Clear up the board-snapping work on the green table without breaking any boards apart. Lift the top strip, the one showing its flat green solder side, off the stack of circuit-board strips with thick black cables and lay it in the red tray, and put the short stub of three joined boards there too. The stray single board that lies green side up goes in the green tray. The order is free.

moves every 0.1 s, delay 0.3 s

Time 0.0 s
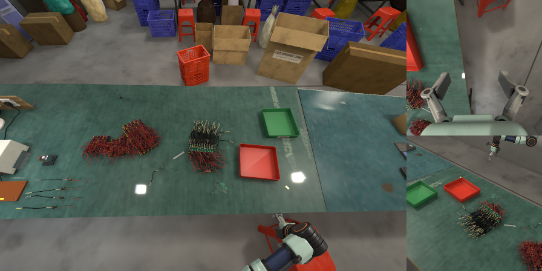C562 R586700231502600501501501400096e519641191

hold
B502502500
B507509500
B515518500
B523528499
B531536499
B536543499
B540547499
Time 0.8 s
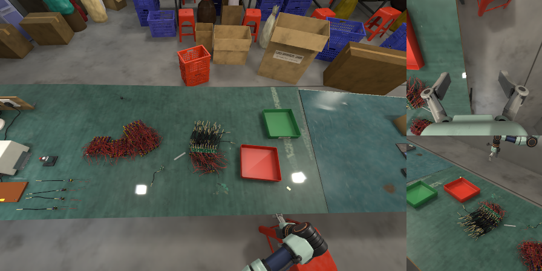C562 R586702235501600501500501400096e519643196

B543552499
B545553499
B544552499
B543550499
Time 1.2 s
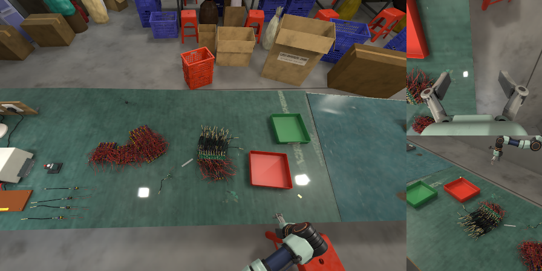C562 R584702236501600501501501400096e517643196

B540548499
B535542500
B530536500
B523527500
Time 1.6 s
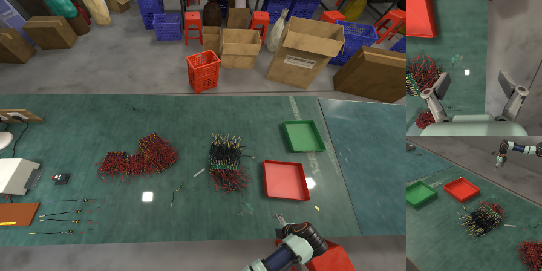C562 R583701235501600501500501400096e516642196

B516519499
B508509499
hold
hold
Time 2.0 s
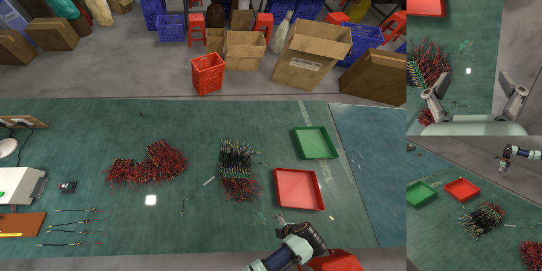C562 R587701238501600501501501400096e520642197

hold
hold
hold
R500503500
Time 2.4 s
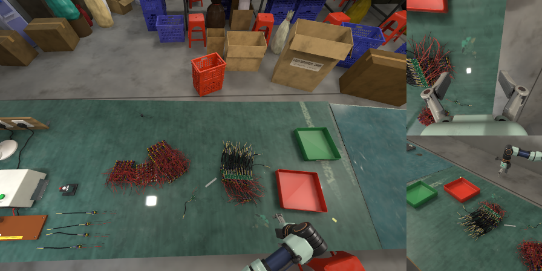C561 R584700234502600501499501400096e516641195

R500509500e500509500
R500516500e500518500
R500523500e500524500
R500527500e500523500
R500527500e500522500
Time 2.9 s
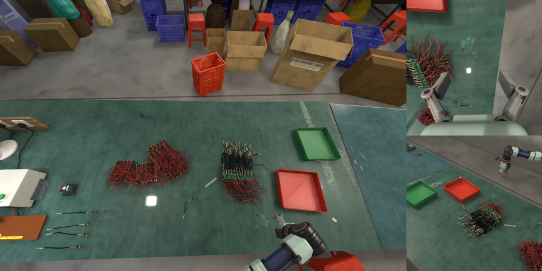C562 R585703234502600501501501400096e518643194

R500524500e500522500
R500522500e500522500
R500521500e500522500
R500521500e500521500
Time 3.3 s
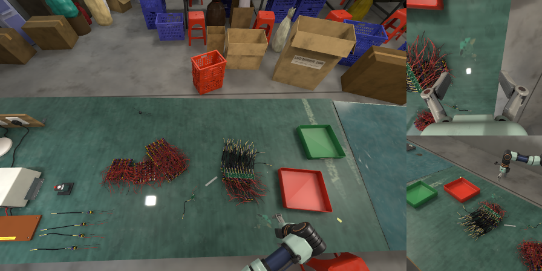C562 R587705233501600501499501400096e520644194

R500521500e500522500
R500520500e500522500
R500516500e500522500
R500508500e500514500
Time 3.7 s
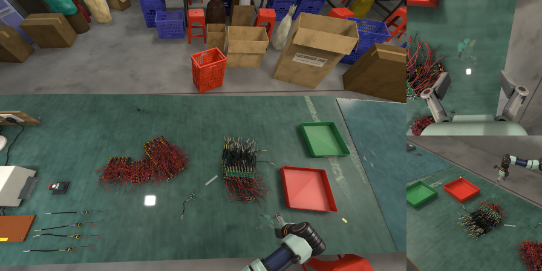C561 R586704238501600501502501400096e520643197

hold
hold
R500501500
hold
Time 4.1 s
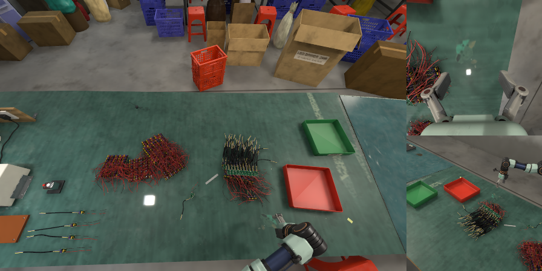C561 R592701236502600501501501400096e525642196

hold
R497500501500499500500
R492501502500498501494
R482501506501495500500
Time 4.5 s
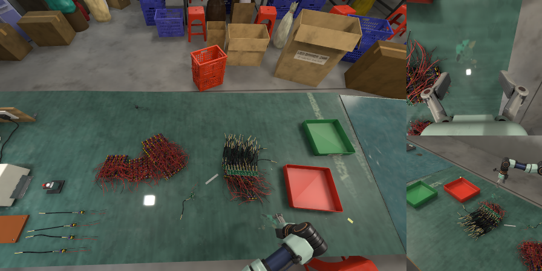C561 R592701236502600501501501400096e525642196

R473501509502492499490
R462502513504489497500
R455502515505487496492
R449503517506485496500
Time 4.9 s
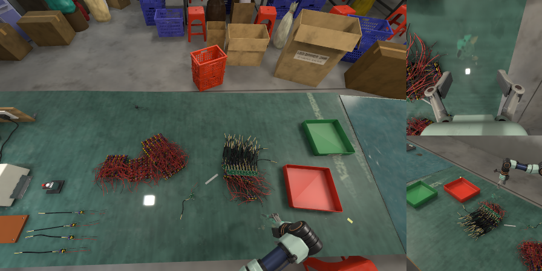C561 R587701237502600502506502400089e522642195

R449502517506485496492
R448502518506485495500
R447502518506485495492
R447502518507484494500
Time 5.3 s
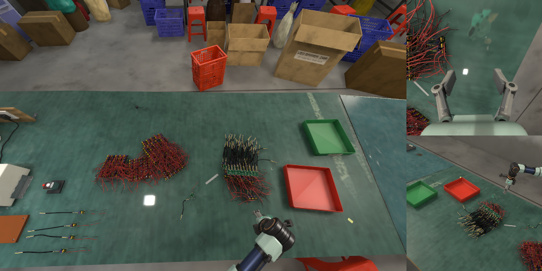C561 R568702244506599509525508403076e510644188

R449502517506485494492
R447503518506484494500
R449502518506485494492
R449502518505485494500
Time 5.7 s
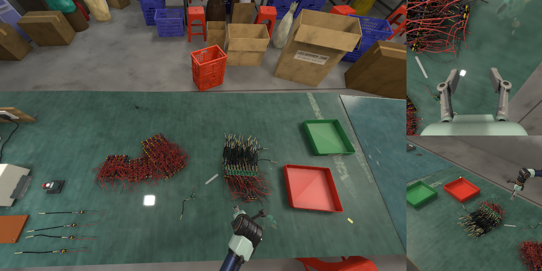C561 R547702251512597519546511412063e501643176

R447502518505485493492
R448502519505485493500
R447502518505485493493
R448501519504486493500
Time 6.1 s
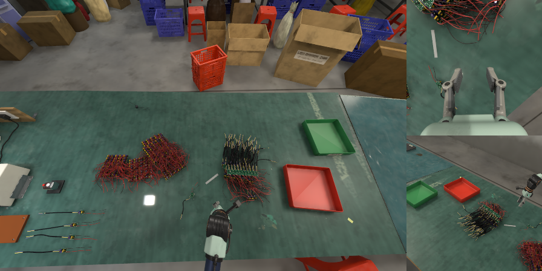C561 R526703258517595528564511424050e503642167

R448502518504486492495
R453502516503487493500
R460501513502489494500
R472500510502492496500
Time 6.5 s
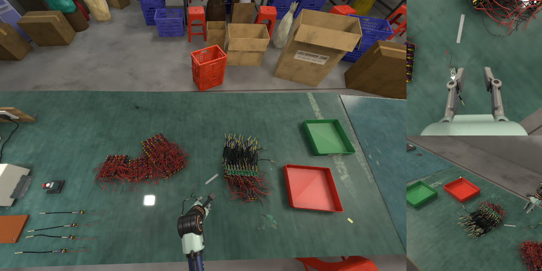C561 R507703264521591536578507437040e511642169

R480500507501495497500
R490501503
R496500503500499500497
hold
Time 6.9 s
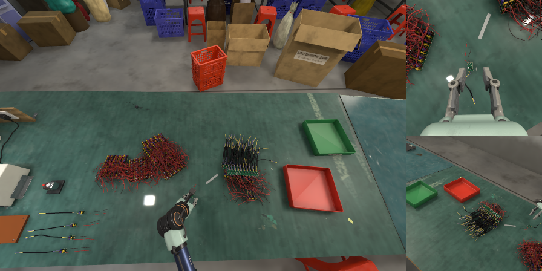C561 R490704270524587543587500451036e512644177

hold
hold
hold
hold
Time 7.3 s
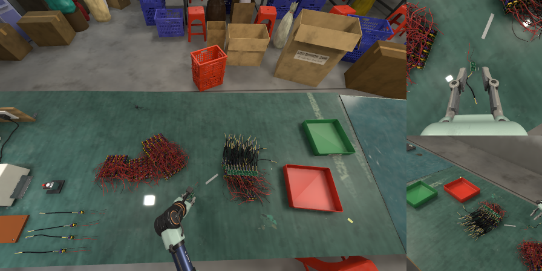C561 R488704271524587543588500452033e511644179

R500504501
R500508502
R501516504
R502522506
R502529508
R502532509501499500500
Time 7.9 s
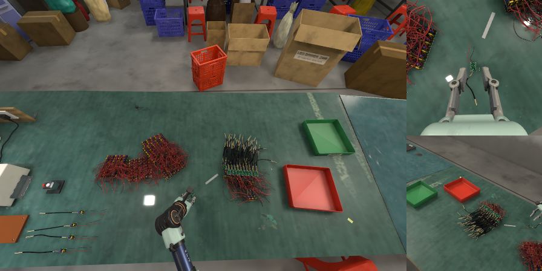C561 R488706271524587543588500452033e511644179

R501531506
R501525503
R500518501
R500511500
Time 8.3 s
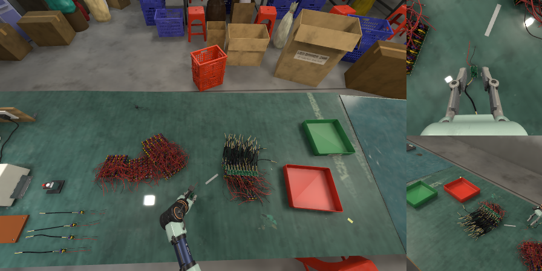C561 R489717274524587544588499452033e508644183

R500505499
hold
R500500500
R499500500500500500480
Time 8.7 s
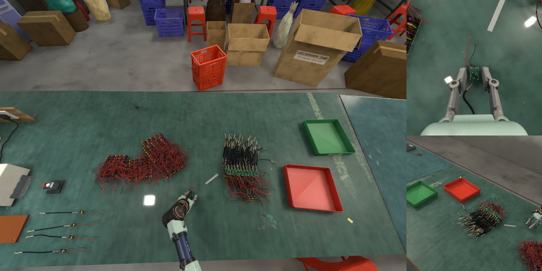C561 R489725275524586544588500452033e507644187

hold
R500500500
hold
hold
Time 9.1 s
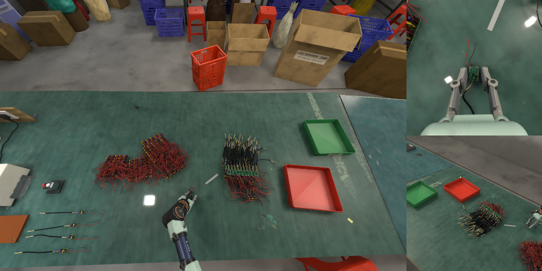C561 R489725275524586544588500452030e507644187

hold
R500500500500500500495
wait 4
R500495500
R500489500
R501478500
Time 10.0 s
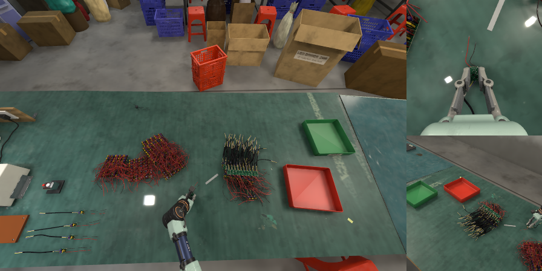C561 R489725275524586544588500452017e507644187

R502469502
R504458504
R506452505
R508448506
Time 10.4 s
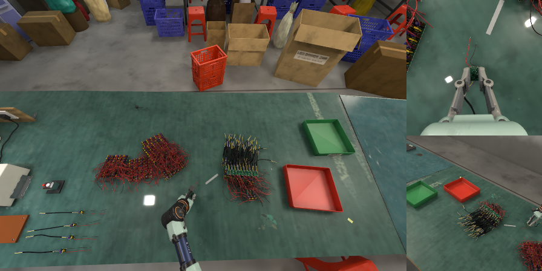C561 R489719275524587544588500453017e508644185

R509448507
R510447508
R510448507
R509453507
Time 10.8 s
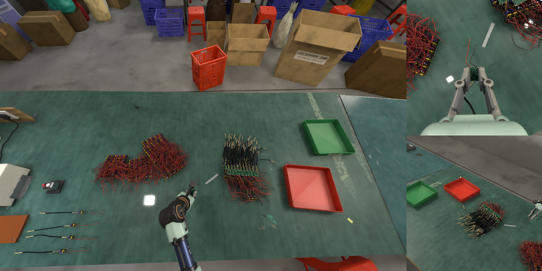C561 R492699277523587544588501453017e509644181

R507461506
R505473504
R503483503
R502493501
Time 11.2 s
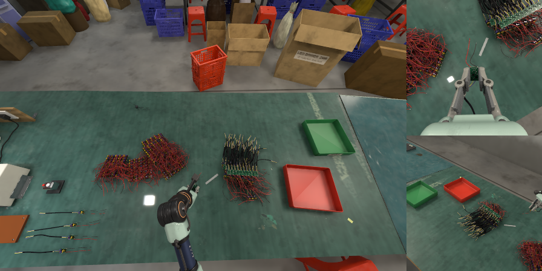C561 R495681279523587544588501453017e508644183

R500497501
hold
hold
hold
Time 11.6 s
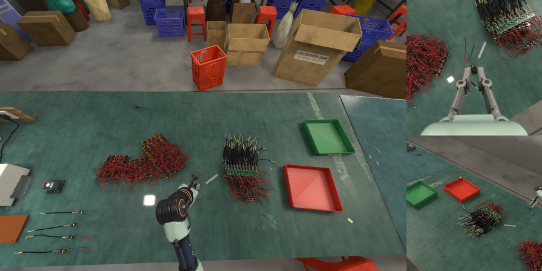C561 R497673280524586544588500453013e507644185

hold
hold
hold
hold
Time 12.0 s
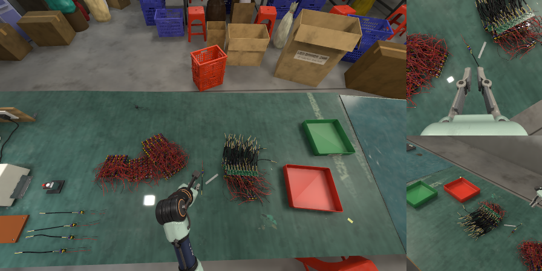C561 R496673280524586544588500452012e507644185

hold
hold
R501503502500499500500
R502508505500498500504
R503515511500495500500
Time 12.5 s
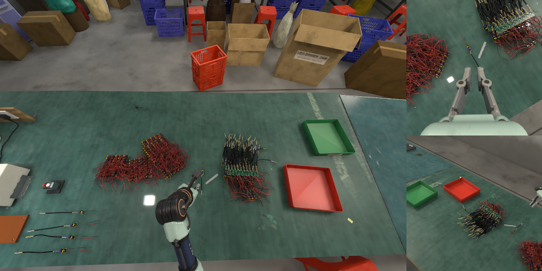C561 R496673280524586544588500452012e507644185

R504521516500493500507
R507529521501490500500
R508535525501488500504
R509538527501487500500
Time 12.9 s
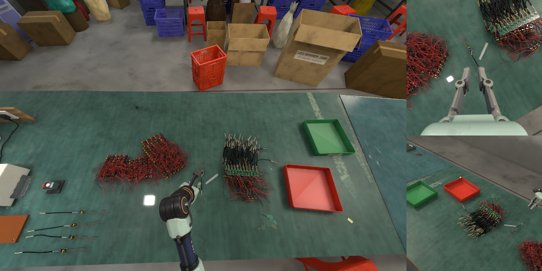C561 R497677283522587545590500457017e507644186

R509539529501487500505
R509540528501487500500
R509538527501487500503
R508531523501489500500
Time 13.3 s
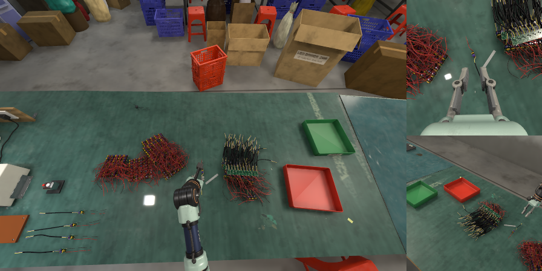C561 R501692294515586548596500472026e506644190

R507526518501491500500
R504518513501494500500
R502511507501496500500
hold
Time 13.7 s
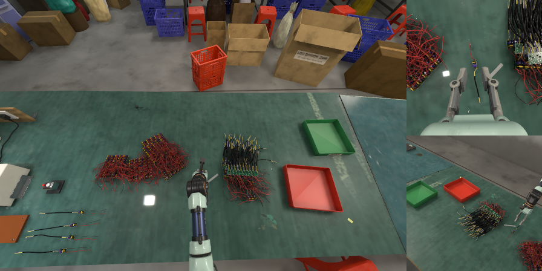C561 R504706304507586550599499488031e506643199

hold
R500500500
hold
R500501501
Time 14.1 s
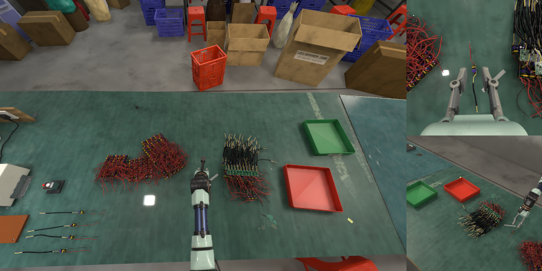C561 R505710307504586551600500493031e506642203

R500504501
R500509502
R500518504
R500525506
R500526505
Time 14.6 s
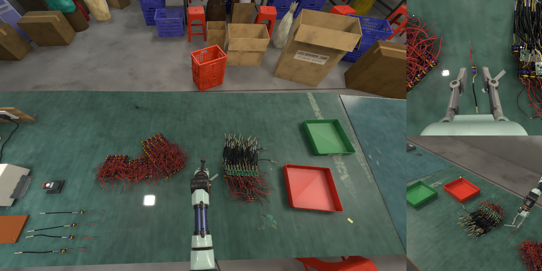C561 R505711307504586552600500493031e506642203

R500524502
R500519501
R500512501
R500506500
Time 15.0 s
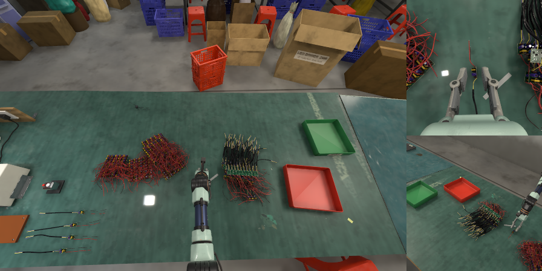C561 R505719309504586551600500493031e506641209

hold
hold
R500499500500500500469
hold
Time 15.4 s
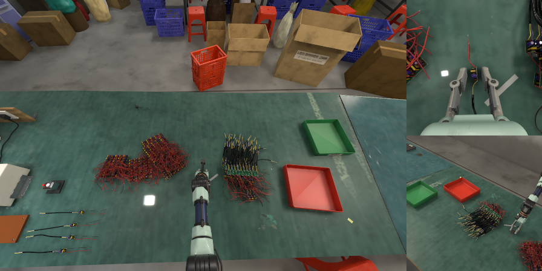C561 R505726310504586552600500493031e506640212

hold
hold
hold
hold
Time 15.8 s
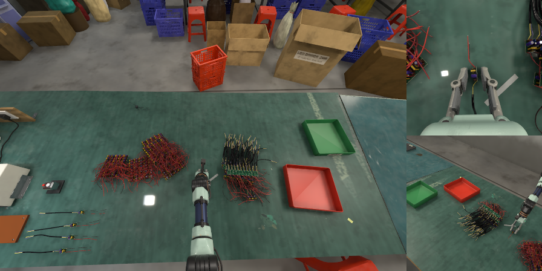C561 R505726310504586552600500493024e506640212

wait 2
R500496500
R500490500500501500500
R500481500500502500500
R501473498500503500500
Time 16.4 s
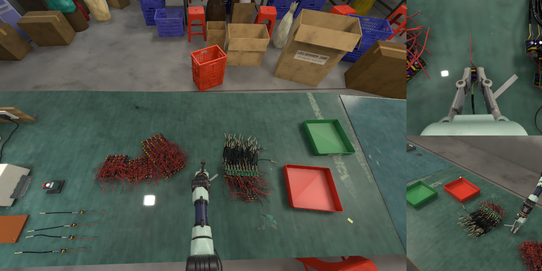C561 R505726310504586552600500493013e506640212

R504466497499505500500
R508463495499506500500
R512460493500508500500
R515459489500510500500
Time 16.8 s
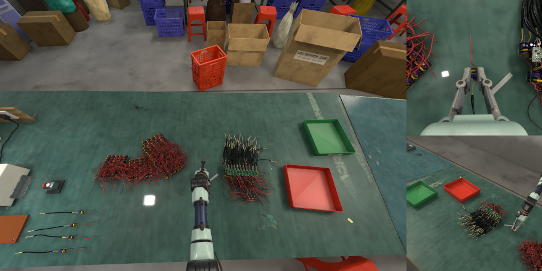C561 R505720310505586552600500491013e506641208

R516457487499511500500
R517456487499511500500
R518457487499512500500
R518458488499512500500
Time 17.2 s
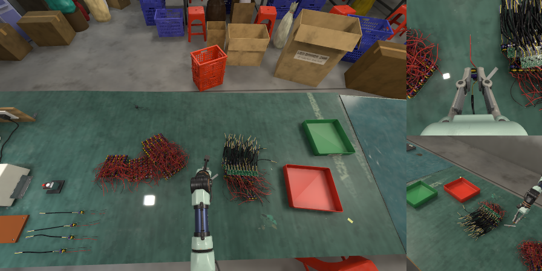C561 R509702306510586550598500480013e506643201

R516462489499510500500
R513468490499508500500
R510478493499506500500
R507486496499505499500
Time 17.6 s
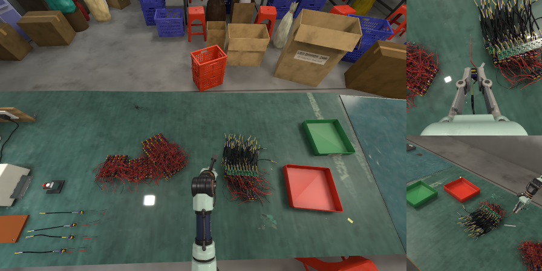C561 R516684301517586548594501465013e507643197

R503493499
hold
hold
hold
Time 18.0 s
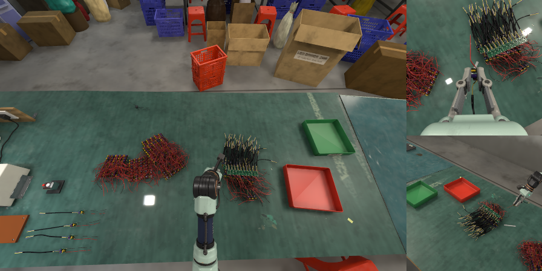C561 R520675297521587545590501457013e507643197

B500498500
B500494500
R501500500 B501487500
B502479500
B502472500
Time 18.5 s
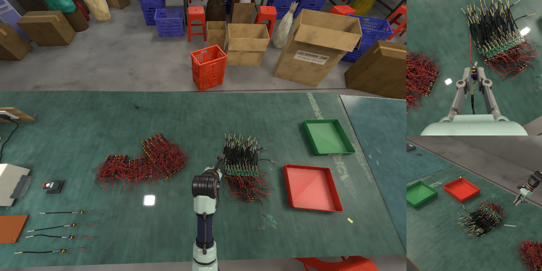C561 R521673297523587545590500456013e507643197

B503465500
B503459500
B504452500
B504447500
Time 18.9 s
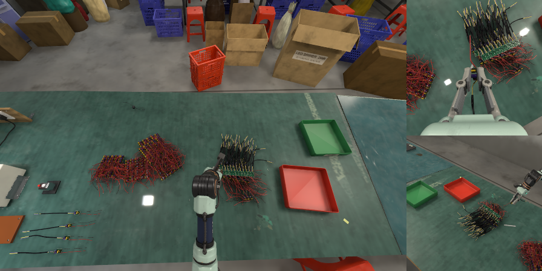C562 R519675295522587545590499456013e506645195

B504442500
B504438500
B505434500
B506430500
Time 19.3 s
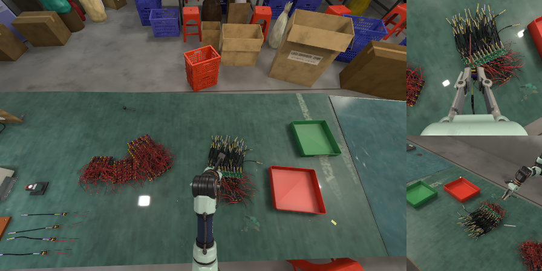C562 R512675294523587545590500456013e501645195

B506427500
B505426499
B505425499
B506425500
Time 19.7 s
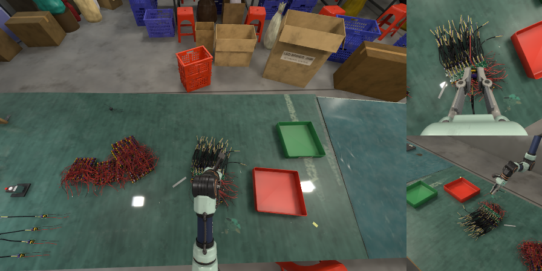C562 R519673296522587545590500456013e507643196

B506424500
B506425500
B505425500
B505429500
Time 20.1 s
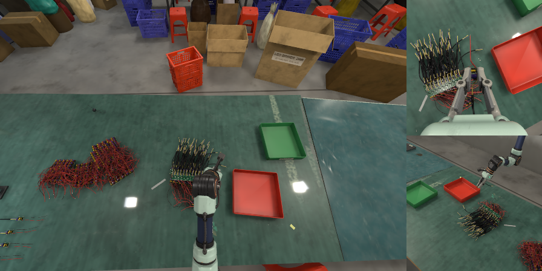C562 R518675295523587545590499456013e505644195

B505431500
B505434500
B505438500
B505444500
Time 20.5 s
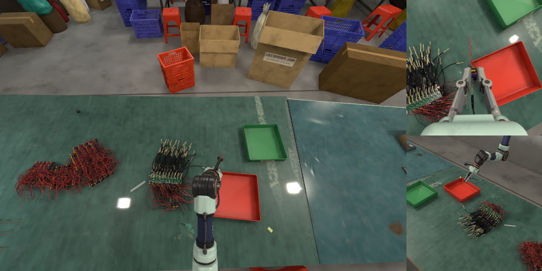C562 R517675293523587545589500455013e503644193

B504448500
B503454500
B503461500
B503467500
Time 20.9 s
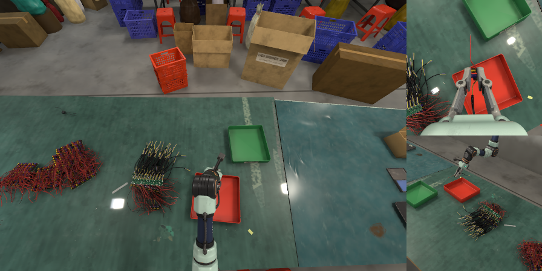C562 R514669294522587545590500456013e504639194

B502475500
B501485500
hold
hold
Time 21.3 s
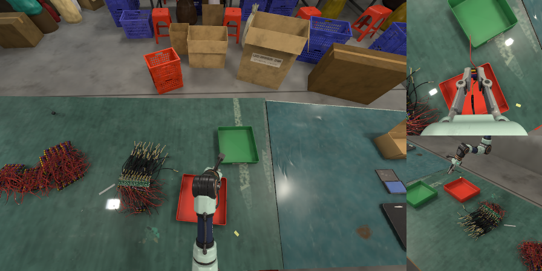C562 R517674295523587545589500455013e503644195

hold
hold
hold
R503500504
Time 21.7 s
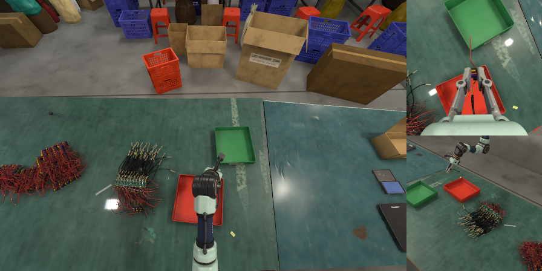C562 R514674296522587545590500456013e501644196

R507500510500501500500
R514499520500503500500
R519499528500504500500
R526499538501506500500
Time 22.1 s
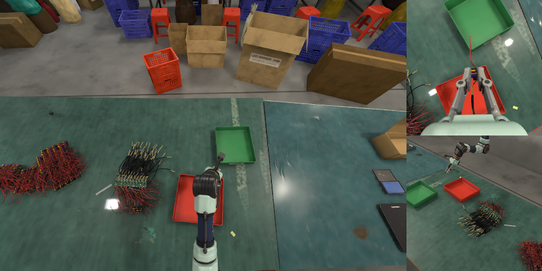C561 R516673299523587545589500455013e501643199

R530500543501506500500
R533499547501507499500
R533499546501507499500
R533499547501507500500
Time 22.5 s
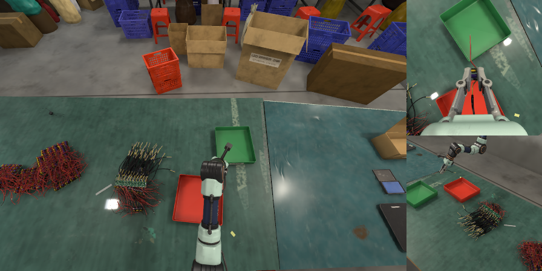C562 R522675307524587543587500451013e503642208

R533498547501506500500
R532498547501506499500
R532499546501506499500
R528499541501506500500
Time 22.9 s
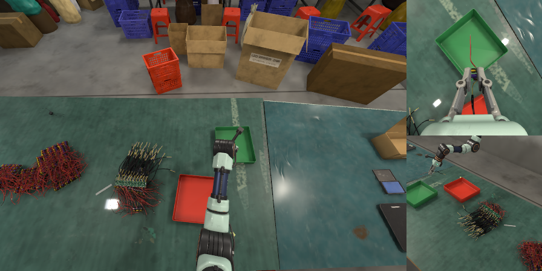C562 R537675329529587541581500442013e507633228

R524498534501505500500
R516499524501503500500
R510499515501502500500
R504499506
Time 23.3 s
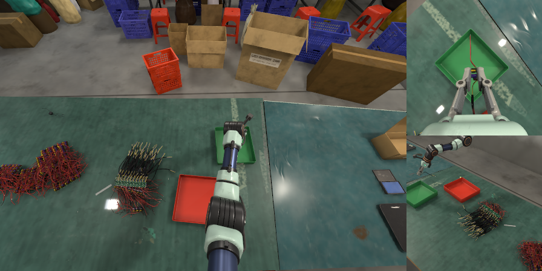C562 R549675347533586538576500435013e514616248

hold
R500500500
hold
hold
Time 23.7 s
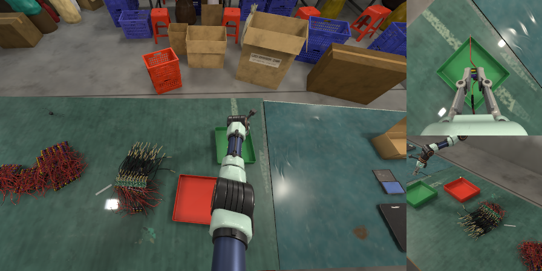C562 R553674353534586538575500433013e517602259

hold
R500501500
R500505500e500504501
R500511500e500511500
R500518500e500518500
R500522500e500519501
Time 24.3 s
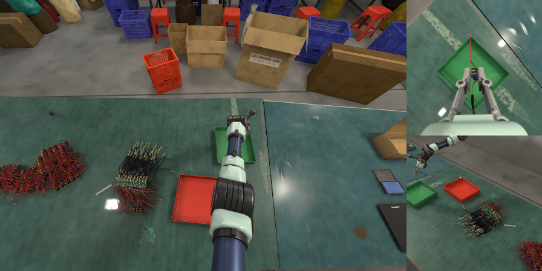C562 R553674353534586538575500433013e517602259

R500527501e501513505
R500526501e501515504
R500524500e500518503
R500521500e500521500
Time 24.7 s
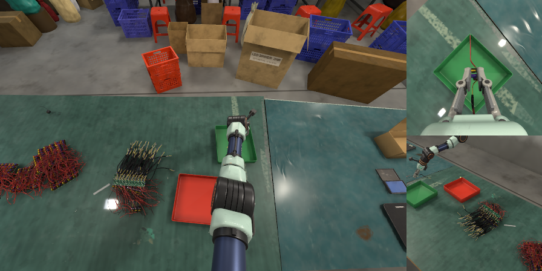C562 R553671352534586538574500433013e517598259

R501521500e500523500
R500521500e500522500
R500521500e500521500
R500521500e500521500
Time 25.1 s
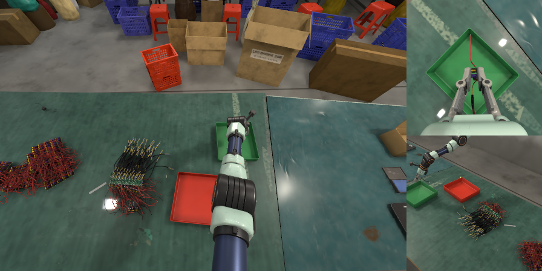C561 R551678354534586538575500433013e516601262

R500521500e500522500
R500521500e500521500
R500521500e500522500
R500521500e500521500
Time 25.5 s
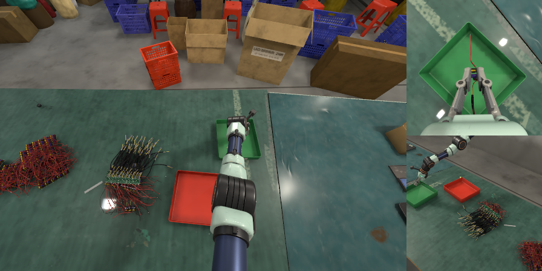C562 R555677352534586538574500433013e519601260

R500520500e500522500
R500520501e500523500
R500521500e500523500
R500522500e500521501
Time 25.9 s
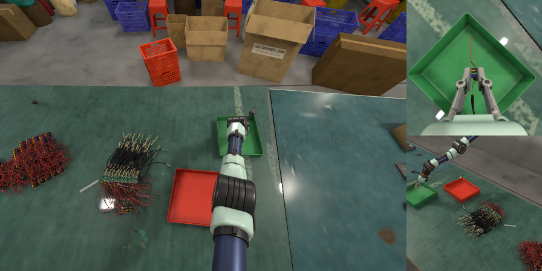C561 R554676353534586538574500433013e518600261

R500520500e499524499
R500514501e499530495
R500508500e499522496
Re499508498
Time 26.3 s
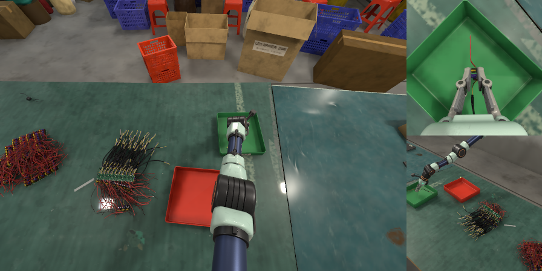C562 R555676352535586538574500432013e519599260

hold
hold
hold
hold
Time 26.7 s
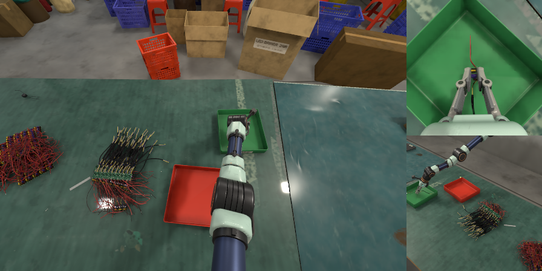C562 R554673350535586538573500432013e517601257

R500505500
R500509500
R500509500
R500508499
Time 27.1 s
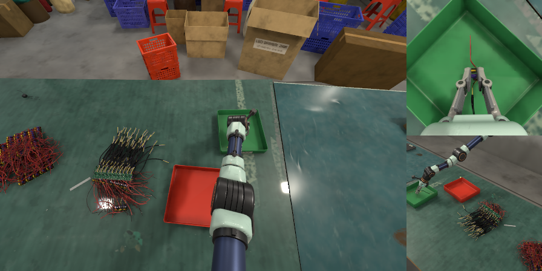C562 R554676351535586538574500432013e517603258

hold
hold
R500501500
hold
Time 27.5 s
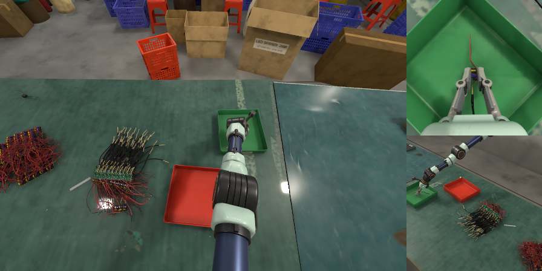C562 R554679351535586538574500432013e518597261

hold
R499501499500500500525
Re499502498
hold
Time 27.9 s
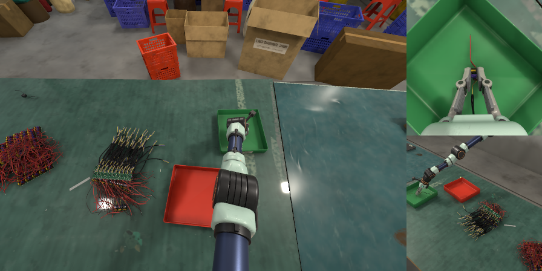C562 R555679350534586538574500433013e520596260

hold
hold
hold
hold
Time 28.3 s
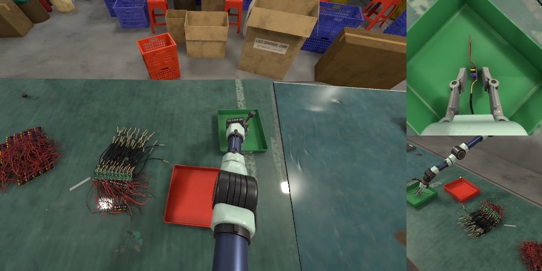C562 R555679350534586539574500433037e520597259

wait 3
R500497500e500496500
R500491500e500490500
R500484500e500484500
R500478499e499487496
R500473499e498496490
R500472499e498495490
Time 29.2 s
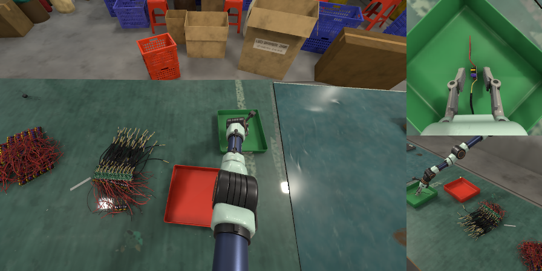C562 R554679351535586538573500432038e517597261

R500475500e499486496
R500481500e500479500
R500480500e500477501
R500479500e500479500
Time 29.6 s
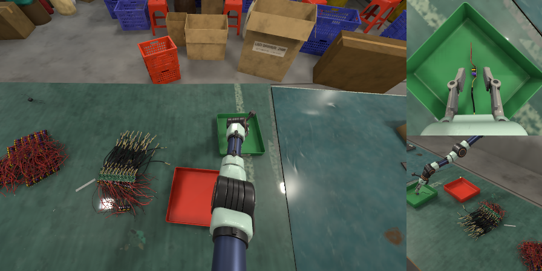C562 R553674351535586538574500432038e517599258

R500479500e500479500
R500478500e500479499
R500479500e500478500
R500480500e500478501
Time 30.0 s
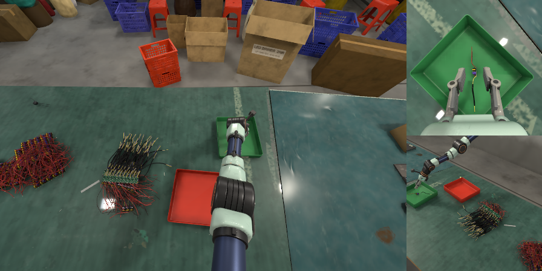C562 R553678349534586539575500434038e518602256

R500481500e500478501
R500479500e500479500
R500480500e500479500
R500482500e500475502
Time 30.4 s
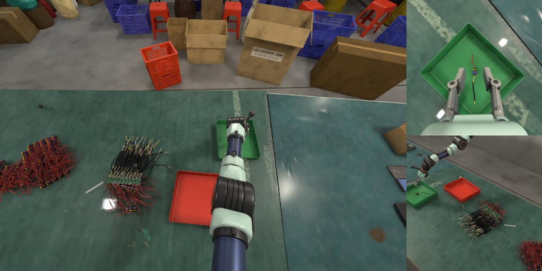C562 R554675350535586538574500433038e518598258

R500488500e502462510
Re502473509
hold
hold
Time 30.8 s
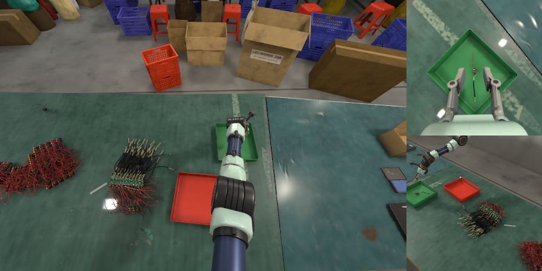C562 R556676352534586539575500434038e521600260

hold
hold
B500501500
B500508500
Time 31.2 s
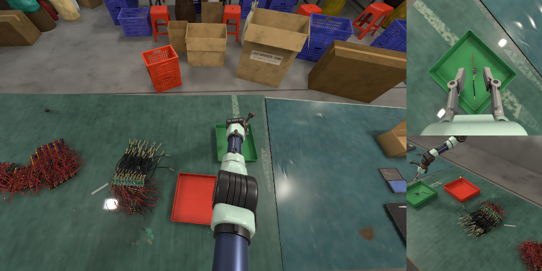C563 R553680349535586538574500432038e517598259

B500521501
R498500500 B500536501
B500549501
B500557502
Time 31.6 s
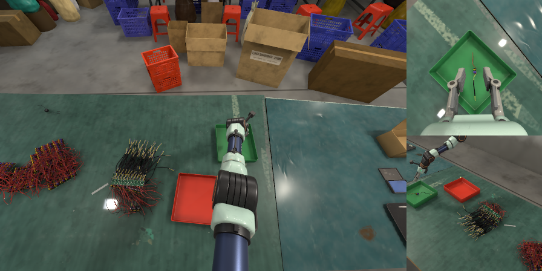C562 R551677352535586538574500433038e514595262

B500562502
B500562502
B500557501
B500548501
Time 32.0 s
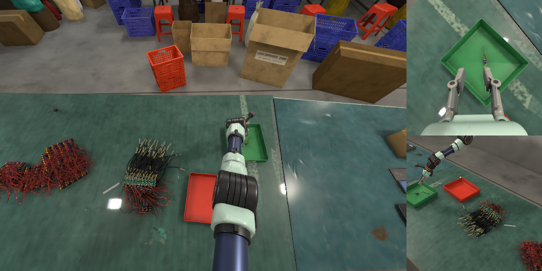C562 R551678351535586538574500432038e515596261

B500537501
B500522501
hold
hold
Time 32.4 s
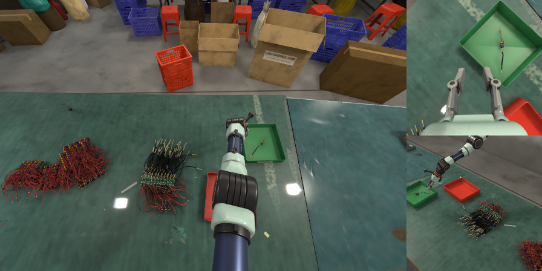C562 R548673350535586538574500433038e512591260

hold
hold
hold
R498500499502502502500
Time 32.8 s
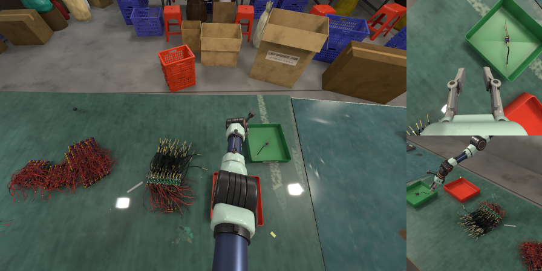C562 R553679355534586539575500434038e519598264

R494501497504506504500
R487502491506511508500
R481500490510515512500
R475502485512521518500
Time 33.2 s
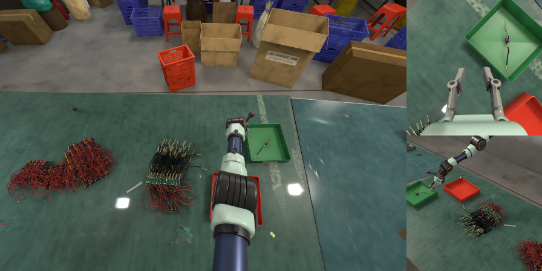C562 R553679355534586539575500433038e518601263

R469503482514527523500
R462503480515532529500
R457504477514536534500
R456504475511537536500
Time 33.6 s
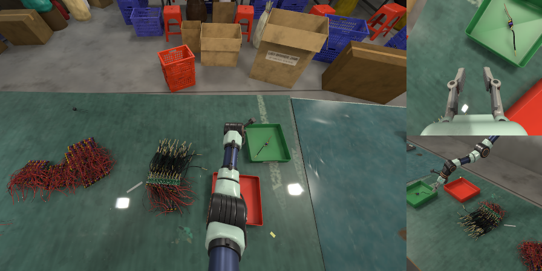C562 R545680350528586543556522420038e515617251

R455503476508539538500
R454503474504539539500
R455503475501539539500
R454503474497539539500
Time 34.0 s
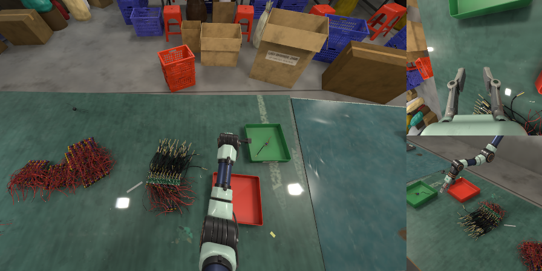C562 R530681341512586550498550413038e510630237

R454503475494539538500
R455503476490538537500
R454503474487539537500
R455503474483538535500
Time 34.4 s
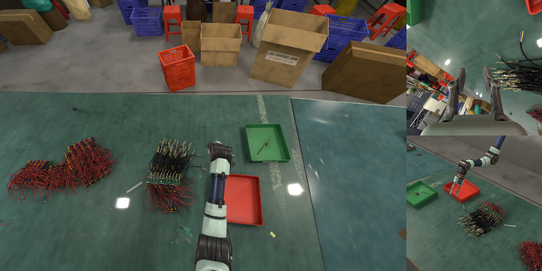C562 R511682330493586550430532436038e506637225

R456503474480538533500
R455503474477539532500
R455503473475539529500
R455502474472539526500
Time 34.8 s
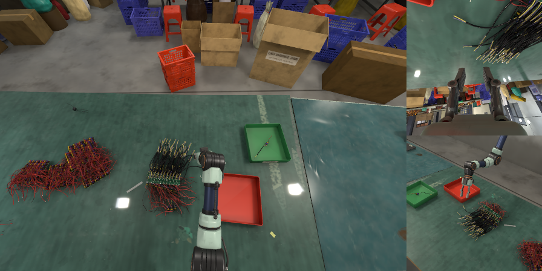C562 R495682321478586545404488476038e504641218

R455502474470538523500
R455503474467538521500
R457503474467537517500
R460502476468535513500
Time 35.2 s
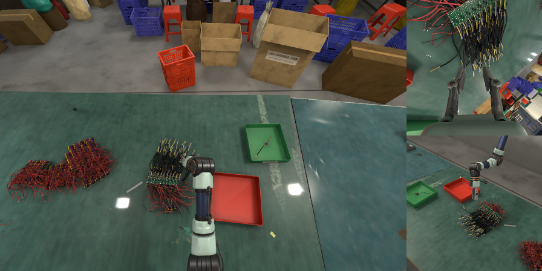C562 R475684309462587532426451546038e501642215

R464502478471531510500
R473502483476525507500
R478501487481519504500
R485501491487513502500
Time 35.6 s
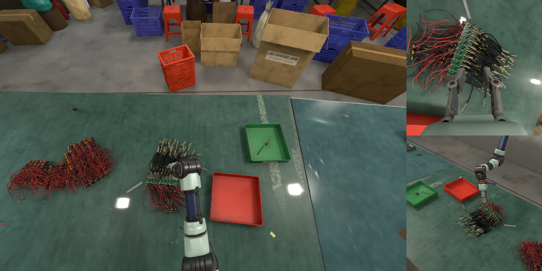C562 R458685298453587515474471592038e497642214

R490500495492508501500
R497500497496504501500
hold
R500500500
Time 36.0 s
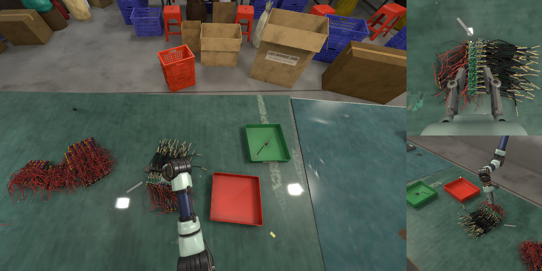C562 R448685292451587505504496600038e495641215

hold
hold
hold
R499504500
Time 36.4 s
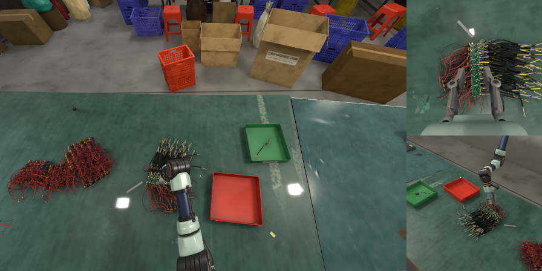C562 R448685292450587504507500600038e495641215

R497510500
R495519501
R493526502
R492532501
R492532501
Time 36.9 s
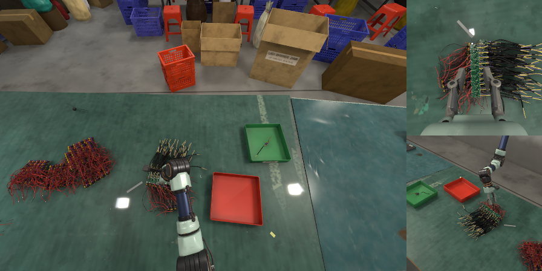C562 R447686292450587504507500600038e495641216

R494528500
R497521501
R499515500
R500510500
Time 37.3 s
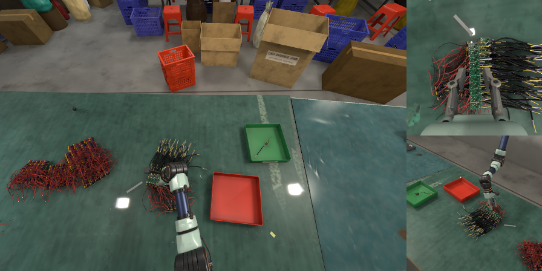C562 R444699292450587503507501600038e493641217

hold
R500504499
hold
hold
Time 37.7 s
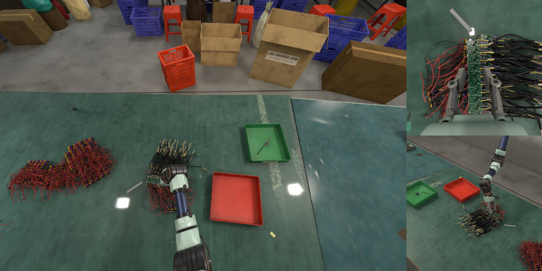C562 R443706293450586504507500600038e493640218

R500503498499500500490
R500503498499500500490
R500503498499500499490
R500503498500500499490
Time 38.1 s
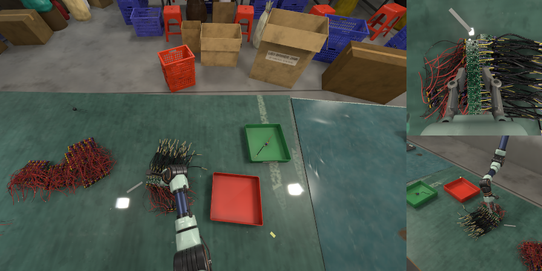C562 R443706293450586504507500600038e493640218

R500502499500499500490
hold
hold
R500503500500500500492
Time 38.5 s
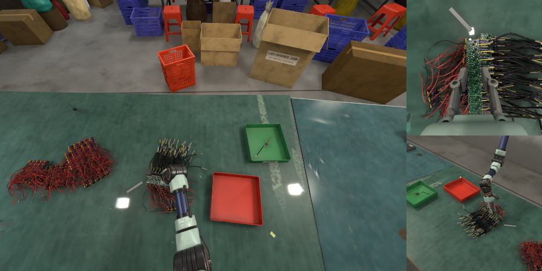C562 R443706293450587504507500600029e493640218

hold
hold
R500499500
R500495499
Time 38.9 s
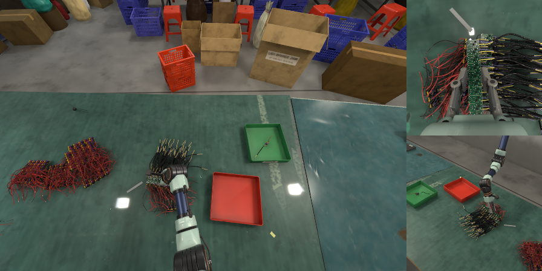C562 R443706293450586504507500600029e493640218

R500490499
R500485500
R500480501
R500476501
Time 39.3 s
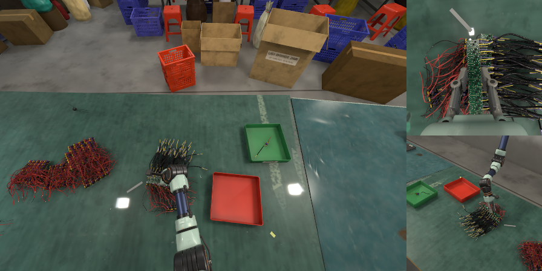C562 R443705293450586504507500600029e493640218

R500473500
R500471500
R500471500
R500471501
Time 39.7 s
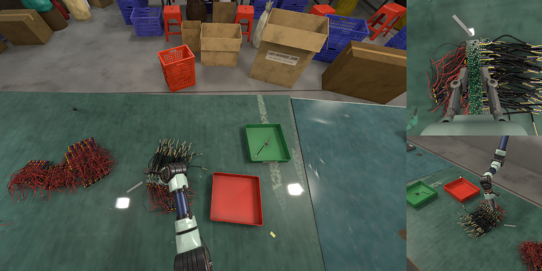C562 R443699293450586504507500600029e493641217

R499473501
R499474500
R500480500
R500487500
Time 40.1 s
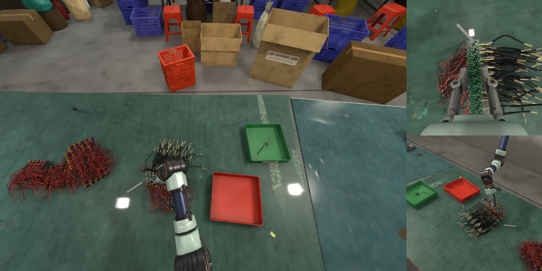C562 R443686292450586504507499600029e493641217

R500493501
hold
hold
hold
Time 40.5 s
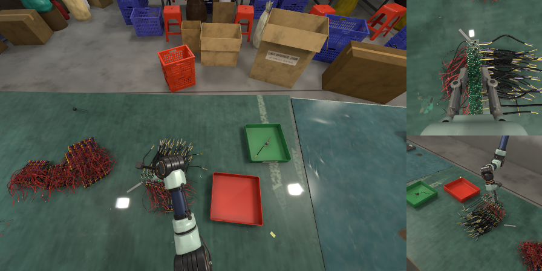C562 R443677292450586504507500600029e493640218

R502496500500501500500
R505490500500502500500
R511483500500504500500
R517479499500507500500
R524480498500510500500
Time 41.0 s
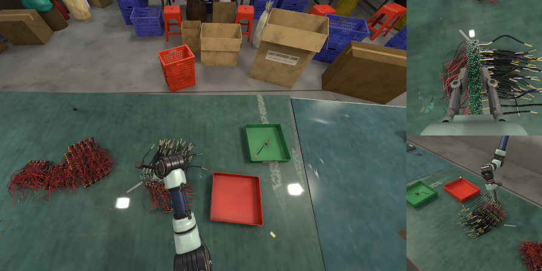C562 R443676292450586504507500600029e493640218

R528484497500512499500
R531491496499513499500
R531496496500513500500
R532499495500513500500
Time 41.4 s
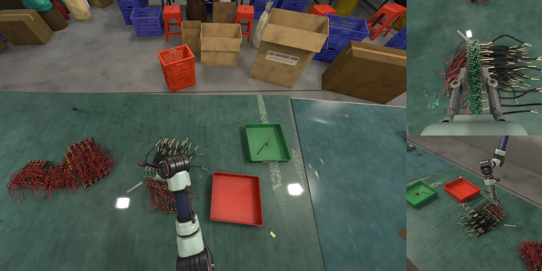C562 R450668292450586509517500599029e495641216

R532500495500514500500
R532501495500514499500
R532502495500514499500
R531501496500514500500
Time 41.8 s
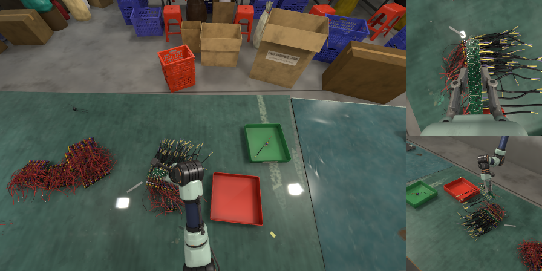C562 R461666291452586516532500595029e499643210

R532501496500515500500
R532501495500515499500
R532501494500514499500
R532501495500514499500
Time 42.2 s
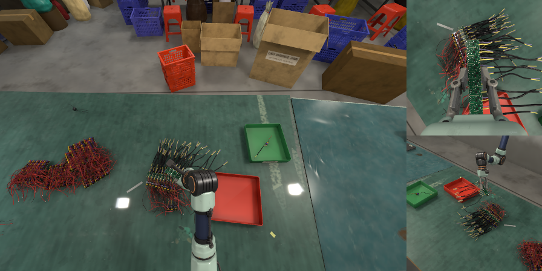C562 R476666289457586526553500585029e502645203

R533501495500514500500
R532501496500514500500
R532501495500514499500
R532501495500515499500
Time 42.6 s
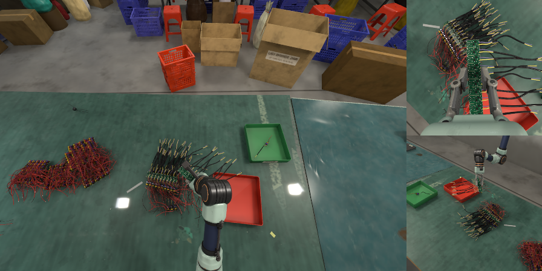C562 R487666287462586534567500574029e503646196

R532500495500514499500
R532501495500514499500
R532500496500514499500
R532501495500515499500
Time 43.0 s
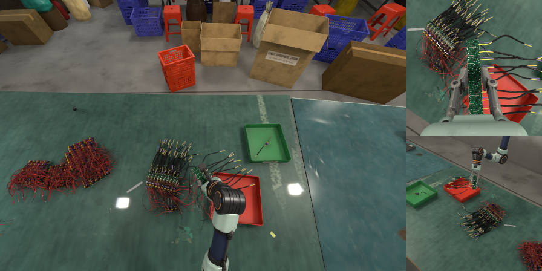C562 R502667285471586541582500557029e503646192

R532501495500514499500
R532501494500514500500
R533500495500514500500
R533500495500515499500
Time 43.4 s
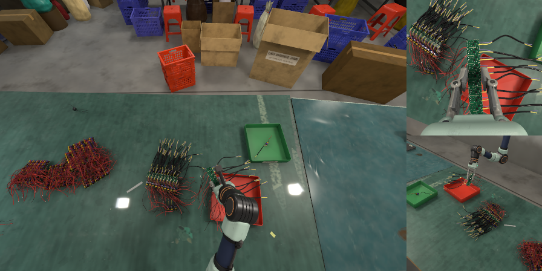C562 R516667283480586546592500539029e503646190

R532501495499515499500
R532501495499514499500
R532501495500514499500
R530500495500513499500
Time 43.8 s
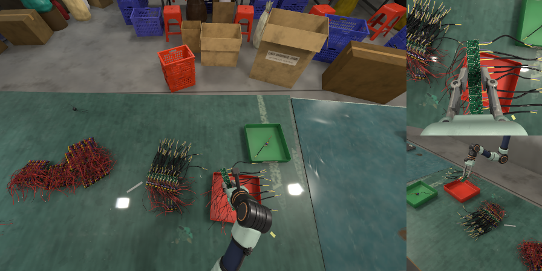C562 R529667281489586549598501520029e503646189

R527500495500512499500
R520500497500509499500
R513500498500506500500
R506500499
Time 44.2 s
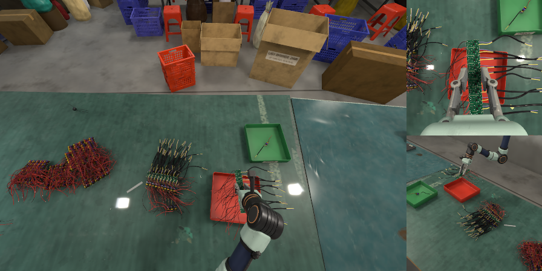C562 R542668279499587550600500500029e504646190

hold
hold
hold
R499504500
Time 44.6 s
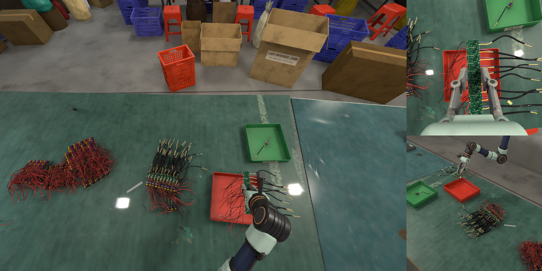C562 R549668278504586550600501491029e505646191

R498510500
R497519500
R496525501500501499500
R495530500
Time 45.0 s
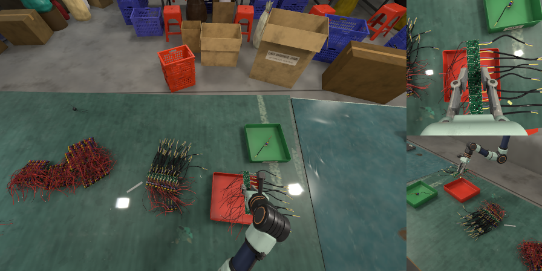C562 R548669278504587550600500491029e505646191

R494532500
R495531500500500500500
R495531500
R495530500
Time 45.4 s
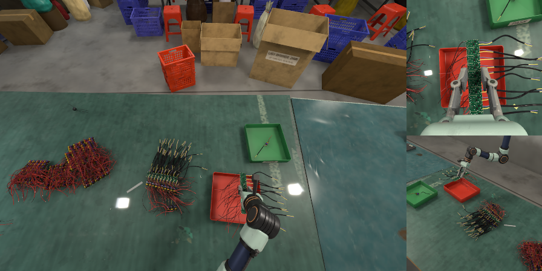C562 R547680278505587550600500490029e503646188

R495529500
R496525500
R496523500
R496519500
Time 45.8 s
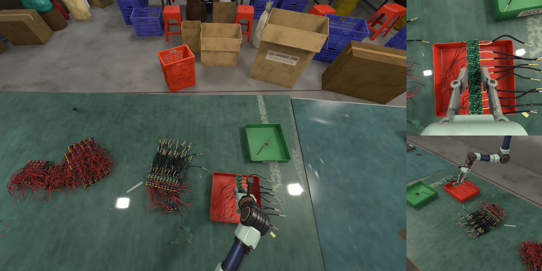C562 R545693278505587550600500490029e501646185

R496518500
R497515499
R497512499
hold
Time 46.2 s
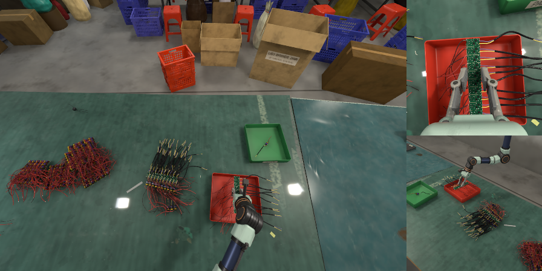C562 R543702279505586550599499490029e500646184

hold
R500500500
hold
hold
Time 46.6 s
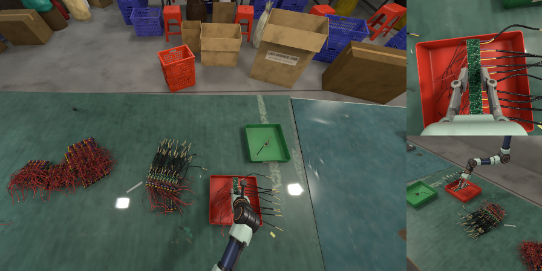C562 R542706279505587550600500490022e500646184

R500500500
hold
R500499500
R500497500500499499500
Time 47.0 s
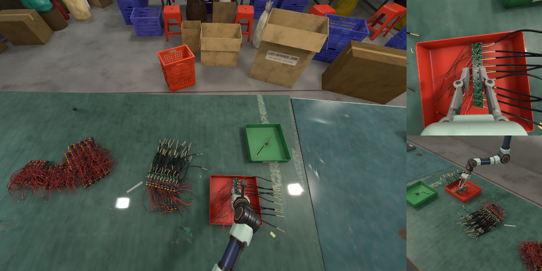C562 R543706279505587550600500490021e501646184

R500494500500497499500
R499492500500496498503
R499488500500493497500
R498485500499490496503
R498483501499486495500
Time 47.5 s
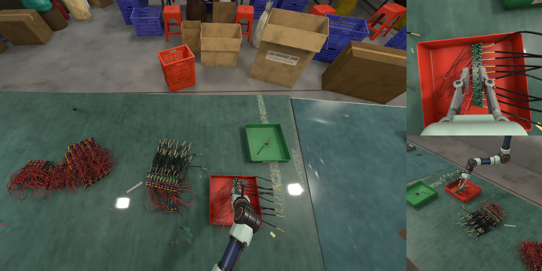C562 R543704279505587550600499492021e500646184

R496481502500482493505
R494479502500477491500
R492480501500472489505
R490481502500466488500
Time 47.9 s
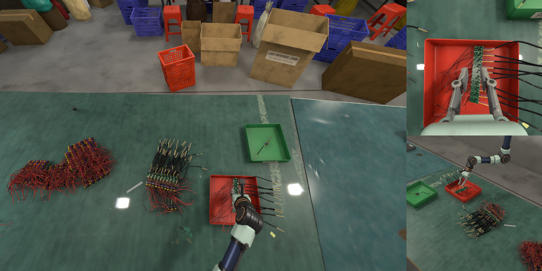C562 R542699279503587550600493506026e500646184

R488482502501462487506
R487484503502459486500
R485487502503457485507
R484489503504454484500
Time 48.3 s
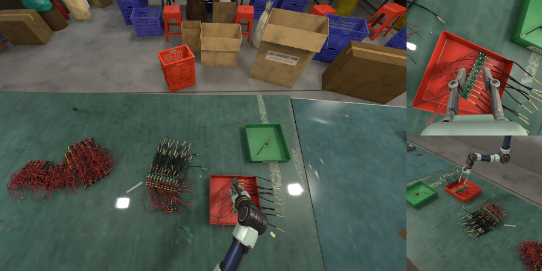C562 R539691279498586550591481537036e501646185

R483491503505453484508
R482493504506450484500
R481495503507449484508
R481497503509448485500
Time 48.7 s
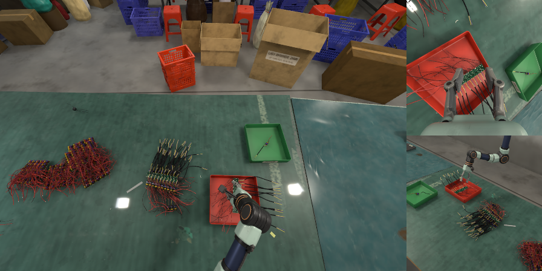C562 R533684280485586548542461582047e502646187

R480499503510448486507
R480501504511446486500
R480502504512448486508
R480505502513448488500
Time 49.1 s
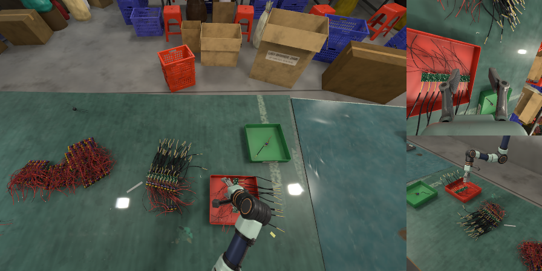C562 R525682281473587542470451582061e504646191

R479507502514447489507
R480508503515449490500
R480510503515451491506
R480513503515451493500
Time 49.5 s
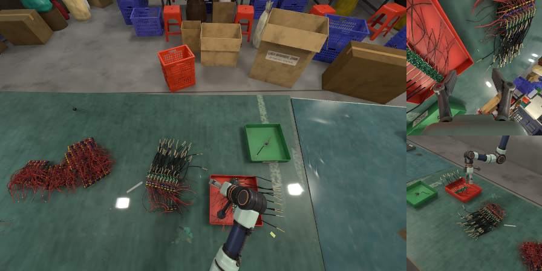C562 R516683282461587532416453527073e506646196

R482513503514454494506
R482515502514457495500
R482517502514459496504
R484520502513462497500
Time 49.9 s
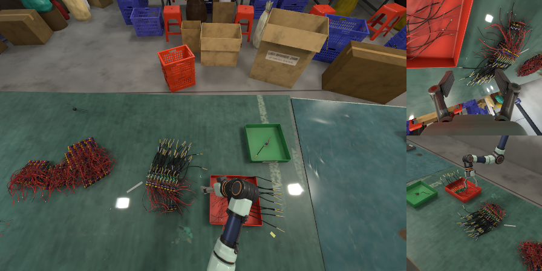C562 R508688283454587519417466455084e507645201

R485520503512466498500
R487520502511471499500
R489519502509476499503
R492518501507482499500
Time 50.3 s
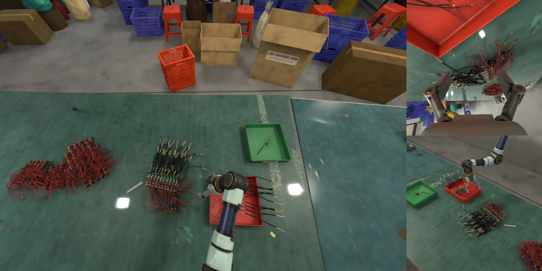C562 R501695284451587507457483411092e508644207

R493516502505487500500
R495513501504491500500
R496511501503493500500
R498507500502496499500
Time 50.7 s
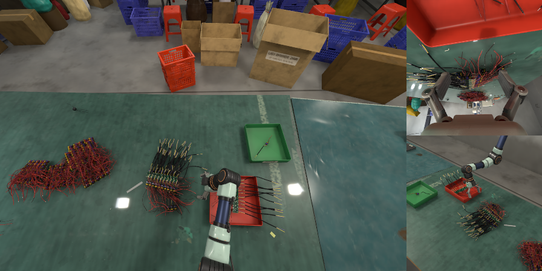C562 R496703285450587501491496400095e508643211

R499505501501497500500
hold
R500501500500500500500
hold
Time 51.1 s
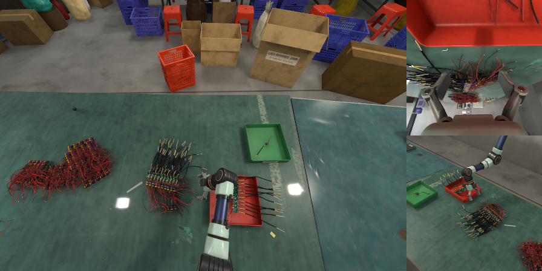C562 R494708286450587499502500400095e507642213

hold
R500500501500500500460
R500500500500500500460
R500500500500500500460
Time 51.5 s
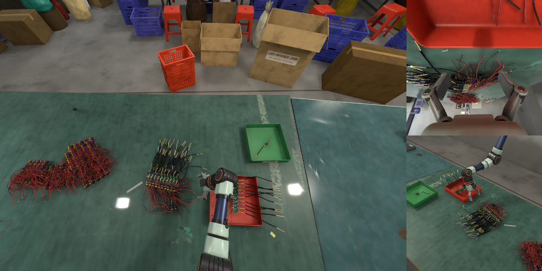C562 R494708285450587498503500400095e507642213

R500500500500500500460
R500500500500500500460
R500499500500500500469
hold
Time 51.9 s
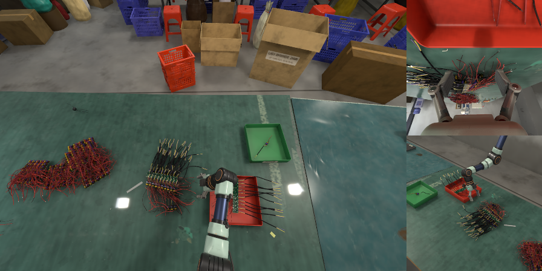C562 R494708285450587498503500400078e507642213

hold
hold
hold
R498499499498504500500
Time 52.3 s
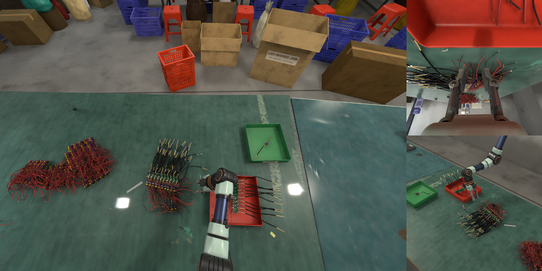C562 R494708286450587498503500400034e507642213

R496497498495508500500
R492495495490516500500
R488493494486524500500
R483491490481532499500
R480490489477538499500
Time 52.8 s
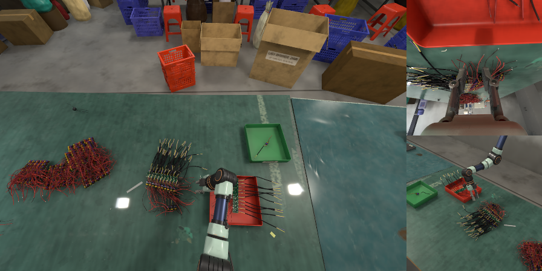C562 R493708285450587498498497400033e507643212

R479491488475542500500
R478492487474544500503
R478494486474543500500
R477495486474544499500
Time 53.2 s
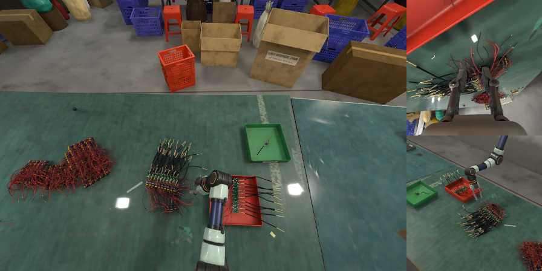C562 R488705282451587498464478410033e505644208

R477497486474544499500
R476498486475543499500
R476499485474544500500
R476501484474544500500
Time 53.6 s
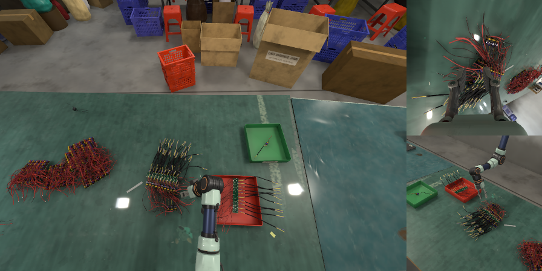C562 R478701276451587497418452468036e503645201

R476503485475543499500
R475505485475543499500
R475507484475544499500
R477508484475542499500
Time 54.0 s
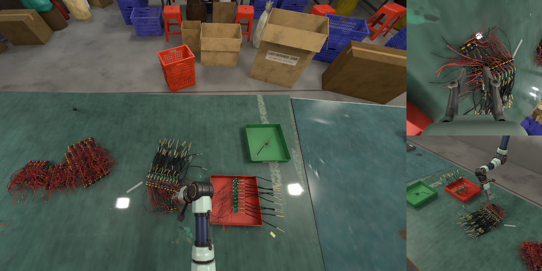C562 R469701271450587496417454531036e501646195

R479507486479536499500
R483506490483529499500
R489505492488521500500
R493503496493513500500
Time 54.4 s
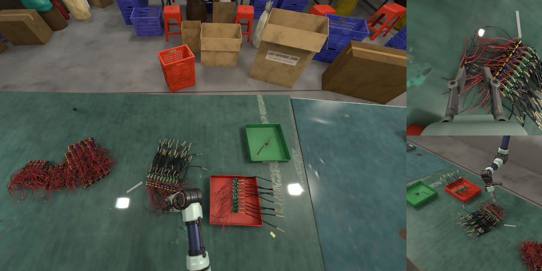C562 R458704263451587496459481589036e501646191

R497501498497506500500
hold
R500500500
hold
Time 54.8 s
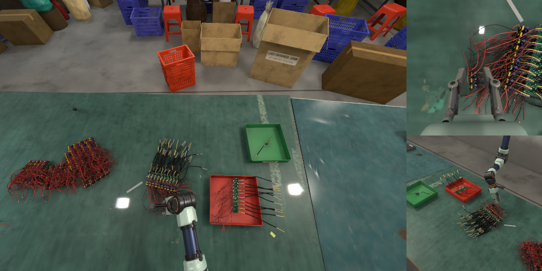C562 R453706260451587496490499599037e501646189

R500501500
R500504500
R499509499
R498516499
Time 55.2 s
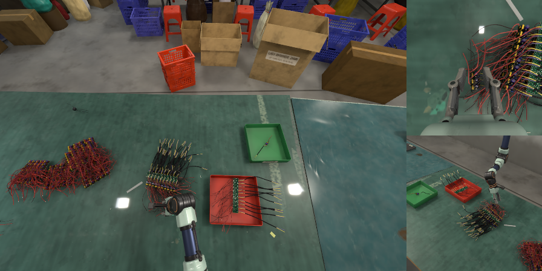C562 R452706260451587496491500600036e501646189

R498520499
R500518499
R502514499500500500500
R505508500
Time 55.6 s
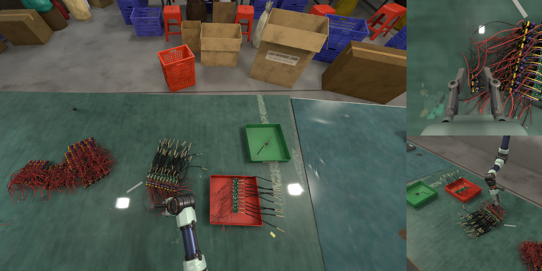C562 R452710259450587496491500600036e501646189

R507504501
R508501501
R508502500
R505504500
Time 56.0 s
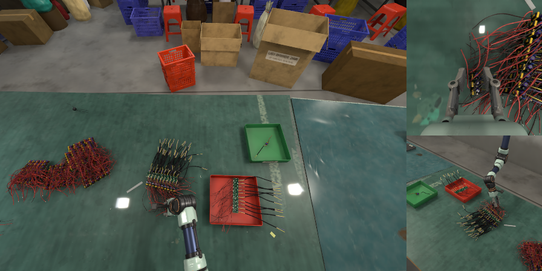C562 R453716259450587496491500600037e501646190

R503506500
R501505499
R501504499
hold
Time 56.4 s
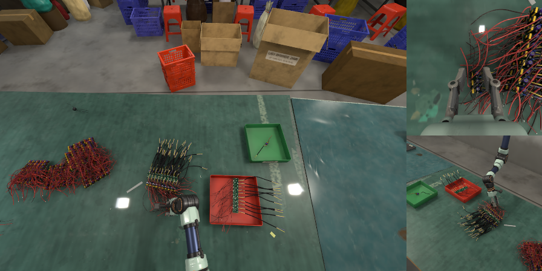C562 R455716260450587496491500600036e501646190

hold
R501503500499500500482
R501503501
hold
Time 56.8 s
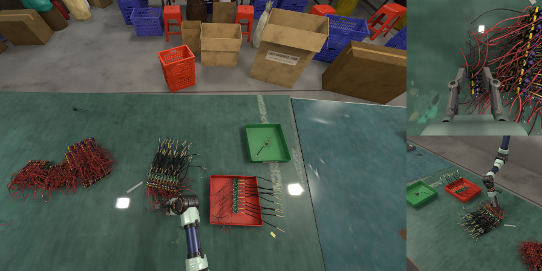C562 R455717260450586496491499600036e501646190

hold
hold
hold
R501503498499501499492
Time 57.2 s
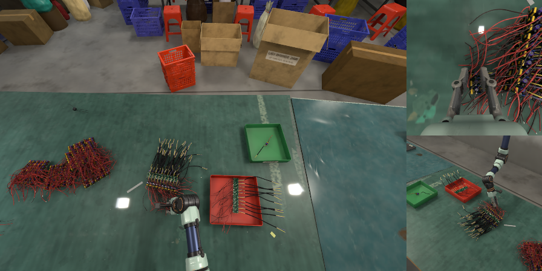C562 R455717260449586496491499600026e501646190

hold
hold
R501501498
R501500498
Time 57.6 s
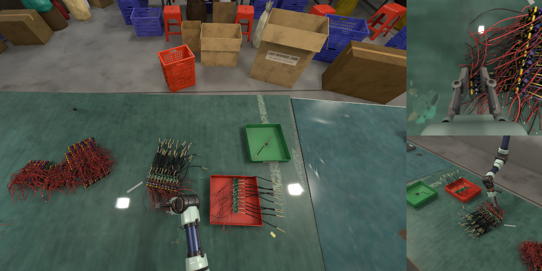C562 R455717260450586496491499600025e501646190

R501499496
R501500493
R501501492
R501500492
R500500494
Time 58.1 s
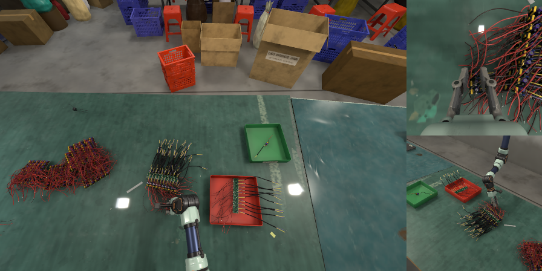C562 R456716260450587496491499600025e501646190

R500501494
hold
hold
hold
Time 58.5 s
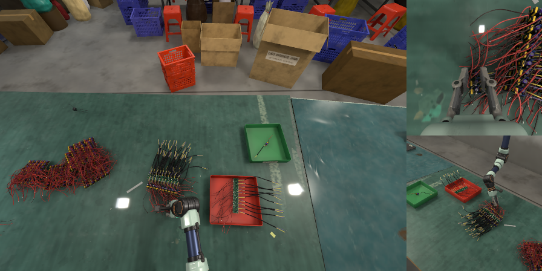C562 R456716257450587496491499600025e502647187

R500498499
R500496499
R500494499
R500493500
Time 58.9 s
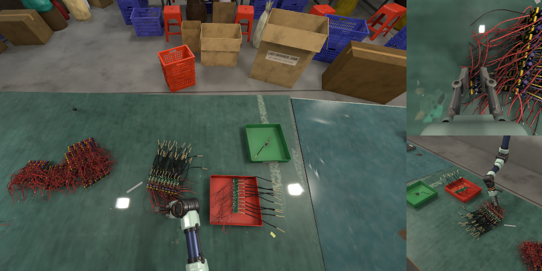C562 R456717257450587496491499600025e502647187

R500493500
R500494500
hold
hold
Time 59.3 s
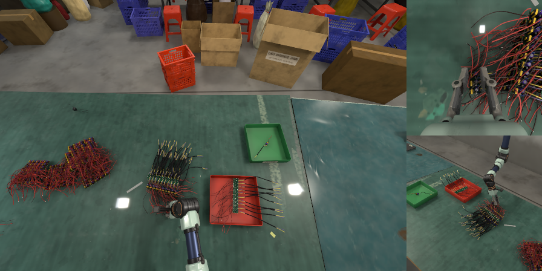C562 R456714256450587496491500600025e502646186

hold
hold
R501499499
R501499497
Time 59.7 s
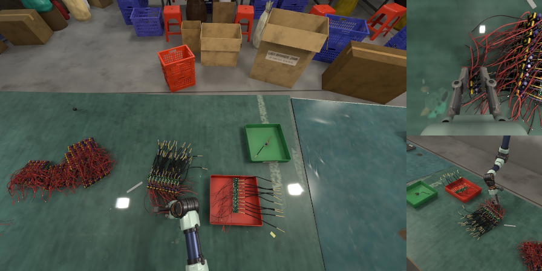C562 R456713256450587496491500600025e502646186

R501500495
R500500494
R500500494
R501500495
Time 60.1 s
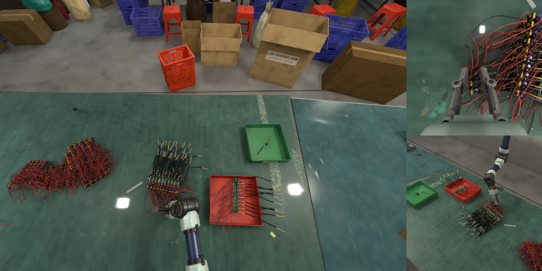C562 R456713256450587496491500600025e502646185

R501500497
hold
hold
R500502499
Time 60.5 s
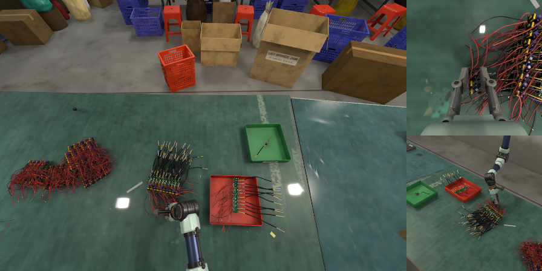C562 R456713254450587496491500600025e503646183

R500504499
R500506499
R500507500
R500507500
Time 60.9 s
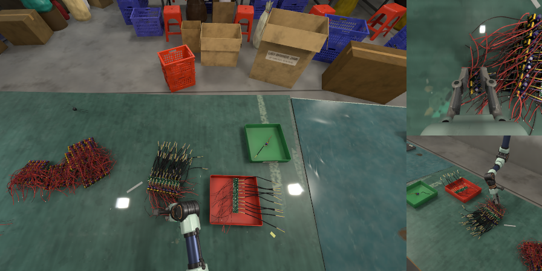C562 R456713254450587496491500600025e503646183

R500506500
hold
hold
hold
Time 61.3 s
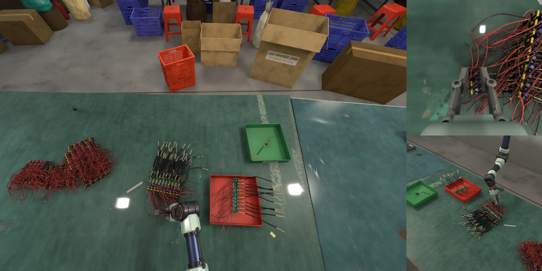C562 R456716254450586496491500600025e503646184

R499502502
R499502504
R499502507
R499502510
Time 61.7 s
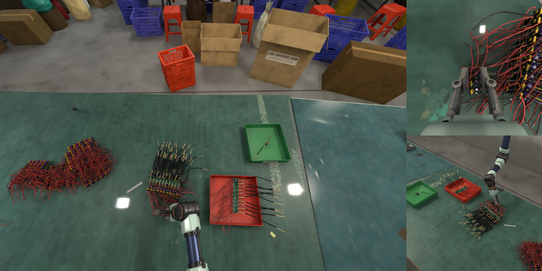C562 R456716254450586496491500600025e503646184

R499502512501500500500
R498501512
R498501511
R498501510
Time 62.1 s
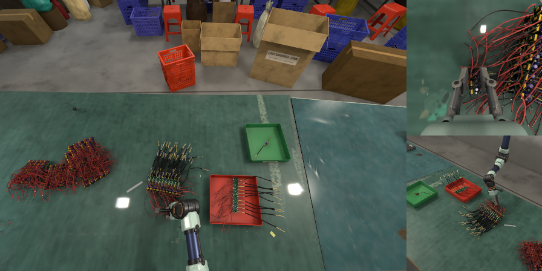C562 R456716255450587495491501600025e502646186

hold
hold
hold
hold
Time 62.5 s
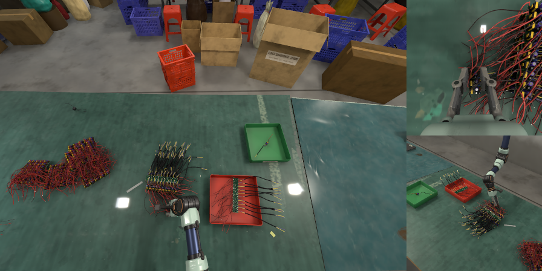C562 R456716258450587494491501600025e501646189

hold
hold
R498500501
R496498500
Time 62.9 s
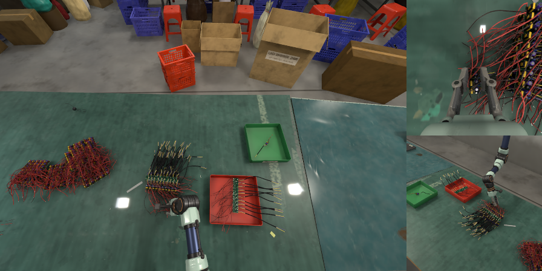C562 R456716259450587495491501600025e501646190

R493498499
R490499499
R488501500
R488501500
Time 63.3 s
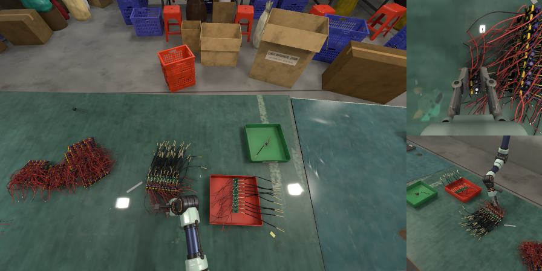C562 R456716259450587495491501600025e501646189

R489500500
R490500500
hold
R497501500
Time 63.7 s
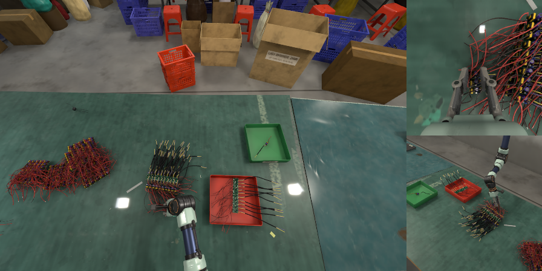C562 R452716258451587495491500600025e501646190

hold
hold
R499499499
R500496499
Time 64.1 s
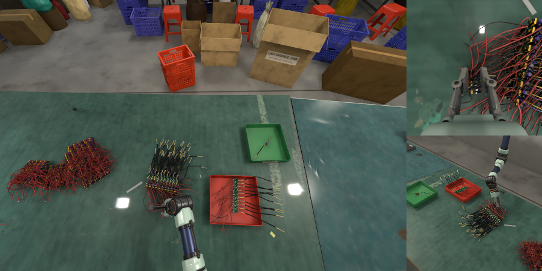C562 R449715258450587496491500600025e501646190

R501494498
R502493498
R503492497
R502491498
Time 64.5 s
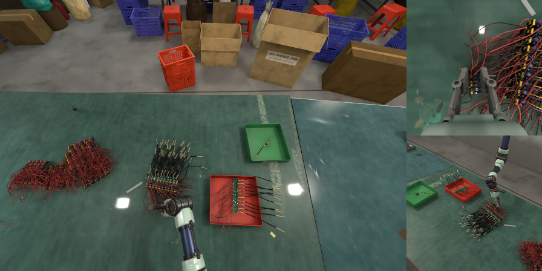C562 R449715258450587496491500600025e501646190

R502491498
R502491499
R502493498
R502494499
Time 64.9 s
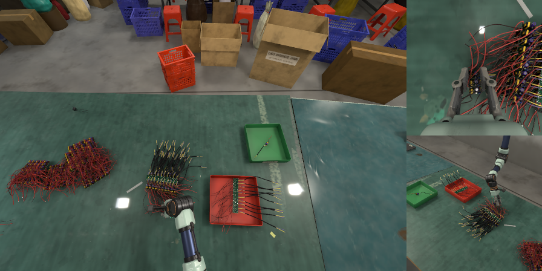C562 R450712257450587496491500600025e501646188

hold
hold
hold
R500502499
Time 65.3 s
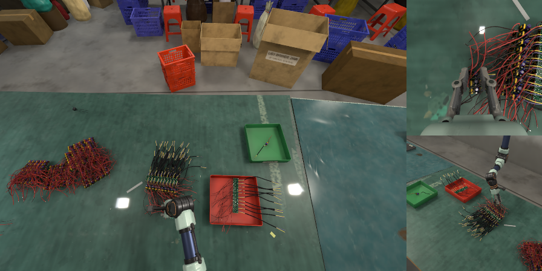C562 R451708257450587496491500600025e502646187

R500505498
R500507498
R500508497
R501506496
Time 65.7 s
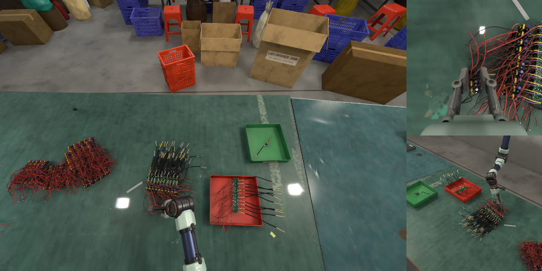C562 R451709257450587496491500600025e502646187

R502504494
R502502493
R502501493
R501500495
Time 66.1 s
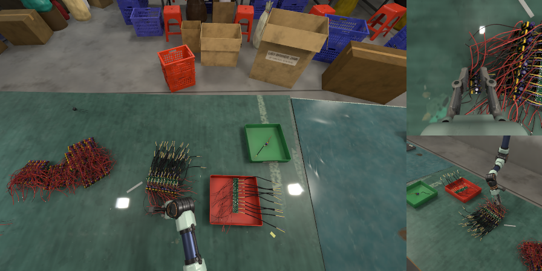C562 R451712256450587496491500600025e502647186

hold
hold
hold
R500500500500498500500
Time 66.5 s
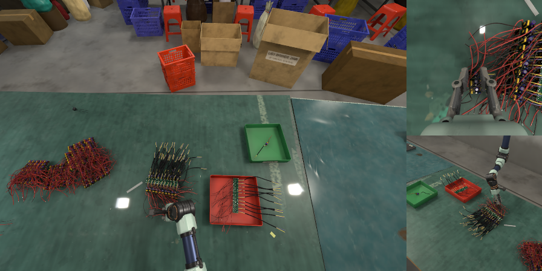C562 R452712253450587496491500600025e503646184

R501500499500496500500
R501501499500493500500
R501501499500491500500
R501501499500490500500
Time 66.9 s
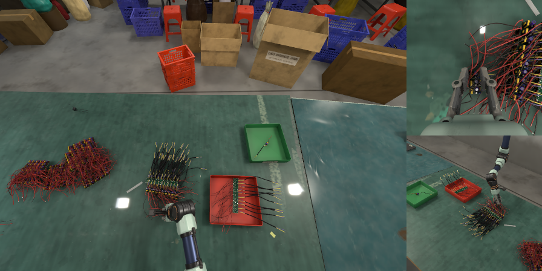C562 R452712253450587496491500600025e503646184

R502501499500490500500
R502501498500490500500
R502501498500490500500
R501501499500490500500
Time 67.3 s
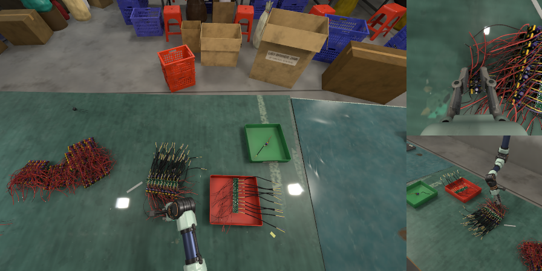C562 R453713253451587490479500598025e502646187

R501501499500490500500
R502501499500490499500
R502502498500490500500
R501501498500492500500
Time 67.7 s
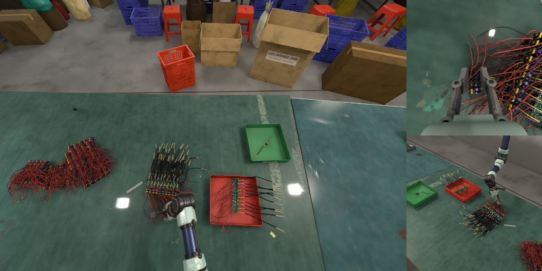C562 R453713253453586484467500594025e501646190

R501501498500495500500
R500500499500497500500
R500500500
hold
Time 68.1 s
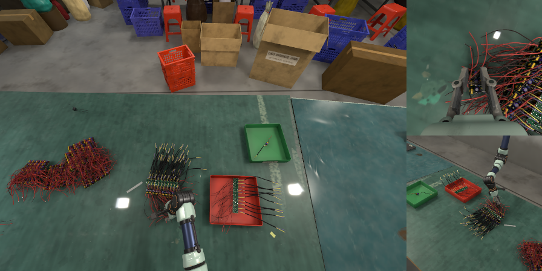C562 R454714252456587477454500589025e500646194

hold
R499500500500501500500
R499500501500503500500
R498499502500505500500
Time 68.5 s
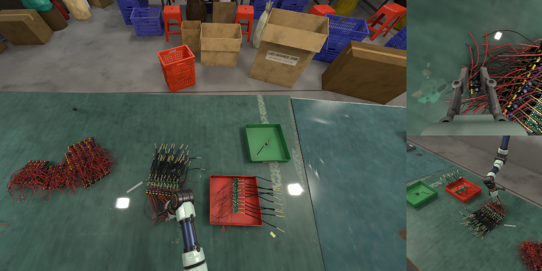C562 R454714252456587476451500587025e500646194

R497499503500507500500
R496500503501508500500
R497500503501508500500
R497500502500508500500
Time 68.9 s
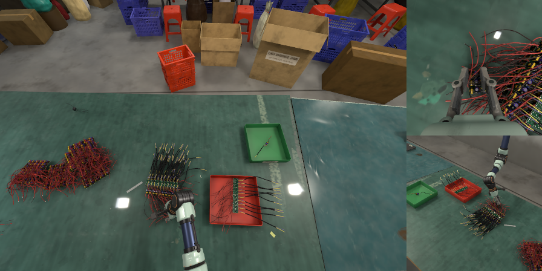C562 R454714252455587477455500589025e500646194

R497500503500508500500
R497500503500507500500
R497499503501507500500
R496499503501508500500
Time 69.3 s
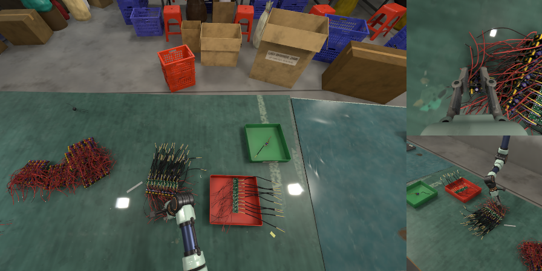C562 R452714253453587483465500594025e500646192

R497500502500508500500
R497500502500508501500
R497500503500508501500
R497500504500507500500
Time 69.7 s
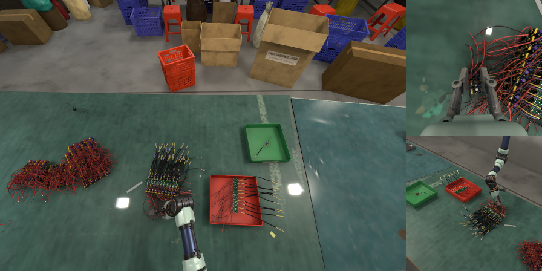C562 R451714254452587488476500597025e501646190

R496499505500507500500
R495499507
R494500509501502500500
R494500510
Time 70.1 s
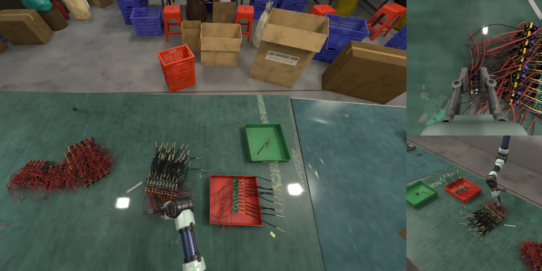C562 R450714255451587493487501599025e501646188

R495499509
R498500505
hold
hold
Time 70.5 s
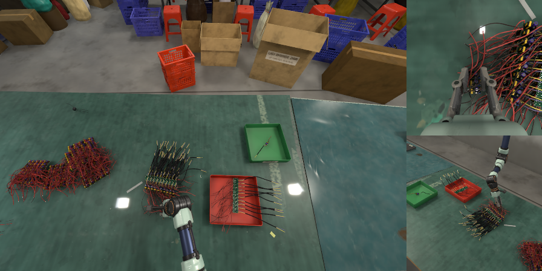C562 R448714258450587495491500600025e501646190

hold
R502499475
R503499452
R504502454499500500500
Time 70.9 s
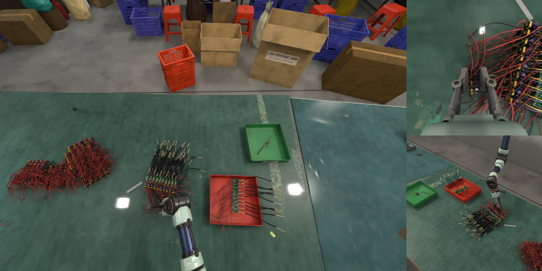C562 R447714259450587495491500600025e500646191

R501501481
hold
hold
hold
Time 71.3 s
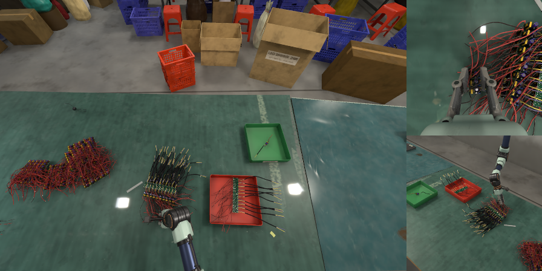C562 R448714246451587496491499600025e505646179

R500503500
R500506502
R500506507
R500503512
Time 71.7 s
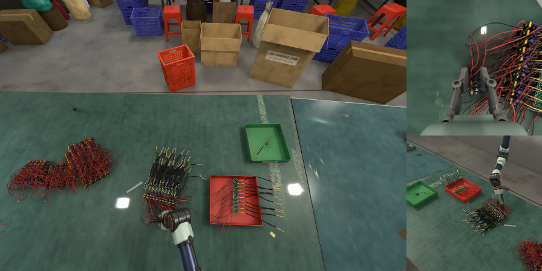C562 R448714246450587495491500600025e505646179

R499503516
R498503519
R498503517
R499502516
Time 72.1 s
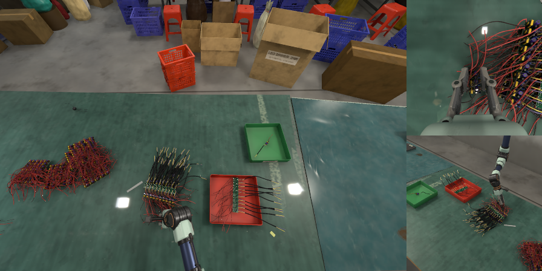C562 R448715247450586494490501600025e504646181

hold
hold
R499502503
hold
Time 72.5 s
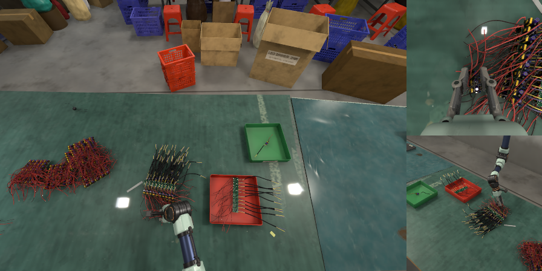C562 R448715252450586494490501600025e502646186

hold
R499502502501502500500
R499502502501504500500
R499502502501506500500
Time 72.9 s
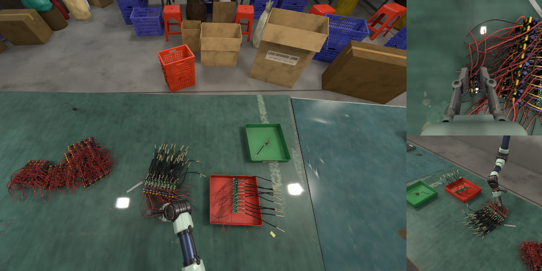C562 R448715253450587495491501600025e502646187

R498501501500508500500
R498501501500510500500
R498501501500510500500
R498501500500510500500
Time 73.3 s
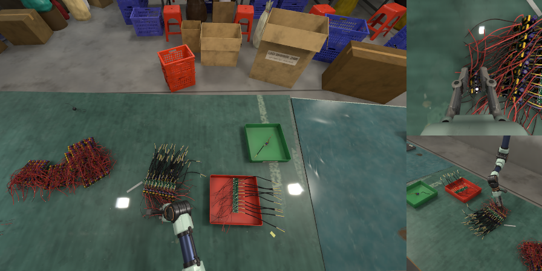C562 R448715253450586497495500600025e502646185

R498500500500510500500
R498500500500510500500
R499500500500510500500
R499500500500510500500
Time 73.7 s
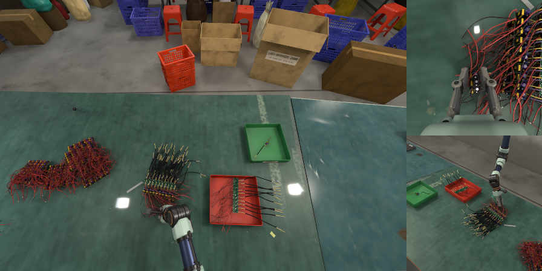C562 R447715254450587504508500600025e504646182

R499500500500509500500
R498500500499507498500
R498501500498505495500
R498501500498502492500
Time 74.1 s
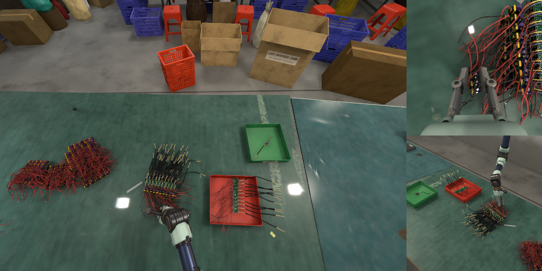C562 R447715254452587511522500598026e505646179

R499501500498501491500
R499502500497500491500
R499502500497500491500
R499502500497500491500
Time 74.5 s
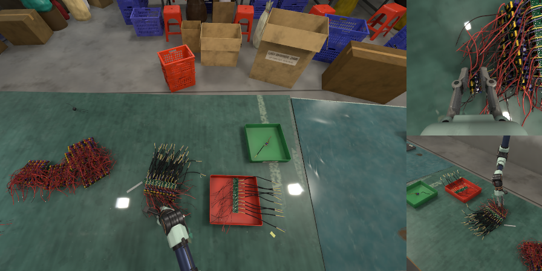C562 R446715254458590513529500596026e505646180

R499503500497500491500
R499503500497500491500
R499503500497500491500
R499503500496500491500
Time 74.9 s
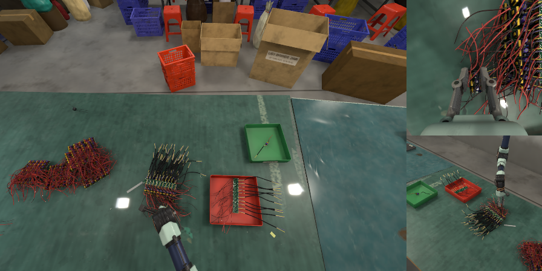C562 R446715254470595510529500596026e503646185

R499503500496499491500
R499503500497499493500
R499503500498500495500
hold
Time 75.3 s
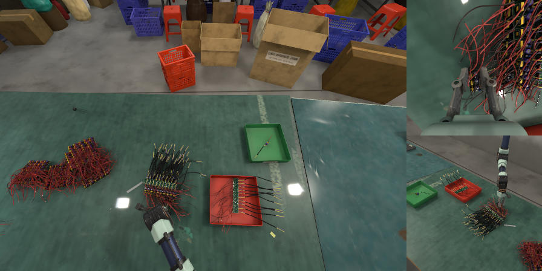C562 R445715254482598506530499595026e500646189

hold
hold
R501501499499499500500
R501499499499498500500
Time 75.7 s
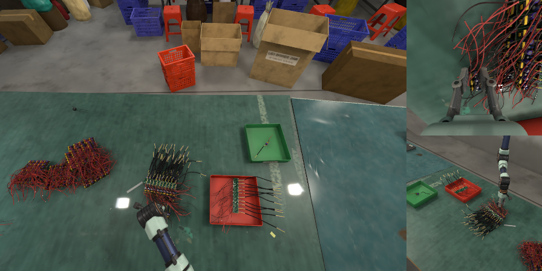C562 R445715254490599504529499596025e497646193

R501499498500495500500
R500499496500493500500
R500500496500492500500
R500500496500491500500
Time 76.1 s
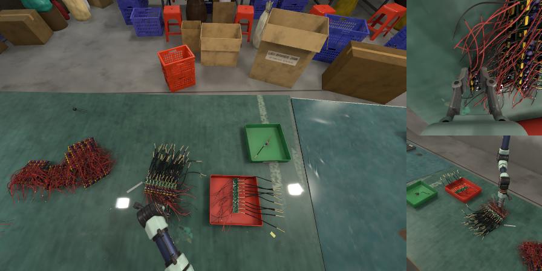C562 R445715254490599503528500596025e497646193

R501500496500491500500
R501500495499491500500
R501500496499491500500
R501500496500491499500
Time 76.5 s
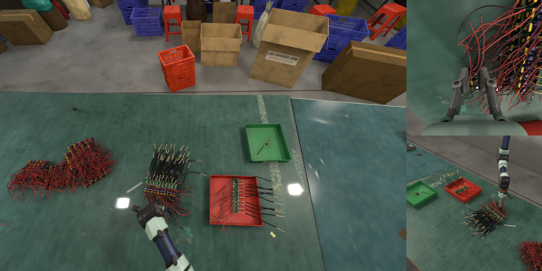C562 R445715253489599502517499598025e498646192

R501500496500491499500
R501500496500491500500
R501500497499491500500
R502500496499491500500
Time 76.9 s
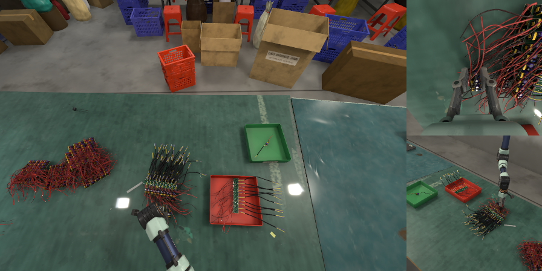C562 R445715252489599501506500600025e498646191

R501500497500493500500
R501500497500496500500
R500500498500498500500
R500500499
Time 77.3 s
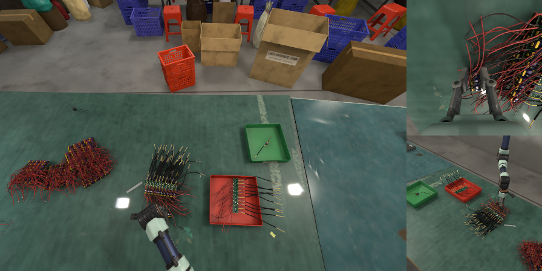C562 R445715250490599499492500600025e498646191

hold
hold
R500500500500500501500
R500500500499500503500
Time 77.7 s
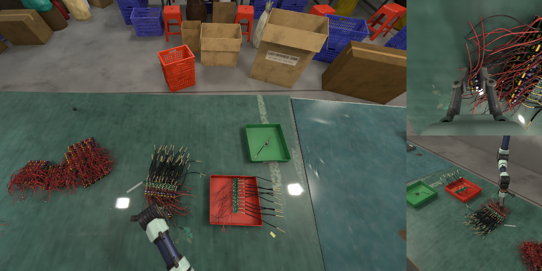C562 R446715250490599499488500599025e499646191

R501501500499500505500
R501501500500500505500
R501501500500500506500
R500501500499500506500
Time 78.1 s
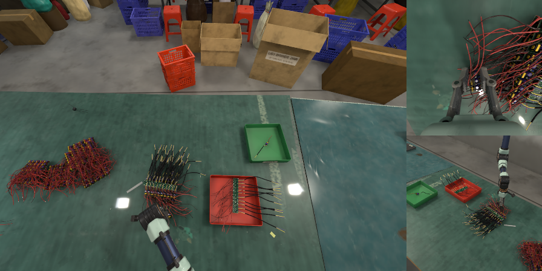C562 R446715250488599498488500599025e499646190

R500501500499500506500
R500501500500500506500
R501501500500500506500
R501502500499500506500
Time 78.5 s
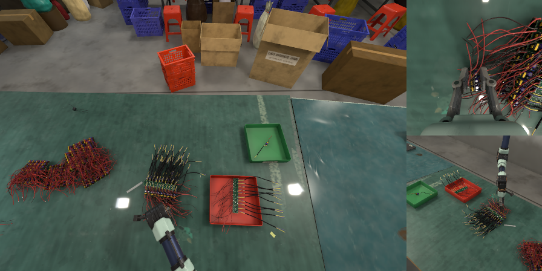C562 R446715250480598497488500599025e501646189

R501502502499500505500
R501502504499500505500
R502503509
R502503515501500502500
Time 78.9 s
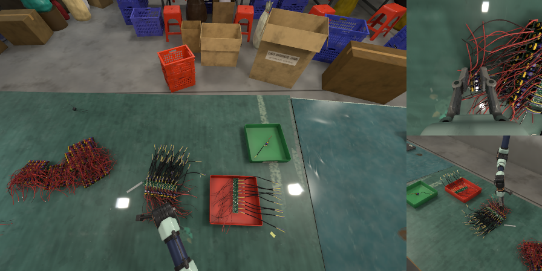C562 R447715250471596497488500599025e502646187

R502503520
R502503521
R502503520
R503502517
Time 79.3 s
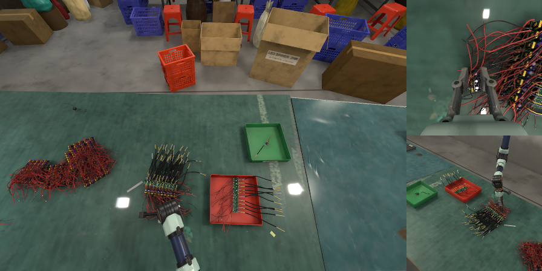C562 R447715252466594495487501599025e501646189

R503502515
R502502513
hold
hold
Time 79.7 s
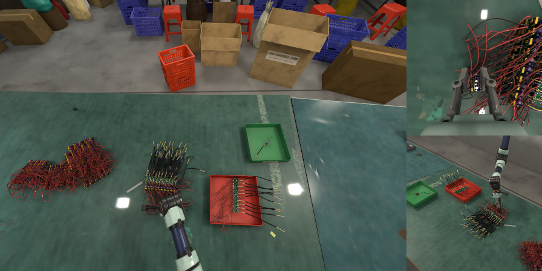C562 R448715259466594495487500599025e499646193

hold
R500502502500500500510
R500501501500500500515
R500500501
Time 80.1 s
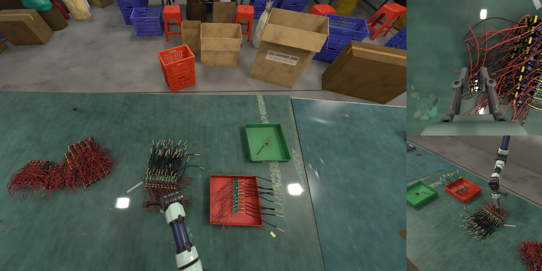C562 R448715262466594496488500599025e498646196

hold
hold
hold
R500500500500500501500
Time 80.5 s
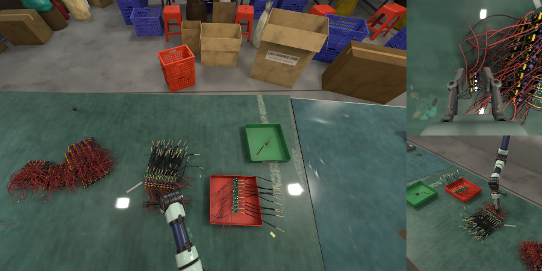C562 R448715262466594496488500599040e498646196

R500499500500500502500
R501498501499500504500
R502498501499500506500
R502498500499500507500
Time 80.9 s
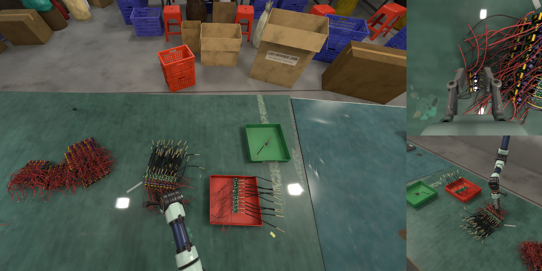C562 R448715262466594496488500599040e498646196

R502497499499500507500
R502497500499500507500
R502497501500500507500
R501498500500500507500
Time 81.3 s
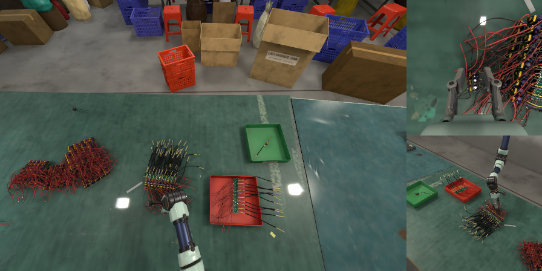C562 R449714263458591495488500599040e499646195

R501498500499500507500
R501498500499500505500
R501498500499500504500
hold
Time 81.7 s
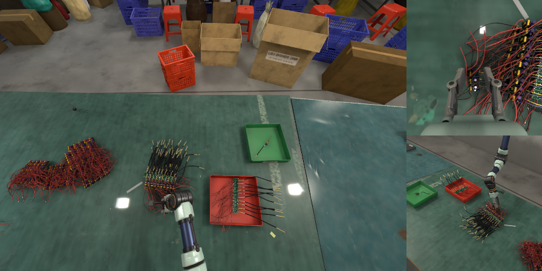C562 R449713263451587494488500599040e500646194

hold
hold
R500500500500500500508
hold
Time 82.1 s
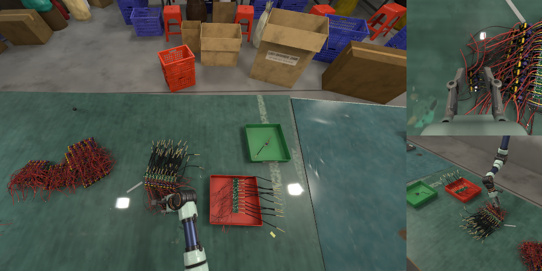C562 R450713262444583493488500599040e500646194

hold
R500500501
hold
R500501500501500499500
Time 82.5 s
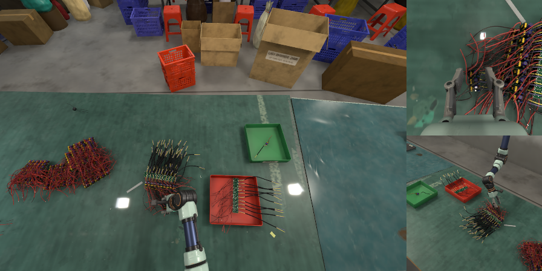C562 R450713262444583493488500599048e500646194

R501502499501500498500
R501503498500500497500
R501505499500500497500
R501507499500500497500
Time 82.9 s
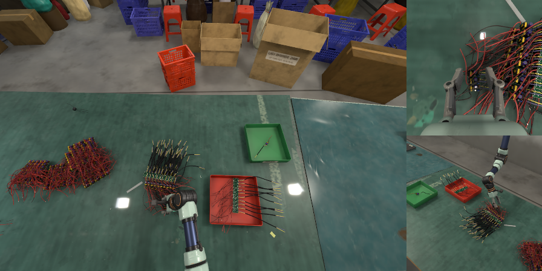C562 R450713263445583493488500599048e500646194

R501509500500500497500
R500508500
R500509500500500498500
R501508498
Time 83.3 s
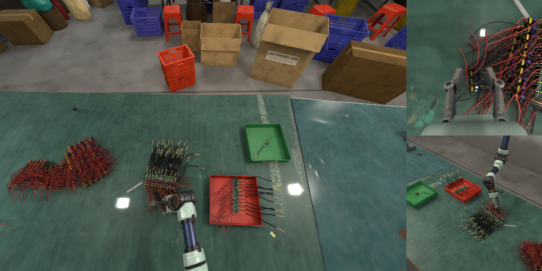C562 R450715262448585493488500599048e500646194

hold
hold
hold
hold
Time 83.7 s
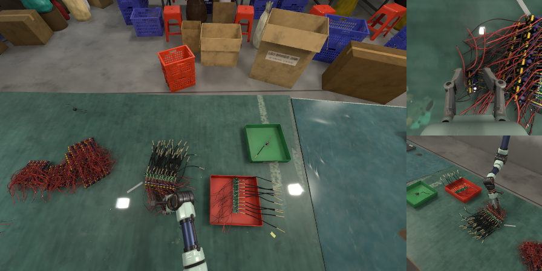C562 R450716263450586495488499599048e500646195

hold
R501500498
R501497498
R501497498
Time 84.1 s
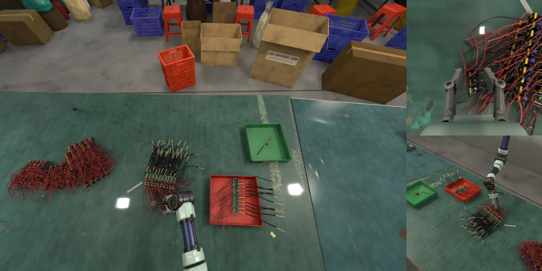C562 R450717263450586495487499599048e500646195

hold
hold
hold
R498497500
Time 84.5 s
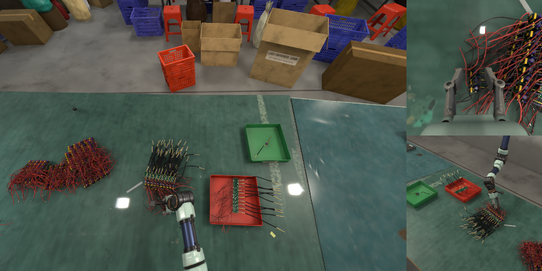C562 R451716262450587494488500599048e500646194

R496495500
R494497500
R493500499
R495504500
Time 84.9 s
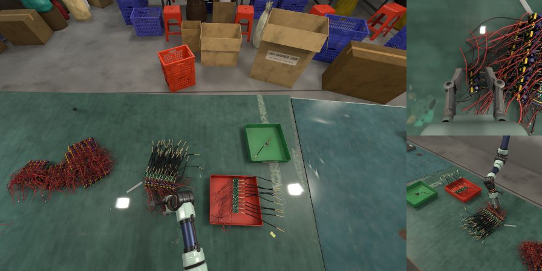C562 R450715262450587494488500599048e500646194

R498507501
hold
R500502500500501500494
R502501500
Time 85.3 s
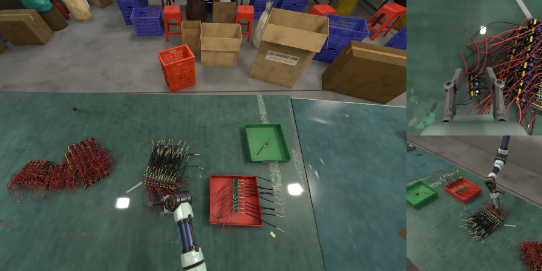C562 R448715262451587494488500599048e499646195

R505502500500500500489
R508502501
R508502499
R506502499
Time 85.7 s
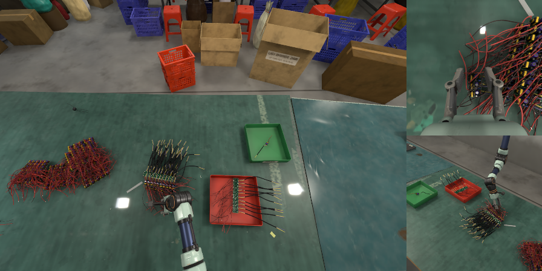C562 R448716262450587494488500599042e499646195

hold
hold
R501499499
R500497499500500499496
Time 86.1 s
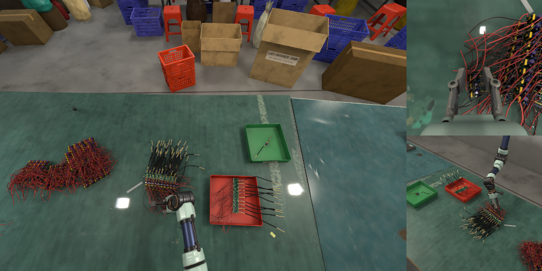C562 R451717262450586494488500599037e500646194

R502497499
R504499500
R506501501
R505502501
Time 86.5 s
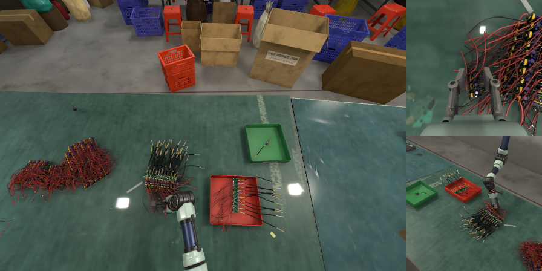C562 R451716262450587494488500599034e500646194

R504503500
R502503500
R501503500
hold
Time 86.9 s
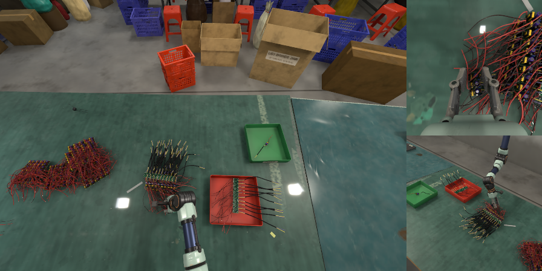C562 R452716262451587494488500599033e500646194

hold
hold
R497502499499500500500
R494502499
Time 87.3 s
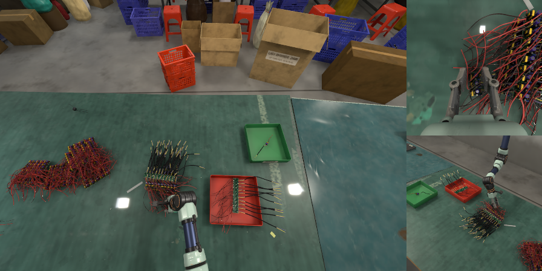C562 R453717262450587494488499599033e500646194

R490501499
R489500499
R489500499
R490501500
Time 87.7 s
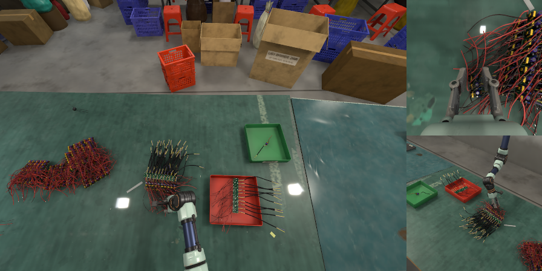C562 R452717262450587494488500599033e500646194

hold
R496500501
hold
hold
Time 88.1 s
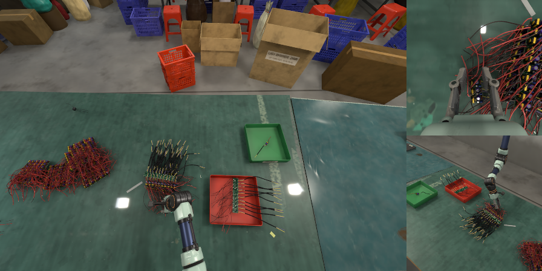C562 R448717262451587493488501599033e499646195

hold
R501497500500500501500
R502493500500499503500
R506489500500499505500
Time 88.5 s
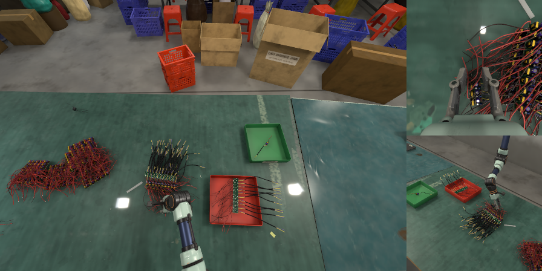C562 R447717262451587494488500599033e499646195

R510489500499498506504
R517492501499498507500
R521497502499498507504
R523501502499498507500
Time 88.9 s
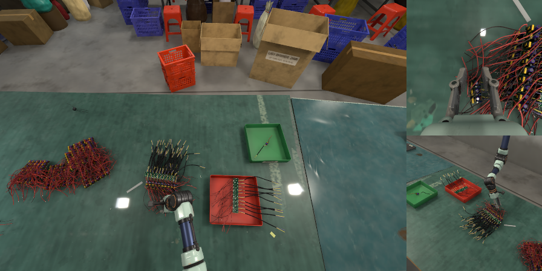C562 R448715262448585493487500599033e500646194

R520502502499497506500
R513505501499498504500
R505507500
hold
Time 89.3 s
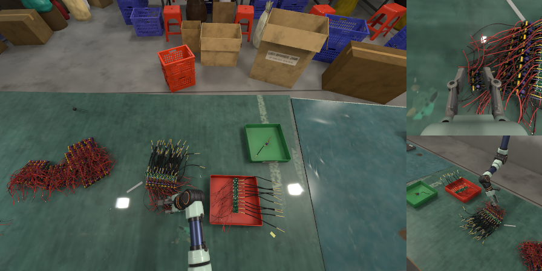C562 R456712262439579491484500599039e501646195

R500502500
hold
hold
R500503500
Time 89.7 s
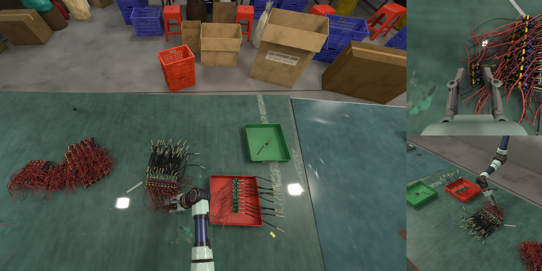C562 R459714263437577489482500598039e501646197

R500505501
R500507501
R500506501
R500504500
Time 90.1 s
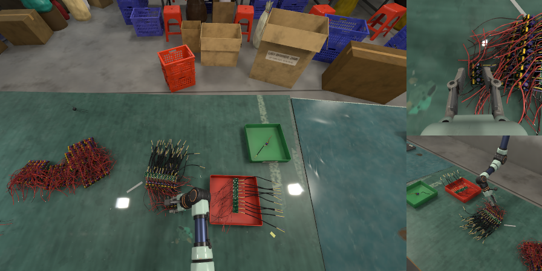C562 R460715263437577489482500598039e501646197

hold
hold
hold
R499501501500500500492
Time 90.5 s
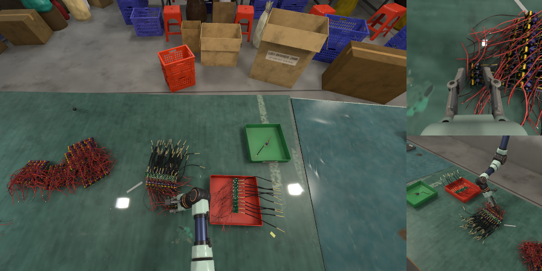C562 R460717263437577489482500598039e501646198

R499501503500500500480
hold
hold
hold
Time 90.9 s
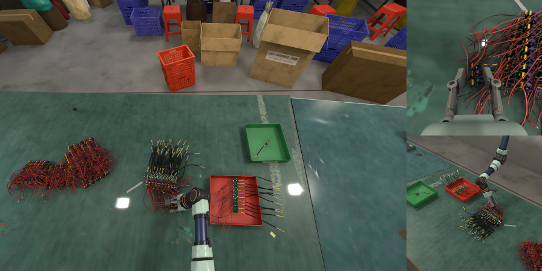C562 R460717263437577489482500598038e501646198

hold
hold
R499498499499500500490
R497495499
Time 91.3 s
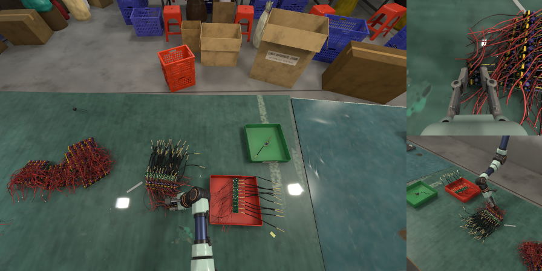C562 R459717264437577489483500598026e501646199

R494493499
R491493500
R489496500
R488498500501499501500
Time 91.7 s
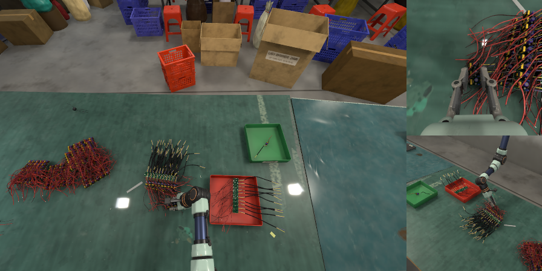C562 R459716264437577489483501599026e501646199

R490499500
R491499500
hold
R498499500501499501500
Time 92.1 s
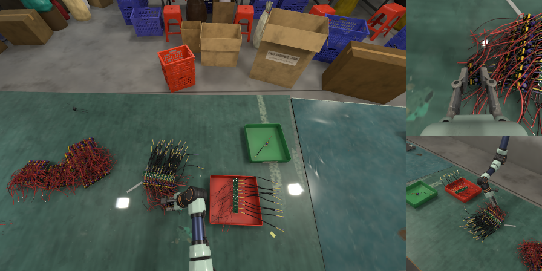C562 R455715264437577488483501599026e500646198

hold
hold
R501500500500502501500
R503500499500504501500
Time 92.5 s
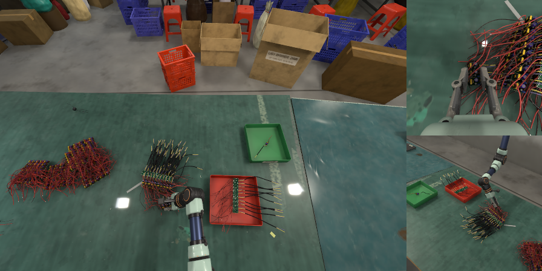C562 R453714264437577489482500598026e500646198

R505500498500506501500
R506500498500508500500
R507500498500509501500
R507500497500509501500
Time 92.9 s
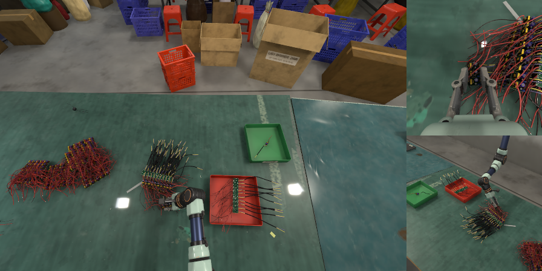C562 R453714263436576490485500599026e500646197

R508500498500509501500
R508501497500509501500
R507501498500509501500
R506500498500508501500
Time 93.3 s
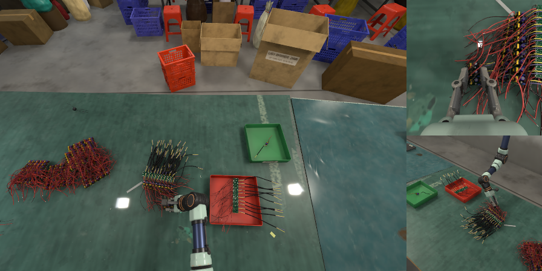C562 R456714263434575497495500600026e501646192

R505499499500507500500
R504500499500506500500
R503500499
hold
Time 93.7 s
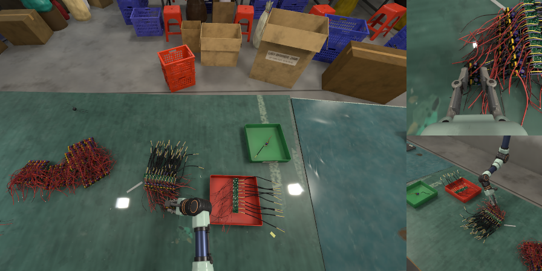C562 R459715262433574506509500600026e502646186

hold
hold
R499499500499500494500
R497497500498500487500
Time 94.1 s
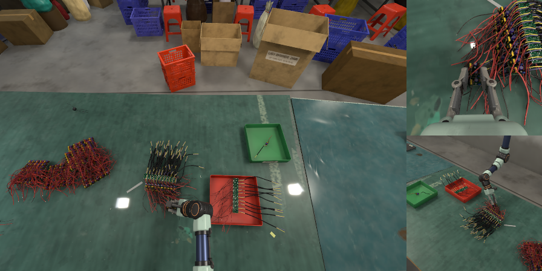C562 R460715262434574510514500599026e502646184

R496496500497500483500
R496496501498500484500
R498498500499497490500
R500499499500492496500
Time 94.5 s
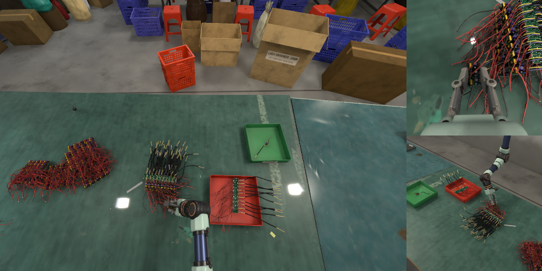C562 R459714262440580508514500599026e502646184

R502500499500488500500
R502500498500486500500
R502500498500484500500
R503500498500482500500
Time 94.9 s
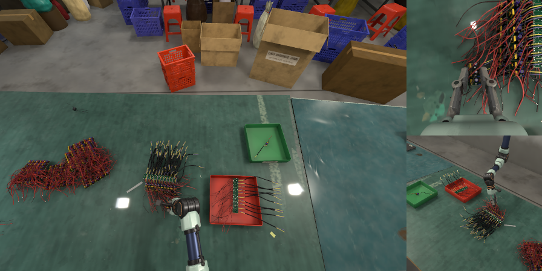C562 R458713262453588504509500600026e502646186

R503500498500481500500
R503500498500482499500
R502500498499483499500
R502500498499484499500
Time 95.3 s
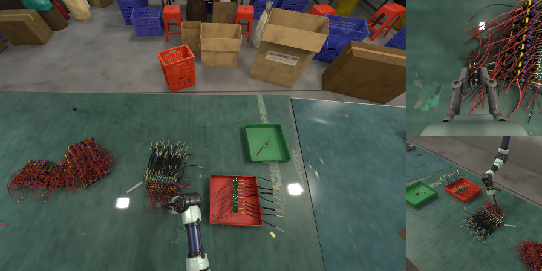C562 R459713261453588494486500599026e501646191

R502500499500486500500
R502500499500489500500
hold
hold
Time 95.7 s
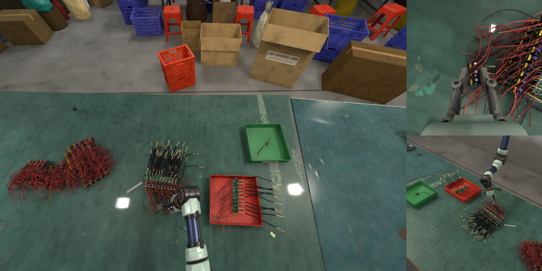C562 R460713260456588484465500594026e500646197

hold
R501500500497499505500
R502500500495499509500
R503501501493499513500
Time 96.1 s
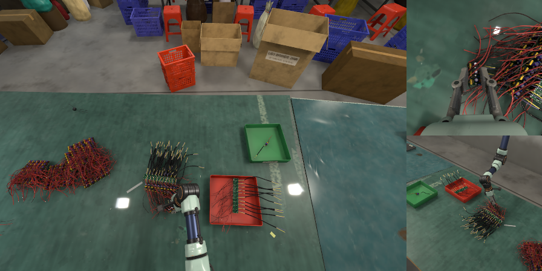C562 R461713260459588479454500589026e499646199

R503501501492500515500
R504501502491500517500
R504501503492500516500
R503501502493500514500
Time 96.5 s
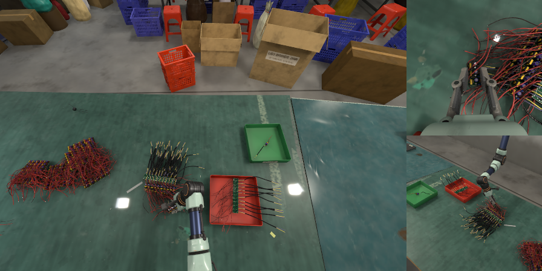C562 R462714260449582473453500588026e500645203

R502501502495501511500
R502501500497504506500
R501500498499508502500
R500500496500512500500
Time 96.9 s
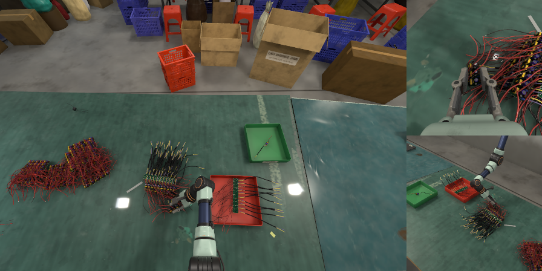C562 R463714261432564464453500588026e502642214

R500500494500514500500
R499501494500516500500
R499501494500517500500
R498500494500518501500
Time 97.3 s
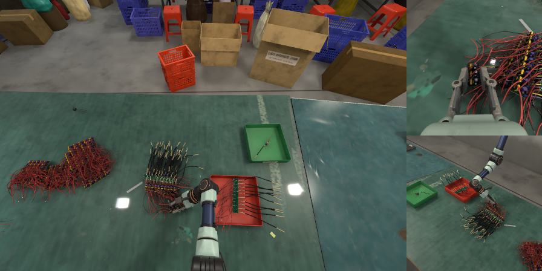C562 R463714261426559470462500593026e503643211

R499500494500518501500
R499500494499517500500
R498500495500516500500
R498500496500514500500
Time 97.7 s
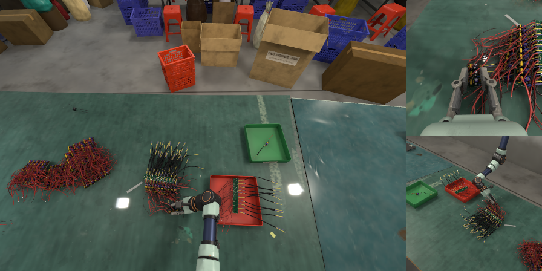C562 R463714259420559488485500599026e503646197

R499500496500511500500
R500500498500506500500
R500500499
hold
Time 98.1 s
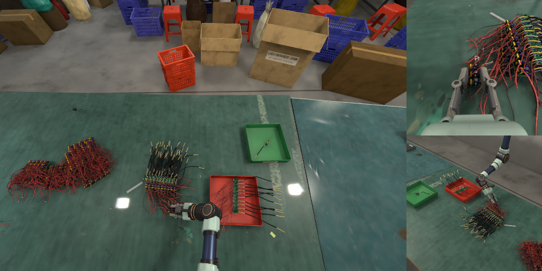C562 R462714257420559506507500600026e502646185

hold
R499499500499500492500
R498498500498498485500
R497498500499493484500
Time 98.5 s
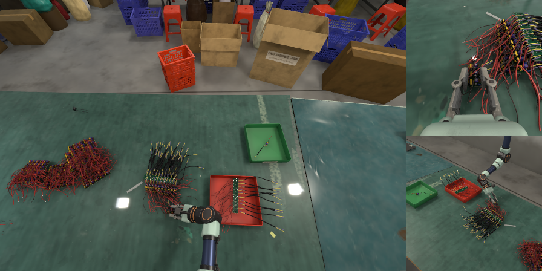C562 R462714256420559510512500599026e501646182

R499499499499488488500
R501499499500484491500
R502499498500483493500
R502499498500484496500
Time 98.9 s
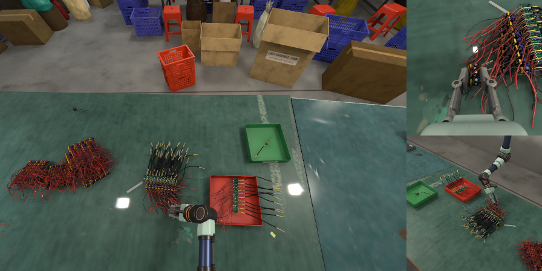C562 R461714256430571506508500600026e502646181

R502500498500483499500
R502500498499483500500
R503500499499483500500
R503500499499483499500
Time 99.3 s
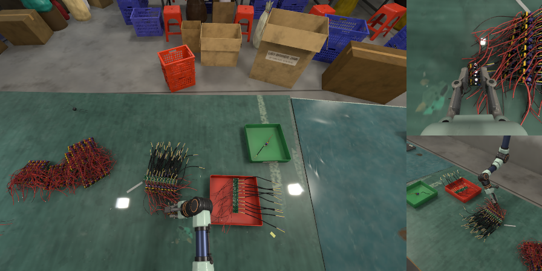C562 R462713256437578493488500599026e502647187

R502500499500484500500
R502500499500484500500
R502500499499484501500
R503501500496490505500
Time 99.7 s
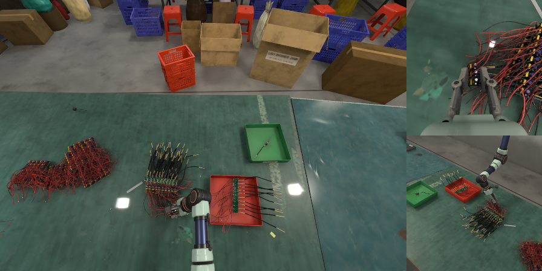C562 R463713255442578476462500593026e501646196

R503501500493498510500
R503501499493506511500
R503501498495512509500
R502501496497515507500
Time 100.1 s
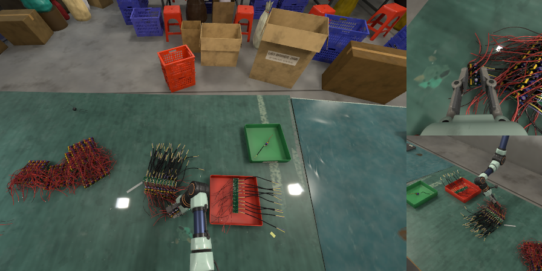C562 R463713255445575464445500584026e501645204

R501500495498515505500
R500500495498516503500
R500500495499516501500
R499500495500515500500
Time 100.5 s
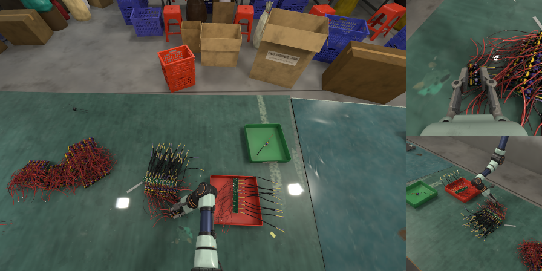C562 R465714255431564467457500590026e502645204

R499500495500515500500
R499500495500516500500
R499500495500516500500
R499500495500516500500
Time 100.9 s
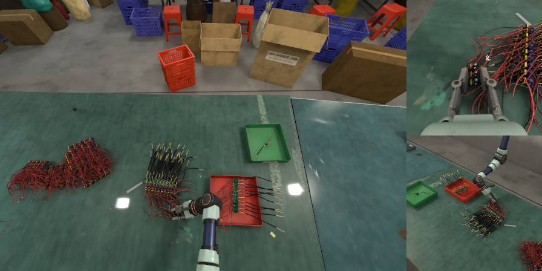C562 R465714253423562483478500598026e503646194

R498499496500516500500
R499499497500511500500
hold
R501500501
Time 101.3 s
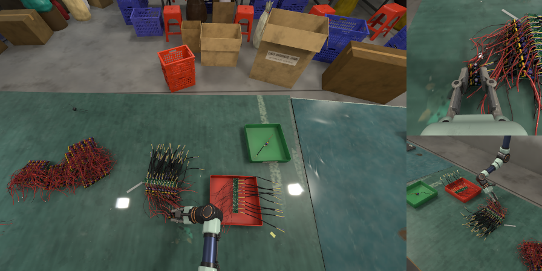C562 R464714251421562500500500600026e501646182

hold
hold
R501500503
R501500507
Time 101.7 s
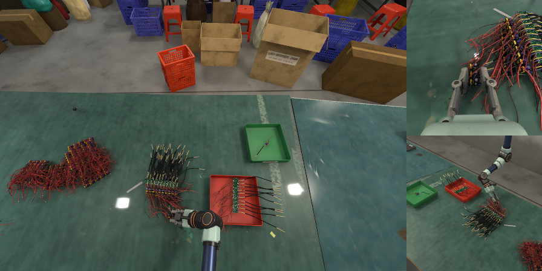C562 R464714250422562507509500600026e501646177

R502500512
R502499516
R503499517
R503499518
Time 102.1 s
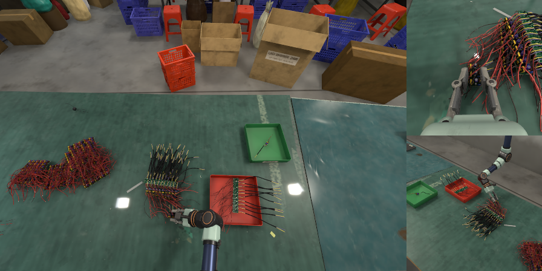C562 R464714252422562507509500600026e501646179

R503500514
R502500510
R501500505
hold
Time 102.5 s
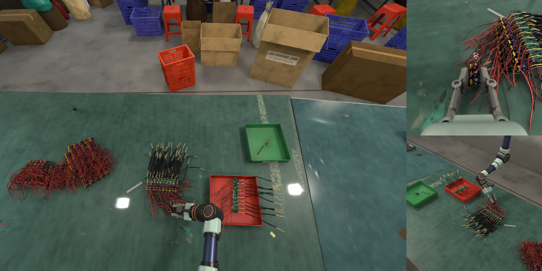C562 R465714257422562507509501600026e502646185

hold
R500498501
R500496501501498500500
R499496500500492500500
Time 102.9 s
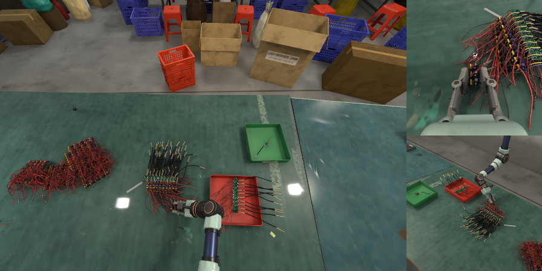C562 R465714260422562507509500600026e502646187

R499497499500487500500
R499497499500484500500
R499498499500483500500
R499498499500483500500
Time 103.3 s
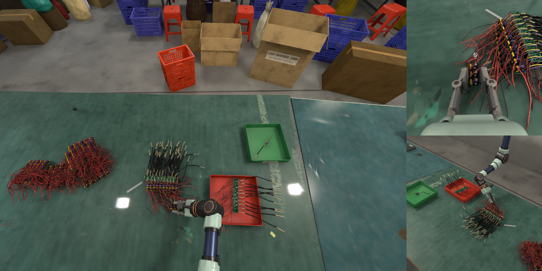C562 R465713260422562503504500600026e502646189

R499499500500483501500
R499500499500483500500
R500500500500483500500
R499500499500483500500
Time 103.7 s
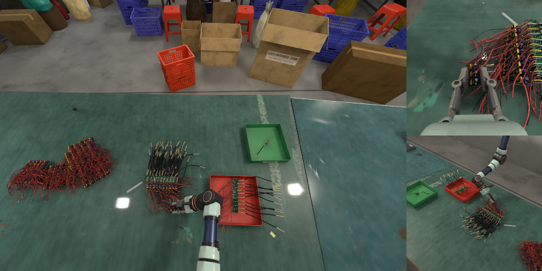C562 R465712260423562485481500598026e503646198

R499499499500484500500
R499499500500489500500
hold
hold
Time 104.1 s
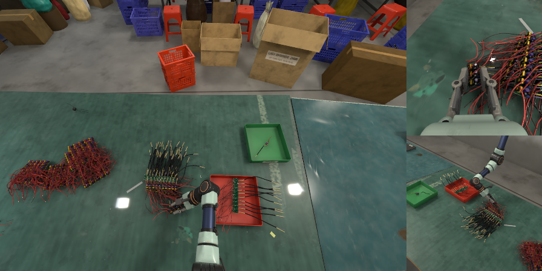C562 R465712260428562468459500591026e503644209

R500503497500507500500
R500506495500515500500
R500506493500519500500
R500503494500519500500
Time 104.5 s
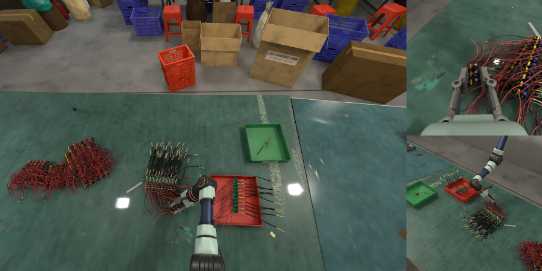C562 R464712260432562461450500587026e503642214

R500501494499519500500
R499500494499519500500
R499500494500520500500
R498500494500519500500
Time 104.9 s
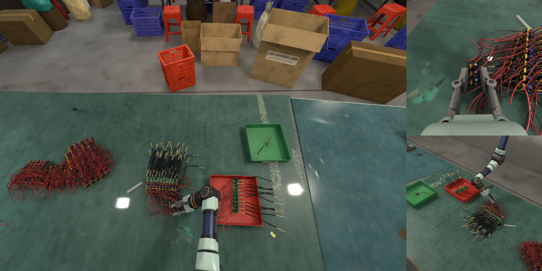C562 R464714258425562478471499596026e503645202

R497500494500519500500
R498500495500518500500
R499500497500512500500
R500500499500505500500
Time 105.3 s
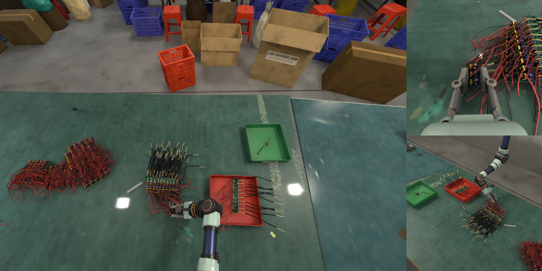C562 R464714256421562498497500600025e502646187

hold
hold
R499499500499500493500
R497497500498500486500
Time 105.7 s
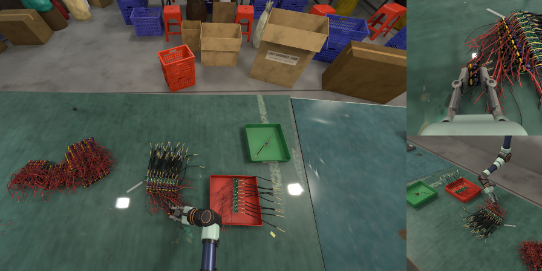C562 R463714254422562511514500599025e501646179

R496496500498499483500
R497497500498497484500
R499498500499493485500
R499498499499489487500
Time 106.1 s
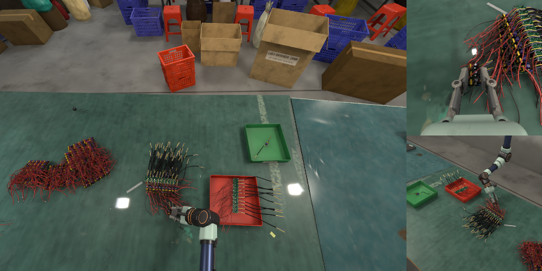C562 R462713254429569510514500599025e502646177

R500498498499486490500
R501499497499484493500
R502500497500483496500
R502500497500481498500
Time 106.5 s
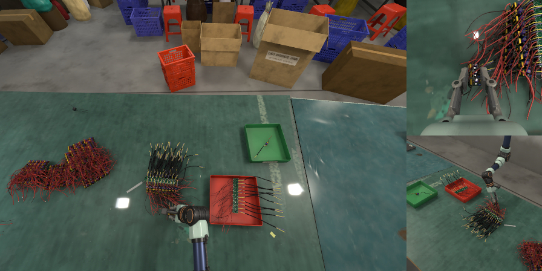C562 R461712254444583503505499600025e503646179

R503500497499481500500
R503500498499481500500
R503500499500481500500
R503500499500481500500
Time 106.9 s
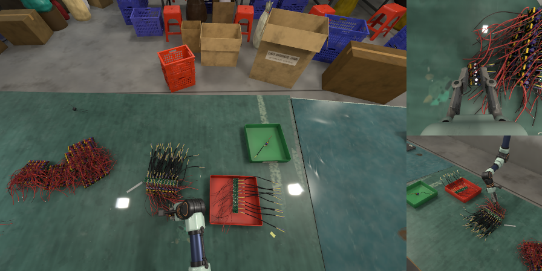C562 R462712254451587493484499599025e502646185

R503500499500482500500
R503500499500483500500
R501500498499488499500
hold
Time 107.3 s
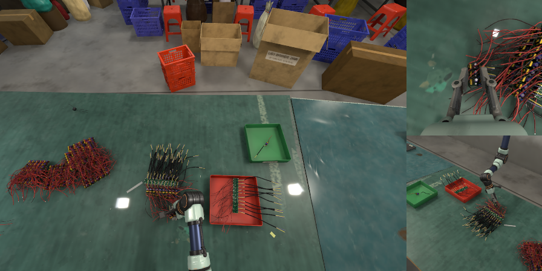C562 R463712253455587478456500590025e501646192

hold
hold
R502502500496499506500
R503503501492500512500
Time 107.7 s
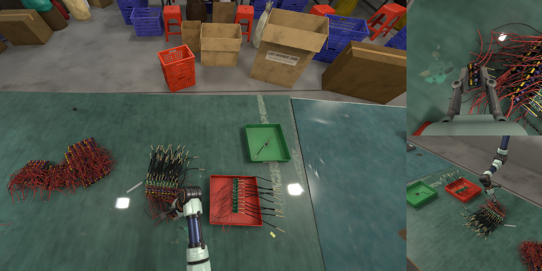C562 R464712253460587471442500581025e500646196

R505503503490502514500
R503502502491504513500
R503502500493508511500
R503502498494511510500
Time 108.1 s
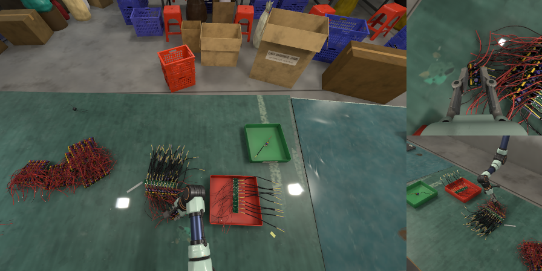C562 R465713253453581466442500581025e501646199

R502501497496514507500
R501501496498516504500
R499500494499517502500
R499500494500518501500
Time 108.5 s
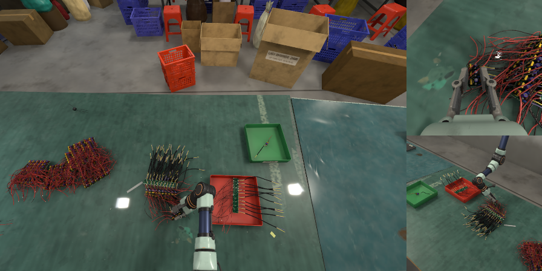C562 R466713253436568464451500587025e502645203

R499500494500518500500
R499500494500518500500
R499500495500518500500
R499500495500518500500
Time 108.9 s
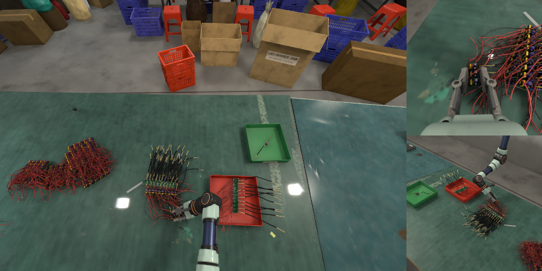C562 R466714252426564479473500596025e502646193

R498500495500518500500
R498500495500517500500
R499500496500511500500
hold
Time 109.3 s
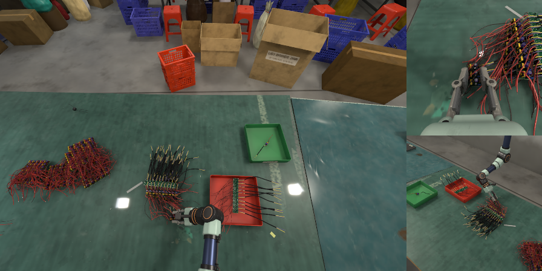C562 R466714250423564499498500600025e501646180

hold
R497500500
R493500499500501500500
R489500498
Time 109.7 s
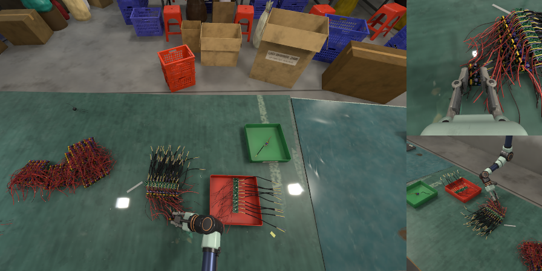C562 R465714248424564511514500599025e500645173

R488500498
R489500498
R491500499
R494500499
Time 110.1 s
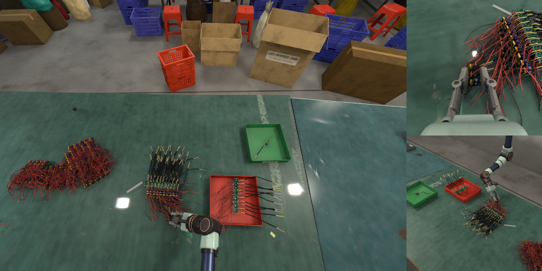C562 R462714248424564511515500599025e501645172

hold
hold
hold
R496500500
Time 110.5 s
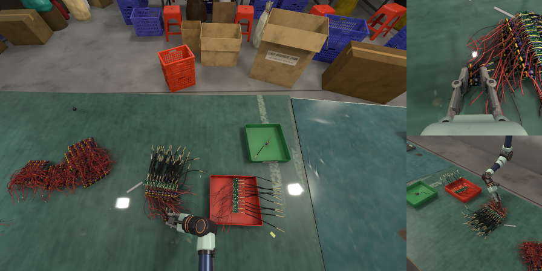C562 R459714247424564511515500599025e502645171

R492500500
R487499500
R485499499
R486500499
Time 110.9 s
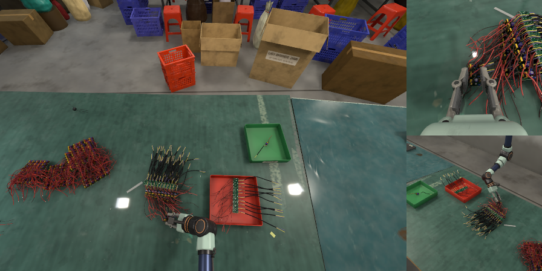C562 R458714247424564511515500599025e502645171

R489500499
R494500500
hold
hold
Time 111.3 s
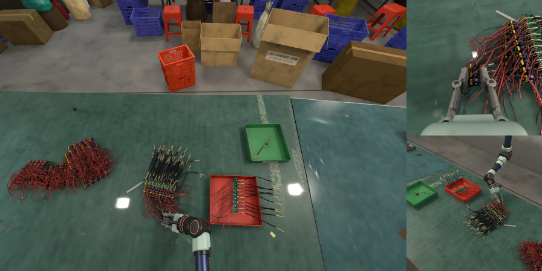C562 R453714247424565511515500599025e503645171

hold
R499500498500507500500
R499500497500514500500
R499500495500517500500
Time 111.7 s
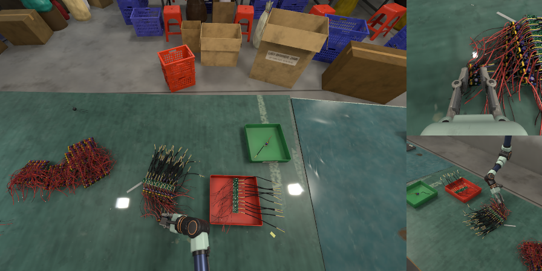C562 R451714247424564511515500599025e504645171

R499500495500518500500
R499500496500518500500
R500499496500517501500
R500499498500511501500
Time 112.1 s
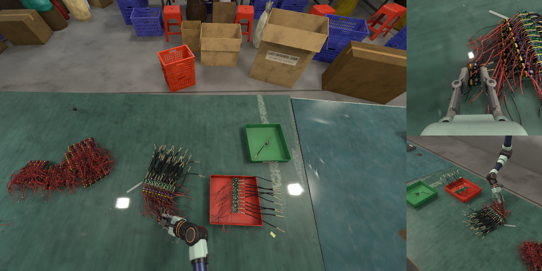C562 R451714246427565522529500596025e506644165

R500499498
hold
hold
hold
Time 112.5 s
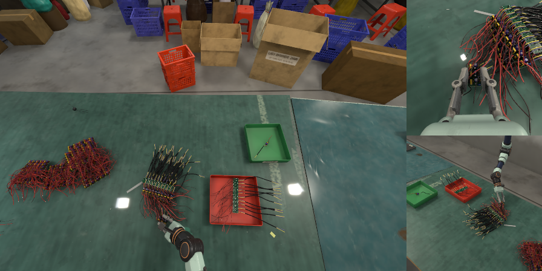C562 R450714245433564538549500587025e512641159

hold
R499499500497498494500
R498498500494495489500
R499498500495491490500
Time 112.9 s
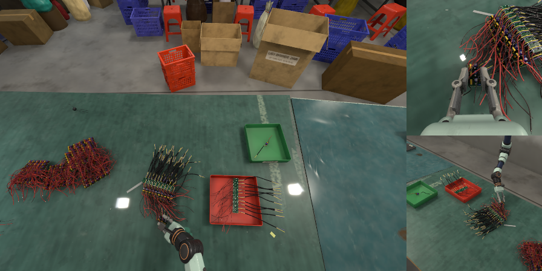C562 R450714245433564538550500587025e512641158

R501499499498486494500
R502500498499483498500
R501500498499482500500
R501500498500481500500
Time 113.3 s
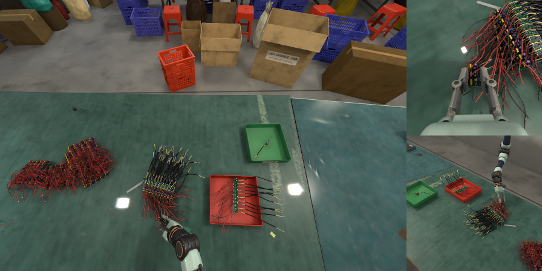C562 R450713245438573530544500590025e512642161

R502500498500481500500
R503500498500481500500
R502500498500481500500
R502500497500481499500
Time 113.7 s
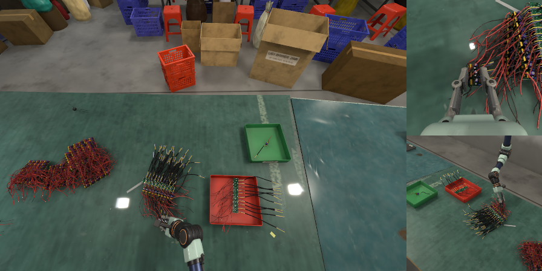C562 R450713244435574515523500597025e507644166

R502500498499483499500
R501500498499489500500
R500500500
R500500499500499500500
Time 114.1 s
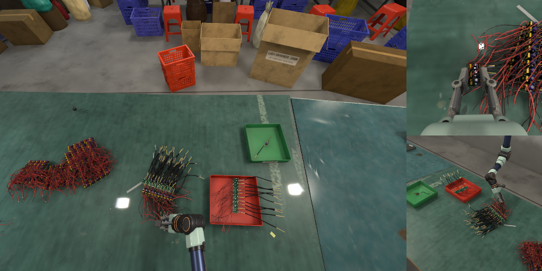C562 R452713243433574496493499600025e504646174

hold
R500500500500499501500
R501498500499498505500
R502495501498495509500
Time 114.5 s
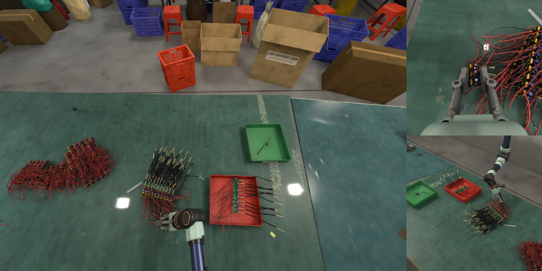C562 R452713243434574489483500599025e503646178

R503496501498491508500
R502497502499487504500
R501499502500484501500
R501499503500484500500
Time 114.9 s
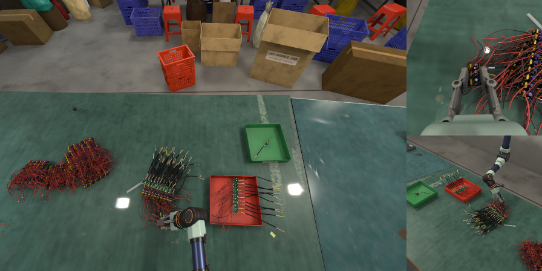C562 R452712243430570486480500598025e503646180

R502500506500489500500
R503500510500494500500
R504500515500497500500
R506499519501497500500
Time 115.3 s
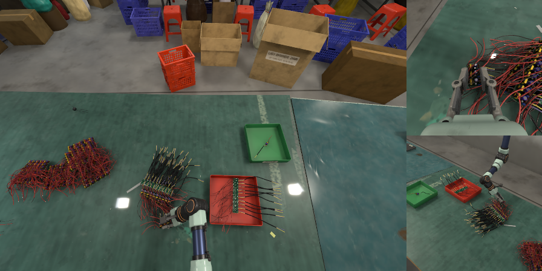C562 R453712244432567471461500592025e502646189

R507499521501496500500
R507500521500496500500
R505500518500497500500
R504499514501498500500
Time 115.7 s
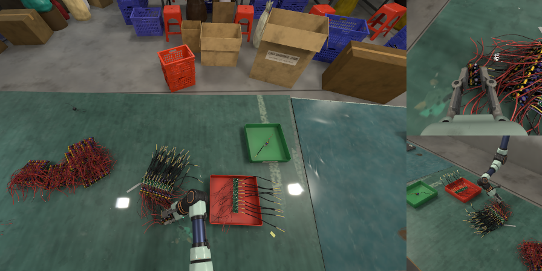C562 R455712248434567466455501589025e501646198

R502499507
R501500503
hold
hold
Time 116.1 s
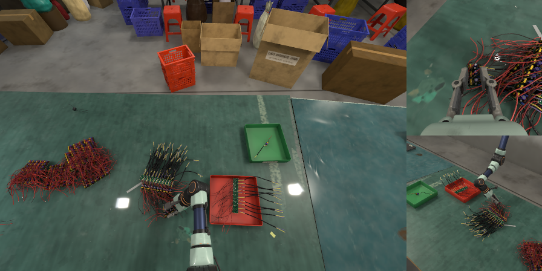C562 R457712256435567463450500587025e500644207

R501504499499507502500
R502507497499515503500
R503506494499520503500
R502503493499520501500
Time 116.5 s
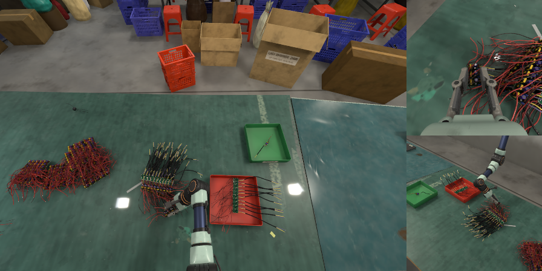C562 R457712257436567463450500587025e500644208

R500501494499520500500
R500500494500520500500
R500500493500520500500
R500500493499520500500
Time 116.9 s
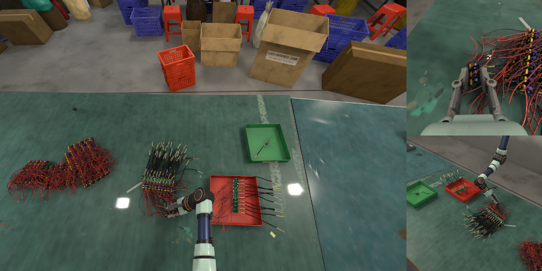C562 R458714255426564479472500596025e502646197

R499500493499520500500
R499500494500520500500
R499501494500520500500
R499501494500521500500
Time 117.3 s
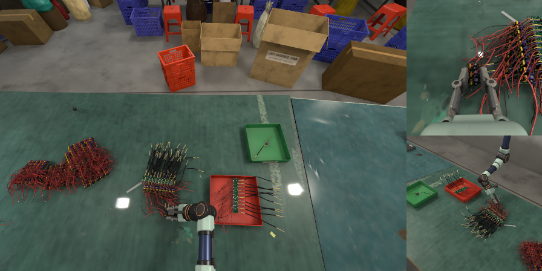C562 R458714254423564497496499600025e502646183

R499500495499521500500
R499500495500519500500
R500499497500512500500
hold
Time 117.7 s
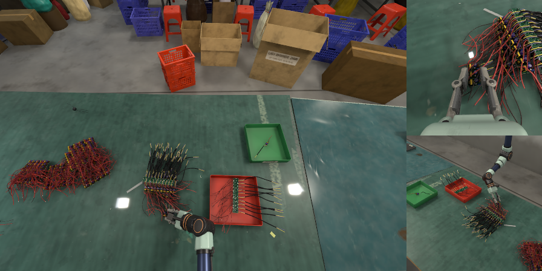C562 R457714252426564521527500596026e502645169

R501500500500502500500
hold
hold
hold
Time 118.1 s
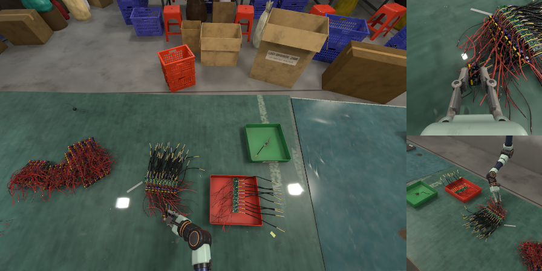C562 R457713250431564533543500590026e504643162

R499499501498497495500
R499498501496493490500
R500498501496488492500
R501500500498484496500
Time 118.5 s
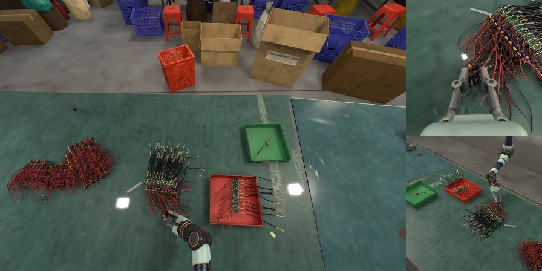C562 R457714250431564533543500590026e505643162

R502500500500481499500
R502500500500480500500
R502500500500481500500
R503500500500481500500
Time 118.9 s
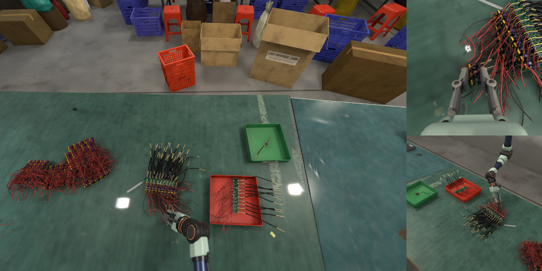C562 R457713250434572520529500596025e504644167

R503500500500480500500
R502500501499480500500
R502500501499480500500
R502499501500482500500
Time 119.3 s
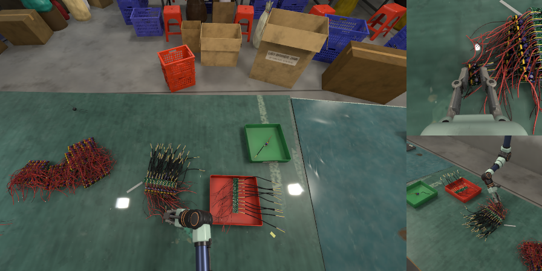C562 R458713250431572502502500600025e502646177

R502499500500488500500
hold
hold
hold
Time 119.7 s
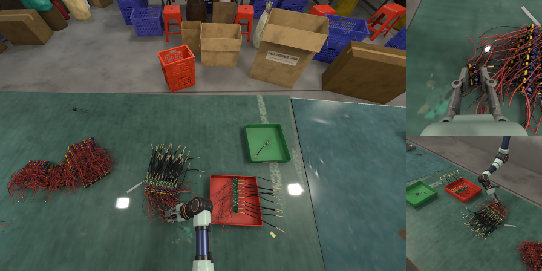C562 R459713251433572483475500597025e502646189

hold
R501501499499503506500
R501502498497507510500
R501502496498513508500
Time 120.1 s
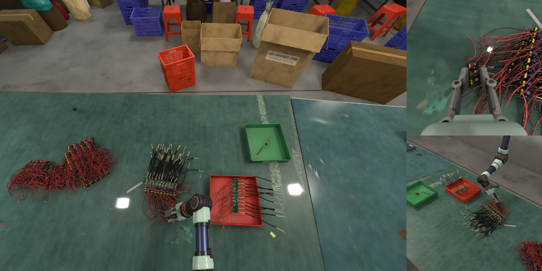C562 R459713251433572480471500596025e502646190

R499501495499517503500
R498500494500519501500
R498500495500519501500
R497500495500519500500
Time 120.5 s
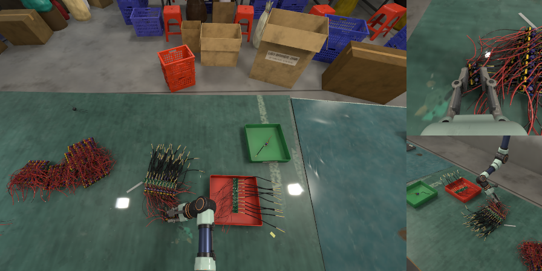C562 R460714251426566483477500597025e502646188

R497500495500520500500
R496500494500520500500
R497500495500520500500
R497500495500519500500
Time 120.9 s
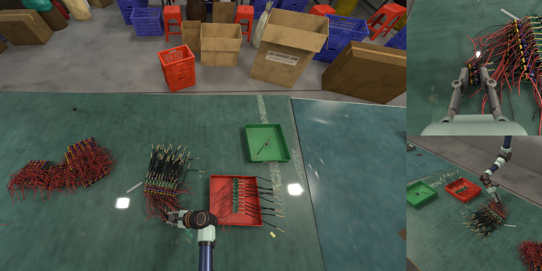C562 R459714249423564503504500600025e502646175

R497499496500519500500
R498499497500512500500
R500499499500506500500
hold
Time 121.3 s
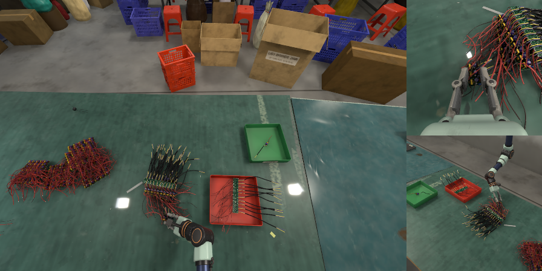C562 R457714247427565524531500595025e503643163

hold
hold
hold
hold
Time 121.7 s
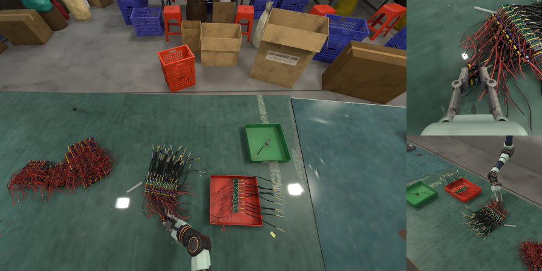C562 R457714246431565533544500590026e506642159

hold
hold
R500499501498497495500
R499498502496494491500
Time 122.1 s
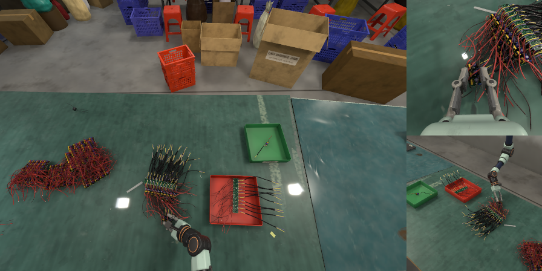C562 R457714246431565533544500590025e506642159

R500498502497489492500
R501499501499485496500
R502500500500483499500
R503500500500482500500
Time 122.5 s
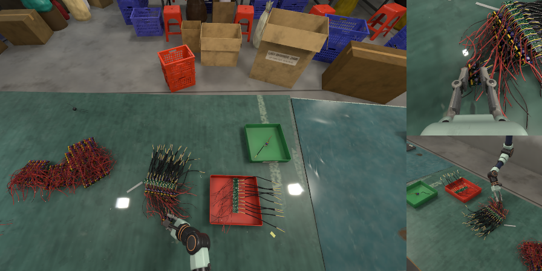C562 R457713246434570529540500592025e506642160

R503500500500481500500
R502500500500481500500
R502500500499482500500
R502500499499482500500
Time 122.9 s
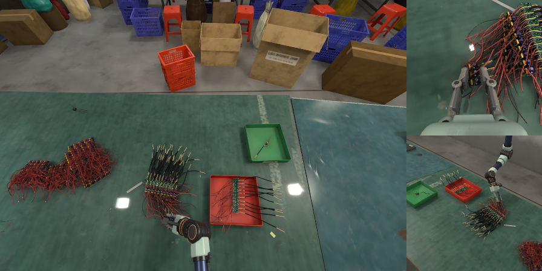C562 R457713246432572513519500598025e504644167

R502500500500481500500
R502500500500482500500
R501500501500489500500
hold
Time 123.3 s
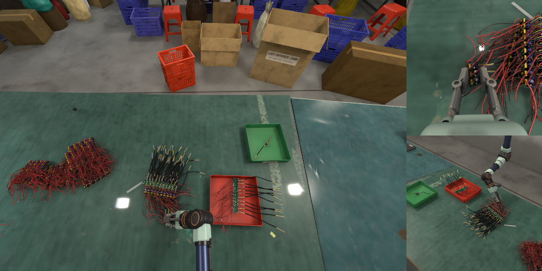C562 R458713247431572495493500600025e502646177

R500500499
hold
R500499499499500501500
R501495499498498506500
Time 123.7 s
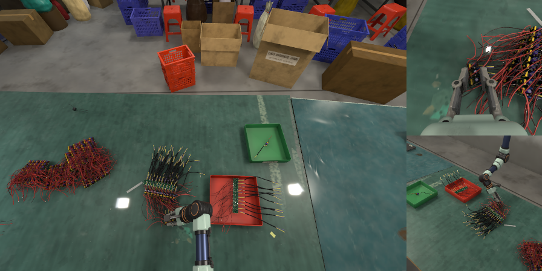C562 R459713247432572484476500597025e502646184

R503491500497495511500
R504491501497490510500
R503494501498486506500
R502497500499483502500
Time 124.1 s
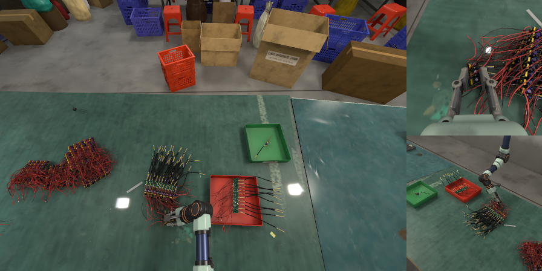C562 R459713247432571483476500597025e502646185

R502499499499483501500
R501500500500489500500
R501500500500495500500
hold
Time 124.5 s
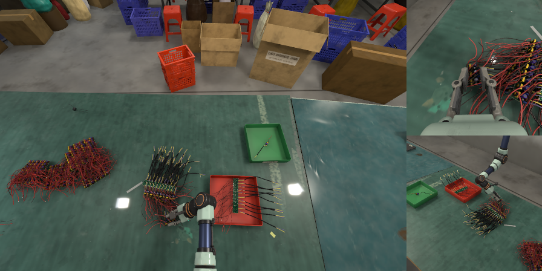C562 R460710247428562468459500591025e502646194

hold
R501500502
R503500506
R506501512500501500500
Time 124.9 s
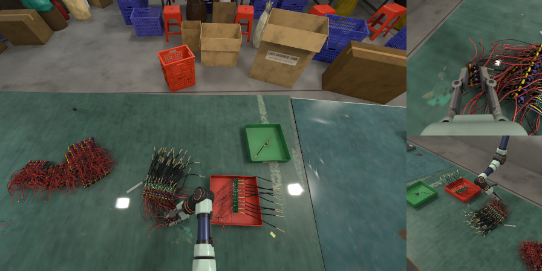C562 R461710247432562461450500587025e502646199

R508501517
R509501518500502500500
R509501518
R509501518501502499500
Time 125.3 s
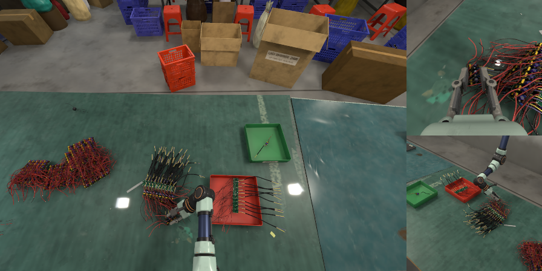C562 R462710249432561460450500587025e502645201

R509501518
R507501514
R505501510500501500500
R503500506
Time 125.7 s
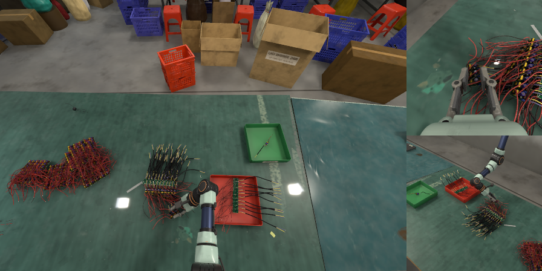C562 R465711255431561461452500587025e503644209

hold
hold
hold
R497509498500507500500
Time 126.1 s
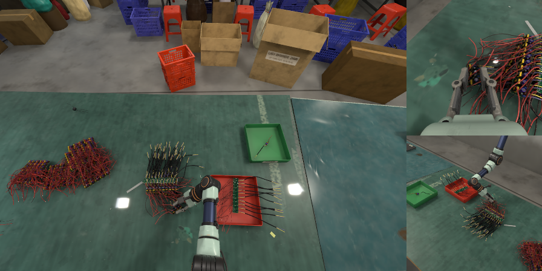C562 R468711261430561463453500588025e504642213

R495517496500515500500
R494515492500519500500
R494506493500519500500
R494501493500518500500
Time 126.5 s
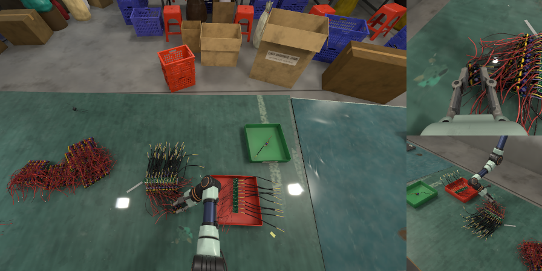C562 R467712261429562465456500590025e504643212

R493501493500517500500
R493501493500518500500
R492500493499518500500
R492500493499518500500
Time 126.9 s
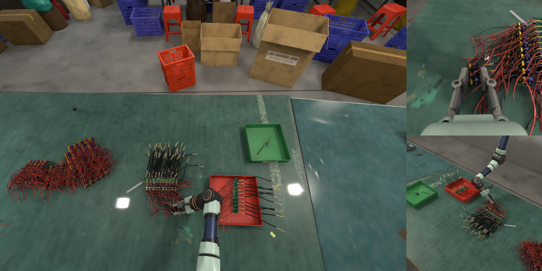C562 R465716258423562485480500598025e503646199

R492500494500518500500
R492500494500518501500
R492500494500517501500
R495500495500511500500
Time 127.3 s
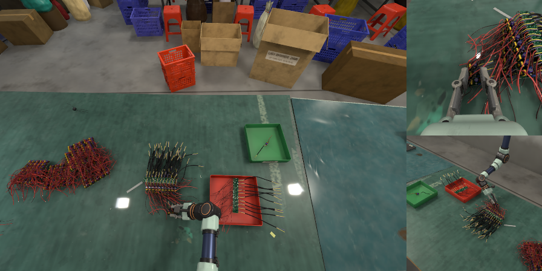C562 R462716256422562504505500600025e502646185

R498500497500505500500
hold
hold
R499499499498497494500
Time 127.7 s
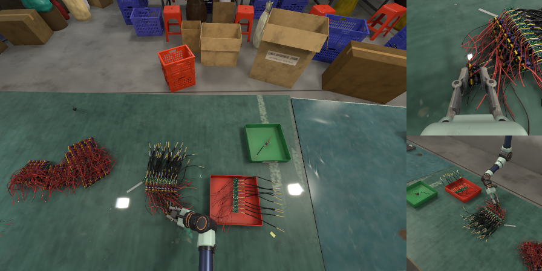C562 R459716254424562521527500596025e502645173

R499498499497493490500
R499499499498487491500
R501500498499483497500
R502500498500481499500
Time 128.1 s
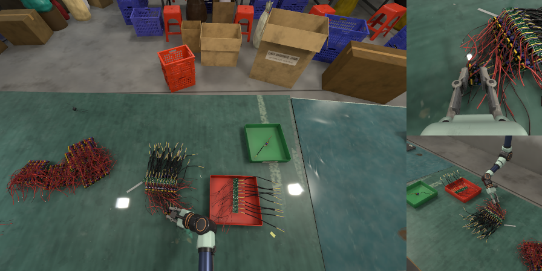C562 R459716254426563521527500596025e502645173

R503500498500480500500
R503500498500480500500
R503500499499481500500
R502500498499481499500
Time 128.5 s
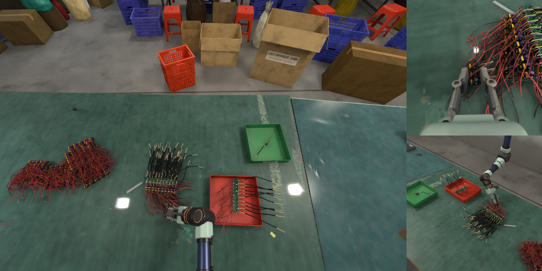C562 R459715254428569504505500600025e502646180

R502500498500482499500
R502500499500488500500
R501501499
hold
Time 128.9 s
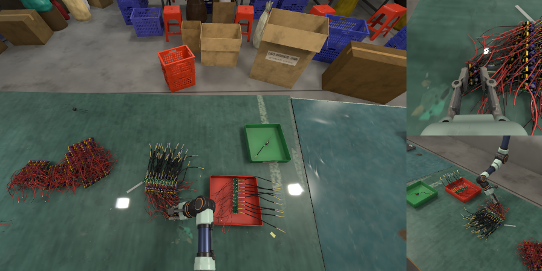C562 R460715253429569486481500598025e502646191

hold
R499501497499506500500
R499502496499513501500
R498502494500517501500
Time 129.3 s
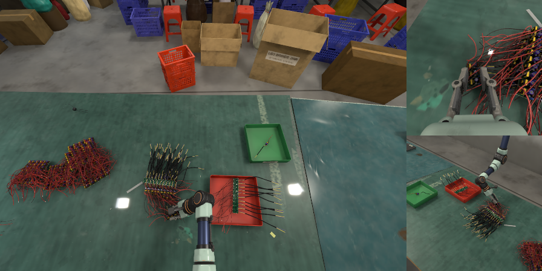C562 R461715253432569477468500595025e502646195

R498501494500518501500
R497501494500518500500
R496501495499518500500
R496501495499517500500
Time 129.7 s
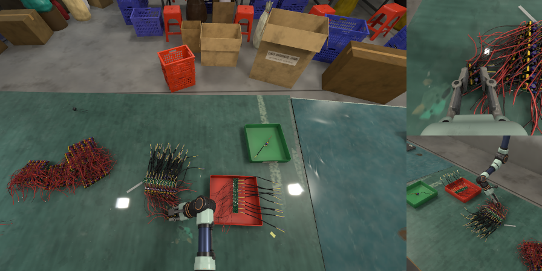C562 R460715252428569487482500598025e502646188

R496501495500518500500
R496501495500518500500
R495500495500519500500
R495500495499518500500
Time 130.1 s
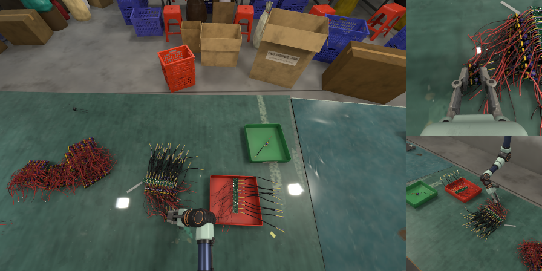C562 R459716250427568505507500600025e502646177

R496500495499517500500
R498500497500511500500
hold
hold
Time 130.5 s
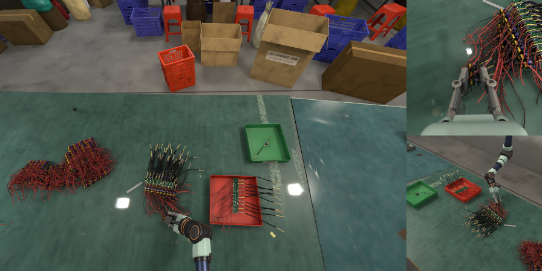C562 R457716248431569523532500595025e504644165

hold
R499500500497497495500
R498499500495493490500
R498499499496488492500
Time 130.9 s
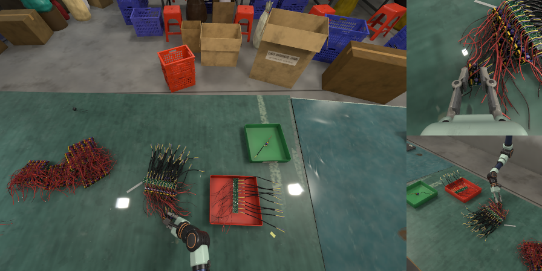C562 R457716248433568530541499591025e506643162

R499499498499484497500
R501500498500482500500
R501500498500481500500
R501500498500481500500
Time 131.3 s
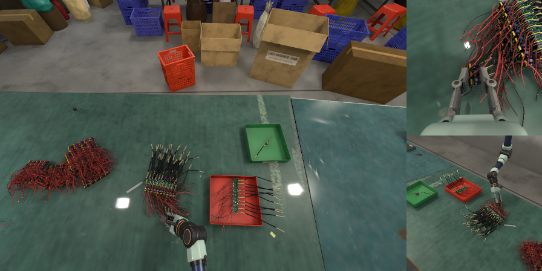C562 R456715248438576521532500595025e506644165

R501500498500481500500
R501500498500481500500
R501500498499482500500
R500500499499489499500
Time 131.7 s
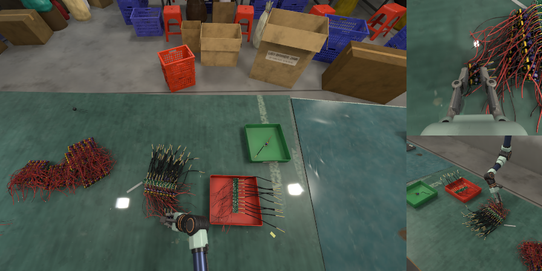C562 R456715247435575506510500600025e504645173

R500500499500495500500
R500500498500499500500
hold
hold
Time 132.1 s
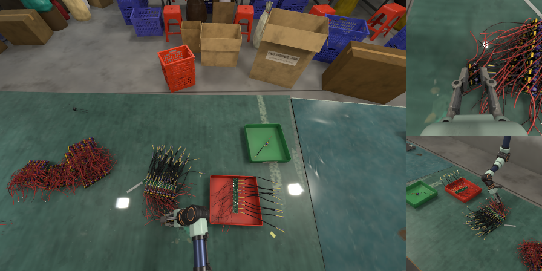C562 R457715247435575490485500599025e503646181

R501498499499502507500
R502496498498505512500
R502496497499511511500
R499498496499516506500
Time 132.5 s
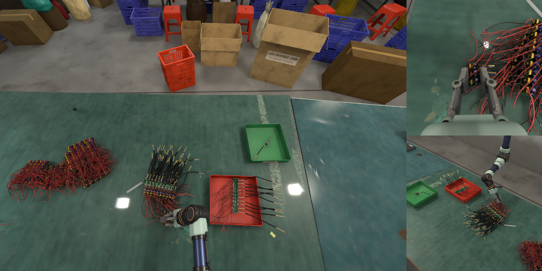C562 R457715246435576489483500599025e503646181

R497500495500518502500
R497500495500519501500
R497499494500520500500
R497499495500519500500
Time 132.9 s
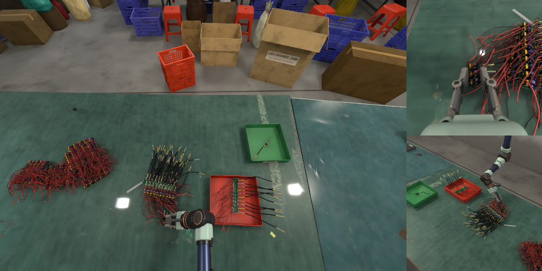C562 R457714246426567496494500600025e502646176

R498500496500512500500
hold
hold
hold
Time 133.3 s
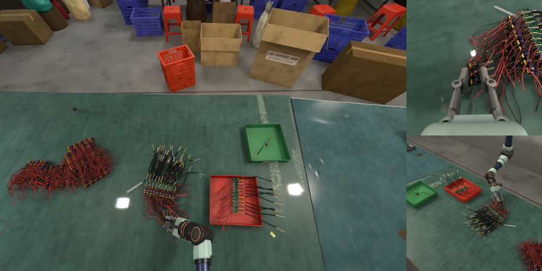C562 R456714244427566518524500597025e504643164

hold
hold
R500500499
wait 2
R499503499498499494500
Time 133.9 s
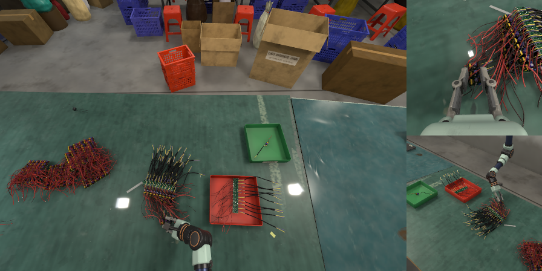C562 R456714243428566521528500596025e504643162

R498505499497496489500
R498504500497491490500
R499503499498487494500
R500502498499484497500
R500501497500482499500
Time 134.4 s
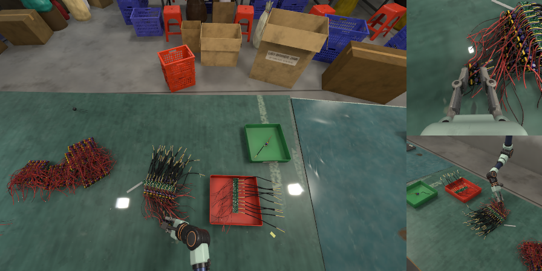C562 R455715243432571518525500597025e506643163

R500500498500482500500
R500500498500482500500
R500501498500482499500
R500501498499484499500
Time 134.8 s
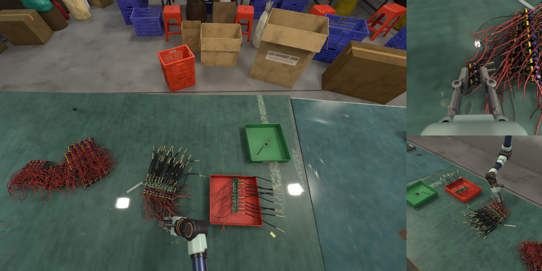C562 R455715242434575503505500600025e505645170

R500500499499489500500
hold
R500500499500499500500
hold
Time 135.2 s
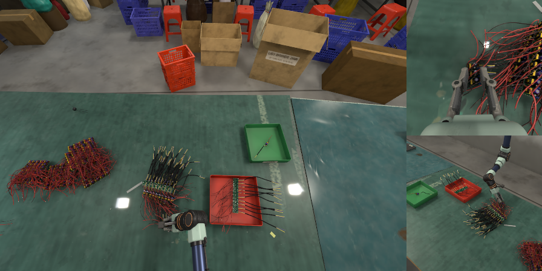C562 R455716242436576487480500598025e503646178

R500500499500500501500
R501500500498500507500
R503500500496500514500
R504500500497505516500
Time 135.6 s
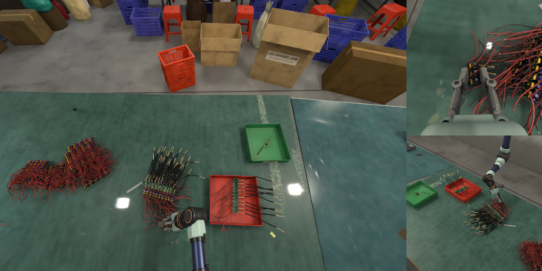C562 R455716242436575484476500597025e503646179

R502500498498510514500
R500500496499514509500
R499500495499516506500
R498500494499518503500
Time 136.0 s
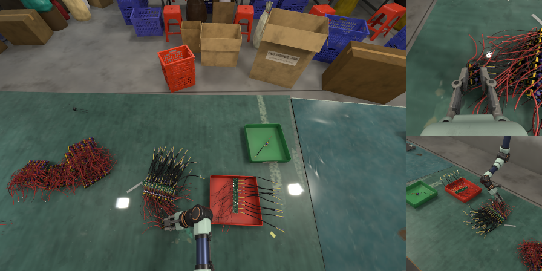C562 R456715242425564483479500598025e502646182

R497501494500519501500
R496500494500520500500
R496500494500519500500
R497500494500519500500
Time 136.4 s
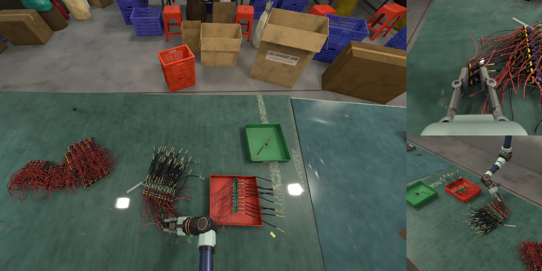C562 R456715241417556498497500600025e501645173

R497500494500518500500
R498500496499512500500
R500499498
R501499500500501500500
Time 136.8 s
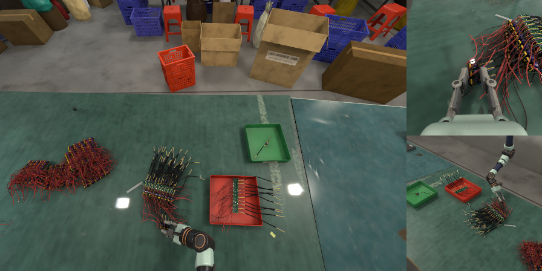C562 R454716238420556523527500596025e503642160

hold
R500500500
R499500500500501499500
R499500500497500494500
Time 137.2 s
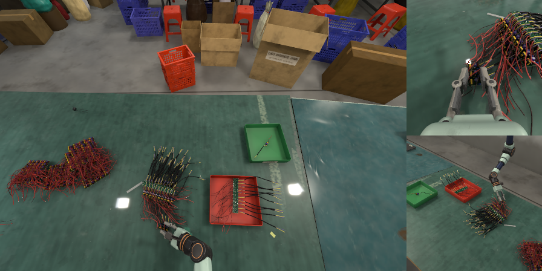C562 R454716237423556531537500593025e505641156

R498500501495499488500
R498500501495496486500
R498499501496493487500
R499500502497489490500
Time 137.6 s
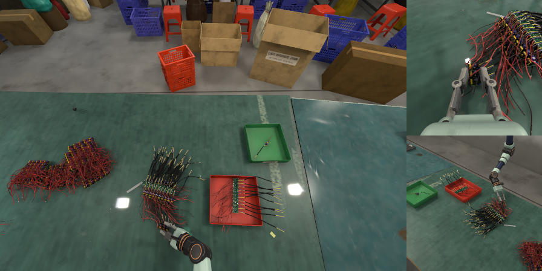C562 R454716237424557531538500592025e506641155

R500500502498486493500
R501500501499484497500
R501500501500483499500
R501500501500482499500
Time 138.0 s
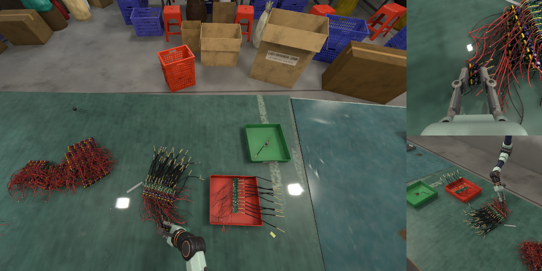C562 R453715238435573520528500596025e510642159

R501500501500482500500
R501500501500482500500
R501501501500483500500
R500500501500489500500
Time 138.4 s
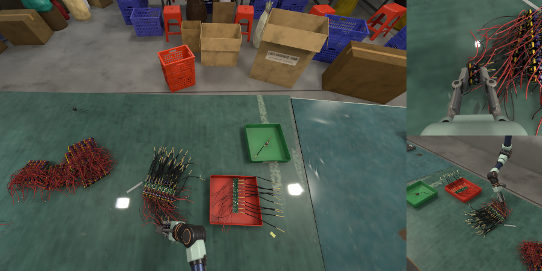C562 R454715238434575504506500600025e506644166

R500500501
hold
hold
hold
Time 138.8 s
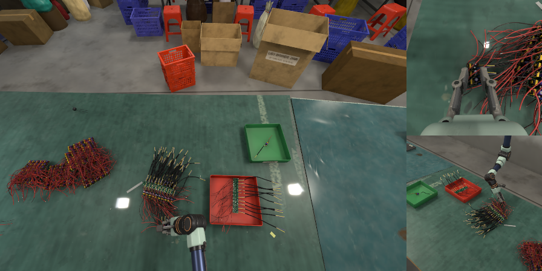C562 R454715239435575489484500599025e504646174

hold
R499500500
hold
R499501501500499500500
hold
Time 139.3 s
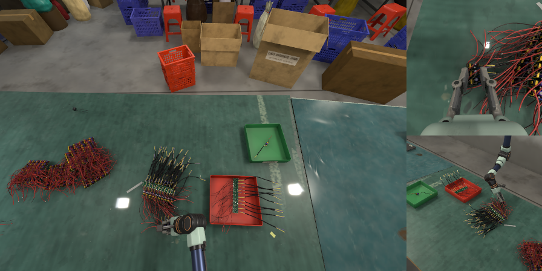C562 R454715239435575489483500599025e504646174

hold
hold
R501493501499498504500
R502488501499495507500
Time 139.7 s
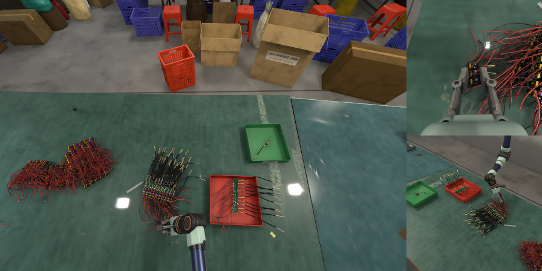C562 R454716239435575489483500598025e504646175

R502491502499491506500
R501497502500489502500
R502499504500491500500
R503500507500495500500
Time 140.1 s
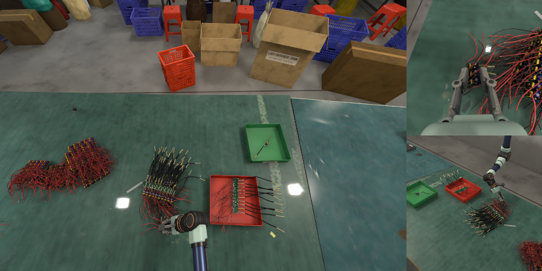C562 R454713239432571485478500598025e503646176

R504500512500497500500
R506500516500497500500
R507500518501496500500
R507500517500496500500
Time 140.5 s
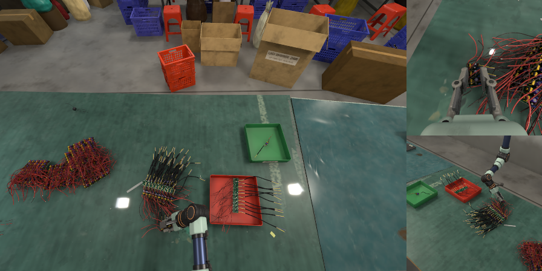C562 R455713240433571477468500595025e502646182

R505499514500497500500
R503499510501498500500
R502500505
hold
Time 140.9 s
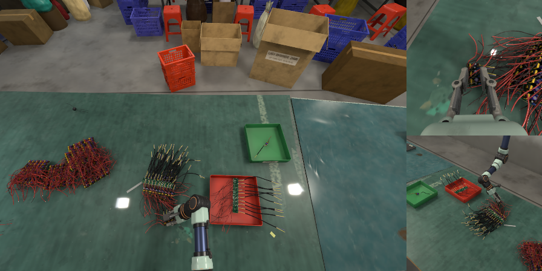C562 R458713247434570474463500593025e502646190

R500500501
hold
hold
R501500504500499500500
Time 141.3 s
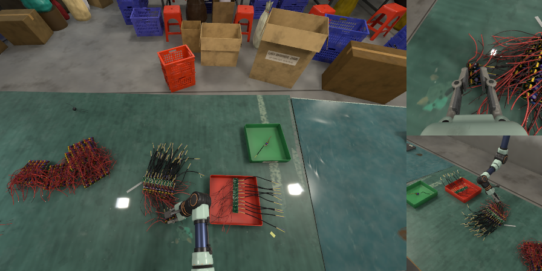C562 R459713249435571473461500592025e501646193

R503500507500498500500
R506500513500497500500
R507499515500495500500
R508499518500495500500
R508499518501495500500
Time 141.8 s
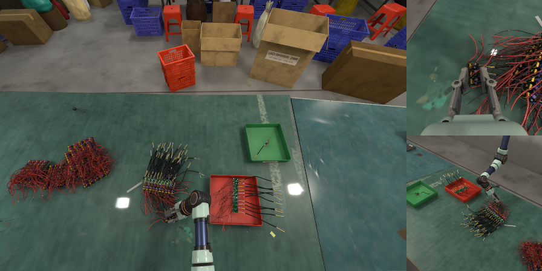C562 R459713251435571472460500592025e501646195

R507500514501496500500
R504500509
R501500505500499499500
hold
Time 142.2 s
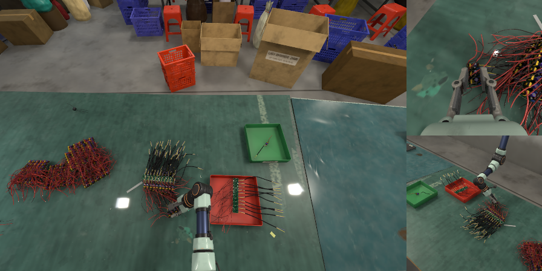C562 R462712257437570467454500589025e501645204

hold
hold
R501504501497501507500
R502508501494503513500
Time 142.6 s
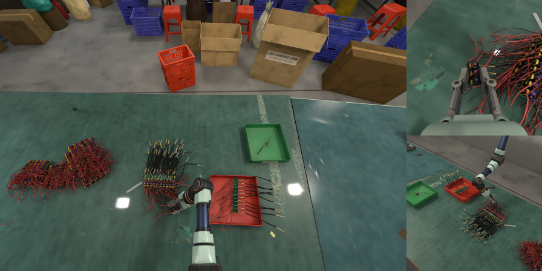C562 R463713259438571466452501588025e501644208

R503508500494508514500
R501505497496514509500
R499503494498517504500
R497501493499519502500
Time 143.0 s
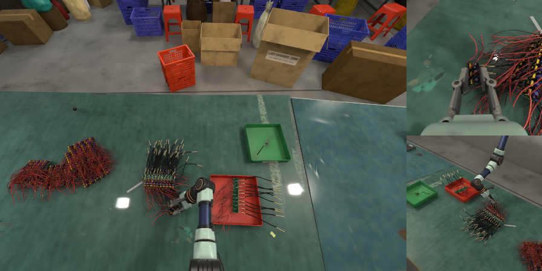C562 R464714259432564464453500588025e502643212

R497500493500520501500
R496500493500520500500
R496500493499520500500
R496500494499520500500
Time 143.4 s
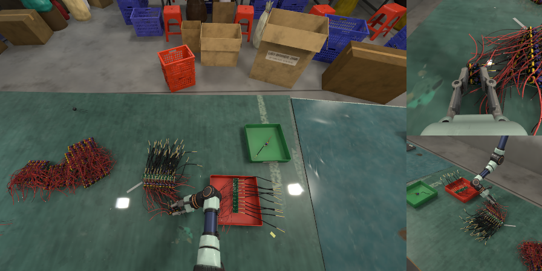C562 R463716258420556479474500597025e504645204

R496500494500520500500
R496500494500519500500
R497500495500512500500
R499500497500505500500
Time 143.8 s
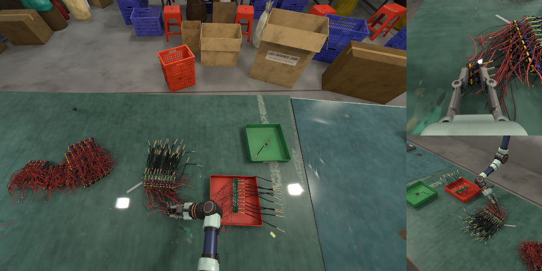C562 R462716256417556501502500600025e502646188

hold
hold
R499500501499500493500
R498500501497499487500
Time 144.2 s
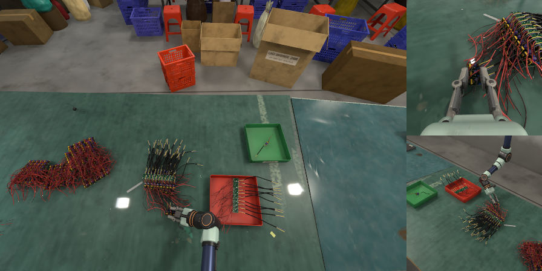C562 R461716254419556516519500598025e501646178

R497499501497497485500
R499499501499493487500
R500500501499489490500
R500501501499487493500
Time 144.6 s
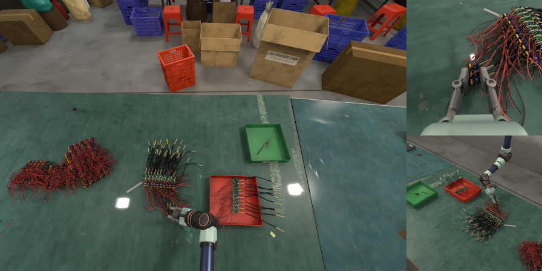C562 R460716254422561515519500598025e501646177

R501500502500485496500
R502500501500483498500
R502500502500483500500
R501500501500482500500
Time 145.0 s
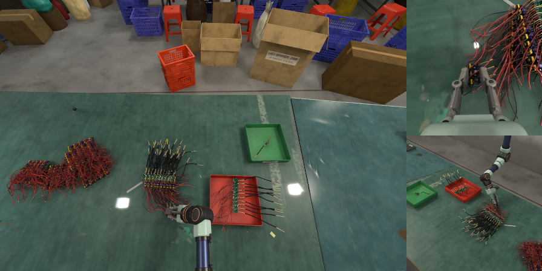C562 R460716254433574505508500600025e502646181

R501500502500482500500
R502500502500484500500
R502500501500490500500
hold
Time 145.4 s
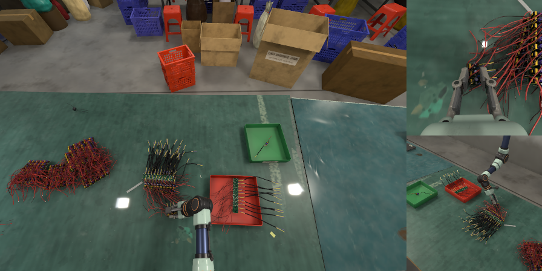C562 R460716255435575490485500599025e502646190

hold
hold
hold
R500500499
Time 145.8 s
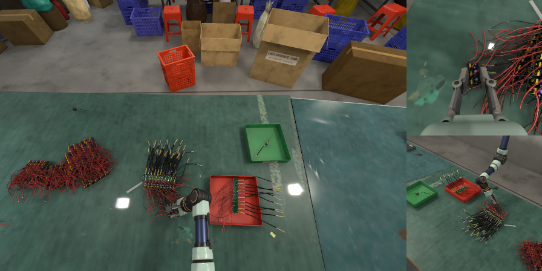C562 R461716256438575478466500594025e501646196

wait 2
R502501499497499506500
R503501499495500513500
R504500500495504515500
R503499499496508513500
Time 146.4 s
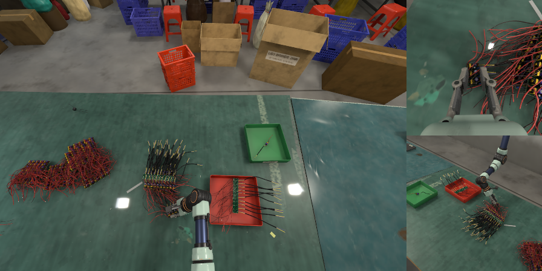C562 R461716256438575478467500594025e501646196

R501499497497512510504
R500500496498514507500
R499501495499516503500
R498501494500517501500
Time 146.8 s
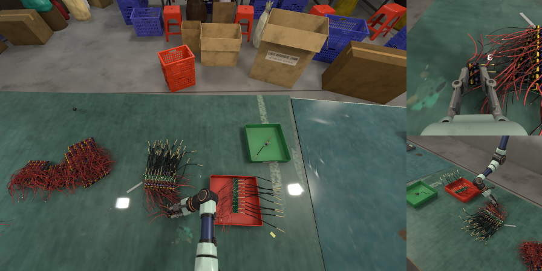C562 R462716255424561478471500596025e503645200

R498500494500517500500
R498500494500517500500
R498500495500518500500
R497500495500517500500
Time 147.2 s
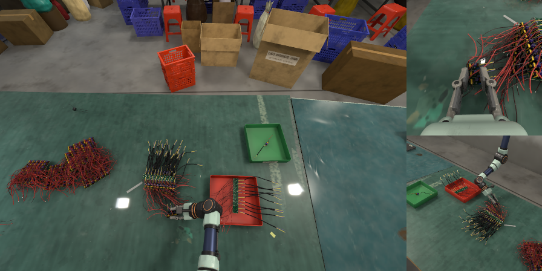C562 R462716254417556494493500600025e502646190

R498500496500511500500
hold
hold
R501499500500500500507
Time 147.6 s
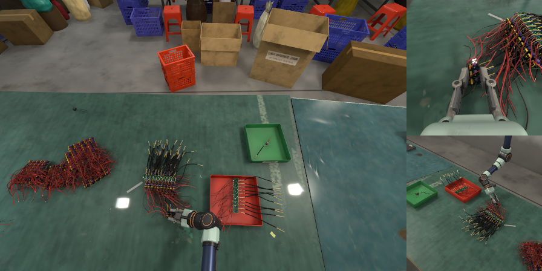C562 R461716252418556514517500599024e501646177

hold
hold
hold
hold
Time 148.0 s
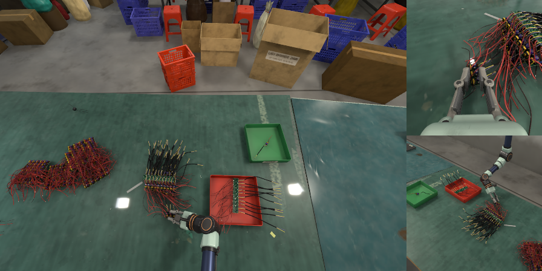C562 R461716251419556518521500598018e501646175

hold
hold
hold
R500500500500500500510
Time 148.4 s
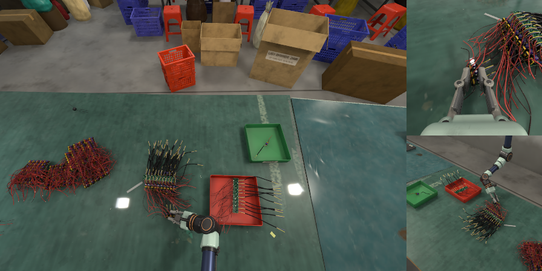C562 R461716251419556518521500598018e500646174

hold
hold
hold
hold
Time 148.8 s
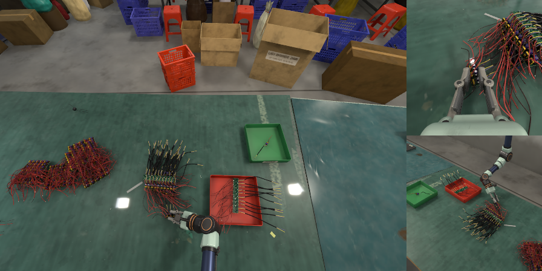C562 R461716251419556518521500598019e501646174

hold
R500499501499499498505
R499497501499497497500
R499495501499496495509
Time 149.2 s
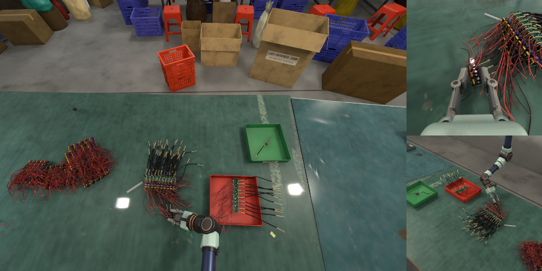C562 R461716251419556518521500598028e501646174

R499495500499496494500
R499495500499496494511
R499495500499495494500
R499495501499495494500
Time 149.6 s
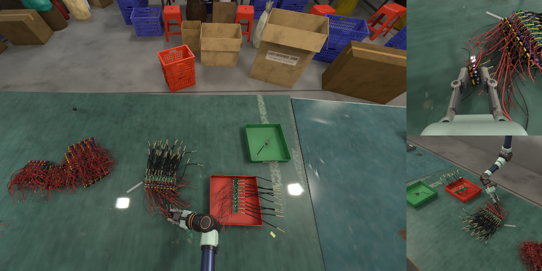C562 R461715251421559514518500598029e501646175

R498496501499495494500
R496497501499495494503
R496498501500495494500
R496498502500495493500
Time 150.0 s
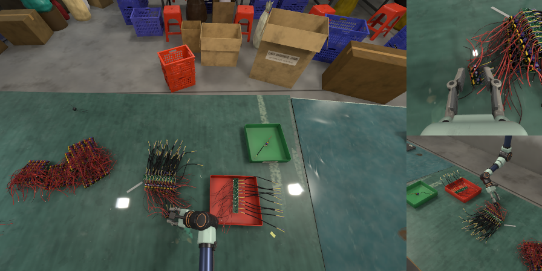C562 R460713251425566509512500599040e502646175

R496498502499494493500
R496499502499494493500
R497499502500495495500
R498499500500497496500
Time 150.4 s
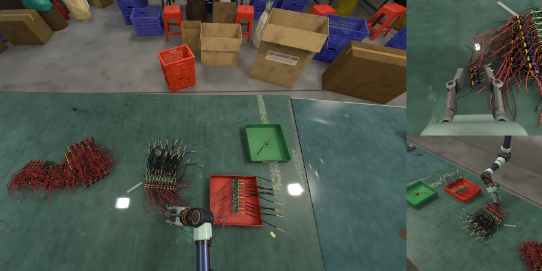C562 R459712252432573504505500600043e502646177

R499499500500498498500
R499500500500499499500
hold
hold
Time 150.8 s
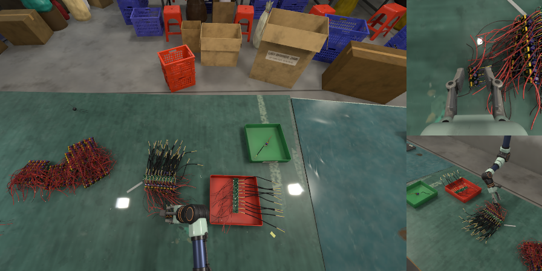C562 R457711253437578499498500600043e503646180

hold
hold
R499500500500500499503
R498501500500499497504
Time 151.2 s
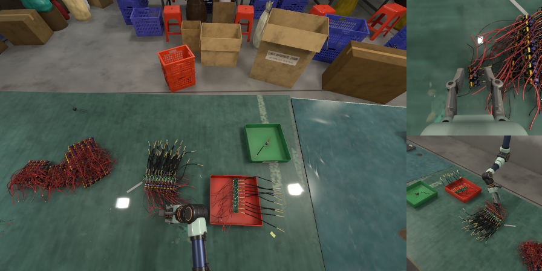C562 R457711253439579498497500600043e503646180

R497502500500498495500
R497502500500498493500
R496502500501499493500
R496503500501499493504
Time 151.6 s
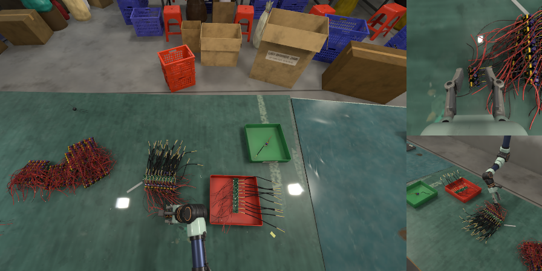C562 R457711253440580498497500600047e503646180

R496503500500498493500
R496502500500498493500
R497502500500498494500
R498502499500499495500
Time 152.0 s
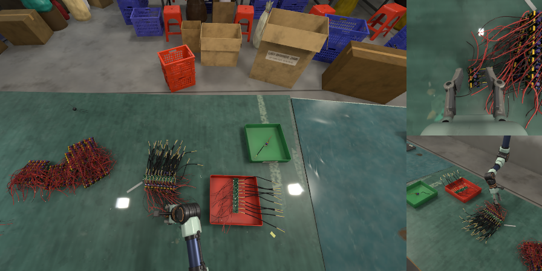C562 R455712252448585497494500600050e503646181

hold
hold
hold
hold
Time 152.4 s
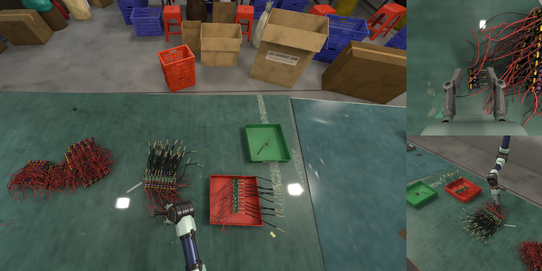C562 R454713252456590496492500600051e503646183

hold
R501500500500500502500
R502500500500500504497
R503501499500500506500
R503501499499500508496
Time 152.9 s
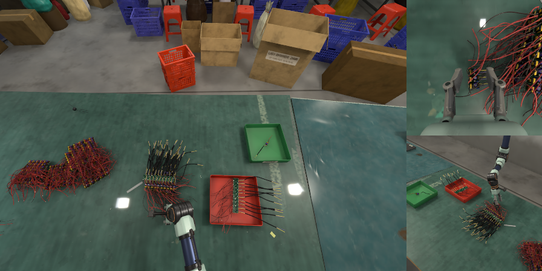C562 R454713252456590496492500600051e503646183

R504501499499500509500
R505500500500501509497
R505500499500501509500
R504500499499501509497
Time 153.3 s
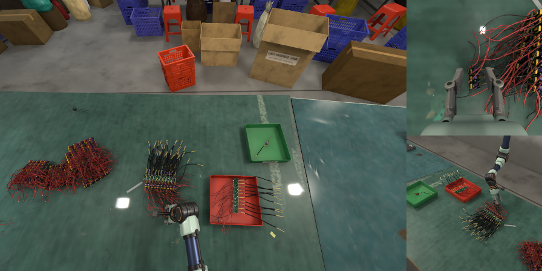C562 R455714252448585495492500600046e503646182

R504500499499500509500
R504501499499500509500
R504503499500501508500
R503505500500501506500
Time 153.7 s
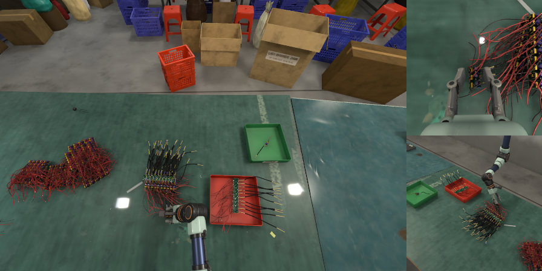C562 R457713252437578496493500600040e503646182

R502507500
R502508501
R502507500
R502506499500500500497
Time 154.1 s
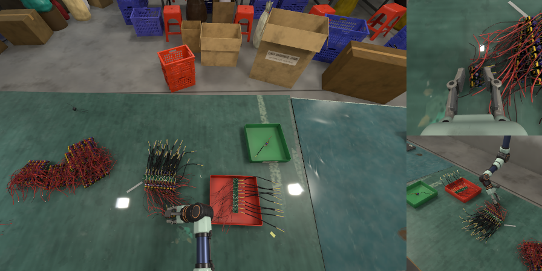C562 R458715252430571496494500600040e502646183

hold
hold
hold
hold
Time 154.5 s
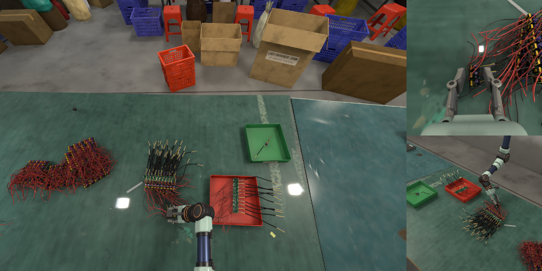C562 R459717252429570496494499600038e502646184

R500503498
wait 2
R500501498499500500500
R501499498499500501496
R501499497499499502500
R501500498499499502500
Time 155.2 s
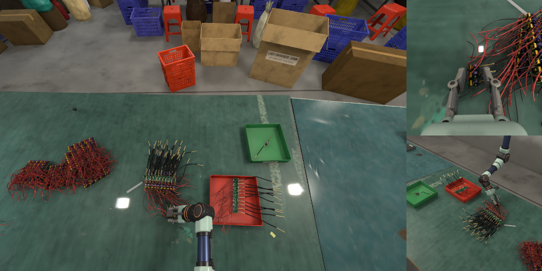C562 R459717252429570496494499600037e502646184

R501501499499500501500
hold
R500503499
R500504499
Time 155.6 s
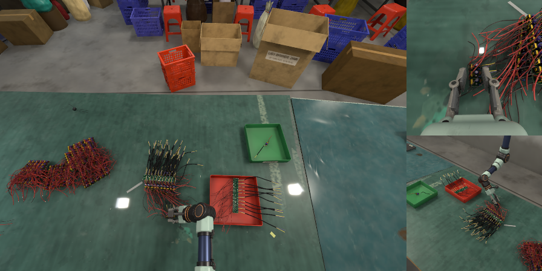C562 R460717252427569495493499600033e502646184

hold
hold
hold
R499502499
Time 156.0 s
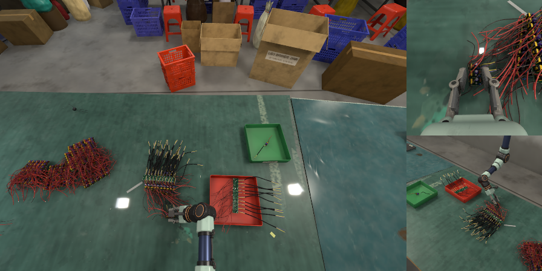C562 R460717252427568496494500600034e502646184

R500502499499500500485
hold
R499502499
hold
hold
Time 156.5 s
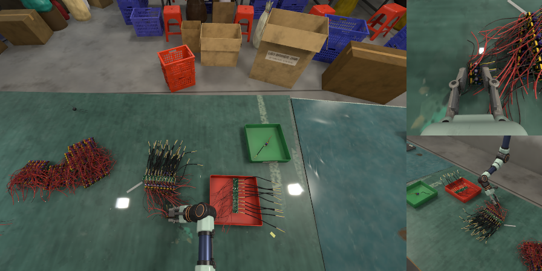C562 R460718252427568496494500600032e502646185

hold
R500499499500499506492
R501497498500500512500
R502495498499504513500
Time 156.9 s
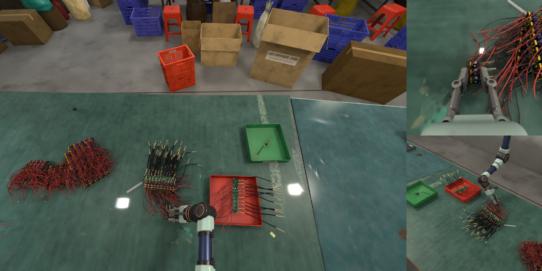C562 R460718252427568496494500600026e502646185

R501495497499508511500
R500496496500512507500
R499498496500514503500
R498500495500515501500
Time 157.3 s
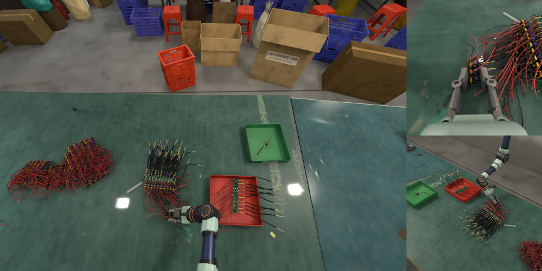C562 R460716251418557498497500600026e502646186

R498500496500515501500
R499500497500510500500
hold
hold
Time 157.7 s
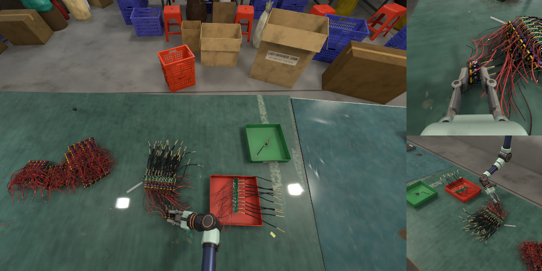C562 R460716250416553514516500599026e501646178

R501500500500501500500
hold
R499500500499500496500
R498500500497500490500
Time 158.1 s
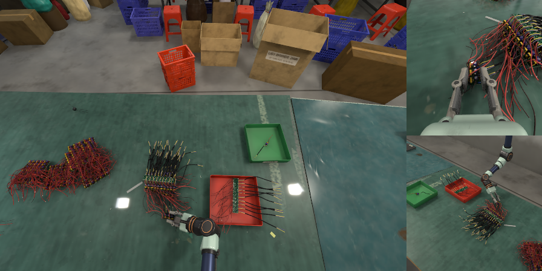C562 R460716249417553519522500598026e500645173

R497499501497498486500
R498499501498494485500
R499500502498490488500
R500500502499487492500
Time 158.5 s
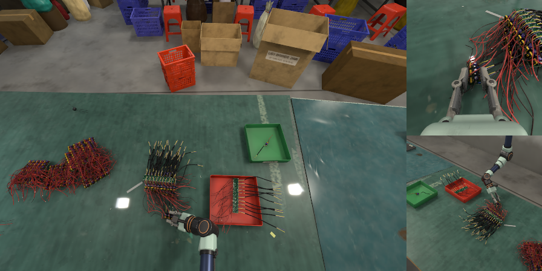C562 R459716249423561517522500597026e501645172

R501500502499484495500
R502500501500483498500
R502500501500482499500
R502501501500482500500
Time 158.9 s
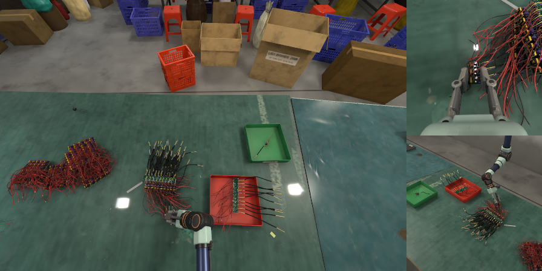C562 R459716250431572507510500599026e502646175

R502500502500482500500
R502500502500482500500
R501500501500485500500
hold
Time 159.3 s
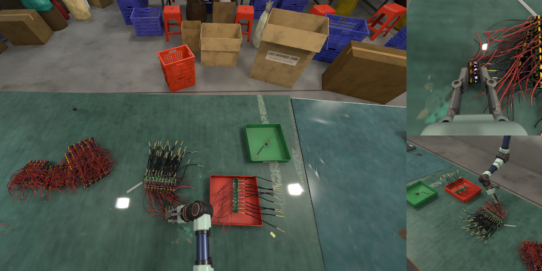C562 R460716251433573488482500598026e502646185

hold
hold
R501501500497499506500
R503501500495500513500
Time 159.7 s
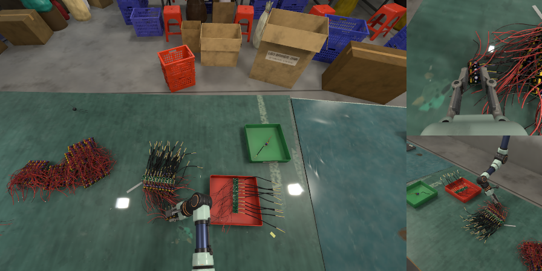C562 R460716251435573478467499594026e502646193

R504500500495504515500
R502499498496509514500
R501499496497513510500
R500500495498516506500
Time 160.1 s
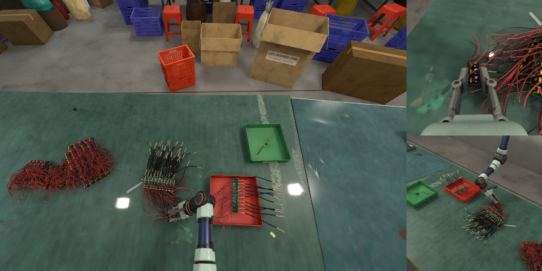C562 R461716251427564475467500595026e502646196

R499501494499518502500
R498501494500519501500
R498500494500519500500
R498500494500519500500
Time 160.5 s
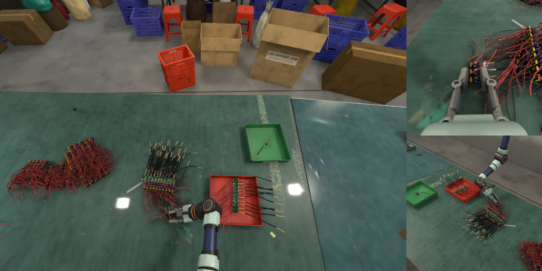C562 R461716250417554486483500599026e502646193

R497500494500519500500
R497500495500518500500
R498499496500512500500
R500499498
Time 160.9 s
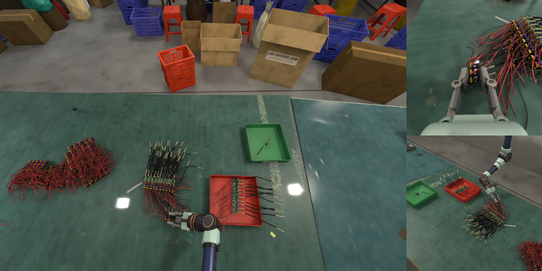C562 R460716248416553511513500599026e501646178

hold
hold
hold
hold
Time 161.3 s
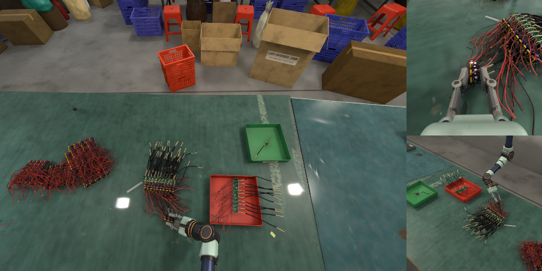C562 R459716247418553522526500597026e500645169

hold
R501499501
hold
R500500501
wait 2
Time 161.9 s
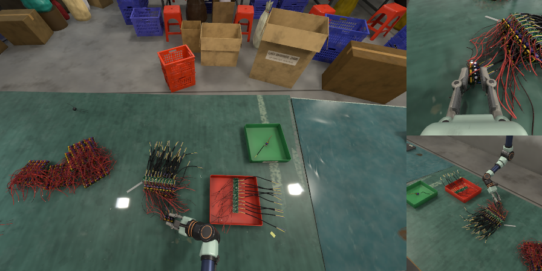C562 R460716247418553522526500597026e500645169

R499500501498500493500
R498500501496499486500
R497499501496496484500
R498499502497492486500
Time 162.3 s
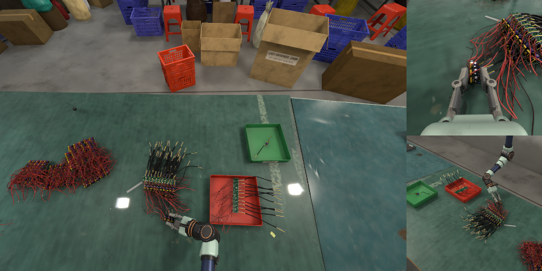C562 R459716247418554522526500597026e500645169

R500500502498488490500
R501500502499485494500
R502500501500483497500
R502500501500482499500
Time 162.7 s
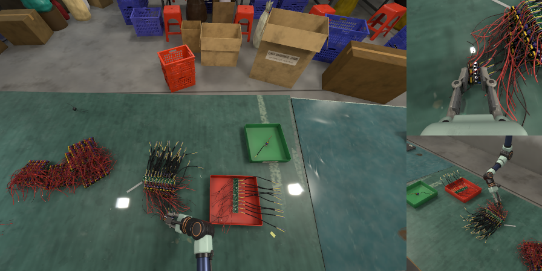C562 R459715247430571513518500598026e503645169

R502500501500481500500
R503500501500481500500
R503500501500481500500
R502500501499483500500
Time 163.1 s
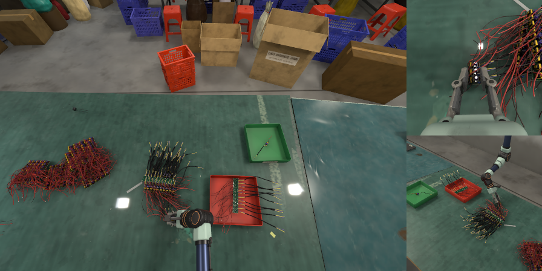C562 R459715248432573496494500600025e502646177

R501500501499489499500
R499501500500495499500
hold
hold
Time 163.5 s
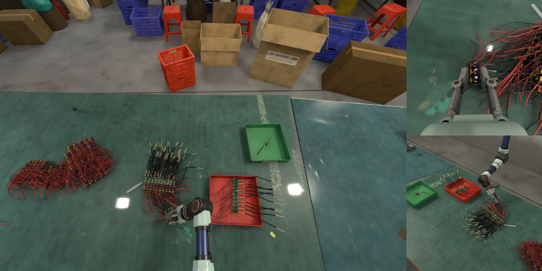C562 R460715249434573480470500596026e502646188

hold
R501500500497499507500
R502500500495500514500
R504500500495504516500
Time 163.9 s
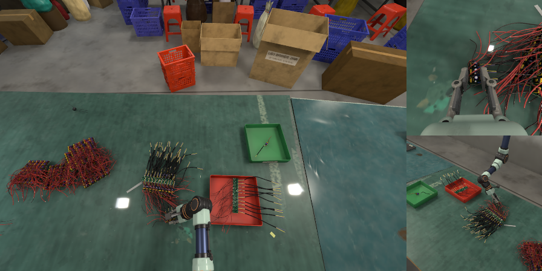C562 R460716249435573479469499595026e502646189

R503500499496510514500
R501500497498514509500
R499500496499516505500
R498500494500518502500
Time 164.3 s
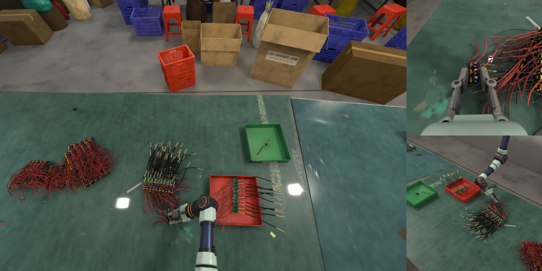C562 R461716249422559477472500596025e502646194

R498500495500519501500
R497500494500520501500
R497500495500520500500
R497500495500520500500
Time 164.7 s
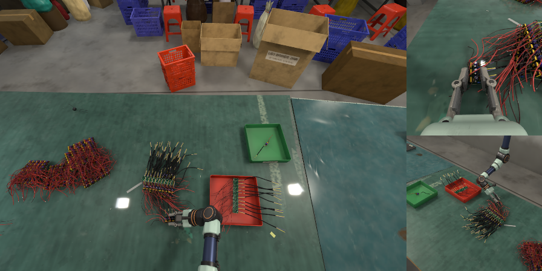C562 R461716247416553496495500600025e502646185

R497500495500518500500
R499500496500512500500
hold
hold
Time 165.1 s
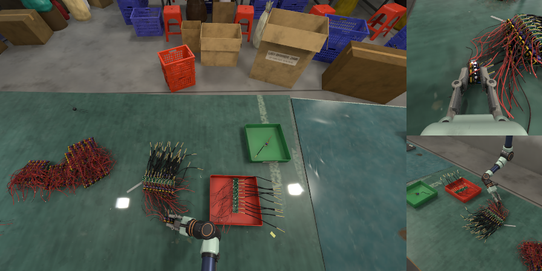C562 R459716245417553519523500597025e500645171

hold
R498500501497500493500
R497500501495499486500
R497499501496495483500
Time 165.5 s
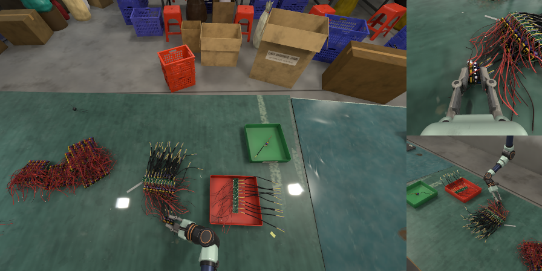C562 R459716244419553525529500596025e500644165

R499499502497490486500
R501500502498486491500
R502500502499483495500
R502500501500482498500
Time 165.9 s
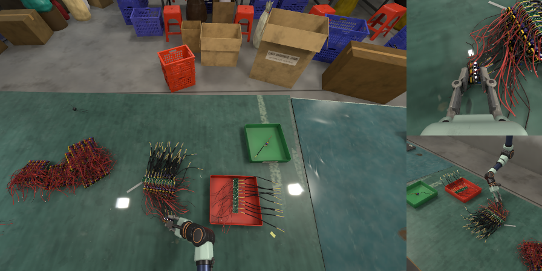C562 R458716245429568518525500597025e503644164

R502500501500481499500
R502500501500480500500
R503500501499480499500
R502500502499480500500
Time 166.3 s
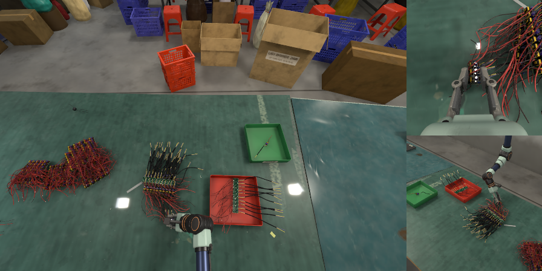C562 R459716246432573503504500600025e503645172

R502500501500481500500
R501500501500487500500
hold
hold
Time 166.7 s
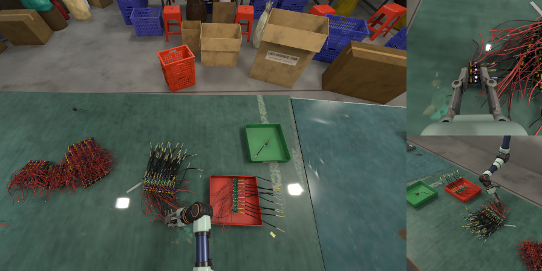C562 R460716246434573482474500597025e502646183

R500499500500498501500
R501496501499498502500
R502493502499497504500
R503492503499497505500
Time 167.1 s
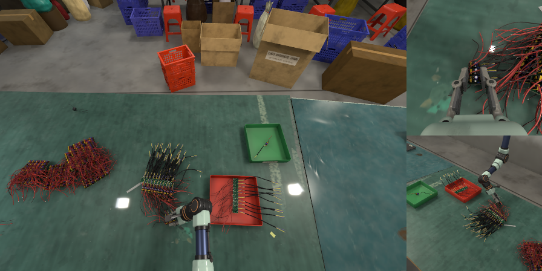C562 R460715247435573477467500594025e502646188

R504494506499498504500
R505497508
R505499509
R506500508
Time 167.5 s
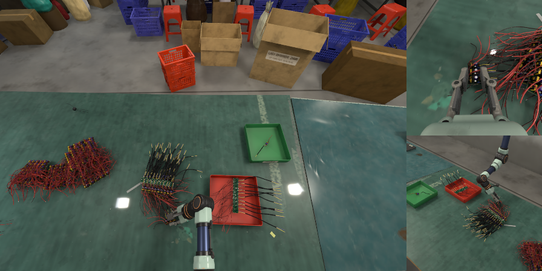C562 R461713247433569473463500593025e502646190

R505500508
R505499508
R505499508
R504500506
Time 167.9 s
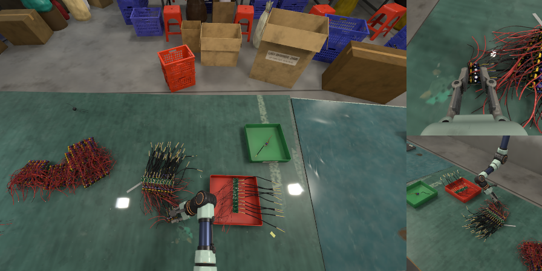C562 R464713250432568473463500593025e502646194

R502500504
hold
R500500501
hold
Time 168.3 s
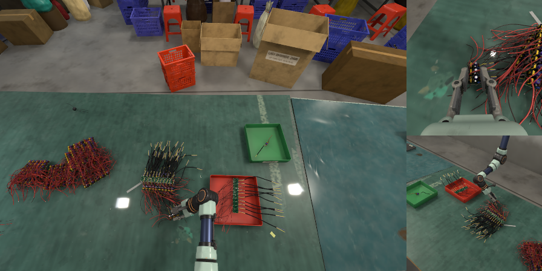C562 R465713253432568473463500593025e502646197

R500501501500500502500
R501504501498502507500
R502507500496505512500
R502506498496511511500
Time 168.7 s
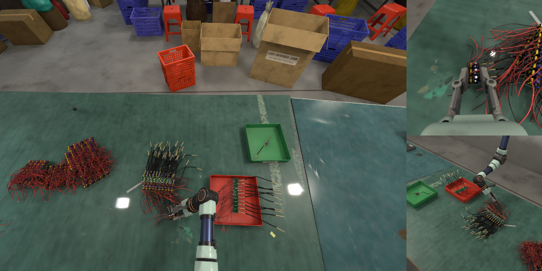C562 R465713253432569473463500593025e502646197

R501503496498515507500
R499501494499518502500
R499501493500520501500
R498500493500520500500
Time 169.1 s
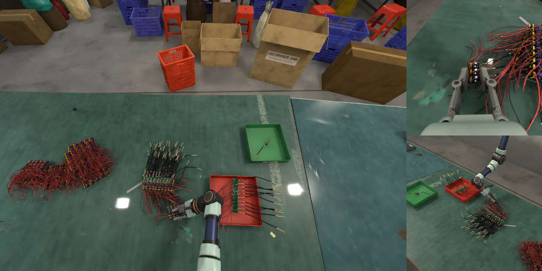C562 R466715253421557478473500596025e503646200

R498500493500519500500
R499500496500513500500
hold
hold
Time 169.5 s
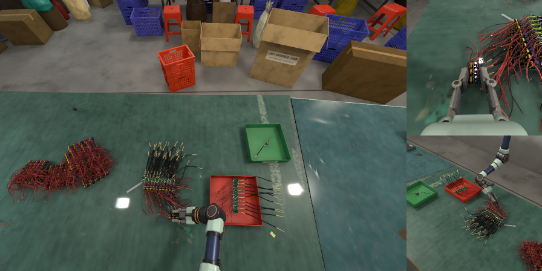C562 R465715251417556500499500600025e502646186

hold
R498498500499500492500
R497496500499500485500
R497495500499497482500
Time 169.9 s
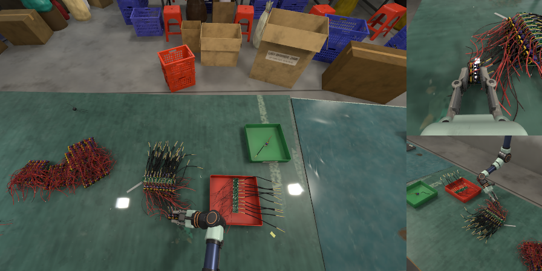C562 R465715250417556506507500600025e501646180

R498495501500494485500
R499496502500489488500
R500497501500486490500
R501499501500483494500
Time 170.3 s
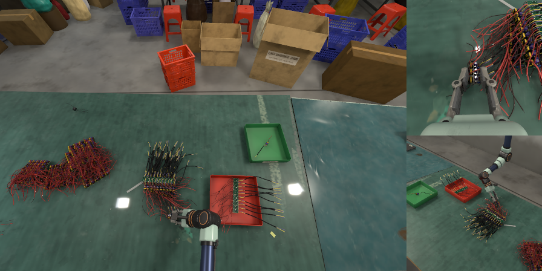C562 R464714250430571503504500600025e501646177

R502500501500482498500
R502500501500481500500
R502500502500481500500
R502500501500481500500
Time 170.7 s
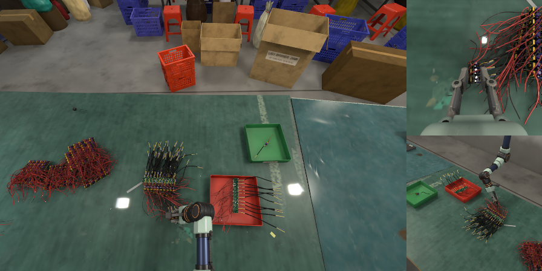C562 R464713250439579492487500599025e502646181

R502500501500482500500
R501500500500488500500
R500500500
hold
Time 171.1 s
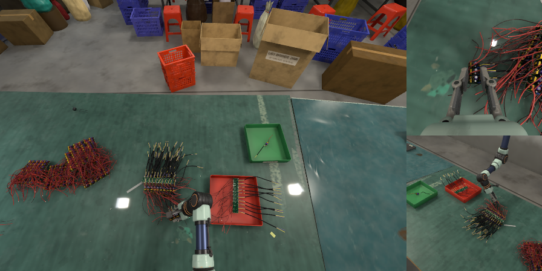C562 R465713251444579475459500591025e502646191

hold
R501502501496499507500
R503504501492499514500
R503505502491502516500
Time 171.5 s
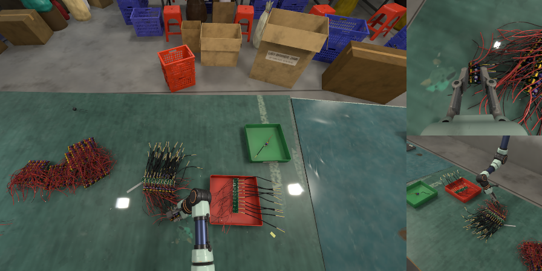C562 R465713251446579471453500588025e501646195

R500505500492505515500
R496504498494509514500
R494503497495513512500
R491502495497516508500
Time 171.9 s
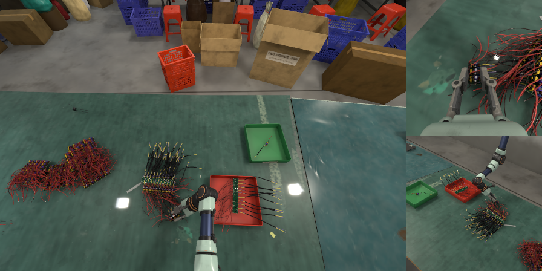C562 R466714252432564465454500589025e502645202

R489502493499518505500
R487501492500520502500
R486500492500521501500
R485499492500521501500
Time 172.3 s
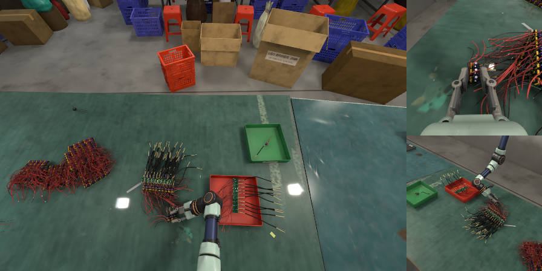C562 R463716250418551475471500596025e503645201

R485500493500520501500
R484500493500520500500
R485500494500519500500
R491499496500512500500
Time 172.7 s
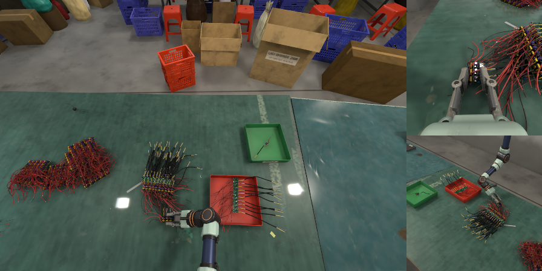C562 R457716247413550500500500600025e502646184

hold
R500500500
hold
hold
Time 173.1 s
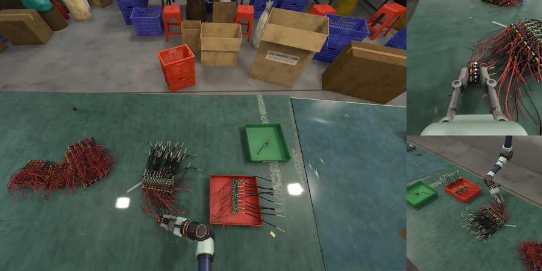C562 R453716245416550518521500598025e502645170

hold
R501500500501497506500
R503499500502493511500
R504499502501487509500
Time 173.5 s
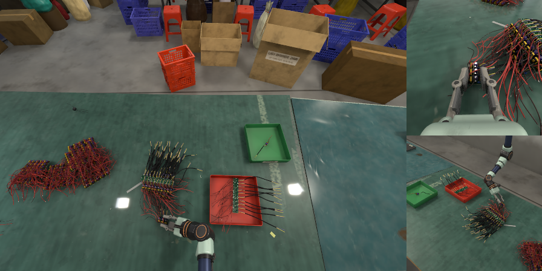C562 R453716245415550518521500598025e502645170

R503499503500482503500
R502500504500480500500
R502500503500480500500
R502500502500480500500
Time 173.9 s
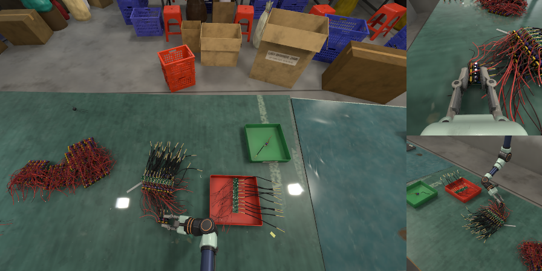C562 R454716245409541511512500599025e501646178

R501499503500481500500
R500500502500487500500
R500500500
hold
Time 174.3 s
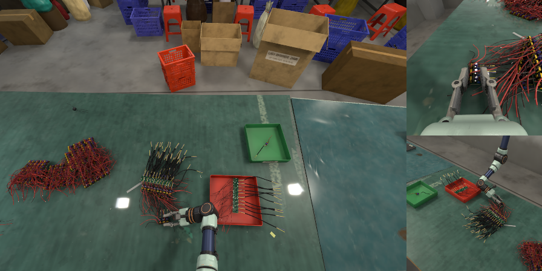C562 R455715247410541482480500598025e502646194

hold
hold
R500499500500501499500
R499499500501502498500
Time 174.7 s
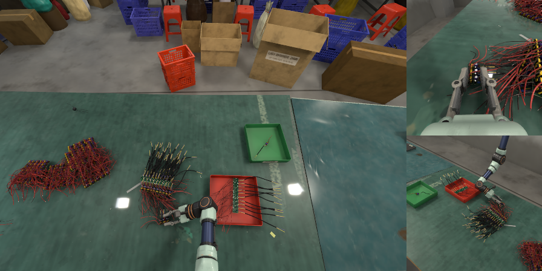C562 R455715247412541475473500596025e503645200

R499499500501504498500
R499499500501505498500
R500498501501505497500
R500498501501505497500
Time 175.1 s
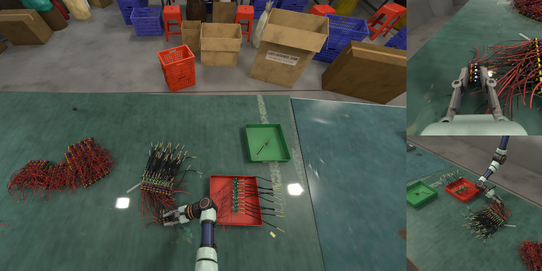C562 R455715247413543477474500597025e502646199

R500498502501506497500
R499498501501506497500
R499498501501506497500
R499498501500505497500
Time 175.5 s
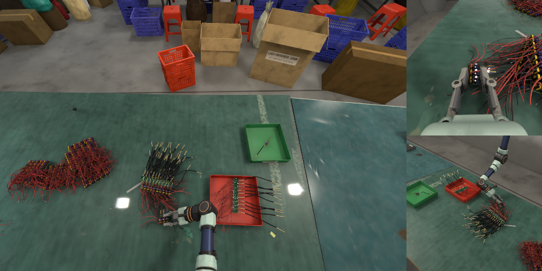C562 R455715247413546482480500598025e502646193

R500498501500505497500
R500497501501505497500
R500498503501505497500
R501499505501504498500
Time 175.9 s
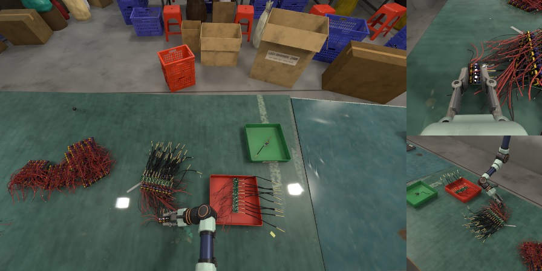C562 R454714247414551490489500599025e502646187

R502499509500503499500
R503499511
R503499512
R504500511
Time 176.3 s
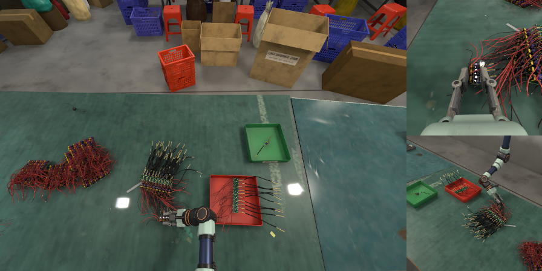C562 R455713248416554496495500600025e502646183

R504500509
R503500509
R501500506
hold
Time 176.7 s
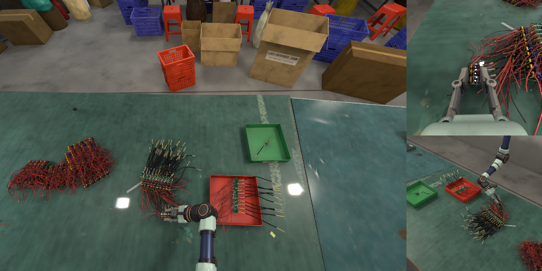C562 R456713252416554496495500600025e502646187

hold
R499505499501506501500
R497509497501511501500
R496508495500515501500
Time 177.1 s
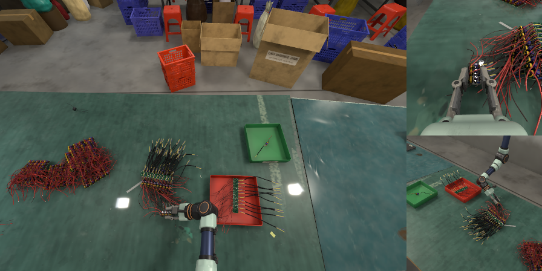C562 R457713254416554496495500600025e502646189

R495503495500515500500
R495501494500515500500
R495500494500514500500
R498500496499510501500
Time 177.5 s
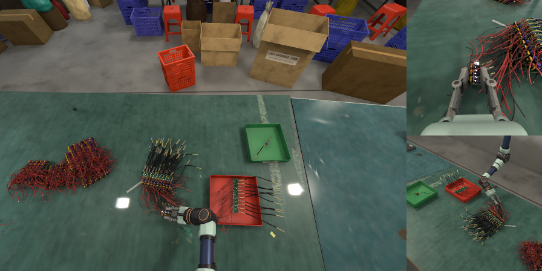C562 R456716253415553507508499600025e502646183

hold
R501500500500501500500
hold
hold
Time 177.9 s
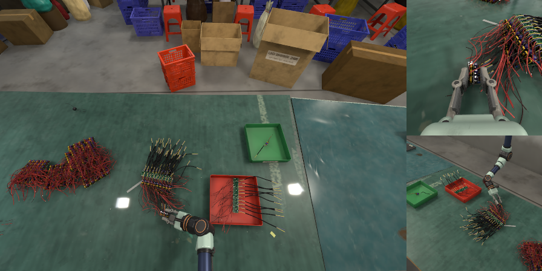C562 R454716252418553522526500597025e502645174

R503501501499494497500
R506501502499487494500
R509501504499483495500
R510501504499481498500
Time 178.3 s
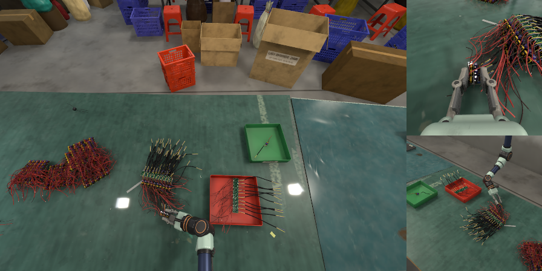C562 R454716252418553523526500596025e502645173

R511500504499480499500
R511500504500479499500
R511500504500479500500
R510500504500481500500
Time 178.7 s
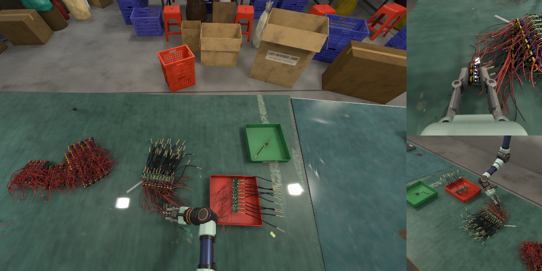C562 R457716253418557502502500600025e502646183

R507500502500487499500
R503500500
hold
hold
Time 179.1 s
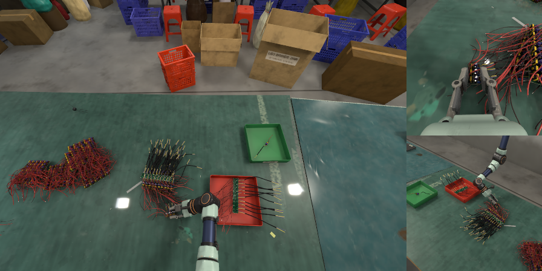C562 R461716255420557480475500597025e503646198

hold
R500500499498504505500
R500501497498509509500
R499501495499514507500
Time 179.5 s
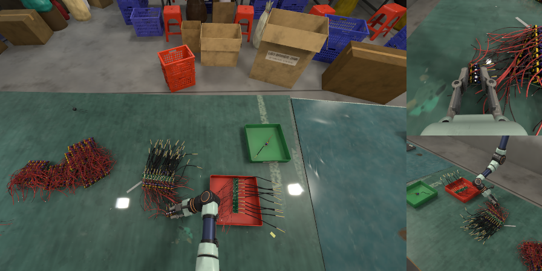C562 R462716255421558478473500596025e503645201

R496501493499517503500
R495500493499519500500
R495500493500519500500
R494500493500520500500
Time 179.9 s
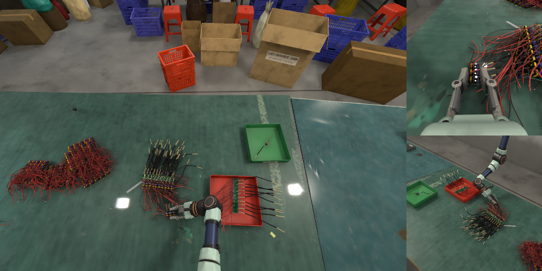C562 R461716254414550489487499599025e503646197

R494500493500519500500
R497499496500512500500
hold
hold
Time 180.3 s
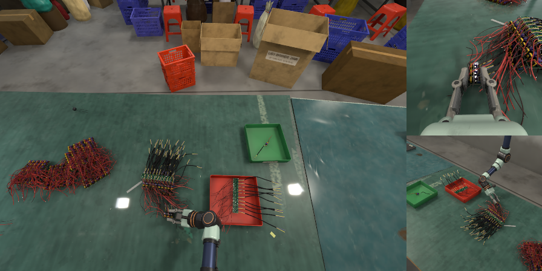C562 R459716251414550512514500599025e501646182

hold
R498498500498500492500
R497497501497500485500
R496496501496500481500
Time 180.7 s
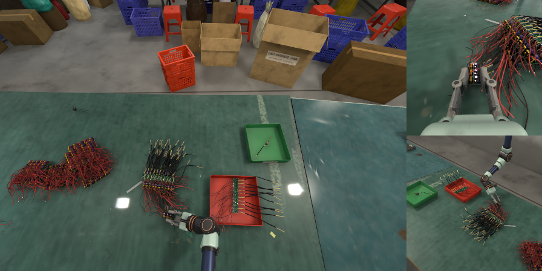C562 R459716250415550518521500598025e501646176

R497496501497499482500
R498496501498494484500
R500496501498489485500
R501497502498486488500
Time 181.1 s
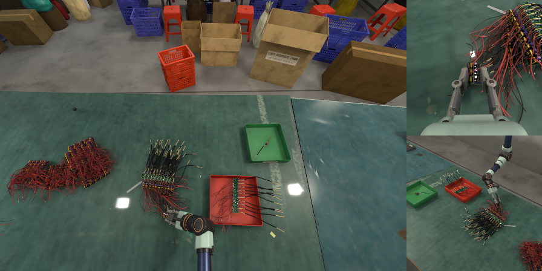C562 R457715251425565515521500598025e502645172

R502498501499484489500
R503500501500482494500
R504500501500481498500
R505500501500480499500
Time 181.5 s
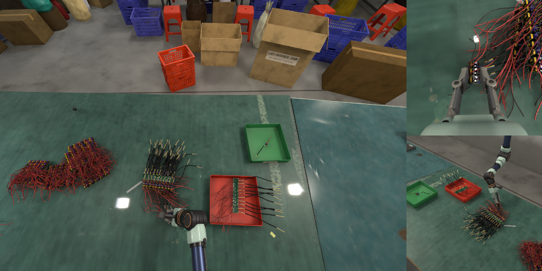C562 R457714251441581503505500600025e504646175

R505500501499481499500
R503500500499487499500
hold
hold
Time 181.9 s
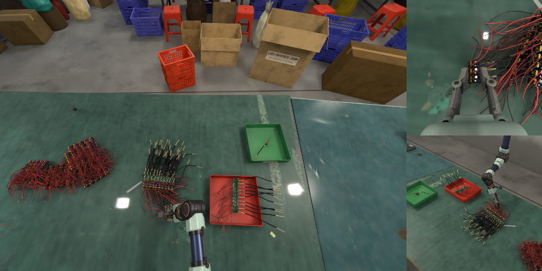C562 R459713252445583489479499598025e502646184

hold
R501502500499496503500
R502503500498493506500
R503502501498489504500
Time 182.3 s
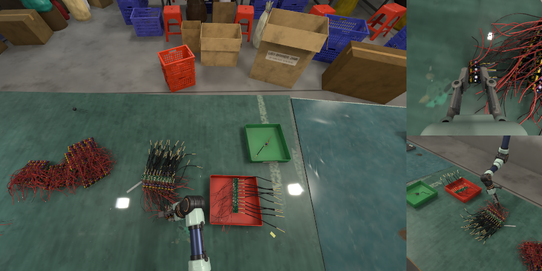C562 R459714252447583484471500596025e502646188

R503501501499487501500
R502500501500485500500
R501500501500486500500
R500500500500491500500
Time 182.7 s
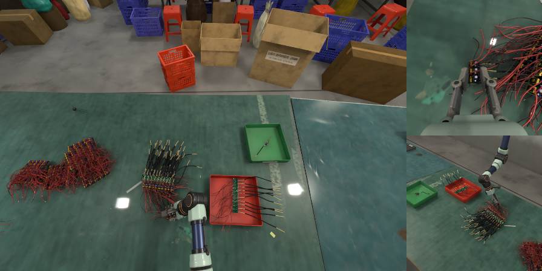C562 R460714252444580478463500593025e501646192

R500500500500496500500
hold
hold
hold
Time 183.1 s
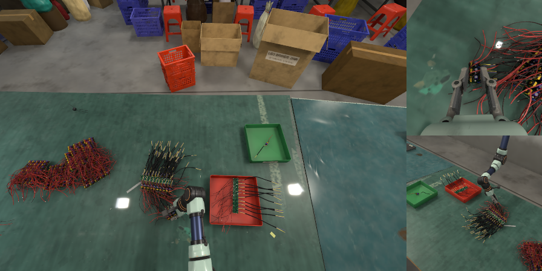C562 R461714253448580469448500586025e500646198

hold
R498501497499506502500
R497501495497512505500
R497502494496515508500
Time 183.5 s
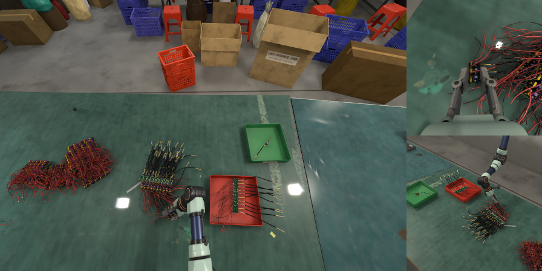C562 R461714253448580469448500585025e500646198

R498502496496514510500
R499502496496514511500
R499502496496514511500
R497502494497515510500
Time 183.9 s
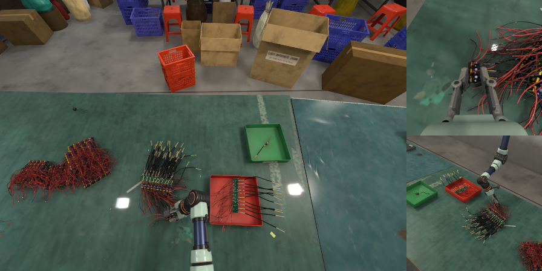C562 R460715251438574474462500592025e501646195

R496502493498516508500
R494501492499518505500
R493501493500519502500
R491500493500519500500
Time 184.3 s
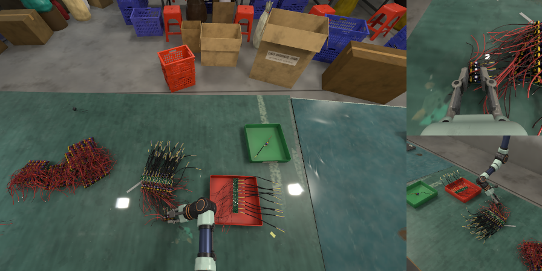C562 R459716249423563485481500598025e502646190

R492500493500518500500
R492500493500518500500
R491500494500519500500
R490499494500519500500
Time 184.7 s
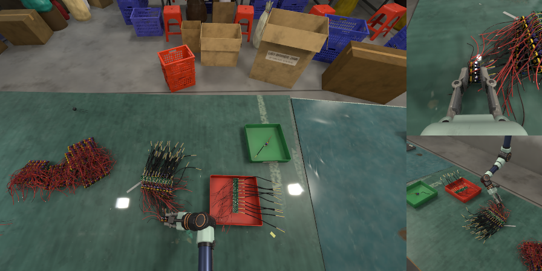C562 R456716247421561505507500600025e502646177

R491499494500519501500
R491500494500519500500
R491500495500517500500
R495499496500511501500
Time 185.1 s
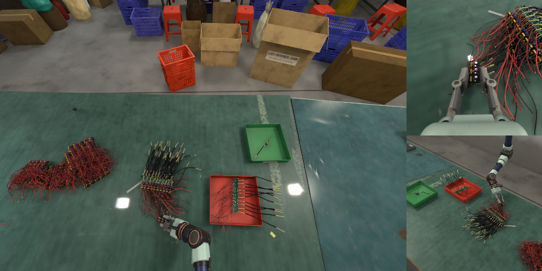C562 R452716244425561525532500595025e505644165

R498499498500505501500
R500499499
hold
hold
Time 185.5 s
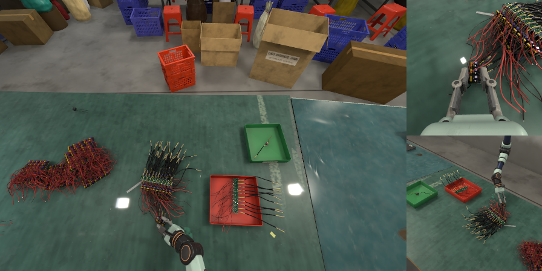C562 R449716243431560539549500587025e513641159

R502499501499493497500
R505499502497486494500
R506498504496484491500
R506498504496485490500
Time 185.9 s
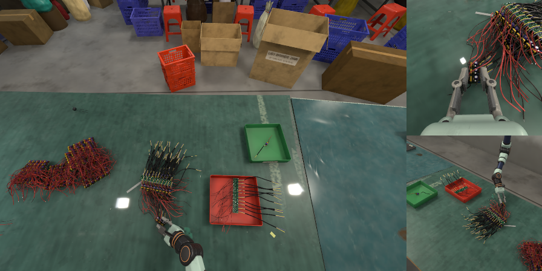C562 R449716242431561539549500587025e513641158

R506499503497484489500
R506499503498483491500
R507500503499482494500
R508500503499482497500
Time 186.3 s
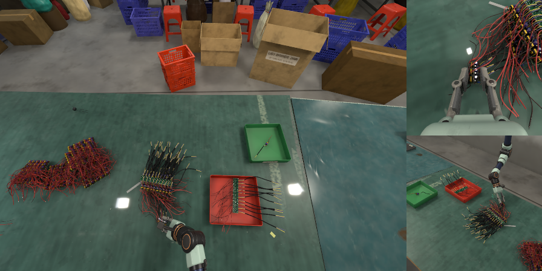C562 R451715244432571520529500596025e508643163

R509500503499481499500
R509500503500480500500
R508500503500480500500
R508500503500480499500
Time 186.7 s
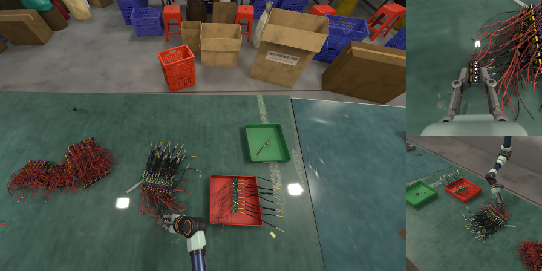C562 R454715245434575503504500600025e505645171

R508500504500480499500
R508500504500482500500
R505500503499488500500
hold
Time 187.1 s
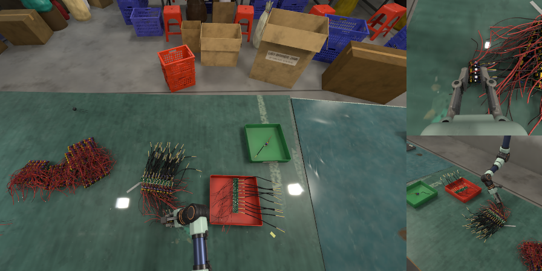C562 R458715246436576484476500597025e502646182

hold
R500500499
R500500499500501501500
R499498498499505504500
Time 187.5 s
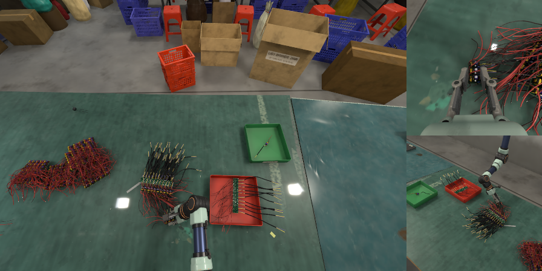C562 R459715247439575475463500593025e502646189

R499496497498509508500
R499495497497510510500
R499495497497511512500
R497496497498512509500
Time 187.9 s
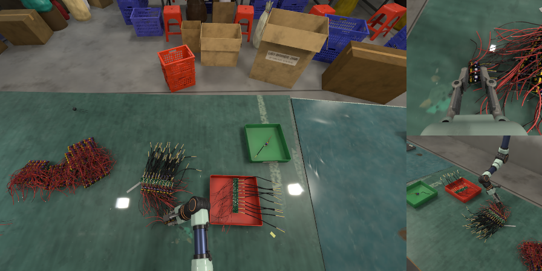C562 R459714247436573477467500594025e502646188

R496498496499514506500
R494499495500516502500
R493499494500517501500
R493500494500517500500
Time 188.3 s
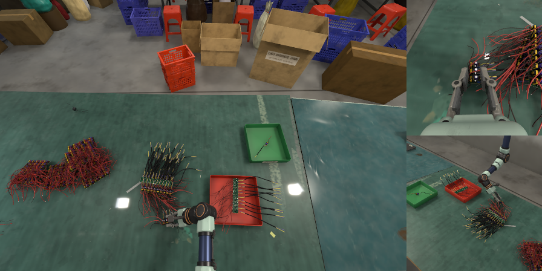C562 R458713246423563487483500599025e502646184

R493500495500515500500
R497500501500510500500
R500499507
R503499513
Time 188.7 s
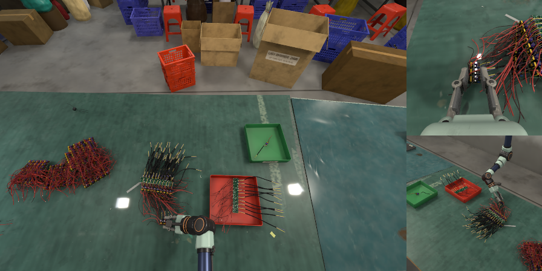C562 R456713243422562505507500600025e502645172

R503500515
R503500515
R503500515
R502500514
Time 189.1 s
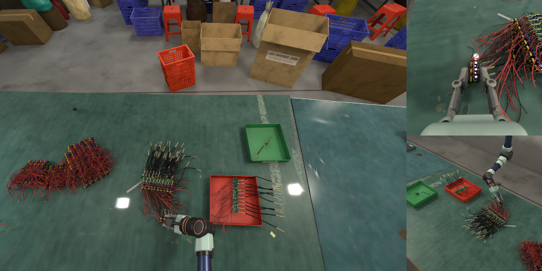C562 R455712245422562510512500599025e502645170

R502500511
R501499506
hold
R500500501
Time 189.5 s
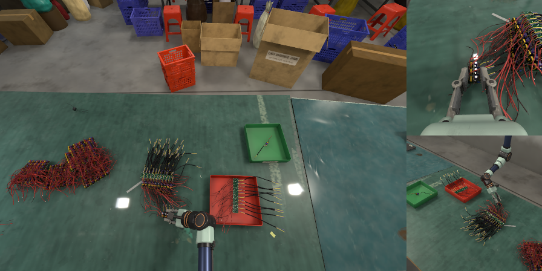C562 R457713252422562509512500599025e502646176

hold
R500501501500500500500
R500503502500497496500
R500506502500493492500
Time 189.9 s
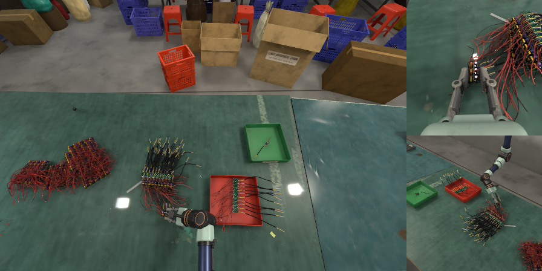C562 R457713253422562510512500599025e502646177

R502506503500489491500
R503505502500488493500
R504503502500487496500
R504502501499487499500
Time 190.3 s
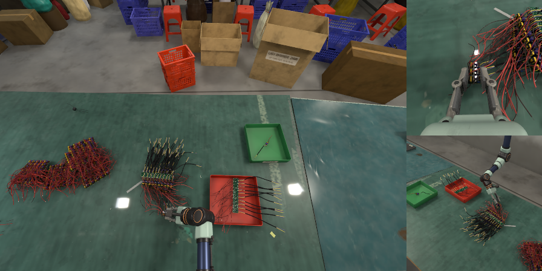C562 R457714253426567504506500600025e502646179

R504500501499491500500
hold
R500500499500499499500
hold
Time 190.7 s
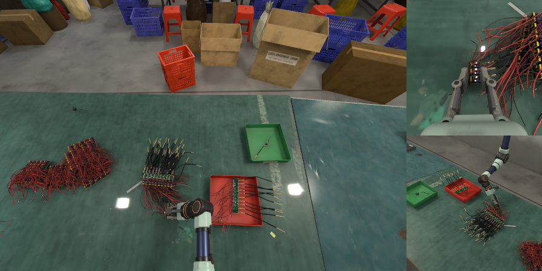C562 R458715254429570491488500599025e502647187

hold
hold
hold
R500501499
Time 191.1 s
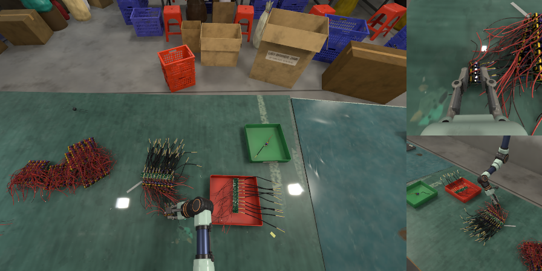C562 R459715254430571490486500599025e502646188

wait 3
R517501475500478500500
R530500457500459500500
R523500473499469500500
R502500505499490500500
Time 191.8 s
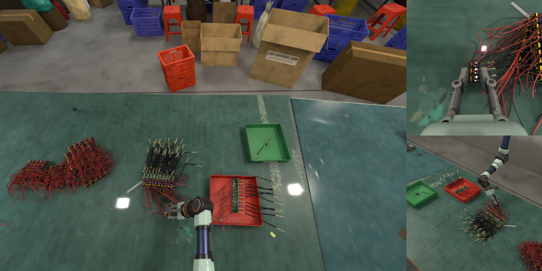C562 R459715254430571490486500599025e502646188

R494500515
R496499509
hold
hold
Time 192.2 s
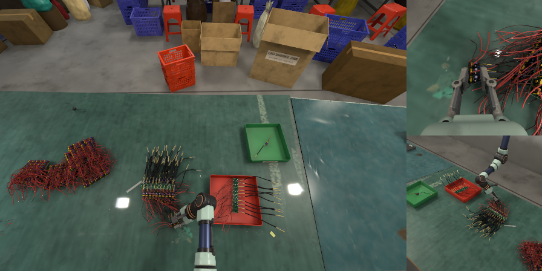C562 R466716245438570466452500588025e502646194

hold
hold
R500500501
hold
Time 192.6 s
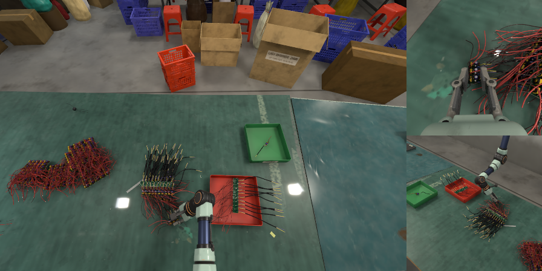C562 R465715247438571467453500588025e502646196

hold
R498496499499507504500
R496493496497514507500
R495492493497518508500
R494494493498518507500
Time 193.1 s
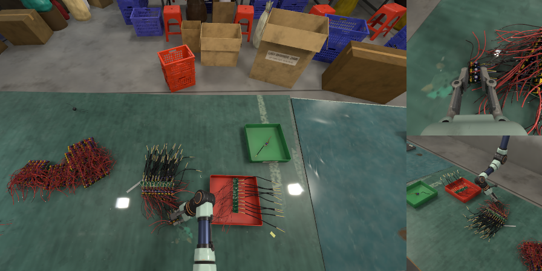C562 R465715248438571467453500588025e502646196

R493496493499519505500
R492499492499519502500
R491500492500520501500
R491500493500519501500
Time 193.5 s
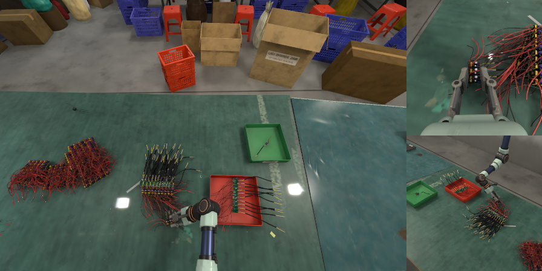C562 R463713245425563480474500597025e502646186

R494500499500512500500
R497500505500505500500
R500499512
R500500514
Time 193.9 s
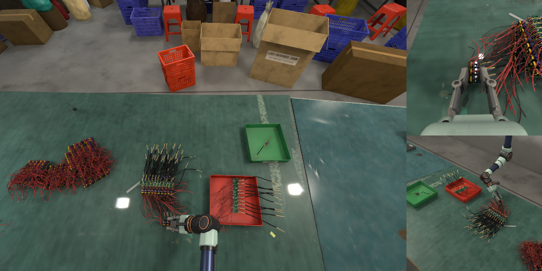C562 R460712243421562499498500600025e501645172

R500500515
R500500514
R500499514
R500500514
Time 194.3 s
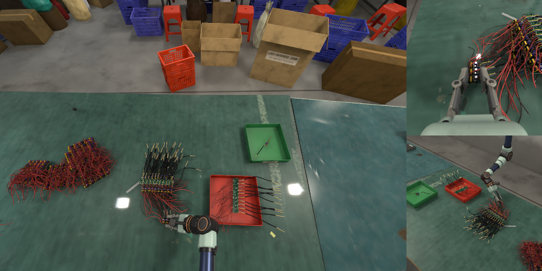C562 R459712246421561504506500600025e501645173

R499500513
R500500511
hold
R500499502
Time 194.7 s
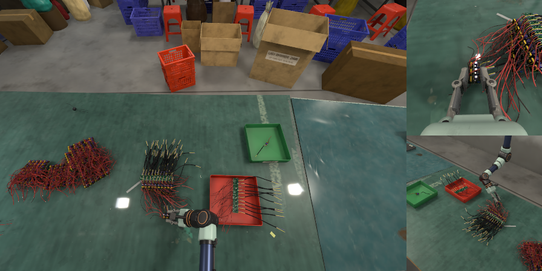C562 R459712251421561504505500600025e501646179

hold
hold
R500500501
R501499502500497499500
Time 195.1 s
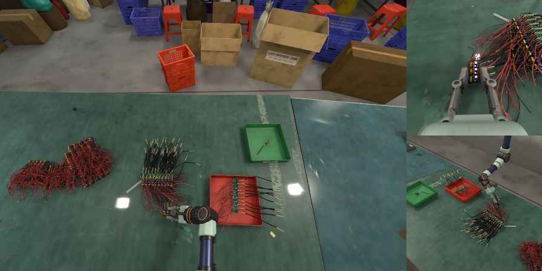C562 R459712254421561504506500600025e502646181

R503497503500490498500
R504496504500484498500
R504496505500482498500
R505498505500481498500
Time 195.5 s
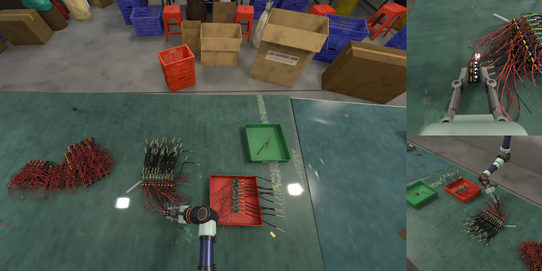C562 R459712254421562504505500600025e502646182

R505499504500481499500
R505499504500482500500
R505500503500482500500
R504500502500484500500
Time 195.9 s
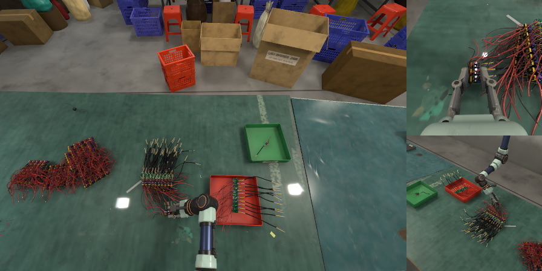C562 R460711256425564485480500598025e502646193

hold
R500500499500497500500
hold
hold
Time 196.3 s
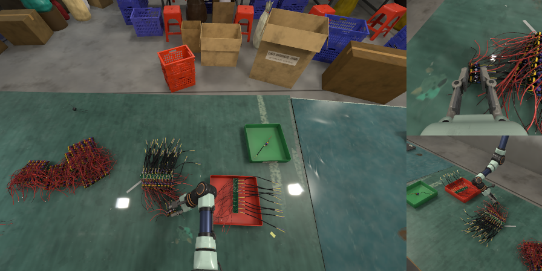C562 R462711257430564468457500590025e502645205

R499499499503499493500
R497499498506499487500
R495499497508500484500
R495499497508500485500
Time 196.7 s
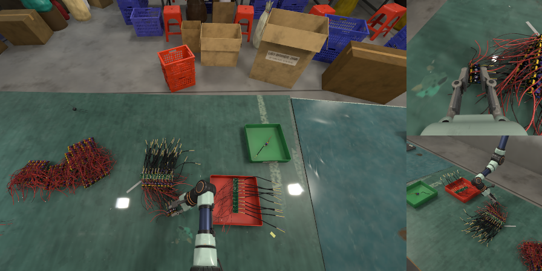C562 R462711257431564466455499589025e502644206

R495499497507499485500
R495499498506497484500
R496499498505496484500
R495499498505495484500
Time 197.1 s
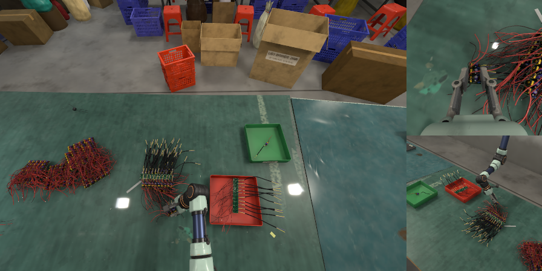C562 R461710257446580473455500589025e501646198

R495501498504494484500
R495501498503494484500
R494501498502494484500
R494501498501494484500
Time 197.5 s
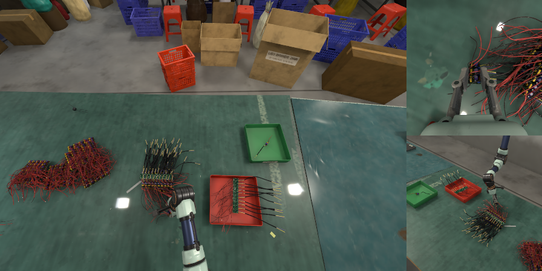C562 R459710256467592479451503587025e499646195

R495501499496491486500
R498501501492490491500
R500499503493493496500
hold
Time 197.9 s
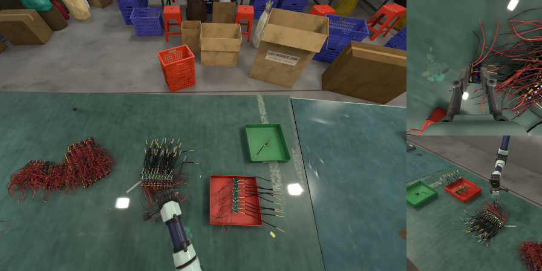C562 R457710255490598482447510584020e497646197

R500500500499499500500
hold
hold
hold
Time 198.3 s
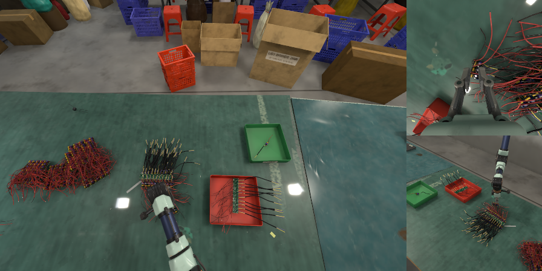C562 R457710255500596474441521578018e493644204

R500497501500501501500
R500494502499503502500
R500489504499506503500
R499484507499509504500
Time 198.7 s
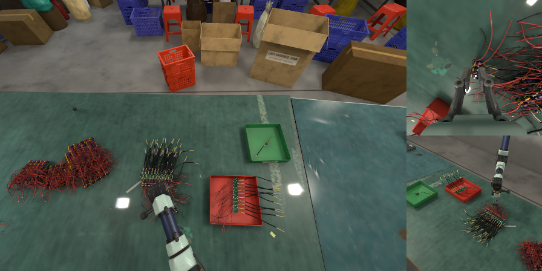C562 R457710256500596473440521577018e492644204

R499481508499511506500
R500482511499512507506
R505488518498513507500
R508496527498514508511
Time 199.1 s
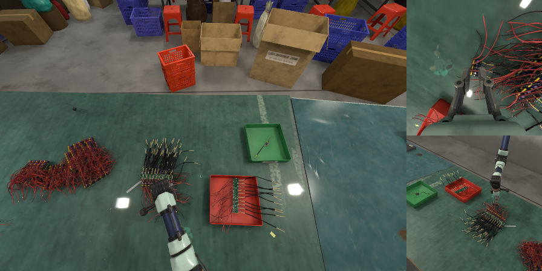C562 R456705258493596473447520582018e493644204

R511501534500514509500
R512504534501514509505
R512504534502514509500
R512504534503515509506
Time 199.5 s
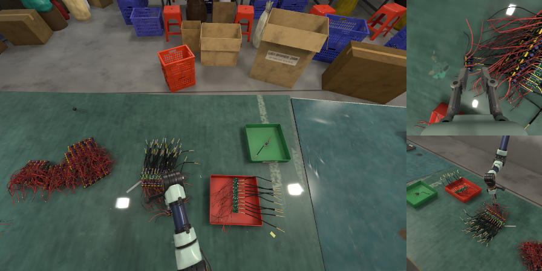C562 R458701266477594473461517591029e495644208

R511504534505514508500
R511504532506514507504
R509503529506512506500
R509503524506511505500
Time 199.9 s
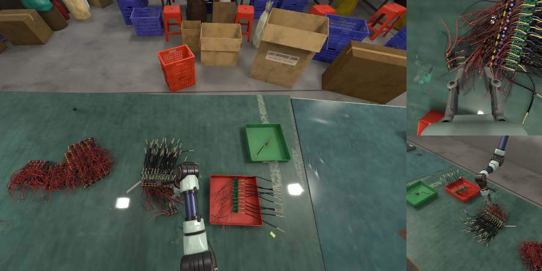C562 R463703280461590482479510597039e497642215

R506502517505508504500
R504501510503505502500
R501501504
R500500502501501500500
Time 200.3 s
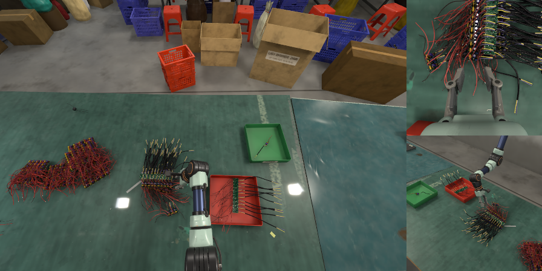C562 R467704291451587495494502600043e500640219

hold
hold
R500502501500498501497
R501504502500497502500
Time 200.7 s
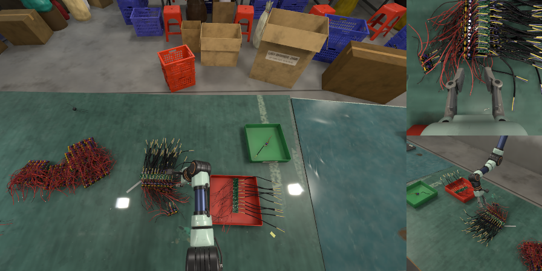C562 R467704293450587498497500600043e500640219

R502507504500495503490
R503510505500492504480
R504512507500491505500
R504512508499491505494
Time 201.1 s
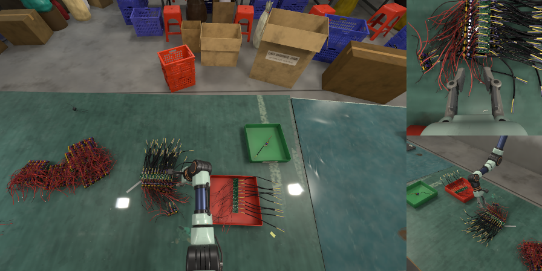C562 R468705294448586497494500600038e500640220

R502514505499493504500
R499514504500496502500
R498515501
R498513501500500500500
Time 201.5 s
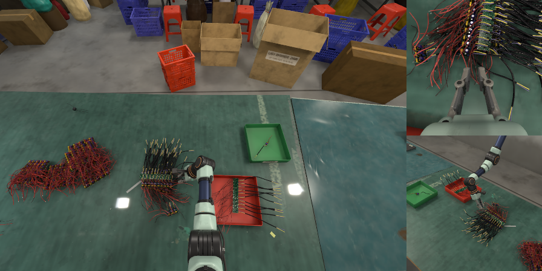C562 R469710297443582489482500598017e502635230

R498511501
R498510500
R499507500
hold
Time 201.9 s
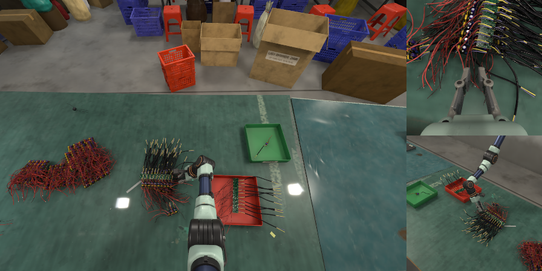C562 R468716297442581488480500598017e502630238

hold
hold
hold
R499500499501498500500
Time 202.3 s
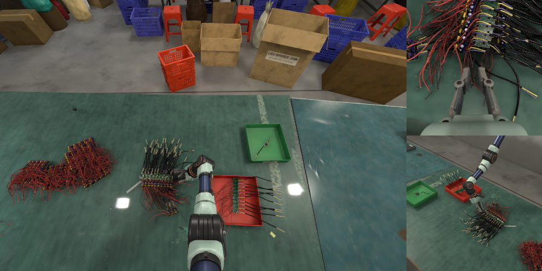C562 R468717298442581487480501598017e502628241

R499497499501496500496
R497496500501495500500
R496497502501496500500
R494499502500497500500
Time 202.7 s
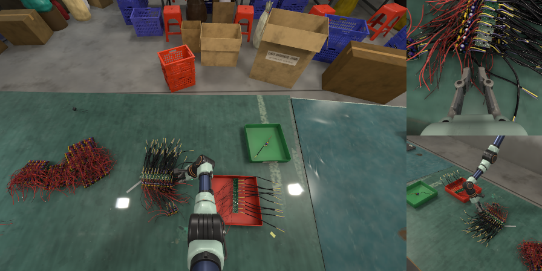C562 R468717297442581487478501598017e502628241

R494501500
R495502499
hold
R498502499
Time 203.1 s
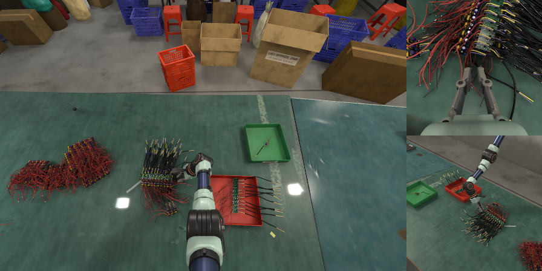C562 R466716298443581484473500596013e501626244

hold
hold
hold
R500500499500500500487
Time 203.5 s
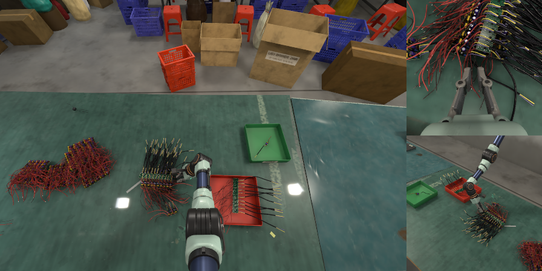C562 R466716298443581484473500596013e500625245

hold
hold
hold
hold
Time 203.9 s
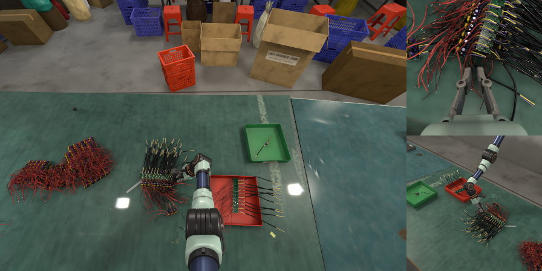C562 R465717297443581484473500596008e500625245

hold
R500498500501500498500
R500495500501501497500
R500493499501501495500
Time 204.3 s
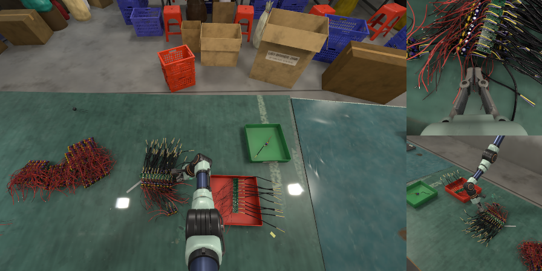C562 R465717297443581484473500596001e500625244

R500491500502501495500
R500490500502500494500
R500490500501501494500
R498490501501501494500
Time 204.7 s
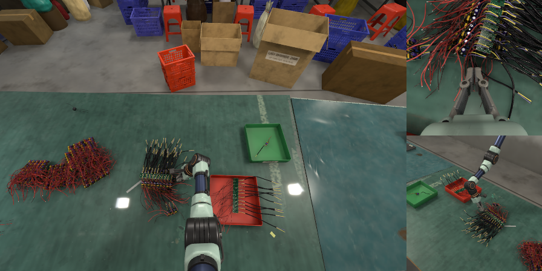C562 R466714297448584486474500596001e499630239

R498490501501501495500
R497490501501500495500
R496490501501500495500
R495491502502501495500
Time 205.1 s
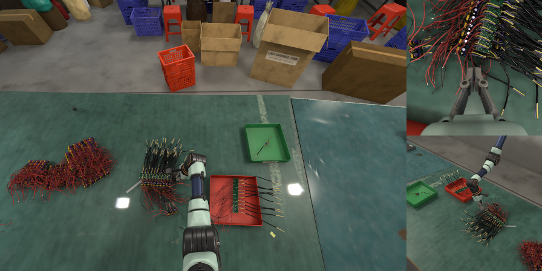C562 R465710298456589488475500597001e498634233

R495491501501501495500
R495491501501501495500
R495491502501500495500
R495492501501500496500
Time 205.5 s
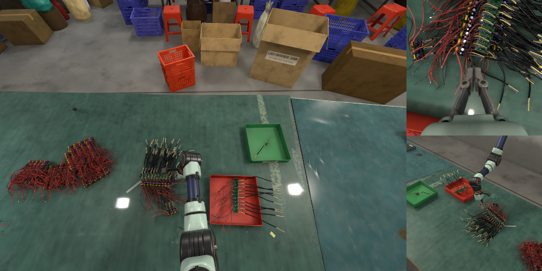C562 R464706298462592491476500597001e496635230

R496493501501500497500
hold
R499499500500500499500
hold
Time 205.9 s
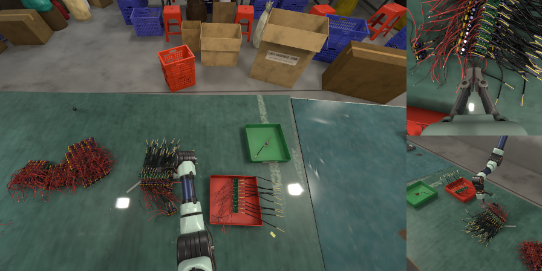C562 R462703298469595492476500597001e494636229

hold
hold
R500499501
Re500503500
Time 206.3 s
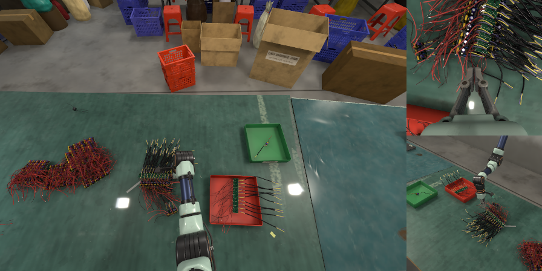C562 R462702298470595493476500597001e494636228

Re501507499
Re501512498
R500499500e501514498
Re500517499
Re500519499
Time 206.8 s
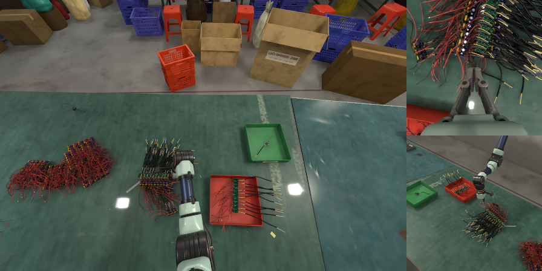C562 R462701298470595493476500597001e494636228

Re500521500
Re500521501
Re500521501
Re500520502
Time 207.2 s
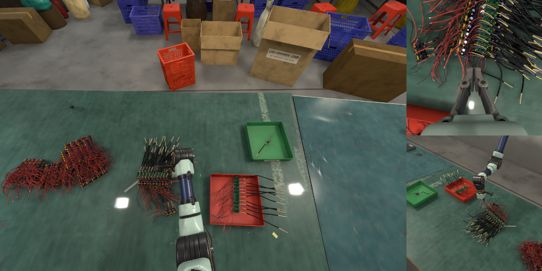C562 R463694296470595493477500597001e495636224

Re500519503
Re500520503
Re500518503
Re500515503
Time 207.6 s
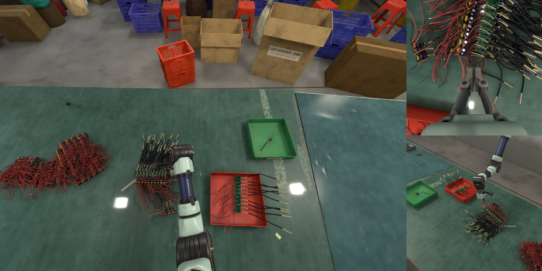C562 R463685294470595493477500597001e494636223

R500501501e500512503
Re500509502
hold
hold
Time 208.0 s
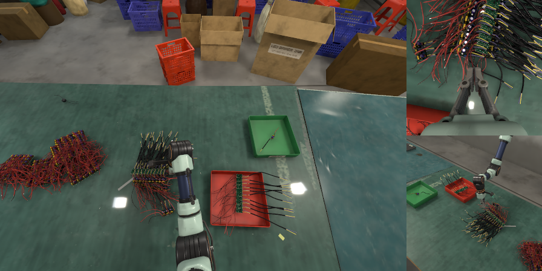C562 R462677298470595493477500597001e494635227

hold
hold
R500500503500500501500
R500501507
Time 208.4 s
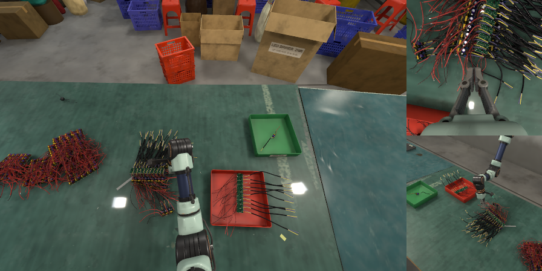C563 R462675295470595493477500597001e493635225

R500501512500500501500
R499500514500501501500
R499500515500501501500
R499500514
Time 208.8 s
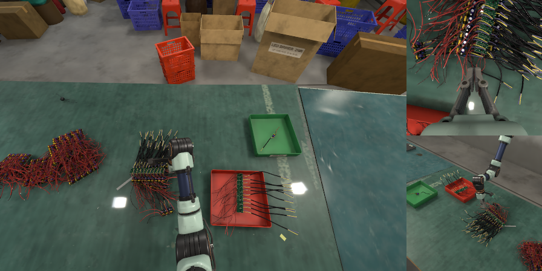C563 R462675296469595493477500597001e493635226

R498500515
R498500514
R498501514
R498500513
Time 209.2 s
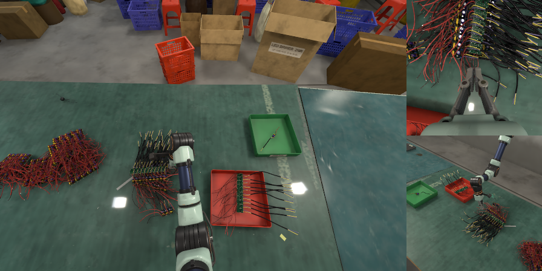C563 R462676302468595492477500597000e493631231

R498500509
hold
hold
hold
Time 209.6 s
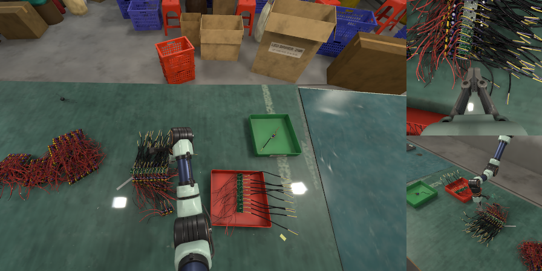C563 R461676307468595492477500597000e492628237

R501501496500500500510
R503502491500500499519
R505504482500501498500
R507505475501502497527
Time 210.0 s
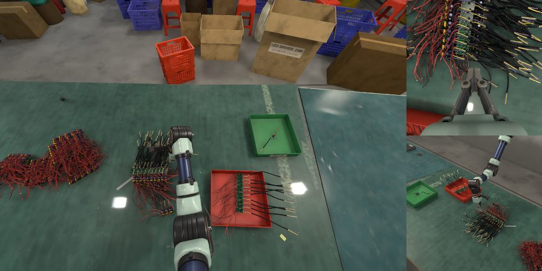C563 R461676308468595493478500597000e492627237

R508507470501502496500
R508507471501501496511
R505505479500501497500
R503503486
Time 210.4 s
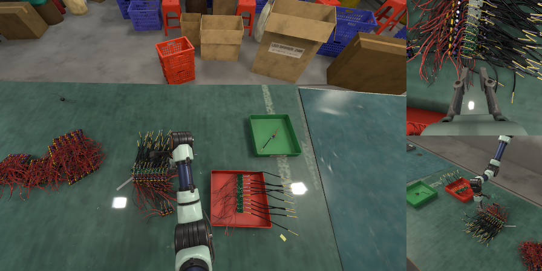C563 R462677302471595494479500598027e493632230

R502501494
hold
hold
hold
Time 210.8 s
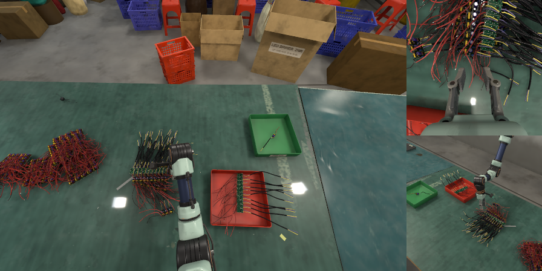C563 R465679293474597495481500598038e494637221

R499503500500498500500
R498505501500496499497
R497507501500494499500
R497509502501492499500
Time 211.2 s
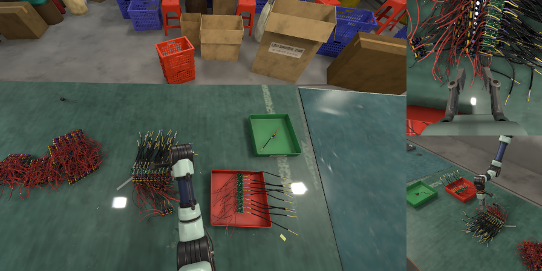C563 R465679292474597495480500598038e494637221

R497513501501492499500
R497514501500494499500
R498513500500497500500
R500512500
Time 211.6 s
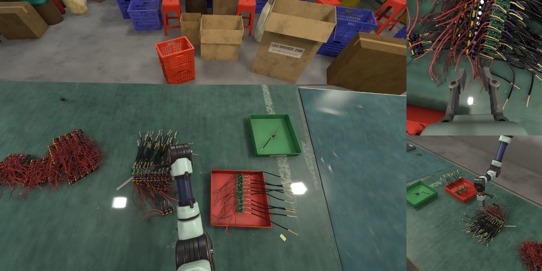C563 R464682292476597493473500596035e493637222

R501511499
R500509500
hold
R500502500
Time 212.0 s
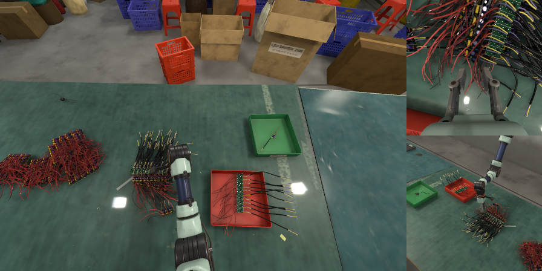C563 R463687293477597492467500594035e493637223

hold
hold
R500500500500500500465
hold
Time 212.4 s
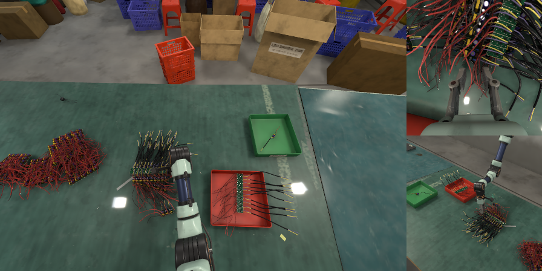C563 R464690293477597492467500594035e493637222

hold
hold
hold
hold
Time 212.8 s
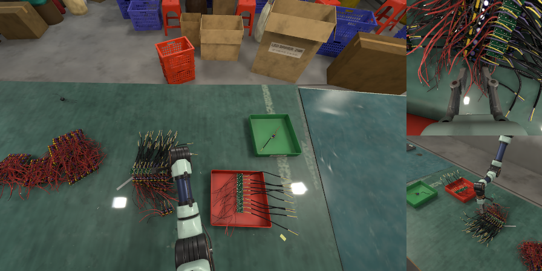C563 R464690293477597492467500594026e493637222

hold
hold
R500497500500500499500
R500493501
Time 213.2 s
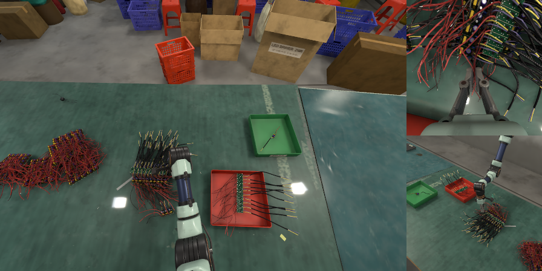C563 R464690293477597492467500594004e493637222

R500489502500500499500
R500488502501500499500
R500487501
R500487502500500499500
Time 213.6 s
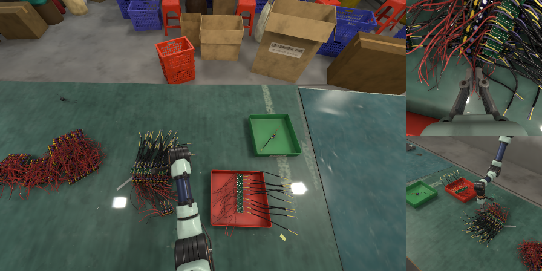C563 R464689293478597492467500594004e493637222

R500489505500500499500
R500491509500499499500
R500494511
R500496513500499500500
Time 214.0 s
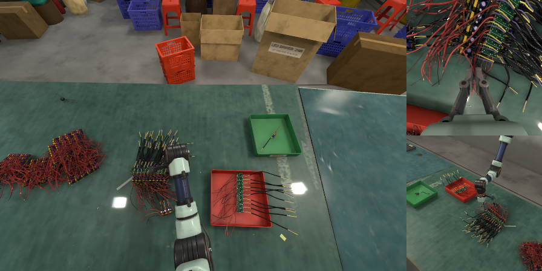C563 R464684293480598493466500594003e492636223

R500498512500499500500
R500498510
hold
hold
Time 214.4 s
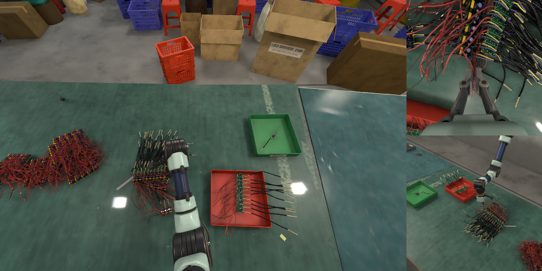C563 R464681297481598493465500594003e491634227

hold
R500500501500500501500
hold
R500500503500499499500
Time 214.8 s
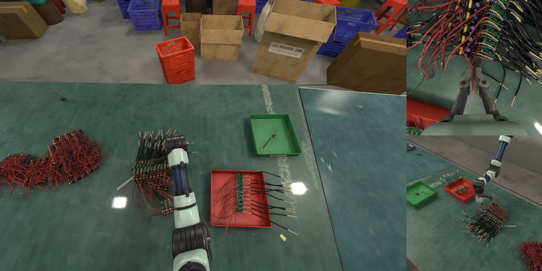C563 R464681300481598492464500593004e491632230

R499500505501499498500
R499500508501498498500
R499500510501497497500
R498500513501496497500
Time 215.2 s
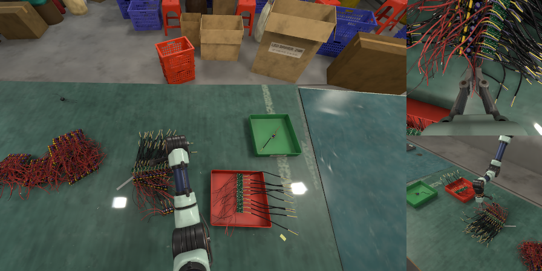C563 R464681300481598492463500593004e491632230

R497501513501496498500
R497501514501496499500
R497501514501496500500
R497501515501496500500
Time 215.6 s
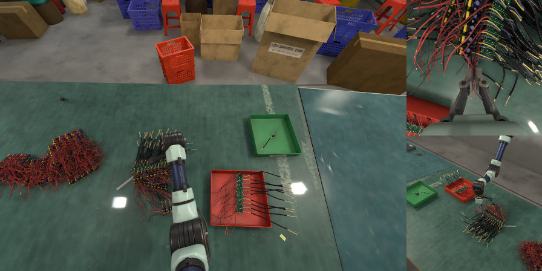C563 R463681303485599492458501591004e489630233

R497501515501496500500
R496500514501496500500
R495500513501496500500
R496500512500496500500
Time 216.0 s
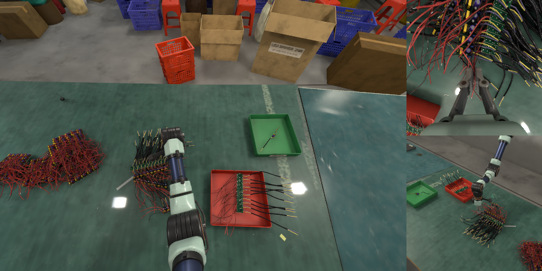C563 R462682309486599492452500588004e488625239

R497500510500497500500
R498500507
hold
hold
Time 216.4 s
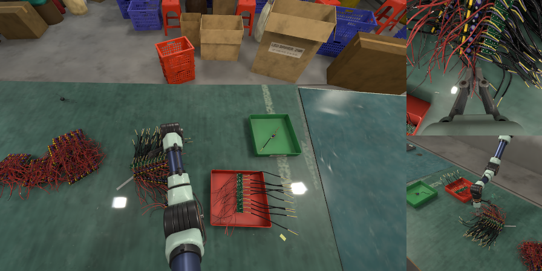C563 R461682314487599492447500585003e486619245

hold
R500503500
R502507499499501501500
R503511498498501502500
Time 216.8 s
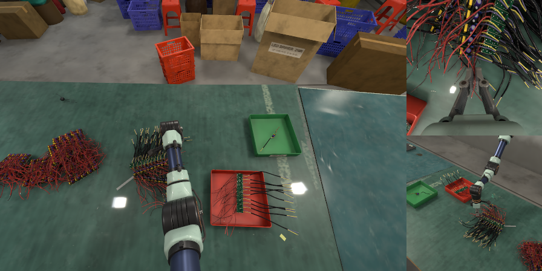C563 R460682316487599492445500584003e486617247

R504511498498502503500
R506508496499503502500
R508506492500504501500
R508504489499505500500
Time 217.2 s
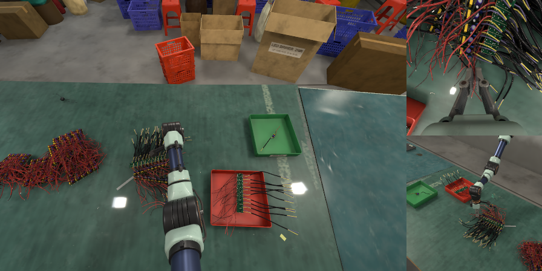C563 R461685315485598490445500584003e486617247

R508502489499505500500
R509501490499505501500
R509501489499504501500
R509501489499504501500
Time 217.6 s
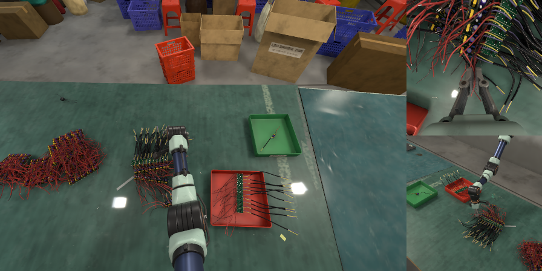C563 R463688312482598490450499586003e489621243

R509501489500504500500
R509502488499504500500
R509501489499504500500
R508501491499504501500
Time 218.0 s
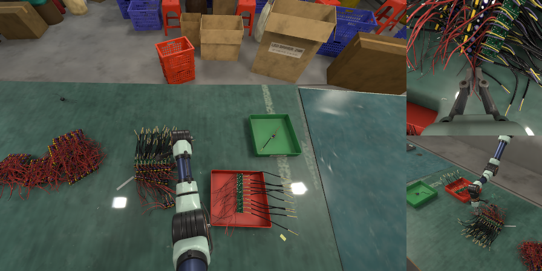C563 R467688308481598491455499590003e491626238

R507501492499503501500
R504501495500502500500
hold
hold
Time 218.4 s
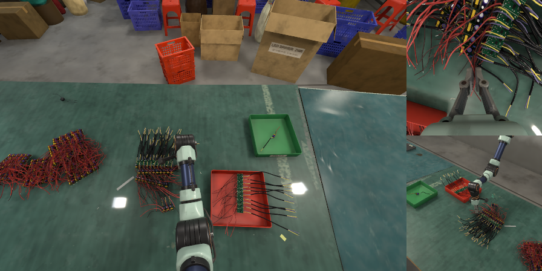C563 R470688304480598492461499592003e494631233

hold
R499496500
R499492501500499499500
R499488502
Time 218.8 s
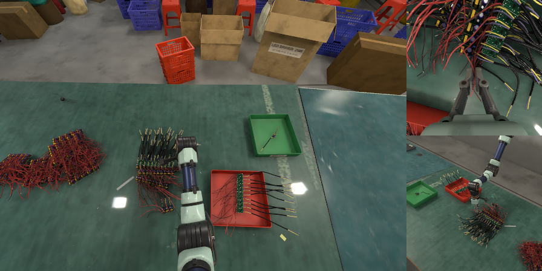C563 R471688303479598492463499593003e494632231

R499486503500499499500
R499487506501498499500
R498489509501497498500
R498493512500496499500
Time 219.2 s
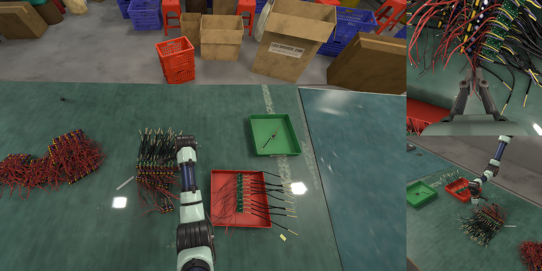C563 R471686303481598492462500592003e494631232

R497496515500496499500
R498498516500496499500
R497498516501495499500
R497498515502495499500
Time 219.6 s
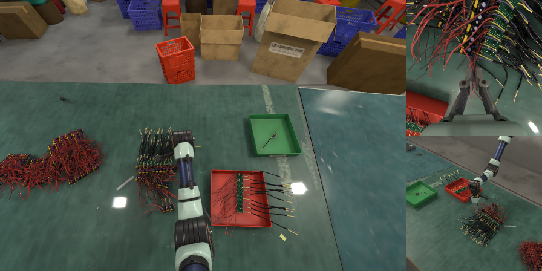C563 R470681306483598492458500591003e492629235

R496498515501496499500
R496498515501496499500
R495499516501496499500
R495500515501496499500
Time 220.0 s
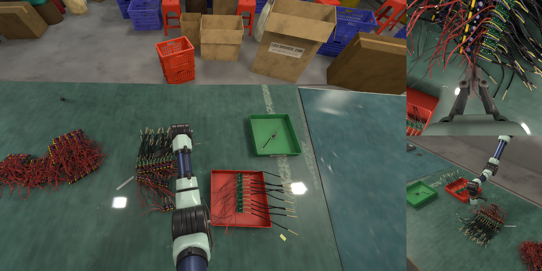C563 R469681313485599492452500587003e491623242

R495499515501496499500
R496498514501496499500
R497499511501497500500
R498500507501499500500
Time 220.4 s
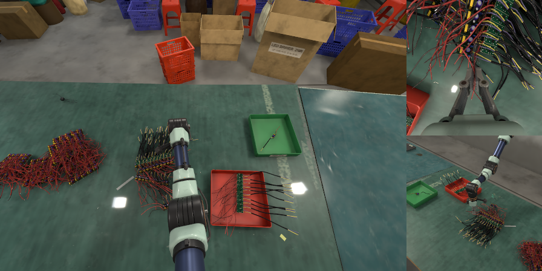C563 R467681318487599491446500584003e489616249

hold
hold
hold
R500503500
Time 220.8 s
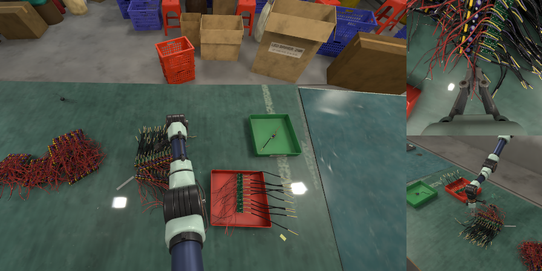C563 R466681323489599492442500581003e487609254

R501508500
R501512501499501501500
R501513501
R500511502
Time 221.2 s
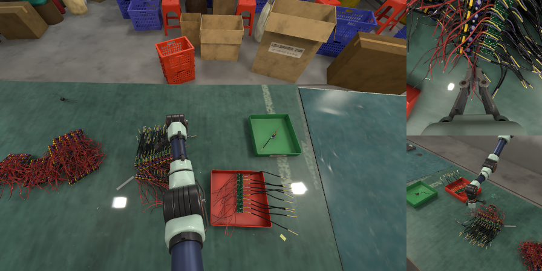C563 R466681323489599492442500581003e487609254

R501510501
R501506501500500500500
hold
R500500501
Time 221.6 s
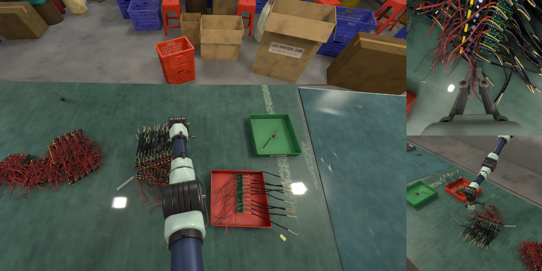C563 R467686323487599491442500582004e487605256

hold
hold
R499502500501501499500
R499504499
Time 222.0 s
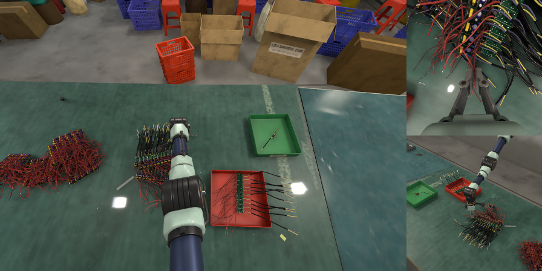C563 R467688323487599491442500581003e487602258

R500505498501501499500
R500504498501501498500
hold
R500503499501501499500
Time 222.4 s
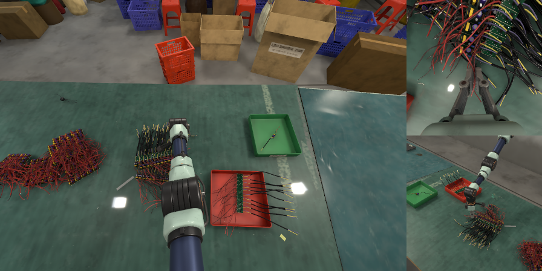C563 R467688323488599491442500581003e487604257

hold
hold
hold
R500499499
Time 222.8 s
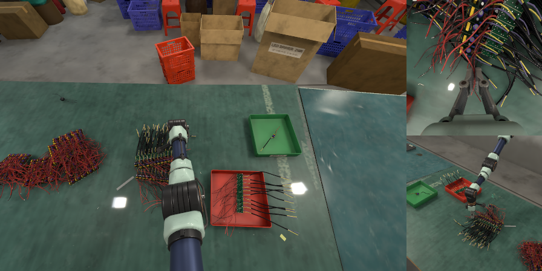C563 R467689322489599493442500582003e487606256

R500497499500501500518
hold
hold
hold
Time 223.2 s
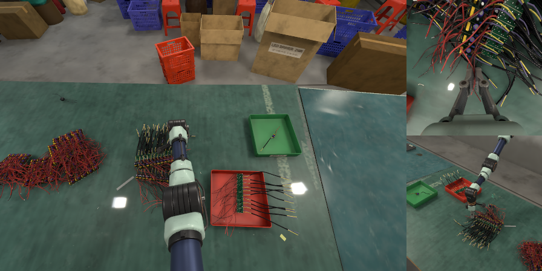C563 R467688322489599493442499582004e487607255

hold
hold
hold
R500497500e499494502
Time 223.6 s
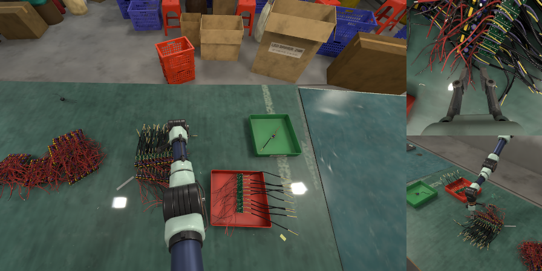C563 R467688322489599493443500582024e487608254

R500491500e499488502
R499484500e499482501
R500478500e499478500
R500474500e500478499
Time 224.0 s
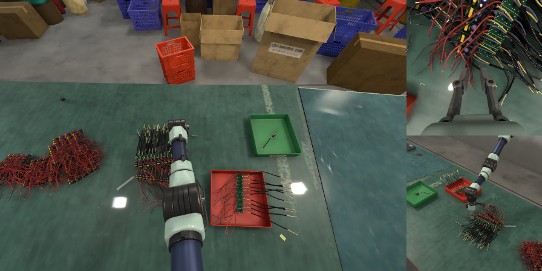C563 R467688322489599493443500582024e487608255

R500469500e500481497
R500473499e500480498
R500474499e500476500
R500478500e500474502
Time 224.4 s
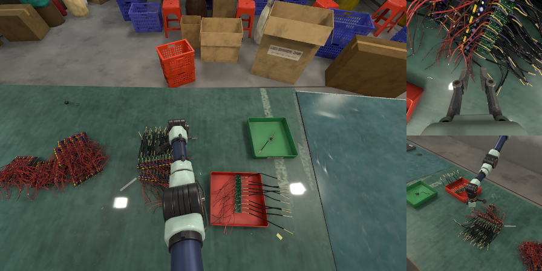C562 R468687318489599493443500582024e488609250

R500476500e500476501
R500477500e500476501
R500476500e500476500
R500477500e500476501
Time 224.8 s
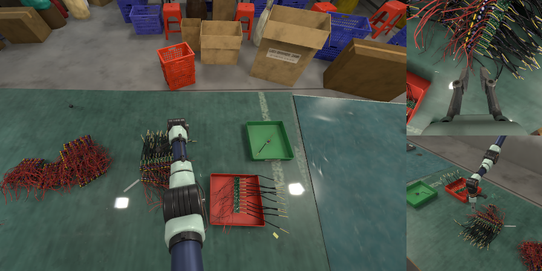C562 R468684323489599493443500582024e489608255

R500476499e500476500
R500476500e500476500
R500477500e500474501
R500483500e499471504
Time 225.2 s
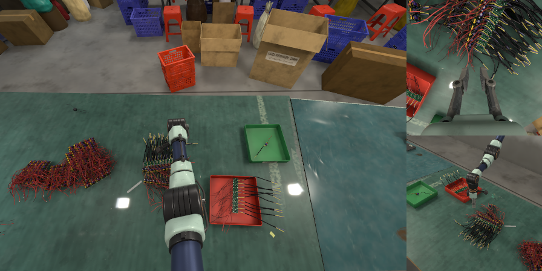C561 R464683328489599493444500583024e484606260

R500489499e499479505
R500495500e499492503
hold
hold
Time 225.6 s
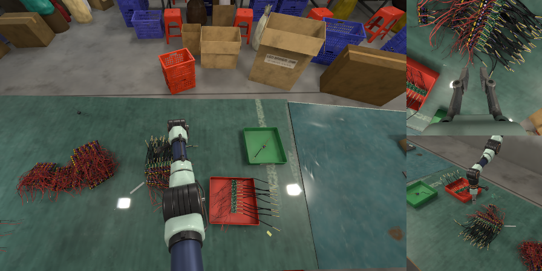C562 R468686323489599493443500582024e488606255

hold
hold
R500501496499500501500
R500503491498501502500
R500508482497503505500
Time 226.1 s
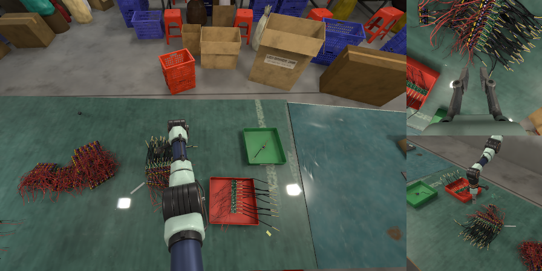C562 R468687323489599493443500582024e488606255

R499512474495504508503
R499516463493506511500
R498518458492507512504
R498521453492507514500
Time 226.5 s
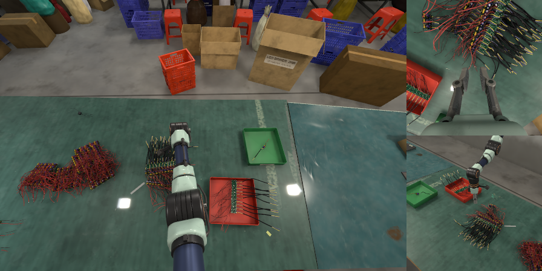C562 R468689318484598490446499584024e489611251

R498521452492507515500
R498521452492508515500
R498521453493508515503
R498521452493508516500
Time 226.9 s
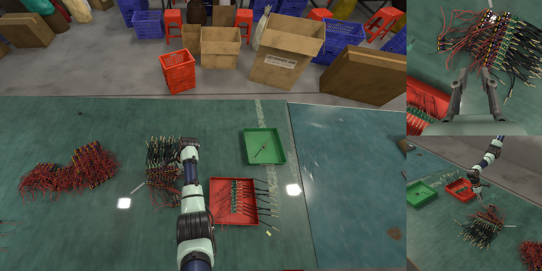C562 R467696300466592483454499589029e495625238

R498520453493507516500
R498522454494507515500
R498523458495506513500
R499523466496505510500
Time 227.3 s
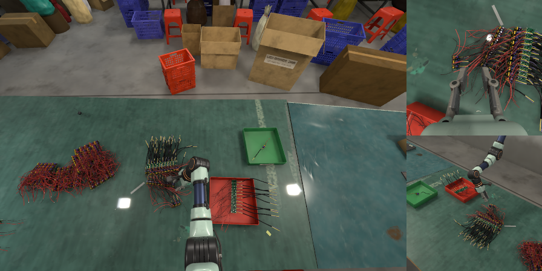C562 R466704281445581479464500593032e500636221

R500523475498503506500
R500518485
R500513492
R500506497500500500500
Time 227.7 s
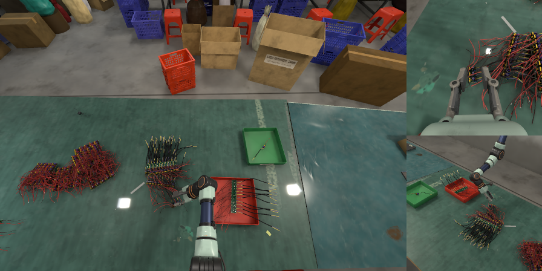C562 R466714265431569479472500596032e503641208

hold
hold
R501504501
R501508501500499500500
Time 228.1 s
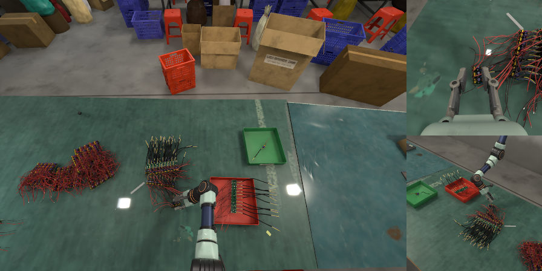C562 R465718262430568480472500596032e503641207

R501513502
R501515502500499500500
R500513501
R498510500
R496509499
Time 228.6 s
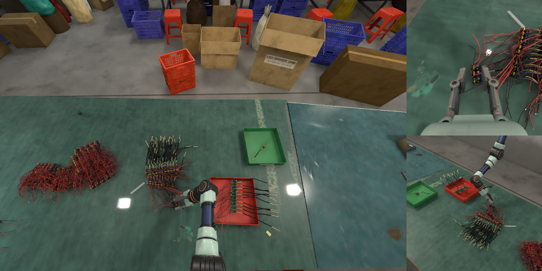C562 R466722262430568479471500596032e503640210

R496508499
R497507500
R498506499
hold
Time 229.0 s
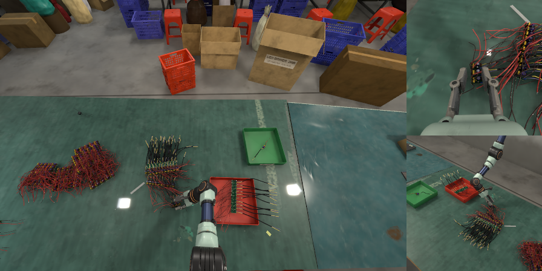C562 R465726262430568478471500596032e503639215

hold
hold
R500498498
R499495498
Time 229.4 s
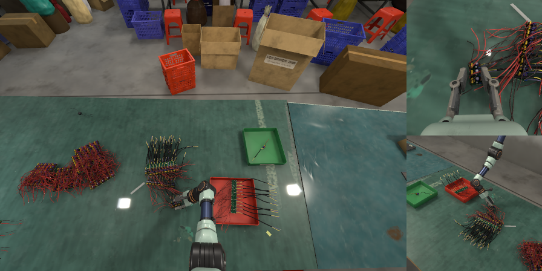C562 R464728263430568479471500596031e503638218

R498495500
R498498502
R500502502
R500504501
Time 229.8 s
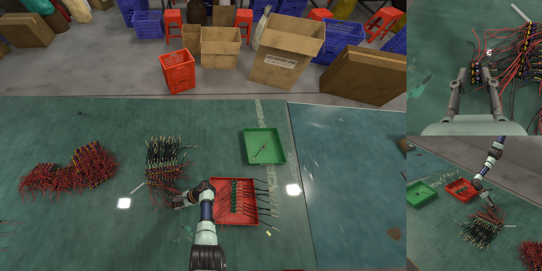C562 R464727262430568479471500596031e503638216

R500505500
R500505500
hold
hold
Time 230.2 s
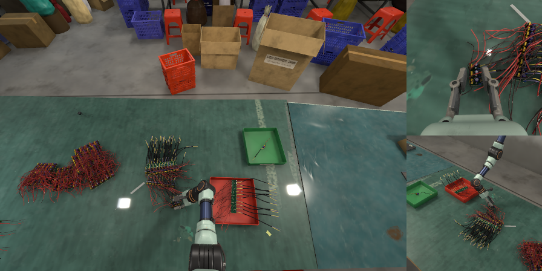C562 R463727263430568478471500596032e503638217

hold
R499501498
R498501498
hold
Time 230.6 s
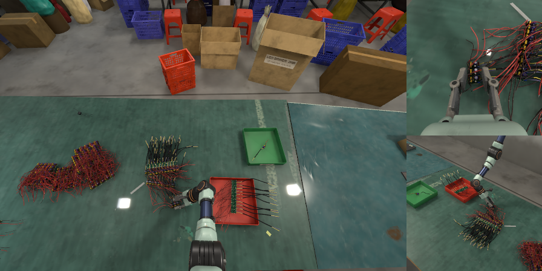C562 R464729263430568479471500596032e503637219

R498502499
hold
hold
hold
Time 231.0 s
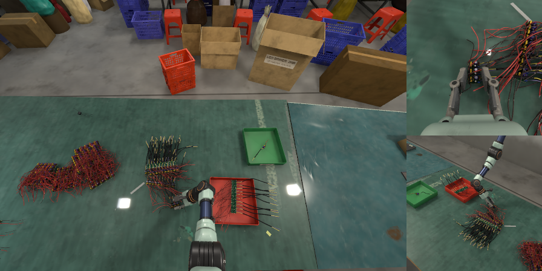C562 R463729263430568479471500596032e503637219

hold
R499502499500499499487
hold
hold
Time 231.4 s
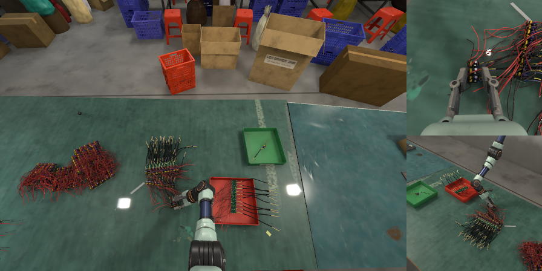C562 R463729263430568479471500596032e502637219

hold
hold
hold
R500499496500500500492
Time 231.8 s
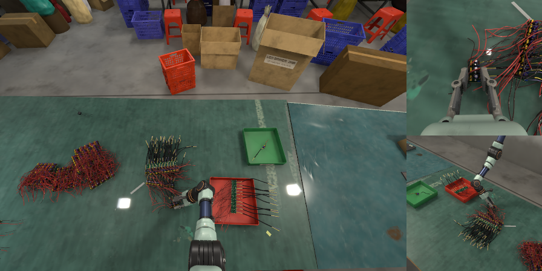C562 R463729263430569479470500596026e502637219

R500497492
R501496488
R501496487500501501500
R501497486500502501500
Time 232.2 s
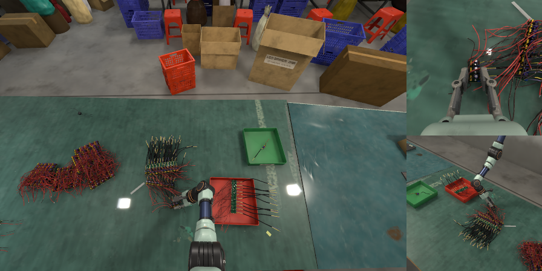C562 R463729262431569478471500596026e502637218

R501498484500502501500
R501499484500502501500
R502499485
R502499487500502501500
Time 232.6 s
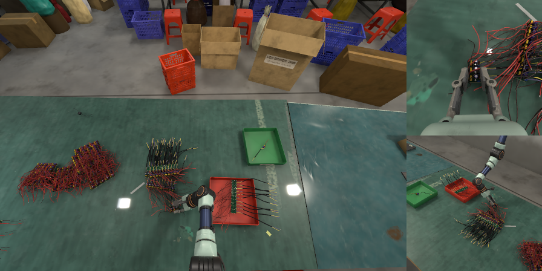C562 R463728257430569480473501596025e502641209

R501499490
R500499494
R500499498501500500500
hold
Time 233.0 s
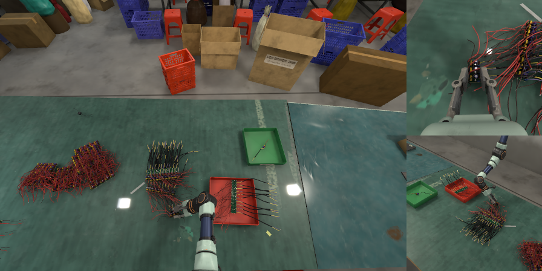C562 R464727251430568481475501597025e502643200

hold
R497499499500501501500
R494498498500503501500
R491498497501505501500
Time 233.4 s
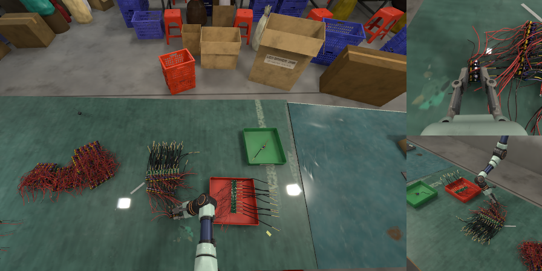C562 R464727250430569482476501597025e502644198

R489497497501506500500
R488496498501507500500
R488496498501507501500
R488497498501507501500
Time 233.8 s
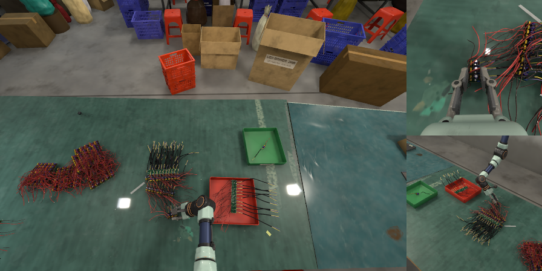C562 R462727249429569485480501598025e502644195

R488498498500507501500
R488498498500507501500
R488499499500507501500
R487499499501508500500
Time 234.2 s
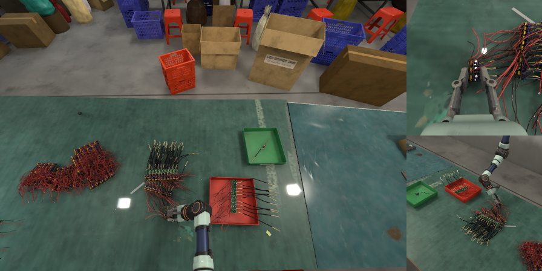C562 R456725248428569492490500599026e501645188

R488499499501508500500
R488499499500507501500
R488499499500507501500
R488499501500507500500
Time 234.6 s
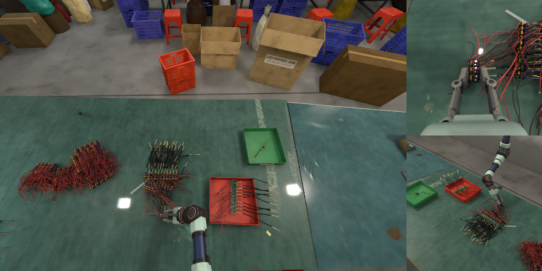C562 R451725248427569500500500600025e502645184

R488499500501507500500
R488500501500507501500
R489500501500507501500
R491500501500506500500
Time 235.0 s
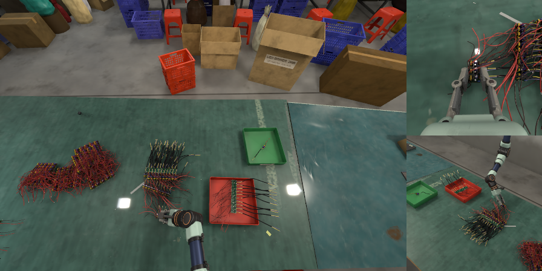C562 R447725247428569507511500599025e502645180

R493499500501504500500
hold
hold
hold
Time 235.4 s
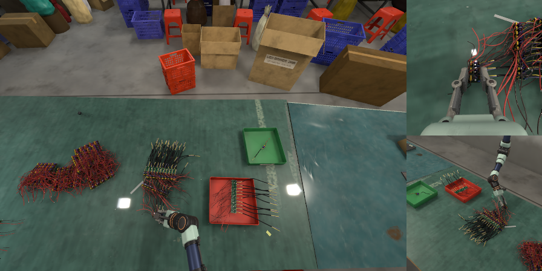C562 R442725247429569514519500598025e503645177

R503500500500498500500
R506500498500497500500
R509501497500495500500
R511501495500494500500
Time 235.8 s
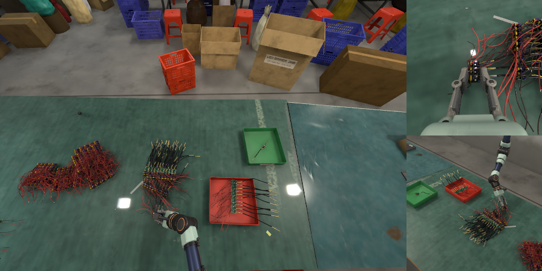C562 R442725247428568515520500598025e504645177

R513501496499493500500
R514501496499493499500
R514501498500493499500
R514501498500493500500
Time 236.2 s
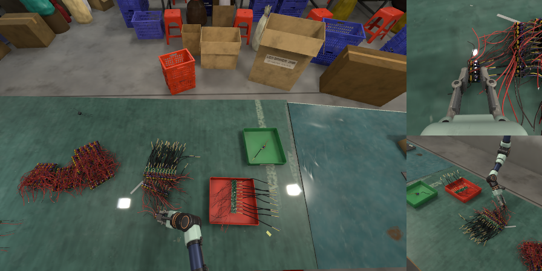C562 R446725246427568510513500599025e503645177

R515501498500493500500
R515501500500493500500
R515501500500493500500
R515501500499492499500
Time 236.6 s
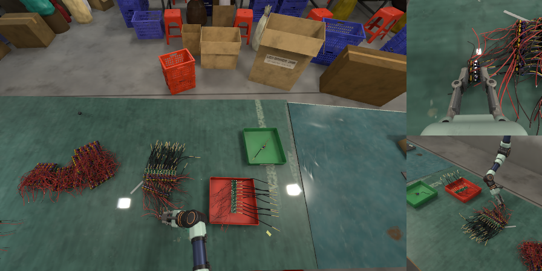C562 R452725245427568502503500600025e502645179

R515501501499492499500
R515501502500493499500
R515502502500493500500
R515502503500493499500
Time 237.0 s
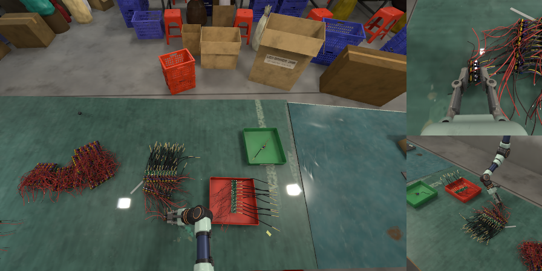C562 R457725246427568496494500600025e502645183

R514502504499493499500
R513501504499493499500
R512501503500494500500
R509501502500496499500
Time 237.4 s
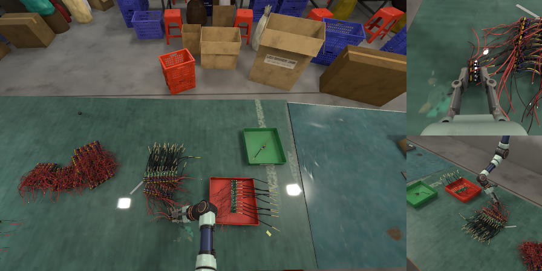C562 R463726247428568489484500599025e502645189

R506501501500498499500
hold
hold
hold
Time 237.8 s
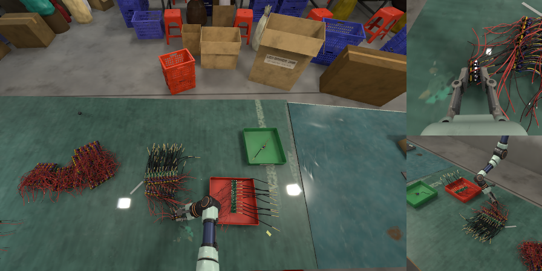C562 R468726248429569482476500597025e503644195

hold
R500500500500498500500
R500500500500496500500
R501500501499495500500
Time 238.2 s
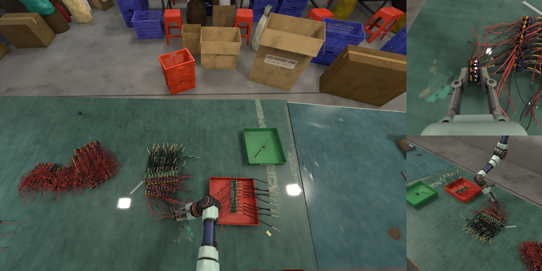C562 R468726248430569482476500597025e503644195

R501500501500494500500
R501500501500493500500
R501500500500493500500
R501500501500493500500
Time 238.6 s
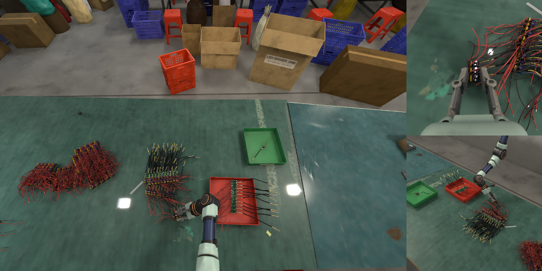C562 R468726248430568478470501596025e503644197

R500499501500493500500
R500500501500492500500
R501500501500492500500
R501500501500493500500
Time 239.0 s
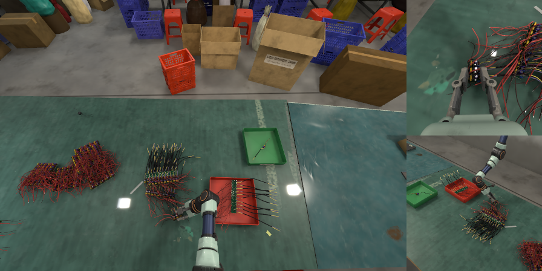C562 R469726249433568472461500592025e503643202

R500500500500493500500
R500500500500492500500
R500500500500492500500
R500499501500493500500
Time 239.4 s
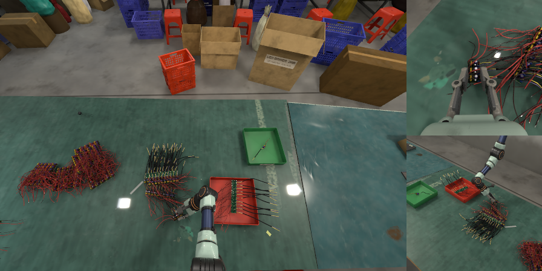C562 R469726249436568465452500588025e503641208

R500500501500493500500
R500500501500492500500
R500500501499492500500
R500499501499493500500
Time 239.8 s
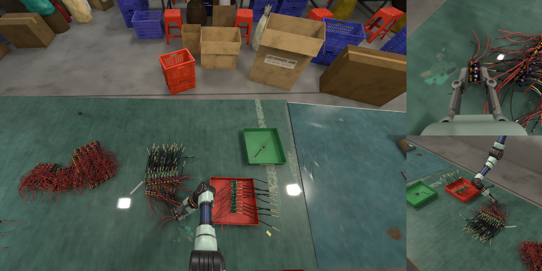C562 R469726249440568459443500582025e502640213

R500500501500493500500
R499500500500492500500
R499500500500492500500
R500500501500492500500
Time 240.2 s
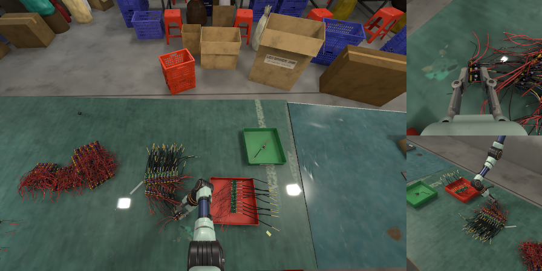C562 R469726250444568453436501577026e502637219

R500500501500493500500
R500499501500493500500
R499499500500494500500
hold
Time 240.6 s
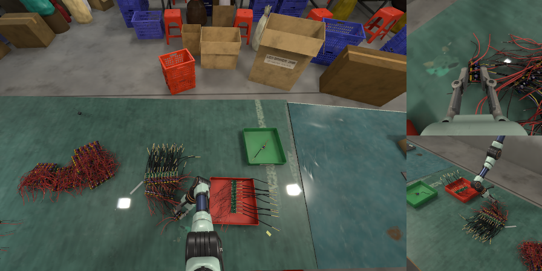C562 R469727250449568448429501570026e500634225

hold
R500500499
hold
hold
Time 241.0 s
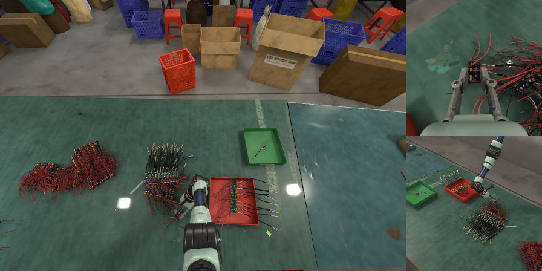C562 R469726251453568444424501565026e499630231

hold
hold
hold
R500500498
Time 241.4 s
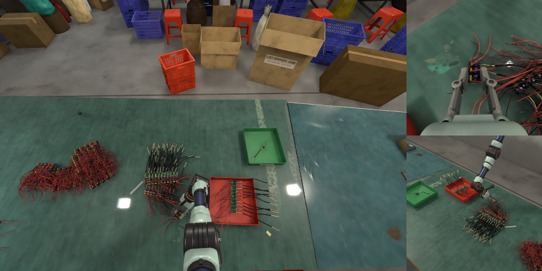C562 R469726251453568444424501565026e499630231

hold
hold
hold
R500500499500501500500
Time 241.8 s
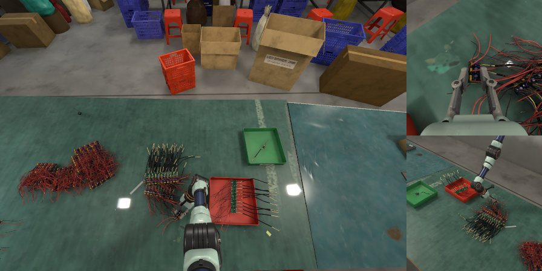C562 R469726251453568444424501565026e499631231

R500500498500503500500
R500500498500506501500
R500500497500508501500
R501500497500509500500
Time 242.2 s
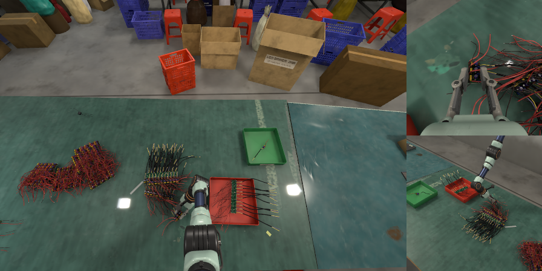C562 R469727250452568445425501566025e499631230

R501501497500509500500
R501501497500509500500
R500500497500509500500
R500500497500510500500
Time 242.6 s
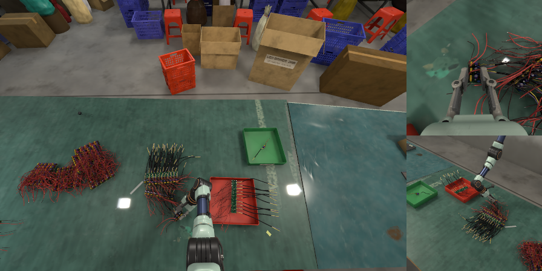C562 R469726250446568451433500574025e501636221

R500501497500510500500
R500501497499509500500
R500501497499509500500
R500500497500509500500
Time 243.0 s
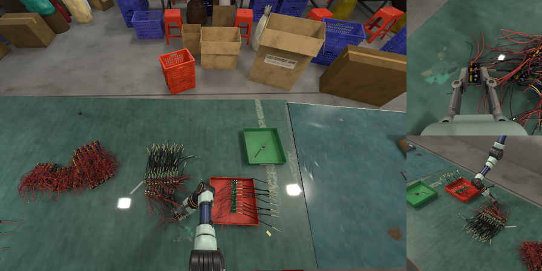C562 R469727249440568459444500583025e502639213

R500500497500510500500
R500500497500510500500
R500500497500509500500
R500501497500509500500
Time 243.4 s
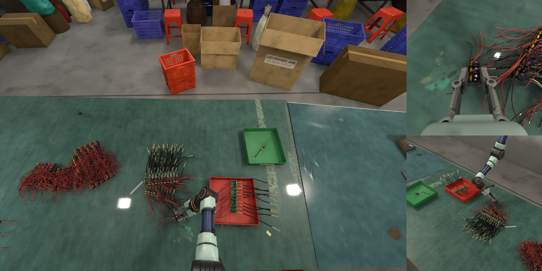C562 R469727248435568467455500589025e503642206

R500501497500509500500
R500500498500507500500
R500500498500505499500
hold
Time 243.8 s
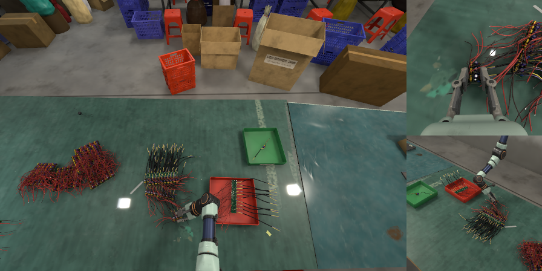C562 R469727247431568475466500594025e503643199

hold
hold
R500502500
R500504500499501500500
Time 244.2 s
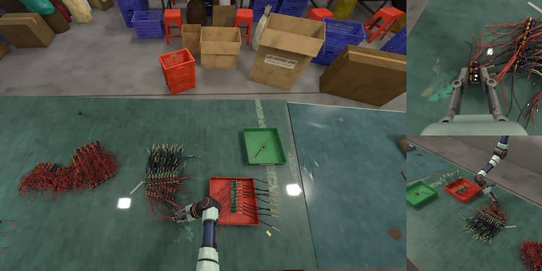C562 R469727246430569480473500596025e503644194

R500505500
R501505498
R502504491
R504502483
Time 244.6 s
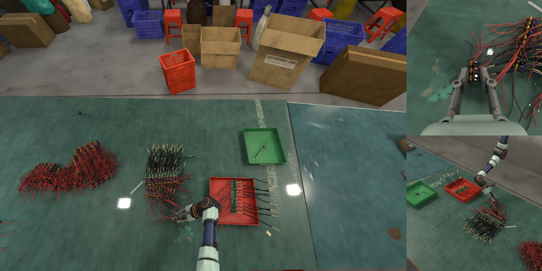C562 R469728246430568480473500596025e503644195

R504501483
hold
hold
hold
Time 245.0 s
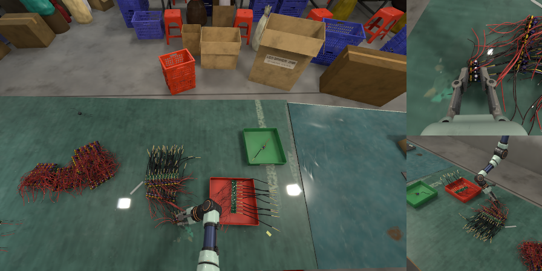C562 R470728242429568481474500597025e503644192

R501501499500492500500
R502501499500484500500
R503501500500480500500
R502500499500480499500
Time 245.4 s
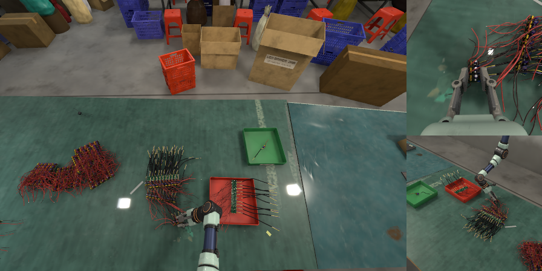C562 R470729241430568480473500596025e503644191

R502500499500480499500
R502500499500480499500
R503500500500479500500
R502501500500482500500
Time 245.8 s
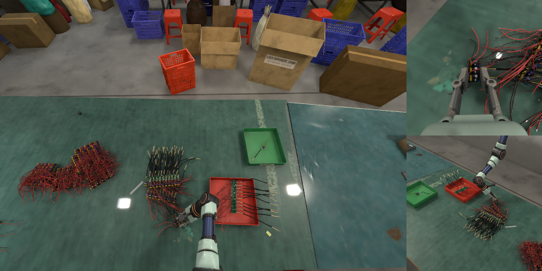C562 R471729241437568463449500586025e503643201

R502501498500494500500
R502500495500507499500
R502500493500515500500
R502501493500518500500
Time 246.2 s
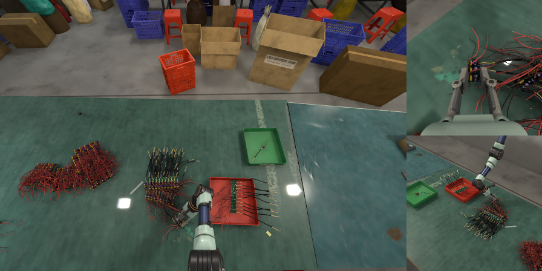C562 R472729242448568449430500572025e502639213

R501501495500518500500
R501501495500518500500
R501500495500518500500
R500500494500519499500
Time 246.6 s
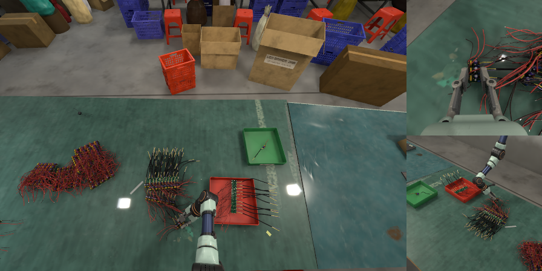C562 R472729240440568458442500582025e503642204

R500500494500518499500
R500500495500517500500
R501500497500512500500
R500500499
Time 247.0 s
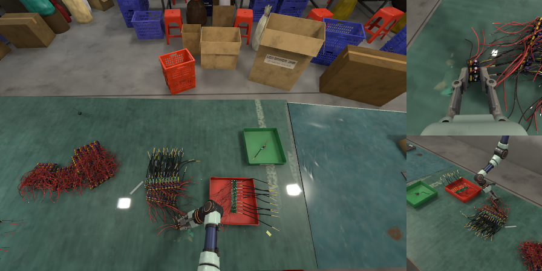C562 R472729238431569476467500594025e503644192

hold
hold
R501500500500494500500
R502501500500488500500
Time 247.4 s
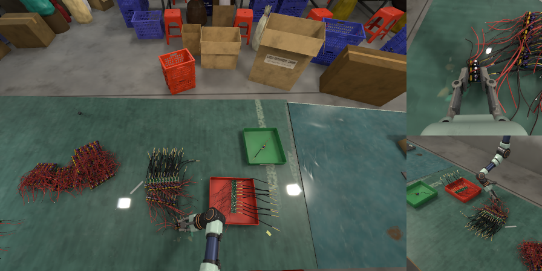C562 R472729237429568485480500598025e502645184

R502501500499484500500
R502500499499484499500
R502500499500483499500
R502500499500483499500
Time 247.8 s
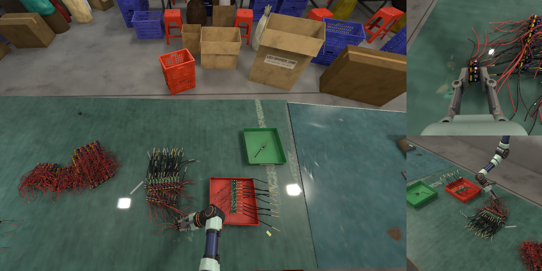C562 R473729237430568478469500595025e502645187

R502500500500484500500
R502500500500484500500
R502500499500483500500
R502500499500485500500
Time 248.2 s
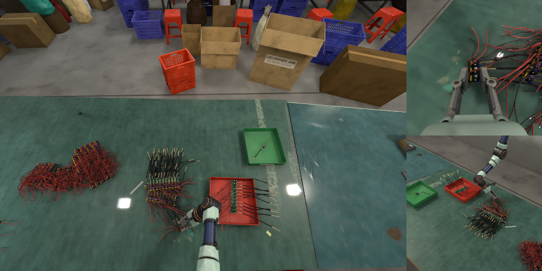C562 R474729237438569462448500586025e503644196

R501500498499496500500
R502500496500508500500
R502501495500514500500
R501501494500516500500
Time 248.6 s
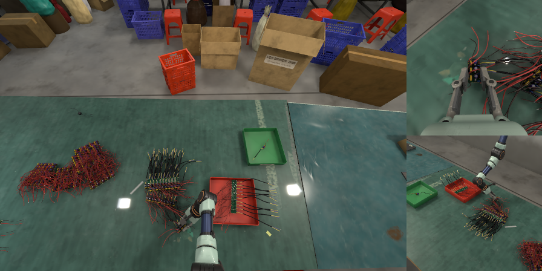C562 R474729237446568450432500574025e503642204

R501500495500516500500
R500500495500517499500
R501501495500517499500
R500501495500517500500
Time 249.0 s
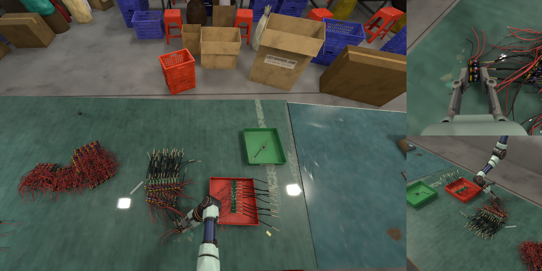C562 R475729235438568461447500585025e503644198

R500501495500517500500
R500500496500515500500
R500500497500510500500
hold
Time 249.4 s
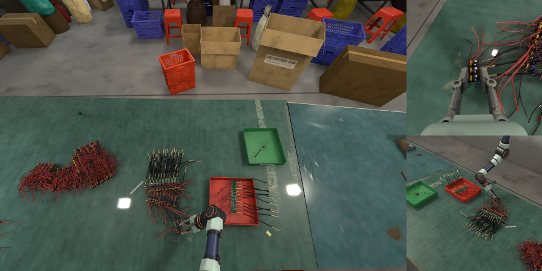C562 R475729233431568475466500594025e502645187

hold
hold
R502499495500499499500
R504499489500498499500
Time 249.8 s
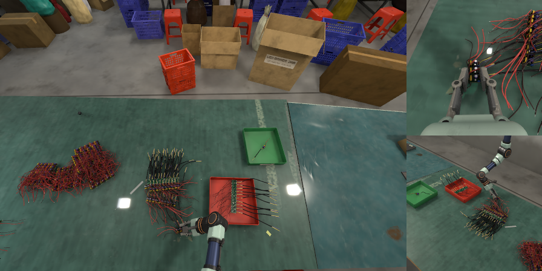C562 R475729232428568485480500598025e501645180

R506498479500495500500
R508497475499493500500
R507497476499493500500
R505498484499495500500
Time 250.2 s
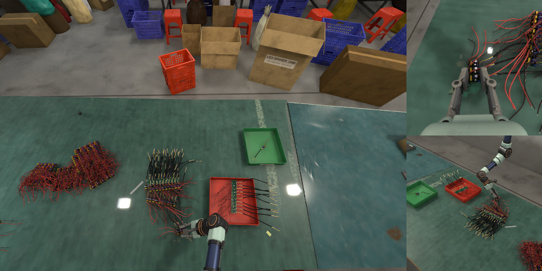C562 R476728229429569484478500598025e501645178

R502499492
hold
hold
R502499496500501500500
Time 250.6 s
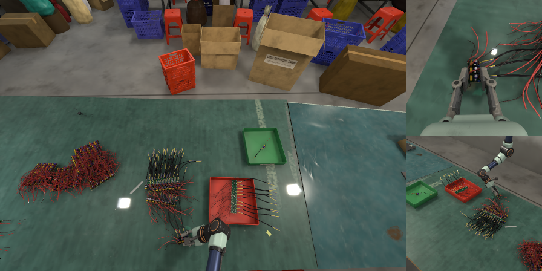C562 R478727221430568478470500595025e499644174

R504498489500502500500
R506496478500503500500
R507495471500504500500
R509493467500506500500
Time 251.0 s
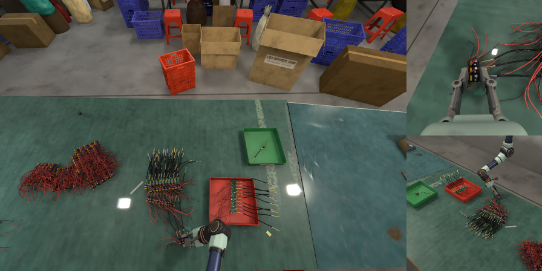C562 R479727220430568478471500596025e498644173

R509491469500507500500
R508487476499508500500
R506485484499510500500
R505484492499511500500
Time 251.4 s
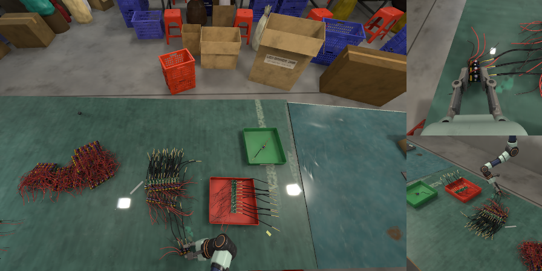C562 R482724208429568484478499598025e491642165

R503484496499511500500
R504483498500510500500
R503484498500511500500
R503484498500511500500
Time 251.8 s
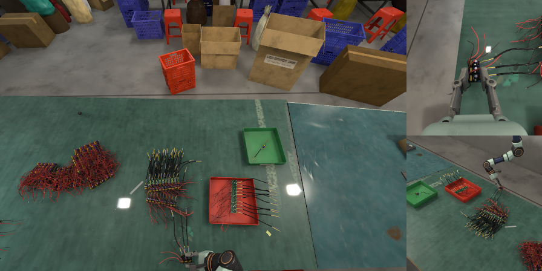C562 R485718202427568495493500600025e479639162

R503485498500510500500
R503488499500508500500
R501492500499505500500
R501496500500502500500
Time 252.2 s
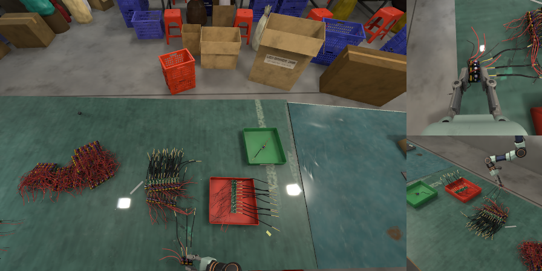C562 R486711201428569506508500600025e470637164

hold
R500500500
hold
hold
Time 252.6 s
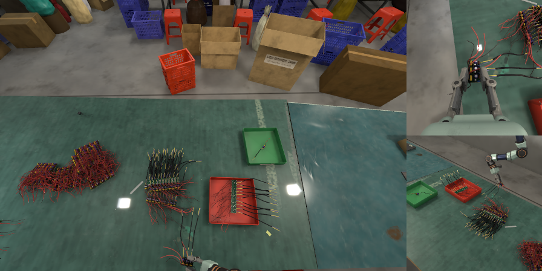C562 R487708201428569511515500599025e466635166

R499497503500502500500
R497493506500504501500
R494487512500508501500
R493482517500511500500
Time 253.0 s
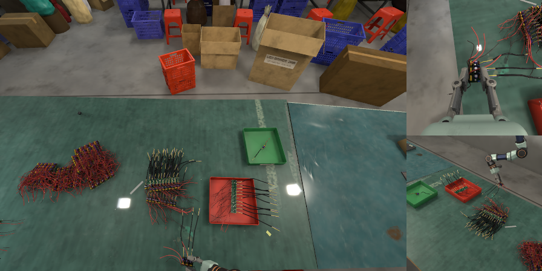C562 R487708201428569511515500599025e465635167

R495480521500513500500
R499482525501514500500
R506486531501515500500
R513490534501516501500
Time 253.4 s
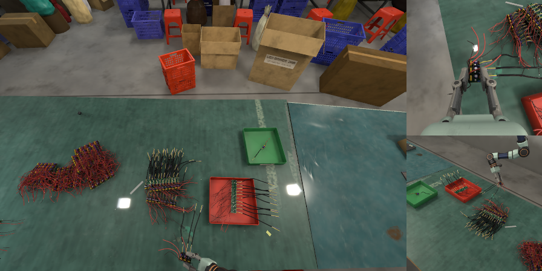C562 R485703206430569517524501597025e464634163

R520494536502517501500
R523497538502517500500
R525498539501517499500
R525498538500517500500
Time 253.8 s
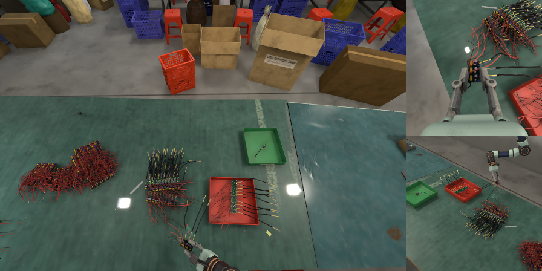C562 R487698217434569530543501590025e466633157

R526498537501518500500
R526498536501518499500
R527499535501517499500
R529500535501517500500
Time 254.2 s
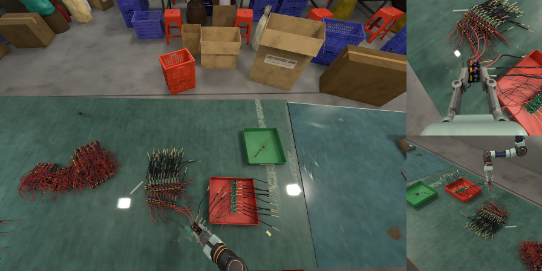C562 R497696234444568547565501576025e473636159

R530501533501517500500
R529501531500517499500
R530502532500518499500
R529502532500517499500
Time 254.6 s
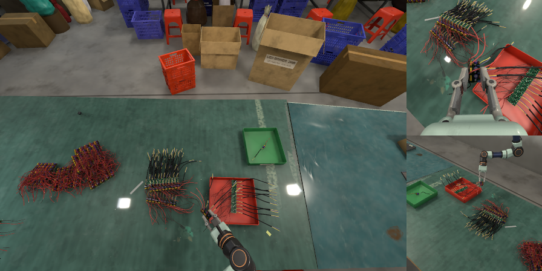C562 R508696248456568559581501559025e480639161

R527507529500516499500
R525513525501514499500
R517522516501509499500
R509527508500505499500
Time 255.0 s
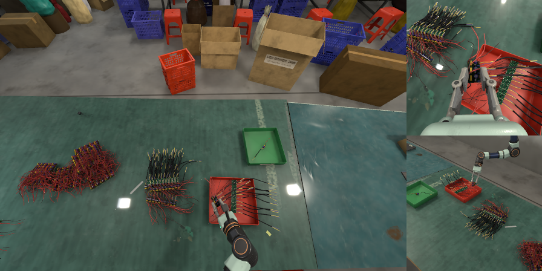C562 R520697261471569567592501539025e486642165

R503529502
R501528500
R501529499
R501528500
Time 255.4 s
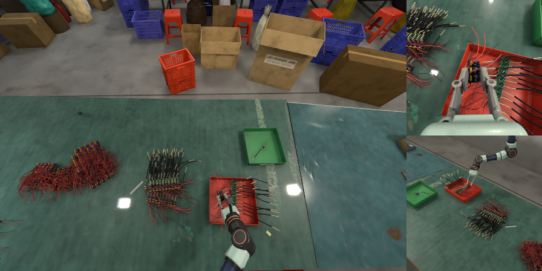C562 R525706267479568570596500528025e491643170

R501522500
R500515499
R500508499
hold
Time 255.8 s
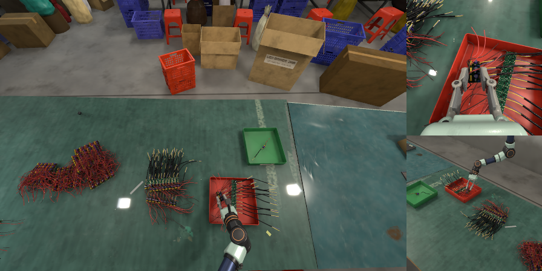C562 R526718267479568570596500528025e494644173

hold
hold
hold
hold
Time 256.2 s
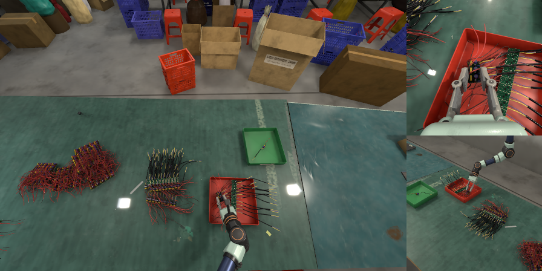C562 R526721267480568570596499528025e495644174

R500500501
hold
hold
hold
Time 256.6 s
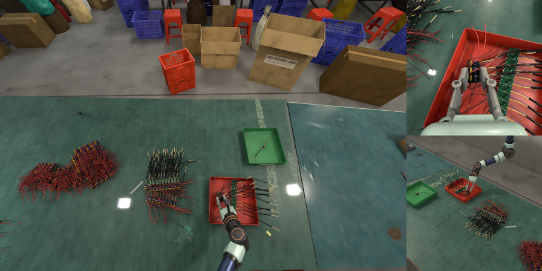C562 R526721267480568570596500528025e495644174

R500503500
R500507500
R500510500
R500511500
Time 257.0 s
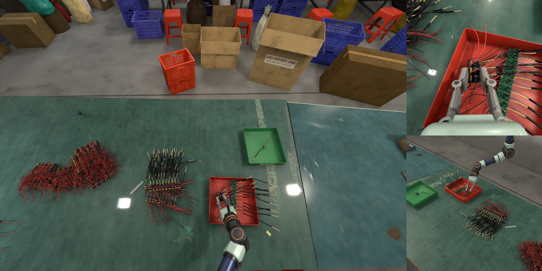C562 R526721267480568570596500528025e495644175

R500511500
R500509500
R500506500
hold
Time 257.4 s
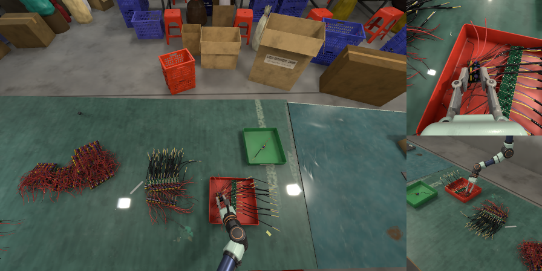C562 R526725267480568570596499528026e496644176

hold
R499502500
R499501500499500500513
hold
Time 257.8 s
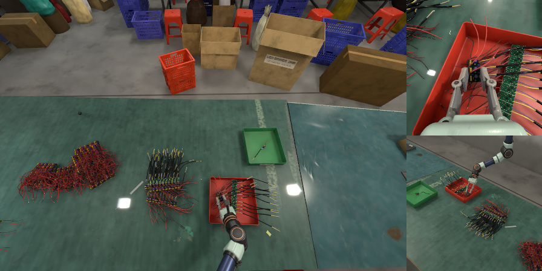C562 R526726267480568571596499528026e497644177

R500501500
hold
R501499499
R501496498
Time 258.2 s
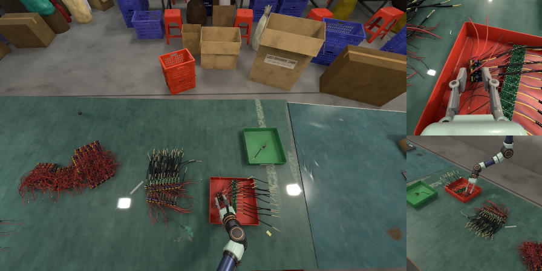C562 R525726267480568571596499528038e497644177

R501492496
R501486494499500500500
R502480493499499500500
R502473493497497500500
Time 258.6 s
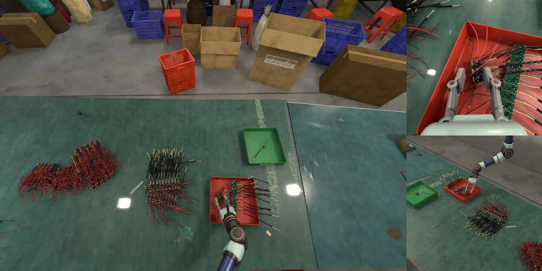C562 R526725267480568570596499528039e496644176

R502467494495494499500
R502467495493493498500
R502469496493493497500
R501478497495495498500
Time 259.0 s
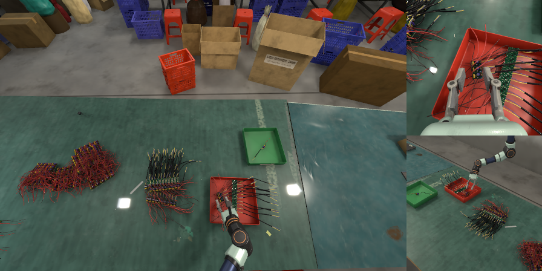C562 R527716264478571567595500531039e493644173

R501486498497497499500
R500494499499498500500
hold
hold
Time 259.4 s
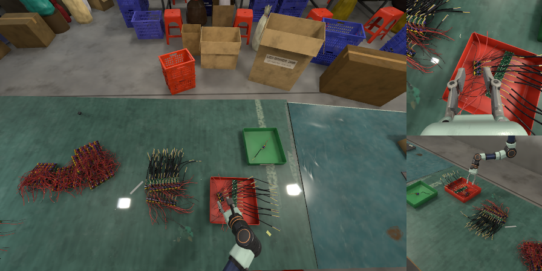C562 R527705262476577559592500538039e492643171

hold
R495500500500499500500
R488500499500497500496
R476500498499493500500
R466501498498490499490
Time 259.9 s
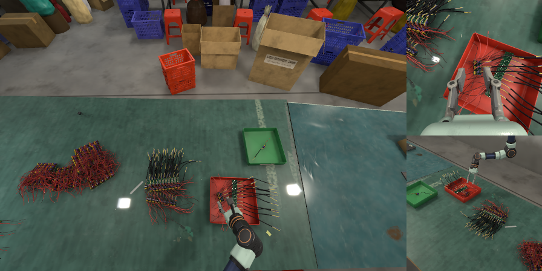C562 R527704262475577559592500539039e492643172

R455502497498487499500
R447502496498485499494
R443502495498484499500
R442502495498484499494
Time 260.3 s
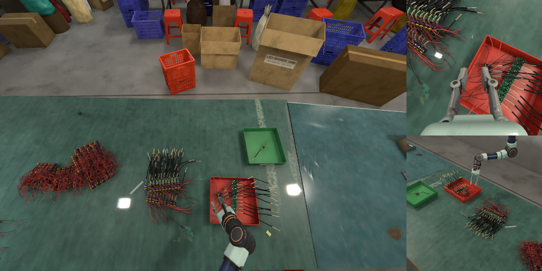C562 R516704261470578554587499549029e491643168

R443501495498484500500
R442501495498483500494
R442501496499483499500
R442502496499483499495
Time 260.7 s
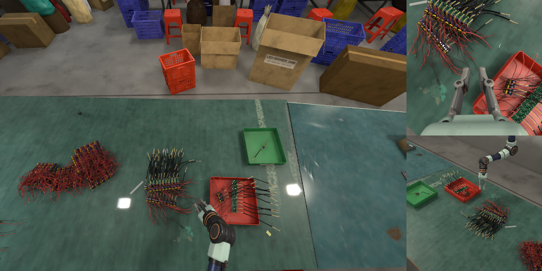C562 R496705260462581546576499565019e495642162

R442501495498483499500
R443501496498484499500
R442502496498484499500
R443503496499484499493
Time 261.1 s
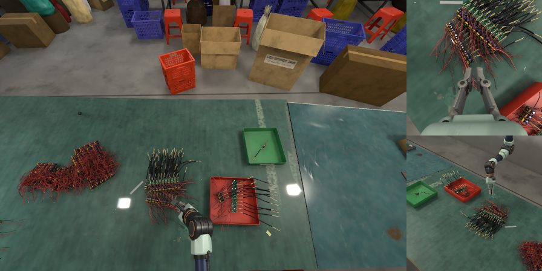C562 R470705258455583533557499582007e503643163

R448506497499485499500
R453511498499486499500
R459516500499488499500
R462519501499490499500
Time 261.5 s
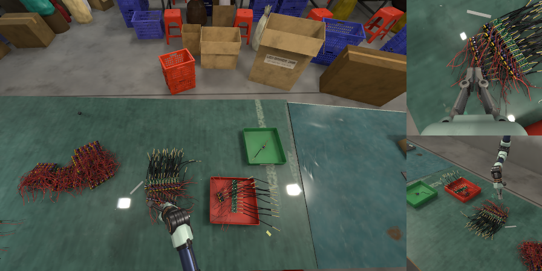C562 R446707256451585521538499592000e505644174

R467519502499491499500
R471518502499492499500
R478513502500494499500
R486509500500496500500
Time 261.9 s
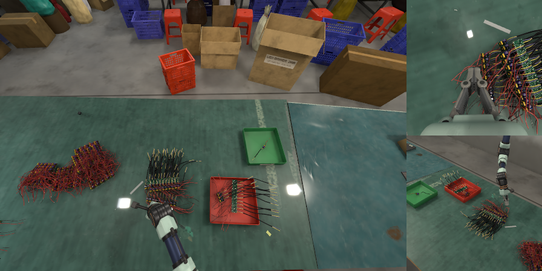C562 R430713256451586512523500597000e500645186

R494504500
hold
hold
hold
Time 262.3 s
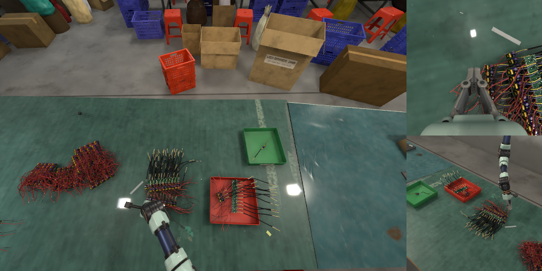C562 R422719257451587508516500599000e494644193

R499505501
R498509501
R497514502
R497517501
R496517503
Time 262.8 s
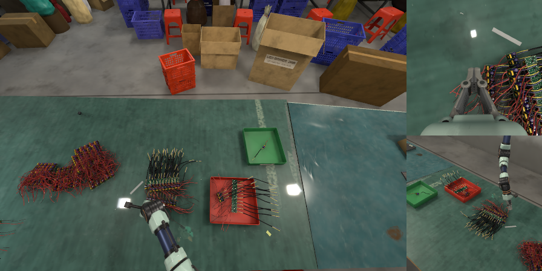C562 R421719257451587508515500599000e493644194

R496515504
R497511507500501500500
R498505510
R499501511500502499500
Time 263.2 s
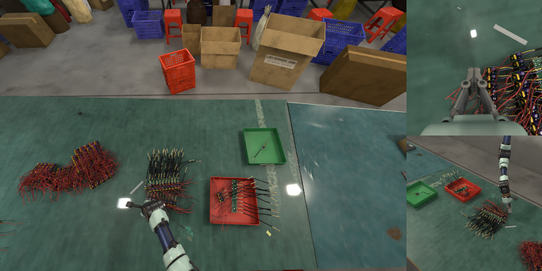C562 R420726258450587507515500599000e490643198

R499500511
R499500511500502500500
R499500512
R500500512500502500500
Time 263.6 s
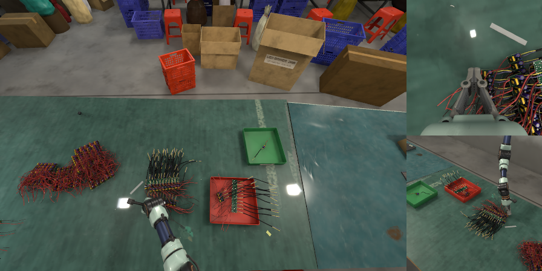C562 R419729261451587508517500599000e487641202

R500500512
R500500511501502500500
R499500511
R499500510500502500500
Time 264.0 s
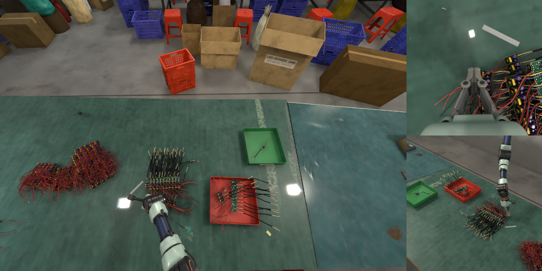C562 R418729266451587509519501598000e485640206

R500499510
hold
R500500502
hold
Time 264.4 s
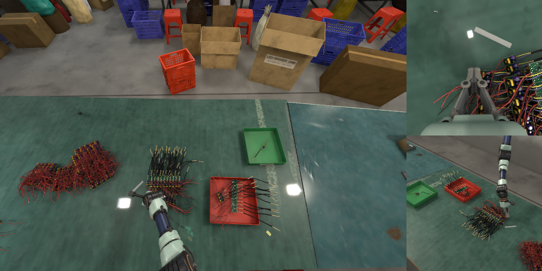C562 R418729270451587510521500598000e483639210

hold
R501500503500501499500
R501500506500502499500
R501500509500502500500
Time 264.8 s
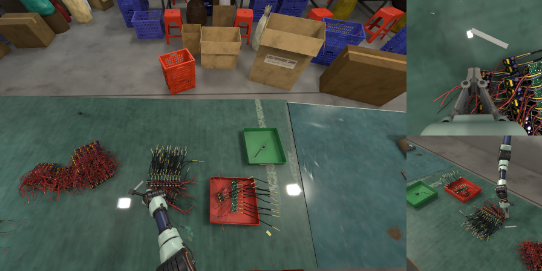C562 R418729271451587511522501598000e483638211

R502500510501503500500
R502500510501503500500
R502500509500503500500
R501500509500502500500
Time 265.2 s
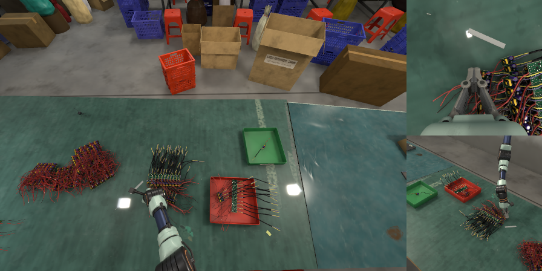C562 R418729273452587511524501597000e482637213

R501500508500502500500
hold
R501500502
hold
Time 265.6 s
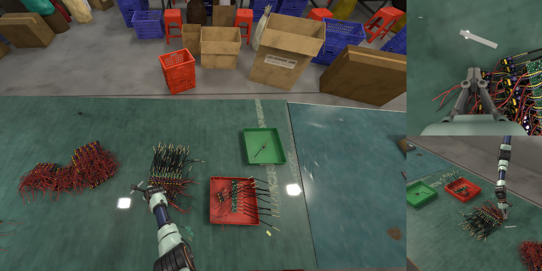C562 R419729276452587513527500596000e481636215

hold
R499498497
R498495493
R499486489
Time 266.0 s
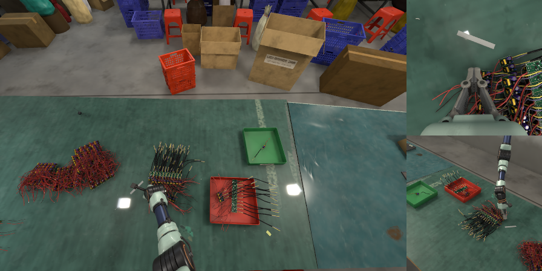C562 R419729278452587514529500596000e481636216

R499476488
R501469487
R502465485500500500511
R505465479500499500500
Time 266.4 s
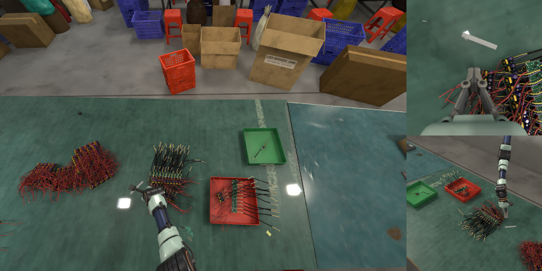C562 R418726275452587514529500596000e483638211

R507467473500499500526
R509471467499498500500
R511473463499498500525
R512474460499497500500
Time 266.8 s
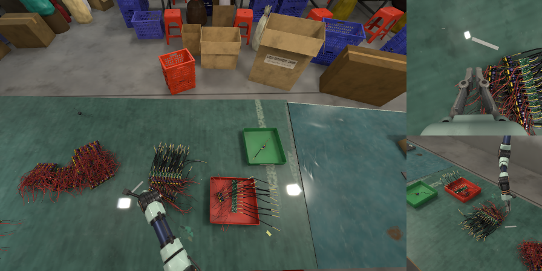C562 R420710267453587515528500596010e490642200

R512474460500497501524
R512475461500497501500
R512475461499498500520
R511478465499498500500
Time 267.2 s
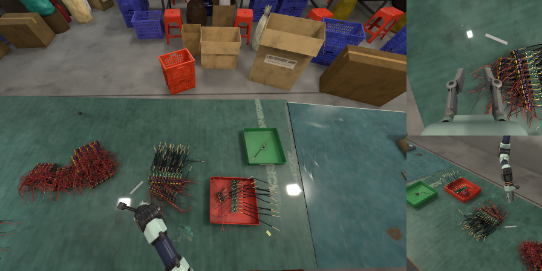C562 R424700254453587513526500596041e499645186

R508482472499498500509
R506487480
R503491487
R501497494
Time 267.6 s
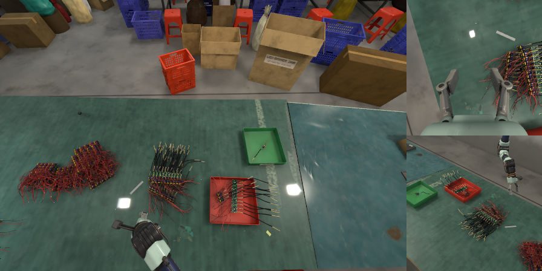C562 R429690239452587512524499597067e508644175

hold
R500500500500499500500
R500500500
hold
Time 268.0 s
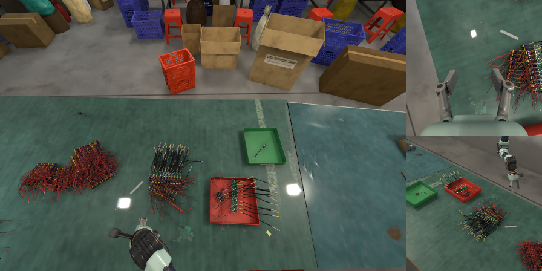C562 R431686233452587511523500597070e512643172

hold
hold
hold
hold
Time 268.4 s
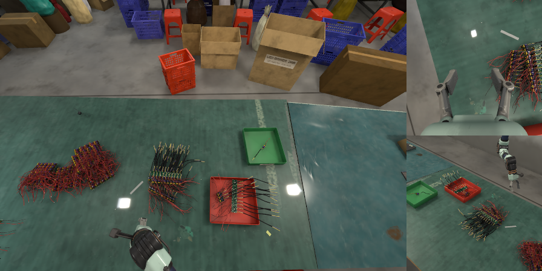C562 R431686233452587511522500598070e512643172

hold
hold
hold
hold
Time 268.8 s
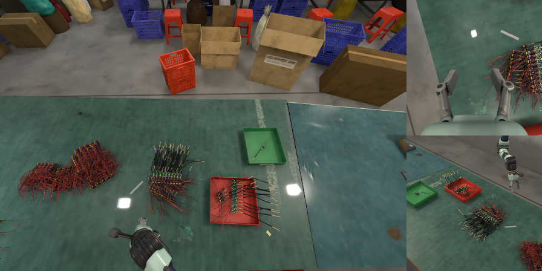C562 R431686233452587511522500598070e512643172

hold
hold
hold
hold
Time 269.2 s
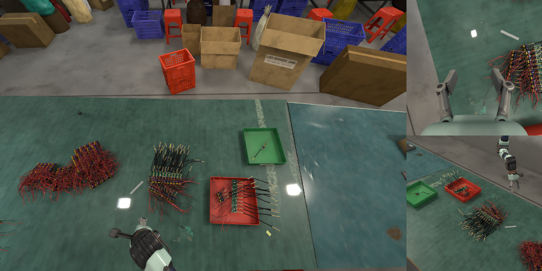C562 R431686233452587511522500598070e512643172

done
